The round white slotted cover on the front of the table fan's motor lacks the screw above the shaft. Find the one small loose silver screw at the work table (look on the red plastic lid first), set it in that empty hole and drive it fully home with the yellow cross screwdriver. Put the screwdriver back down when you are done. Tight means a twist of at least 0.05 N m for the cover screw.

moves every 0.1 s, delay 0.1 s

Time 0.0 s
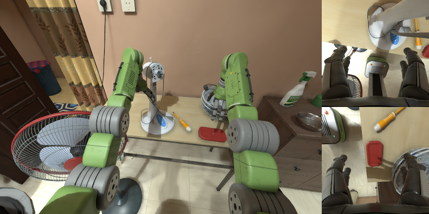C539 R572610383495600505513495599126t518426647i518574647m482574647r482426647e563572307 L473610397505600505600495504126t518574647i518426647m482426647r482574647e461572321

R500499498 L500499498
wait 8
Lt500499500i500501500m500501500r500499500
R500502498t500506500i500494500m500494500r500506500 L499499497501499498500t500494500i500506500m500506500r500494500
R501504498t500512500i500489500m500489500r500511500 L498499496501498496500t500488500i500512500m500512500r500488500
R503509498500501499500t500511500i500489500m500489500r500511500 L497499493502495492500t500489500i500512500m500512500r500488500
R505512498t500509499i500489499m500489499r500511499 L497498490503494489500t500491500i500511500m500511500r500489500
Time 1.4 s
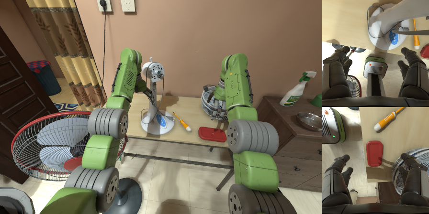C539 R572612382495600505513495599114t518435647i518565647m482565647r482435647e563573306 L472610397508599506599491506114t518565647i518435647m482435647r482565647e460573320

R505515498499501499500t500506500i500489500m500489500r500511500 L496498486504493487500t500494500i500511500m500511500r500489500
R498497499500500500500t500505500i500489500m500489500r500511500 L499500499500500500500t500495500i500510500m500510500r500490500
Rt500506500i500488500m500488500r500512500 Lt500495500i500504500m500504500r500496500
Rt500507500i500489498m500489498r500511498 Lt500493500i500504500m500504500r500496500
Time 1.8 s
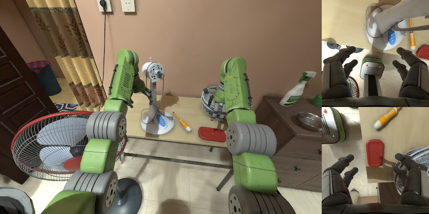C539 R573613383496600505514495599093t518443647i518552647m482552647r482448647e563576307 L472609396512599508599487509093t518557647i518448647m482448647r482552647e458575318

Rt500508499i500489493m500489493r500511493 Lt500502500i500504500m500504500r500496500
Rt500508500i500488487m500488487r500512487 Lt500501500i500507500m500507500r500493500
Rt500509498i500488486m500488486r500512486 Lt500496501i500513500m500513500r500487500
Rt500509494i500489490m500489490r500511490 Lt500480500i500527497m500527497r500473497
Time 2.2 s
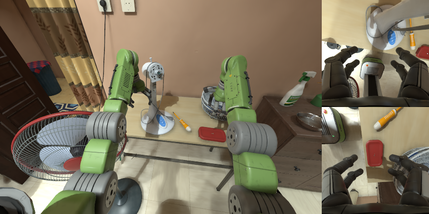C539 R573613383496600505514495599067t518453646i518536638m482536638r482464638e563575307 L472609396512599508599487509087t518555647i518453647m482453647r482547647e458575319

Rt500509491i500489496m500489496r500511496 Lt500496500i500495500m500495500r500505500
Rt500510488i500490499m500490499r500510499 Lt500502499i500488500m500488500r500512500
Rt500511490i500488500m500488500r500512500
Rt500509494i500495500m500495500r500505500
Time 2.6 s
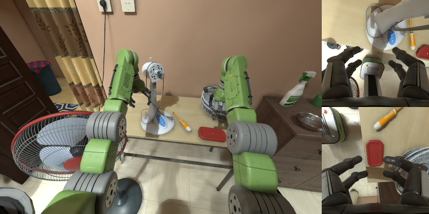C539 R573613383496600505514495599041t518466635i518524631m482524631r482476631e563575307 L472609396512599508599487509078t518548647i518454647m482454647r482546647e458575319

Rt500508497i500495500m500495500r500505500
Rt500507499i500497500m500497500r500503500
Rt500506500
Rt500505500
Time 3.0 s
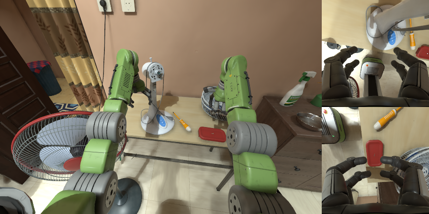C539 R573613383496600505514495599025t518476631i518517631m482517631r482483631e563575307 L472609396512599508599487509083t518550647i518451647m482451647r482549647e458575319

Rt500505500
Rt500505500
R499496499t500503498i500494497m500494497r500506497e500496502 L499496499e500496502
R499488499t500501500i500499500m500499500r500501500e500488502 L499488499e500489502
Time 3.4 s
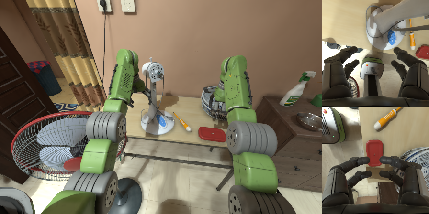C539 R573613383496600505514495599018t518482631i518516631m482516631r482484631e563575307 L472609396512599508599487509083t518550647i518451647m482450647r482550647e458575319

R499479498t500501500e500480502 L500479499e500480502
R500473497e500475502 L500473498e500475502
R500469497i500502500m500502500r500498500e500472502 L500469497e500471502
R500472498i500501500m500501500r500499500e501473503 L500472498e500473502
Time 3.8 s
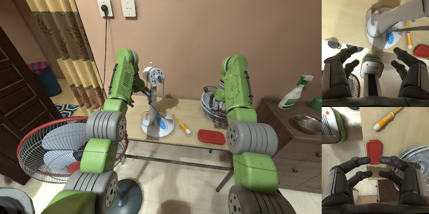C539 R573612382496600505514495599015t518484631i518515631m482515631r482485631e563576306 L472609396512599508599487509083t518550647i518450647m482450647r482550647e459576318

R500475499e500475503 L500475498e500475503
R500477499e500476503 L500477499e500477503
R500477499e500477502 L500477499e500478502
R500482498e500482501 L500482498e500482502
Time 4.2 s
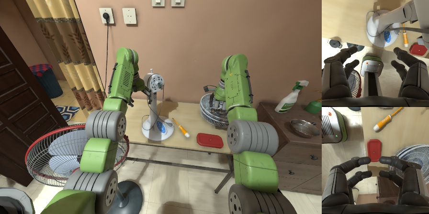C539 R573612382496600505514495599016t518484631i518516631m482516631r482484631e563575306 L472608396512599508599487509083t518550647i518450647m482450647r482550647e459575318

R500490498e500490501 L500490497e500490501
R500497498 L500497498
Re500500502 Le500499502
hold
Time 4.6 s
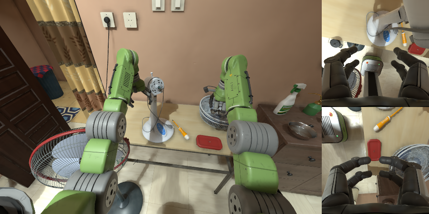C539 R573613383496600505514495599016t518484631i518516631m482516631r482484631e563574307 L472609396512599508599487509083t518550647i518450647m482450647r482550647e459575318

hold
R501503498 L501498494502500500500
R502509497 L503496489505500500500
R504520497499501499500 L503490482509498498500
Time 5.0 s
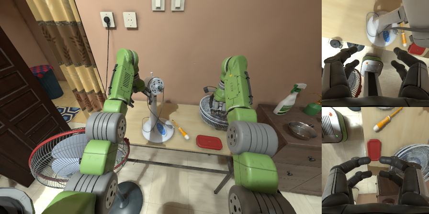C539 R573614382496600505514495599016t518484631i518516631m482516631r482484631e563574306 L472609395512599510599487508083t518550647i518450647m482450647r482550647e459575317

R507529497 L503484477511496497500
R508534497499502499500e502514502 L503479475512493495500e497518470
R508536497500502499500 L505478476511491493500
R508536497500502499500 L510478478509491490500
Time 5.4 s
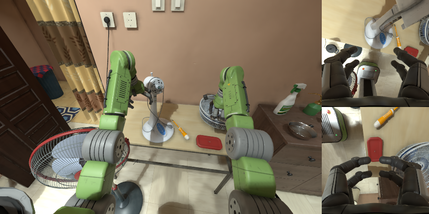C539 R576626382497600503516497599016t518484631i518516631m482516631r482484631e564581306 L474602387516595527597480513084t518550647i518450647m482450647r482550647e458584306

R509537497500502498500 L517481481507493489500
R509536498 L523483484504495488500
R509537498499501499500 L526486486503496488500
R509537498499502499500 L527487487502496488500
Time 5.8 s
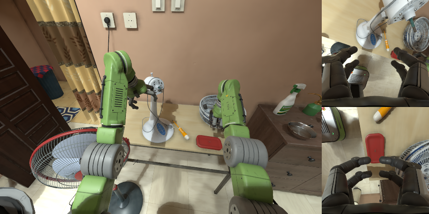C539 R580642382499600503518497598016t518484631i518516631m482516631r482484631e565591305 L482595380527589538591464519084t518550647i518450647m482450647r482550647e458590299

R508536498 L528488487502496489500
R508536497500501498500 L528488487501497489500
R508535497500502498500 L528488488501498489500
R508535498500502498500 L528489488500498489500
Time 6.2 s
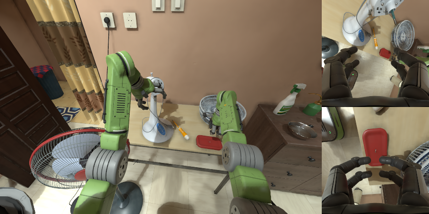C539 R583657381501600501520499598016t518484631i518516631m482516631r482484631e566599305 L493590376538582542583450523084t518550647i518450647m482450647r482550647e461595298

R508536498499502499500 L528489488500498489500
R508535498 L528489488500498489500
R507532498500501499500 L525489489500498489500
R505524498 L519492491500499492500
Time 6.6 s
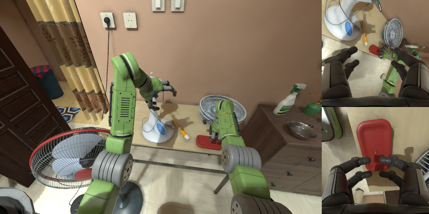C539 R587672381502600499522501597016t518484631i518516631m482516631r482484631e567603306 L505585371549576544574438525084t518550647i518450647m482450647r482550647e464598298

R503514498501501499500 L512495494500499495500
R501506498 L505497497500500497500
R500501498 L501498498
hold
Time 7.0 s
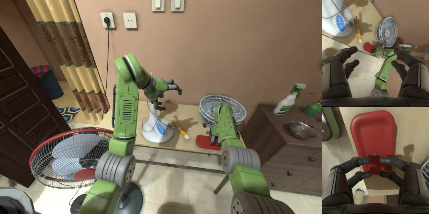C539 R588678381503600499524500597016t518484631i518516631m482516631r482484631e568606306 L510584370553572544569433526084t518550647i518450647m482450647r482550647e465601298

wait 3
L499499498
R499498497
hold
hold
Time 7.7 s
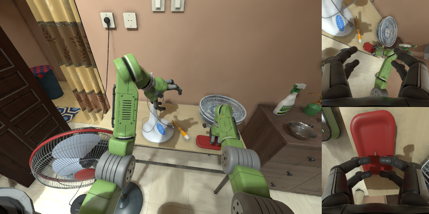C539 R588678380503600500524500597016t518484631i518516631m482516631r482484631e568606306 L510584369553572544569433526084t518550647i518450647m482450647r482550647e465601298

hold
hold
R500500499
R500502498
R500506498500501500500
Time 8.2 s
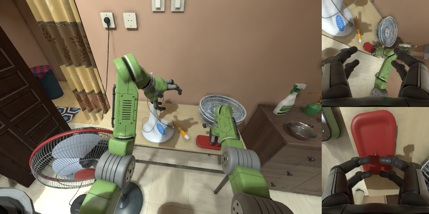C539 R588678380503600500524500597016t518484631i518516631m482516631r482484631e568606306 L510584370553572544569433526084t518550647i518450647m482450647r482550647e465601298

R500510498
R501511498500501500500
R501511498500501500500
R500508498
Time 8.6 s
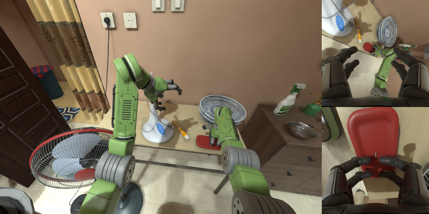C539 R589682380503600499525500597016t518484631i518516631m482516631r482484631e568607306 L510584370553572544569433526084t518550647i518450647m482450647r482550647e465601298

R500506498
R499503499 L499499498
R499503498
R499502498
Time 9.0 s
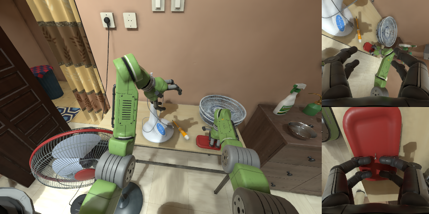C539 R589685380503600499525500597016t518484631i518516631m482516631r482484631e568606307 L510583369553572544569433526084t518550647i518450647m482450647r482550647e465601298

hold
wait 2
R500500498
R499501498
hold
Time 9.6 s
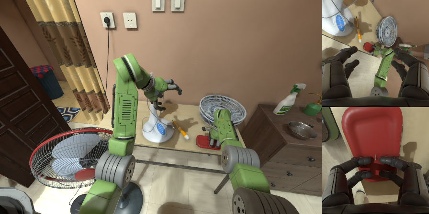C539 R589686380503600499525500597016t518484631i518516631m482516631r482484631e568607307 L510583369553572544569433526084t518550647i518450647m482450647r482550647e465601298

hold
hold
R500497499
R500496499
hold
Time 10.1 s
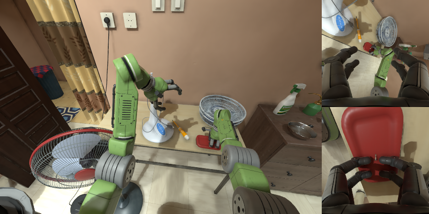C539 R589686380503600499525500597016t518484631i518516631m482516631r482484631e569606307 L510583369553572544569433526084t518550647i518450647m482450647r482550647e465601298

hold
R499498498
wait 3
Rt500505500i500495500m500495500r500505500
hold
Rt500505500i500495500m500495500r500505500
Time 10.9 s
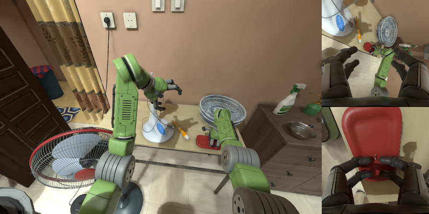C539 R589686380503600499525500597014t518485631i518515631m482515631r482485631e568606307 L510583369553572544569433526084t518550647i518450647m482450647r482550647e465601298

Rt500504500i500495500m500495500r500505500
Rt500503500i500495500m500495500r500505500
Rt500503500i500495500m500495500r500505500
Rt500504500i500495500m500495500r500505500
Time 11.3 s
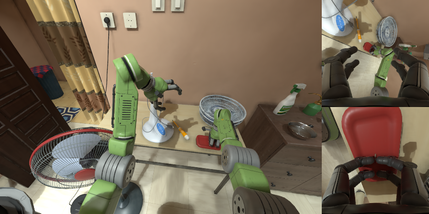C539 R589686380503600499525500597002t518491631i518509631m482509631r482491631e568606307 L510583369553572544569433526084t518550647i518450647m482450647r482550647e465601298

Rt500501499i500497498m500498499r500502499
Rt500502498i500495496m500497497r500503497
hold
Rt500504498i500494497m500495498r500505498
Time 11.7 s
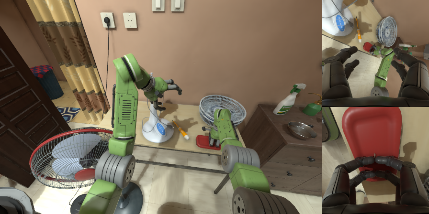C539 R589685380503600499525500597001t518491631i518508631m482507631r482493631e569606307 L510583369553572544569433526084t518550647i518450647m482450647r482550647e465601298

Rm500495498r500505498
hold
hold
R500497498
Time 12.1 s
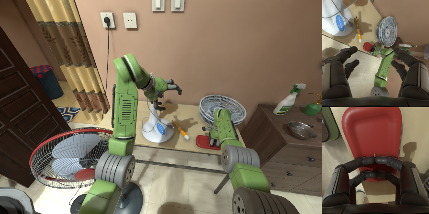C539 R589685380503600499525500597001t518491631i518508631m482506630r482494630e569606307 L510583369553572544569433526084t518550647i518450647m482450647r482550647e465601298

R500494498
R499491498
R499490498
R499489498
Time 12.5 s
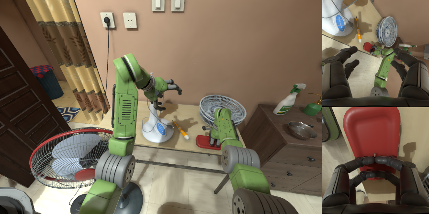C539 R589684380503600499525500597001t518491631i518508632m482506630r482494630e568607306 L510583369553572544569433526084t518550647i518450647m482450647r482550647e465601298

R500488498500500499500
R499489498499496497500
R498488499497490494500
R496483498495481489500
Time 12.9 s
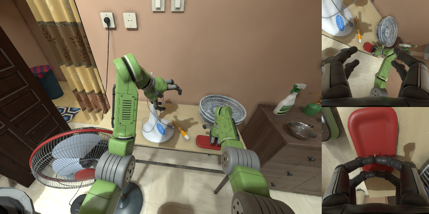C539 R589680380505600499524500597001t518491631i518508632m482506630r482494630e568607306 L510583369553572544569433526084t518550647i518450647m482450647r482550647e465601298

R496476498493474484500
R497474496491470480500
R499473496490468479500
R500474496489467478500
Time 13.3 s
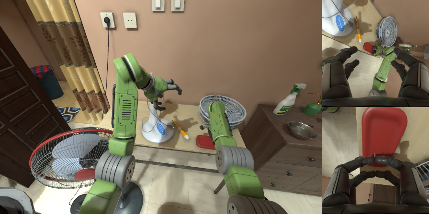C539 R589671380525597496491507599001t518491631i518508632m482506630r482494630e561605306 L510583369553572544569433526084t518550647i518450647m482450647r482550647e465601298

R501474496488468478500
R502475496486469477500
R503475495485470477500
R504476495484470477500
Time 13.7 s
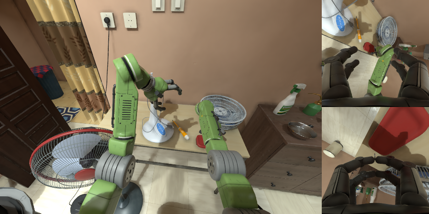C539 R590661379554584499454530584001t518491631i518508632m482506630r482494630e553605302 L510583369553572544569433526084t518550647i518450647m482450647r482550647e465601298

R504476494482471476500
R504476493481472476500
R504476493480474476500
R505476493479475475500
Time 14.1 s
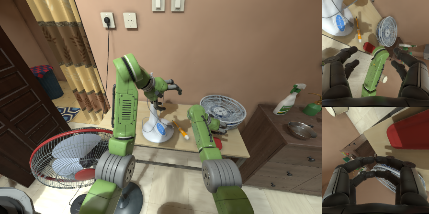C539 R592650377576564509441564550001t518491631i518508632m482506630r482494630e548609294 L510583369553572544569433526084t518550647i518450647m482450647r482550647e465601298

R504475493477476475500i500493496 L500499499
R504475492476478474500
R503475492476479474500
R503476492475481474500
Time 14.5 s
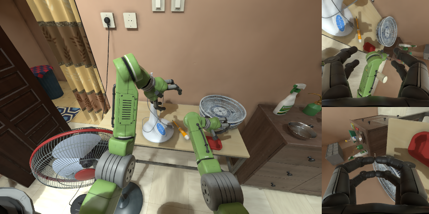C539 R595640375589540521457590507001t518491631i518508632m482506630r482494630e546612285 L510583370553572544569433526084t518550647i518450647m482450647r482550647e465601298

R502475492474482474500
R501475492474483473500
R500476492474484472500
R499476493474485471500
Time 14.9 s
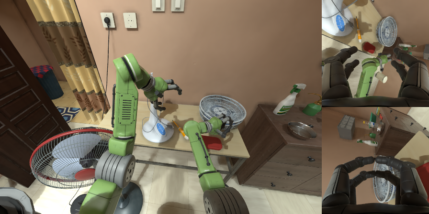C539 R596629373592518535494594466001t518491631i518508632m482506630r482494630e547615274 L510583370553572544569433526084t518550647i518450647m482450647r482550647e465601298

R498476493474487471500
R497476493474488471500e505509473 Le500500500
R496476493475488470500
R495476493475489469500
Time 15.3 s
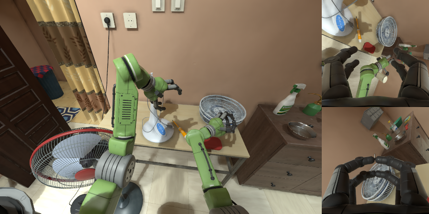C539 R595619371587498550537569438001t518491631i518508632m482506630r482494630e548616263 L510583370553572544569433526084t518550647i518450647m482450647r482550647e465600298

R493477493476490469500
R490478494477491468500
R488479495478491467500
R486481495479491466500
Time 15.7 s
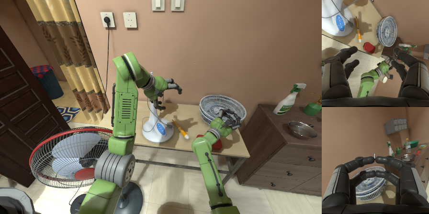C539 R591608369574484565567523429001t518491631i518508632m482506630r482494630e550616252 L510583370553572544569433526084t518550647i518450647m482450647r482550647e465600298

R484482496481492466500
R481484497483492466500
R480485499486492468500
R481490500490493475500
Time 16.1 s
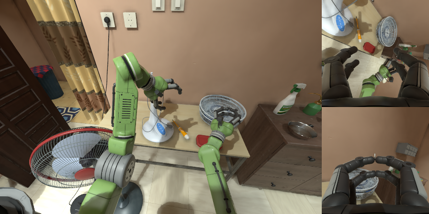C539 R584601369555473579573469439001t518491631i518508632m482506630r482494630e551617242 L510583370553572544569433526084t518550647i518450647m482450647r482550647e465600299

R486493501495495483500
R492496500498497492500
R497498500
hold
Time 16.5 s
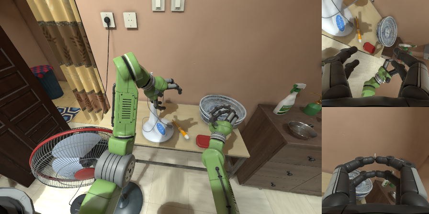C539 R578598370542469585565445448001t518491631i518508632m482506630r482494630e551617239 L510583370553572544569433526084t518550647i518450647m482450647r482550647e465600299

hold
R493501502498497497500e500506500 Le500500499
R485504506496494494500
R473509511492489490500
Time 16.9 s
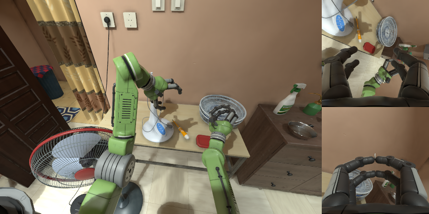C539 R577597370540469586565443450001t518491631i518508632m482506630r482494630e551618239 L510582370553572544569433526084t518550647i518450647m482450647r482550647e465599298

R463514515488484486500
R456520514485481484500
R454524511484480483500
R456525506486481484500
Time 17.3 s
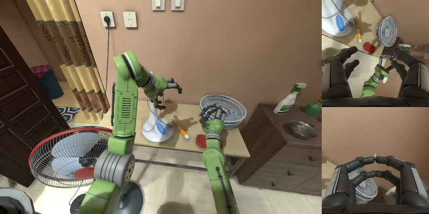C539 R563603376518478596561426472001t518491631i518508632m482506630r482494630e551617239 L510582370553572544569433526084t518550647i518450647m482450647r482550647e465599298

R461526502487482485500
R465523501489484483500
R466516502494485479500
R469505502500487475500
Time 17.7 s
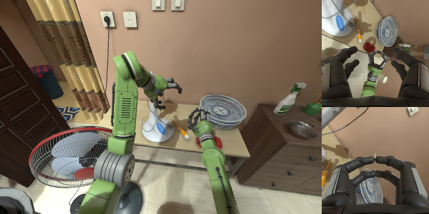C539 R546613378491495599546411499001t518491631i518508632m482506630r482494630e551618239 L510582370553572544569433526084t518550647i518450647m482450647r482550647e465599298

R474492500507489472500
R479482495511491470500
R482477490514491470500
R483476485515491471500
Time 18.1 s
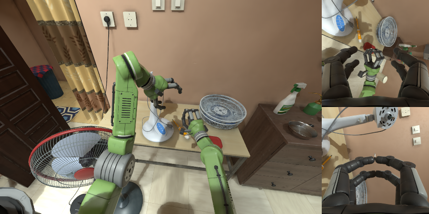C539 R535612378474495597509400498001t518491631i518508632m482506630r482494630e551625241 L510582370553572544569433526084t518550647i518450647m482450647r482550647e465599298

R484475482517492471500
R484475481518493472500
R485476480518493473500
R487479481516494477500
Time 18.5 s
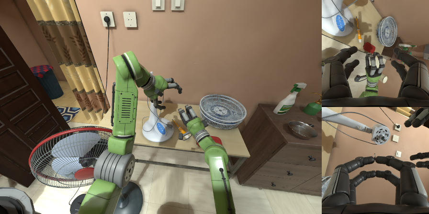C539 R528602372461488591470408475001t518491631i518508632m482506630r482494630e551632241 L510582370553572544569433526084t518550647i518450647m482450647r482550647e465599298

R491484485512496484500
R495490491508498491500
hold
hold
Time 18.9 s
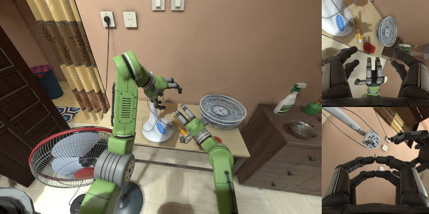C539 R523596366452483586451424458001t518491631i518508632m482506630r482494630e551635240 L510582370553572544569433526084t518550647i518450647m482450647r482550647e465599298

R500499499
hold
Re500494498 L501501498
L505503497
L510507494499499501500
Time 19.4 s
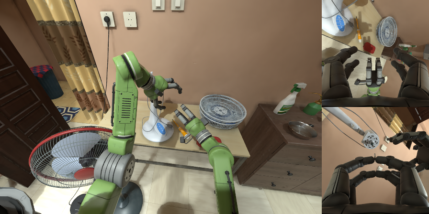C539 R523596366452483586451424457001t518491631i518508632m482506630r482494630e551635240 L510583370553572544569433526084t518550647i518450647m482450647r482550647e465599298

Rt500503499i500492495 L517514492498499503500
L522517491
L523518492499500503500
L521516494
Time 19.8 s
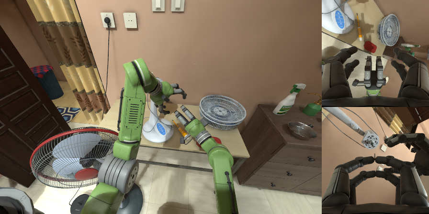C539 R523597366452483586451424457001t518491632i518507631m482506630r482494630e551635240 L516588368551574543571435528084t518550647i518450647m482450647r482550647e469602295

Rt500504497i500496498 L517512497
L514507498
L510501499
L506498499
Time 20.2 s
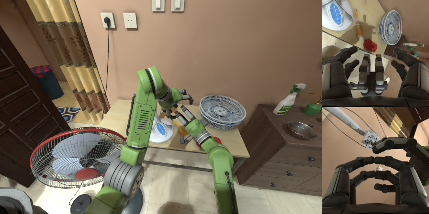C539 R523597366452483586451424457000t518492631i518504629m482506630r482494630e551635240 L524594366550576543572437528084t518550647i518450647m482450647r482550647e473605294

L502498500
hold
hold
Rt500502498i500498499m500496498r500504498
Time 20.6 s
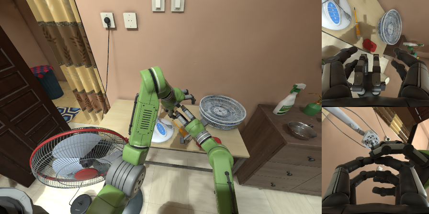C539 R523597366452483586451424457000t518492631i518504629m482506630r482494630e551635240 L525594367550575543572437528084t518550647i518450647m482450647r482550647e474605294

Rm500497498r500503498
Ri500499499
hold
hold
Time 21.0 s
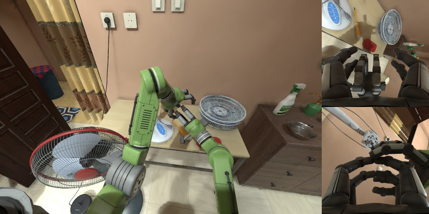C539 R523597366452483586451424457000t518492631i518505629m482506630r482494630e551635240 L525594367550575543572437528084t518550647i518450647m482450647r482550647e474605294

Rt500501499
hold
Rm500498499r500502499 L499499498
L496499497
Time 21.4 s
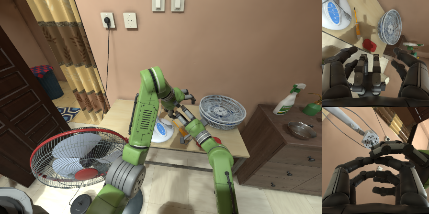C539 R523597366452483586451424457000t518492631i518505629m482506630r482494630e551635240 L525594367550575543572437528084t518550647i518450647m482450647r482550647e474605294

Rt500502499 L492497494
L487493490
L483486487
L482480485
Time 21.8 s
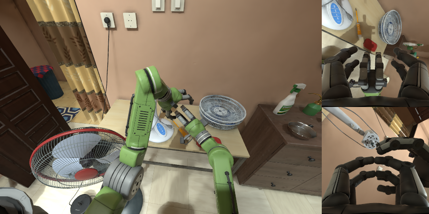C539 R523597366452483586451424457000t518492631i518505629m482506630r482494630e551635240 L522592364550575543572436528084t518550647i518450647m482450647r482550647e472605293

R500501500499500501500 L482478485502501502500
R502506502496500504500 L482483487507503505500
R505513505491500509500 L482491490513506508500e495503488
R508521508485500516500 L483499493519509513500e496514485
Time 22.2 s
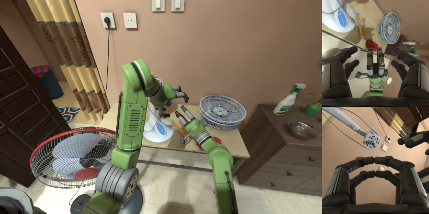C539 R524599367452484586454421460000t518492631i518505629m482506630r482494630e551635240 L514584359548574547575438522084t518550647i518450647m482450647r482550647e469601290

R510528512481500521500 L483504495522510516500e497520482
R511532513479500524500 L483507495523511518500
R512534513479501525500 L482507494522511519500
R512533513478502525500 L481506494522510521500
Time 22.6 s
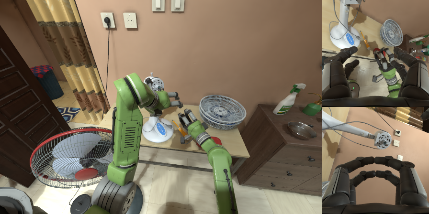C539 R528610372455493589481403483000t518492631i518505629m482506630r482494630e551633241 L507586357540567562588454492084t518550647i518450647m482450647r482550647e467609283

R512533513478503524500 L482505494521510521500
R511531513479503523500 L483505493519509521500
R510528511482503520500 L485504494516507519500
R507519507487503515500 L488503495511505514500
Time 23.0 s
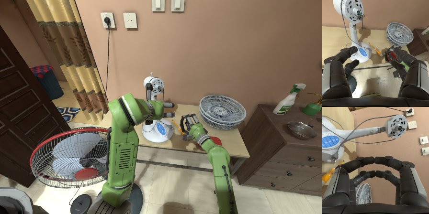C539 R533624378458506591515402513000t518492631i518505629m482506630r482494630e552630244 L500588356531558575595487471084t518550647i518450647m482450647r482550647e464617273

R504511504492502509500 L493501497506503509500
L497500498503501504500
hold
hold
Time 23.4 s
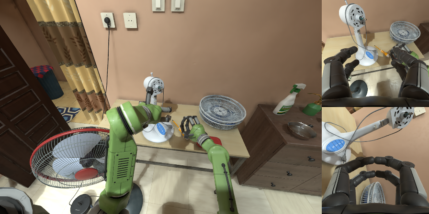C539 R535629380459510591526406522000t518492631i518505629m482506630r482494630e552629246 L497588355528554579594500467084t518550647i518450647m482450647r482550647e462620269

hold
Rt500500501i500500502m500500501r500500501
Rt500487511i500510510m500513511r500487511
Rt500463518i500539520m500539519r500461519
Rt500447515i500555517m500555516r500445516
Rt500449505i500554507m500552506r500448506
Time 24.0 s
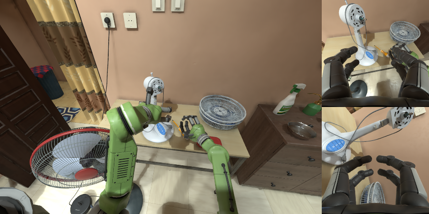C539 R535629380459510591526406522022t518478642i518516640m482519642r482481642e552629246 L497589355528554579594500467084t518550647i518450647m482450647r482550647e462620269

hold
Rt500486497i500519496m500518496r500482496
Rt500495499
hold
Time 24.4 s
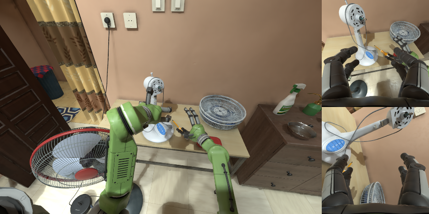C539 R535629380459510591526406522125t518428647i518569648m482571648r482429648e552629246 L497589355528554579594500467084t518550647i518450647m482450647r482550647e462620269

Rt500499500
R500500499500500501500t500510500i500495500m500495500r500505500
R501503500498501503500t500512500i500489500m500489500r500511500
R502506502496501505500t500511499i500488500m500488500r500512500
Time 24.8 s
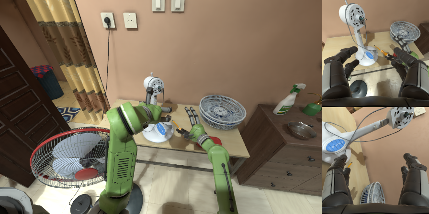C539 R535629380459510591526406522126t518428647i518573647m482574647r482426647e552629246 L497589355528554579594500467084t518550647i518450647m482450647r482550647e462620269

R504511504493502508500t500508499i500489499m500489499r500511499
R505514506490502511500t500506500i500489500m500489500r500511500
R506516506489503512500t500505500i500488500m500489500r500511500
R506516506489503512500t500504500i500487500m500488500r500512500
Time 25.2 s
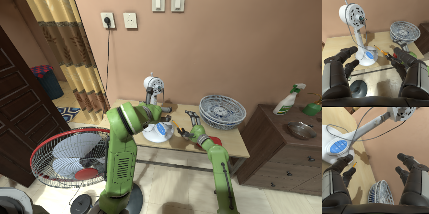C539 R536633382460514591537412529100t518442647i518557646m482558647r482442647e552628248 L497589355528554579594500467084t518550647i518450647m482450647r482550647e462620269

R506517506489503513500t500505500i500488500m500489500r500511500
R506516506489503513500t500507500i500488500m500489500r500511500
R505516506489504512500t500508500i500488500m500488500r500512500
R505516506489504512500t500509500i500488500m500488500r500512500
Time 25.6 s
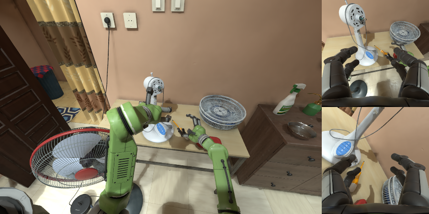C539 R539641384461520590553426540079t518448647i518543647m482545647r482455647e553626252 L497589355528554579594500467084t518550647i518450647m482450647r482550647e462620269

R505516506489504512500t500509500i500495500m500489500r500511500
R506516505488504512500t500509500i500495500m500495500r500505500
R505516505488504512500t500510500m500496500r500504500
R505516506489504512500t500502499i500495499m500495499r500505499
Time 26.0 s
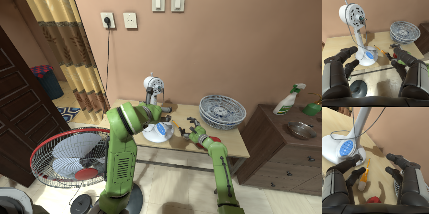C539 R541648387461528588567443548058t518459647i518533647m482533647r482467647e554624256 L497589355528554579594500467084t518550647i518450647m482450647r482550647e462620269

R505516506489504512500t500512498i500479495m500479495r500521495
R506515506488505512500t500504500i500500501m500500499r500500499
R506515505488505511500t500504501i500504501m500505501r500495501
R505515505489505511500
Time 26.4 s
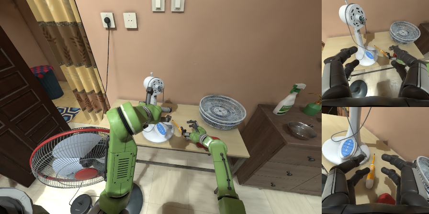C539 R543655390461535585578464551035t518470646i518521644m482520644r482480644e555622261 L497589355528554579594500467084t518550647i518450647m482450647r482550647e462620269

R505516505489505511500
R505515505488505511500i500502500
R505514505488505511500
R504512505490505509500
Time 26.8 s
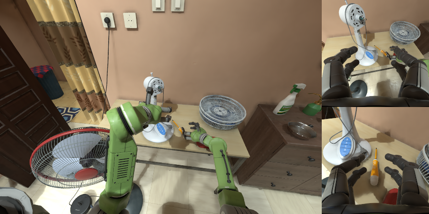C539 R545662392460542581586486549045t518469647i518530646m482531647r482469647e556620267 L497589355528554579594500467084t518550647i518450647m482450647r482550647e462620269

R503509503493504506500
R501505501496502503500
hold
hold
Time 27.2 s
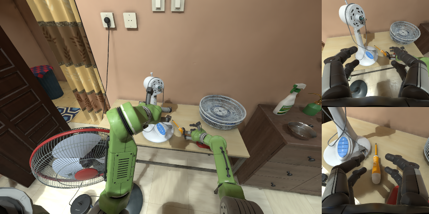C539 R546666394460547579589499546046t518469647i518531646m482531647r482469647e557618271 L497589355528555579594500467084t518550647i518450647m482450647r482550647e462620268

R500499499500501500500
R500499499
R500499499500500500500
R499501500t500503500i500498500m500497500r500503500
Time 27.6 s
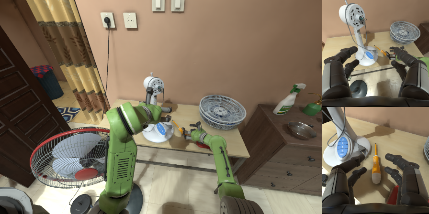C539 R547666394461547579589500545046t518469647i518531646m482531647r482469647e557618271 L497589355528554579594500467084t518550647i518450647m482450647r482550647e462620269

R499504501t500507498i500491498m500491498r500509498
R498510504t500501500i500499500m500499500r500501500e500500507
R497517507500501500500t500499500
R496522509500502500500
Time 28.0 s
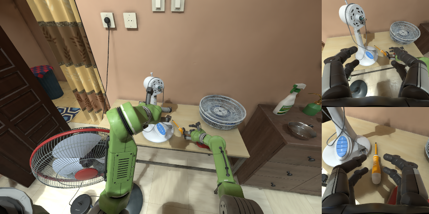C539 R546668395460547579589500545036t518473646i518526646m482526646r482474646e558618272 L497589355528554579594500467084t518550647i518450647m482450647r482550647e462620269

R496522508
R497518506
R498514502
R499510500
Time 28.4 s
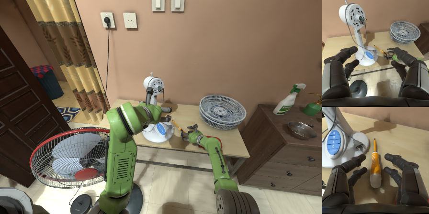C539 R545677398461547579590500544042t518471647i518529646m482529647r482471647e558621277 L497589355528555579594500467084t518550647i518450647m482450647r482550647e462620268

R500508499
R500507499
R500506499
R500503499
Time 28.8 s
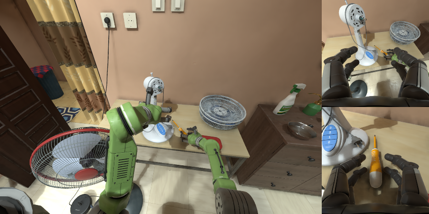C539 R545681399461547579590500544042t518471647i518529646m482529647r482471647e558623278 L497589355528554579594500467084t518550647i518450647m482450647r482550647e462620268

hold
hold
hold
Rt500505500i500495500m500495500r500505500
Rt500511500i500490500m500489500r500511500
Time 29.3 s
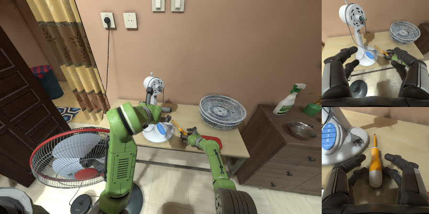C539 R545682398462547579590500544042t518471647i518529646m482529647r482471647e558623278 L497589355528554579594500467084t518550647i518450647m482450647r482550647e462620268

Rt500502499i500497499m500496499r500504499
Rt500509497i500487496m500487496r500513496
Rt500503500i500497500m500499500r500501500
Rt500503501m500501501r500499501
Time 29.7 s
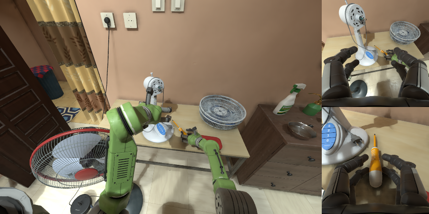C539 R545682398462547579590500544028t518478646i518522645m482522646r482478646e558623278 L497589355528555579594500467084t518550647i518450647m482450647r482550647e462620268

Rt500501502i500500502m500502501r500498501
Rt500504498i500493498m500491497r500509497
Rt500512495i500482493m500479493r500521493
Rt500519491i500472486m500469486r500531486
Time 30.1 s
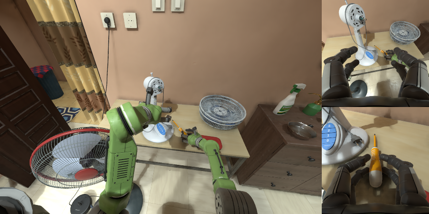C539 R545682398462547579590500544015t518484645i518515645m482522646r482478646e558623278 L497589355528554579594500467084t518550647i518450647m482450647r482550647e462620268

Ri500478489m500470487r500530487
Rt500508497i500488495m500471488
Rt500502499i500497499m500479492r500521492
Rt500495502i500506503m500489497r500511497
Rt500489504i500515506m500496501r500503501
Rt500491504r500504501
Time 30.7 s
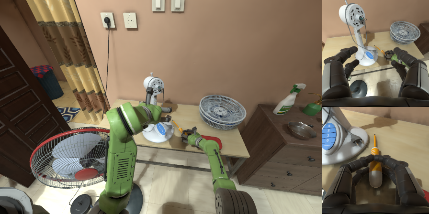C539 R545682398462547579590500544000t518491643i518504641m482521646r482479646e558623278 L497589355528554579594500467084t518550647i518450647m482450647r482550647e462620268

Rm500494500r500506500
Rr500507499
Rm500493498r500508498
R499500500t500501500i500499500m500492498r500509498
Ri500499500m500491498
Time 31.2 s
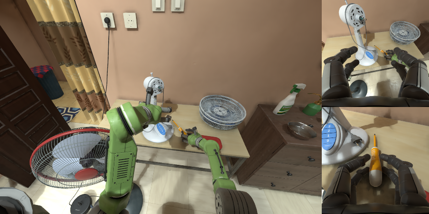C539 R545682399462547579590500544020t518482647i518518647m482522648r482478648e558623278 L497589355528554579594500467084t518550647i518450647m482450647r482550647e462620269

Rm500490498r500510498
Rm500490497r500511497
Rm500489497
Rt500502500i500498500m500491497r500509497
R500500500t500503499i500496499
Rt500509497i500488496m500482494r500518494
Rt500514493i500479490m500473488r500527488
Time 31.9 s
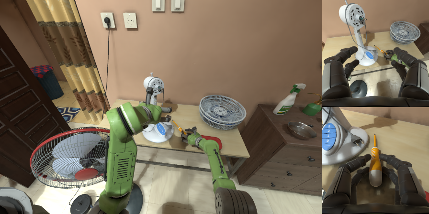C539 R545682399462547579590500544015t518484646i518516646m482521648r482479648e558623279 L497589355528554579594500467084t518550647i518450647m482450647r482550647e462620269

R500500499t500517492i500475487m500466484r500534484
Rt500511494i500483491
Rt500505498i500492496m500474489r500526489
Rt500497501i500503501m500484494r500516494
Rt500492503i500510504m500492498r500509498
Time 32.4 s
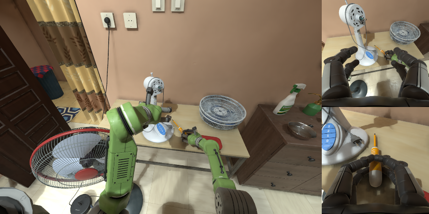C539 R545682399462547579590500544000t518493643i518504642m482520647r482479647e558623279 L497589355528554579594500467084t518550647i518450647m482450647r482550647e462620268

R500496499r500509497
R499492500t500498501i500503501m500488496r500513496
R499484502t500509496i500488494m500476490r500524490e499499498
R498476503t500517492i500477488m500466484r500534484
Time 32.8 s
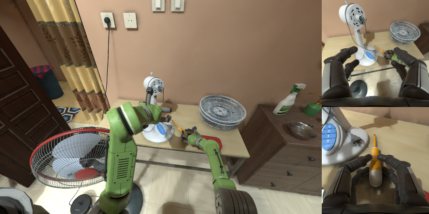C539 R545681399462547579590500543010t518486645i518512645m482521648r482479648e558623278 L497589355528555579594500467084t518550647i518450647m482450647r482550647e462620268

R497471504t500515493
R496470506t500508496i500489494m500470486r500531486
R495471508501500499500t500501499i500499499m500479492r500521492
R495474509502498496500t500493502i500509504m500489497r500511497
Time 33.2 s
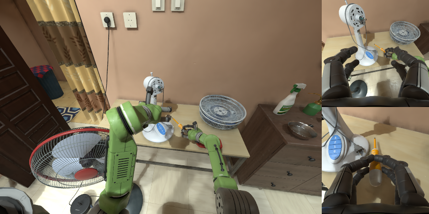C539 R544671401462547579590500543000t518493643i518503641m482520647r482479647e557620278 L497588355528554579594500467084t518550647i518450647m482450647r482550647e462620269

R494484505508490484500t500492502i500511504m500491497r500509497
R494494499515482470500t500494502i500509503m500491497
R495501495519477461500t500504499i500495498m500482494r500519494
R496500495520476459500t500513495i500482492m500471488r500529488
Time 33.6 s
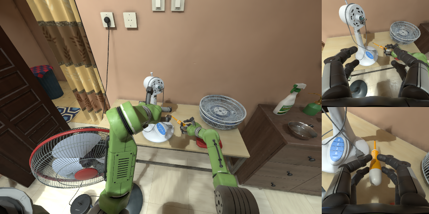C539 R541665403462547579581476553011t518485645i518513645m482521647r482479647e556619278 L497588355528555579594500467084t518550647i518450647m482450647r482550647e462620268

R496502495520476459500t500516493i500477489m500466484r500534484
R497504495520476460500i500484491
R498504496519476461500t500504498i500494497m500474489r500526489
R499503496518478463500t500497501i500504502m500484495r500516495
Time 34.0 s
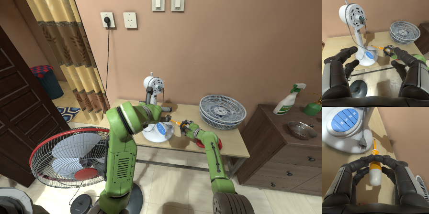C539 R540666401462547580531426559000t518492643i518503641m482520647r482479647e555625275 L497588355528554579594500467084t518550647i518450647m482450647r482550647e462620269

R499503496514483471500t500492503i500511505m500492498r500509498
R499502496509488480500i500510504
R501495495505493490500t500501499i500498499m500483494r500519493
R503489492t500512494i500483491m500472488r500531486
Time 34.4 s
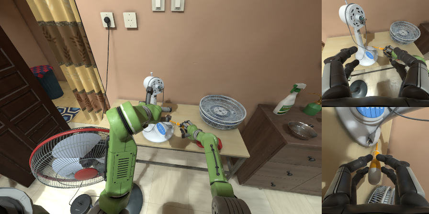C539 R540667400462547580483412544009t518486645i518511645m482520647r482478648e555629274 L497588355528555579594500467084t518550647i518450647m482450647r482550647e462620269

R506478484501499500500t500516492i500478488m500467484r500536483e501498496 Le503504507
R509469478501498501500t500512495i500484491r500535483e502495480
R512464471501497501500t500504499i500494498m500475490r500527489
R513466466501496501500t500497502i500504502m500485495r500517494
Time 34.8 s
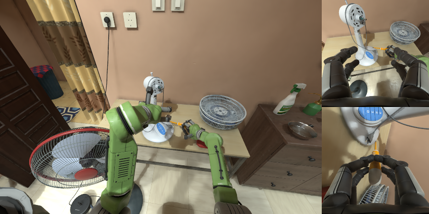C539 R542660394460546579479411541000t518493642i518503641m482519647r482479648e556629268 L497589355528554579594500467084t518550647i518450647m482450647r482550647e463621270

R514469463501495501500t500492503i500511504m500492498r500510497
R514471461502494501500r500510497
R514473460502493501500t500501499i500498499m500483493r500519493
R514475459502491501500t500512494i500483492m500472487r500530487
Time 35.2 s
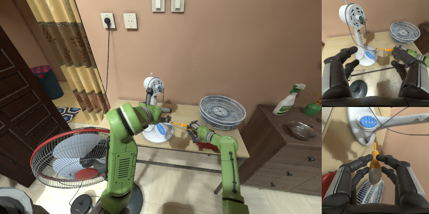C539 R547648380455545578477410538009t518486645i518511644m482521648r482478648e556628257 L497589355528554579594500467084t518550647i518450647m482450647r482550647e463621270

R514476458501490502500t500516492i500477488m500467483r500535483
R513477457501489502500t500512495i500484492m500468485
R511478456501489502500t500504499i500494498m500475490r500527489
R510479456502488502500t500497501i500504502m500485495r500517494
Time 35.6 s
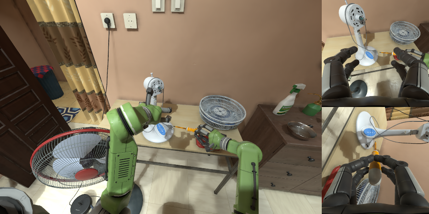C539 R553638363445542572474409534000t518492642i518503641m482519647r482479647e556627249 L497589355528555579594500467084t518550647i518450647m482450647r482550647e463621270

R509479456501487502500t500492503i500511504m500492498r500510497
R508479456501486502500m500492498
R507480456501486502500t500498501i500504501m500488496r500514496
R507483458501486502500t500509497i500488495m500477491r500525491e505496500
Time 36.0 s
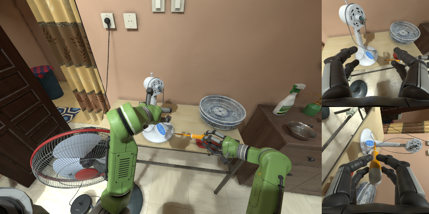C539 R556630345433540563471408527009t518486645i518511644m482520648r482478648e556624244 L497589355528554579594500467084t518550647i518450647m482450647r482550647e463621270

R505486467501488501500t500517492i500477488m500467484r500535484e506502503 Le501501500
R503491479500491501500e506501504
R501494490500495501500t500507496i500489494m500470486r500531486
Rt500500499i500499500m500479492r500521492
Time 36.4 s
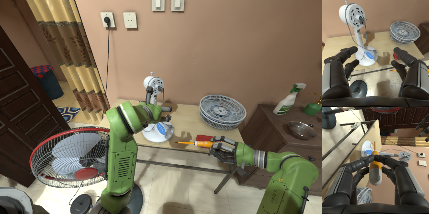C539 R558623332424538553469407521000t518493642i518504641m482520647r482479647e557623243 L497588355528554579594500467084t518550647i518450647m482450647r482550647e463620270

R499499498t500493503i500509504m500490497r500511497
Rt500492503i500511505m500492498r500509498
Ri500509503r500510497
Rt500504498i500494497m500481493r500520493
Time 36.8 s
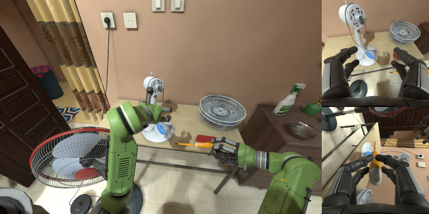C539 R558623331423537552469407521006t518487645i518510644m482521648r482478648e558623244 L497588355528555579594500467084t518550647i518450647m482450647r482550647e463621270

Rt500514493i500481490m500470486r500531486
Rt500517492i500477488m500466483r500534483
Rt500511495i500485492m500467484
Rt500505499i500493498m500474489r500528489
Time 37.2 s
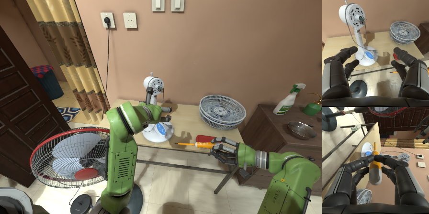C539 R558623331423537551469407521000t518493642i518503640m482520647r482479647e558623244 L497588355528555579594500467084t518550647i518450647m482450647r482550647e463621270

Rt500497501i500503502m500484494r500518494
Rt500492503i500511505m500492498r500509498
R500503499i500510504 L499503499
R500510499t500499500i500501500m500484495r500516494e501511501 L499510499e500512502
R499518499t500511496i500485493m500473489r500528489e501521501 L499519499e501520503
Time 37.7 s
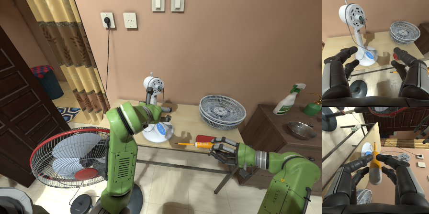C539 R558624331423537551469407521009t518486645i518511645m482521648r482478648e558623244 L497589355528555579594500467084t518550647i518450647m482450647r482550647e463621270

R499524499t500517492i500477487m500466483r500534483e501527501 L499524499e501526502
R499524500t500513494i500482490m500467484r500534484e500525501 L500524499e500525501
R500521499t500505497i500492496m500473488r500528488e500522501 L500521499e500522501
R499513499t500498501i500502502m500483494r500519494e500515501 L500514498e500514501
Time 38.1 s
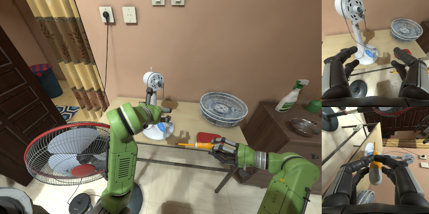C539 R558624331423537551469407521000t518493642i518503641m482520647r482479647e558623244 L497589355528555579594500467084t518550647i518450647m482450647r482550647e463621270

Rt500492503i500511505m500492498r500509498 L499505498
hold
Rt500496501i500506501m500489496r500512496
Rt500508497i500490495m500478491r500524491
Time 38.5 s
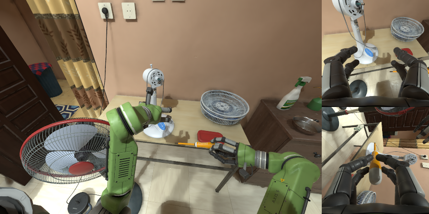C539 R558623331423537551469407521008t518486645i518511645m482521648r482478648e558623244 L497589355528554579594500467084t518550647i518450647m482450647r482550647e463621270

R500500499t500516492i500478488m500468484r500534484
Rt500515493i500479489m500467484r500535483
Rt500507496i500489494m500470486r500532485
Rt500500501i500499500m500480492r500522491
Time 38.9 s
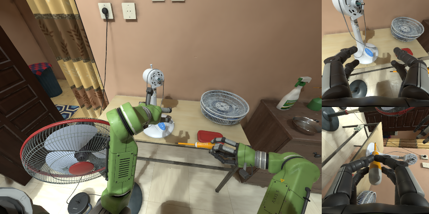C539 R558624331423537551469407521000t518493642i518503641m482520647r482479648e558623244 L497589355528555579594500467084t518550647i518450647m482450647r482550647e463621270

R499500500499500499500t500493503i500509504m500490497r500511497
R498501502497501497500t500492503i500511504m500492498r500509497
R495504506494502495500t500495501i500507503m500489497r500512496
R492509511490504491500t500507497i500492496m500478492r500524491
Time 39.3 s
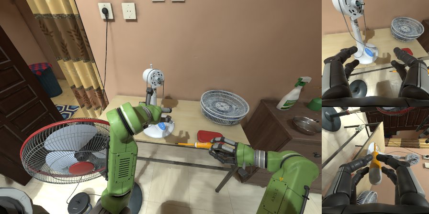C539 R558624332424541551467409524009t518486645i518511644m482521647r482478648e558623244 L497589355528555579594500467084t518550647i518450647m482450647r482550647e463621270

R489512514486505487500t500516493i500479489m500468485r500534485
R487513516485507485500t500515493i500479489m500467484r500535484
R487514517485509484500t500508496i500488494m500469485r500532485
R486516517486511484500t500501500i500498500m500478492r500523492
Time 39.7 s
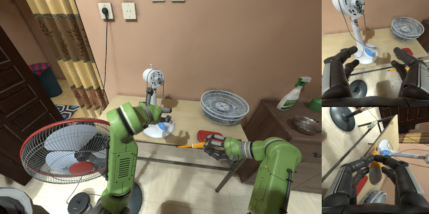C539 R554630338437563546454422543000t518493642i518504640m482520647r482479647e558622247 L497589355528555579594500467084t518550647i518450647m482450647r482550647e463621270

R486516516487511484500t500494503i500508504m500489497r500512497
R486516514489512484500t500491503i500511505m500492498r500509498
R487514512491511486500t500495501i500507502m500489496r500512496
R490510509494508489500t500506497i500492496m500478491r500524491
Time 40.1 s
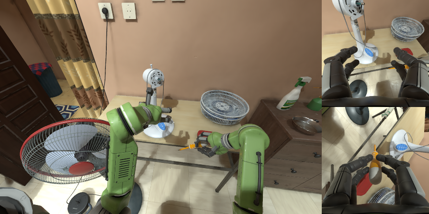C539 R549638344460582541448443563009t518486645i518511645m482521648r482478648e556621252 L497589355528555579594500467084t518550647i518450647m482450647r482550647e463621270

R494505505497505493500t500516493i500478489m500468485r500534484
R498502501t500515493i500479489m500467484r500535483
Rt500508497i500488494m500469486r500532485
R500500499t500501499i500498499m500478491r500522491
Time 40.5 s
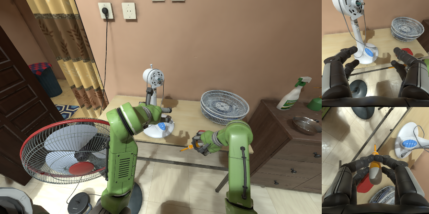C539 R547640346470587539447450569000t518493642i518503641m482520647r482479648e554621254 L497589355528555579594500467084t518550647i518450647m482450647r482550647e463621270

Rt500494502i500508503m500488496r500512496
Rt500492503i500511504m500492498r500509497
hold
Rt500503499i500496499m500482494r500519493
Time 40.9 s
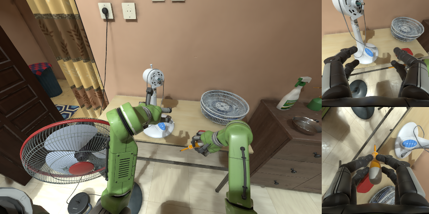C539 R547640346469587540447450569008t518486645i518511644m482521647r482478648e554621254 L497589355528555579594500467084t518550647i518450647m482450647r482550647e463621270

Rt500513494i500482491m500471487r500530487
Rt500517492i500477488m500466484r500534484
Rt500511495i500484492m500467484r500534484
Rt500506497i500492496m500472487r500529487
Rt500499501i500501501m500481493r500520493
Rt500492503i500511504m500492497r500509497
L500500499
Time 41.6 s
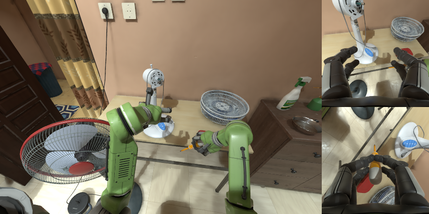C539 R547640346469587540447450569000t518492643i518504641m482520647r482479647e554621254 L497589355528555579594500467084t518550647i518450647m482450647r482550647e463621270

R500502499t500497501i500504502m500487496r500514496 L500502499
R500505499t500509496i500488495m500475490r500525490e500507501 L500506499e500506501
R500509499t500517492i500477488m500466484r500535484e500512501 L499510499e500510501
R500512499t500514493i500480489r500534484e500515501 L499513499e500514502
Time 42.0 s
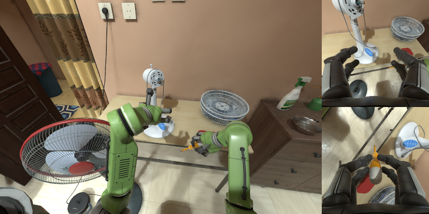C539 R547641346469587540447450569005t518488644i518509644m482521647r482479647e554622254 L497590355528554579594500467084t518550647i518450647m482450647r482550647e463622270

R499515499t500506497i500490495m500471487r500530487e500517500 L500515499e500516501
R499519499t500499500i500500501m500480492r500521492e500520500 L500519499e500520501
R500522499t500492503i500510504m500491497r500510497e500522500 L500522499e500522500
R500525499t500492503i500510504m500492498r500509498e500524500 L499525499e499525499
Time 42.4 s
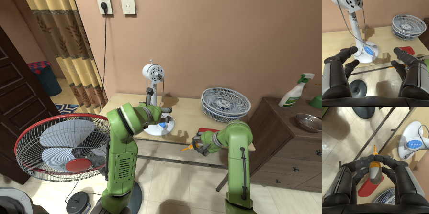C539 R547641346469587540447450569000t518492642i518504641m482520647r482479647e554622254 L497589355528555579594500467084t518550647i518450647m482450647r482550647e463622270

R500527499t500497502i500504502m500487496r500514496e500526499 L500528499e499527498
R500526499t500509496i500489494m500475490r500525490e500525500 L500526499e499526499
R500524499t500517492i500477488m500466484r500535483e500524500 L500524499e500524500
R500522499t500514493e500523501 L499521499e500522501
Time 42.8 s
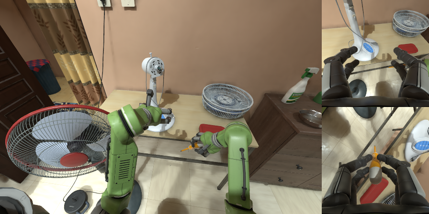C539 R547642346469587540447450569005t518488644i518509644m482521647r482479648e554622254 L497591355528555579594500467084t518550647i518450647m482450647r482550647e463622270

R499523499t500507497i500490495m500471487r500530486e500523500 L499523499e500523500
R499522500t500499500i500500501m500480492r500521492e500523500 L499523499e500523500
R500522499t500493503i500510504m500491497r500510497e500523500 L500523499e500523500
R500520499t500492503i500511505m500492498r500509498e500522501 L500521499e500522501
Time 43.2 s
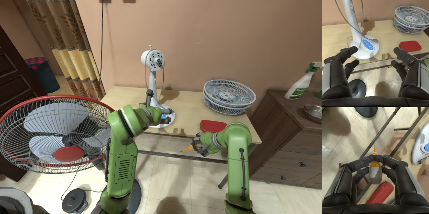C539 R547642346469587540447450569000t518492643i518504641m482520647r482479647e554622254 L497591355528555579594500467084t518550647i518450647m482450647r482550647e463623269

R500521499i500509503e500522500 L500521499e500522501
R500521499t500505498i500494497m500481493r500520493e500522501 L500521499e500522501
R500523499t500514494i500480490m500470487r500531487e500523500 L499522499e500523500
R500521500t500517492i500477488m500466484r500534483e500522500 L499522499e500522501
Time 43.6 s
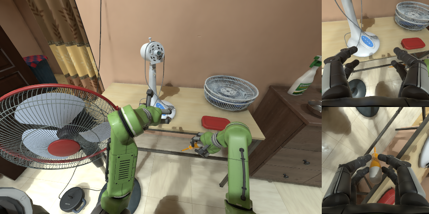C539 R547642346469587540447450569010t518486645i518512645m482521648r482479648e554622254 L497591355528554579594500467084t518550647i518450647m482450647r482550647e463623270

R500521499t500511495i500485492e500522501 L500521499e500522501
R499519499t500506497i500492496m500472487r500529487e500522501 L500520499e500521501
R500522499t500499500i500501501m500481493r500519493e500522500 L500522499e500522500
R500522500t500492503i500511505m500492498r500509498e500522500 L499522499e499522500
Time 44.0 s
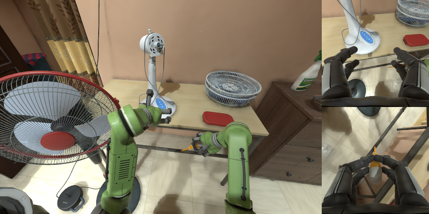C539 R547642346469587540447450569000t518492642i518503641m482520647r482480647e554622254 L497591355528554579594500467084t518550647i518450647m482450647r482550647e463623270

R500521499i500511504r500509497e500522500 L500521499e500522500
R499519499i500508503e500521500 L500520499e500521501
R500520499t500503499i500496498m500484494r500517494e500521500 L500520499e500521501
R500521499t500512495i500483492m500473489r500527489e500521501 L499520499e500521501
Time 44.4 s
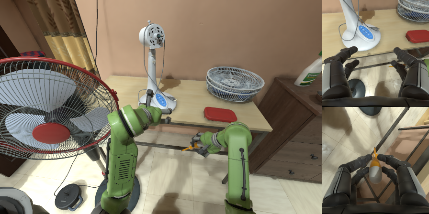C539 R547642346469587540447450569012t518485645i518513645m482521648r482478648e554622254 L497591355528554579594500467084t518550647i518450647m482450647r482550647e463623270

R500520500t500517492i500477488m500466484r500534484e500521501 L499520499e500521501
R500521500t500513494m500467484e500521500 L500522499e499522500
R500520499t500505498i500493497m500474489r500528489e500521500 L500522499e500521500
R500519499t500498501i500503502m500484494r500518494e500521500 L500520499e500520500
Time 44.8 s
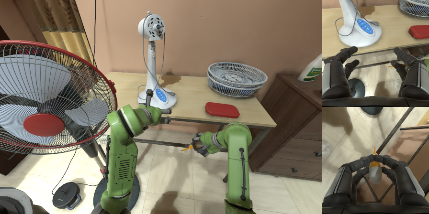C539 R547642347469587540447450569000t518493642i518503641m482520647r482479647e554622254 L497591355528554579594500467084t518550647i518450647m482450647r482550647e463623270

R499518499t500492503i500511505m500492498r500509498e500520501 L500518499e500519501
R500520499r500510497e500521500 L500520499e500520500
R500520499i500507502r500510497e500521500 L500520499e500520501
R500520500t500505498i500494497m500482493r500519493e500521500 L500520499e500520501
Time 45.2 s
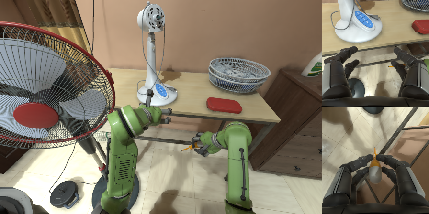C539 R547642346469587540447450569009t518486645i518511645m482521648r482478648e554623254 L497591355528555579594500467084t518550647i518450647m482450647r482550647e463623270

R500519500t500514494i500481491m500471487r500530487e500520501 L499519500e500520501
R500519499t500517492i500477488m500466483r500534483e500520500 L499520500e500520500
R500519499i500484491m500467484e500520500 L500519499e500519500
R500519499t500505498i500493497m500473489r500527489e500520500 L500520499e500520500
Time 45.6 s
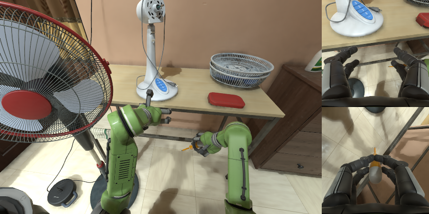C539 R547642346469587540447450569000t518493642i518504641m482520647r482479647e554623254 L497591355528554579594500467084t518550647i518450647m482450647r482550647e463623270

R500519500t500498501i500503501m500483494r500517494e500520500 L500519499e500520501
R500518500t500492503i500511504m500492498r500509498e500519500 L499519499e500519501
R499518499e500519500 L500518499e500519500
R499518499t500499500i500501501m500484495r500517495e500519500 L500519499e500519500
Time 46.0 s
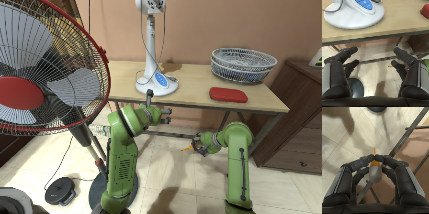C539 R547642346469587540447450569001t518490644i518507642m482521647r482479648e554623254 L497591355528555579594500467084t518550647i518450647m482450647r482550647e463623270

R500518499t500511495i500485493m500473488r500528488e500519500 L500518499e500519501
R500517500t500516492i500477488m500466483r500535483e500518501 L500516499e500517501
R500513500i500482490m500467484e500516501 L500513500e500515502
R500510499t500506498i500491496m500472488r500529487e501514502 L500510499e501513503
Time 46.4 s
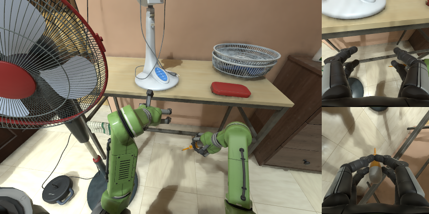C539 R547642346469587540447450569000t518493642i518504641m482520647r482479648e554623254 L497591355528554579594500467084t518550647i518450647m482450647r482550647e463623270

R500506499t500499501i500501501m500481493r500520493e501510502 L499507499e501509503
Rt500492503i500511504m500492497r500509497e500504501 Le500504501
Rm500492498
Rt500496501i500506502m500489497r500512496e500500500 Le500500500
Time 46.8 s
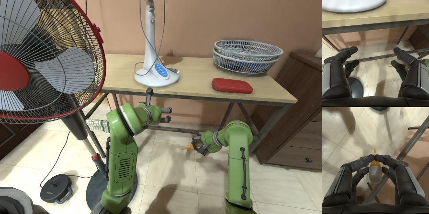C539 R547641346469587540447450569000t518490643i518506642m482521647r482479648e554622254 L497590355528555579594500467084t518550647i518450647m482450647r482550647e463622271

Rt500507497i500490496m500477492r500523491
Rt500516493i500478489m500467485r500533485
Rt500515493i500479489m500466484r500534484
Rt500508497i500489494m500470486r500531486
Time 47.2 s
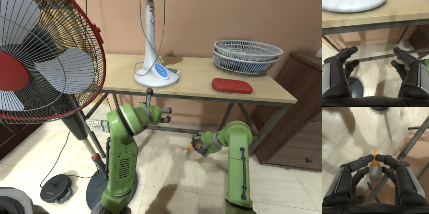C539 R547641346469587540447450569000t518492642i518504641m482520647r482479647e554622254 L497590355528555579594500467084t518550647i518450647m482450647r482550647e463622271

Rt500501500i500499500m500479492r500522492
Rt500493503i500509504m500490497r500511497
Rt500492502i500510504m500492497r500509497
Rt500493502
Rt500503498i500495498m500482493r500519493
Rt500513494i500482491m500471487r500530487
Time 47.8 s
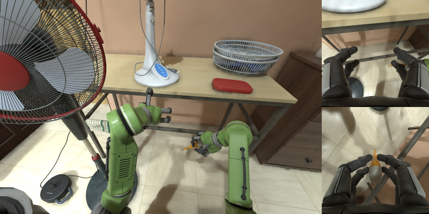C539 R547641346469587540447450569011t518485645i518512645m482521647r482478648e554622254 L497590355528555579594500467084t518550647i518450647m482450647r482550647e463622271

Rt500517493i500477488m500467484r500534484
Rt500512495i500484491r500534484
Rt500504499i500494498m500474490r500526490
Rt500497502i500504502m500484495r500516495
Rt500492503i500511504m500492498r500509498
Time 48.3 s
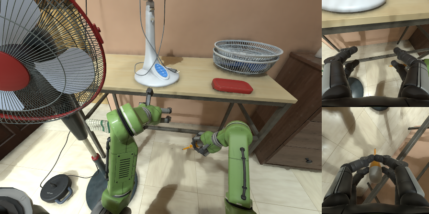C539 R547641346469587540447450569000t518492643i518504641m482520647r482479647e554622254 L497590355528555579594500467084t518550647i518450647m482450647r482550647e463622271

hold
Rt500501499i500498499m500482494r500519493
Rt500512495i500483492m500471488r500530487
Rt500516492i500477488m500466484r500535483
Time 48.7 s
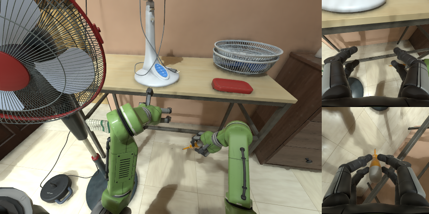C539 R547641346469587540447450569006t518488644i518510644m482521647r482479648e554622254 L497590355528555579594500467084t518550647i518450647m482450647r482550647e463622271

Ri500484492m500467484r500534484
Rt500504498i500494497m500475489r500527489
Rt500497501i500504502m500485494r500517494
Rt500492503i500511504m500492497r500509497
Ri500510504
Rt500497501i500504502m500487496r500513496
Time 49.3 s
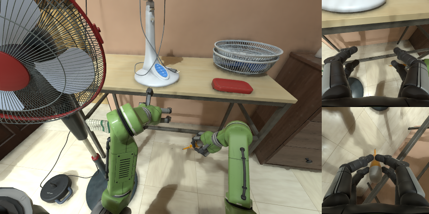C539 R547641346469587540447450569006t518488644i518509643m482521647r482479648e554622254 L497590355528555579594500467084t518550647i518450647m482450647r482550647e463622271

Rt500509497i500488495m500476491r500524491
Rt500517492i500477488m500467484r500534484
R500501500m500467484e500501500 L500501500e500501500
R500505500t500507497i500490495m500471487r500530487e500506500 L500505500e500506500
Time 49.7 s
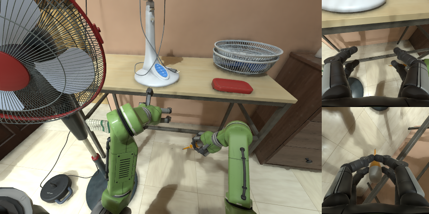C539 R547641346469587540447450569000t518493642i518504641m482520647r482479647e554622254 L497590355528555579594500467084t518550647i518450647m482450647r482550647e463622271

R500511499t500499500i500500501m500481493r500521492e500511500 L500512499e500512500
R500517499t500492503i500510504m500491498r500510497e500516499 L500518499e499517498
R500520499t500492503i500510504m500492498r500509498e500518498 L500520499e498519497
R500520500e500518499 L500519499e499518498
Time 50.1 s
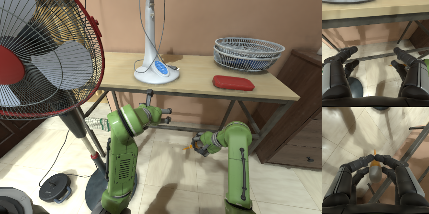C539 R547642346469587540447450569003t518488644i518508643m482521648r482479648e554622254 L497591355528555579594500467084t518550647i518450647m482450647r482550647e463622270

R500517500t500504498i500495497m500482493r500519493e500517500 L500517499e500518500
R500515500t500514494i500482491m500471487r500530487e500517501 L500516499e500517501
R500517499t500517492i500477488m500467484r500535483e500518500 L499518500e500518500
R500518499i500484492e500519500 L499518500e499518500
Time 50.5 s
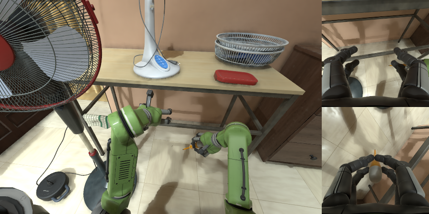C539 R547643347469587540447450569000t518492642i518504641m482520647r482479647e554622254 L497591355528554579594500467084t518550647i518450647m482450647r482550647e463622270

R500518499t500503499i500495498m500475490r500526490e500519500 L500518500e500518500
R500515500t500496502i500505503m500485496r500515495e500518501 L500516499e500517501
R500516500t500492503i500511505m500492498r500509498e500517500 L500517499e500518501
R500517500r500509497e500517500 L499517499e500518500
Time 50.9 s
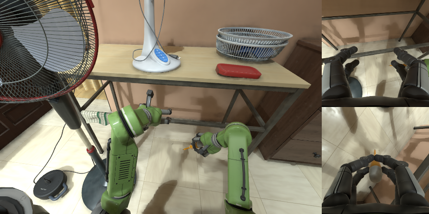C539 R547643346469587540447450569000t518490644i518505642m482521648r482479648e554622254 L497591355528555579594500467084t518550647i518450647m482450647r482550647e463622270

R500517499t500502499i500498499m500482493r500518493e500517500 L500516499e500517501
R500516499t500513494i500483491m500471487r500529487e500518500 L500516499e500517500
R500516499t500516492i500477487m500466483r500534483e500518500 L500517500e500517500
R500517500t500511495i500484491m500467484r500534484e500518500 L500518500e500518500
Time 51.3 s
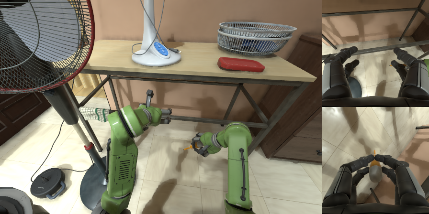C539 R547643346469587540447450569000t518492642i518504641m482520647r482479647e554622254 L497591355528554579594500467084t518550647i518450647m482450647r482550647e463622270

R500516500t500504498i500493497m500473489r500527489e500517500 L500517499e500517501
R499515500t500497501i500503502m500483494r500517494e500517500 L500515499e500517501
R499515500t500492503i500511504m500492497r500509497e500517500 L500515499e500516501
R500516500i500510504m500491498r500509498e500517500 L499516500e500516501
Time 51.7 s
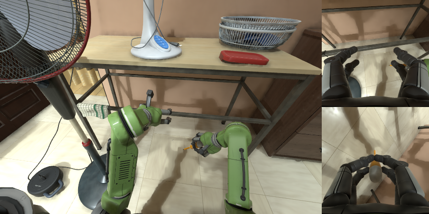C539 R547643346469587540447450569000t518491643i518505642m482521647r482479647e554622254 L497591355528554579594500467084t518550647i518450647m482450647r482550647e463622270

R500516499t500498501i500503501m500487496r500514496e500517500 L500517500e499517500
R500516499t500509496i500487494m500475490r500525490e500517500 L500516500e500516500
R500514499t500517493i500477488m500466484r500534484e500515500 L500514499e501515502
R500509500e501513502 L499509499e502512504
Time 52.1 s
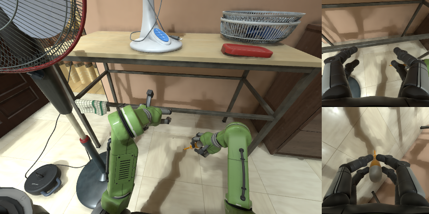C539 R547643346469587540447450569000t518491643i518505642m482520647r482479647e554622254 L497591355528555579594500467084t518550647i518450647m482450647r482550647e463622270

Rt500508496i500489494m500469485r500532485 L500503499e501505502
R500499500t500501499i500498499m500479491r500523491e501502502 Le500501501
Rt500493502i500508503m500489496r500512496e500499500
Rt500492503i500511505m500492498r500509498e500501500 Le500501500
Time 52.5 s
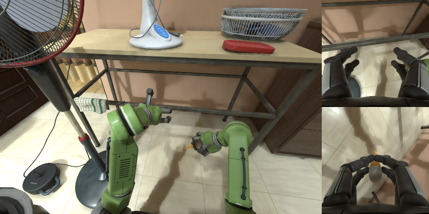C539 R547641347469587540447450569000t518492643i518504641m482520647r482479647e554623255 L497590355528554579594500467084t518550647i518450647m482450647r482550647e463622271

Rt500495502i500507503m500489497r500512497
Rt500506497i500492496m500478491r500523491
Rt500516493i500479489m500467485r500533485
Rt500515493i500479489m500466484r500534483
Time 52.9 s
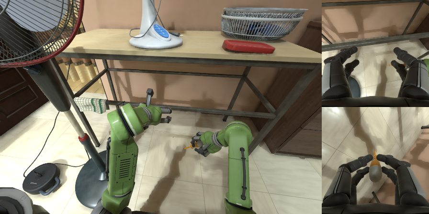C539 R547641346469587540447450569001t518490643i518507642m482520647r482479648e554623255 L497590355528555579594500467084t518550647i518450647m482450647r482550647e463622271

Rt500509496i500487494m500468485r500533485
Rt500501499i500497499m500478491r500524490
Rt500494502i500507503m500488496r500513496
Rt500492503i500511504m500492498r500509497
hold
Rt500502499i500498499m500483494r500518494
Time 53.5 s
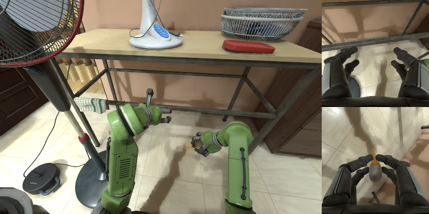C539 R547641346469587540447450569008t518486644i518511644m482521647r482478648e554623255 L497590355528555579594500467084t518550647i518450647m482450647r482550647e463622271

Rt500512495i500484492m500472488r500529488
Rt500517493i500477489m500466484r500534484
Rt500512495r500534484
Rt500504498i500493497m500473488r500527488
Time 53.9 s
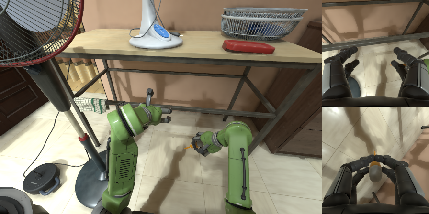C539 R547641346469587540447450569000t518493643i518504641m482520647r482479647e554623255 L497590355528555579594500467084t518550647i518450647m482450647r482550647e463622271

Rt500497501i500503502m500483494r500517494
Rt500492503i500511505m500492498r500509498
hold
Rt500501500i500500499m500483494r500518494
Rt500511495i500484492m500472488r500529488
Rt500516492i500477487m500466483r500535483
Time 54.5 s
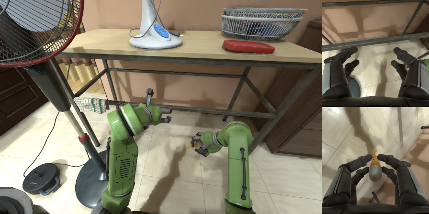C539 R547641346469587540447450569010t518486645i518512645m482521648r482478648e554623255 L497590355528555579594500467084t518550647i518450647m482450647r482550647e463622271

Rt500512494i500483491m500467484
Rt500505498i500493497m500474489r500528488
Rt500498501i500503502m500483494r500518494
Rt500492503i500511505m500492498r500509498
Rr500509497
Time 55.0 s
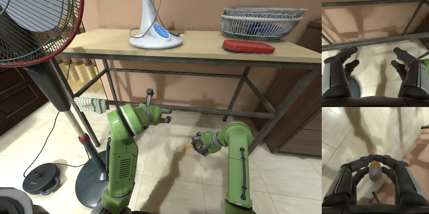C539 R547641346469587540447450569000t518491643i518505642m482520647r482479648e554623255 L497590355528555579594500467084t518550647i518450647m482450647r482550647e463622271

Rt500496501i500505502m500489496r500512496
Rt500508497i500490495m500477491r500523491
Rt500516492i500478488m500467484r500533484
Rt500515493i500479489m500467484r500534484
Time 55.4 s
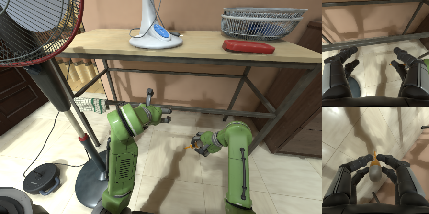C539 R547641346469587540447450569001t518490643i518507643m482520647r482479648e554623255 L497590355528555579594500467084t518550647i518450647m482450647r482550647e463622271

Rt500508496i500488494m500469485r500532485
Rt500501500i500498500m500478492r500523492
Rt500494502i500508503m500489496r500512496
Rt500492503i500511504m500492498r500509498
Rt500494502i500508503m500490497r500511497
Rt500505498i500493497m500479492r500522492
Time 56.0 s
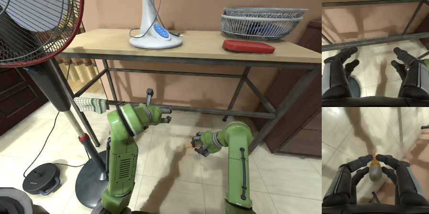C539 R547641346469587540447450569008t518486645i518511644m482521648r482478648e554623255 L497590355528555579594500467084t518550647i518450647m482450647r482550647e463622271

Rt500515493i500480490m500468485r500533485
Rt500516493i500479489m500467484r500534484
Rt500510495i500486492m500467484
Rt500503499i500495498m500475490r500526489
Rt500496502i500505503m500485496r500516495
Rt500492503i500511504m500492497r500509497
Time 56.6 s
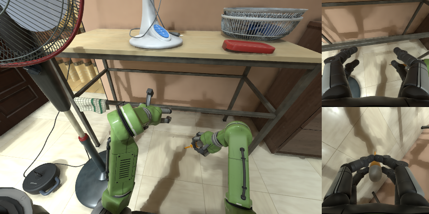C539 R547641346469587540447450569000t518493642i518504641m482520647r482479648e554623255 L497590355528554579594500467084t518550647i518450647m482450647r482550647e463622271

Rm500491497
Rt500502499i500498499m500482493r500519493
Rt500512494i500483492m500471487r500529487
Rt500516493i500477489m500466484r500534484
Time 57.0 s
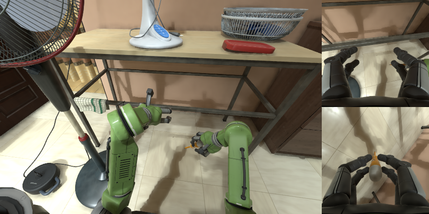C539 R547641346469587540447450569010t518486645i518512644m482521647r482479648e554623255 L497590355528555579594500467084t518550647i518450647m482450647r482550647e463622271

Ri500484491m500467484r500534484
Rt500504498i500494497m500475489r500527489
Rt500497502i500504502m500485495r500517495
Rt500492503i500511504m500492498r500509497
Ri500510504
Rt500501499i500498499m500482494r500519493
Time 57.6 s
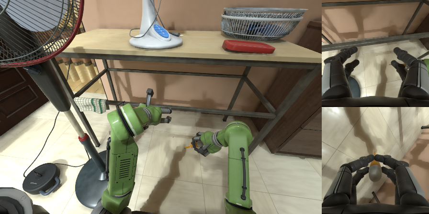C539 R547641346469587540447450569001t518490644i518507643m482520647r482478648e554623255 L497590355528555579594500467084t518550647i518450647m482450647r482550647e463622271

Rt500512494i500483492m500472487r500530487
Rt500516492i500478488m500467484r500534484
Rt500511495i500484492m500467484r500534484
Rt500504498i500494497m500475489r500527489
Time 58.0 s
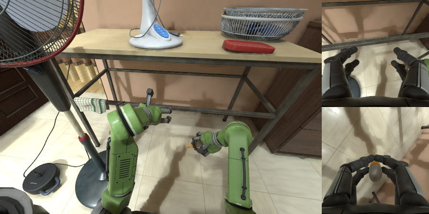C539 R547641346469587540447450569000t518492642i518504641m482520647r482479647e554623255 L497590355528555579594500467084t518550647i518450647m482450647r482550647e463622271

Rt500497502i500504502m500485495r500517495
Rt500492504i500511505m500492498r500509498
Rt500493503i500510504
Rt500501499i500498499m500482494r500519493
Rt500512494i500483491m500472487r500530487
Rt500516492i500478488m500467484r500535483
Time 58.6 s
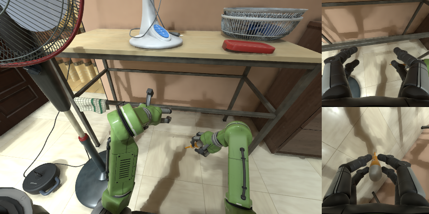C539 R547641346469587540447450569010t518486645i518512645m482521648r482478648e554623255 L497590355528554579594500467084t518550647i518450647m482450647r482550647e463622271

Rt500511495i500484492m500467484r500534484
Rt500504499i500494498m500475490r500527489
Rt500497502i500504503m500485495r500517495
Rt500492503i500511505m500492498r500509498
Ri500510503r500509497
Rt500501499i500499499m500483494r500518493
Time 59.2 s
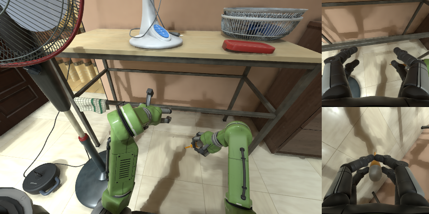C539 R547641346469587540447450569001t518489644i518507643m482520647r482478648e554623255 L497590355528555579594500467084t518550647i518450647m482450647r482550647e463622271

Rt500512495i500484492m500472488r500529488
Rt500517492i500478488m500466483r500534483
R501503503501501500500t500512494i500483491m500467484r500534484
R502508507502501501500t500505498i500493497m500473489r500527489
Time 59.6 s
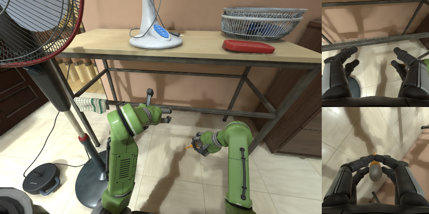C539 R547641346469587540447450569000t518493642i518504641m482520647r482479647e554623255 L497590355528555579594500467084t518550647i518450647m482450647r482550647e463622271

R505516513505501504500t500497501i500503501m500483494r500517494
R507523520508501506500t500492503i500511504m500492497r500509497
R507530525509502506500i500510504
R507532527510502506500t500501500i500500501m500483494r500518494
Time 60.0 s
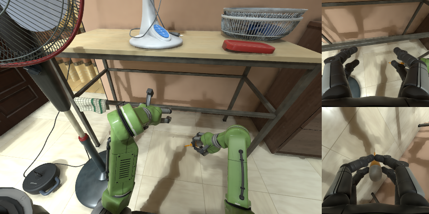C539 R549648352466583545451444566001t518490643i518507642m482521647r482479647e555627255 L497590355528555579594500467084t518550647i518450647m482450647r482550647e463622271

R505533528511502507500t500511495i500484493m500472488r500528488
R504533528511502507500t500516492i500477488m500466484r500534484
R502534527511502507500t500512494i500483490m500467484r500534484
R501534527511503507500t500505498i500493496m500474489r500528489
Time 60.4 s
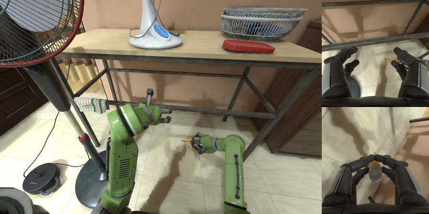C539 R551661364459572556458431559000t518492642i518504641m482520647r482479647e557633257 L497590355528555579594500467084t518550647i518450647m482450647r482550647e463622271

R499535527511503507500t500497501i500503501m500484494r500518494
R496535526511502507500t500492503i500511504m500492498r500509498
R494535526511502506500t500492503
R494534525511503506500t500501500i500499500m500484494r500518494
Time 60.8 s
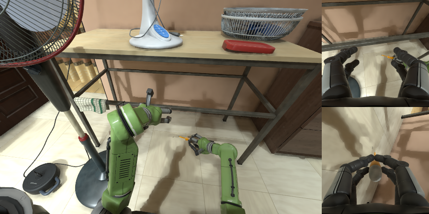C539 R550675375454559566467420550001t518490643i518507642m482520647r482478648e558638260 L497590355528555579594500467084t518550647i518450647m482450647r482550647e463622271

R495532522510503505500t500511495i500484493m500473488r500529488
R495529517508502504500t500516492i500477488m500467484r500535483
R497522510i500483491
R498517503502501501500t500505498i500493496m500474489r500528488
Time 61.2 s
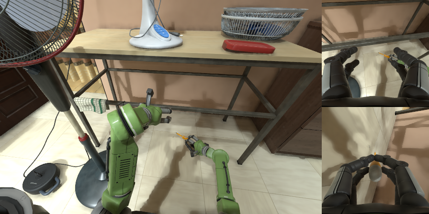C539 R548688385452547574475412540000t518492642i518504641m482520647r482479647e559641266 L497590355528555579594500467084t518550647i518450647m482450647r482550647e463622271

R499511500t500498501i500503501m500483494r500517494
R500507500t500492503i500511504m500492498r500509497
R500502500
Rt500496502i500505503m500489497r500512497
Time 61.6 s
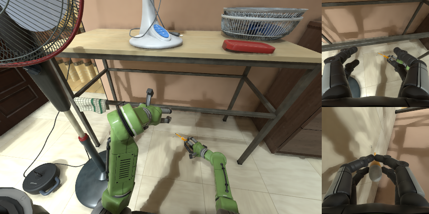C539 R548694386452545575476411538001t518490643i518507642m482520647r482478648e559642268 L497590355528555579594500467084t518550647i518450647m482450647r482550647e463622271

Rt500508497i500490495m500478491r500524491
R500499500t500516493i500478489m500468485r500534485
Rt500515493i500479489m500467484r500534484
Rt500508496i500488494m500469486r500532485
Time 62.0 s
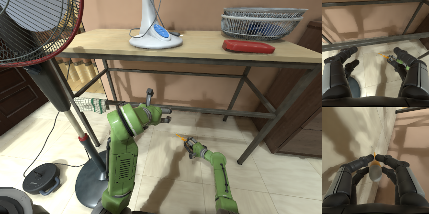C539 R548694385452545575476411538000t518492642i518504641m482520647r482479647e559642268 L497590355528555579594500467084t518550647i518450647m482450647r482550647e463622271

Rt500501500i500498500m500478492r500523492
Rt500494502i500508503m500489496r500512496
R500498501t500492503i500511505m500492498r500509498
Rt500495502i500507503m500489497r500512497
Rt500506497i500492496m500478491r500523491
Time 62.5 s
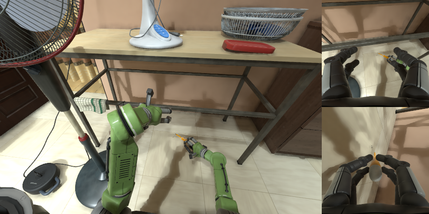C539 R548694386452545575476411538008t518486645i518511644m482521647r482478648e559642268 L497590355528555579594500467084t518550647i518450647m482450647r482550647e463622271

Rt500516493i500479489m500468485r500534485
Rt500515493i500479489m500467484r500535483
Rt500508497i500489495m500470487r500531486
Rt500500499i500499500m500479493r500522492
Rt500493503i500509504m500490497r500511497
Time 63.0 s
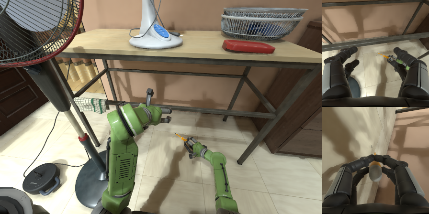C539 R548694386452545575476411538000t518493643i518504641m482520647r482479648e559641268 L497590355528555579594500467084t518550647i518450647m482450647r482550647e463622271

Rt500492503i500511504m500492498r500509497
Rt500495502i500507503m500489497r500512497
Rt500507497i500491496m500478491r500523491
Rt500516492i500478488m500468484r500534484
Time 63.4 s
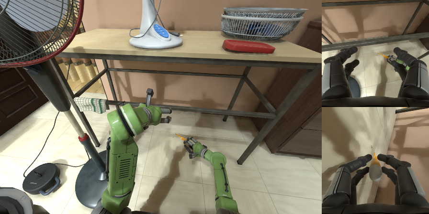C539 R548694386452545575476411538011t518486645i518512645m482521648r482478648e559641268 L497590355528555579594500467084t518550647i518450647m482450647r482550647e463622271

Rt500515493i500479489m500467484r500534484
Rt500509495i500487492
Rt500502499i500496498m500477491r500525490
Rt500495502i500506503m500487496r500515495
Rt500491503i500511504m500492498r500509497
Rt500493503i500510504
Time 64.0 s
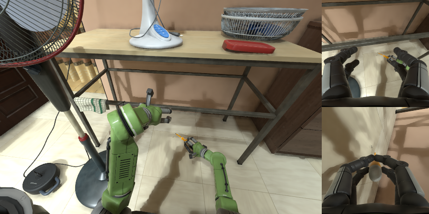C539 R548694386452545575476411538000t518491643i518505641m482520647r482479648e559641268 L497590355528555579594500467084t518550647i518450647m482450647r482550647e463622271

Rt500502500i500499500m500483495r500518494
R500500500t500512495i500484492m500473488r500529488
R499502500t500517492i500477488m500467484r500535484
R497504500t500512494i500483491
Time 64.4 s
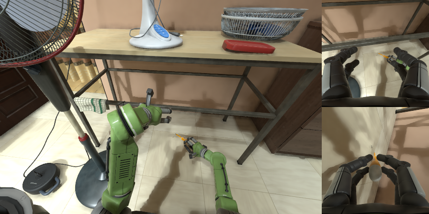C539 R548694386452545575476411538001t518490644i518507643m482520647r482478648e559641268 L497590355528555579594500467084t518550647i518450647m482450647r482550647e463622271

R495504500499501502500t500505498i500492497m500473489r500529488
R495503501495504508500t500498501i500502502m500483494r500519494
R496500503490509516500t500492503i500511505m500492498r500509498
R498495506483516526500
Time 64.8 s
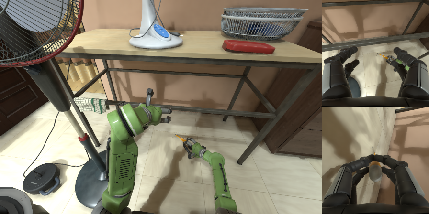C539 R546696386452545575481411541000t518492643i518504642m482520647r482479648e559641269 L497590355528555579594500467084t518550647i518450647m482450647r482550647e463622271

R501492507478521534500t500499500i500501500m500485495r500517494
R504490508475524539500t500511496i500486493m500474489r500528488
R506491508475524539500t500517493i500477488m500467484r500535483
R507492509475524539500t500513494i500482490r500535483
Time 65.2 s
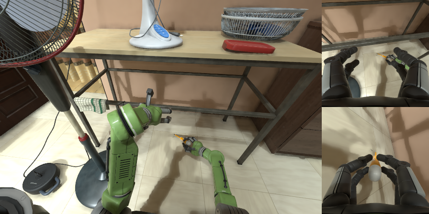C539 R546694389452545575532429563002t518489644i518508643m482520647r482478648e559639271 L497590355528554579594500467084t518550647i518450647m482450647r482550647e463622271

R509495508476523538500t500505497i500492496m500473488r500529487
R510499507477522536500t500498500i500502501m500483494r500519493
R510504503480518529500t500492503i500511504m500492498r500510497
R507511498487511516500t500492503r500510497
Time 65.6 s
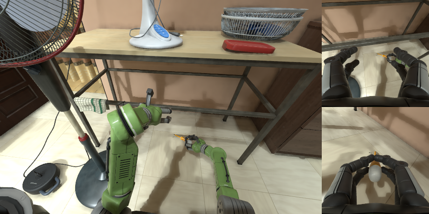C539 R550692392452545575578482560000t518492643i518504641m482520647r482479648e562634276 L497590355528555579594500467084t518550647i518450647m482450647r482550647e463622271

R504517492493504504500t500499500i500501500m500485494r500517494
R503520491496501499500t500511495i500486493m500473488r500527488
R504520492497500497500t500517492i500477488m500466484r500535484
R504521494496500497500t500513494i500482491m500467484r500534484
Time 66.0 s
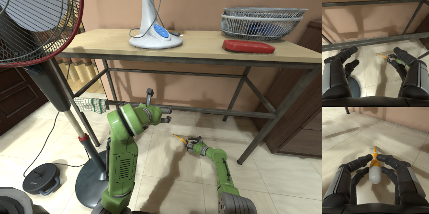C539 R552699390453549574584501554002t518489643i518508642m482520647r482479647e563633278 L497590355528555579594500467084t518550647i518450647m482450647r482550647e463622271

R503522495495500496500t500505498i500492497m500473489r500528488
R502520497495500496500t500498501i500502502m500482494r500518494
R501518497495500496500t500492503i500511505m500492498r500509498
R501514498i500510504
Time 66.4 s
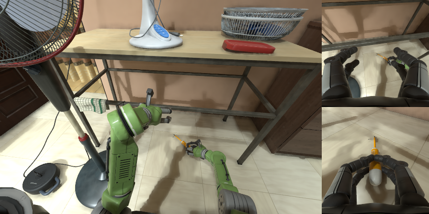C539 R553708388455555570584500554000t518492643i518504642m482520647r482479647e563633280 L497590355528555579594500467084t518550647i518450647m482450647r482550647e463622271

R501509499498500499500t500499500i500501500m500484495r500516495
R501503500499500499500t500511495i500486492m500473488r500528488
Rt500516492i500477487m500466483r500535483
Rt500513494i500483491m500467484
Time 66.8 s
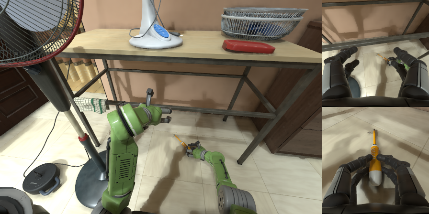C539 R554712387456558569584500554002t518489643i518507643m482520647r482479648e564633283 L497590355528555579594500467084t518550647i518450647m482450647r482550647e463622271

Rt500505498i500492497m500473488r500528488
Rt500498501i500502502m500482494r500519494
Rt500492503i500511504m500492498r500509497
hold
Rt500498501i500504501m500487496r500514495
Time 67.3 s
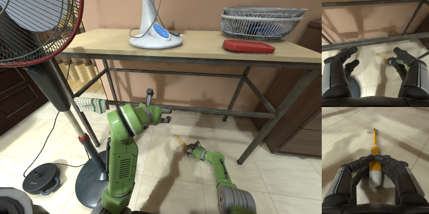C539 R554712387457559568584500554000t518490643i518506642m482521647r482479648e564633283 L497590355528555579594500467084t518550647i518450647m482450647r482550647e463622271

Rt500509496i500488495m500475490r500525490
Rt500517492i500477488m500466483r500534483
Ri500480490m500466484r500534484
Rt500508496i500488494m500469485r500532485
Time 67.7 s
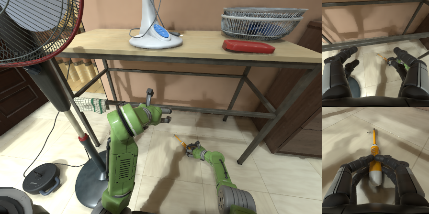C539 R554712387457559568584500554000t518492642i518504641m482520647r482479647e564633283 L497590355528555579594500467084t518550647i518450647m482450647r482550647e463622271

Rt500501500i500498500m500478492r500522492
Rt500494503i500508504m500488497r500512497
Rt500492503i500511504m500492498r500509498
Ri500509503
Rt500504498i500494497m500480492r500521492
Rt500514494i500480490m500469486r500531486
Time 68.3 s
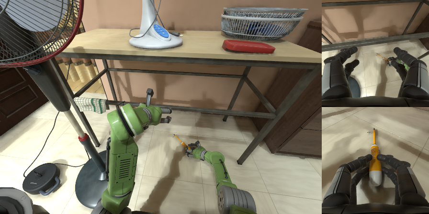C539 R554712387457559568584500554011t518486645i518512645m482521648r482479648e564633283 L497590355528555579594500467084t518550647i518450647m482450647r482550647e463622271

R499499500500498500500t500516492i500478488m500466483r500534483
R499499500500497500500t500511495i500485492m500467484r500534484
R499499499500496500500t500503499i500495498m500475490r500525490
R498499498500495500500t500496501i500505502m500485495r500515495
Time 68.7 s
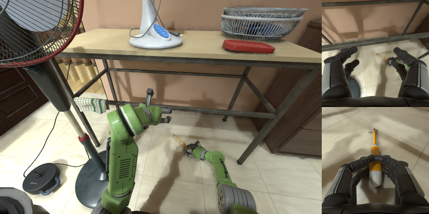C539 R553712387455559567583500556000t518493642i518503641m482520647r482480647e564632284 L497590355528555579594500467084t518550647i518450647m482450647r482550647e463622271

R497498498500496500500t500492503i500511505m500492498r500509498
R496499497500497500500i500510504
R496499496500497500500t500502499i500497499m500481493r500520493
R495499496500496500500t500513494i500482491m500470487r500530487
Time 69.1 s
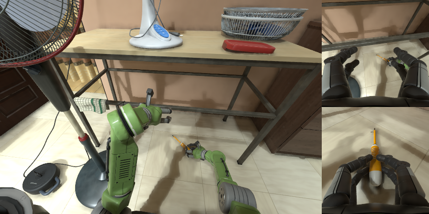C539 R552712386452559565580500560010t518486645i518512645m482521648r482479648e565632285 L497590355528555579594500467084t518550647i518450647m482450647r482550647e463622271

R495499496500495500500t500516493i500478488m500466484r500534484
R494499495500495500500i500485492
R494499494500495500500t500503499i500495498m500475490r500525490
R493499494500496500500t500496502i500505502m500485495r500515495
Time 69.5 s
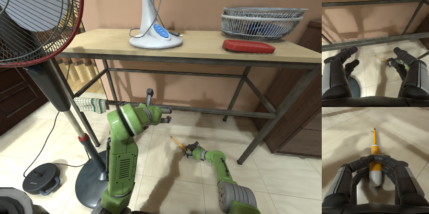C539 R550712385448559562576500565000t518493642i518504641m482520647r482480648e565631285 L497590355528555579594500467084t518550647i518450647m482450647r482550647e463622271

R494499494500495500500t500492503i500511504m500492497r500509497
R494499494500495500500
R494499494500495500500t500502499i500497499m500481493r500520493
R494499494500495500500t500513494i500482491m500470487r500530487
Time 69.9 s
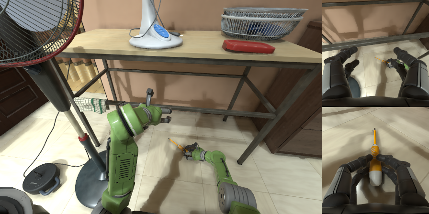C539 R547712382444559558572500570009t518486645i518512644m482522647r482479648e565632285 L497590355528555579594500467084t518550647i518450647m482450647r482550647e463622271

R495499494500495500500t500516492i500477488m500466484r500534484
R496499495500496500500t500511495i500484492r500533484
R496498496500497500500t500503499i500495498m500475490r500525490
R497499497500498500500t500496502i500505503m500485496r500515495
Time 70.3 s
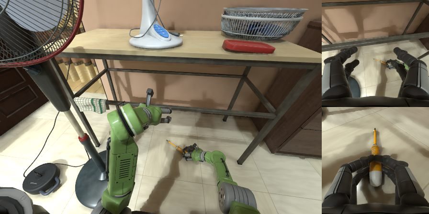C539 R545712380440559554567500574000t518493642i518503641m482521647r482480647e565632285 L497590355528555579594500467084t518550647i518450647m482450647r482550647e463622271

Rt500492503i500511505m500491498r500508498
hold
Rt500503499i500497498m500480493r500519493
Rt500513494i500482491m500470487r500530487
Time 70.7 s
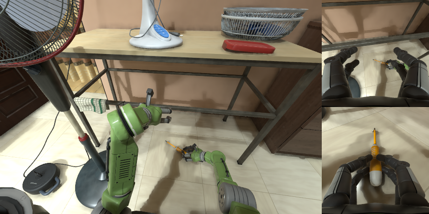C539 R544712379439559553566500575010t518486645i518512645m482522648r482479648e565632285 L497590355528554579594500467084t518550647i518450647m482450647r482550647e463622271

Rt500516492i500477487m500466483r500534483
Rt500511495i500484492m500466484
Rt500503499i500496498m500476490r500524490
Rt500496502i500506503m500486496r500514496
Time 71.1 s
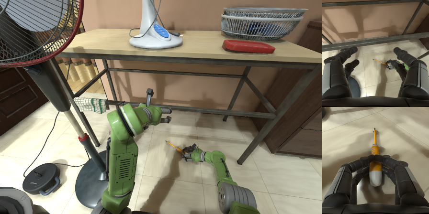C539 R544712379439559553566500575000t518493642i518503641m482521647r482480647e565632285 L497590355528555579594500467084t518550647i518450647m482450647r482550647e463622271

Rt500492503i500511504m500491498r500508498
Rr500509497
Rt500502499i500497498m500481493r500518493
Rt500513494i500483491m500471487r500529487
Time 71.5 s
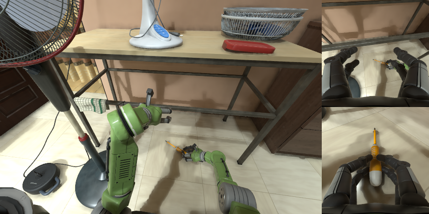C539 R544712379439559553566500575010t518486645i518512644m482521648r482479648e565632285 L497590355528554579594500467084t518550647i518450647m482450647r482550647e463622271

Rt500516492i500477488m500466483r500534483
Ri500484492m500466484r500533484
Rt500503499i500496499m500476491r500524491
Rt500496502i500506503m500486496r500514496
Rt500492503i500511505m500491498r500509498
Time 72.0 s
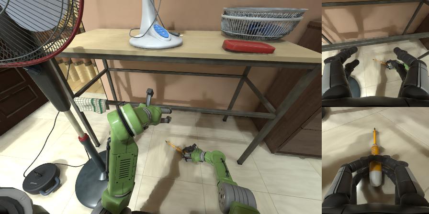C539 R544712379439559553566500575000t518492642i518504641m482521647r482480647e565632285 L497590355528555579594500467084t518550647i518450647m482450647r482550647e463622271

R499499500500499500500
R497499499t500499500i500501500m500485495r500515495
R494499499500498500500t500510496i500486493m500474489r500526489
R493499498500498500500t500517492i500476487m500466483r500534483
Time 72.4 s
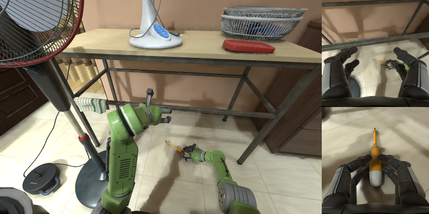C539 R544712379439559553565500576011t518486645i518513645m482521648r482479648e565631285 L497590355528555579594500467084t518550647i518450647m482450647r482550647e463622271

R493499497500497500500i500481490m500466484
R493499496501496500500t500506497i500491496m500471487r500529487
R494499495501495500500t500499500i500501501m500481493r500519493
R495499493500495500500t500492503i500511505m500491498r500509498
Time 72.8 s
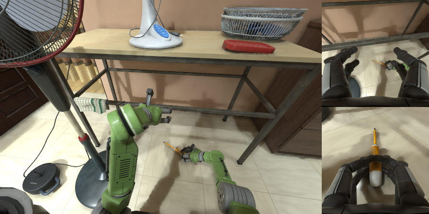C539 R541712378437559550562500578000t518492642i518503641m482520647r482480647e564632285 L497590355528555579594500467084t518550647i518450647m482450647r482550647e463622271

R495499492500495500500
R495499492500494500500
R495499492500494500500t500506498i500492496m500479492r500521492
R495499492500494500500t500515494i500479490m500469486r500531486
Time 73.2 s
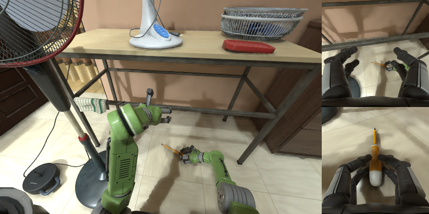C539 R539712375433559546556500583012t518485645i518513645m482521648r482479648e564632285 L497590355528554579594500467084t518550647i518450647m482450647r482550647e463622271

R495499492500495500500t500517493i500477488m500466484r500534484
R495499492500495500500t500511495i500485492
R495499492500494500500t500503498i500496498m500476490r500524490
R496499492500494500500t500495501i500506502m500486495r500514495
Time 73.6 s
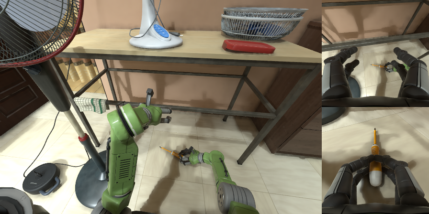C539 R537712371430559540550500587000t518493643i518503641m482521647r482480647e564632285 L497590355528555579594500467084t518550647i518450647m482450647r482550647e463622271

R497499493500495500500t500492502i500511504m500491497r500509497
R497499493500496500500
R497499494500496500500t500504498i500496498m500479492r500520492
R497499495500497500500t500514494i500481490m500469486r500531486
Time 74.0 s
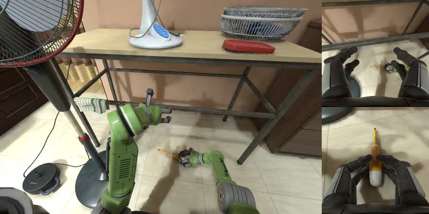C539 R535712368427559535543500590010t518486644i518512644m482521647r482479648e564631285 L497590355528555579594500467084t518550647i518450647m482450647r482550647e463622271

R498499497500498500500t500516493i500478488m500466484r500534484
Ri500485492
Rt500502500i500496499m500476491r500524491
Rt500495502i500505503m500486496r500514496
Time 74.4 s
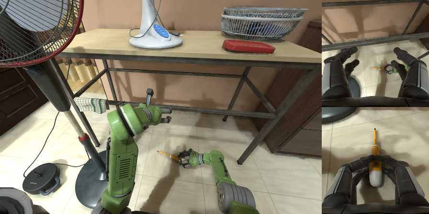C539 R534712367426559533541500591000t518493642i518504640m482521647r482480647e564631285 L497590355528555579594500467084t518550647i518450647m482450647r482550647e463622271

Rt500491504i500510505m500491498r500508498
Rt500493503i500509504
Rt500501500i500500499m500484495r500516495
Rt500512495i500485493m500473489r500527489
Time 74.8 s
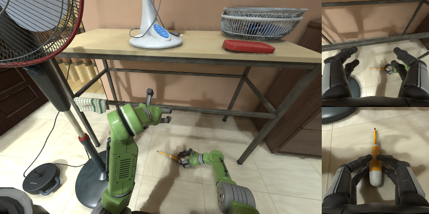C539 R534712367426559533541500591010t518486645i518512645m482521648r482479648e564631285 L497590355528555579594500467084t518550647i518450647m482450647r482550647e463622271

Rt500517492i500477488m500466484r500534484
Ri500482491
Rt500505497i500492496m500472488r500528488
Rt500498500i500502501m500482493r500518493
Rt500492502i500511504m500491497r500508497
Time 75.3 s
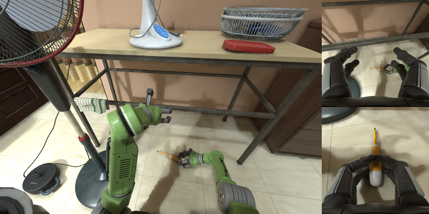C539 R534712367426559533541500591000t518493643i518503641m482521647r482480647e564631285 L497590355528555579594500467084t518550647i518450647m482450647r482550647e463622271

hold
Rt500497501i500505502m500487496r500513496
Rt500508497i500489495m500476491r500524491
Rt500517493i500477488m500466484r500534484
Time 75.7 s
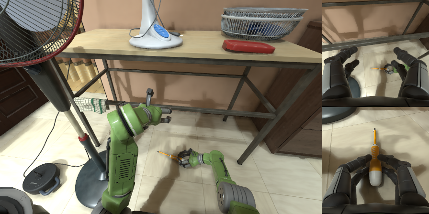C539 R534712367426559533541500591011t518486644i518512645m482521647r482479647e564631285 L497590355528555579594500467084t518550647i518450647m482450647r482550647e463622271

hold
R500499499500499500500t500509496i500488494m500468485r500533485
R500499498t500501499i500497499m500477491r500523491
R499499497500498500500t500494502i500507503m500487496r500513496
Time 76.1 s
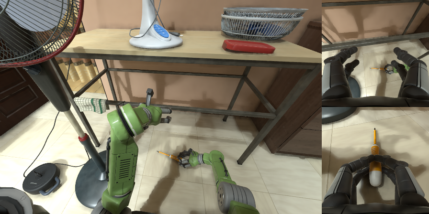C539 R534712367426559533540500592000t518493642i518504641m482520647r482480647e564631285 L497590355528555579594500467084t518550647i518450647m482450647r482550647e463622271

R498499496500497500500t500491503i500511504m500491497r500509497
R498499495500497500500t500494502i500509503m500490497r500510497
R498499494500496500500t500505498i500494497m500478492r500522492
R498499494500496500500t500515493i500480490m500468485r500532485
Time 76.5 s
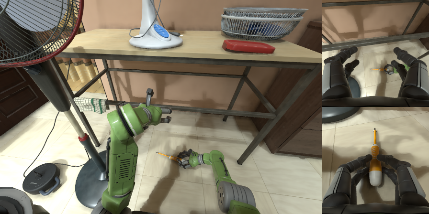C539 R534712365425559530537500593011t518485645i518512644m482521648r482479648e564631286 L497590355528555579594500467084t518550647i518450647m482450647r482550647e463622271

R497499493500496500500t500516493i500478489m500466484r500534484
R498499494500496500500t500509496i500487493m500467485r500532485
R498499495t500502500i500497499m500477491r500523491
R499499496500498500500t500494502i500507503m500487496r500513496
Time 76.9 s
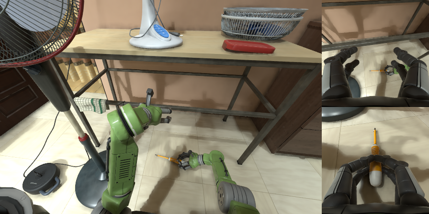C539 R533712363424559526532500595000t518493642i518503641m482520647r482480647e564631286 L497590355528555579594500467084t518550647i518450647m482450647r482550647e463622271

Rt500492503i500511505m500491498r500509498
Rt500494502i500508503m500490497r500510497
Rt500505498i500494497m500478492r500522492
Rt500515493i500480489m500468485r500532485
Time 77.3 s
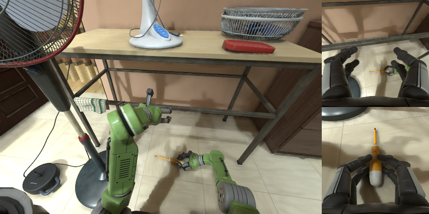C539 R532712362423559525530500595010t518486645i518512645m482521648r482479648e564631285 L497590355528554579594500467084t518550647i518450647m482450647r482550647e463622271

Rt500516493i500479489m500466484r500534484
Rt500508496i500488494m500468485r500532485
Rt500501500i500498500m500478492r500522492
Rt500494502i500508503m500488496r500512496
Rt500492503i500510504m500491497r500509497
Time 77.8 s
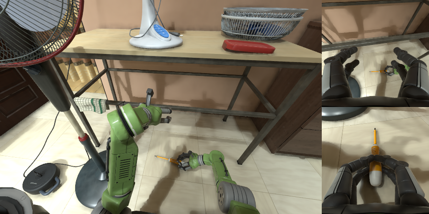C539 R532712362423559524530500595000t518492643i518504641m482521647r482480648e564631285 L497590355528555579594500467084t518550647i518450647m482450647r482550647e463622271

Rt500495502i500507503m500489497r500511497
Rt500506498i500492497m500477491r500523491
Rt500515493i500479490m500467485r500533485
Rt500515493i500479489m500466484r500534484
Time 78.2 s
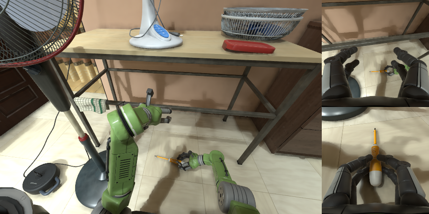C539 R532712362423559524530500595001t518490643i518507643m482521647r482479647e564631285 L497590355528555579594500467084t518550647i518450647m482450647r482550647e463622271

Rt500509496i500487493m500467485r500532485
Rt500502499i500497499m500477491r500523491
Rt500494502i500507503m500487496r500513496
Rt500492502i500511504m500491497r500509497
Rt500493502
R499499498500499500500t500502499i500498499m500483494r500517494
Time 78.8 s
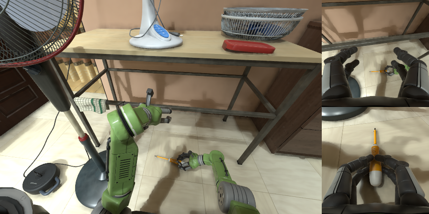C539 R532712362423559524530500595004t518488644i518508643m482521647r482479648e564631285 L497590355528555579594500467084t518550647i518450647m482450647r482550647e463622271

R499499496500497500500t500512495i500484492m500472488r500528488
R498499494500496500500t500517493i500477488m500466484r500534484
R498499494500496500500t500512495i500483491
R498499492500495500500t500504498i500493497m500473489r500527489
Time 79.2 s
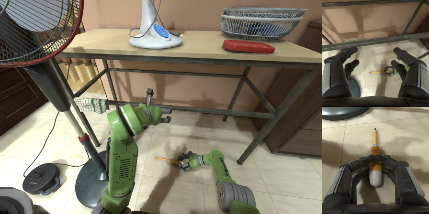C539 R532712360422559522527500596000t518493642i518504641m482521647r482480647e564631286 L497590355528555579594500467084t518550647i518450647m482450647r482550647e463622271

R498499491500495500500t500497501i500503502m500483494r500517494
R498499491500495500500t500491503i500511504m500491497r500509497
R498499490500494500500i500510504m500491498
R498499490500494500500t500501500i500499500m500483494r500517494
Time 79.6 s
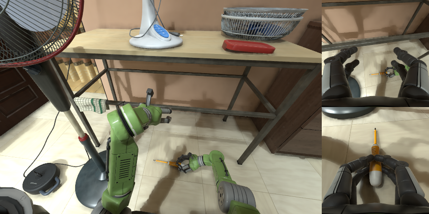C539 R531712357421559517521500598001t518489643i518507642m482521647r482479647e564631286 L497590355528554579594500467084t518550647i518450647m482450647r482550647e463622271

R498499490500494500500t500512495i500484492m500472488r500528488e500504500
R499499490500494500500t500517492i500477488m500466484r500534484e500505499
R499499491500494500500t500512494i500483491e500504500
R499499491500494500500t500505498i500493497m500473489r500527489
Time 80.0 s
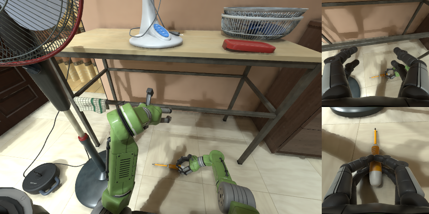C539 R530712352420559510512500599000t518492642i518504641m482521647r482480647e564631285 L497589355528555579594500467084t518550647i518450647m482450647r482550647e463622271

R499499492500495500500t500498501i500503501m500483494r500517494
R500499493500496500500t500492503i500511505m500491498r500508498
R500499494500497500500
R500499495500497500500t500496501i500505502m500488496r500511496
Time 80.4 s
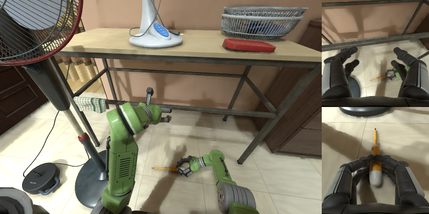C539 R530711349419559505506500600001t518490643i518506642m482521647r482479647e564631285 L497589355528554579594500467084t518550647i518450647m482450647r482550647e463622271

R499499496t500508497i500489495m500477491r500523491
Rt500516493i500478488m500467485r500533485
R500499499t500515493i500479489m500466484r500534484
Rt500508496i500488494m500468486r500532486
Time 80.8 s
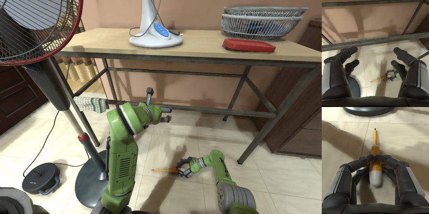C539 R530711347419559502503500600000t518492642i518504641m482521647r482480647e564631284 L497589355528555579594500467084t518550647i518450647m482450647r482550647e463622271

Rt500501500i500498500m500478492r500522492
Rt500494502i500508503m500488496r500512496
Rt500492503i500511504m500491498r500509498
hold
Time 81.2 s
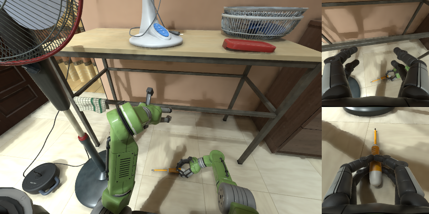C539 R530711347419559502503500600000t518491643i518505642m482521647r482479647e564631284 L497589355528555579594500467084t518550647i518450647m482450647r482550647e463622271

Rt500503499i500496499m500482494r500518494
Rt500513494i500482491m500471487r500529487
Rt500517492i500477488m500466483r500534483
Rt500512495i500484491m500466484
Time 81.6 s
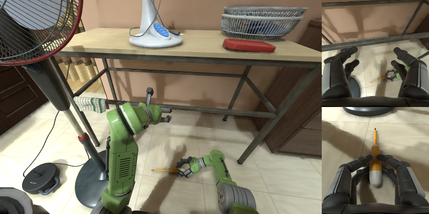C539 R530711347419559502503500600000t518490643i518506642m482521647r482479648e564631284 L497589355528555579594500467084t518550647i518450647m482450647r482550647e463622271

Rt500504498i500494497m500474489r500526489
Rt500497502i500504502m500484495r500516495
Rt500492503i500511505m500491498r500509498
Ri500510504
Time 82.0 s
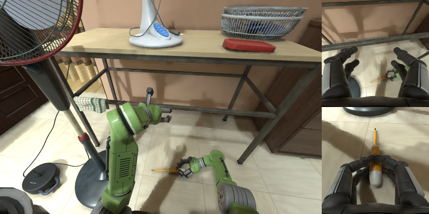C539 R530711347419559502503500600000t518492643i518504641m482521647r482480647e564631284 L497589355528555579594500467084t518550647i518450647m482450647r482550647e463622271

Rt500499500i500501501m500485495r500515495
Rt500510496i500486493m500474489r500526489
Rt500517492i500477487m500466483r500534483
Rt500513494i500481490m500466484
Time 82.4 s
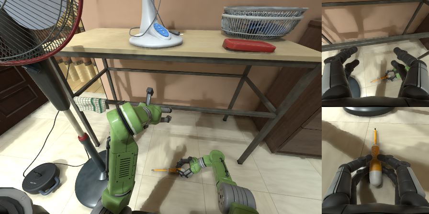C539 R530711347419559502503500600003t518489644i518508643m482521648r482479648e564631284 L497589355528555579594500467084t518550647i518450647m482450647r482550647e463622271

Rt500506497i500491496m500471487r500529487
Rt500499500i500501501m500481493r500519493
Rt500492503i500511505m500491498r500509498
Rt500492503i500510504
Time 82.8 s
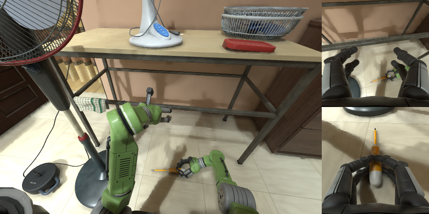C539 R530711347419559502503500600000t518491643i518505642m482521647r482479647e564631284 L497589355528555579594500467084t518550647i518450647m482450647r482550647e463622271

Rt500494502r500509497
Rt500506497i500492496m500479492r500521492
Rt500515493i500480490m500469486r500531486
Rt500517493i500477488m500466484r500534484
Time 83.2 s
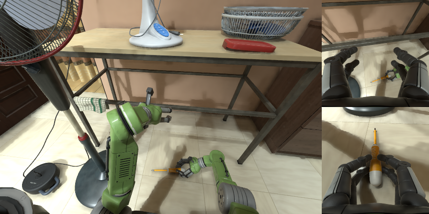C539 R530711347419559502503500600004t518489644i518509643m482521648r482479648e564631284 L497589355528555579594500467084t518550647i518450647m482450647r482550647e463622271

Rt500510495i500485492
Rt500502499i500496498m500476490r500524490
Rt500495502i500505503m500486496r500514496
Rt500492503i500511504m500491497r500509497
hold
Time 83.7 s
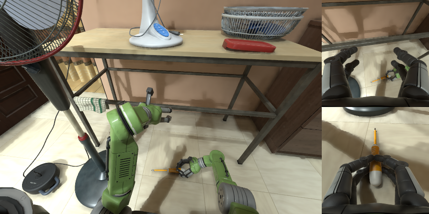C539 R530711347419559502503500600000t518490643i518506642m482521648r482479648e564631284 L497589355528555579594500467084t518550647i518450647m482450647r482550647e463622271

Rt500504498i500496497m500479492r500521492
Rt500514494i500481491m500469486r500531486
Rt500516493i500478489m500466484r500534484
Rt500510495i500485492
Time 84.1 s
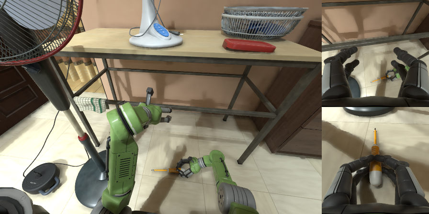C539 R530711347419559502503500600000t518493642i518504641m482521647r482480647e564631284 L497589355528555579594500467084t518550647i518450647m482450647r482550647e463622271

Rt500503499i500495498m500475490r500525490
Rt500496501i500505502m500485495r500515495
Rt500492503i500511505m500491498r500509498
Ri500510504
Rt500502499i500497499m500480493r500519493
Rt500513494i500482490m500470486r500530486
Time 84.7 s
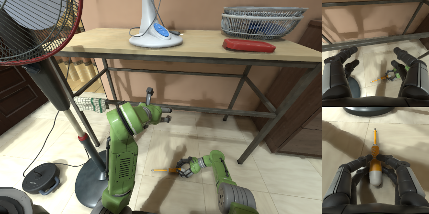C539 R530711347419559502503500600009t518486645i518512645m482521648r482479648e564631284 L497589355528555579594500467084t518550647i518450647m482450647r482550647e463622271

Rt500516492i500477488m500466483r500534483
Rt500511495i500484492
Rt500503499i500495498m500475490r500525490
Rt500496502i500505503m500485495r500515495
Rt500492503i500511504m500491497r500509497
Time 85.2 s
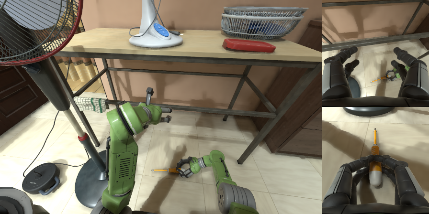C539 R530711347419559502503500600000t518492642i518503641m482520647r482480647e564631284 L497589355528555579594500467084t518550647i518450647m482450647r482550647e463622271

Rm500491498
Rt500503499i500497498m500481493r500520493
Rt500513494i500482491m500470487r500530487
Rt500516493i500478489m500466484r500534484
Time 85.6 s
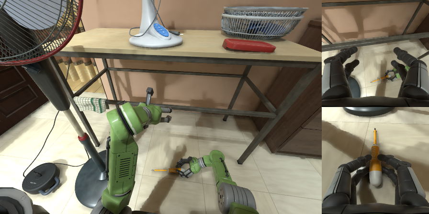C539 R530711347419559502503500600010t518486645i518512644m482521648r482479647e564631284 L497589355528555579594500467084t518550647i518450647m482450647r482550647e463622271

Ri500485492
Rt500503499i500495498m500475490r500525490
Rt500496502i500505503m500485495r500515495
Rt500492503i500511505m500491498r500509498
Ri500510504
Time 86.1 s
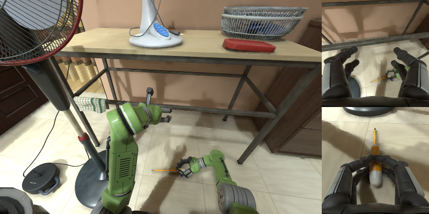C539 R530711347419559502503500600000t518491643i518504641m482521647r482479647e564631284 L497589355528555579594500467084t518550647i518450647m482450647r482550647e463622271

Rt500503498i500497498m500481493r500519493
R500498500500500502500t500513494i500482491m500470487r500530487
R501496500500500504500t500516492i500478488m500466483r500534483
R502491500501500507500t500511495i500485492
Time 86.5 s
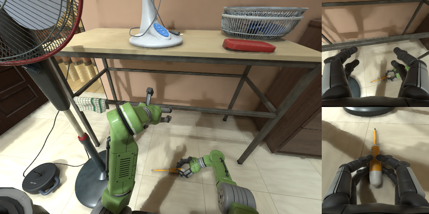C539 R530711347419558502503500600000t518491643i518506642m482521647r482479648e564631285 L497589355528554579594500467084t518550647i518450647m482450647r482550647e463622271

R503487500501500509500t500505498i500493497m500473488r500527488
R509480499500502509500t500497501i500503501m500483494r500517494
R516474499501504507500t500492503i500511504m500491497r500509497
R520468499511502504500i500510504m500491498
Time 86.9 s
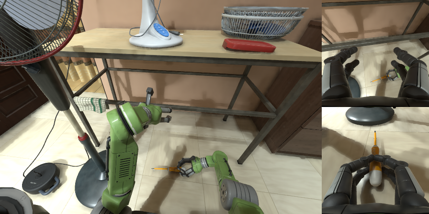C539 R532706347413549503504500600000t518492643i518504641m482521647r482479647e567629286 L497589355528555579594500467084t518550647i518450647m482450647r482550647e463622271

R519463500523496502500t500501500i500500501m500483494r500517494
R516460500535490500500t500511495i500484493m500472488r500528488
R515458501543486498500t500516493i500477488m500466484r500534484
R515455500547485497500i500483490
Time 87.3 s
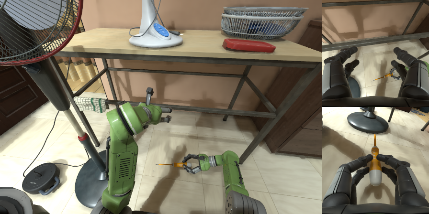C539 R539692348411544513500472596001t518490643i518507643m482521647r482479647e568631276 L497589355528554579594500467084t518550647i518450647m482450647r482550647e463622271

R516450499548485496500t500505498i500493496m500473489r500527489
R518446496548486494500t500497501i500503501m500483494r500517494
R519441494548488493500t500492503i500511504m500492498r500509498
R520439493542490494500t500492503
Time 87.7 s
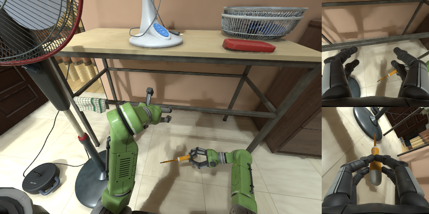C539 R546672347411539523480420557000t518492643i518504642m482520647r482479647e567632266 L497589355528555579594500467084t518550647i518450647m482450647r482550647e463622271

R519439493534493496500t500501500i500499500m500483494r500518494
R519438493522498499500t500511495i500484493m500472488r500529488
R518438492510502503500t500516492i500477488m500466483r500535483
R517438491504504505500t500512494i500483491m500467484
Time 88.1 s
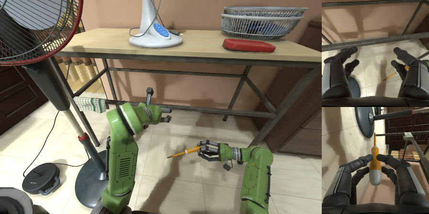C539 R554648345411532533471405512001t518490643i518507643m482520647r482479648e567630260 L497589355528555579594500467084t518550647i518450647m482450647r482550647e463622271

R517438491502504505500t500505498i500493496m500474488r500528488
R517437492502504505500t500498501i500503501m500484494r500518494
R516437493502504504500t500492503i500511504m500492497r500509497
R511437494502504504500m500492498
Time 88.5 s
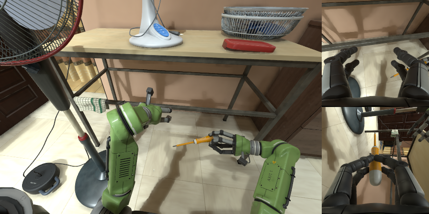C539 R561623342412525540477403510000t518492643i518504641m482520647r482479647e569623259 L497589355528554579594500467084t518550647i518450647m482450647r482550647e463622271

R505436495502503504500t500496501i500505502m500489496r500512496
R502435496502502504500t500508497i500490496m500478492r500523492
R501435497502502504500t500516493i500478489m500467485r500533485
R501436497502502503500t500515493i500479489m500467484r500534484
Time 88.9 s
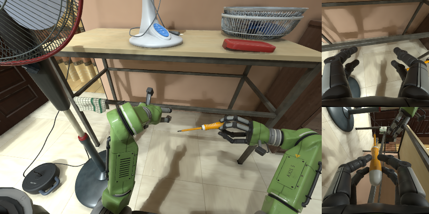C539 R564597340413520545482402509007t518487644i518511644m482521647r482479647e572616260 L497589355528554579594500467084t518550647i518450647m482450647r482550647e463622271

R501436496502503503500t500508496i500488493m500469485r500532485e515484513 Le500500499
R501435497502503503500t500501500i500498500m500479492r500523492e516481514
R500436498501503503500t500494502i500508503m500489496r500513496e517478516
R499435501501502502500t500492503i500511504m500492498r500509498e519473519
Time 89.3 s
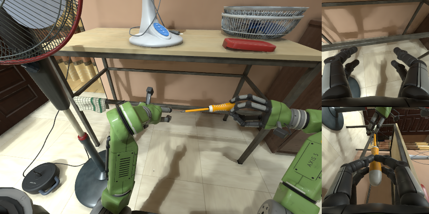C539 R565570339414516548486401508000t518492642i518504641m482520647r482479647e578608265 L497589355528555579594500467084t518550647i518450647m482450647r482550647e463621271

R498436502501502501500t500495502i500507503m500489497r500512497e518471522
R497435503501502501500t500506497i500492496m500478491r500523491e516463520 Le500500501
R496435503501503500500t500515493i500479489m500468485r500534484
R496436504t500515493i500479489m500467484r500535483
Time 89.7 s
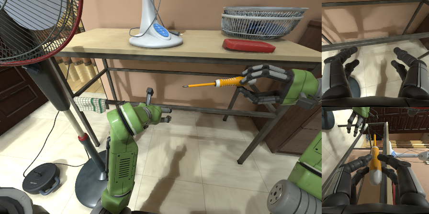C539 R564545340415515550487401507007t518487644i518511644m482520647r482478648e585595273 L497590355528555579594500467084t518550647i518450647m482450647r482550647e463622271

R496436504500503501500t500508496i500488494m500469486r500532485
R494440512500506500500t500501500i500498500m500479492r500523492
R491445523499510499500t500494503i500508504m500489497r500512497
R488452535499514498500t500492503i500511504m500492498r500509497
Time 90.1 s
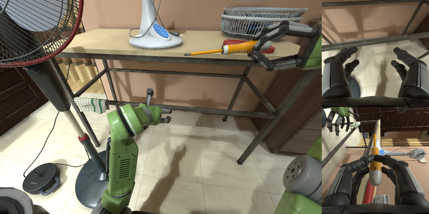C539 R563520342417515553487401509000t518492642i518504641m482520647r482479647e589576280 L497590355528554579594500467084t518550647i518450647m482450647r482550647e463622271

R486457543498517497500t500495501i500507502m500489497r500512496
R484459547497518496500t500506497i500492496m500478491r500524491
R484460548497519496500t500515493i500479489m500468485r500534485
R483469550496523496500t500515493i500479489m500467484r500535484
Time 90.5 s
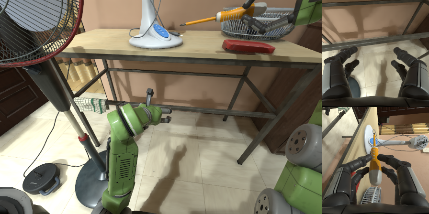C539 R558502359429522567485402516007t518487644i518511644m482520647r482478648e584557289 L497590355528554579594500467084t518550647i518450647m482450647r482550647e463622271

R482482555494528496500t500508496i500488494m500469485r500532485
R479493557492532495500t500501500i500498500m500478492r500522492
R479500554491533495500t500494503i500508504m500489497r500512497
R482505541493528496500t500492503i500511504m500492498r500509497
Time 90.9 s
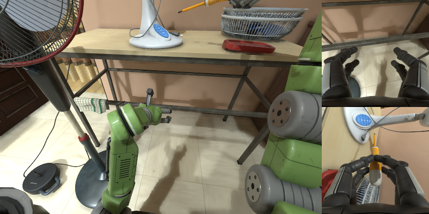C539 R552493382457533584486406530000t518492642i518504641m482520647r482479647e569541297 L497590355528555579594500467084t518550647i518450647m482450647r482550647e463622271

R486509526494522497500t500495502i500507503m500489497r500512497
R492509512497513498500t500506497i500492496m500478491r500523491
R497505504499506499500t500515493i500479489m500468485r500534484
Rt500515493i500479489m500467484r500534484
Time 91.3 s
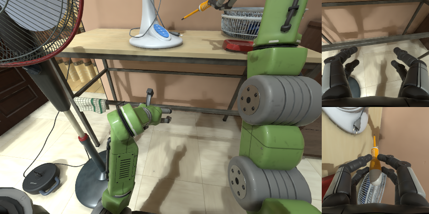C539 R547496394485542589493409542007t518487644i518511644m482521648r482479648e554536301 L497590355528555579594500467084t518550647i518450647m482450647r482550647e463622271

Rt500508496i500488494m500469486r500532485
R499500499t500501500i500498500m500478492r500523492
Rt500494502i500508503m500489496r500512496
Rt500492503i500511504m500492498r500509497
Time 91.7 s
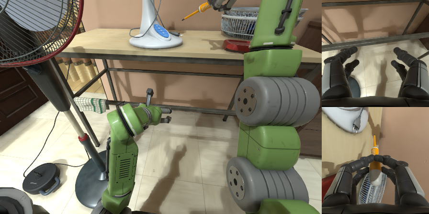C539 R547496394487542590494409542000t518492642i518504641m482520647r482479648e554537301 L497590355528555579594500467084t518550647i518450647m482450647r482550647e463622271

R499500499t500495502i500507503m500489497r500512497
Rt500506498i500492497m500478492r500524491
Rt500515493i500479489m500468485r500534484
Rt500515493i500479489m500467484r500535484
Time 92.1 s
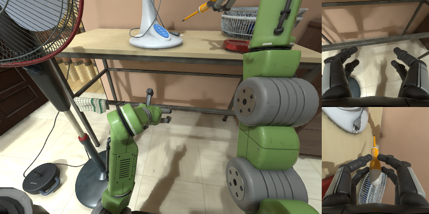C539 R546497394487542590494409542007t518487645i518511644m482520647r482479648e553537301 L497590355528555579594500467084t518550647i518450647m482450647r482550647e463622271

Rt500508496i500488493m500469485r500532485
Rt500501499i500498499m500478491r500523491
Rt500494502i500508503m500489496r500512496
Rt500492503i500511505m500492498r500509498
Rt500494502i500508503m500490497r500511497
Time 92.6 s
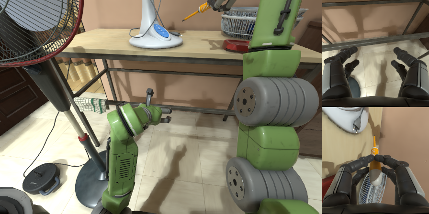C539 R546497394487542590494409542001t518489643i518507642m482521647r482479648e553537301 L497590355528555579594500467084t518550647i518450647m482450647r482550647e463622271

Rt500505498i500493497m500479492r500522492
Rt500515493i500480489m500468485r500533485
Rt500516493i500479489m500467484r500534484
Rt500510495i500486492
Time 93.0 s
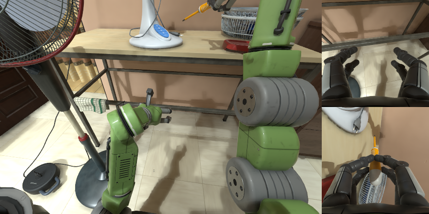C539 R546497394487542590494409542000t518492642i518504641m482520647r482479648e553537301 L497590355528555579594500467084t518550647i518450647m482450647r482550647e463622271

Rt500503499i500495498m500475490r500527489
Rt500496501i500504502m500485494r500517494
Rt500491503i500511505m500492498r500509497
hold
Rt500501500i500499500m500483494r500518494
Rt500512495i500484492m500472488r500529488
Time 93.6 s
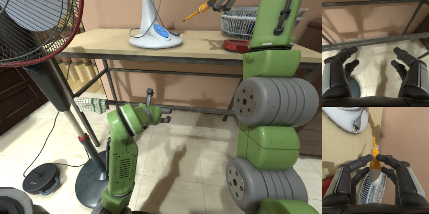C539 R546497394487542590494409542010t518485645i518512645m482521647r482478648e553537301 L497590355528555579594500467084t518550647i518450647m482450647r482550647e463622271

Rt500517493i500477488m500467484r500535484
Ri500483491m500467484
Rt500505498i500493497m500474489r500528488
Rt500497501i500503501m500483494r500517494
Rt500492503i500511504m500492498r500509497
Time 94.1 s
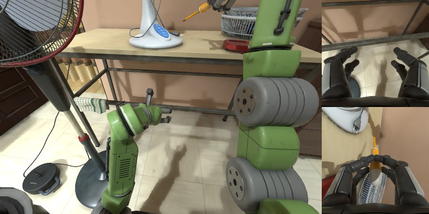C539 R546497394487542590494409542000t518493642i518504641m482520647r482479647e553537301 L497590355528555579594500467084t518550647i518450647m482450647r482550647e463622271

hold
Rt500501500i500500501m500484494r500518494
Rt500511495i500485493m500473488r500529488
Rt500516492i500477488m500467483r500535483
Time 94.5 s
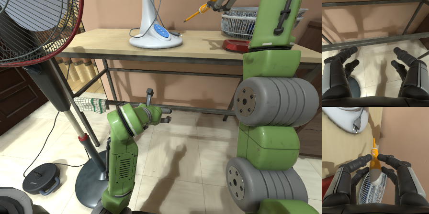C539 R546497394487542590494409542010t518486645i518512644m482521648r482478648e553537301 L497590355528555579594500467084t518550647i518450647m482450647r482550647e463622271

Rt500512494i500483490m500467484r500534484
Rt500504498i500493496m500474489r500528488
Rt500497501i500503501m500484494r500518494
Rt500492503i500511504m500492498r500510497
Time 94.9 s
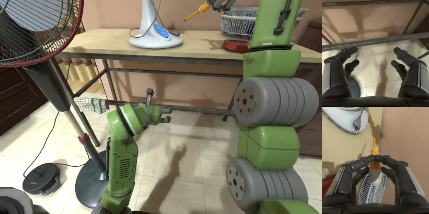C539 R546497394487542590494409542000t518492642i518504641m482520647r482479647e553537301 L497590355528555579594500467084t518550647i518450647m482450647r482550647e463622271

Rt500492503i500510504
Rt500501500i500500501m500483494r500518494
Rt500511495i500485493m500472488r500528488
Rt500517492i500477488m500466484r500534484
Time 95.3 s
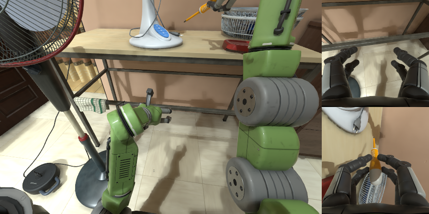C539 R546497394487542590494409542007t518488644i518510644m482520647r482479647e553537301 L497590355528555579594500467084t518550647i518450647m482450647r482550647e463622271

Rt500512494i500483490m500467484
Rt500504499i500493497m500474489r500528489
R499501499501500499500t500497501i500503501m500484494r500518494
R497505500501501498500t500492504i500511505m500492498r500510498
R495512503502501496500t500492503i500510504
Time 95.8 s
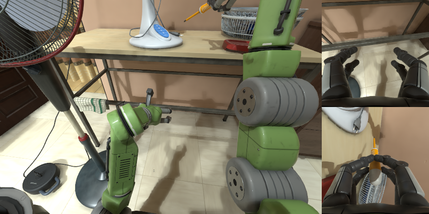C539 R546497394487542590494409542000t518492643i518504641m482520647r482478647e553538301 L497590355528554579594500467084t518550647i518450647m482450647r482550647e463622271

R492519506502502494500t500499500i500501500m500485495r500517494
R490524508503502493500t500511495i500485493m500474489r500528488
R489525508503502492500t500517492i500477488m500467484r500535483
R492524506503502494500t500513494i500482491
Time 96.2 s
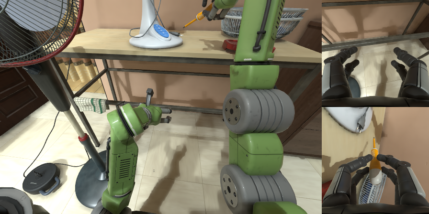C539 R544504396492540591488409539003t518489643i518508643m482520647r482479647e550546303 L497590355528555579594500467084t518550647i518450647m482450647r482550647e463622271

R495521503502502497500t500505497i500492496m500473488r500529488
R497517500501502502500t500498501i500502501m500483494r500519494
R499514499499503506500t500492503i500511505m500492498r500509498
R501510499495508517500i500511504
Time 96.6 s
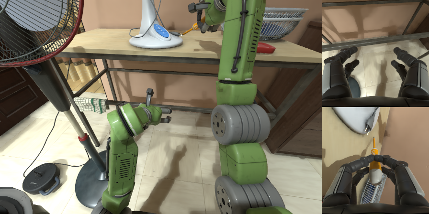C539 R541513398496538592485408537000t518492643i518504641m482520647r482479647e546557304 L497590355528555579594500467084t518550647i518450647m482450647r482550647e463622271

R502506500490513531500t500499500i500502500m500485494r500517494
R503505499487516540500t500511495i500486493m500474489r500528488
R505506498487516543500t500517492i500477488m500467484r500535483
R506508498487515544500t500513494i500482490
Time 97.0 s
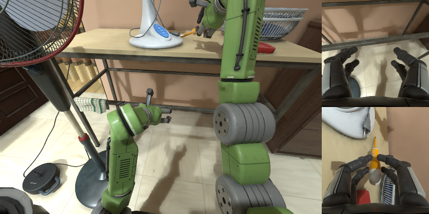C539 R542517398494547588525415546003t518489643i518508643m482520647r482478648e548553303 L497590355528554579594500467084t518550647i518450647m482450647r482550647e463622271

R508509499487513545500t500505498i500492497m500473489r500529488
R508509499487512545500t500498501i500502501m500483494r500519493e522494495
R509510499487510545500t500492503i500511504m500493498r500510497e524504500
R508510498490508538500t500492503i500510504e521510501
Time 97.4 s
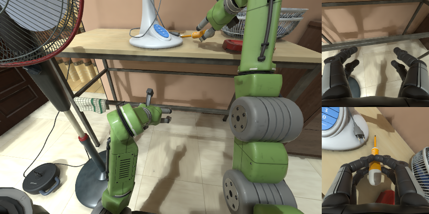C539 R544521398479554581577458548000t518492643i518504641m482520647r482478648e555548300 L497590355528554579594500467084t518550647i518450647m482450647r482550647e463622271

R506510498493506528500t500499500i500501501m500485495r500517494
R503509498496503516500t500510495i500486493m500474489r500528488
R501508498499501507500t500517492i500477488m500466484r500535484
R501507499500500502500t500513494i500482490m500467484r500534484
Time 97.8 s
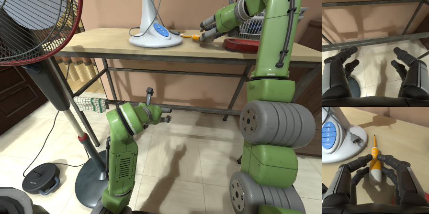C539 R546524397463551578590498543002t518489643i518508643m482521647r482479647e561551299 L497589355528554579594500467084t518550647i518450647m482450647r482550647e463622271

R500506499t500505498i500492496m500472488r500528488
R500504499t500498501i500502501m500482494r500518494
R500504500t500492504i500511505m500491498r500509498
Rt500492503
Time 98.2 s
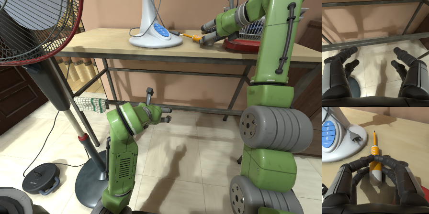C539 R546526397462549578590500543000t518492642i518504641m482521647r482480647e562554299 L497589355528554579594500467084t518550647i518450647m482450647r482550647e463622271

Rt500499500i500501501m500484495r500516495
Rt500511495i500486493m500473489r500527489
Rt500517492i500477488m500466484r500534484
Rt500513494i500482490
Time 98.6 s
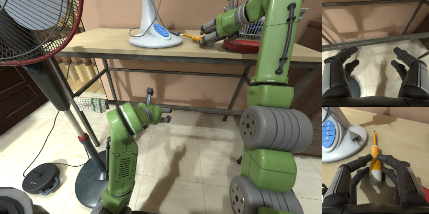C539 R547526397462549578590500543002t518489643i518508643m482521647r482479648e562554299 L497589355528554579594500467084t518550647i518450647m482450647r482550647e463622271

R500504500t500504498i500493497m500473489r500527489
Rt500497501i500503501m500483494r500517494
Rt500492503i500511504m500491497r500508497
Rm500491498
Rt500500501i500501501m500484495r500516495
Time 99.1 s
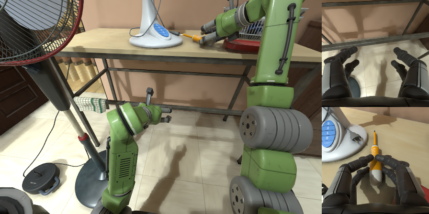C539 R547527397462549578590500543005t518488644i518509643m482521647r482479647e562554299 L497589355528554579594500467084t518550647i518450647m482450647r482550647e463622271

Rt500511495i500485493m500473489r500527489
Rt500512495i500482492m500471488r500528488
Rt500500499i500498498m500483493r500517493
R500503501t500483503i500519504m500500498r500499498
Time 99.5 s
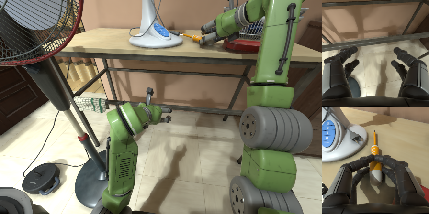C539 R546527397462550578590500543000t518492643i518504641m482521647r482480647e562554299 L497589355528554579594500467084t518550647i518450647m482450647r482550647e463622271

Rt500475504i500529506m500510500r500489500
Rm500512500r500488500
Rt500489501i500515502m500512500r500488500
Rt500497500m500510500r500491500
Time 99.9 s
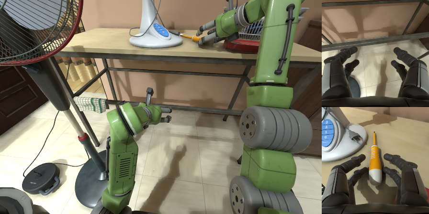C539 R547527397463550578590500543045t518469647i518530647m482529647r482471646e562554299 L497589355528554579594500467084t518550647i518450647m482450647r482550647e463622271

Ri500501500m500507500r500494500
Rt500501500r500496500
hold
Rm500501500r500498500
Rm500500501r500499500
Rm500499500r500500501
Rm500498500r500501500
Rm500498500r500502501
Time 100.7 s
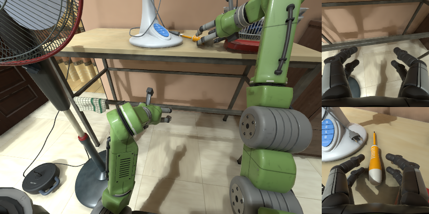C539 R547527397463550578590500543048t518468646i518532647m482535646r482465646e562554299 L497589355528554579594500467084t518550647i518450647m482450647r482550647e463622271

R499497499m500497500
R500494499r500503500
R500488498m500498500
R501483495
R503476491e503485501
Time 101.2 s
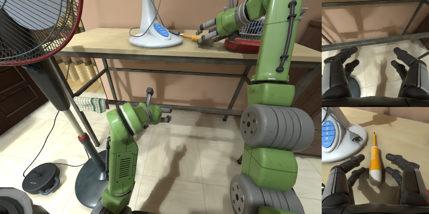C539 R547525397462550578590500543048t518468646i518532647m482533647r482467647e562552299 L497589355528555579594500467084t518550647i518450647m482450647r482550647e463622271

R506473487
R507469484
R507472484
R505478488
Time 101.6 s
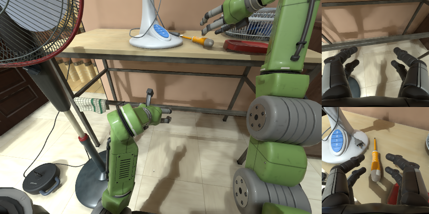C539 R549516393462550578590500543048t518468646i518532647m482532647r482468647e563546298 L497590355528555579594500467084t518550647i518450647m482450647r482550647e463622271

R503486492
R502493496e503500505 Le500500501
hold
R500500500
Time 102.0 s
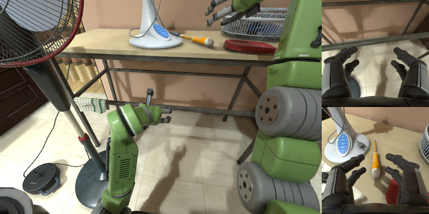C539 R550509389462550578590500543048t518468646i518532647m482532647r482468647e564541297 L497590355528555579594500467084t518550647i518450647m482450647r482550647e463622271

hold
Rt500499500i500501500
Rt500491502i500508501m500508502r500492502
Rt500477504i500523503m500522503r500478503
Rt500469502i500535501m500535501r500465501
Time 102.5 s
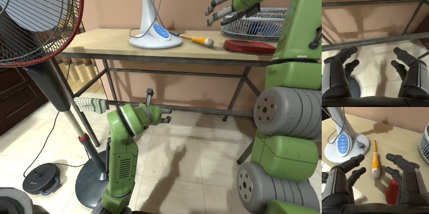C539 R550510389463550578590500543052t518466647i518534647m482534647r482466647e564541298 L497590355528555579594500467084t518550647i518450647m482450647r482550647e463623271

Rt500469498i500534498m500533498r500466498
Rt500480497m500522497
Rt500489497
hold
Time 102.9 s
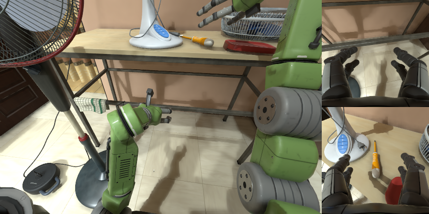C539 R550510389462550578590500543125t518430648i518571648m482571648r482429648e564541298 L497590355528555579594500467084t518550647i518450647m482450647r482550647e463623271

hold
hold
R500500491501499499500t500509500i500496500m500495500r500504500
R501501480503497498500t500513500i500490500m500490500r500510500
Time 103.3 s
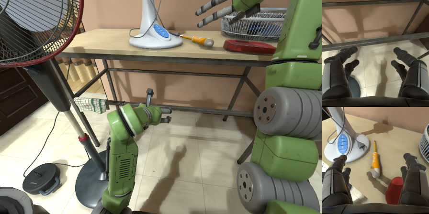C539 R550510389462550578590500543126t518426646i518574647m482574647r482426647e564541298 L497590355528555579594500467084t518550647i518450647m482450647r482550647e463623271

R502503464506495497500t500512500i500489500m500489500r500511500
R501507451507494495500t500508499i500489499m500490499r500510499
R501512443508494494500t500506500i500490499m500490499r500510499e507537476 Le500500499
R501518441507494494500t500505500i500489499m500489499r500511499
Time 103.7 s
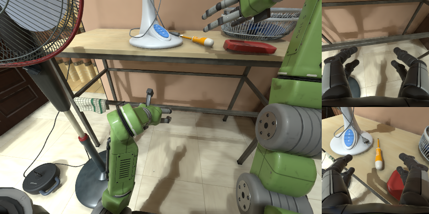C539 R551511377460546580588493548106t518440646i518562647m482562647r482438647e566550292 L497590355528555579594500467084t518550647i518450647m482450647r482550647e463622271

R503529446503494496500t500505500i500488500m500488500r500512500
R503538453499493499500t500505500i500487498m500487498r500513498
R503549465494493502500t500507500i500487493m500487494r500513494
R504556476490493504500t500508500i500487488m500487488r500513488
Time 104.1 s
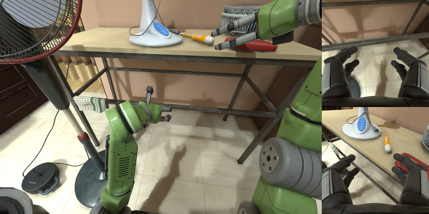C539 R551520355457542580583485553085t518447646i518548646m482548646r482452646e569566282 L497588355528554579594500467084t518550647i518450647m482450647r482550647e463620271

R504560485487492505500t500508499i500487486m500487486r500513486
R504562491485492505500t500508495i500489491m500489490r500511490
R503562496485493506500t500509491i500489495m500490495r500511495
R503563498485494506500t500510488i500490499m500491499r500510499
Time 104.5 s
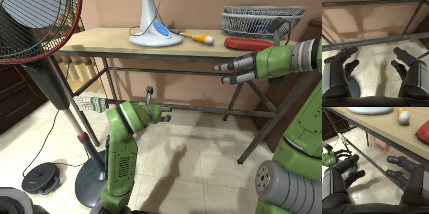C539 R553544347447549569579499562058t518457645i518530632m482531632r482469632e573584278 L497588355528555579594500467084t518550647i518450647m482450647r482550647e463620271

R502563499485495505500t500512489i500488500m500488500r500512500
R501563500485497503500t500510493i500495500m500495500r500505500
R499562501485498502500t500508497i500495500m500495500r500505500
R498562500485500500500t500507499i500497500m500497500r500503500
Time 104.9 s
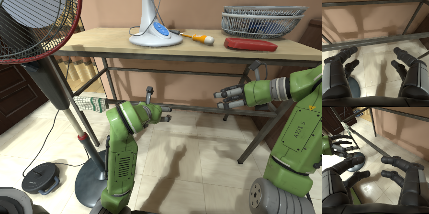C539 R553569346439557555574517565032t518471632i518519631m482519631r482481631e570596272 L497588355528555579594500467084t518550647i518450647m482450647r482550647e463620271

R497561499486501499500t500506500
R495561499486502497500t500505500
R491561498485502496500t500505500
R487560497484502495500t500505500
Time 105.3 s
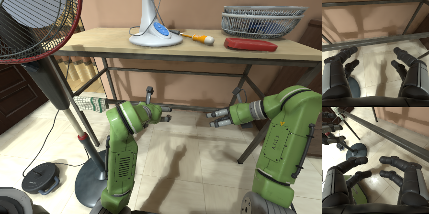C539 R552595346440567543575529559022t518478631i518516631m482517631r482484631e566605268 L497588355528555579594500467084t518550647i518450647m482450647r482550647e463621271

R483558496484502495500t500504498i500494497m500493497r500506497
R478557495485502494500t500502500i500500499m500499500r500501500
R473554494485502494500t500501500i500501500r500499500
R470553494485502494500m500503501
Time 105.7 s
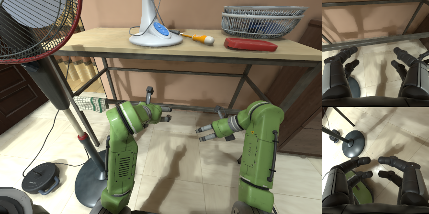C539 R546620344446579529579536550014t518483630i518513629m482513630r482487629e560612265 L497588355528555579594500467084t518550647i518450647m482450647r482550647e463620271

R468552496485503494500
R467552497486504493500
R465551499486505493500
R464550500487506494500
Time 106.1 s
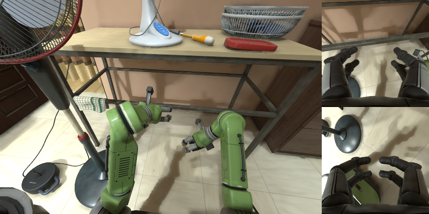C539 R533642342454588513584538539016t518484631i518516630m482516631r482484630e554618264 L497588355528555579594500467084t518550647i518450647m482450647r482550647e463620271

R463549502488508493500
R463549502489509492500
R462548503491509492500
R462549503492509491500
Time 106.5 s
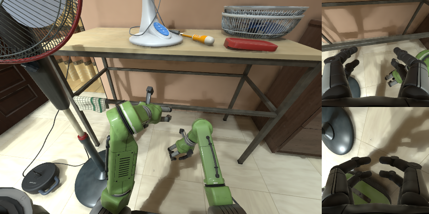C539 R519663342464593499591535523016t518484631i518516630m482516631r482484630e548622268 L497588355528555579594500467084t518550647i518450647m482450647r482550647e463620271

R462548503494510490500
R462549503495510489500
R463549503497511488500
R464550502499511487500
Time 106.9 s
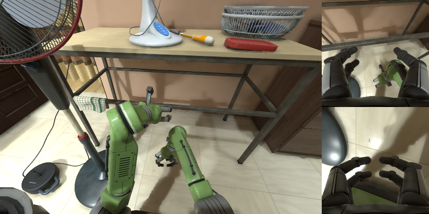C539 R504684343478597492597523507016t518484631i518516630m482516631r482484630e540625274 L497588355528555579594500467084t518550647i518450647m482450647r482550647e463620271

R467549500502511487500
R471547500504511488500
R479536500504509491500
R487524500504506495500
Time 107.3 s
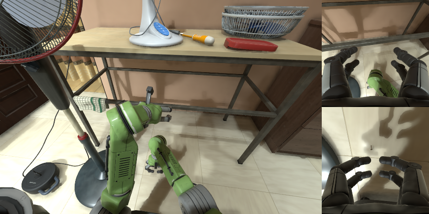C539 R491705343495600493600504493016t518484631i518516630m482516631r482484630e528626281 L497588355528555579594500467084t518550647i518450647m482450647r482550647e463620271

R494511500
hold
hold
hold
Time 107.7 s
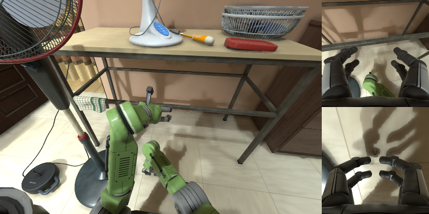C539 R488712343500600496599500487016t518484631i518516630m482516631r482484630e525626282 L497588355528555579594500467084t518550647i518450647m482450647r482550647e463620271

hold
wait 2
R500499501
hold
hold
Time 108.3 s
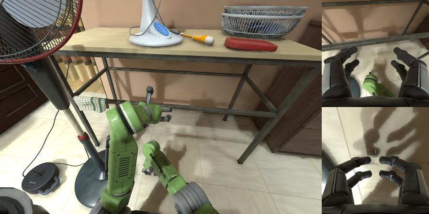C539 R488711343500600496599500487016t518484631i518516630m482516631r482484630e525626282 L497588355528554579594500467084t518550647i518450647m482450647r482550647e463620271

hold
R500502500500499500500
R501504500500497500500
R502507500500495500500
R502509501501493500500
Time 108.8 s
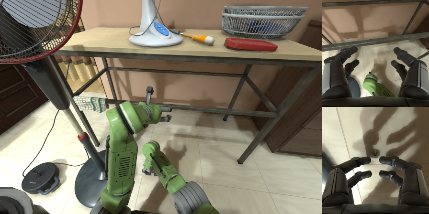C539 R488713343500600496599500489016t518484631i518516630m482516631r482484630e525626282 L497588355528554579594500467084t518550647i518450647m482450647r482550647e463620271

R502510500501494500500
R501508500
R500505500500499500500
R499504501
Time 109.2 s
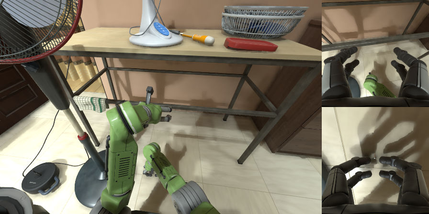C539 R489716343500600497600500497016t518484631i518516630m482516631r482484630e524627283 L497588355528554579594500467084t518550647i518450647m482450647r482550647e463620271

R500503500
hold
R500500500
hold
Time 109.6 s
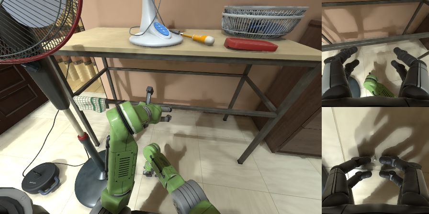C539 R489718344500600496600500497016t518484631i518516630m482516631r482484630e524627284 L497588355528554579594500467084t518550647i518450647m482450647r482550647e463620271

hold
hold
R500500500
R500501500
R500502500
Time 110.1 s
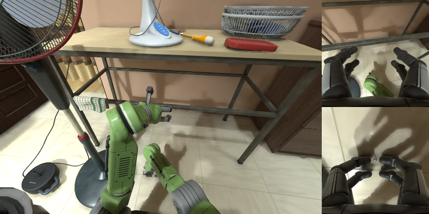C539 R489718344500600497600500497016t518484631i518516630m482516631r482484630e524627284 L497588355528554579594500467084t518550647i518450647m482450647r482550647e463620271

R500502500
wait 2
R501499500
R501497500
hold
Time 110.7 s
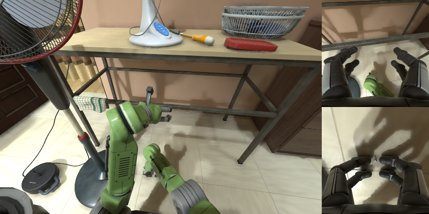C539 R489719344500600497600500497016t518484630i518516630m482516631r482484630e524627284 L497588355528554579594500467084t518550647i518450647m482450647r482550647e463621271

hold
hold
Rt500504500i500498500m500497500r500503500
Rt500506500i500495500m500495500r500505500
Rm500495500
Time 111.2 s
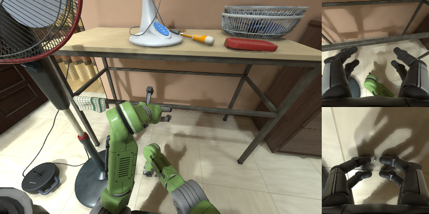C539 R489718344500600497600500497015t518485631i518516630m482516631r482484630e524627284 L497588355528554579594500467084t518550647i518450647m482450647r482550647e463620271

Rt500504500i500495500m500495500r500505500
Rt500503500i500495500m500495500r500505500
Rt500503500i500495500m500495500r500505500
Rt500503500i500495500m500495500r500505500
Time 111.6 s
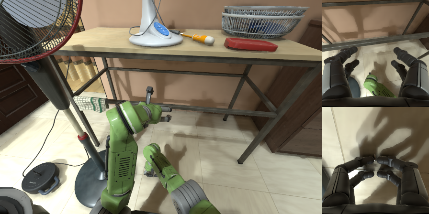C539 R489718344500600497600500497003t518491631i518510630m482510631r482490631e524626284 L497588355528554579594500467084t518550647i518450647m482450647r482550647e463620271

Rt500499500i500499500m500499500r500501500
Rt500501498i500496497m500497498r500503498
Rt500502497m500497497r500503497
Rt500504498i500495497m500496497r500504497
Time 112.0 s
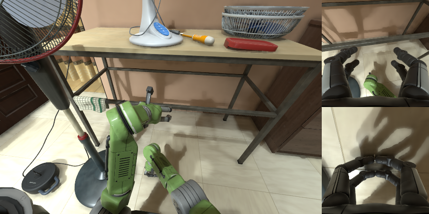C539 R489718344500600497600500497001t518491631i518508631m482507631r482493631e524627284 L497588355528554579594500467084t518550647i518450647m482450647r482550647e463620271

Ri500496498r500504498
hold
hold
Rt500501499i500497499m500498499r500502499
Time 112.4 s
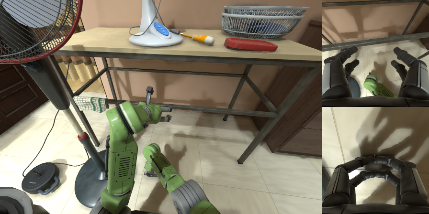C539 R489718344500600497600500497001t518491631i518508631m482506630r482494630e524627284 L497588355528554579594500467084t518550647i518450647m482450647r482550647e463620271

Rt500499500i500499500m500499500r500500499
Ri500501500m500501500r500499500
Rt500498500i500502500m500502500r500498500
Rt500497500i500503500m500503500r500498500
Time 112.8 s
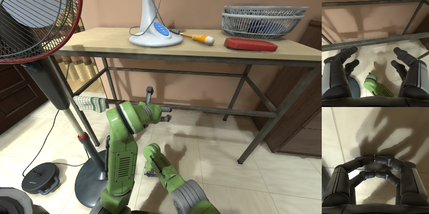C539 R489718344500600497600500497001t518491631i518508631m482507630r482493630e524626284 L497588355528554579594500467084t518550647i518450647m482450647r482550647e463620271

Rt500495500i500505500m500506500r500495500
Rt500495500i500506500m500507501r500493501
Ri500505500
Rm500504501
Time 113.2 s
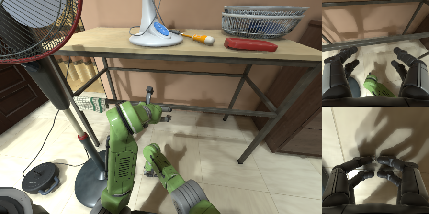C539 R489718344500600497600500497011t518486631i518513631m482512630r482488630e524627284 L497588355528554579594500467084t518550647i518450647m482450647r482550647e463620271

Rm500502500r500498500
hold
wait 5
R500499499
R500498497
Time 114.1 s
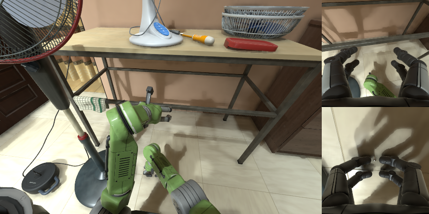C539 R489718344500600497600500497015t518484631i518516631m482516631r482484630e524626284 L497588355528554579594500467084t518550647i518450647m482450647r482550647e463620271

hold
R500499498
hold
hold
hold
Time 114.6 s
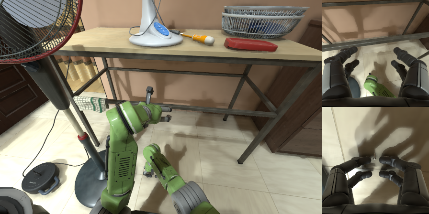C539 R489718343500600497600500497015t518484631i518516631m482516631r482484630e524627283 L497588355528554579594500467084t518550647i518450647m482450647r482550647e463620271

R500500500500499500500
R500500500500497500500
R500500499500497500500
R500500499500497500500
hold
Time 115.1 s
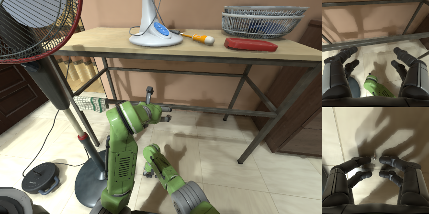C539 R489718343500600496600500500015t518484631i518516631m482516631r482484630e524627283 L497588355528554579594500467084t518550647i518450647m482450647r482550647e463620271

hold
R500498500
R500498501
hold
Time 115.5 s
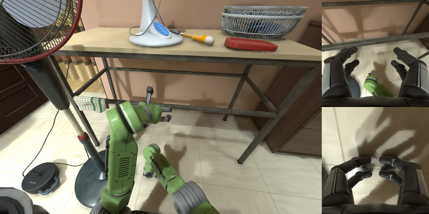C539 R489718343500600496600500501015t518484631i518516631m482516631r482484630e524627283 L497588355528554579594500467084t518550647i518450647m482450647r482550647e463620271

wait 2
Rt500506500i500495500m500495500r500505500
hold
Ri500495500m500495500r500505500
Rt500504500i500494500m500495500r500505500
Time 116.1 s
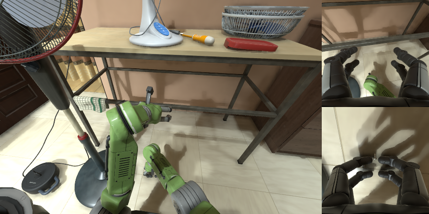C539 R489718343500600496600500501008t518488631i518513631m482513631r482487631e524627283 L497588355528554579594500467084t518550647i518450647m482450647r482550647e463620271

Rt500503500i500495500m500495500r500505500
Rt500504500i500494500m500495500r500505500
Rt500500499i500498499m500499500r500501500
Rt500502498i500495497m500497498r500502498
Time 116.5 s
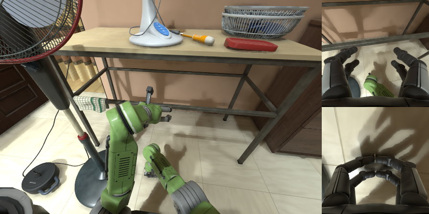C539 R489718343500600496600500501001t518491632i518509632m482507631r482493631e524627283 L497588355528554579594500467084t518550647i518450647m482450647r482550647e463621271

Rt500502497i500495496m500497497r500503497
Rt500504498i500494497m500496498r500504498
Rm500496498
hold
hold
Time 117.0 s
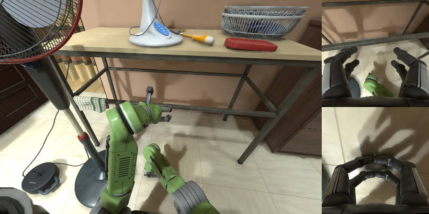C539 R489718343500600496600500501001t518491631i518508631m482506630r482494630e524627283 L497588355528554579594500467084t518550647i518450647m482450647r482550647e463620271

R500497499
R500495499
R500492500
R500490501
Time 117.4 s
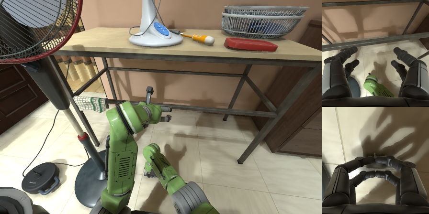C539 R489717343501600496600500501001t518491631i518508632m482506630r482494630e524627283 L497588355528554579594500467084t518550647i518450647m482450647r482550647e463620271

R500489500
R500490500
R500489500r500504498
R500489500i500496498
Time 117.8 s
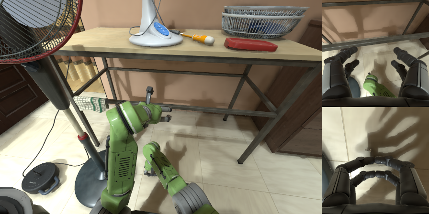C539 R489713343500600497600500501000t518493630i518506630m482506630r482494630e525627282 L497588355528554579594500467084t518550647i518450647m482450647r482550647e463620271

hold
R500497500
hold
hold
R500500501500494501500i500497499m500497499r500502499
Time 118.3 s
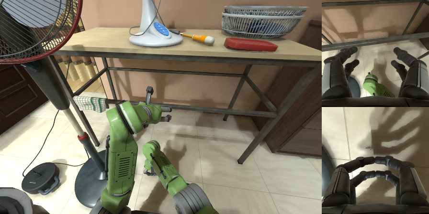C539 R489710343500600496600500501000t518493630i518505630m482506630r482494630e525626281 L497588355528554579594500467084t518550647i518450647m482450647r482550647e463620271

R500500502501487501500t500499499i500501499m500500499r500500499
R501500504501476501500t500495500i500506500m500506500r500494500
R501501506501466500500t500492501i500510500m500509500r500491500
R501501508501460500500t500493501m500509501r500492501
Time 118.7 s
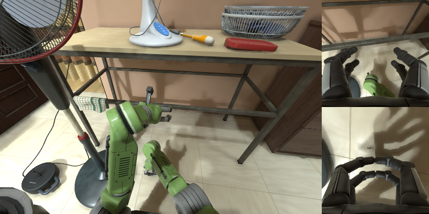C539 R489711343500600497598500519000t518491630i518507630m482507630r482492630e525627281 L497588355528554579594500467084t518550647i518450647m482450647r482550647e463620271

R501501507501458501500
R502501507501458501500
R502502507501457501500m500501500r500499500
R502502508501457501500
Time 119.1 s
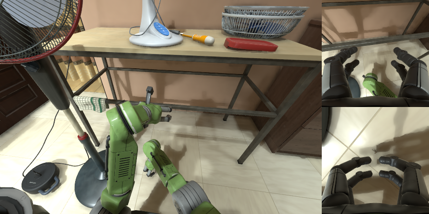C539 R489712346501600498572501570015t518484631i518515631m482516631r482485631e525627283 L497588355528554579594500467084t518550647i518450647m482450647r482550647e463620271

R501502507501458501500
R501503505501467501500
R501505504501479501500
R501507502500490500500
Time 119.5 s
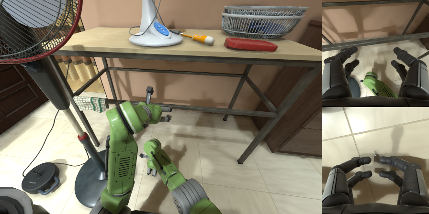C539 R490713349500600500524500597015t518484631i518516631m482516631r482484630e525627285 L497588355528554579594500467084t518550647i518450647m482450647r482550647e463620271

R500506501
R500505499500499500500
R500503499
hold
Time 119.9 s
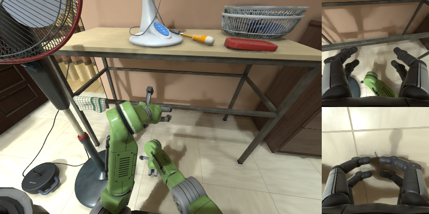C539 R490716350500600500515500599015t518484631i518516631m482516631r482484630e524626286 L497588355528554579594500467084t518550647i518450647m482450647r482550647e463620271

hold
hold
R500502501
R500504501
R500505500
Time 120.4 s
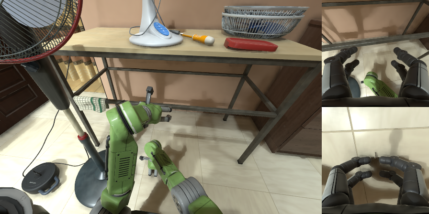C539 R490716350500600500515500599015t518484631i518516631m482516631r482484630e524626287 L497588355528554579594500467084t518550647i518450647m482450647r482550647e463620271

R500504500
hold
hold
R500500500
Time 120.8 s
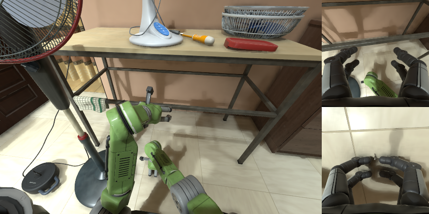C539 R490718350500600500515500599015t518484631i518516631m482516631r482484630e524626288 L497588355528554579594500467084t518550647i518450647m482450647r482550647e463620271

hold
hold
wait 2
R501499499
hold
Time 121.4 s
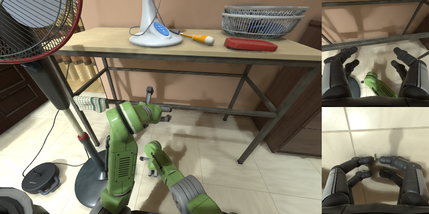C539 R490718350500600500515500599015t518484631i518516631m482516631r482484630e524626288 L497588355528554579594500467084t518550647i518450647m482450647r482550647e463620271

hold
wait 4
Rt500506500i500495500m500495500r500505500
R500499501
Ri500495500m500495500r500505500
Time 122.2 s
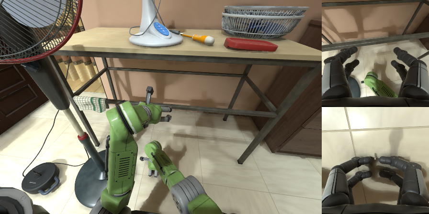C539 R490718350500600500515500599013t518485631i518515631m482516631r482485630e524626287 L497588355528554579594500467084t518550647i518450647m482450647r482550647e463620271

Rt500504500i500495500m500495500r500505500
Rt500503500i500495500m500495500r500505500
Rt500504500i500495500m500495500r500505500
Rt500499500i500500499m500495500r500505500
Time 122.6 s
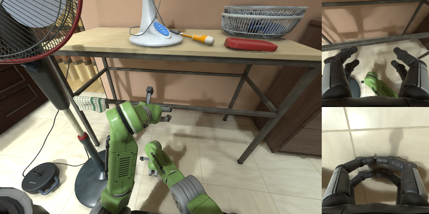C539 R490718350500600500515500599002t518491631i518509631m482509631r482491631e524626288 L497588355528554579594500467084t518550647i518450647m482450647r482550647e463620271

Rt500501498i500496497m500498498r500502498
Rt500502497i500495496m500497497r500503497
Rt500504498i500494498m500496497r500503497
hold
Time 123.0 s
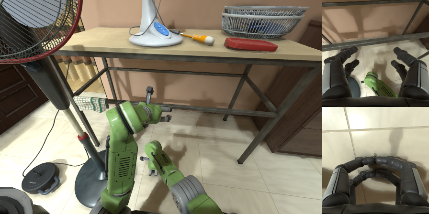C539 R490718350500600500515500599001t518491630i518508630m482507630r482494630e524626288 L497588355528554579594500467084t518550647i518450647m482450647r482550647e463621271

hold
hold
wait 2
R501499499
R501498499
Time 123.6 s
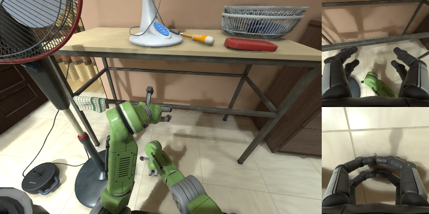C539 R490718350500600500515500599001t518491631i518508631m482506630r482494630e524626288 L497588355528554579594500467084t518550647i518450647m482450647r482550647e463621271

R500496500
R499495501
R499494501
hold
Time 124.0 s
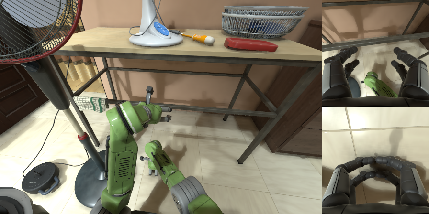C539 R490717350500600500515500599001t518491631i518508631m482506630r482494630e524626287 L497588355528554579594500467084t518550647i518450647m482450647r482550647e463620271

R500498500
hold
hold
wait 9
R501492499501498501500
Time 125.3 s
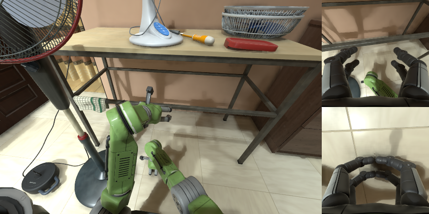C539 R490716350500600500515500599001t518491631i518508631m482506630r482494630e524626287 L497588355528554579594500467084t518550647i518450647m482450647r482550647e463620271

R503482499503496503500
R508468498505493506500
R515457497507490508500
R523451495508490508500
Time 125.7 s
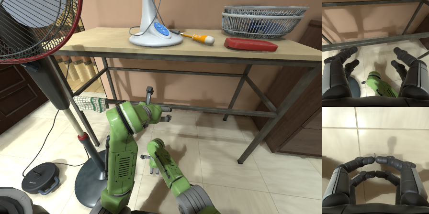C539 R492707350494600505508496600001t518491631i518508631m482506630r482494630e528630281 L497588355528554579594500467084t518550647i518450647m482450647r482550647e463621271

R528451494509491507500
R532451495509493506500
R534452495509494506500
R535453495509495505500
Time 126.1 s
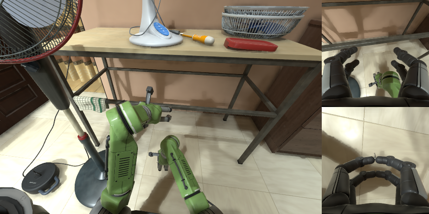C539 R503687348483597517497482598001t518491631i518508631m482506630r482494630e539634267 L497588355528554579594500467084t518550647i518450647m482450647r482550647e463621271

R536454495509495504500
R535453495510495502500
R535453495510496501500
R534452496511496499500i500494496
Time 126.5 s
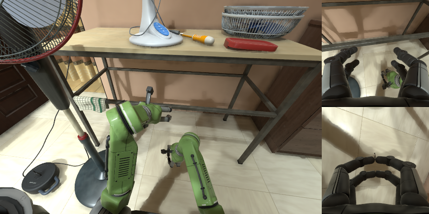C539 R517668346476593529491468594001t518492631i518508632m482506630r482494630e546633257 L497588355528554579594500467084t518550647i518450647m482450647r482550647e463621271

R534452497511496498500
R532451497511496497500
R530450498512497497500
R529449499513497497500
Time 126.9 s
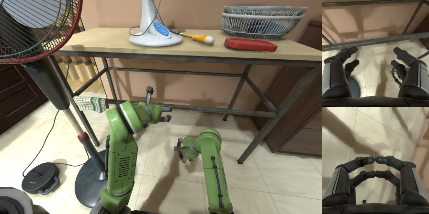C539 R530648345476587542486454588001t518491631i518508631m482506630r482494630e550631252 L497588355528554579594500467084t518550647i518450647m482450647r482550647e463621271

R527448500513497496500
R525448500513497496500
R524447501514498496500
R523447501515498496500
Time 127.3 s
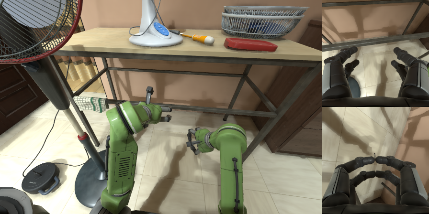C539 R541627346478579557480439577001t518491631i518508631m482506630r482494630e552628251 L497588355528554579594500467084t518550647i518450647m482450647r482550647e463621271

R521446501515498496500
R519446500515498496500
R518446500515498496500
R515445500516498495500
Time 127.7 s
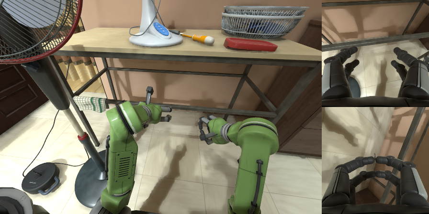C539 R549605346480567572474426562001t518491631i518508631m482506630r482494630e554624253 L497588355528554579594500467084t518550647i518450647m482450647r482550647e463621271

R513444501517498495500
R510444500517497495500
R508444500517497496500
R506443499518497496500
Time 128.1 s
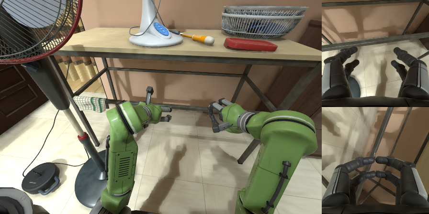C539 R555582347481550585466416542001t518491631i518508631m482506630r482494630e557619258 L497588355528554579594500467084t518550647i518450647m482450647r482550647e463621271

R504443499518496496500
R503443500518496495500
R502443501518496495500
R500443502518496496500
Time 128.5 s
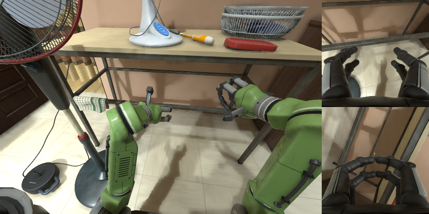C539 R556558347478529593459411518001t518491631i518508631m482506630r482494630e561613264 L497588355528554579594500467084t518550647i518450647m482450647r482550647e463621271

R499443504518495496500
R498444507517494495500
R498444510517494495500
R497446515516494496500
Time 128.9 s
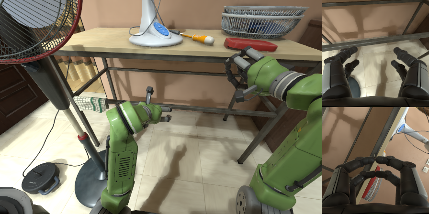C539 R556535350472509596453412494001t518491631i518508631m482506630r482494630e566605273 L497588355528554579594500467084t518550647i518450647m482450647r482550647e463621271

R497449522515493496500t500503499
R497455532512492497500
R497461540510492497500
R496469547508493498500
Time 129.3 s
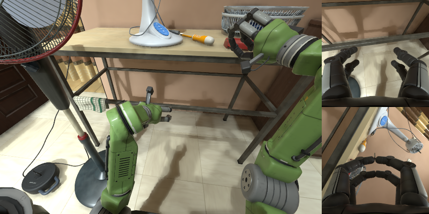C539 R554515360462493592450418474001t518491632i518508631m482506630r482494630e570595283 L497588355528554579594500467084t518550647i518450647m482450647r482550647e463621271

R496475552507494498500
R496480555506495499500
R496483555506496499500
R496486554505497499500
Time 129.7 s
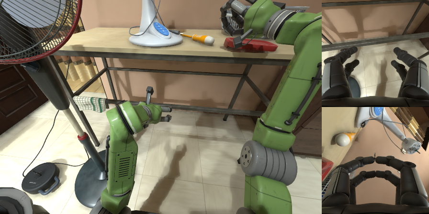C539 R553504381454487588450422462001t518491632i518508631m482506630r482494630e571584295 L497588355528554579594500467084t518550647i518450647m482450647r482550647e463621271

R496488551504498500500
R497492539503499500500
R498495526
R499498512
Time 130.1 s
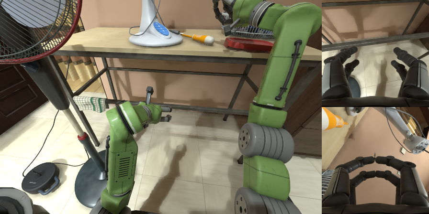C539 R551499399451483585450425457001t518491632i518508631m482506630r482494630e571574304 L497588355528554579594500467084t518550647i518450647m482450647r482550647e463620270

R499500504
hold
R499500500
hold
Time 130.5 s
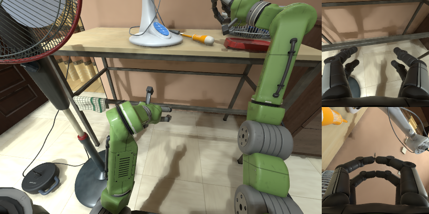C539 R551499401451483586450425457001t518491632i518508631m482506630r482494630e570573305 L497588355528555579594500467084t518550647i518450647m482450647r482550647e463620270

hold
hold
R499499499
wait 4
L499498500
L499497500
Re500501499 L500496499e500496500
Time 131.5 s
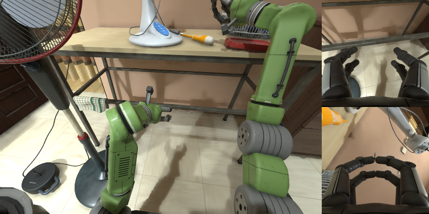C539 R551499401451483586450425457001t518491632i518508631m482506630r482494630e570573305 L497588355528554579594500467084t518550647i518450647m482450647r482550647e463620271

R500500499e500501499 L500495499e499495499
Re500501499 L500493499e499493500
Re500501499 L500492500e499492500
Re499499498 L500490500e499491500
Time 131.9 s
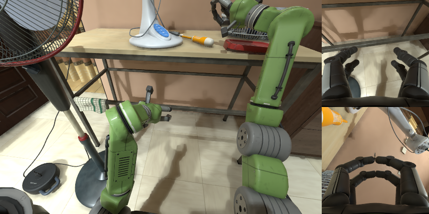C539 R551501401451483586450425457001t518491632i518508631m482506630r482494630e570575305 L497587355528555579594500467084t518550647i518450647m482450647r482550647e463620270

Re499499498 L500489499e499490500
Re499499498 L499488499e500489501
Re499499498 L500488499e500488501
Re499499498 L500486500e500487502
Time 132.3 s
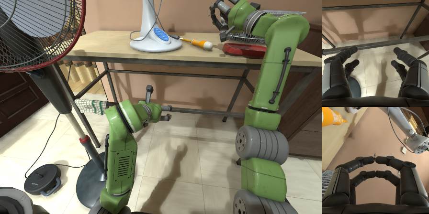C539 R551505401452483586450425457001t518491632i518508631m482506630r482494630e570578304 L497587355528555579594500467084t518550647i518450647m482450647r482550647e463620270

Re499499498 L500485499e500487503
Re499499498 L499486499e500487503
Re499499498 L499488499e500489502
Re499499498 L500490500e500491501
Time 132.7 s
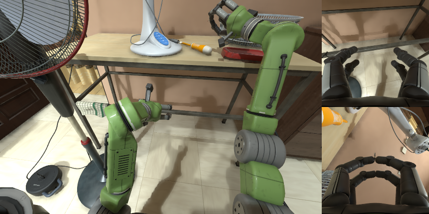C539 R551509401452483586450425457001t518491632i518508631m482506630r482494630e569581303 L497585355528555579594500467084t518550647i518450647m482450647r482550647e463619271

Re499500499 L500491500e500492501
Re499500499 L500493499e500493500
Rt500504497i500495497e499500499 L500494499e499494500
Re499499499 L500494499e500495501
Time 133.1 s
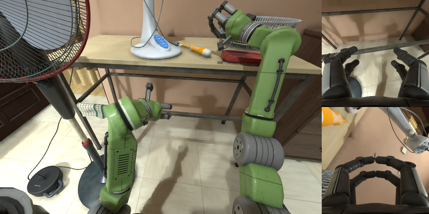C539 R551512401452483586450425457001t518491632i518508631m482506630r482494630e569583303 L497585355528555579594500467084t518550647i518450647m482450647r482550647e463618271

Re499500499 Le500496501
Re499500499 L499497500e499497501
R499499499e499500499 L499497500e499497501
Re499500499 L500496499e500497501
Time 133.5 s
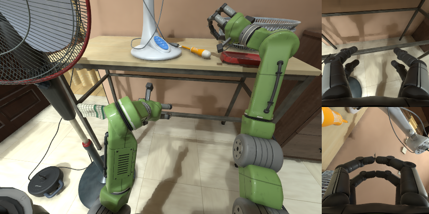C539 R551513401452483586450425457001t518492632i518508631m482506630r482494630e569584302 L497585355528555579594500467084t518550647i518450647m482450647r482550647e463618271

Re500500500 L500497499e500497501
L500497499e499496498
Re500500499 L500495500e500495501
Le499496499
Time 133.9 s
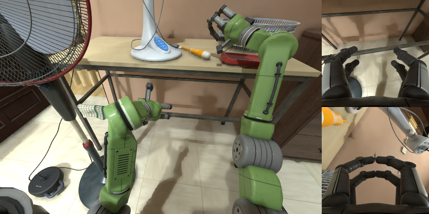C539 R551514401451483586450425457001t518492632i518508631m482506630r482494630e569586302 L497585355528555579594500467084t518550647i518450647m482450647r482550647e463618271

L500496500
L499497499
hold
hold
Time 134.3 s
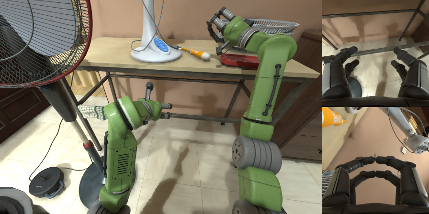C539 R551515401451483586450425457001t518492632i518508631m482506630r482494630e569586302 L497584355528555579594500467084t518550647i518450647m482450647r482550647e463617271

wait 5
Rm500497498r500502498
Rm500498498
hold
Rr500503499
hold
hold
hold
R500497499 L500497499
R500494499e500495500 L500494499e500495500
R499490499e500491500 L500491499e500491500
R499487499e500488500 L499487500e500488500
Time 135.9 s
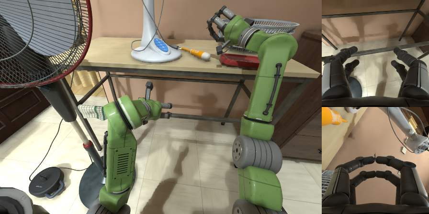C539 R551515401451483586450425457001t518492632i518508631m482507629r482494629e569586302 L497584355528555579594500467084t518550647i518450647m482450647r482550647e463616271

R499484499e500485500 L499484500e500485500
R500481499e500482500 L500481499e500482500
R500477499e500479501 L500478499e501479501
R500474499e500476501 L500475499e501477502
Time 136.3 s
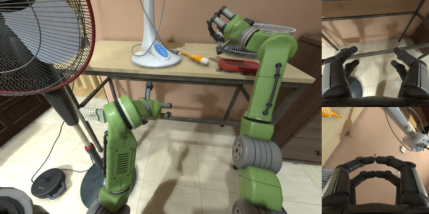C539 R551515401451483586450425457001t518492632i518508631m482507629r482494629e569586302 L497584355528554579594500467084t518550647i518450647m482450647r482550647e463616271

R499473499e500474501 L499473500e501475502
R499474499e500475501 L500473499e500474501
R500475499e500476501 L500475499e500475501
R500475499e500476500 L500476499e500476501
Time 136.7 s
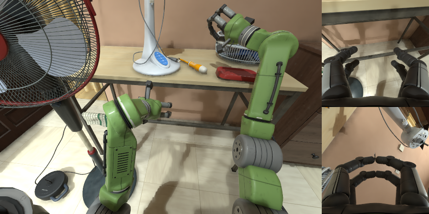C539 R551514401451483586450425457001t518492632i518508631m482507629r482494629e569585302 L497583355528554579594500467084t518550647i518450647m482450647r482550647e463616271

R500477499e500477500 L499477500e500477500
R499477499e500478500 L499477500e500477500
R499477499e500478500 L500477499e500478500
R499476499e500477501 L500476499e501477501
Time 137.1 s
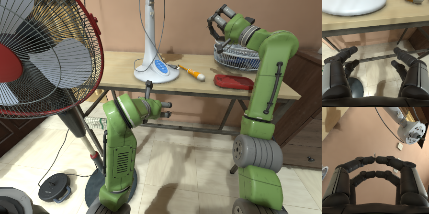C539 R551514401451483586450425457001t518492632i518508631m482507629r482494629e569585302 L497583355528555579594500467084t518550647i518450647m482450647r482550647e463616271

R500476499e500477501 L500475499e500477501
R500477499e500477500 L499477499e500478500
R500476499e500477500 L500477499e500478500
R499477499e500478500 L500478499e500478500
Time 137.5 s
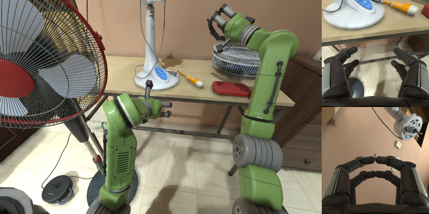C539 R551513401451483586450425457001t518492632i518508631m482507629r482494629e569585302 L497582355528554579594500467084t518550647i518450647m482450647r482550647e463615271

R499477499e500478500 L500478500e500478500
R500477499e500478500 L499477499e500478501
R500477499e500478501 L499477499e500478501
R500477499e500478501 L500477499e500478501
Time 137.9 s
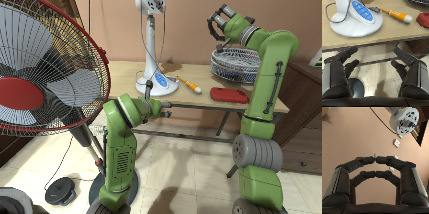C539 R551513401451483586450425457001t518492632i518508631m482507629r482494629e569585302 L497583355528555579594500467084t518550647i518450647m482450647r482550647e463616271

R499478499e500479500 L500478499e500479500
R499478499e500479500 L500478499e500479500
R499478499e500479500 L499479499e500479500
R500478499e500479500 L500479500e500480501
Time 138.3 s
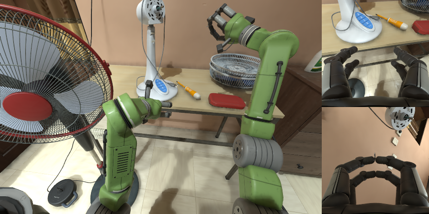C539 R551513401451483586450425457001t518492632i518508631m482507629r482494629e569585302 L497582355528554579594500467084t518550647i518450647m482450647r482550647e463615271

R500479499e500479500 L500479500e500480501
R500479499e500480500 L500479499e500479501
R499479499e500480501 L499479499e500480500
R499479499e500480501 L499479499e500480501
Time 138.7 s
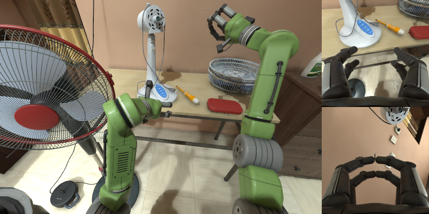C539 R551513401451483586450425457001t518492632i518508631m482507629r482494629e569585302 L497582355528555579594500467084t518550647i518450647m482450647r482550647e463615271

R499479499e500480500 L499479499e500480501
R500479499e500480500 L500480499e500480500
R500478498e500480500 L500479499e500480500
R500479498e500480500 L500480499e500480501
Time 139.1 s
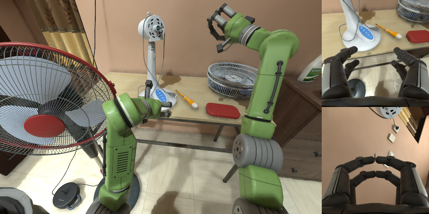C539 R551513401451483586450425457001t518492632i518508631m482507629r482494629e569584302 L497582355528555579594500467084t518550647i518450647m482450647r482550647e463615271

R499480499e500481500 L499480499e500481501
R499481499e500481501 L499480499e500481501
R499481499e500482501 L500481499e500481500
R499480499e500481500 L500481499e500482500
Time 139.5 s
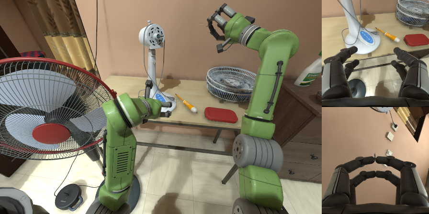C539 R551513401451483586450425457001t518492631i518508631m482507629r482494629e569584302 L497582355528555579594500467084t518550647i518450647m482450647r482550647e463615271

R500481499e500481500 L500481499e500482501
R500481499e500482500 L499481499e500482501
R500481499e500482501 L499481499e500482501
R499481499e500482501 L500481499e500482501
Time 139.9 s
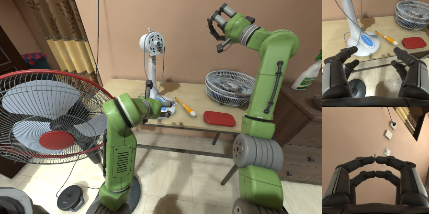C539 R551513401451483586450425457001t518492631i518508631m482507629r482494629e569584302 L497582355528555579594500467084t518550647i518450647m482450647r482550647e463615271

R499482498e500483500 L500482499e500483500
R499483498e500484500 L500483499e500484500
R499483499e500483500 L499483499e500484501
R499483499e500484501 L499484499e500484500
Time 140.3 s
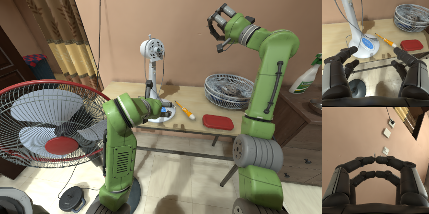C539 R551513401451483586450425457001t518492631i518508631m482507629r482494629e569584302 L497582355528554579594500467084t518550647i518450647m482450647r482550647e463615271

R500485499e500486500 L499486499e499485499
R500489499e499488499 L500489499e499488498
R500493499e499492499 L500492499e499492499
Rt500504497i500495498m500497499r500503499e499496500 Le500496500
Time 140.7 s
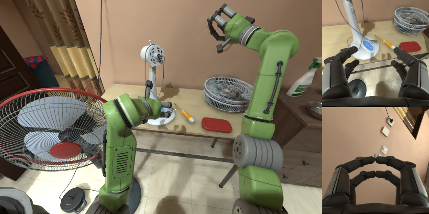C539 R551514401451483586450425457001t518492631i518508631m482507629r482494629e569585301 L497583355528555579594500467084t518550647i518450647m482450647r482550647e463615270

hold
R499498499
hold
hold
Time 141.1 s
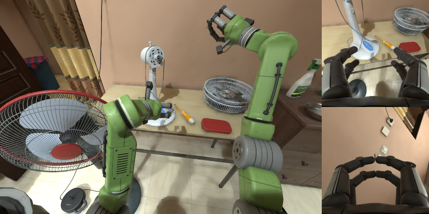C539 R551514401451483586450425457001t518492631i518508631m482507630r482494630e569585301 L497583355528555579594500467084t518550647i518450647m482450647r482550647e463616270

hold
R500496498 L499496499
R500491499e500492500 L499491499e500492501
R499484499e500485500 L500485499e500485500
R499478498e500479501 L500478498e500479501
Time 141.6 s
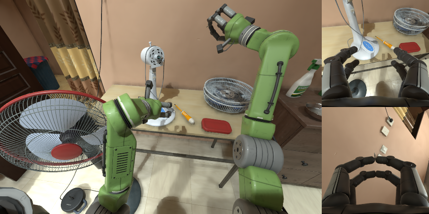C539 R551513401451483586450425457001t518492631i518508631m482507630r482494630e569584301 L497583355528555579594500467084t518550647i518450647m482450647r482550647e463615270

R499474498e500476502 L499473498e501476503
R500472499e500474502 L499472499e501474503
R499473499e500474501 L499474500e500474502
R499476499e500476500 L500476499e500476500
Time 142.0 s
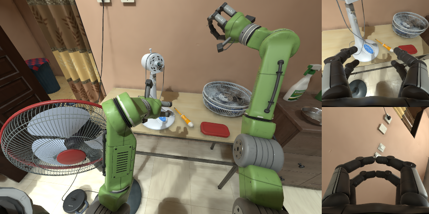C539 R551512401451483586450425457001t518492631i518508631m482507630r482494630e569584302 L497582355528554579594500467084t518550647i518450647m482450647r482550647e463615271

R499475498e500476500 L500475499e500476501
R500476498e500476500 L500476498e500476500
R500474498e500475501 L499475499e500476501
R499476499e500476501 L499476499e500477501
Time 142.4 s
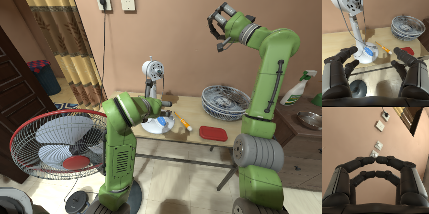C539 R551512401451483586450425457001t518492631i518508631m482507630r482494630e569584301 L497582355528554579594500467084t518550647i518450647m482450647r482550647e463614271

R499476499e500477501 L499477499e500477501
R499478499e500478500 L500478499e500478500
R500476499e500477500 L500477499e500477501
R500476498e500476501 L500476499e500477501
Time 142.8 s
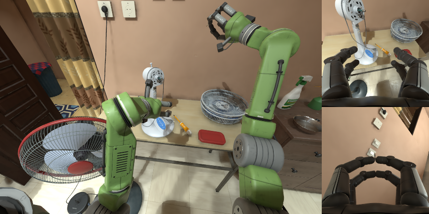C539 R551512401451483586450425457001t518492631i518508631m482507630r482494630e569584301 L497582355528555579594500467084t518550647i518450647m482450647r482550647e463614271

R499477498e500478501 L499477498e500478501
R499479499e500480500 L499479498e500480500
R499482499e500482500 L499482499e499482499
R499487499e499486499 L500488499e499486498
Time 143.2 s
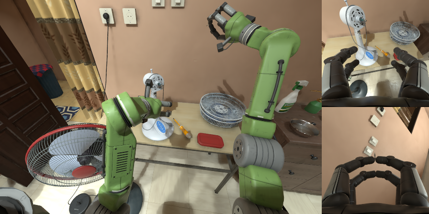C539 R551512401451483586450425457001t518492631i518508631m482507630r482494630e569584301 L497581354528554579594500467084t518550647i518450647m482450647r482550647e463614271

Re499493499 L500494499e499493499
Le500498500
hold
hold
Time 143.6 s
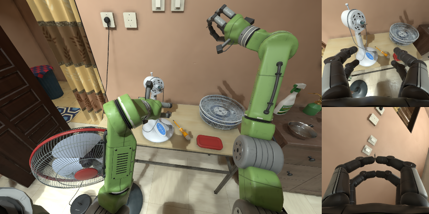C539 R551514401451483586450425457001t518492631i518508631m482507630r482494630e569584301 L497583355528555579594500467084t518550647i518450647m482450647r482550647e463615270

R500506498
R499515497500499501500
R499530497499499502500
R499542497498499503500
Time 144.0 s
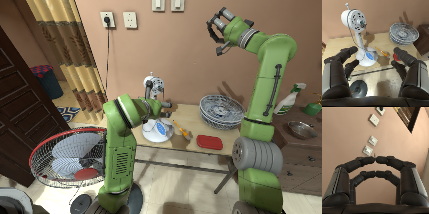C539 R551517401451483586451424457001t518492631i518508631m482507630r482494630e569587300 L497583355528555579594500467084t518550647i518450647m482450647r482550647e463615270

R499552497498498503500
R499554496498498504500
R499556497498498504500
R499555497498498503500
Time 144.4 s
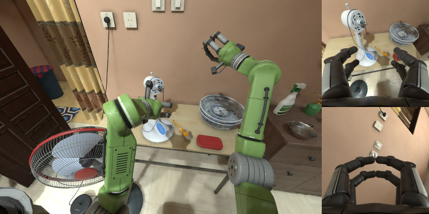C539 R551536400451483585455421458001t518492631i518508631m482507630r482494630e567602294 L497583355528555579594500467084t518550647i518450647m482450647r482550647e463615270

R499555497498497503500
R499555496498497503500
R499555496498498504500 L502502502498498499500
R499554497498498504500e497516489 L506505506496496498500e507499511
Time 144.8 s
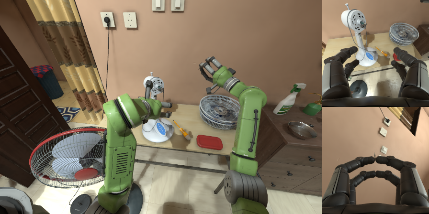C539 R551559399449483584460418460001t518492631i518508631m482507630r482494630e566616287 L497583355528555579594500467084t518550647i518450647m482450647r482550647e463615270

R499555497498498504500e498509489 L512510512492493496500e514499520
R500556497498498503500 L518513517489491494500e517496523
R499556496498499504500 L522516520487489493500
R499555496498498504500 L522517521487488493500
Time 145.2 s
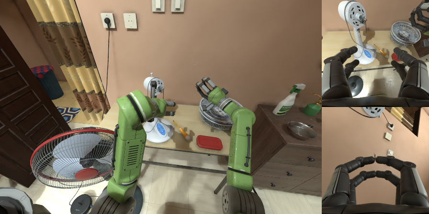C539 R551583398448483584466414461001t518492631i518508631m482507630r482494630e563625278 L502588359524561575597492476084t518550647i518450647m482450647r482550647e468615276

R499554496498498503500 L522517521487487492500
R499555496498498503500t500503498i500494497 L521517522486487492500
R499554497498498503500 L521517522486488492500
R499555497498498504500 L521517522487488492500
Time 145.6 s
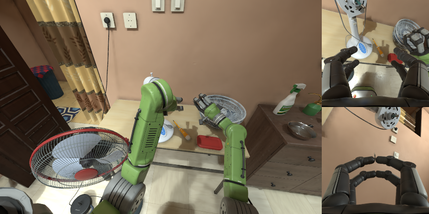C539 R550606397447483583471412463001t518492631i518508631m482507630r482494630e562633272 L510595368518573566598479496084t518550647i518450647m482450647r482550647e474609285

R499555497498498504500 L522518522487488492500
R499555496497498504500e500514499 L522518522486488492500e509492515
R499552496498498503500e501508500 L521517522486488492500e514485527
R498549496498498503500 L521517522486488492500
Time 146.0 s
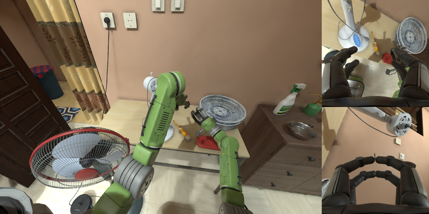C539 R550628396445483582477409466001t518491631i518508631m482507630r482494630e561638270 L520603377516583553594470518084t518550647i518450647m482450647r482550647e480603295

R499536498 L521516522487488492500
R499524498499499501500 L520519522487488492500
R499510499 L520521523489490493500
R499503499499500500500 L519524523492492494500
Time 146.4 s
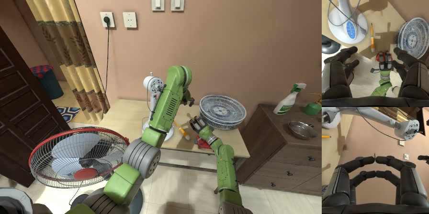C539 R550644395444483581480408467001t518491631i518508631m482507630r482494630e562639271 L529610386517591538586467540084t518550647i518450647m482450647r482550647e486596306

L518528522
L516530521
L515531518501500499500
L515529514
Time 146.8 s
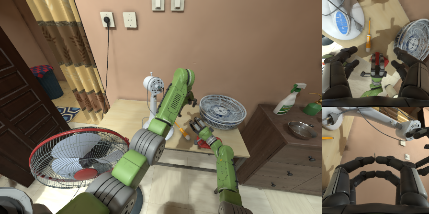C539 R550645395444483581480407468001t518491631i518508631m482507630r482494630e562639271 L537621396518593532581467549084t518550647i518450647m482450647r482550647e490592313

L514525505
L513520496
L512517491
L510515490
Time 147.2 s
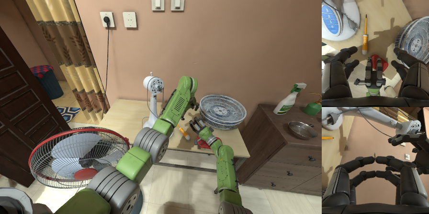C539 R550645395444483581480407468001t518491631i518508631m482507630r482494630e562639271 L543632399518593532581467549084t518550647i518450647m482450647r482550647e492594314

L507512493
R499499499 L505508495
hold
hold
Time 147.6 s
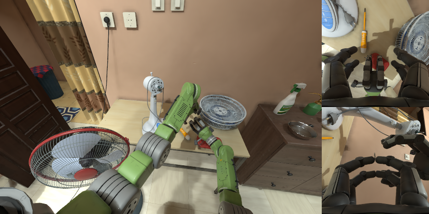C539 R550645395444483581480407468001t518491631i518508631m482507630r482494630e562639271 L546637396519593533581466549084t518550647i518450647m482450647r482550647e494597312

hold
hold
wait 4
L501503498
L503507497
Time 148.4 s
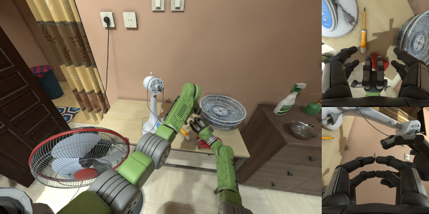C539 R550645395444483581480407468001t518491631i518508631m482507630r482494630e562639271 L547637396519593533581466549084t518550647i518450647m482450647r482550647e494597312

L505510497
L506509498
L507507500
L508505501
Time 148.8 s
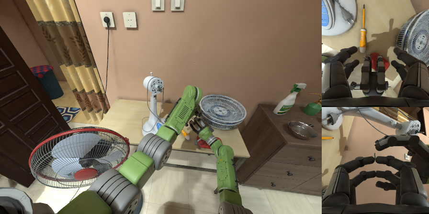C539 R550645395444483581480407468001t518491631i518508631m482507630r482494630e562639271 L549641396519593533581466549084t518550647i518450647m482450647r482550647e495598312

L505502502
L501498503
L498497504
L497498503
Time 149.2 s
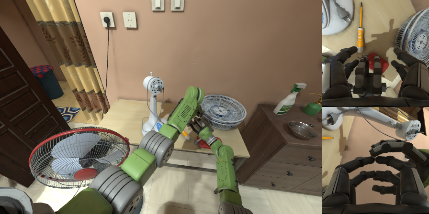C539 R550645395444483581480407468001t518491631i518508631m482507630r482494630e562639271 L551642397519593533581466549084t518550647i518450647m482450647r482550647e496595313

L497497503
L497498503
L497498503
L497497503
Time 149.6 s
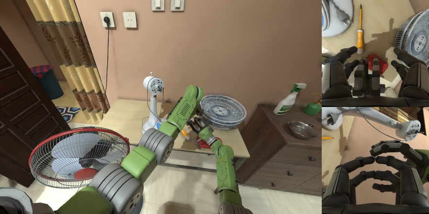C539 R550645395444483581480407468001t518491631i518508631m482507630r482494630e562639271 L551642399519593533581466549084t518550647i518450647m482450647r482550647e496593314

L497497503
L497498502
hold
L497499499
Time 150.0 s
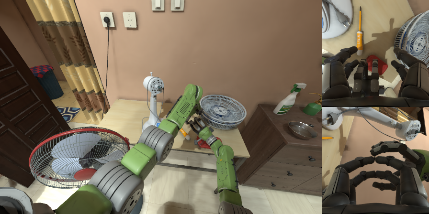C539 R550645395444483581480407468001t518491631i518508631m482507630r482494630e562639271 L550641400519593533581466549084t518550647i518450647m482450647r482550647e496591315

L495500497
L493501496
L492502494
L493501494
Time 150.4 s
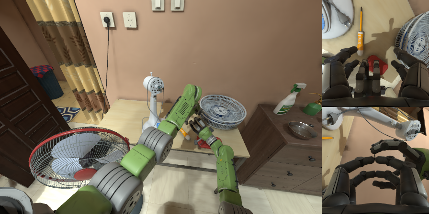C539 R550645395444483581480407468001t518491631i518508631m482507630r482494630e562639271 L549642400519593533581466549084t518550647i518450647m482450647r482550647e495593315

L495502495
hold
hold
hold
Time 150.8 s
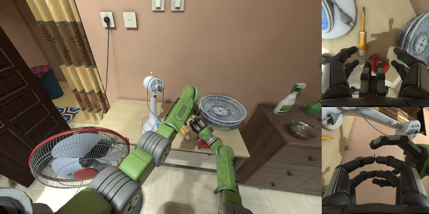C539 R550645395444483581480407468001t518491631i518508631m482507630r482494630e562639271 L548643399519592533581466549084t518550647i518450647m482450647r482550647e494596313

L498496498
L496492497
L493486495
L490481494
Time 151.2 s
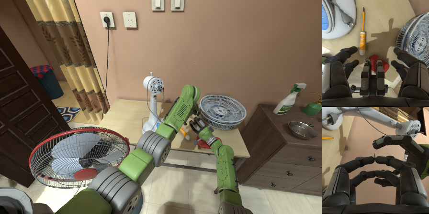C539 R550645395444483581480407468001t518491631i518508631m482507630r482494630e562639271 L547641398519592533581466548084t518550647i518450647m482450647r482550647e494596313

L485472496
R498498499 L482464497
R495494499501500497500 L479460498501499501500
R491487499501499494500 L477461497503497502500
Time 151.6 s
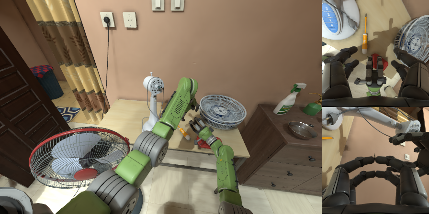C539 R550645395444484581480407468001t518491632i518508631m482507630r482494630e562639271 L541629397519592534581466548084t518550647i518450647m482450647r482550647e492596313

R484476498502499489500 L476461497504496502500
R478467498502500484500 L475463496505496501500
R474460498504500481500 L473463497505495499500
R473458498506501481500 L470465497504495498500
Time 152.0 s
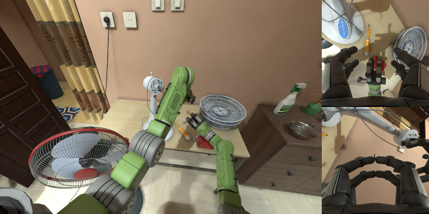C539 R543635394442491581465413465000t518491632i518508631m482507630r482494630e560639269 L532614396516590540578463550084t518550647i518450647m482450647r482550647e489594312

R472458498507502481500 L469467498502495496500
R472459499509503482500 L468469498501495495500
R472459499510503482500 L466470499501494494500
R472461498511503483500 L465470499502494494500
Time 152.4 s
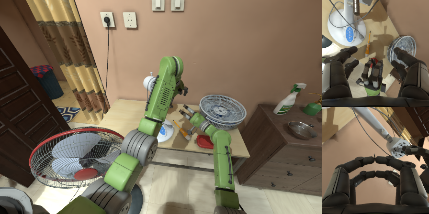C539 R532618394443498582442430458000t518491632i518508631m482507630r482494630e556636268 L520601396519587545572457554084t518550647i518450647m482450647r482550647e483592311

R473460497513504485500 L466471499502495493500
R473461497514505486500 L467470499503496494500
R474462498515505487500 L467470500503496494500
R475461499516505488500 L468470502504497495500
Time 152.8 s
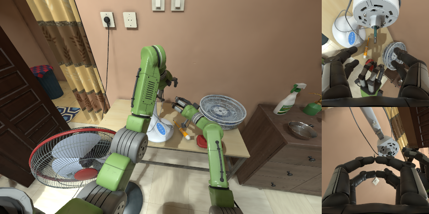C539 R521602394447495585427452451000t518491632i518508631m482507630r482494630e553634269 L506588396523584550564448557084t518550647i518450647m482450647r482550647e475590312

R477461501515505490500 L469469503504497496500
R478458503514505492500 L470468503504498496500
R478459506509503495500 L471469503505498496500
R479463509504501498500 L473471502505498497500
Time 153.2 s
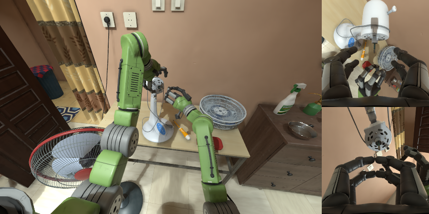C539 R512586395451484586418473449000t518491632i518508631m482507630r482494630e548632272 L494576398527579555558441556084t518550647i518450647m482450647r482550647e468586314

R481477513 L479478501503498498500
R484493515 L487484500502499499500
R486504517 L494493500
R488505518
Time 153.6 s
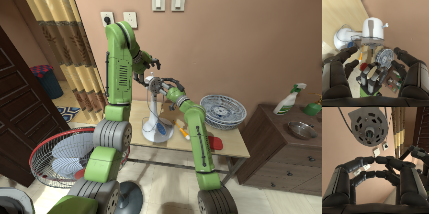C539 R505579401451483586418475449000t518491632i518508631m482507630r482494630e545626279 L487568399528576559555437555084t518550647i518450647m482450647r482550647e463582316

R488506517
R489505515
R491504511
R494502507
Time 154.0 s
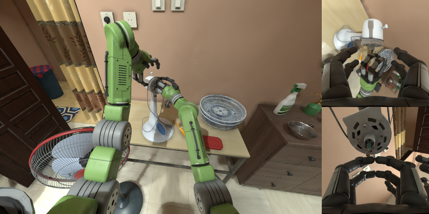C539 R500581408451483586418475449000t518491632i518508631m482507630r482494630e542624284 L486568399528576559555437555084t518550647i518450647m482450647r482550647e463582316

hold
hold
hold
hold
R500499499
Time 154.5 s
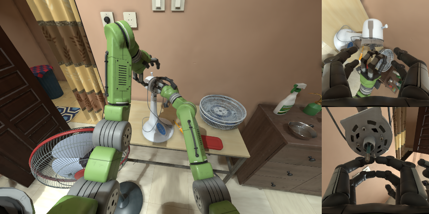C539 R499582410452483586418475449000t518491632i518508631m482507630r482494630e542623286 L486568399528576559555437554084t518550647i518450647m482450647r482550647e463582316

L502499498
hold
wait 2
R500499499501500501500
R500499500503501501500
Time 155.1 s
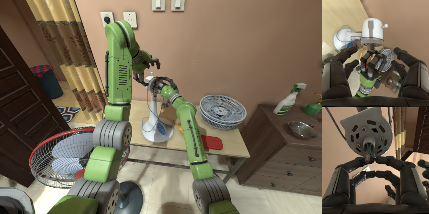C539 R498582410452483586418475449000t518491632i518508631m482507630r482494630e542623286 L487568399528576559555437555084t518550647i518450647m482450647r482550647e463582315

R500500500505501503500
R500501501506501504500
R500500502507501505500 L501499499
R500500502507501504500
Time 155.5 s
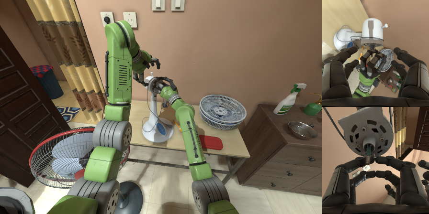C539 R498582411453477585418475448000t518491632i518508631m482507630r482494630e541625286 L487568399528576559555437555084t518550647i518450647m482450647r482550647e463582316

R500501501505501503500
R499500501503501502500
R499499500
R499499500501500501500
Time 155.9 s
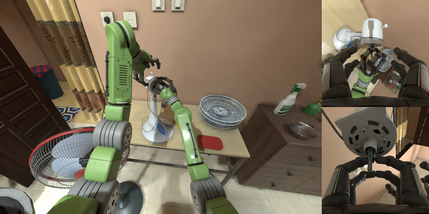C539 R498582412456469584419475448000t518491632i518508631m482507630r482494630e540627288 L487568399528576559555437555084t518550647i518450647m482450647r482550647e463582315

hold
hold
hold
hold
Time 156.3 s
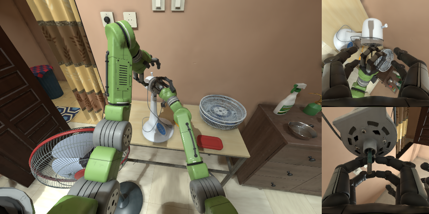C539 R498582412456468584419475447000t518491632i518508631m482507630r482494630e540628288 L487568399528576559555437555084t518550647i518450647m482450647r482550647e463582316

hold
R501499497
hold
hold
R501499498
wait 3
R501499499
R500499500
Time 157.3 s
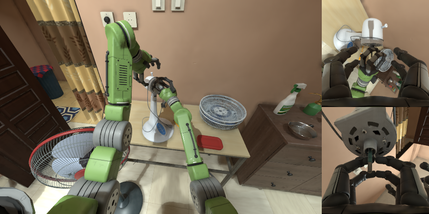C539 R498582412456468584419475447000t518491632i518508631m482507630r482494630e540628288 L487568399528576559555437554084t518550647i518450647m482450647r482550647e463582316

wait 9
R500499499
hold
R499499499
R499499500
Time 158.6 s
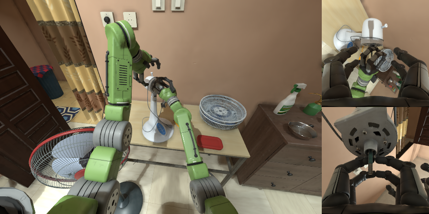C539 R498582412456468584419475447000t518491632i518508631m482507630r482494630e540628288 L487568399528576559555437554084t518550647i518450647m482450647r482550647e463582316

hold
hold
R500499499
hold
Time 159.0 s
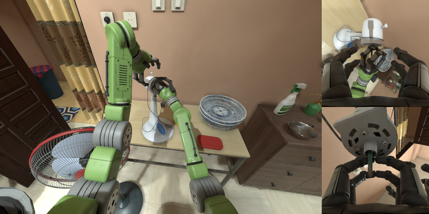C539 R498582413456468584419474447000t518491632i518508631m482507630r482494630e540628289 L487568399528576559555437555084t518550647i518450647m482450647r482550647e463582315

hold
hold
hold
R500499499
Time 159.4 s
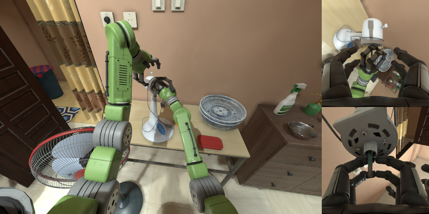C539 R498582413456468584419475447000t518491632i518508631m482507630r482494630e540627289 L487568399528576559555437554084t518550647i518450647m482450647r482550647e463582316

hold
R499499499
R499500500
hold
R500499500
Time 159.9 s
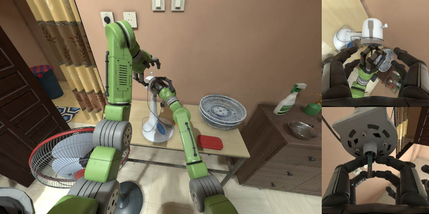C539 R497583413456468584419475447000t518491632i518507631m482507630r482494630e540627289 L487568399528576559555437554084t518550647i518450647m482450647r482550647e463582316

hold
R499500500
hold
hold
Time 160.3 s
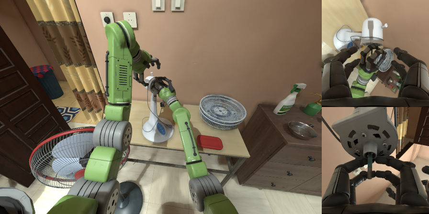C539 R497583414456468584419475447000t518491632i518507631m482507630r482494630e540627290 L487568399528576559555437554084t518550647i518450647m482450647r482550647e463582316

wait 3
Rt500502499i500498499m500498499r500502499
Rt500501500i500499500m500499500r500501500
Rt500499500i500501500m500501500r500499500
Rt500498500i500502500m500502500r500498500
Rt500497500i500503500m500503500r500497500
Rt500496500i500503500m500503500r500497500
Rt500494500i500506500m500506500r500493500
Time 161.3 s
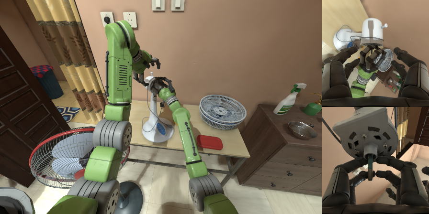C539 R497583414456468584419475447004t518490632i518509631m482509630r482492630e540627290 L487568399528576559555437555084t518550647i518450647m482450647r482550647e463582316

Rt500496499
hold
hold
hold
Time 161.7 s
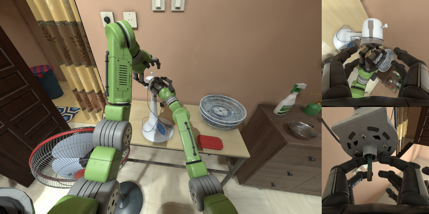C539 R497583414456468584419475447014t518485631i518515631m482514630r482486630e540627289 L487568399528576559555437554084t518550647i518450647m482450647r482550647e463582316

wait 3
R501498498
R502498496
R505497492
R509495486
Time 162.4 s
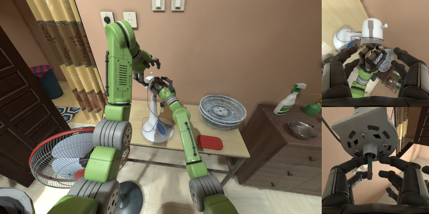C539 R497583413456468584419475447015t518484630i518515631m482514630r482485630e540627289 L487568399528576559555437555084t518550647i518450647m482450647r482550647e463582315

R514493479
R519491472
R522490469
R522489469
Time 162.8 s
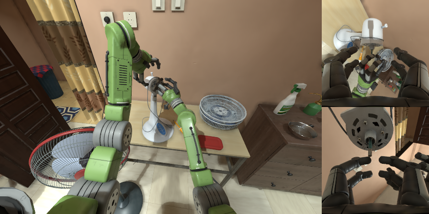C539 R503580405456468584419474448015t518484630i518515631m482514630r482485630e542630283 L487568399528576559555437555084t518550647i518450647m482450647r482550647e463582315

R518491474
R512493481
R507496489
R503497495
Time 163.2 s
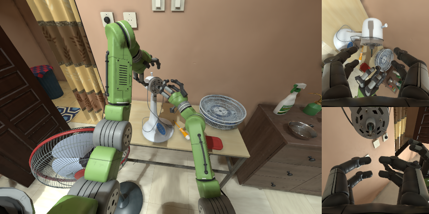C539 R509577396456468584419475448015t518484630i518515631m482514630r482485630e546633276 L487568399528576559555437554084t518550647i518450647m482450647r482550647e463582316

hold
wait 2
Rm500501501r500499501
Rt500494507i500507506m500507507r500493507
Rt500478515i500525515m500525516r500475516
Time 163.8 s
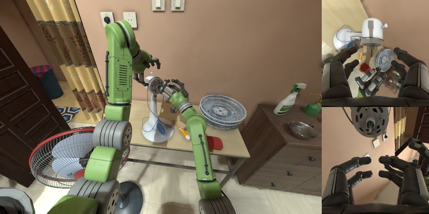C539 R510577395456468584419475447015t518484631i518515631m482515631r482485631e546633275 L487568399528576559555437554084t518550647i518450647m482450647r482550647e463582316

Rt500456517i500540517m500540517r500460517
Rt500453510i500546510m500547510r500454510
Rt500467502m500533502r500467502
Rt500482497i500522497m500522497r500478497
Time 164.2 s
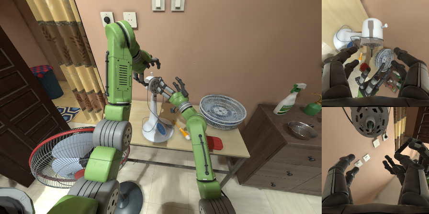C539 R510577395456468584419475447105t518438649i518559649m482559649r482441649e546633275 L487568399528576559555437555084t518550647i518450647m482450647r482550647e463582316

Ri500510498r500490498
hold
hold
hold
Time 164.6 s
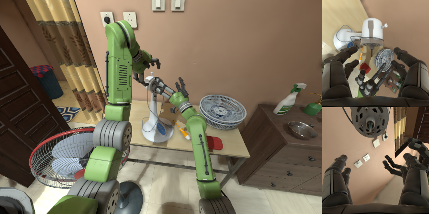C539 R510577395456468584419475447126t518426646i518574647m482574646r482426647e546633275 L487568399528576559555437554084t518550647i518450647m482450647r482550647e463582316

R502504499497499503500t500504500i500498500m500497500r500502500
R505510499494498507500t500511500i500492500m500492500r500508500
R510519499488497514500t500513500i500488500m500488500r500512500
R514526498484496520500t500511500i500489500m500488500r500511500
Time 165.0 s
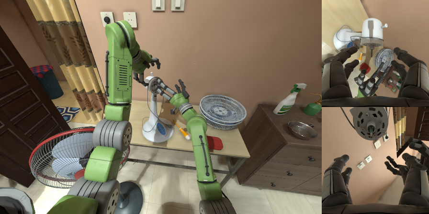C539 R511580395456470585422466448119t518434647i518568647m482568647r482432647e546633274 L487568399528576559555437555084t518550647i518450647m482450647r482550647e463582316

R516533498481496524500t500507500i500489500m500488500r500511500
R517535499480496525500t500505500i500489500m500488500r500511500
R517534499480496526500t500504500i500489500m500488500r500511500
R516535499480497526500t500505500i500489500m500488500r500511500
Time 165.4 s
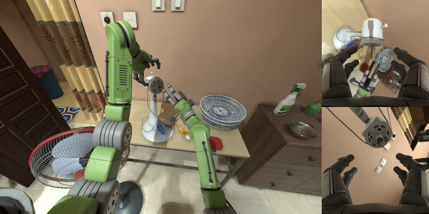C539 R518594395460479589443430458094t518444647i518554647m482553647r482446647e548634268 L487568399528576559555437554084t518550647i518450647m482450647r482550647e463582316

R516535499480498526500t500506500i500489500m500488500r500511500
R516535499480499526500t500508500i500489500m500488500r500511500
R516534498480499526500t500509500i500489500m500488500r500511500
R516534498480500526500t500509500i500488500m500494500r500512500
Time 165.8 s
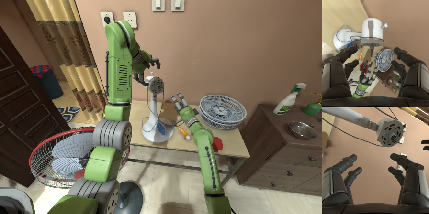C539 R524609395463491592475405480074t518452647i518541647m482539647r482459647e550634263 L487568399528576559555437554084t518550647i518450647m482450647r482550647e463582316

R516534498479501526500t500509500i500495500m500495500r500505500
R516533499480501526500t500509500i500495500m500496500r500505500
R516534498480502526500t500503500i500498499m500498500r500502499
R515534498480503526500t500508499i500484497m500485497r500517497
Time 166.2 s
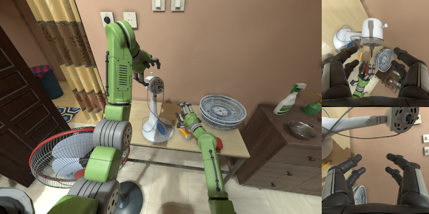C539 R531623395464504593512401508054t518463647i518533647m482533647r482467647e551633261 L487568399528576559555437554084t518550647i518450647m482450647r482550647e463582316

R515534498479503525500t500502500i500498500m500499500r500502500
R514533498479504525500t500505500
R514533497479505525500
R514533497479506525500
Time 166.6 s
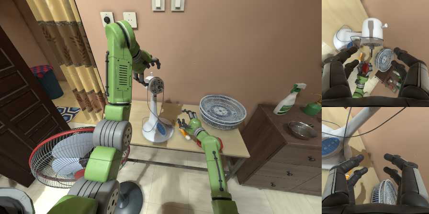C539 R537638395465518592546418534046t518467647i518529647m482529646r482471647e553631260 L487568399528576559555437554084t518550647i518450647m482450647r482550647e463582316

R515532497479506525500m500501500e504488507 Le500500502
R515531497479507524500
R514531497479508524500
R513533497479508523500
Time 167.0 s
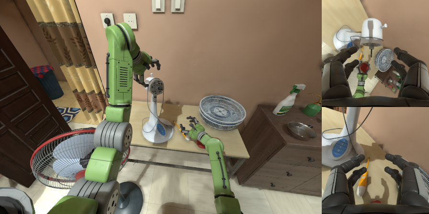C539 R543653394464532588574452548046t518469647i518530647m482531647r482470647e554628262 L487569399528576559555437554084t518550647i518450647m482450647r482550647e463583316

R513530497479509523500
R512528497480509521500
R509520497485507516500
R506513497490505510500
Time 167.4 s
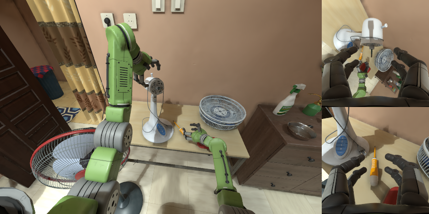C539 R548666393462545581588492546046t518469647i518530647m482531647r482470647e557625266 L487569399528576559555437554084t518550647i518450647m482450647r482550647e463583316

R503506498
hold
hold
hold
hold
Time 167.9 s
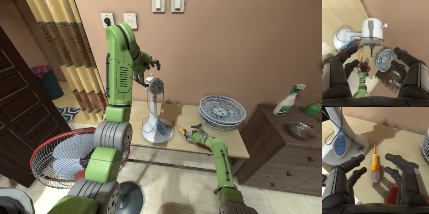C539 R549669392462547580590499543046t518469647i518530647m482531647r482470647e558624268 L487569399528576559555437554084t518550647i518450647m482450647r482550647e463583316

hold
R499499500
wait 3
R499502500t500502499i500497499m500497499r500503499
R498506503t500507499i500489498m500489498r500511498
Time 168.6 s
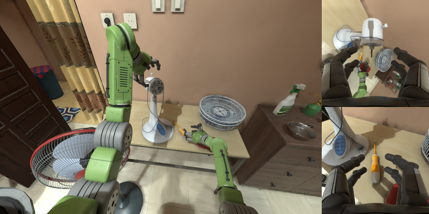C539 R549669393462547580590499543046t518469647i518530647m482531647r482470647e558624268 L487569399528576559555437554084t518550647i518450647m482450647r482550647e463583316

R495513507t500502499i500496499m500497499r500504499
R494519509t500500501i500502501m500502501r500498501
R495520509i500506501
R496518507500500500500r500496501
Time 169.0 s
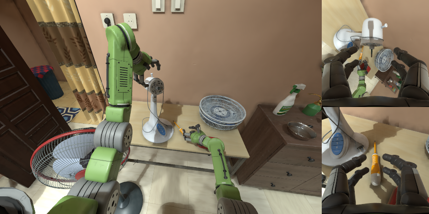C539 R547674396462547579590499544037t518472646i518525646m482526646r482475646e558625272 L487569399528576559555437554084t518550647i518450647m482450647r482550647e463583316

R498513503m500501500
R499511500
R500508498
R500508499
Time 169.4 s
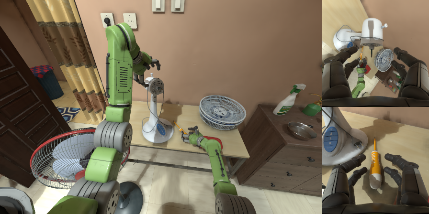C539 R546680397462547579590500544043t518471647i518530647m482529647r482471647e558627275 L487569399528576559555437554084t518550647i518450647m482450647r482550647e463583316

R500506499
R500504499
hold
hold
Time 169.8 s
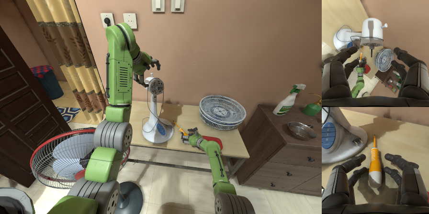C539 R546683397462547579590499544043t518471647i518530647m482529647r482471647e558628276 L487569399528576559555437554084t518550647i518450647m482450647r482550647e463583316

hold
Rt500506500i500494500m500495500r500506500
Rt500512500i500489500m500489500r500512500
Rt500503499i500495499m500495499r500505499
Rt500510497i500486496m500485496r500515495
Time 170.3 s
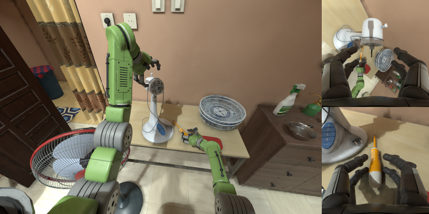C539 R546683398462547579590499544028t518479647i518523647m482523647r482477647e558628276 L487569399528576559555437554084t518550647i518450647m482450647r482550647e463583316

R499499499t500516494i500477491m500476491r500525490
Rt500521492i500472488m500470487r500530487
Rt500514494i500480491
R500499499t500506497i500490496
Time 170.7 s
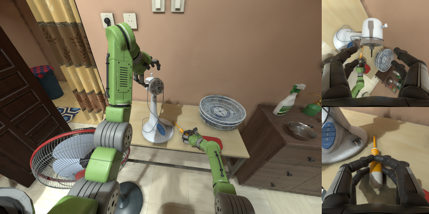C539 R546683397462547579590499544000t518493642i518504640m482521646r482480646e558628276 L487569399528576559555437554084t518550647i518450647m482450647r482550647e463583316

Rt500501500i500499501m500479493r500520493
Rt500493502i500509504m500489497r500510497
Rt500489503i500515505m500496499r500504499
Ri500513504
Rt500501500i500500499m500486496r500514496
R500497499t500510496i500487494m500479492r500521492
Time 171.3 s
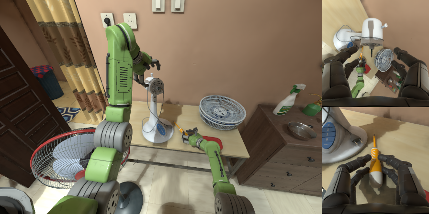C539 R546683398462547579590499544016t518483645i518515645m482522646r482479646e558628276 L487569399528576559555437554084t518550647i518450647m482450647r482550647e463583316

R499494499t500516494i500478490m500472488r500528488
R499488500m500471487r500529487
R498481502i500490496
R498476503t500499500i500500501m500480492r500520492
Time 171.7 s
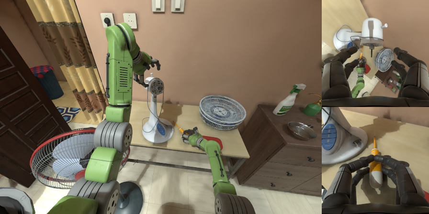C539 R546681398462547579590499544000t518492642i518504639m482521646r482480646e558627275 L487569399528576559555437555084t518550647i518450647m482450647r482550647e463583316

R497473505t500493503i500509504m500490497r500510497
R497474506t500489504i500515505m500496499r500504499
R496475507t500494502i500509503m500491497r500509497
R496479506t500506498i500493497m500480493r500520493
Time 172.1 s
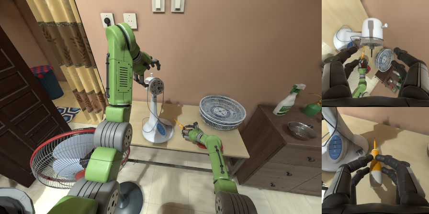C539 R545671400462547579590499544008t518486644i518510643m482522646r482479646e557623276 L487569399528576559555437554084t518550647i518450647m482450647r482550647e463583316

R497484504t500516493i500479490m500470487r500530486
R498491502
Ri500489495r500529487
Rt500499500i500499500m500480493r500521492
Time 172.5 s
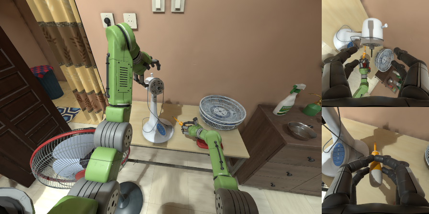C539 R544665402462547579590499544000t518493642i518504640m482521646r482480646e557621277 L487569399528576559555437554084t518550647i518450647m482450647r482550647e463583316

Rt500493503i500509504m500490497r500511497
Rt500489504i500515505m500496499r500504499
Ri500513505
Rt500499500i500501500m500488497r500512496
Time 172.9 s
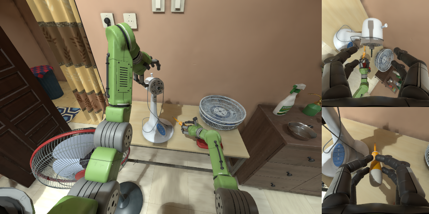C539 R544665402462547579590499544008t518486644i518510643m482522646r482479647e557621277 L487569399528576559555437554084t518550647i518450647m482450647r482550647e463583316

Rt500511496i500485494m500477492r500523491
Rt500517493i500477489m500470487r500530486
Ri500482491
Rt500507496i500490495
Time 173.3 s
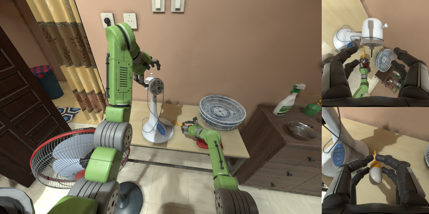C539 R544665402462547579590499544000t518492642i518504640m482521646r482479646e557621277 L487569399528576559555437554084t518550647i518450647m482450647r482550647e463583316

Rt500500499i500499500m500479492r500522492
Rt500493502i500509503m500489496r500512496
Rt500489504i500515506m500496499r500504499
Rt500493503i500511504m500493498r500508498
Rt500505498i500495498m500481493r500519493
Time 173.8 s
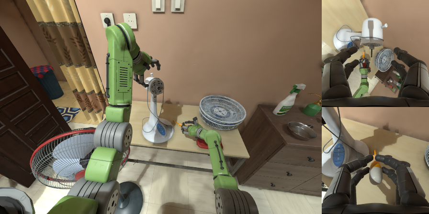C539 R544665402462547579590499544008t518486644i518510642m482522646r482479646e557621277 L487569399528576559555437554084t518550647i518450647m482450647r482550647e463583316

Rt500516493i500479490m500471487r500530487e501506501
R500499499500499499500m500471487r500530486 Lt500495500i500503500m500503500r500497500
R500499498502496495500t500508497i500488494m500471487 Lt500490500i500509500m500509500r500491500
R499498498506493488500t500502499i500496498m500476490r500524489 Lt500488500i500512500m500512500r500488500
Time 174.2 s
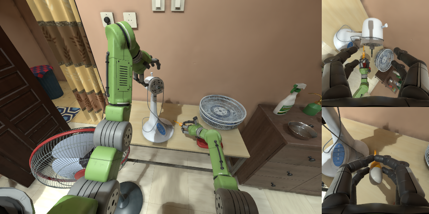C539 R544664402462547579590499544000t518493641i518504640m482521646r482480646e557621277 L487568399528576559556437555083t518549647i518451647m482450647r482549647e463582316

R497501496511487478500t500495502i500505502m500485495r500514495 Li500512500m500512500r500488500
R495501496516481469500t500488504i500515506m500496499r500504499 Lt500493500i500512500m500512500r500488500
R495502495518478463500i500514505 Li500505500m500505500r500495500
R495501496519477462500t500501500i500499500m500484495r500516495 Lt500495500i500505500m500505500r500495500
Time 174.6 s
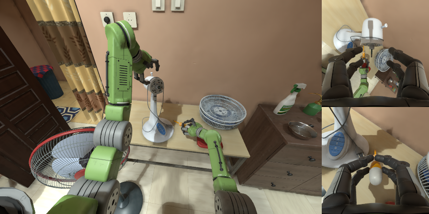C539 R543664401461547579576468556005t518488643i518508642m482521646r482479646e556624276 L487568399528576559555437554057t518537647i518464647m482464647r482536647e463582316

R497502495519477461500t500514494i500482491m500473489r500527488 Lt500498500
R498503495519477461500t500516493i500478489m500471487r500530486 Lt500489497i500516496m500516496r500484496
R499504495518477463500t500511495i500485492 Lt500498500i500501500m500502500r500499500
R499503496517479466500t500502499i500496499m500476490r500525490
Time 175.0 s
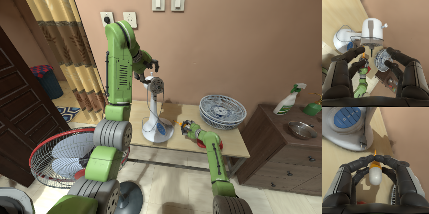C539 R541665400462548579526423559000t518492641i518504639m482520646r482479646e556629273 L487568399528576559555437555044t518531646i518471646m482470646r482529646e463582316

R500503497513484474500t500496502i500506503m500486495r500515495
R500500497509490483500t500489504i500515506m500497499r500505499 L500500498
R501493495505495492500 L503502495499501499500
R502486491503498498500t500501500i500499500m500485495r500517494 L508505492498502499500m500499500
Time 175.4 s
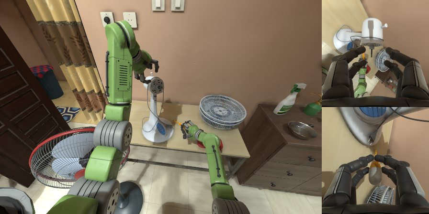C539 R541667399461547579482412544004t518488643i518508642m482521646r482479647e556632272 L487568399528576559555437555045t518531647i518469647m482470647r482531647e463582316

R505475484502499501500t500513494i500483491m500474489r500527488 L515510486497503499500
R507466478503498502500t500516493i500478489m500471487r500530486 L520515482495505499500
R508462473504498502500i500485492 L524518479494506498500
R508462471505497503500t500502499i500496499m500476490r500525490 L524518479493506498500
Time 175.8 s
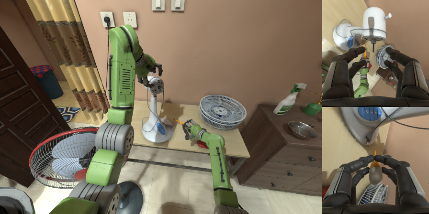C539 R543658393460545580479410540000t518492641i518504639m482521646r482480646e556632266 L492572394531578555557439555046t518531647i518469647m482469647r482531647e465585314

R507462470506497503500t500495502i500506503m500486495r500515495 L525519479493506498500
R506462470506497504500t500488504i500515506m500496499r500505499 L525519479493506498500
R503462469506497504500t500490504r500505499 L525520479493506498500
R501462468506496504500t500501500i500499500m500485495r500516494 L525519479493506498500
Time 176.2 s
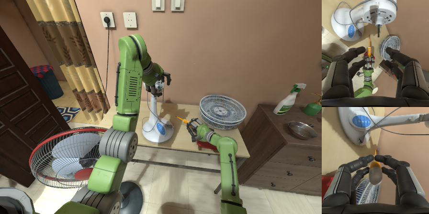C539 R546643382456537582482407532005t518487643i518509642m482521646r482479646e556633256 L503580386537581544560442556046t518531647i518469647m482469647r482531647e468589311

R498462468506496504500t500514495i500482492m500474489r500527488 L525519478492506499500
R495462469506496504500t500516493i500478489m500471487r500530486e498498489 L524518478492506499500e507503490
R491462470506496504500t500511495i500485492 L524518479493506499500e507504490
R488463471507496504500t500502499i500496499m500476491r500525490e495503483 L524519480493506498500e504502495
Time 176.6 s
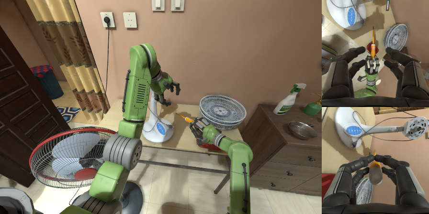C539 R545627369450528582485404524000t518492642i518504640m482520646r482479646e554632247 L513588378542585533563447556046t518531647i518469647m482469647r482531647e471591307

R486465472507496505500t500495502i500506503m500486496r500515495 L524519480493506499500
R486468475506496505500t500489504i500515506m500497499r500505499 L521517481494505499500
R488474481504497504500m500496499 L516512485495504499500
R491483488503498502500t500501499i500499499m500484494r500516494 L510507490
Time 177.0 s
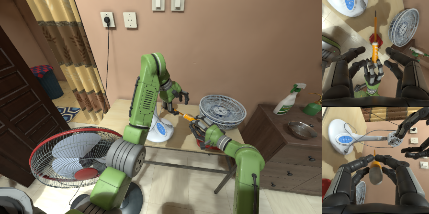C539 R540613358445518582490402514005t518488643i518508642m482521646r482479646e552633240 L523596370545587521567451556046t518531647i518469647m482469647r482531647e474594303

R495492494t500513495i500482492m500473489r500527489 L505504495
Rt500516493i500478489m500471487r500530486
Ri500485493r500530487
Rt500503499i500496498m500476490r500525490
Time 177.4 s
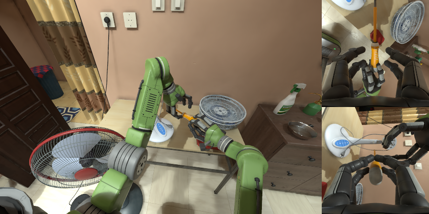C539 R538608355444515581491401512000t518492642i518504640m482520646r482479646e552632238 L526598367546587518568452556046t518531647i518469647m482469647r482531647e475595303

Rt500495502i500506503m500486495r500515495
Rt500489504i500515506m500496499r500505499
Rr500505499
Rt500501500i500499500m500485495r500517495 L499499499
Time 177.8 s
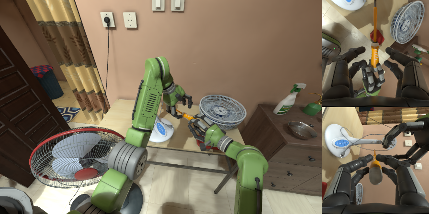C539 R538608355443515581491401512011t518485644i518512644m482521646r482478646e552632238 L526598367546587518568452556046t518531647i518469647m482469647r482531647e475595303

Rt500513494i500482491m500474489r500527488 L498499499
Rt500516493i500478489m500471487r500530486
Ri500485492
Rt500503499i500496498m500476490r500524490
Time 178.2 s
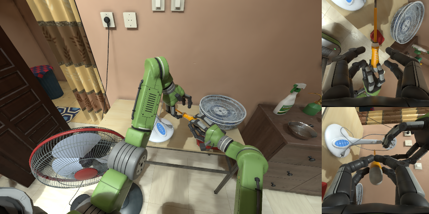C539 R538608355443515581491401512000t518492641i518504640m482521646r482480646e552632238 L526598367546587518568452556046t518531647i518469647m482469647r482531647e475595303

Rt500495502i500506503m500486495r500515495
Rt500488504i500515506m500496499r500504499
Rt500490504
Rt500498500i500503501m500489496r500512496
Rt500511496i500486494m500478491r500523491
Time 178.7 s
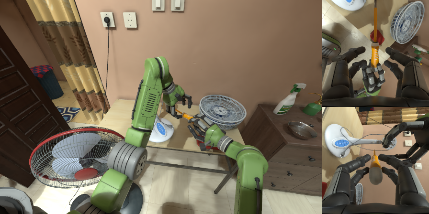C539 R538608355443515581491401512018t518482645i518516645m482521646r482478646e552632238 L526598367546587518568452556046t518531647i518469647m482469647r482531647e475595303

Rt500517493i500477489m500471487r500531487
Rt500513495i500482492r500530487
Rt500506497i500491495
Rt500500499i500499500m500479493r500522492
Rt500493502i500509503m500489497r500512496
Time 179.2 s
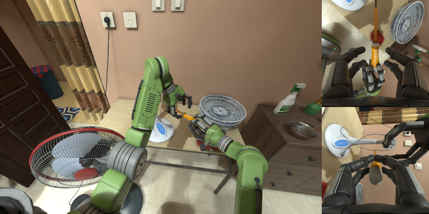C539 R538608355443515581491401512000t518492642i518504640m482520646r482480646e552632238 L526598367546587518568452556046t518531647i518469647m482469647r482531647e475595303

Rt500489504i500515505m500496499r500505499
Rt500493503i500511504m500492498r500508498
Rt500505499i500495498m500481493r500520493 L500500499499500500500t500498500i500502500m500502500r500498500
Rt500516493i500479490m500471487r500530486 L502503499t500492498i500510498m500510498r500490498
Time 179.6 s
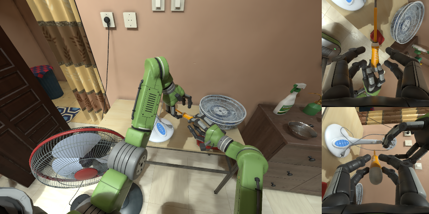C539 R538608355443515581491401512016t518483645i518515644m482521646r482478647e552632238 L526598367546587518568452556046t518531647i518469647m482469647r482531647e475595303

L505508500499500499500t500497499i500503499m500503499r500497499
Rt500508496i500488494 L508515500498499498500t500501500i500499500m500499500r500501500
Rt500501500i500498500m500478492r500523491 L510518501498499498500i500496501m500496501r500504501
Rt500494502i500507503m500488496r500513496 L509516501
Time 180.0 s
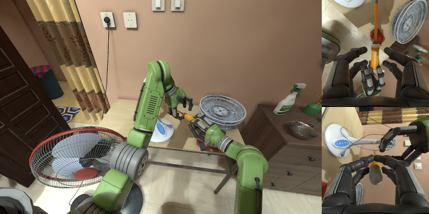C539 R538608355443515581491401512000t518492641i518504640m482520646r482479646e552632238 L528603368547587516567453558039t518528646i518473646m482473646r482527646e476597303

Rt500488504i500515506m500496499r500505499 L507512500
Rt500492503i500512504m500494498r500507498 L506511500
Rt500503499i500496499m500482494r500519494 L505509500
Rt500515493i500480490m500472487r500529487 L503506500
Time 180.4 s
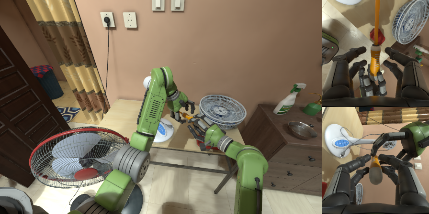C539 R538608355443515581491401512017t518483645i518516645m482521646r482478647e552632238 L532608368548586516566453558042t518529646i518471646m482471646r482529646e477602303

Rt500515493i500479490m500471487r500530486 L501503500
Rt500509496i500487493
Rt500501500i500498500m500478492r500523491 L500500499
Rt500494503i500508504m500488497r500513496
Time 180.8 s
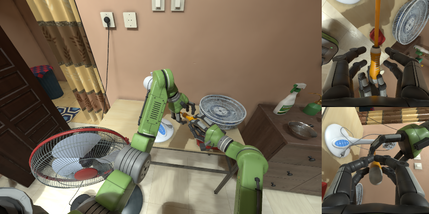C539 R538608355443515581491401512000t518492641i518504640m482520646r482479646e552632238 L532610369548586516566453558042t518529646i518471646m482471646r482529646e477603303

Rt500489504i500515506m500497499r500505499
Rm500496499
Rt500500499i500500499m500486495r500514495 Lt500496500i500504500m500504500r500496500
Rt500512495i500483492m500475490r500525490 Lt500491500i500509500m500509500r500491500
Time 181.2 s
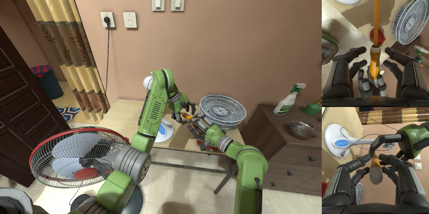C539 R538608355443515581491401512018t518482645i518516645m482522647r482479647e552632238 L532610369548586516566453558042t518529646i518471646m482471646r482529646e477603303

Rt500516493i500477489m500470487r500530486 Lt500488500i500512500m500512500r500488500
Rt500512495i500483492m500471487 Lt500499500i500502500m500502500r500498500
Rt500505498i500493497m500473488r500529487 Lt500493498i500511497m500511497r500489497
Rt500499501i500502501m500482493r500519493 Lt500486495i500520492m500520492r500480492
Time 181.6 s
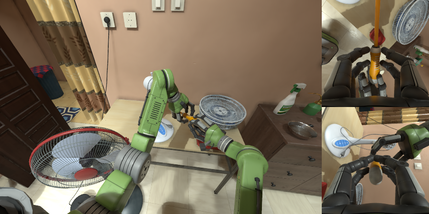C539 R538608355443515581491401512000t518492641i518503640m482520646r482479646e552632238 L532610369548586516566453558026t518521647i518479647m482479647r482520646e477603303

Rt500491504i500512505m500492498r500509498 Lt500480492i500527488m500527488r500473488
Rt500489504i500515505m500497499r500505499
Rt500496501i500506502m500489496r500512496 Li500525488m500526488
Rt500509496i500489495m500478491r500523491 Li500526488r500475488
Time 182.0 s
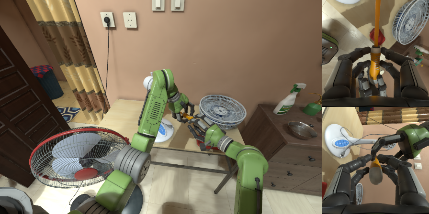C539 R538608355443515581491401512015t518483645i518514644m482522647r482479647e552632238 L532610369548586516566453558019t518517646i518483645m482483646r482517645e477603303

Rt500516493i500479490m500471487r500530486 Lt500482492m500527488r500474488
Rm500471487 Lm500527487
Rt500506497i500491495m500473488r500528487
Rt500497501i500502501m500483493r500518493
Rt500485504i500517506m500499499r500501499
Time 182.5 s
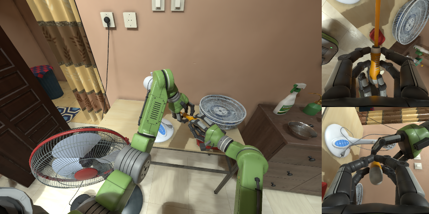C539 R538608355443515581491401512000t518492641i518504640m482521646r482480646e552632238 L532610369548586516566453558018t519517646i518483645m482483646r482517645e477603303

Rt500478505i500526507m500508501r500492501
Rm500509501r500491501
Rm500509501r500491501
Rm500503500r500496500
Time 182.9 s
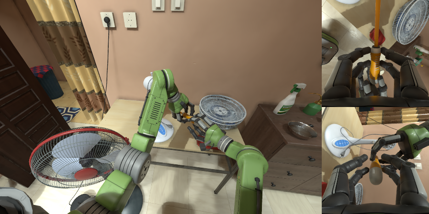C539 R538608355443515581491401512036t518473646i518525646m482526647r482474647e552632238 L532610369548586516566453558018t519517646i518483645m482483646r482517645e477603303

Rr500499500
Rt500501500i500499500
Ri500499500r500501500
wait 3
R500499499
R501499500
R503499501499500500500
R505499502498499499500
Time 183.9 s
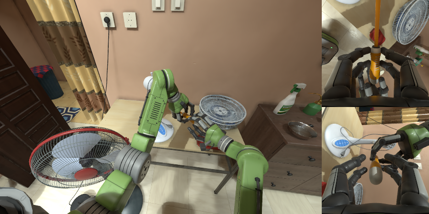C539 R538608355443515581491401512042t518471646i518529647m482530647r482471647e552632238 L532610369548586516566453558018t519517646i518483645m482483646r482517645e477603303

R506499503 L499499499
R505499503499500499500
R504499502499500499500
hold
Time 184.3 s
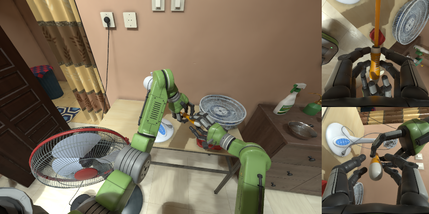C539 R541608357443517580490401514042t518471646i518529647m482530647r482471647e553632241 L532610369548586516566453558018t519517646i518483645m482483646r482517645e477603303

hold
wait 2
Ri500499500m500499500r500502500
Rt500505500i500495500m500495500r500506500
hold
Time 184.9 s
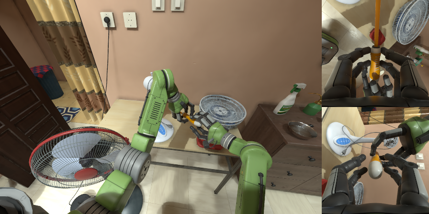C539 R541608357443518580490402514041t518471646i518528647m482529647r482472647e553631242 L532610369548586516566453558018t519517646i518483645m482483646r482517645e477603303

Ri500495500m500495500r500506500
Rt500504500i500495500m500495500r500506500
Rt500504500i500495500m500495500r500506500
Rt500504500i500495500m500495500r500506500
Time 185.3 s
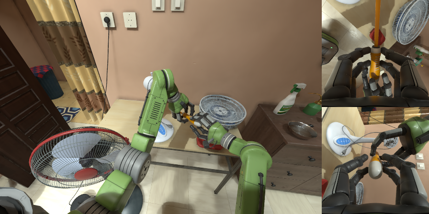C539 R541608357443518580490402514029t518477646i518522647m482523647r482479647e553631242 L532610369548586516566453558018t519517646i518483645m482483646r482517645e477603303

Rt500504500i500495500m500495500r500506500
Rt500504500i500495500m500495500r500506500
Rt500504500i500495500m500495500r500506500
Rt500504500i500495500m500495500r500506500
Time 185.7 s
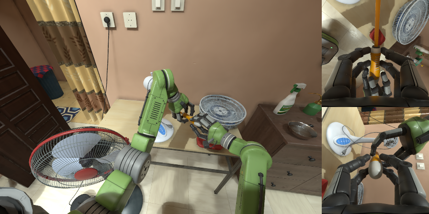C539 R541608357443518580490402514018t518482646i518516647m482517647r482486647e553631242 L532610369548586516566453558018t519517646i518483645m482483645r482517645e477603303

Rt500504500i500495500m500495500r500501499
Rt500504500i500495500m500499500r500500499
Rt500504500i500500499
Rt500504500
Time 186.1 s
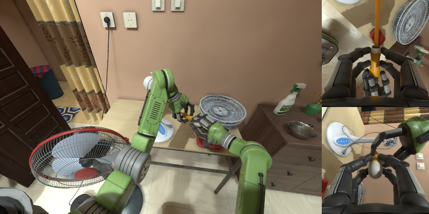C539 R541608357443518580490402514009t518487647i518513647m482515647r482486647e553631242 L532610369548586516566453558018t519517646i518483645m482483645r482517645e477603303

Rt500503498i500492497m500492497r500508497
Rt500509496i500481493m500482493r500517493
Rt500514493i500473488m500474488r500525488
Rt500515493i500475488m500476488r500525488
hold
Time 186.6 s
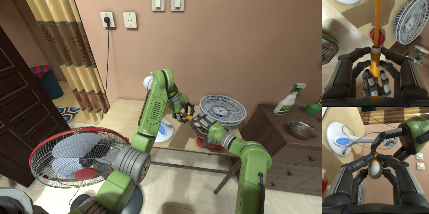C539 R541608357443518580490402514004t519489646i518509646m482511646r482487646e553631242 L532610369548586516566453558018t519517646i518483645m482483645r482517645e477603303

Ri500478489
Rr500525487
hold
Lt500483493i500524490m500524489r500476489
Lt500492497i500511496m500512496r500489496
Lt500501500i500500501m500500501r500500501
Lt500501500i500499500m500499500r500501500
Lt500501500i500499500m500499500r500501500
Lt500502500i500498499m500499499r500502499
Lt500504499i500497499m500497499r500504499
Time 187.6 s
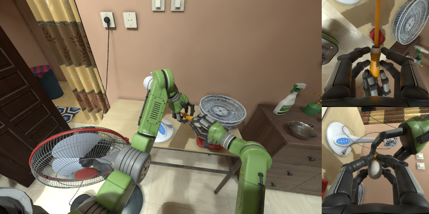C539 R541608357443518580490402514003t519490646i518509646m482511646r482488646e553631242 L532610369548586516566453558023t519519646i518481646m482480646r482519646e477603303

Lt500510500i500489500m500489500r500511500
Li500490501
Lt500507501i500492501r500508501
hold
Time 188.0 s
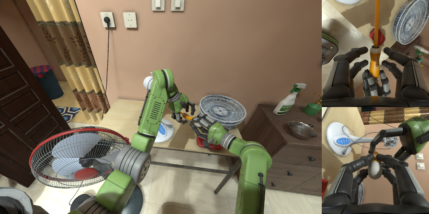C539 R541608357443518580490402514003t519490646i518509646m482511646r482488646e553631242 L532610369548586516566453558039t519528646i518473646m482472646r482527646e477603303

hold
Lr500501500
Li500499500
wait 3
L498496498
L495492497
Rt499514493i501478489m501479489r501524488 L491484496
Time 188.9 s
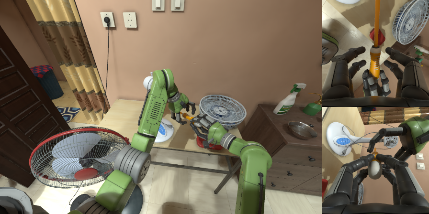C539 R541608357443518580490402514003t519490646i518509646m482511646r482488646e553631242 L532609369548586516566453558046t519531646i518469646m482469646r482531646e477603303

L486477495
L482470497
L480466500502498500500
R499497499503499496500 L477462506505496501500
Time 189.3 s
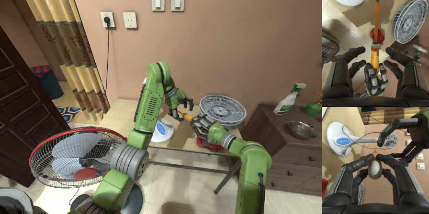C539 R541608357443518580490402514003t519490645i518509646m482511646r482488646e553631242 L527601367548586516566452558046t519531646i518469646m482469646r482531646e475597303

R499494499507498490500 L474459512508494502500
R499488499514495479500 L472458516510493502500e491473503
R499482500521493469500 L472458517510493502500e491474502
R499478500527491462500e503501509 L470464520510493502500e490478504
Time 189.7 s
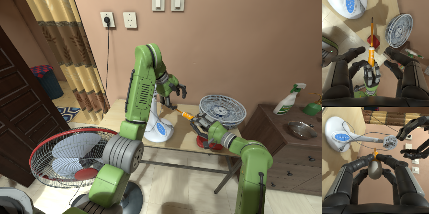C539 R541607357443518580475403504003t519490645i518509646m482511646r482488646e554632243 L517585373545585528563448558046t519531646i518469646m482469646r482531646e472588304

R498478500529490458500 L466473526511493503500
R498476500530490457500i501478489m501479489r501525487 L463481531511492503500
R498476500531490457500 L463486533510492503500
R497477500531490457500 L463488533510492503500
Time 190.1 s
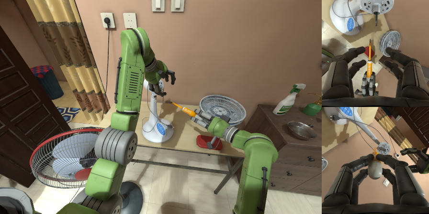C539 R541598358443519580430438465003t519490645i518509646m482511646r482488646e556632249 L504574384538581544559442556046t519531646i518469646m482469646r482531646e468581307

R495477501530490457500i501478489m501479489r501524488 L465489531509492503500
R493478502530490457500i501478489m501479489r501524488 L471491525508493503500
R491478504530490457500i501478489m501479489r501525487 L480493517506495502500
R490478505530489457500i501478489m501479489r501525487 L490496508
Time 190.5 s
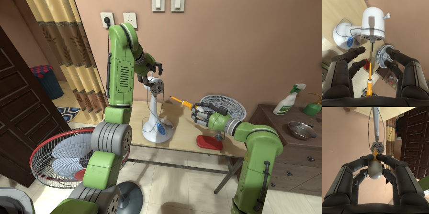C539 R539589358443520580419507441003t519490645i518509646m482511646r482488646e558632256 L490570397530577556556438555046t519531646i518469646m482469646r482531646e463580312

R489478505530489457500i501478489m501479489r501525487 L496498502502499501500
R489479505530490457500i501478489m501479489r501525487
R489479505530490457500i501478489m501479489r501525487
R485485511525492465500i501478489m501479489r501525487
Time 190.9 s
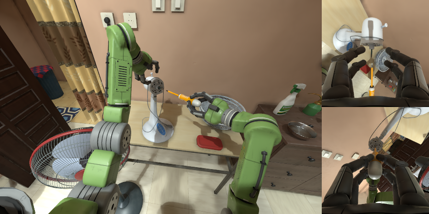C539 R535581361444520580454573449003t519490645i518509646m482511646r482488646e559630266 L487569399528575560555437554046t519531646i518469646m482469646r482531646e463581313

R480492519517494476500i501479489m501479489r501525487
R479500522509497488500i501479489m501479489r501525487
R483502520504499495500i501479489m501479489r501525487
R489503514i502479489m502479489r502525487
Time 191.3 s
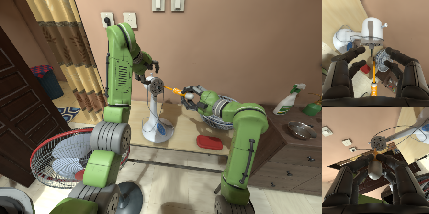C539 R528577368444520580490594469003t519490645i518509646m482511646r482488646e556628274 L487569399527575560555437554046t519531646i518469646m482469646r482531646e463581313

R493501508i502479489m502479489r502525487
R496501503i502479489m502479489r502525487
Ri502479489m502479489r502525487
Ri502479489m502479489r502525487
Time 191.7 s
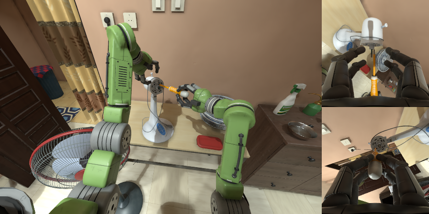C539 R524578373444520580491595470003t519490645i518509646m482511646r482488646e555628276 L487569399527575560555437554046t519531646i518469646m482469646r482531646e463581313

Ri502479489m502479489r502525487
Ri502479489m502479489r502525487
Ri502479489m502479489r502525487
Ri502479489m502479489r502525487
Ri502479489m502479489r502525487
Ri502479489m502479489r502525487
Ri502479489m502479489r502525487
Ri502479489m502479489r502525487
Ri502479489m502479489r502525487 L501499498
Ri502479489m502479489r502525487
Rt498514492i502479489m502479489r502525487
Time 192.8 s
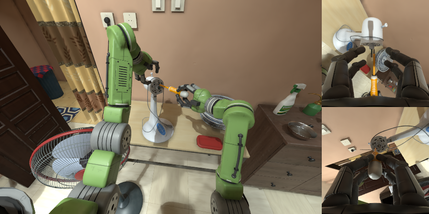C539 R524579373444520581491595470003t519490645i518509646m482511646r482488646e555628276 L487569399527575560555437554046t519531646i518469646m482469646r482531646e463581313

Ri502479489m502479489r502525487
Ri502479489m502479489r502525487
Rt499514493i502479490m502478490r502524488
R499499500501501500500i502479489m502478489r502524487
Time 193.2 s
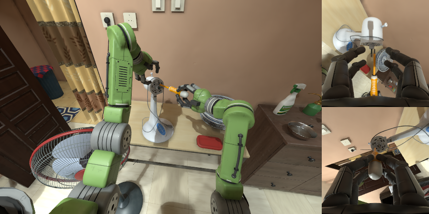C539 R524579373444520581491595470003t518490645i518509646m482511646r482488646e555628276 L487569399527575560555437554046t519531646i518469646m482469646r482531646e463581313

R498499501i502479489m502478489r502525487
R498499502i502479490m502478489r502524488
R499498503i502479490m502478489r502524488
R499498503i502479490m502478489r502524488
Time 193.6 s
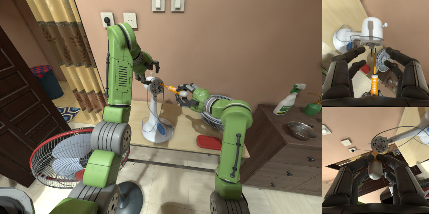C539 R524579374445520581490595470003t518490645i518509646m482511646r482488646e554628277 L487569399527575560555437554046t519531646i518469646m482469646r482531646e463581313

R499499502i502479490m502478489r502524488
Ri502479490m502478489r502524488
Ri502479490m502478489r502524488
Ri502479490m502478489r502524488
Ri502479490m502478489r502524488
Ri502479490m502478489r502524488
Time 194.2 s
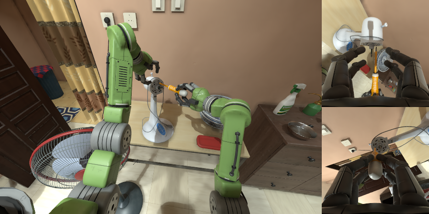C539 R523579375445520581490595470003t518490645i518509646m482511646r482488646e554627277 L487569399527575560555437554046t519531646i518469646m482469646r482531646e463581313

Ri502479490m502478489r502524488
Ri502479490m502478489r502524488
Ri502479490m502478489r502524488
Ri502479490m502478489r502524488
R499500498i502479490m502478489r502524488
R499501498i502479490m502478489r502524488
Ri502479490m502478489r502524488
R500501499i502479490m502478489r502524488
Ri502479490m502478489r502524488
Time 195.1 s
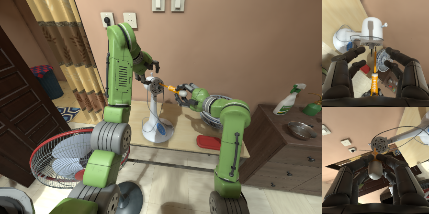C539 R523579375445520581490595470003t518490645i518509646m482511646r482488646e554628277 L487569399527575560555437554046t519531646i518469646m482469646r482531646e463581313

Ri502479490m502478489r502524488
Ri502479489m502478488r502524487
Ri502479489m502478488r502524487
Ri502479490m502478489r502524488
Ri502479490m502478489r502524488
Ri502479490m502478489r502524488
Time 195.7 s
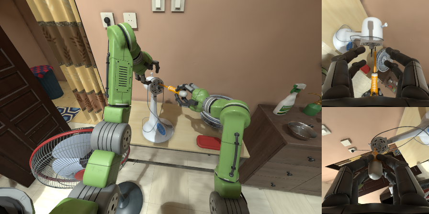C539 R523579375445520581490595470003t518490645i518509646m482511646r482488646e554628277 L487569399527575560555437554046t519531646i518469646m482469646r482531646e463581313

Ri502479490m502478489r502524488
Ri502479490m502478489r502524488
Ri502479490m502478489r502524488
R500498498i502479489m502478489r502524487
Ri502479489m502478489r502524487
R499498499i502479490m502478489r502524488
Ri502479490m502478489r502524488
R499499500i502479490m502478489r502524488
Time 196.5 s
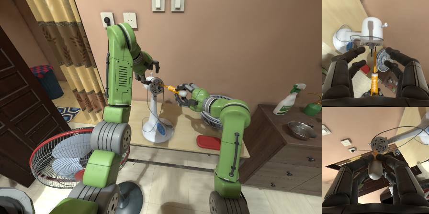C539 R523579375445520581490595470003t518490645i518509646m482511646r482488646e554628277 L487569399527575560555437554046t519531646i518469646m482469646r482531646e463581313

R499500500i502479490m502478489r502524488
R499500501i502479490m502478489r502524488
R499500501i502479490m502478489r502524488
R499499501i502479490m502478489r502524488
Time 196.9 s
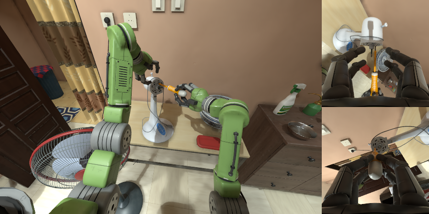C539 R523579376445520581490595470003t518490645i518509646m482511646r482488646e554628277 L487569399527575560555437554046t519531646i518469646m482469646r482531646e463581313

R499499500i502479490m502478489r502524488
R499500500i502479490m502478489r502524488
Ri502479490m502478489r502524488
Ri502479490m502478489r502524488
Ri502479490m502478489r502524488
Ri502479490m502478489r502524488
Ri502479490m502478489r502524488
Ri502479490m502478489r502524488
R499499500498501503500i502479489m502478489r502524487
R498499500491503511500i502479489m502478489r502524487
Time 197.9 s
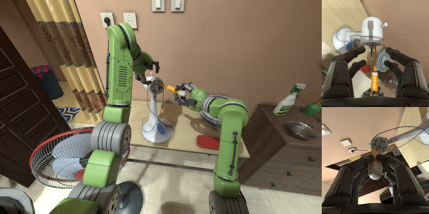C539 R522579376445520581490595471003t518490645i518509646m482511646r482488646e554628278 L487569399527575560555437554046t519531646i518469646m482469646r482531646e463581313

R498499500483505521500i502479490m502478489r502524488
R499499500475508534500i502479490m502478489r502524488
R499500500470511543500i502479490m502478489r502524488
R499499500467512547500i502479490m502478489r502524488
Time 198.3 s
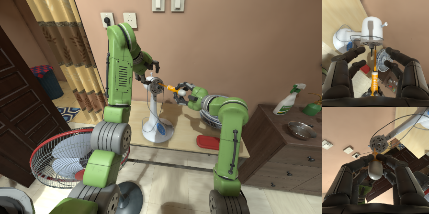C539 R522579376445521580463580453003t518490645i518509646m482511646r482488646e554626278 L487569399527575560555437554046t519531646i518469646m482469646r482531646e463581313

R499499500466512548500i502479490m502478489r502524488
R500499500466512548500i502479490m502478489r502524488
R499499500467512548500i502479490m502478489r502524488
R499499500467512548500i502479490m502478489r502524488
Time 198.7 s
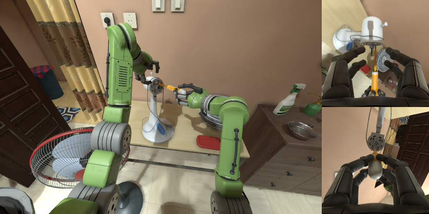C539 R522579376444522580421512441003t518490645i518509646m482511646r482488646e554623276 L487569399527575560555437554046t519531646i518469646m482469646r482531646e463581313

R499499500466512548500i502479490m502478489r502524488
R499499499466512548500i502479490m502478489r502524488
R499499499467512548500i502479490m502478489r502524488
R499499500467512548500i502479490m502478489r502524488
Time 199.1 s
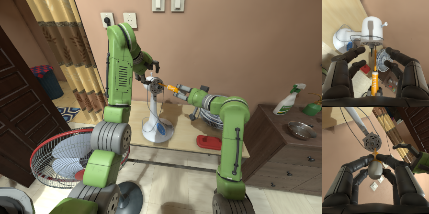C539 R522579376443521579431435467003t518490645i518509646m482511646r482488646e554621273 L487569399527575560555437554046t519531646i518469646m482469646r482531646e463581313

R499499500466512548500i502479490m502478489r502524488
R500500500466512548500i502479490m502478489r502524488
R500500500467513548500i502479490m502478489r502524488
R499500500467513547500i502479490m502478489r502524488
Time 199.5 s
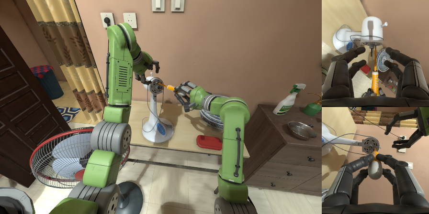C539 R522579377442519579488402515003t518490645i518509646m482511646r482488646e554618270 L487569399527575560555437554046t519531646i518469646m482469646r482531646e463581313

R499500500466512548500i502479490m502478489r502524488
R499500500467512548500i502479490m502478489r502524488
R500501500466512548500i502479490m502478489r502524488e499497495
R499501499466512547500i502479490m502478489r502524488e499500500
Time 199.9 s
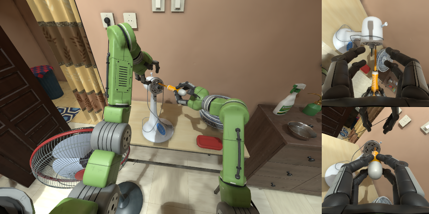C539 R522579377443518580553434553003t518490645i518509646m482511646r482488646e553616266 L487569399527575560555437554046t519531646i518469646m482469646r482531646e463581313

R499500499466512547500i502479490m502478489r502524488e499502501
R498500500467512547500i502479490m502478489r502524488e499500500
R499500500466513548500i502479490m502478489r502524488e499499500
R499500499466512548500i502479490m502478489r502524488e499500501
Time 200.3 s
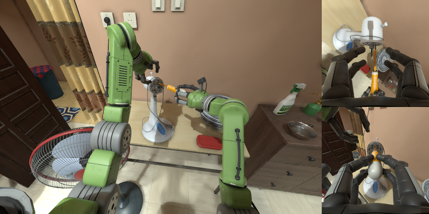C539 R522579377444518581583509555003t518490645i518509646m482511646r482488646e553615266 L487568399527575560555437554046t519531646i518469646m482469646r482531646e463580313

R499500499466512547500i502479490m502478488r502524487e499500502
R498500500466512547500i502479490m502478488r502524487e500499503
R498499500468511545500i502479490m502477489r502524488
R499500499474509537500i502479490m502477489r502524488e500495500
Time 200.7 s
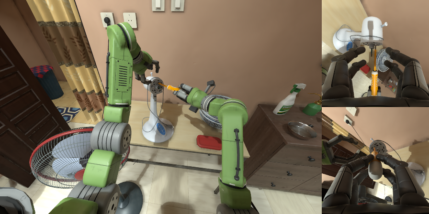C539 R522579377445520581558579520003t518490645i518509646m482511646r482488646e553615266 L487568399527575560555437554046t519531646i518469646m482469646r482531646e463580313

R499500499482507526500i502479490m502477489r502524488e500498501
R499499499491503513500i502479490m502477488r502524488
R499499500497501504500i502479490m502477488r502524488
Ri502479490m502477488r502524488
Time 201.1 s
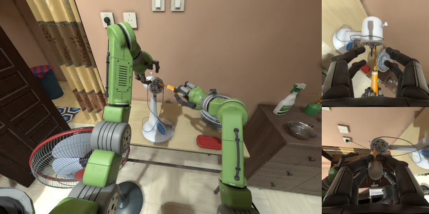C539 R522579377445520581523597492003t518490645i518509646m482511646r482488646e553614265 L487568399527575560555437554046t519531646i518469646m482469646r482531646e463580313

Ri502479490m502477488r502524488
Ri502479490m502477488r502524488
R499500499i502479490m502477488r502524488
R500499497i502479490m502477488r502524488
R502499496i502479490m502477488r502524488
R502498496i502479490m502477488r502524488
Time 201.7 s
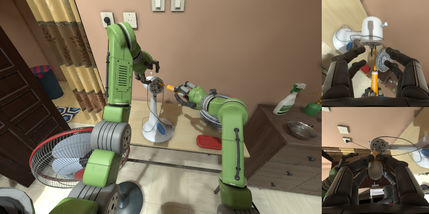C539 R522579376445520581523597491003t518490645i518509646m482511646r482488646e553614265 L487568399527575560555437554046t519531646i518469646m482469646r482531646e463580313

R502498496502499497500i502479489m502477488r502524487
R501498496508497488500i502479489m502477488r502524487
R500499498516494477500i502479490m502477489r502524488
R500498499525491465500i502479490m502477489r502524488
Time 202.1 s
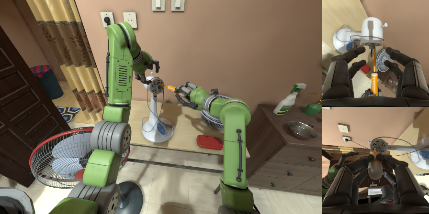C539 R523579375445521581530595495003t518490645i518509646m482511646r482488646e553614264 L488568399527575560555437554046t519531646i518469646m482469646r482531646e463580313

R500498499531488456500i502479490m502477489r502524488
R500499499534488452500i502479490m502477489r502524488
R500499499534488451500i502479489m502477488r502524487
R500499499534487451500i502479489m502477488r502524488
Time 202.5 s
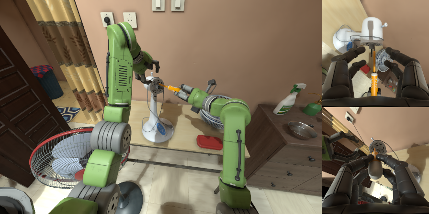C539 R523578375445520581573559535003t518490645i518509646m482511646r482488646e553618267 L488568399527575560555437554046t519531646i518469646m482469646r482531646e463580313

R500498498535487451500i502479489m502477488r502524488
R500499499535487451500i502479490m502477488r502524488
R500498499534488451500i502479490m502477488r502524488
R500498499534488451500i502479490m502477488r502524488
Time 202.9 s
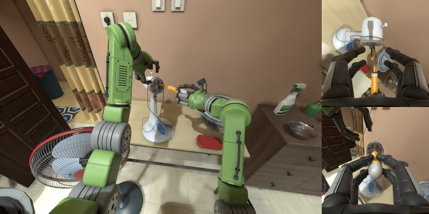C539 R523578375444519581578479559003t518490645i518509646m482511646r482488646e554621270 L487568399527575560555437554046t519531646i518469646m482469646r482531646e463580313

R500499498534487451500i502479490m502477489r502524488
R500499498534487451500i502479489m502477488r502524488
R500498499535487451500i502479489m502477488r502524488
R500499499535487452500i502479489m502477488r502524488
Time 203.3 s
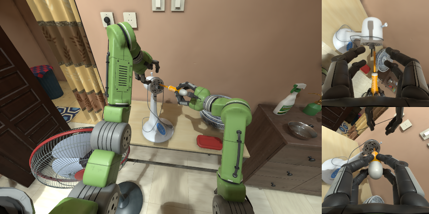C539 R523578375443519580529413541003t518490645i518509646m482511646r482488646e554623273 L487568399527575560555437554046t519531646i518469646m482469646r482531646e463580313

R500500499534488451500i502479490m502477488r502524488
R500500498534488451500i502479490m502477488r502524488
R499498498534488451500i502479490m502477488r502524488
R499499499534487451500i502479489m502477488r502524488
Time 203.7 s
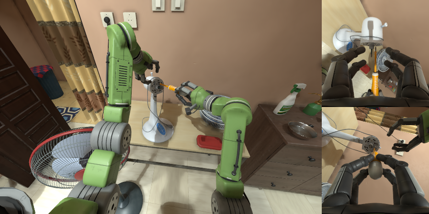C539 R523578375443520580460408494003t518490645i518509646m482511646r482488646e554625276 L487568399527575560555437554046t519531646i518469646m482469646r482531646e463580313

R499499499534487451500i502479489m502477488r502524488
R500500499534487451500i502479489m502477488r502524488
R500499498535488451500i502479490m502477488r502524488
R500500498535488451500i502479490m502477488r502524488
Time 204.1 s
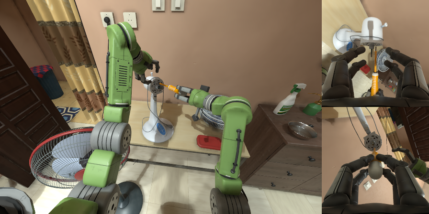C539 R523578375443521579419467451003t518490645i518509646m482511646r482488646e555626279 L487568399527575560555437554046t519531646i518469646m482469646r482531646e463580313

R500499498534488451500i502479489m502477488r502524488
R500500499534488451500i502479489m502477488r502524488
R500499499534487451500i502479489m502477488r502524488
R500500499534487452500i502479489m502477488r502524488
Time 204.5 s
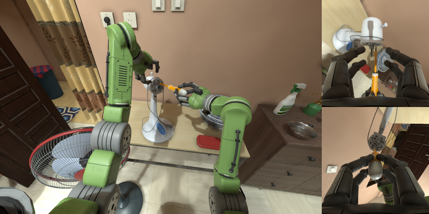C539 R523578375444522580435549442003t518490645i518509646m482511646r482488646e554628281 L487568399527575560555437554046t519531646i518469646m482469646r482531646e463580313

R500499498533488454500i502479489m502477488r502524488
R500500498527491463500i502479490m502477488r502524488
R500499498519494473500i502479490m502477488r502524488
R500499499509497486500i502479489m502477488r502524488
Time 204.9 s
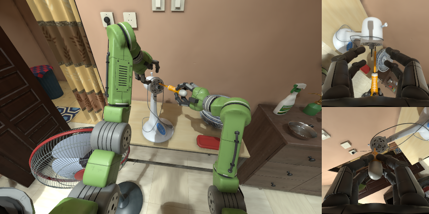C539 R523579375445521581490594469003t518490645i518509646m482511646r482488646e554630282 L487568399527575560555437554046t519531646i518469646m482469646r482531646e463580313

R500499499i502479489m502477488r502524488
Ri502479489m502477488r502524488
Ri502479489m502477488r502524488
Ri502479490m502477488r502524488
R500499499501500500500i502479490m502477488r502524488
Ri502479490m502477488r502524488
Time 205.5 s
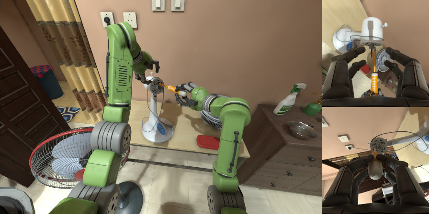C539 R523579375445522581503597476003t518490645i518509646m482511646r482488646e554630282 L487568399527575560555437554046t519531646i518469646m482469646r482531646e463580313

Ri502479489m502477488r502524488
Ri502479489m502477488r502524488
R500498498i502479489m502477488r502524488
R500497499i502479489m502477488r502524488
R500497499i502479490m502477488r502524488
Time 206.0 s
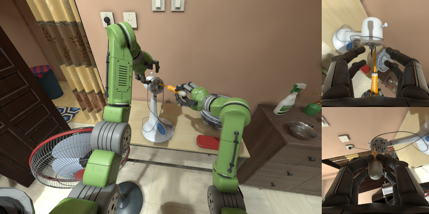C539 R523578375445521581503597477003t518490645i518509646m482511646r482488646e554630282 L487568399527575560555437554046t519531646i518469646m482469646r482531646e463580313

Ri502479490m502477488r502524488
R499499499i502479490m502477488r502524488
R499499500i502479489m502477488r502524488
Ri502479489m502477488r502524488
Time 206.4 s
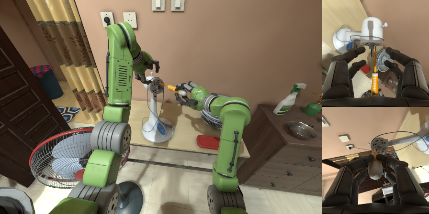C539 R523578375445521581503597477003t518490645i518509646m482511646r482488646e554630283 L487568399527575560555437554046t519531646i518469646m482469646r482531646e463580313

R499500500i502479489m502477488r502524488
R499500501i502479490m502477488r502524488
R498500501i502479490m502477488r502524488
Ri502479490m502477488r502524488
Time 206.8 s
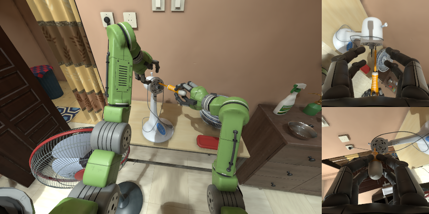C539 R522578376445521581503597477003t518490645i518509646m482511646r482488646e554629283 L487568399527575560555437554046t519531646i518469646m482469646r482531646e463580313

R499500500i502479489m502477488r502524488
Ri502479489m502477488r502524488
Ri502479489m502477488r502524488
Ri502479490m502477488r502524488
Ri502479490m502477488r502524488
Ri502479490m502477488r502524488
Ri502479489m502477488r502524488
R499499500498500503500i502479489m502477488r502524488
R499499500492502511500i502479489m502477488r502524488
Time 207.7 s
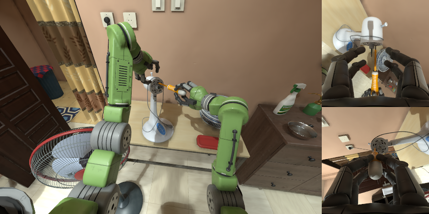C539 R522578376445521581503597477003t518490645i518509646m482511646r482488646e554629283 L487568399527575560555437554046t519531646i518469646m482469646r482531646e463580313

R499499500484505522500i502479490m502477488r502524488
R499500500475509535500i502479490m502477488r502524488e500497502
R499500500468511544500i502479490m502477488r502524488
R499499500466512548500i502479490m502477488r502524488
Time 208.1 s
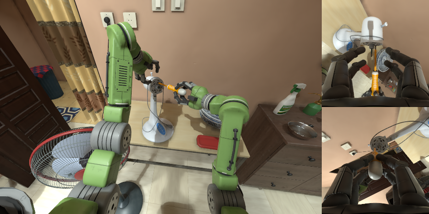C539 R522578377444522580474587458003t518490645i518509646m482511646r482488646e554628283 L487568399527575560555437554046t519531646i518469646m482469646r482531646e463580313

R499499499466512549500i502479490m502477488r502524488
R498499499466513549500i502479490m502477488r502524488
R498498500466512549500i502479490m502477488r502524488
R498499500466512549500i502479490m502477488r502524488
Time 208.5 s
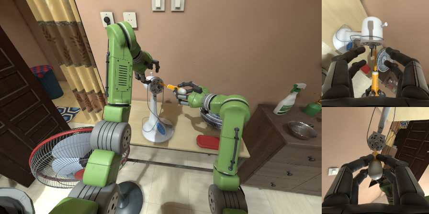C539 R522578377443522579424524439003t518490645i518509646m482511646r482488646e554627282 L487568399527575560555437554046t519531646i518469646m482469646r482531646e463580313

R499499500466512549500i502479490m502477488r502524488
R499499499466512548500i502479490m502477488r502524488e500498496
R500499499466512548500i502479490m502477488r502524488
R500499500466513549500i502479490m502477488r502524488
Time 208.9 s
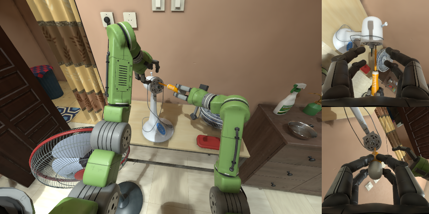C539 R522578377442521579427444461003t518490645i518509646m482511646r482488646e554626280 L487568399527575560555437554046t519531646i518469646m482469646r482531646e463580313

R499500500466513549500i502479490m502477488r502524488
R499499500467513549500i502479490m502477488r502524488
R499500500466512549500i502479490m502477488r502524488
R499500500466512548500i502479490m502477488r502524488
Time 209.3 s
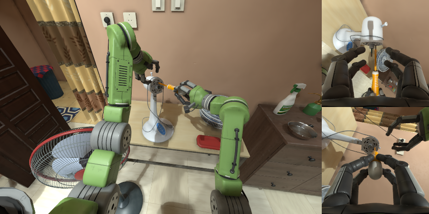C539 R522578377442519580481402509003t518490645i518509646m482511646r482488646e554625277 L487568399527575560555437554046t519531646i518469646m482469646r482531646e463580313

R499500500466513548500i502479490m502477488r502524488
R499500500466513549500i502479490m502477488r502524488e498497494
R499500499466513549500i502479490m502477488r502524488
R500500499466512549500i502479490m502477488r502524488
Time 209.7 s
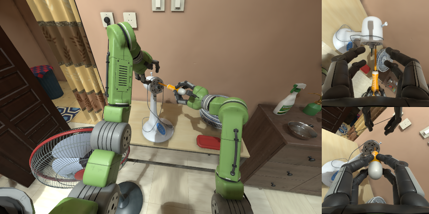C539 R522578377444518581548428550003t518490645i518509646m482511646r482488646e553623274 L487568399527575560555437554046t519531646i518469646m482469646r482531646e463580313

R500500500466512549500i502479490m502477488r502524488
R500500500466513548500i502479490m502477488r502524488
R499500500466513548500i502479490m502477488r502524488
R498500499466512548500i502479490m502477488r502524488
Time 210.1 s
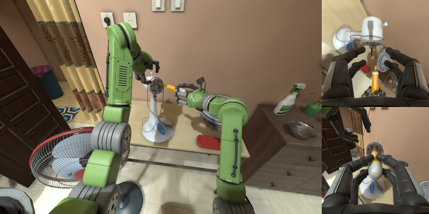C539 R522578377445519581583503556003t518490645i518509646m482511646r482488646e553620271 L487569399527575560555437554046t519531646i518469646m482469646r482531646e463580313

R498500499466512549500i502479490m502477488r502524489e499493497
R499500499466512549500i502479490m502477488r502524488
R499500500468512546500i502479490m502477488r502524488
R499500500474510537500i502479490m502477488r502524488
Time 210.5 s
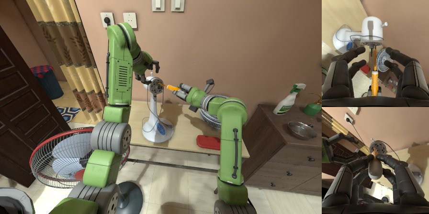C539 R522579377445520581562575523003t518490645i518509646m482511646r482488646e553617269 L487569399527575560555437554046t519531646i518469646m482469646r482531646e463581313

R499499500481507526500i502479490m502477488r502524488
R499500499490503513500i502479490m502477488r502524488
Ri502479490m502477488r502524488
Ri502479490m502477488r502524488
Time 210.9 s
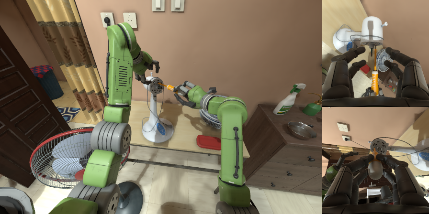C539 R522579377445521581528596494003t518490645i518509646m482511646r482488646e553615267 L487569399527575560555437554046t519531646i518469646m482469646r482531646e463581313

Ri502479490m502477488r502524488
R500499499i502479490m502477488r502524488
R501499498i502479490m502477488r502524488
R502499496i502479490m502477488r502524488
R502499496i502479490m502477488r502524488
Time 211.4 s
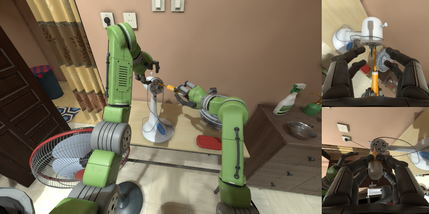C539 R522579377445521581528596493003t518490645i518509646m482511646r482488646e553615267 L487569399527575560555437554046t519531646i518469646m482469646r482531646e463581313

R501498496502499497500i502479490m502477488r502524488
R501498497508497489500i502479490m502477488r502524488
R500498498516494478500i502479490m502477488r502524488
R500499498525491465500i502479490m502477488r502524488
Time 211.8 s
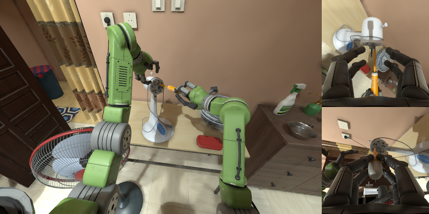C539 R523578376445521581537593501003t518490645i518509646m482511646r482488646e553615266 L488569399527575560555437554046t519531646i518469646m482469646r482531646e463581313

R500499499531489456500i502479490m502477488r502524488
R500499499534488452500t499513494i502479490m502477488r502524488
R500498499534488452500i502479490m502477488r502524488
R500498499534488452500i502479490m502477488r502524488
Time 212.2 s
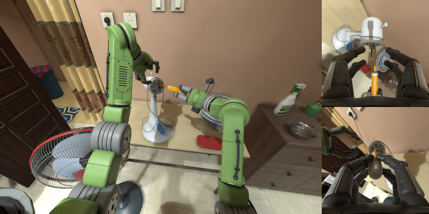C539 R523578376446520582579546541003t518490645i518509646m482511646r482488646e553618268 L488569399527575560555437554046t519531646i518469646m482469646r482531646e463581313

R500498499534487452500i502479490m502477488r502524488
R500499499534487451500t499514493i502479490m502477488r502524488
R500499499534488451500i502479490m502477488r502524488
R500499498535488451500i502479490m502477488r502524488
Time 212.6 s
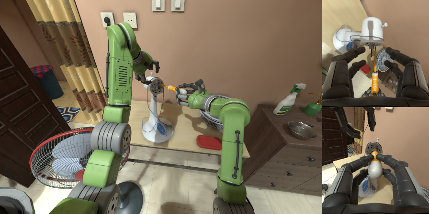C539 R523578376445518581573465558003t518490645i518509646m482511646r482488646e554622271 L487569399527575560555437554046t519531646i518469646m482469646r482531646e463581313

R500499498534487451500i502479490m502477488r502524488
R500498499534487451500i502479490m502477488r502524488
R500498499534487452500i502479490m502477488r502524488
R500499499534487452500i502479490m502477488r502524488
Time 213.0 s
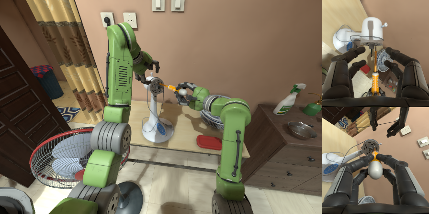C539 R523578376443518580518408534003t518490645i518509646m482511646r482488646e554624274 L487569399527575560555437554046t519531646i518469646m482469646r482531646e463581313

R500499499534488452500i502479490m502477488r502524488
R500499498535488451500i502479490m502477488r502524488
R499499498535488451500i502479490m502477488r502524488
R500500498534488451500i502479490m502477488r502524488
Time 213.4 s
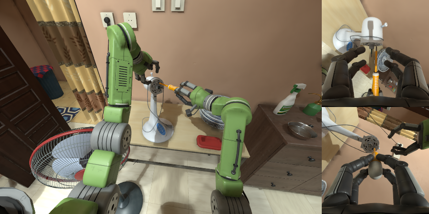C539 R523578375442519579451414485003t518490645i518509646m482511646r482488646e555626277 L487569399527575560555437554046t519531646i518469646m482469646r482531646e463581313

R500499499534488451500i502479490m502477488r502524488
R500499499534488451500i502479490m502477488r502524488
R500499499534488452500i502479490m502477488r502524488
R500500498534488451500i502479490m502477488r502524488
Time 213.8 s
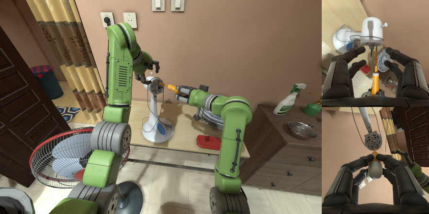C539 R523578375443521579418479446003t518490645i518509646m482511646r482488646e555627280 L487569399527575560555437554046t519531646i518469646m482469646r482531646e463581313

R500499498534488451500i502479490m502477488r502524488
R500500498534488451500i502479490m502477488r502524488
R500499499534487451500i502479489m502477488r502524488
R500500499534487451500i502479489m502477488r502524488
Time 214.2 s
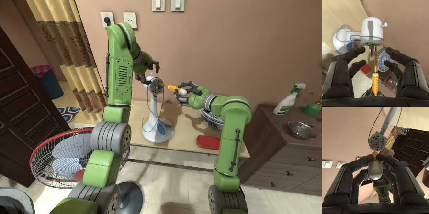C539 R523578375444522580442559443003t518490645i518509646m482511646r482488646e555628282 L487569399527575560555437554046t519531646i518469646m482469646r482531646e463581313

R499499499532488455500i502479490m502477488r502524488
R499500498526491463500i502479490m502477488r502524488
R500498498519494474500i502479490m502477488r502524488
R500499498510497487500i502479490m502477488r502524488
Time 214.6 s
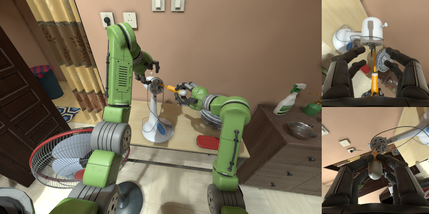C539 R523579375445522581496596471003t518490645i518509646m482511646r482488646e554629283 L487569399527575560555437554046t519531646i518469646m482469646r482531646e463581312

Ri502479490m502477488r502524488
Ri502479489m502477488r502524488
R500499499500500500500i502479489m502477488r502524488
Ri502479490m502477488r502524488
R500499499i502479490m502477488r502524488
Ri502479490m502477488r502524488
R501499499i502479490m502477488r502524488
Ri502479489m502477488r502524488
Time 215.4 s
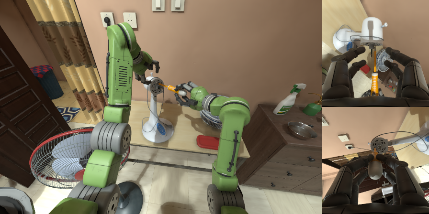C539 R523578375445522581504597477003t518490645i518509646m482511646r482488646e554630283 L487569399527575560555437554046t519531646i518469646m482469646r482531646e463581313

R501499500i502479489m502477488r502524488
Ri502479489m502477488r502524488
R500499500i502479490m502477488r502524488
R499499500i502479490m502477488r502524488
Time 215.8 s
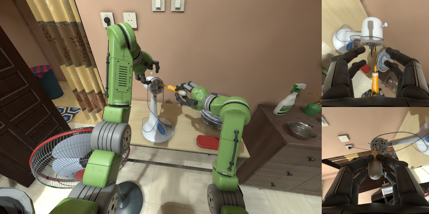C539 R523578376445522581504597477003t518490645i518509646m482511646r482488646e554630283 L487569399527575560555437554046t519531646i518469646m482469646r482531646e463581313

Ri502479490m502477488r502524488
R498499500i502479490m502477488r502524488
R498499501i502479489m502477488r502524488
R498500501i502479489m502477488r502524488
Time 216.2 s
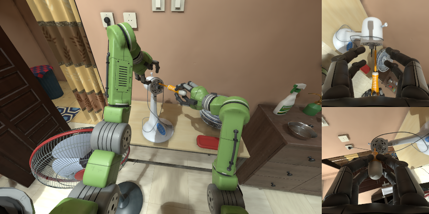C539 R523578376445522581504597477003t518490645i518509646m482511646r482488646e554629284 L487569399527575560555437554046t519531646i518469646m482469646r482531646e463581313

Ri502479489m502477488r502524488
R499500500i502479490m502477488r502524488
Ri502479490m502477488r502524488
Ri502479490m502477488r502524488
Ri502479490m502477488r502524488
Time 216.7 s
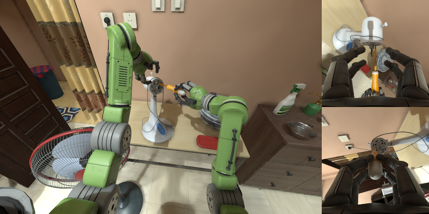C539 R522579377445521581504597477003t518490645i518509646m482511646r482488646e554629284 L487569399527575560555437554046t519531646i518469646m482469646r482531646e463581313

Ri502479490m502477488r502524488
Ri502479489m502477488r502524488
Ri502479489m502477488r502524488
R499500500498501502500i502479490m502477488r502524488
R499500501492503511500i502479490m502477488r502524488
R499500501485506523500i502479490m502477488r502524488e500499502
R499499500476509535500i502479490m502477488r502524488
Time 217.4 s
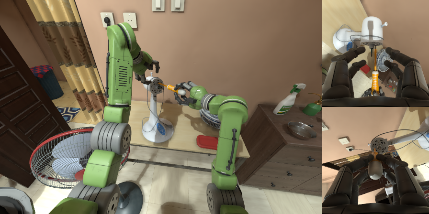C539 R522579377445522581493595470003t518490645i518509646m482511646r482488646e554629284 L487569399527575560555437554046t519531646i518469646m482469646r482531646e463581313

R499499499469511544500i502479490m502477488r502524488
R499499499466512548500i502479490m502477488r502524488
R499500500466513549500i502479490m502477488r502524488
R499499500466513549500i502479490m502477488r502524488
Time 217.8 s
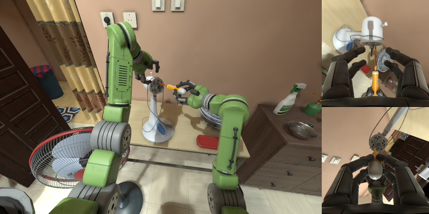C539 R522578377444522580439554442003t518490645i518509646m482511646r482488646e554628283 L487568399527575560555437554046t519531646i518469646m482469646r482531646e463580313

R499499500465512549500i502479490m502477488r502524488
R499498500466512549500i502479490m502477488r502524488
R499499500466512549500i502479490m502477488r502524488e500498497
R499499500466513549500i502479490m502477488r502524488
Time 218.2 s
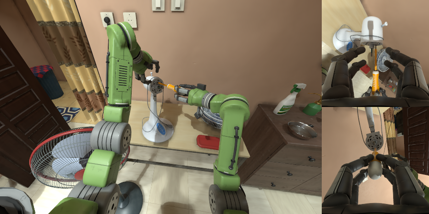C539 R522578377443522579419473448003t518490645i518509646m482511646r482488646e554626282 L487568399527575560555437554046t519531646i518469646m482469646r482531646e463580313

R499499500466513549500i502480490m502477488r502524488
R499499499466512549500i502480490m502477488r502524488
R499499499466512549500i502480490m502477488r502524488
R500499500466513549500i502480490m502477488r502524488
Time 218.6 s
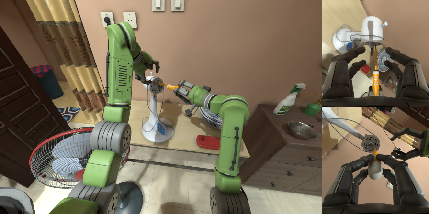C539 R522578377442520579455411490003t518490645i518509646m482511646r482488646e554625280 L487568399527575560555437554046t519531646i518469646m482469646r482531646e463580313

R500500500466513548500i502480490m502477488r502524488
R499501500466513549500i502480490m502477488r502524488e499498494
R499500500467513549500i502480490m502477488r502524488
R499500500466513549500i502480490m502477488r502524488
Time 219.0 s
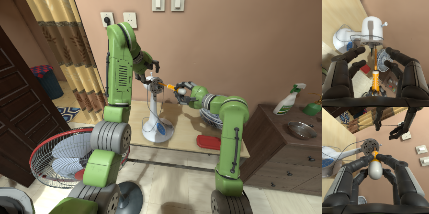C539 R522578378443519580523410538003t518490645i518509646m482511646r482488646e554624277 L487568399527575560555437554046t519531646i518469646m482469646r482531646e463580313

R499500499466512548500i502480490m502477488r502524488
R499500500466512548500i502480490m502477488r502524488
R499500500466513548500i502480490m502477488r502524488
R499501500466513548500i502480490m502477488r502524488
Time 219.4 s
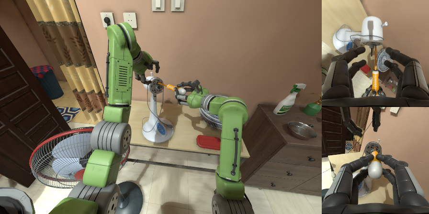C539 R522578378444518581575471559003t518490645i518509646m482511646r482488646e553622274 L487569399527575560555437554046t519531646i518469646m482469646r482531646e463580313

R499500499466513549500i502480490m502477488r502524488
R500500499466513549500i502480490m502477488r502524488e499495496
R499500499466513549500i502480490m502477488r502524488
R499501500466512548500i502480490m502477488r502524488
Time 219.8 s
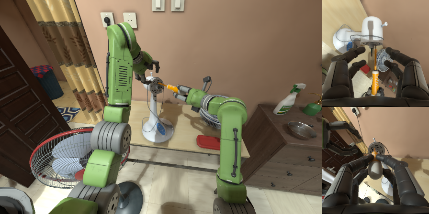C539 R522578378445519581576552539003t518490645i518509646m482511646r482488646e553619271 L487569399527575560555437554046t519531646i518469646m482469646r482531646e463580313

R499500500468511545500i502480490m502477488r502524488
R499499500474510537500i502480490m502477488r502524488
R499499499482507526500i502480490m502477488r502524488
R499500499491504514500i502480490m502477488r502524488
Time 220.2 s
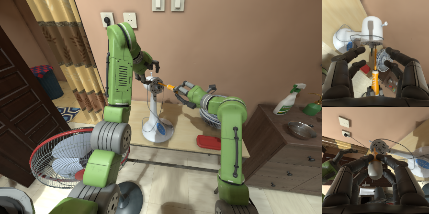C539 R522579378446521581535594500003t518490645i518509646m482511646r482488646e553616268 L487569399527575560555437554046t519531646i518469646m482469646r482531646e463580313

Ri502480490m502477488r502524488
Ri502480490m502477488r502524488
Ri502480490m502477488r502524488
R500499499i502480490m502477488r502524488
R501498498i502480490m502477488r502524488
R502498496i502480490m502477488r502524488
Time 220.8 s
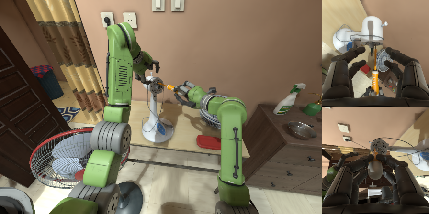C539 R522579378446520581527596494003t518490645i518509646m482511646r482488646e553615267 L487569399527575560555437554046t519531646i518469646m482469646r482531646e463580313

R502498496i502480490m502477488r502524488
R502498496502499497500i502480490m502477488r502524488
R501498497508497488500i502480490m502477488r502524488
R500499498516494477500i502480490m502477488r502524488
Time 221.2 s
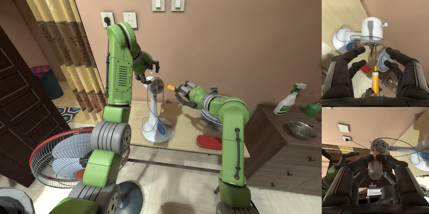C539 R523578376446520581529596495003t518490645i518509646m482511646r482488646e553615267 L488569399527575560555437554046t519531646i518469646m482469646r482531646e463580313

R500498498525491465500i502480490m502477488r502524488
R500499499531489457500i502480490m502477488r502524487
R500499499534488452500i502480490m502477488r502524487
R500499499534488451500i502480490m502477488r502524488
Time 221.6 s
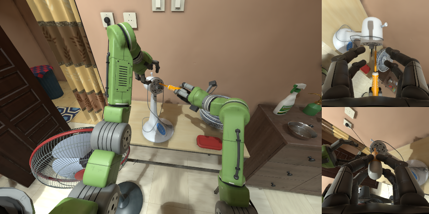C539 R523578376445519582565571527003t518490645i518509646m482511646r482488646e553618268 L488569399527575560555437554046t519531646i518469646m482469646r482531646e463580313

R500498499534488451500i502480490m502477488r502524488
R500498499534488452500i502480490m502477488r502524488
R500499499534487452500i502480490m502477488r502524488
R500499499534487452500i502480490m502477488r502524488
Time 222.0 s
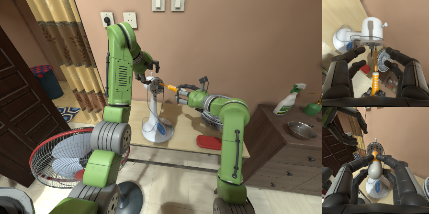C539 R523578376445518581582495557003t518490645i518509646m482511646r482488646e554621271 L487569399527575560555437554046t519531646i518469646m482469646r482531646e463580313

R500498499534488451500i502480490m502477488r502524488
R500498498534488451500i502480490m502477488r502524488
R499498498534487452500i502480490m502477488r502524488
R500499499534487452500i502480490m502477488r502524488
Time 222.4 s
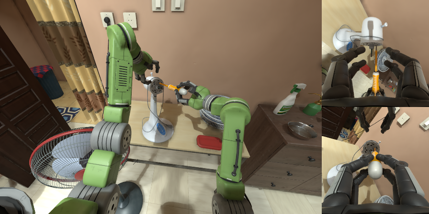C539 R523578376443518580543423548003t518490645i518509646m482511646r482488646e554623274 L487569399527575560555437554046t519531646i518469646m482469646r482531646e463580313

R500499499534488452500i502480490m502477488r502524488
R500500498534488451500i502480490m502477488r502524488
R499499498534488451500i502480490m502477488r502524488
R500499499534488451500i502480490m502477488r502524488
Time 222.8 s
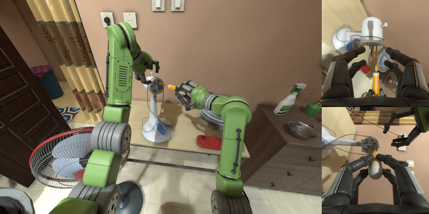C539 R523578376442519579475403505003t518490645i518509646m482511646r482488646e555625277 L487569399527575560555437554046t519531646i518469646m482469646r482531646e463580313

R500499499534488452500i502480490m502477488r502524488
R500500498534487451500i502480490m502477488r502524488
R500500498534487451500i502480490m502477488r502524488
R500500499534488451500i502480490m502477488r502524488
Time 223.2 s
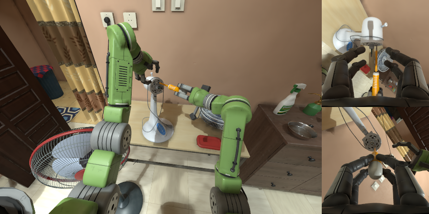C539 R523578376442521579424450458003t518490645i518509646m482511646r482488646e555626280 L487569399527575560555437554046t519531646i518469646m482469646r482531646e463580313

R500499499534488452500i502480490m502477488r502524488
R500499498534488452500i502480490m502477488r502524488
R500499498534488452500i502480490m502477488r502524488
R500500499534488451500i502480490m502477488r502524488
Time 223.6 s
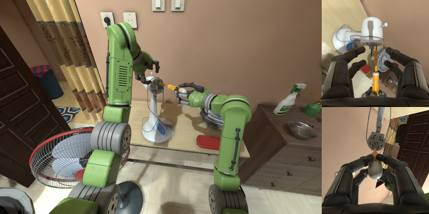C539 R523578376444522580426530440003t518490645i518509646m482511646r482488646e555627282 L487569399527575560555437554046t519531646i518469646m482469646r482531646e463580313

R500499499534487451500i502480490m502477488r502524488
R500499498532488454500i502480490m502477488r502524488
R500499498527491463500i502480490m502477488r502524488
R499500499519493474500i502480490m502477488r502524488
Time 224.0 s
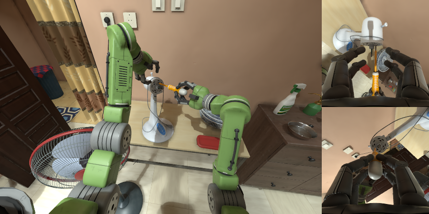C539 R523578376445522581479590461003t518490645i518509646m482511646r482488646e554629284 L487569399527575560555437554046t519531646i518469646m482469646r482531646e463580313

R500500499510496486500i502480490m502477488r502524488
Ri502480490m502477488r502524488
Ri502480490m502477488r502524488
Ri502480490m502477488r502524488
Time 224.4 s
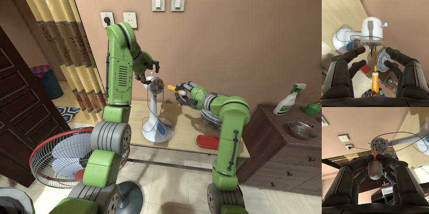C539 R523578376445521581504597477003t518490645i518509646m482511646r482488646e554630284 L487569399527575560555437554046t519531646i518469646m482469646r482531646e463580313

Ri502480490m502477488r502524488
Ri502480490m502477488r502524488
Ri502480490m502477488r502524488
R499498499i502480490m502477488r502524488
R499497498i502480490m502477488r502524488
Ri502480490m502477488r502524488
Ri502480490m502477488r502524488
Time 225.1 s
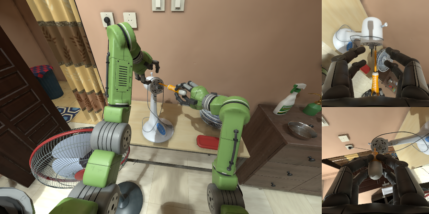C539 R523578376445521581504597477003t518490645i518509646m482511646r482488646e554629284 L487569399527575560555437554046t519531646i518469646m482469646r482531646e463580313

R499499500i502480490m502477488r502524487
Ri502480490m502477488r502524487
R499500500i502480490m502477488r502524488
R499500500i502480490m502477488r502524488
R499500501i502480490m502477488r502524488
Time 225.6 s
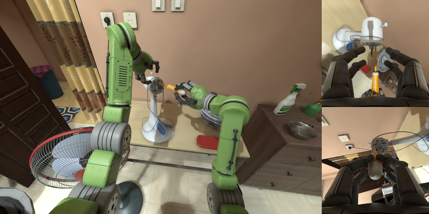C539 R522578376445521581503597477003t518490645i518509646m482511646r482488646e554629284 L487569399527575560555437554046t519531646i518469646m482469646r482531646e463580313

R499499501i502480490m502477488r502524488
R499500500i502480490m502477488r502524487
R498500500i502480490m502477488r502524488
Ri502480490m502477488r502524488
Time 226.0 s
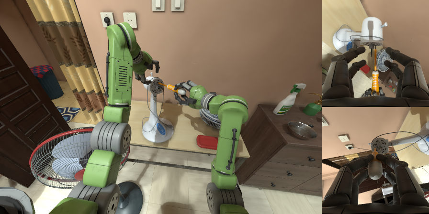C539 R522578377445521581503597477003t518490645i518509646m482511646r482488646e554629284 L487569399527575560555437554046t519531646i518469646m482469646r482531646e463580313

Ri502480490m502477488r502524488
Ri502480490m502477488r502524487
Ri502480490m502477488r502524487
Ri502480490m502477488r502524488
Ri502480490m502477488r502524488
R499500500498501503500i502480490m502477488r502524488
R499500500493503511500i502480490m502477488r502524488
R499500500485505523500i502480490m502477488r502524488e500500502
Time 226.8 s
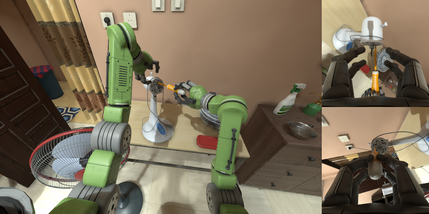C539 R522578377445521581502597476003t518490645i518509646m482511646r482488646e553629284 L487569399527575560555437554046t519531646i518469646m482469646r482531646e463580313

R499499500476509535500i502480490m502477488r502524488
R499499500469511544500i502480490m502477488r502524488
R499498500466512549500i502480490m502477488r502524488
R499499499466512550500i502480490m502477488r502524488
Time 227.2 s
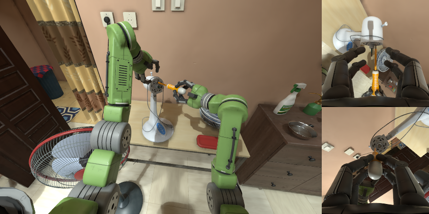C539 R522578377445522580459577451003t518490645i518509646m482511646r482488646e554628284 L487568399527575560555437554046t519531646i518469646m482469646r482531646e463580313

R499498499466513549500i502480491m502477488r502524488
R499498499466512549500i502480491m502477488r502524488
R499498500466512549500i502480491m502477488r502524488
R499499500466512549500i502480490m502477488r502524487
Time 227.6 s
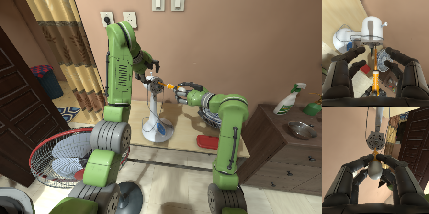C539 R521577377444521580419504441003t518490645i518509646m482511646r482488646e554626283 L487568399527575560555437554046t519531646i518469646m482469646r482531646e463580313

R499499500466512549500i502480490m502477488r502524487
R499499500466512548500i502480490m502477488r502524487e500498497
R499499500466513548500i502480491m502477488r502524488
R499499500467513549500i502480491m502477488r502524488
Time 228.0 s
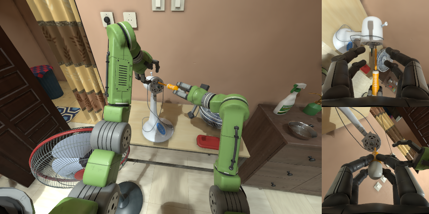C539 R521577377442521579436429472003t518490645i518509646m482511646r482488646e554625281 L487568399527575560555437554046t519531646i518469646m482469646r482531646e463580313

R499500500467513549500i502480491m502477488r502524488
R500499500466512549500i502480490m502477488r502524487
R500499500466512549500i502480490m502477488r502524487
R500500500466513548500i502480490m502477488r502524487
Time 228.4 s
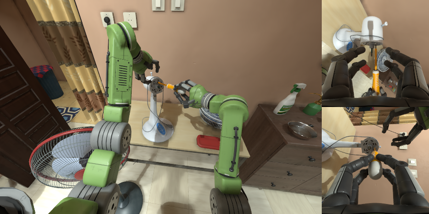C539 R521577378442519579497402521003t518490645i518509646m482511646r482488646e554624278 L487568399527575560555437554046t519531646i518469646m482469646r482531646e463580313

R499501500466513548500i502480490m502477488r502524488e498497494
R499500499466513548500i502480491m502477488r502524488
R499500499466513549500i502480491m502477488r502524488
R499500500466513549500i502480491m502477488r502524488
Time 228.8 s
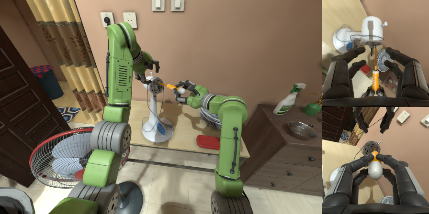C539 R522578378443519580560442556003t518490645i518509646m482511646r482488646e553622275 L487568399527575560555437554046t519531646i518469646m482469646r482531646e463580313

R499500500466512549500i502480490m502477488r502524488
R499501500466512549500i502480490m502477488r502524488
R499501499466512548500i502480490m502477488r502524488e499495495
R499500499466513548500i502480490m502477488r502524488
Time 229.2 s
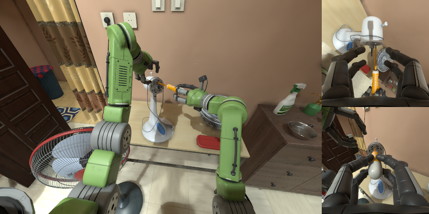C539 R522578378444519581583523552003t518490645i518509646m482511646r482488646e553620272 L487568399527575560555437554046t519531646i518469646m482469646r482531646e463580313

R499500500466513548500i502480490m502477488r502524488
R499500500468512546500i502480490m502477488r502524488
R499500499474509537500i502480490m502477488r502524488
R499499499482506526500i502480490m502477488r502524488
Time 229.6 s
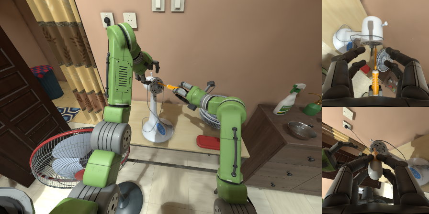C539 R522578378445520581550586513003t518490645i518509646m482511646r482488646e553617269 L487569399527575560555437554046t519531646i518469646m482469646r482531646e463581313

R499500499491503513500i502480490m502477488r502524488
Ri502480490m502477488r502524488
Ri502480490m502477488r502524488
R499499500500500500500i502480490m502477488r502524488
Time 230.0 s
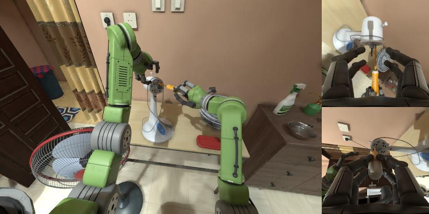C539 R522579378445520581528596495003t518490645i518509646m482511646r482488646e553616268 L487569399527575560555437554046t519531646i518469646m482469646r482531646e463581313

Ri502480490m502477488r502524488
Ri502480490m502477488r502524488
R499498499i502480490m502477488r502524488
R500498497i502480490m502477488r502524488
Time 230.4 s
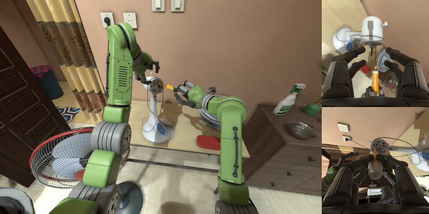C539 R522579378445521581528596494003t518490645i518509646m482511646r482488646e553616268 L487569399527575560555437554046t519531646i518469646m482469646r482531646e463581313

R501498496i502480490m502477488r502524488
R502499496i502480490m502477488r502524488
R502498496503499497500i502480490m502477488r502524488
R501498496509497488500i502480490m502477488r502524488
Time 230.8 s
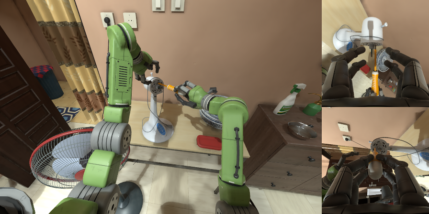C539 R522578377445521581528596495003t518490645i518509646m482511646r482488646e553616267 L487569399527575560555437554046t519531646i518469646m482469646r482531646e463581313

R501498498516495477500i502480490m502477488r502524488
R500499499524491465500i502480490m502477488r502524488
R500499499531489457500i502480490m502477488r502524488
R500499499534488453500i502480490m502477488r502524488
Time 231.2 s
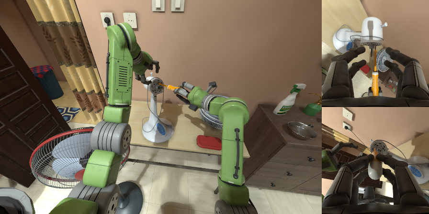C539 R522578376445520581560577522003t518490645i518509646m482511646r482488646e553617268 L488569399527575560555437554046t519531646i518469646m482469646r482531646e463581313

R500498499534488452500i502480490m502477488r502524488
R500498499534488452500i502480490m502477488r502524488
R500498499534487451500i502480490m502477488r502524488
R500499499534488451500i502480490m502477488r502524488
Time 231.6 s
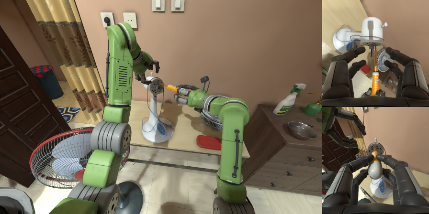C539 R523578376444518581583506556003t518490645i518509646m482511646r482488646e553621271 L488569399527575560555437554046t519531646i518469646m482469646r482531646e463581313

R500498498534488452500i502480490m502477488r502524488
R500499498534487452500i502480490m502477488r502524488
R500498499534487451500i502480490m502477488r502524488
R499498499534488451500i502480490m502477488r502524488
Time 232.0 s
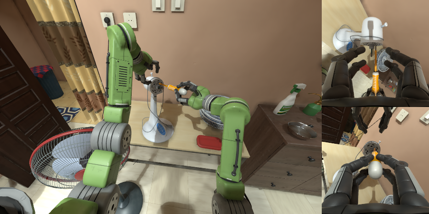C539 R523578376443518580550430551003t518490645i518509646m482511646r482488646e554623274 L487569399527575560555437554046t519531646i518469646m482469646r482531646e463581313

R499498499534488451500i502480490m502477488r502524488
R500499498534488452500i502480490m502477488r502524488
R500499498534487452500i502480490m502477488r502524488
R500500498534487452500i502480490m502477488r502524488
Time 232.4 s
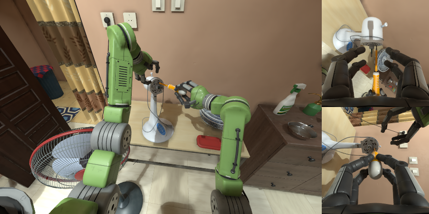C539 R522578376443519580483402511003t518490645i518509646m482511646r482488646e554624277 L487569399527575560555437554046t519531646i518469646m482469646r482531646e463581313

R500499499534488451500i502480490m502477488r502524488
R500499499534488451500i502480490m502477488r502524488
R499499498534488451500i502480490m502477488r502524488
R499499498534487451500i502480490m502477488r502524488
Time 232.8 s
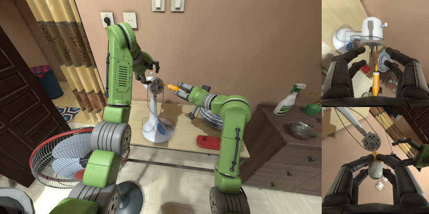C539 R522578376443521579428442463003t518490645i518509646m482511646r482488646e554626280 L487569399527575560555437554046t519531646i518469646m482469646r482531646e463581313

R500500498534488452500i502480490m502477488r502524488
R500500499534488452500i502480490m502477488r502524488
R500500499534488452500i502480490m502477488r502524488
R500499499534487451500i502480490m502477488r502524488
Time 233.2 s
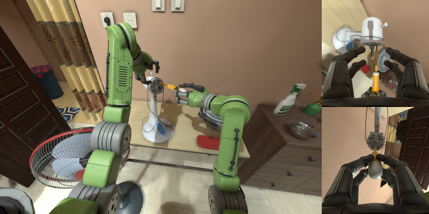C539 R522578376444522580423521440003t518490645i518509646m482511646r482488646e554627282 L487569399527575560555437554046t519531646i518469646m482469646r482531646e463581313

R500500498534488451500i502480490m502477488r502524488
R500500498534488452500i502480490m502477488r502524488
R500500498532488455500i502480490m502477488r502524488
R501499499526490463500i502480490m502477488r502524488
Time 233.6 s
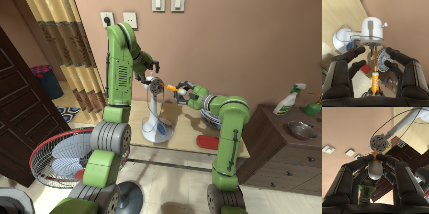C539 R522578376445521581471585457003t518490645i518509646m482511646r482488646e554629283 L487569399527575560555437554046t519531646i518469646m482469646r482531646e463581313

R501499499519494473500i502480490m502477488r502524488
R500499499510497486500i502480490m502477488r502524488
Ri502480490m502477488r502524488
Ri502480490m502477488r502524488
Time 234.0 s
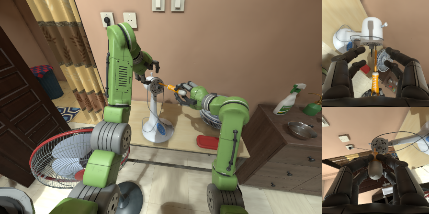C539 R522578376445521581503597477003t518490645i518509646m482511646r482488646e554630284 L487569399527575560555437554046t519531646i518469646m482469646r482531646e463581313

Ri502480490m502477488r502524488
Ri502480490m502477488r502524488
Ri502480490m502477488r502524488
Ri502480490m502477488r502524488
Ri502480490m502477488r502524488
R501500499i502480490m502477488r502524488
Ri502480490m502477488r502524488e500504503
R500500499i502480490m502477488r502524488
Ri502480490m502477488r502524488
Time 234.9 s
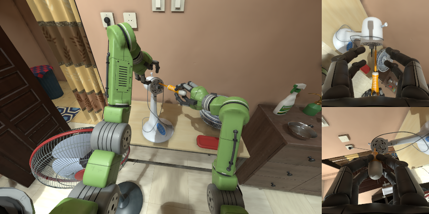C539 R523579376445521581503597477003t518490645i518509646m482511646r482488646e554630284 L487569399527575560555437554046t519531646i518469646m482469646r482531646e463581313

R499499499i502480490m502477488r502524488
R499499500i502480490m502477488r502524488
R498499501i502480490m502477488r502524488
R498500501i502480490m502477488r502524488
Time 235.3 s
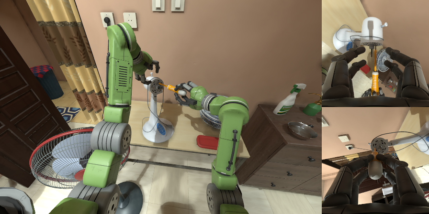C539 R522579376445521581503597477003t518490645i518509646m482511646r482488646e554630284 L487569399527575560555437554046t519531646i518469646m482469646r482531646e463581313

R499500501i502480490m502477488r502524488
R499500500i502480490m502477488r502524488
Ri502480490m502477488r502524488
Ri502480490m502477488r502524488
R499499501i502480490m502477488r502524488
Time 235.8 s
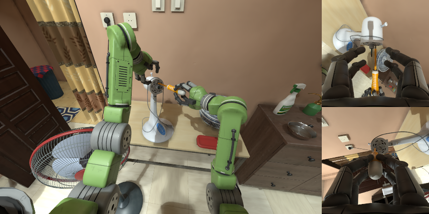C539 R522579377445521581503597477003t518490645i518509646m482511646r482488646e554630285 L487569399527575560555437554046t519531646i518469646m482469646r482531646e463581313

Ri502480490m502477488r502524488
R499499500i502480490m502477488r502524488
Ri502480490m502477488r502524488
Ri502480490m502477488r502524488
R499500499499501503500i502480490m502477488r502524488
R499500500492503511500i502480490m502477488r502524488
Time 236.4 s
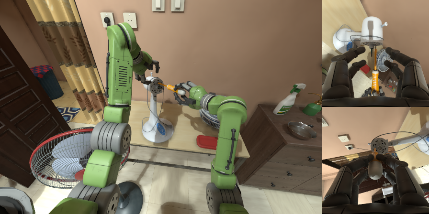C539 R522579378445521581503597477003t518490645i518509646m482511646r482488646e554630285 L487569399527575560555437554046t519531646i518469646m482469646r482531646e463581313

R498499500484506522500i502480490m502477488r502524488
R498499500476509534500i502480490m502477488r502524488
R499499500470511544500i502480490m502477488r502524488
R499499500466512548500i502480490m502477488r502524488
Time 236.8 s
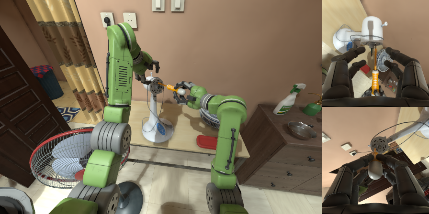C539 R521579378445522581474588459003t518490645i518509646m482511646r482488646e553629284 L487569399527575560555437554046t519531646i518469646m482469646r482531646e463581313

R499498500466512549500i502480490m502477488r502524488
R499499499466512548500i502480490m502477488r502524488e501498499
R499499500466512548500i502480490m502477488r502524488
R499499500466512548500i502480490m502477488r502524488
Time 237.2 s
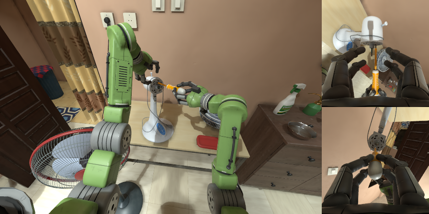C539 R521579378444522580425526439003t518490645i518509646m482511646r482488646e554628284 L487569399527575560555437554046t519531646i518469646m482469646r482531646e463581313

R499499500466512549500i502480490m502477488r502524488
R499499499467513548500i502480490m502477488r502524488
R499499499467513548500i502480490m502477488r502524488
R499499500466512548500i502480490m502477488r502524488
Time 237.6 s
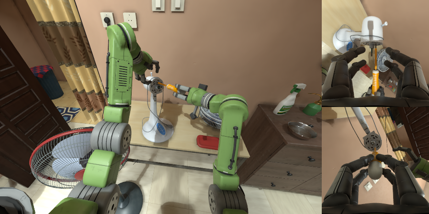C539 R521578378442521579426446460003t518490645i518509646m482511646r482488646e554626282 L487569399527575560555437554046t519531646i518469646m482469646r482531646e463581313

R500499500466512549500i502480490m502477488r502524488
R500499500467512549500i502480490m502477488r502524488
R500500500467513548500i502480490m502477488r502524488
R499500500466513548500i502480490m502477488r502524488e499499496
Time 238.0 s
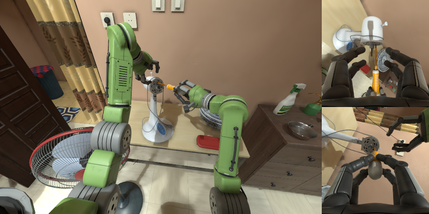C539 R521578378442519579478403507003t518490645i518509646m482511646r482488646e554625279 L487569399527575560555437554046t519531646i518469646m482469646r482531646e463581313

R499500500466512548500i502480490m502477488r502524488
R499500500466512548500i502480490m502477488r502524488
R500500500467513548500i502480490m502477488r502524488
R499500499467513548500i502480490m502477488r502524488
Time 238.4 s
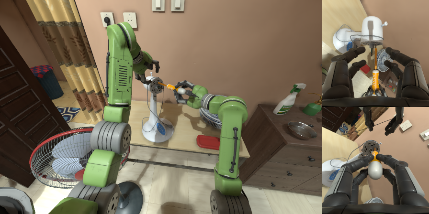C539 R521578378443518580545426549003t518490645i518509646m482511646r482488646e554624277 L487568399527575560555437554046t519531646i518469646m482469646r482531646e463580313

R499501499466512548500i502480490m502477488r502524488
R499500499466512548500i502480490m502477488r502524488
R499500500466513548500i502480490m502477488r502524488
R499500500466513548500i502480490m502477488r502524488
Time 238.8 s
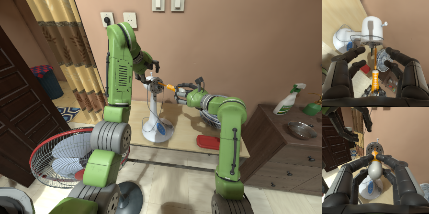C539 R522578378444518581582498557003t518490645i518509646m482511646r482488646e553622273 L487568399527575560555437554046t519531646i518469646m482469646r482531646e463580313

R499501500466512548500i502480490m502477488r502524488
R499500499467512548500i502480490m502477488r502524488
R499500499468512545500i502480490m502477488r502524488e499494497
R499500499474510537500i502480490m502477488r502524488
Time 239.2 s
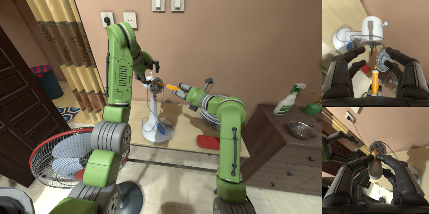C539 R521578378445519581564572526003t518490645i518509646m482511646r482488646e553618270 L487568399527575560555437554046t519531646i518469646m482469646r482531646e463580313

R499500500482507526500i502480490m502477488r502524488
R499500500490503514500i502480490m502477488r502524488
Ri502480490m502477488r502524488
Ri502480490m502477488r502524488
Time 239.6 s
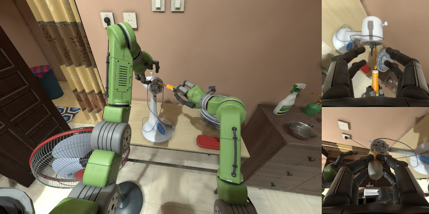C539 R521579378445520581532595497003t518490645i518509646m482511646r482488646e553617269 L487568399527575560555437554046t519531646i518469646m482469646r482531646e463580313

Ri502480490m502477488r502524488
Ri502480490m502477488r502524488
Ri502480490m502477488r502524488
Ri502480490m502477488r502524488
Ri502480490m502477488r502524488
Ri502480490m502477488r502524488
Ri502480490m502477488r502524488
Ri502480490m502477488r502524488
R499499499i502480491m502477488r502524488
R501499497i502480491m502477488r502524488
R502499496i502480490m502477488r502524488
R502499495i502480490m502477488r502524488
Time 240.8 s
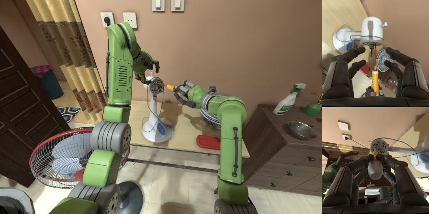C539 R522579377445521581531595497003t518490645i518509646m482511646r482488646e553617269 L487569399527575560555437554046t519531646i518469646m482469646r482531646e463580313

R502498496503499497500i502480490m502477488r502524488
R501498497509497488500i502480490m502477488r502524488
R501498498516495477500i502480490m502477488r502524488
R500499498525491464500i502480490m502477488r502524488
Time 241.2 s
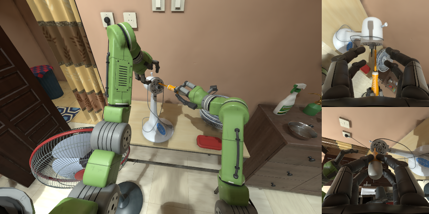C539 R522578377445520581541591505003t518490645i518509646m482511646r482488646e553617268 L488569399527575560555437554046t519531646i518469646m482469646r482531646e463580313

R500499499531489455500i502480490m502477488r502524488
R500499499534488451500i502480490m502477488r502524488
R500498499535487451500i502480490m502477488r502524488
R500498499535487451500i502480490m502477488r502524488
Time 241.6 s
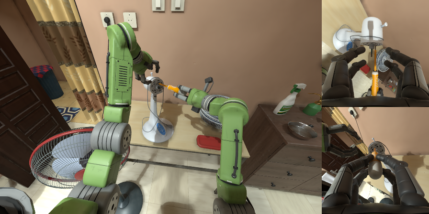C539 R523578376445519582580540544003t518490645i518509646m482511646r482488646e553620270 L488569399527575560555437554046t519531646i518469646m482469646r482531646e463580313

R500498499535487451500i502480490m502477488r502524488
R500498499535487450500i502480490m502477488r502524488
R500498499535487450500i502480490m502477488r502524488
R500499499535488451500i502480490m502477488r502524488
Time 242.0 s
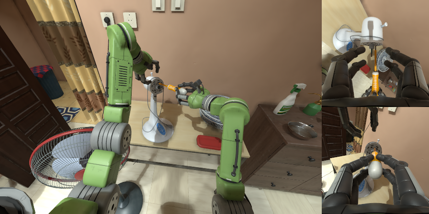C539 R523578377444518581569457558003t518490645i518509646m482511646r482488646e554623274 L487569399527575560555437554046t519531646i518469646m482469646r482531646e463580313

R500499498535488451500i502480490m502477488r502524488
R500499498535487450500i502479490m502477488r502524488
R499498498535487450500i502479490m502477488r502524488
R500499499535487450500i502480490m502477488r502524488
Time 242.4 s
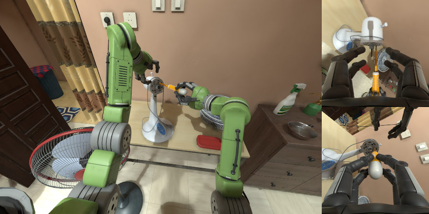C539 R522578376442519580509405529003t518490645i518509646m482511646r482488646e554625276 L487569399527575560555437554046t519531646i518469646m482469646r482531646e463580313

R500499499533488453500i502480490m502477488r502524488
R500499499526491462500i502480490m502477488r502524488
R499499498519494473500i502479490m502477488r502524488
R499500498509497486500i502479490m502477488r502524488
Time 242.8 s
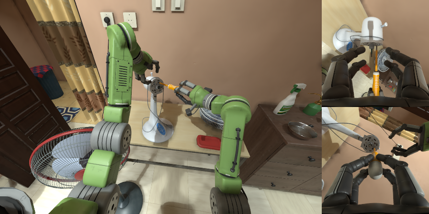C539 R522578376442520579452414487003t518490645i518509646m482511646r482488646e555626279 L487569399527575560555437554046t519531646i518469646m482469646r482531646e463580313

Ri502479490m502477488r502524488
R500499499500499500500i502479490m502477488r502524488
Ri502479490m502477488r502524488
Ri502479490m502477488r502524488
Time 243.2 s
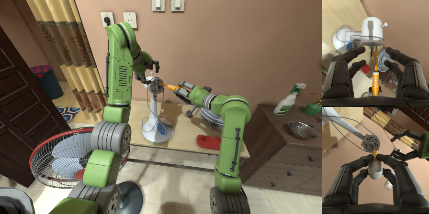C539 R522578376442521579445418481003t518490645i518509646m482511646r482488646e555626280 L487568399527575560555437554046t519531646i518469646m482469646r482531646e463580313

Ri502479490m502477488r502524488
R500498498i502479490m502477488r502524488
R498498497501500500500i502479490m502477488r502524488
R496497496i502479490m502477488r502524488
R496498497i502479490m502477488r502524488
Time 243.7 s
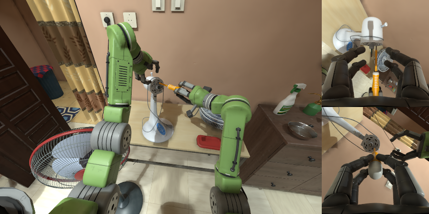C539 R522578376442520579446418481003t518490645i518509646m482511646r482488646e555626280 L487569399527575560555437554046t519531646i518469646m482469646r482531646e463580313

Ri502479490m502477488r502524488
R499500500i502479490m502477488r502524488
Ri502479490m502477488r502524488
R499499500i502479490m502477488r502524488
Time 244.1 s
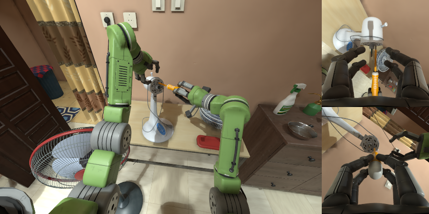C539 R521577376442520579445418481003t518490645i518509646m482511646r482488646e554626280 L487569399527575560555437554046t519531646i518469646m482469646r482531646e463580313

R498499500i502479490m502477488r502524488
R498500501i502479489m502477488r502524488
R498500501i502479489m502477488r502524488
R498500502i502479489m502477488r502524488
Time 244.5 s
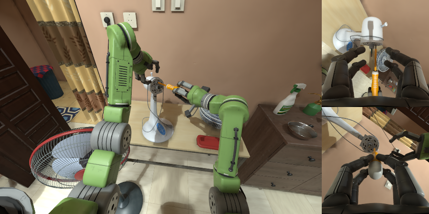C539 R520577376442520579446418480003t518490645i518509646m482511646r482488646e554626280 L487568399527575560555437554046t519531646i518469646m482469646r482531646e463580313

Ri502480490m502477488r502524488
Ri502480490m502477488r502524488
Ri502480490m502477488r502524488
Ri502479490m502477488r502524488
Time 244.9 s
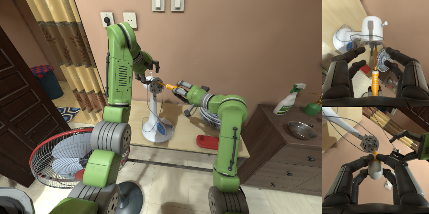C539 R520577377442520579446418480003t518490645i518509646m482511646r482488646e554626280 L487569399527575560555437554046t519531646i518469646m482469646r482531646e463580313

Ri502479490m502477488r502524488
Ri502479490m502477488r502524488
Ri502479490m502477488r502524488
Ri502479490m502477488r502524488
R500500498i502479490m502477488r502524488
R501499496i502479490m502477489r502524488
R502499496i502479490m502477489r502524488
R502499497i502479490m502477488r502524488
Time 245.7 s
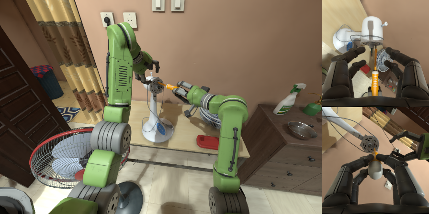C539 R520578376442520579446418481003t518490645i518509646m482511646r482488646e554626280 L487569399527575560555437554046t519531646i518469646m482469646r482531646e463580313

R502500498i502479490m502477488r502524488
Ri502479490m502477488r502524488
Ri502479489m502477488r502524488
R500499498i502479489m502477488r502524488
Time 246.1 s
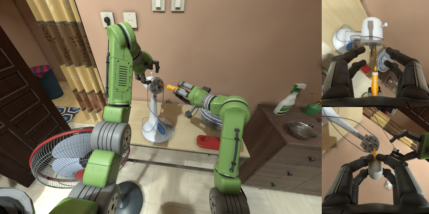C539 R521578376442520579446418481003t518490645i518509646m482511646r482488646e554626279 L487569399527575560555437554046t519531646i518469646m482469646r482531646e463580313

Ri502479490m502477488r502524488
Ri502479490m502477488r502524488
Ri502479490m502477488r502524488
Ri502479490m502477488r502524488
Ri502479489m502477488r502524488
Ri502479489m502477488r502524488
Ri502479489m502477488r502524488
Ri502479490m502477488r502524488
Ri502479490m502477488r502524488
Ri502479490m502477488r502524488
R499499500i502479490m502477488r502524488
Ri502479489m502477488r502524488
R498499500i502479489m502477488r502524488
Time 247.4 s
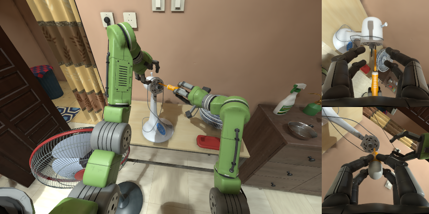C539 R521578376442520579446418481003t518490645i518509646m482511646r482488646e554626279 L488569399527575560555437554046t519531646i518469646m482469646r482531646e463580313

R498500501i502479489m502477488r502524488
R498500501i502479490m502477488r502524488
R499500501i502479490m502477488r502524488
Ri502479490m502477488r502524488
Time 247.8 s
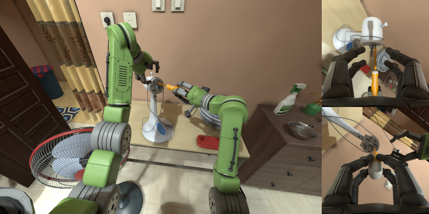C539 R521578377442520579446418480003t518490645i518509646m482511646r482488646e554626280 L487568399527575560555437554046t519531646i518469646m482469646r482531646e463580313

Ri502479490m502477488r502524488
Ri502479490m502477488r502524488
Ri502479490m502477488r502524488
Ri502479490m502477488r502524488
Ri502479490m502477488r502524488
Ri502479489m502477488r502524488
Ri502479489m502477488r502524488
R499500500501500501500i502479490m502477488r502524488
R498500501499501504500i502479490m502477488r502524488
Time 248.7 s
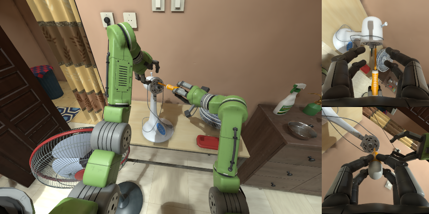C539 R520578377442520579446418480003t518490645i518509646m482511646r482488646e554626280 L487568399527575560555437554046t519531646i518469646m482469646r482531646e463580313

R498500501493503512500i502479490m502477488r502524488
R499499500486505520500i502479490m502477488r502524488e500500500
R500500499480507528500i502479490m502477488r502524488
R500499499477508533500i502479490m502477488r502524488
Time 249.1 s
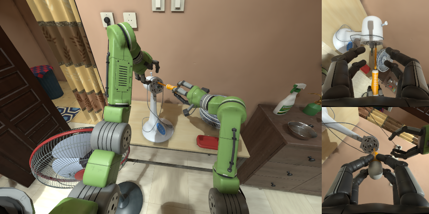C539 R520578378442518579458410490003t518490645i518509646m482511646r482488646e553626279 L487568399527575560555437554046t519531646i518469646m482469646r482531646e463580313

R499499500478508533500i502479490m502477488r502524488
R499499500481507528500i502479490m502477488r502524488
R499500500489504516500i502479490m502477488r502524488
R499500500496502506500i502479490m502477488r502524488
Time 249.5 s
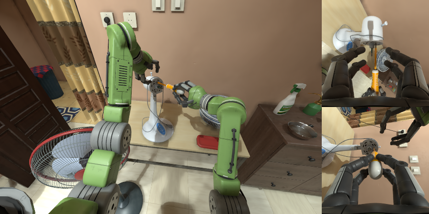C539 R520578378443517580501402522003t518490645i518509646m482511646r482488646e553626278 L487568399527575560555437554046t519531646i518469646m482469646r482531646e463580313

Ri502479490m502477488r502524488
Ri502479490m502477488r502524488
Ri502479490m502477488r502524488
Ri502479490m502477488r502524488
Ri502479490m502477488r502524488
R499499499499500501500i502479490m502477488r502524488
R500499499499500502500i502479490m502477488r502524488
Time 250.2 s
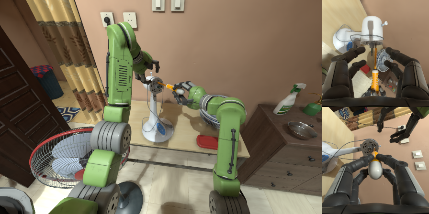C539 R520578378443517580507403525003t518490645i518509646m482511646r482488646e553626277 L487568399527575560555437554046t519531646i518469646m482469646r482531646e463580313

R500500499498501503500i502479489m502477488r502524488
Ri502479489m502477488r502524488
Ri502479489m502477488r502524488
R499499500500500500500i502480490m502477488r502524488
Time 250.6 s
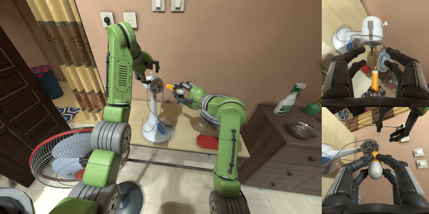C539 R520578377443517580510404528003t518490645i518509646m482511646r482488646e553626277 L487568399527575560555437554046t519531646i518469646m482469646r482531646e463580313

Ri502480490m502477488r502524488
Ri502480490m502477488r502524488
R499500499500500500500i502480490m502477488r502524488
R499500499499500501500i502480490m502477488r502524488
R499499499499500502500i502480490m502477488r502524488
R499499500499501503500i502480490m502477488r502524488
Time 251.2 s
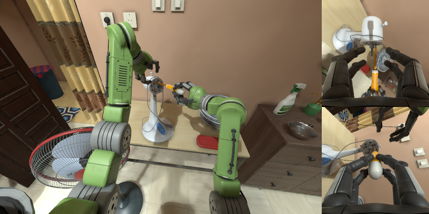C539 R520578377443517580512405529003t518490645i518509646m482511646r482488646e553625277 L487568399527575560555437554046t519531646i518469646m482469646r482531646e463580313

R499499500499501503500i502480490m502477488r502524488
Ri502480490m502477488r502523488
Ri502480490m502477488r502524488
R500500499i502480490m502477488r502524488
Ri502480490m502477488r502523488
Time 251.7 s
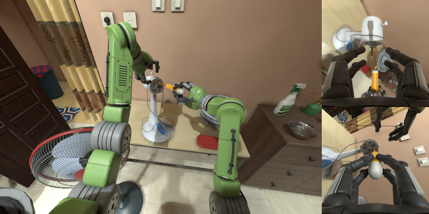C539 R520578378443517581515406530003t518490645i518509646m482511646r482488646e553625277 L487568399527575560555437554046t519531646i518469646m482469646r482531646e463580313

R499499499500500500500i502480490m502477488r502523488
R499499500499500501500i502480490m502477488r502523488
R499499500498500502500i502480490m502477488r502523489
R499499500498501503500i502480490m502477488r502523489
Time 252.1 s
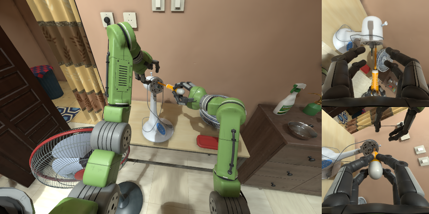C539 R520578378443517580516406531003t518490645i518509646m482511646r482488646e553625277 L487568399527575560555437554046t519531646i518469646m482469646r482531646e463580313

R499499499498501503500i502480490m502477488r502523489
R499500499i502480490m502477488r502523489
Ri502480490m502477488r502523489
Ri502480490m502477488r502523489
Ri502480490m502477488r502523489
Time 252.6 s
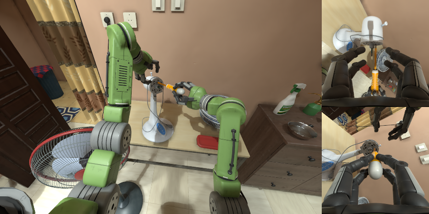C539 R520578377443517580519408533003t518490645i518509646m482511646r482488646e553625277 L487568399527575560555437554046t519531646i518469646m482469646r482531646e463580313

Ri502480490m502477488r502523489
R499500500499500501500i502480490m502477488r502523489
R499500500498501502500i502480490m502477488r502523489
R499499500498501503500i502480490m502477488r502523489
Ri502480490m502477488r502523488
R499500499499500502500i502480490m502477488r502523488
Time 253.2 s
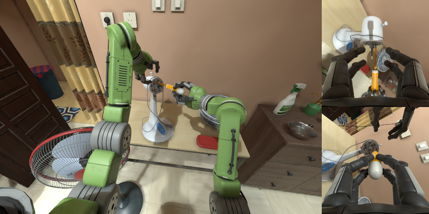C539 R520578378443517581522409535003t518490645i518509646m482511646r482488646e553625277 L487568399527575560555437554046t519531646i518469646m482469646r482531646e463580313

Ri502480490m502477488r502523489
Ri502480490m502477488r502523489
Ri502480490m502477488r502523489
R499499500i502480490m502477488r502523489 Lt500504500i500496500m500496500r500504500
Ri502480490m502477488r502523489 Lt500510500i500490500m500490500r500510500
Ri502480490m502477488r502523489 Lt500515500i500485500m500485500r500515500
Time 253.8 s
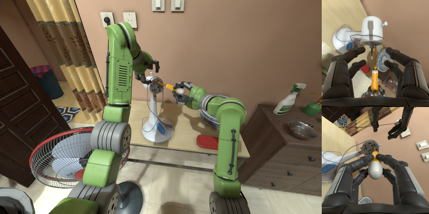C539 R520578377443517581523410536003t518490645i518509646m482511646r482488646e553625276 L487568399527575560555437554047t519531646i518469646m482469646r482531646e463580313

Ri502480490m502477488r502523489 Lt500517500i500482500m500482500r500518500
Ri502480490m502477488r502523489 Lt500518500i500482500m500482500r500519500
Ri502480490m502477488r502523489 Lt500518500i500482500m500481500r500519500
Ri502480490m502477488r502523489 Lt500517500i500482500m500482500r500519500
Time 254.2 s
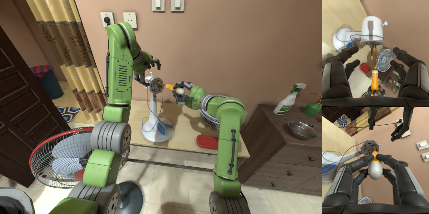C539 R520578378443517581523410536003t518490645i518509646m482511646r482488646e553625276 L487568399527575560555437554085t519551647i518450647m482450647r482550647e463580313

Ri502480490m502477488r502523489 Lt500512500i500487500m500487500
Ri502480490m502477488r502523489 Lt500508500
Ri502480490m502477488r502523489
Ri502480490m502477488r502523489 Lt500501500i500499500
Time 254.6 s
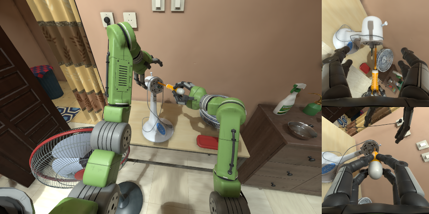C539 R520578378443517581523410536003t518490645i518509646m482511646r482488646e553625276 L487568399527575560555437554121t519569647i518432647m482432647r482569647e463580313

Ri502480490m502477488r502523489 Lt500499500
Ri502480490m502477488r502523489
Ri502480490m502477488r502523489 L499501501499501500500
Ri502480490m502477488r502523489 L499502503498501501500
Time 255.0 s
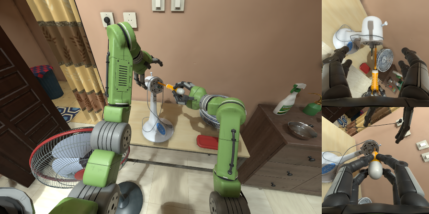C539 R520578378443517581523410536003t518490645i518509646m482511646r482488646e553625276 L487568399528575560555437554123t519569647i518431647m482431647r482569647e463580313

Ri502480490m502477488r502523489 L499504505497501501500
Ri502480490m502477488r502523489 L499505507496502502500
Ri502480490m502477488r502523489 L498506509496503502500
Ri502480490m502477488r502523489 L498506509496503502500
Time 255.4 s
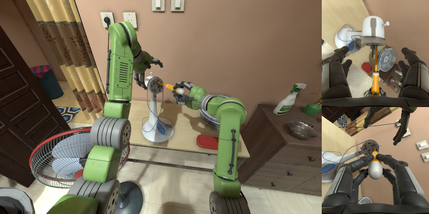C539 R520578378443517581523410536003t518490645i518509646m482511646r482488646e553625276 L487570402527579555558441556122t519569647i518431647m482431647r482569647e463578315

Ri502480490m502477488r502523489 L499507509496502502500
Ri502480490m502477488r502523489 L499506509496502502500
Ri502480490m502477488r502523489 L499506509496502502500
Ri502480490m502477488r502523489 L498506509496503502500
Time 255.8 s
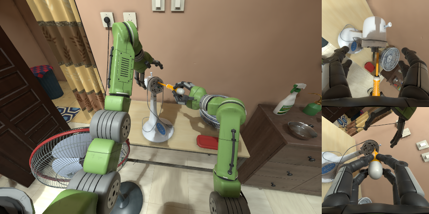C539 R520578377443517581523410536003t518490645i518509646m482511646r482488646e553625276 L487573406527583549562446557122t519569647i518431647m482431647r482569647e462573318

Ri502480490m502477488r502523489 L498507509496503502500
Ri502480490m502477488r502523489 L499507509496502502500
Ri502480490m502477488r502523489 L499507509496502502500
Ri502480490m502477488r502523489 L500507508497502502500
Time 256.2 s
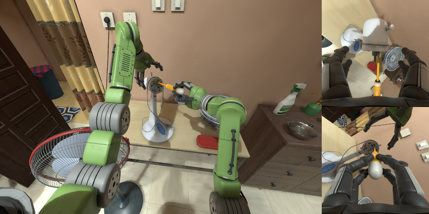C539 R520578377443517581523410536003t518490645i518509646m482511646r482488646e553625276 L487577410526587542565452559122t519569647i518431647m482431647r482569647e462568321

Ri502480490m502477488r502523489 L500508507498502501500
Ri502480490m502477488r502523489 L501509506499501501500
Ri502480490m502477488r502523489 L502509505
Ri502480490m502477488r502523489 L503510503500500500500
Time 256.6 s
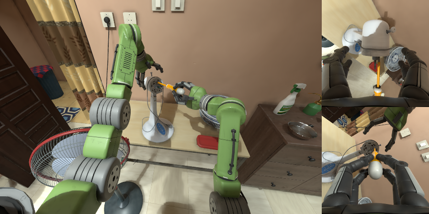C539 R520578377443517581523410536003t518490645i518509646m482511646r482488646e553625276 L487581413525589539568455559122t519569647i518431647m482431647r482569647e462566324

Ri502480490m502477488r502523489 L503511503
Ri502480490m502477488r502523489 L502510503
Ri502480490m502477488r502523489 L502510504
Ri502480490m502477488r502523489 L503511504
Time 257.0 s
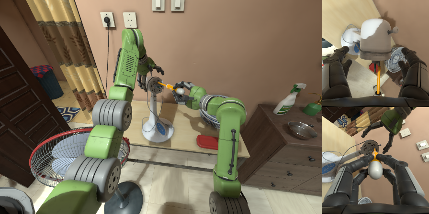C539 R520578377443517581523410536003t518490645i518509646m482511646r482488646e553625276 L488585415525589539568455559122t519569647i518431647m482431647r482569647e463568324

Ri502480490m502477488r502523489 L503511504
Ri502480490m502477488r502523489 L502510503
Ri502480490m502477488r502523489 L502510503
Ri502480490m502477488r502523489 L503510503
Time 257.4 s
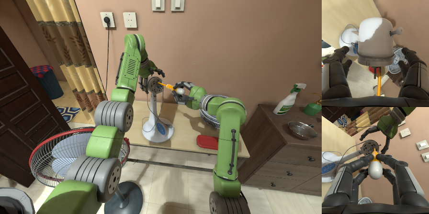C539 R520578377443517581523410536003t518490645i518509646m482511646r482488646e553625276 L489589417525589539568455559122t519569647i518431647m482431647r482569647e464570325

Ri502480490m502477488r502523489 L503510503
Ri502480490m502477488r502523489 L502509503
Ri502480490m502477488r502523489 L501506502
Ri502480490m502477488r502523489 L501504501
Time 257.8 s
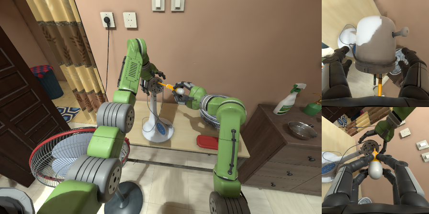C539 R520578377443517581523410536003t518490645i518509646m482511646r482488646e553625276 L491594419525589539568455559122t519569647i518431647m482431647r482569647e464572326

Ri502480490m502477488r502523489
Ri502480490m502477488r502523489
Ri502480490m502477488r502523489
Ri502480490m502477488r502523489
Ri502480490m502477488r502523489 Lt500496500i500504500m500504500r500496500
Ri502480490m502477488r502523489 Lt500491500i500509500m500509500r500491500
Ri502480490m502477488r502523489 Lt500489500i500511500m500512500r500488500
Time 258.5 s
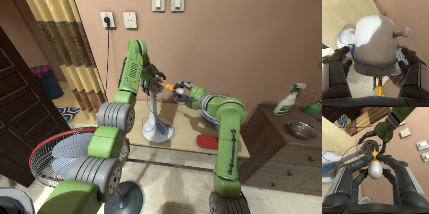C539 R520578377443517581523410536003t518490645i518509646m482511646r482488646e553625276 L491594419525589539568455559118t519567647i518433647m482434647r482567647e465572326

Ri502480490m502477488r502523489 Lt500491500i500511500m500511500r500489500
Ri502480490m502477488r502523489 Lt500494500i500511500m500511500r500489500
Ri502480490m502477488r502523489 Lt500495500i500510500m500504500r500491500
Ri502480490m502477488r502523489 Lt500495500i500504500m500499500r500501500
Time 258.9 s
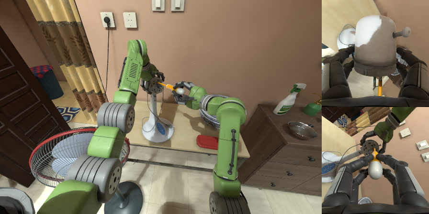C539 R520578377443517581523410536003t518490645i518509646m482511646r482488646e553625276 L491594419525589539568455559093t519555647i518446647m482445647r482555647e465572326

Ri502480490m502477488r502523489 Lt500494500i500499500
Ri502480490m502477488r502523489 Lt500497500i500511500m500512500r500488500
Ri502480490m502477488r502523489 Lt500486500i500528498m500529498r500471498
Ri502480490m502477488r502523489 Lt500475498i500543493m500544493r500457493
Ri502480490m502477488r502523489 Lt500473498i500544492m500545493r500455493
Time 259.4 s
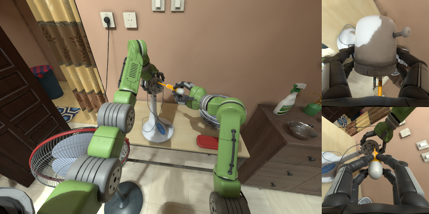C539 R520578377443517581523410536003t518490645i518509646m482511646r482488646e553625276 L491594419525589539568455559089t519553647i518448647m482447646r482553647e465572326

Ri502480490m502477488r502523489 Lt500473497m500544492r500455492
Ri502480490m502477488r502523489 Li500544491m500544492
Ri502480490m502477488r502523489 Lt500472497r500454492
Ri502480490m502477488r502523489 Lm500545492
Ri502480490m502477488r502523489
Ri502480490m502477488r502523489
R499500500i502480490m502477488r502523489
R498500501i502480490m502477488r502523489
R498500502i502480490m502477488r502523489
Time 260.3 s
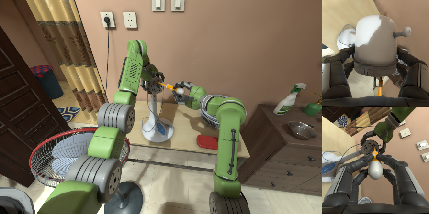C539 R520578377443517581523409536003t518490645i518509646m482511646r482488646e553625276 L491595419525589539567455559087t519552647i518449646m482448646r482553646e465573326

R497500502i502480490m502477488r502523489
R497501503498501503500i502480490m502477488r502523489
R497501503496502506500i502480490m502477488r502523489
R497501502493502510500i502480490m502477488r502523489
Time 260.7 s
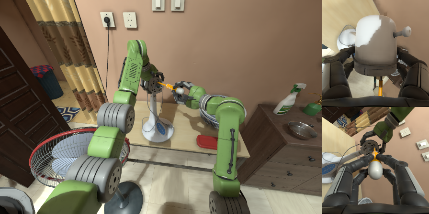C539 R520578378444517581526411537003t518490645i518509646m482511646r482488646e553625276 L490594420525589539567455559087t519552647i518449646m482448646r482553646e465573326

R497501501491503513500i502480490m502477488r502523489
R497500501490504515500i502480490m502477488r502523489
R497500502489504515500i502480490m502477488r502523489
R497501502490503514500i502480490m502477488r502523489
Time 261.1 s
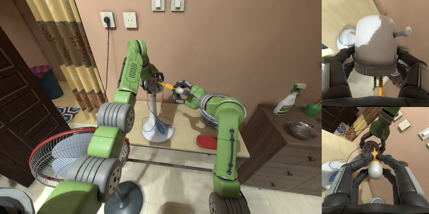C539 R520578378444517581542422545003t518490645i518509646m482511646r482488646e552625276 L490594420525589539567455559087t519552647i518449646m482448646r482553646e464572326

R497501501491503512500i502480490m502477488r502523489
R497501501493503510500i502480490m502477488r502523489
R497501501495502508500i502480490m502477488r502523489
R498501502496501506500i502480490m502477488r502523489
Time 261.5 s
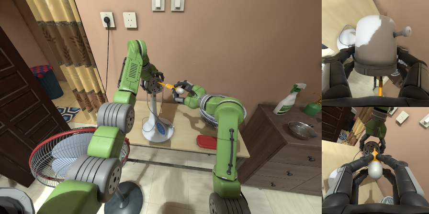C539 R520578378445517582555435551003t518490645i518509646m482511646r482488646e552624275 L490594420525589539567455559087t519552647i518449646m482448646r482553646e464572326

R498501502497501504500i502480490m502477488r502523489
Ri502480491m502477488r502523489
R497501501499500501500i502480491m502477488r502523489
Ri502480491m502477488r502523489
Ri502480490m502477488r502523489
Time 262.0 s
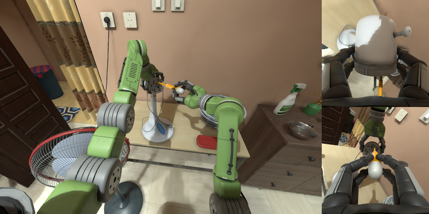C539 R520578378445517581559439553003t518490645i518509646m482511646r482488646e552624275 L490594420525589539567455559087t519552647i518449646m482448646r482553646e464572326

Ri502480490m502477488r502523489
R499501500i502480490m502477488r502523489
R500500498i502480490m502477488r502523489
R501499496i502481490m502477488r502523489
R502499495i502480490m502477488r502523489
R503498494i502480490m502477488r502523489
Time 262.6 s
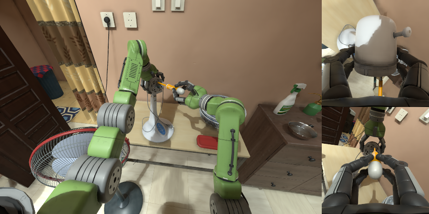C539 R520578377444517581559439553003t518490645i518509646m482511646r482488646e553624274 L491595419525589539567455559087t519552647i518449646m482448646r482553646e465573326

R504497493i502480490m502477488r502523489
R504497493i502480490m502477488r502523489
R504498494i502480490m502477488r502523488
Ri502480490m502477488r502523488
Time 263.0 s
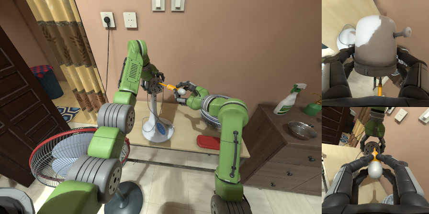C539 R522577375445517581559439553003t518490645i518509646m482511646r482488646e553624273 L491595419525589539568455558087t519552647i518449646m482448646r482553646e465573326

R501499497i502480490m502477488r502523489
R500499498i502480490m502477488r502523489
Ri502480490m502477488r502523489
R501499498i502480490m502477488r502523488 Lt500473497i500543492m500543492r500455492
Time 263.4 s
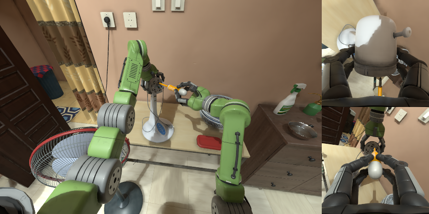C539 R522577374445517581559439553003t518490645i518509646m482511646r482488646e554624273 L491595419525589539568455558087t519552647i518449646m482448646r482553646e465573326

R504497494i502480490m502477488r502523488 Lt500486501i500526500m500527500r500472500
R508495487i502480490m502477488r502523488 Lt500505502i500498503m500500503r500499503
R514492479i502480490m502477488r502523489 Lt500515500i500483500m500484500r500515500
R519493475499501501500i502480490m502477488r502523489 Lt500516499i500481499m500483499r500517499
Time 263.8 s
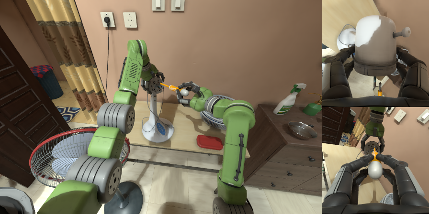C539 R524576371444517581559439553003t518490645i518509646m482511646r482488646e554624272 L491594419525589539567455558091t519554648i518447648m482445648r482554648e465573326

R523500482498503503500i502480490m502477488r502523488 Lt500514498i500483498m500484498r500516498
R523512494497506505500i502480490m502477488r502523488 Lt500506499i500494499m500494499r500506499
R519528509495507507500i502480490m502477488r502523488
R514540518493507508500i502480490m502477488r502523488 Lt500499500i500502500m500502500r500498500
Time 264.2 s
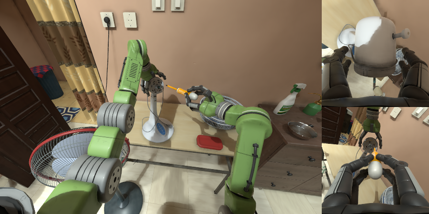C539 R533578366448517584565444552003t518490645i518509646m482511646r482488646e556626266 L491594419525589539568455559125t519570646i518430647m482429647r482570647e465572326

R511546522491507508500i502480490m502477488r502523488 Lr500499500
R509548521491506507500i502480490m502477488r502523488
R507547519491505507500i502480490m502477488r502523488
R507548518491505507500i502480490m502477488r502523488 L499498497
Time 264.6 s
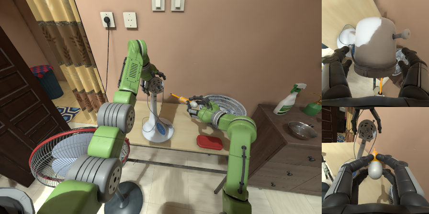C539 R538597375453523586574458552003t518490645i518509646m482511646r482488646e556631262 L491594419525589539568455559122t519569646i518431647m482431647r482569647e465572326

R506548518491505507500i502480490m502477488r502523488 L499495496
R506549518491505507500i502480490m502477488r502524488 L498492495
R506548518491505507500i502480490m502477488r502524488 L496487493
R506548517491505507500i502480490m502477488r502523488 L494482491
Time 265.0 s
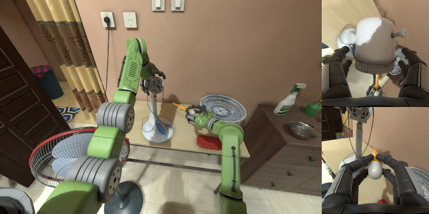C539 R541617383456529585581473551003t518490645i518509646m482511646r482488646e556634262 L490592418525589539568455559122t519569646i518431647m482431647r482569647e465572326

R505548517492506507500i502480490m502477488r502523488 L494479490
R505548516492506507500i502480490m502477488r502524488 L494478489
R505548516491506506500i502480490m502477488r502524488 L493478489
R505548516491506506500i502480490m502477488r502524488 L494478488
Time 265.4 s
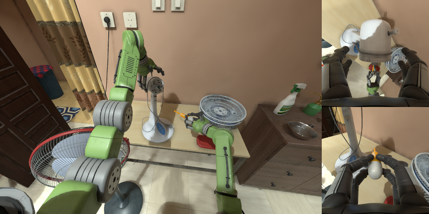C539 R543638391459535584587487547003t518490645i518509646m482511646r482488646e556636264 L488584415525589539567455558122t519569646i518431647m482431647r482569647e464569324

R504546515493506505500i502480490m502477488r502524488 L495479485503498499500
R504543511494505504500i502480490m502477488r502524488 L497480481506497497500
R502536505497503503500i502480490m502477488r502524488 L499482478508496496500
R501530500i502480490m502477488r502524488 L500482476509495495500
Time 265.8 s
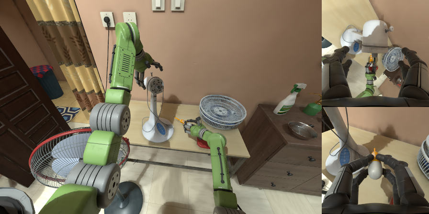C539 R545657396463541583591498542003t518490645i518509646m482511646r482488646e556636268 L486576409526585545564450558122t519569646i518431647m482431647r482569647e462569321

R500528498i502480490m502477488r502524488 L501483475509494495500
R500524499i502480490m502477488r502524488 L501485478508495496500
R500521499i502480490m502477488r502524488 L501489484506496497500
R500518499i502480490m502477488r502524488 L500494490504498498500
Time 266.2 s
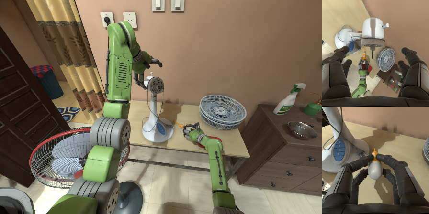C539 R545669397463541583591499541003t518490645i518509646m482511646r482488646e556638268 L487569401528577557557439555122t519569646i518431647m482431647r482569647e462578315

R500516499i502480490m502477488r502524488 L500497495
R500516499500500500500i502480490m502477487r502524488
R500515499500500500500i502481491m502476488r502524488
R500514499i502481491m502476487r502524487
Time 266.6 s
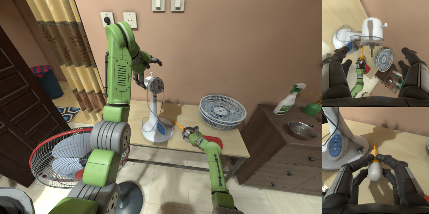C539 R545675397462540584591499541002t518491644i518509645m482511646r482488647e556640269 L487568399528575560555437554122t519569646i518431647m482431647r482569647e462580313

R499512499i502481491m502476487r502525487
R499511499i502481491m502476486r502525486
R499511499t499511495i502480491m502476486r502525486
R500510499499500499500i502480492m502475486r502525487
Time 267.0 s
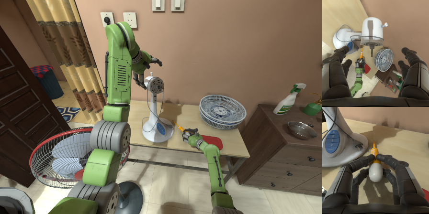C539 R545679397462538584591498541001t518492643i518509645m482512647r482488647e556641269 L487568399528575559555437554122t519569646i518431647m482431647r482569647e462580313

R500508499t500511496i500477489m500477487
R499506499 L500500499
hold
hold
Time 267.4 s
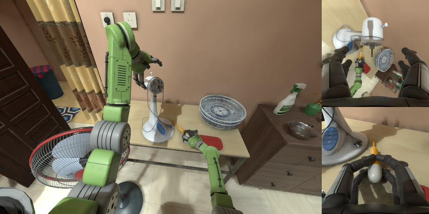C539 R545682397463538585591498541000t519495643i518507644m482510647r482486647e556641269 L487568399528575559555437554122t519569646i518431647m482431647r482569647e462580313

hold
Rt499506497i500481491m500479488r500525487
Rt499495500i500495497m500492494r500511493
Rt499479503i500516502m500513499r500490498
Rt499471504i500528503m500525500r500479499
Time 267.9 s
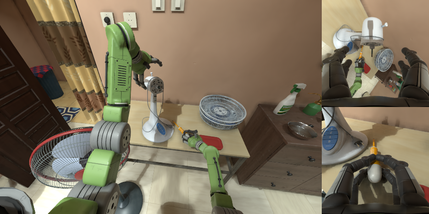C539 R545682397463538585591498541000t519494643i518507644m482510646r482485647e556641269 L487568399528575559555437554122t519569646i518431647m482431647r482569647e462580313

Rt499469504i500532503m500528501r500478499
Rt499476502i500519501m500518501r500482499
Rt499483500i500507500m500507500r500490499
hold
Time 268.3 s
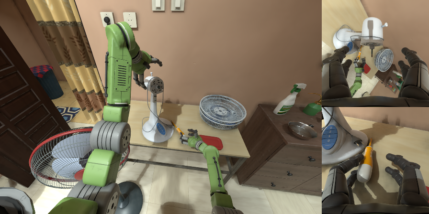C539 R545682397463539584591498541056t519463646i518535647m482535646r482462647e556641269 L487568399528576559555437554122t519569646i518431647m482431647r482569647e462580313

Rt499503500i500492499m500492499r500506499
Rt499523497i500473493m500473493r500529494
Rt500537491i500458483m500458483r500546485
Rt500537487i500460481m500460481r500546480
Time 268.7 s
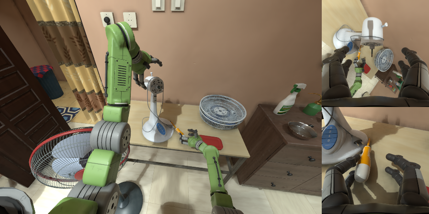C539 R545682397463539584591498541048t519463646i518528645m482528645r482466645e556641269 L487568399528575559555437554122t519569646i518431647m482431647r482569647e462580313

Rt500521493i500479491m500479491r500526489
Rt499509499i500488498m500491499r500513497
Rt499501502i500496502m500499503r500503502
Rt499495503i500504504m500507505r500494504
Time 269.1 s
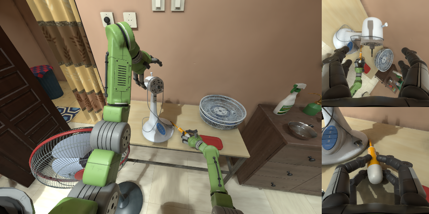C539 R545682397463539584591498541009t519485642i518510640m482507639r482488641e556641269 L487568399528575559555437554122t519569646i518431647m482431647r482569647e462580313

Rt499491503i500511504m500513505r500489504
Rt499486502i500519504m500520504r500485503
Rt499487501i500518502m500519502r500485502
Rt499489501i500516501m500516501r500486501
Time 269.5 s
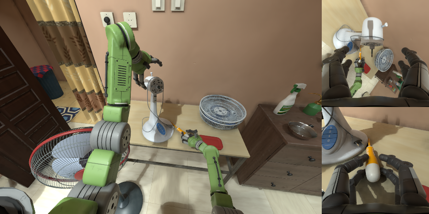C539 R545682397463539584591498541027t519476646i518519645m482519645r482479645e556641269 L487568399528576559555437554122t519569646i518431647m482431647r482569647e462580313

Rt500492501i500512501m500512501r500489501
Rt500494500r500491500
Ri500504500r500494500
Rt499497500r500496500
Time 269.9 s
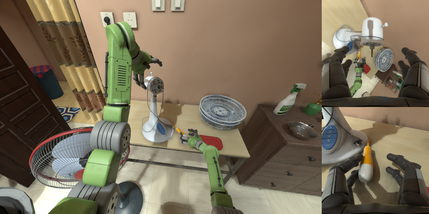C539 R545682397463540584591498541055t519464647i518536647m482535647r482464647e556641269 L487568399528575559555437554122t519569646i518431647m482431647r482569647e462580313

hold
hold
Rt500501500r500501500
Rr500502500
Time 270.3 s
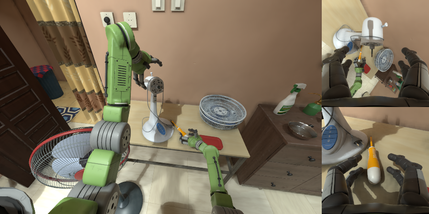C539 R545682397463540584591498541059t518462647i518537646m482537647r482461647e556641269 L487568399528575559555437554122t519569646i518431647m482431647r482569647e462580313

hold
Rr500502500
hold
R500498499
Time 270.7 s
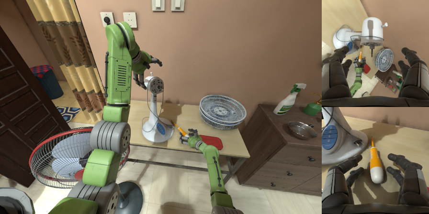C539 R545682397463540584591498541058t518463647i518537646m482537647r482462647e556641269 L487568399528575559555437554122t519569646i518431647m482431647r482569647e462580313

R500495498
R501490497
R501483496
R502477494
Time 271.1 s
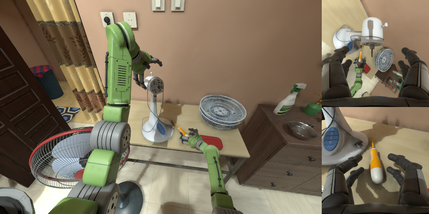C539 R545680396463540584591498541058t518463647i518537646m482537647r482463647e556641269 L487568399528576559555437554122t519569646i518431647m482431647r482569647e462580313

R504470490e500501490
R506463486e500501487
R508455480e500501484
R510451476
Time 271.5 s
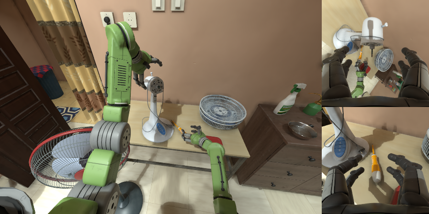C539 R547667392463540584591498541058t518463647i518537646m482537647r482463647e556641264 L487568399528576559555437554122t519569646i518431647m482431647r482569647e462580313

R511451475
R510455478
R507466483
R504479489
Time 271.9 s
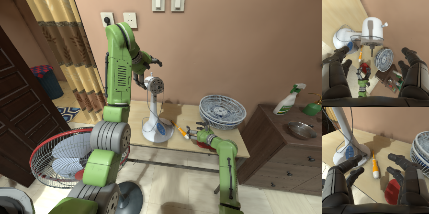C539 R551648383463539584591498541058t518463647i518537646m482537647r482463647e556640257 L487569399528575559555437554122t519569646i518431647m482431647r482569647e462581313

R502491495
hold
hold
hold
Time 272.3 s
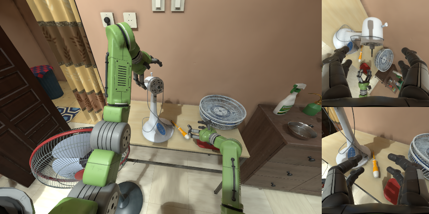C539 R552645381463540584591498541058t518463647i518537646m482537647r482463647e556640256 L487569399528576559555437554122t519569646i518431647m482431647r482569647e462581313

hold
hold
hold
hold
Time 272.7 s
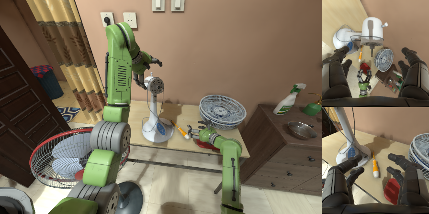C539 R552645381463539584591498541058t518463647i518537646m482537647r482463647e556640256 L487569399528575559555437554122t519569646i518431647m482431647r482569647e462581313

hold
hold
hold
hold
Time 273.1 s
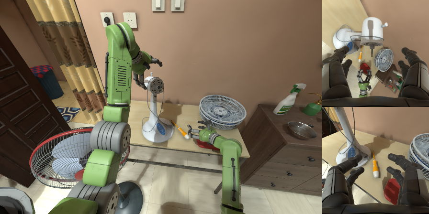C539 R552645381463539584591498541058t518463647i518537646m482537647r482463647e556640256 L487569399528575559555437554122t519569646i518431647m482431647r482569647e462581313

done
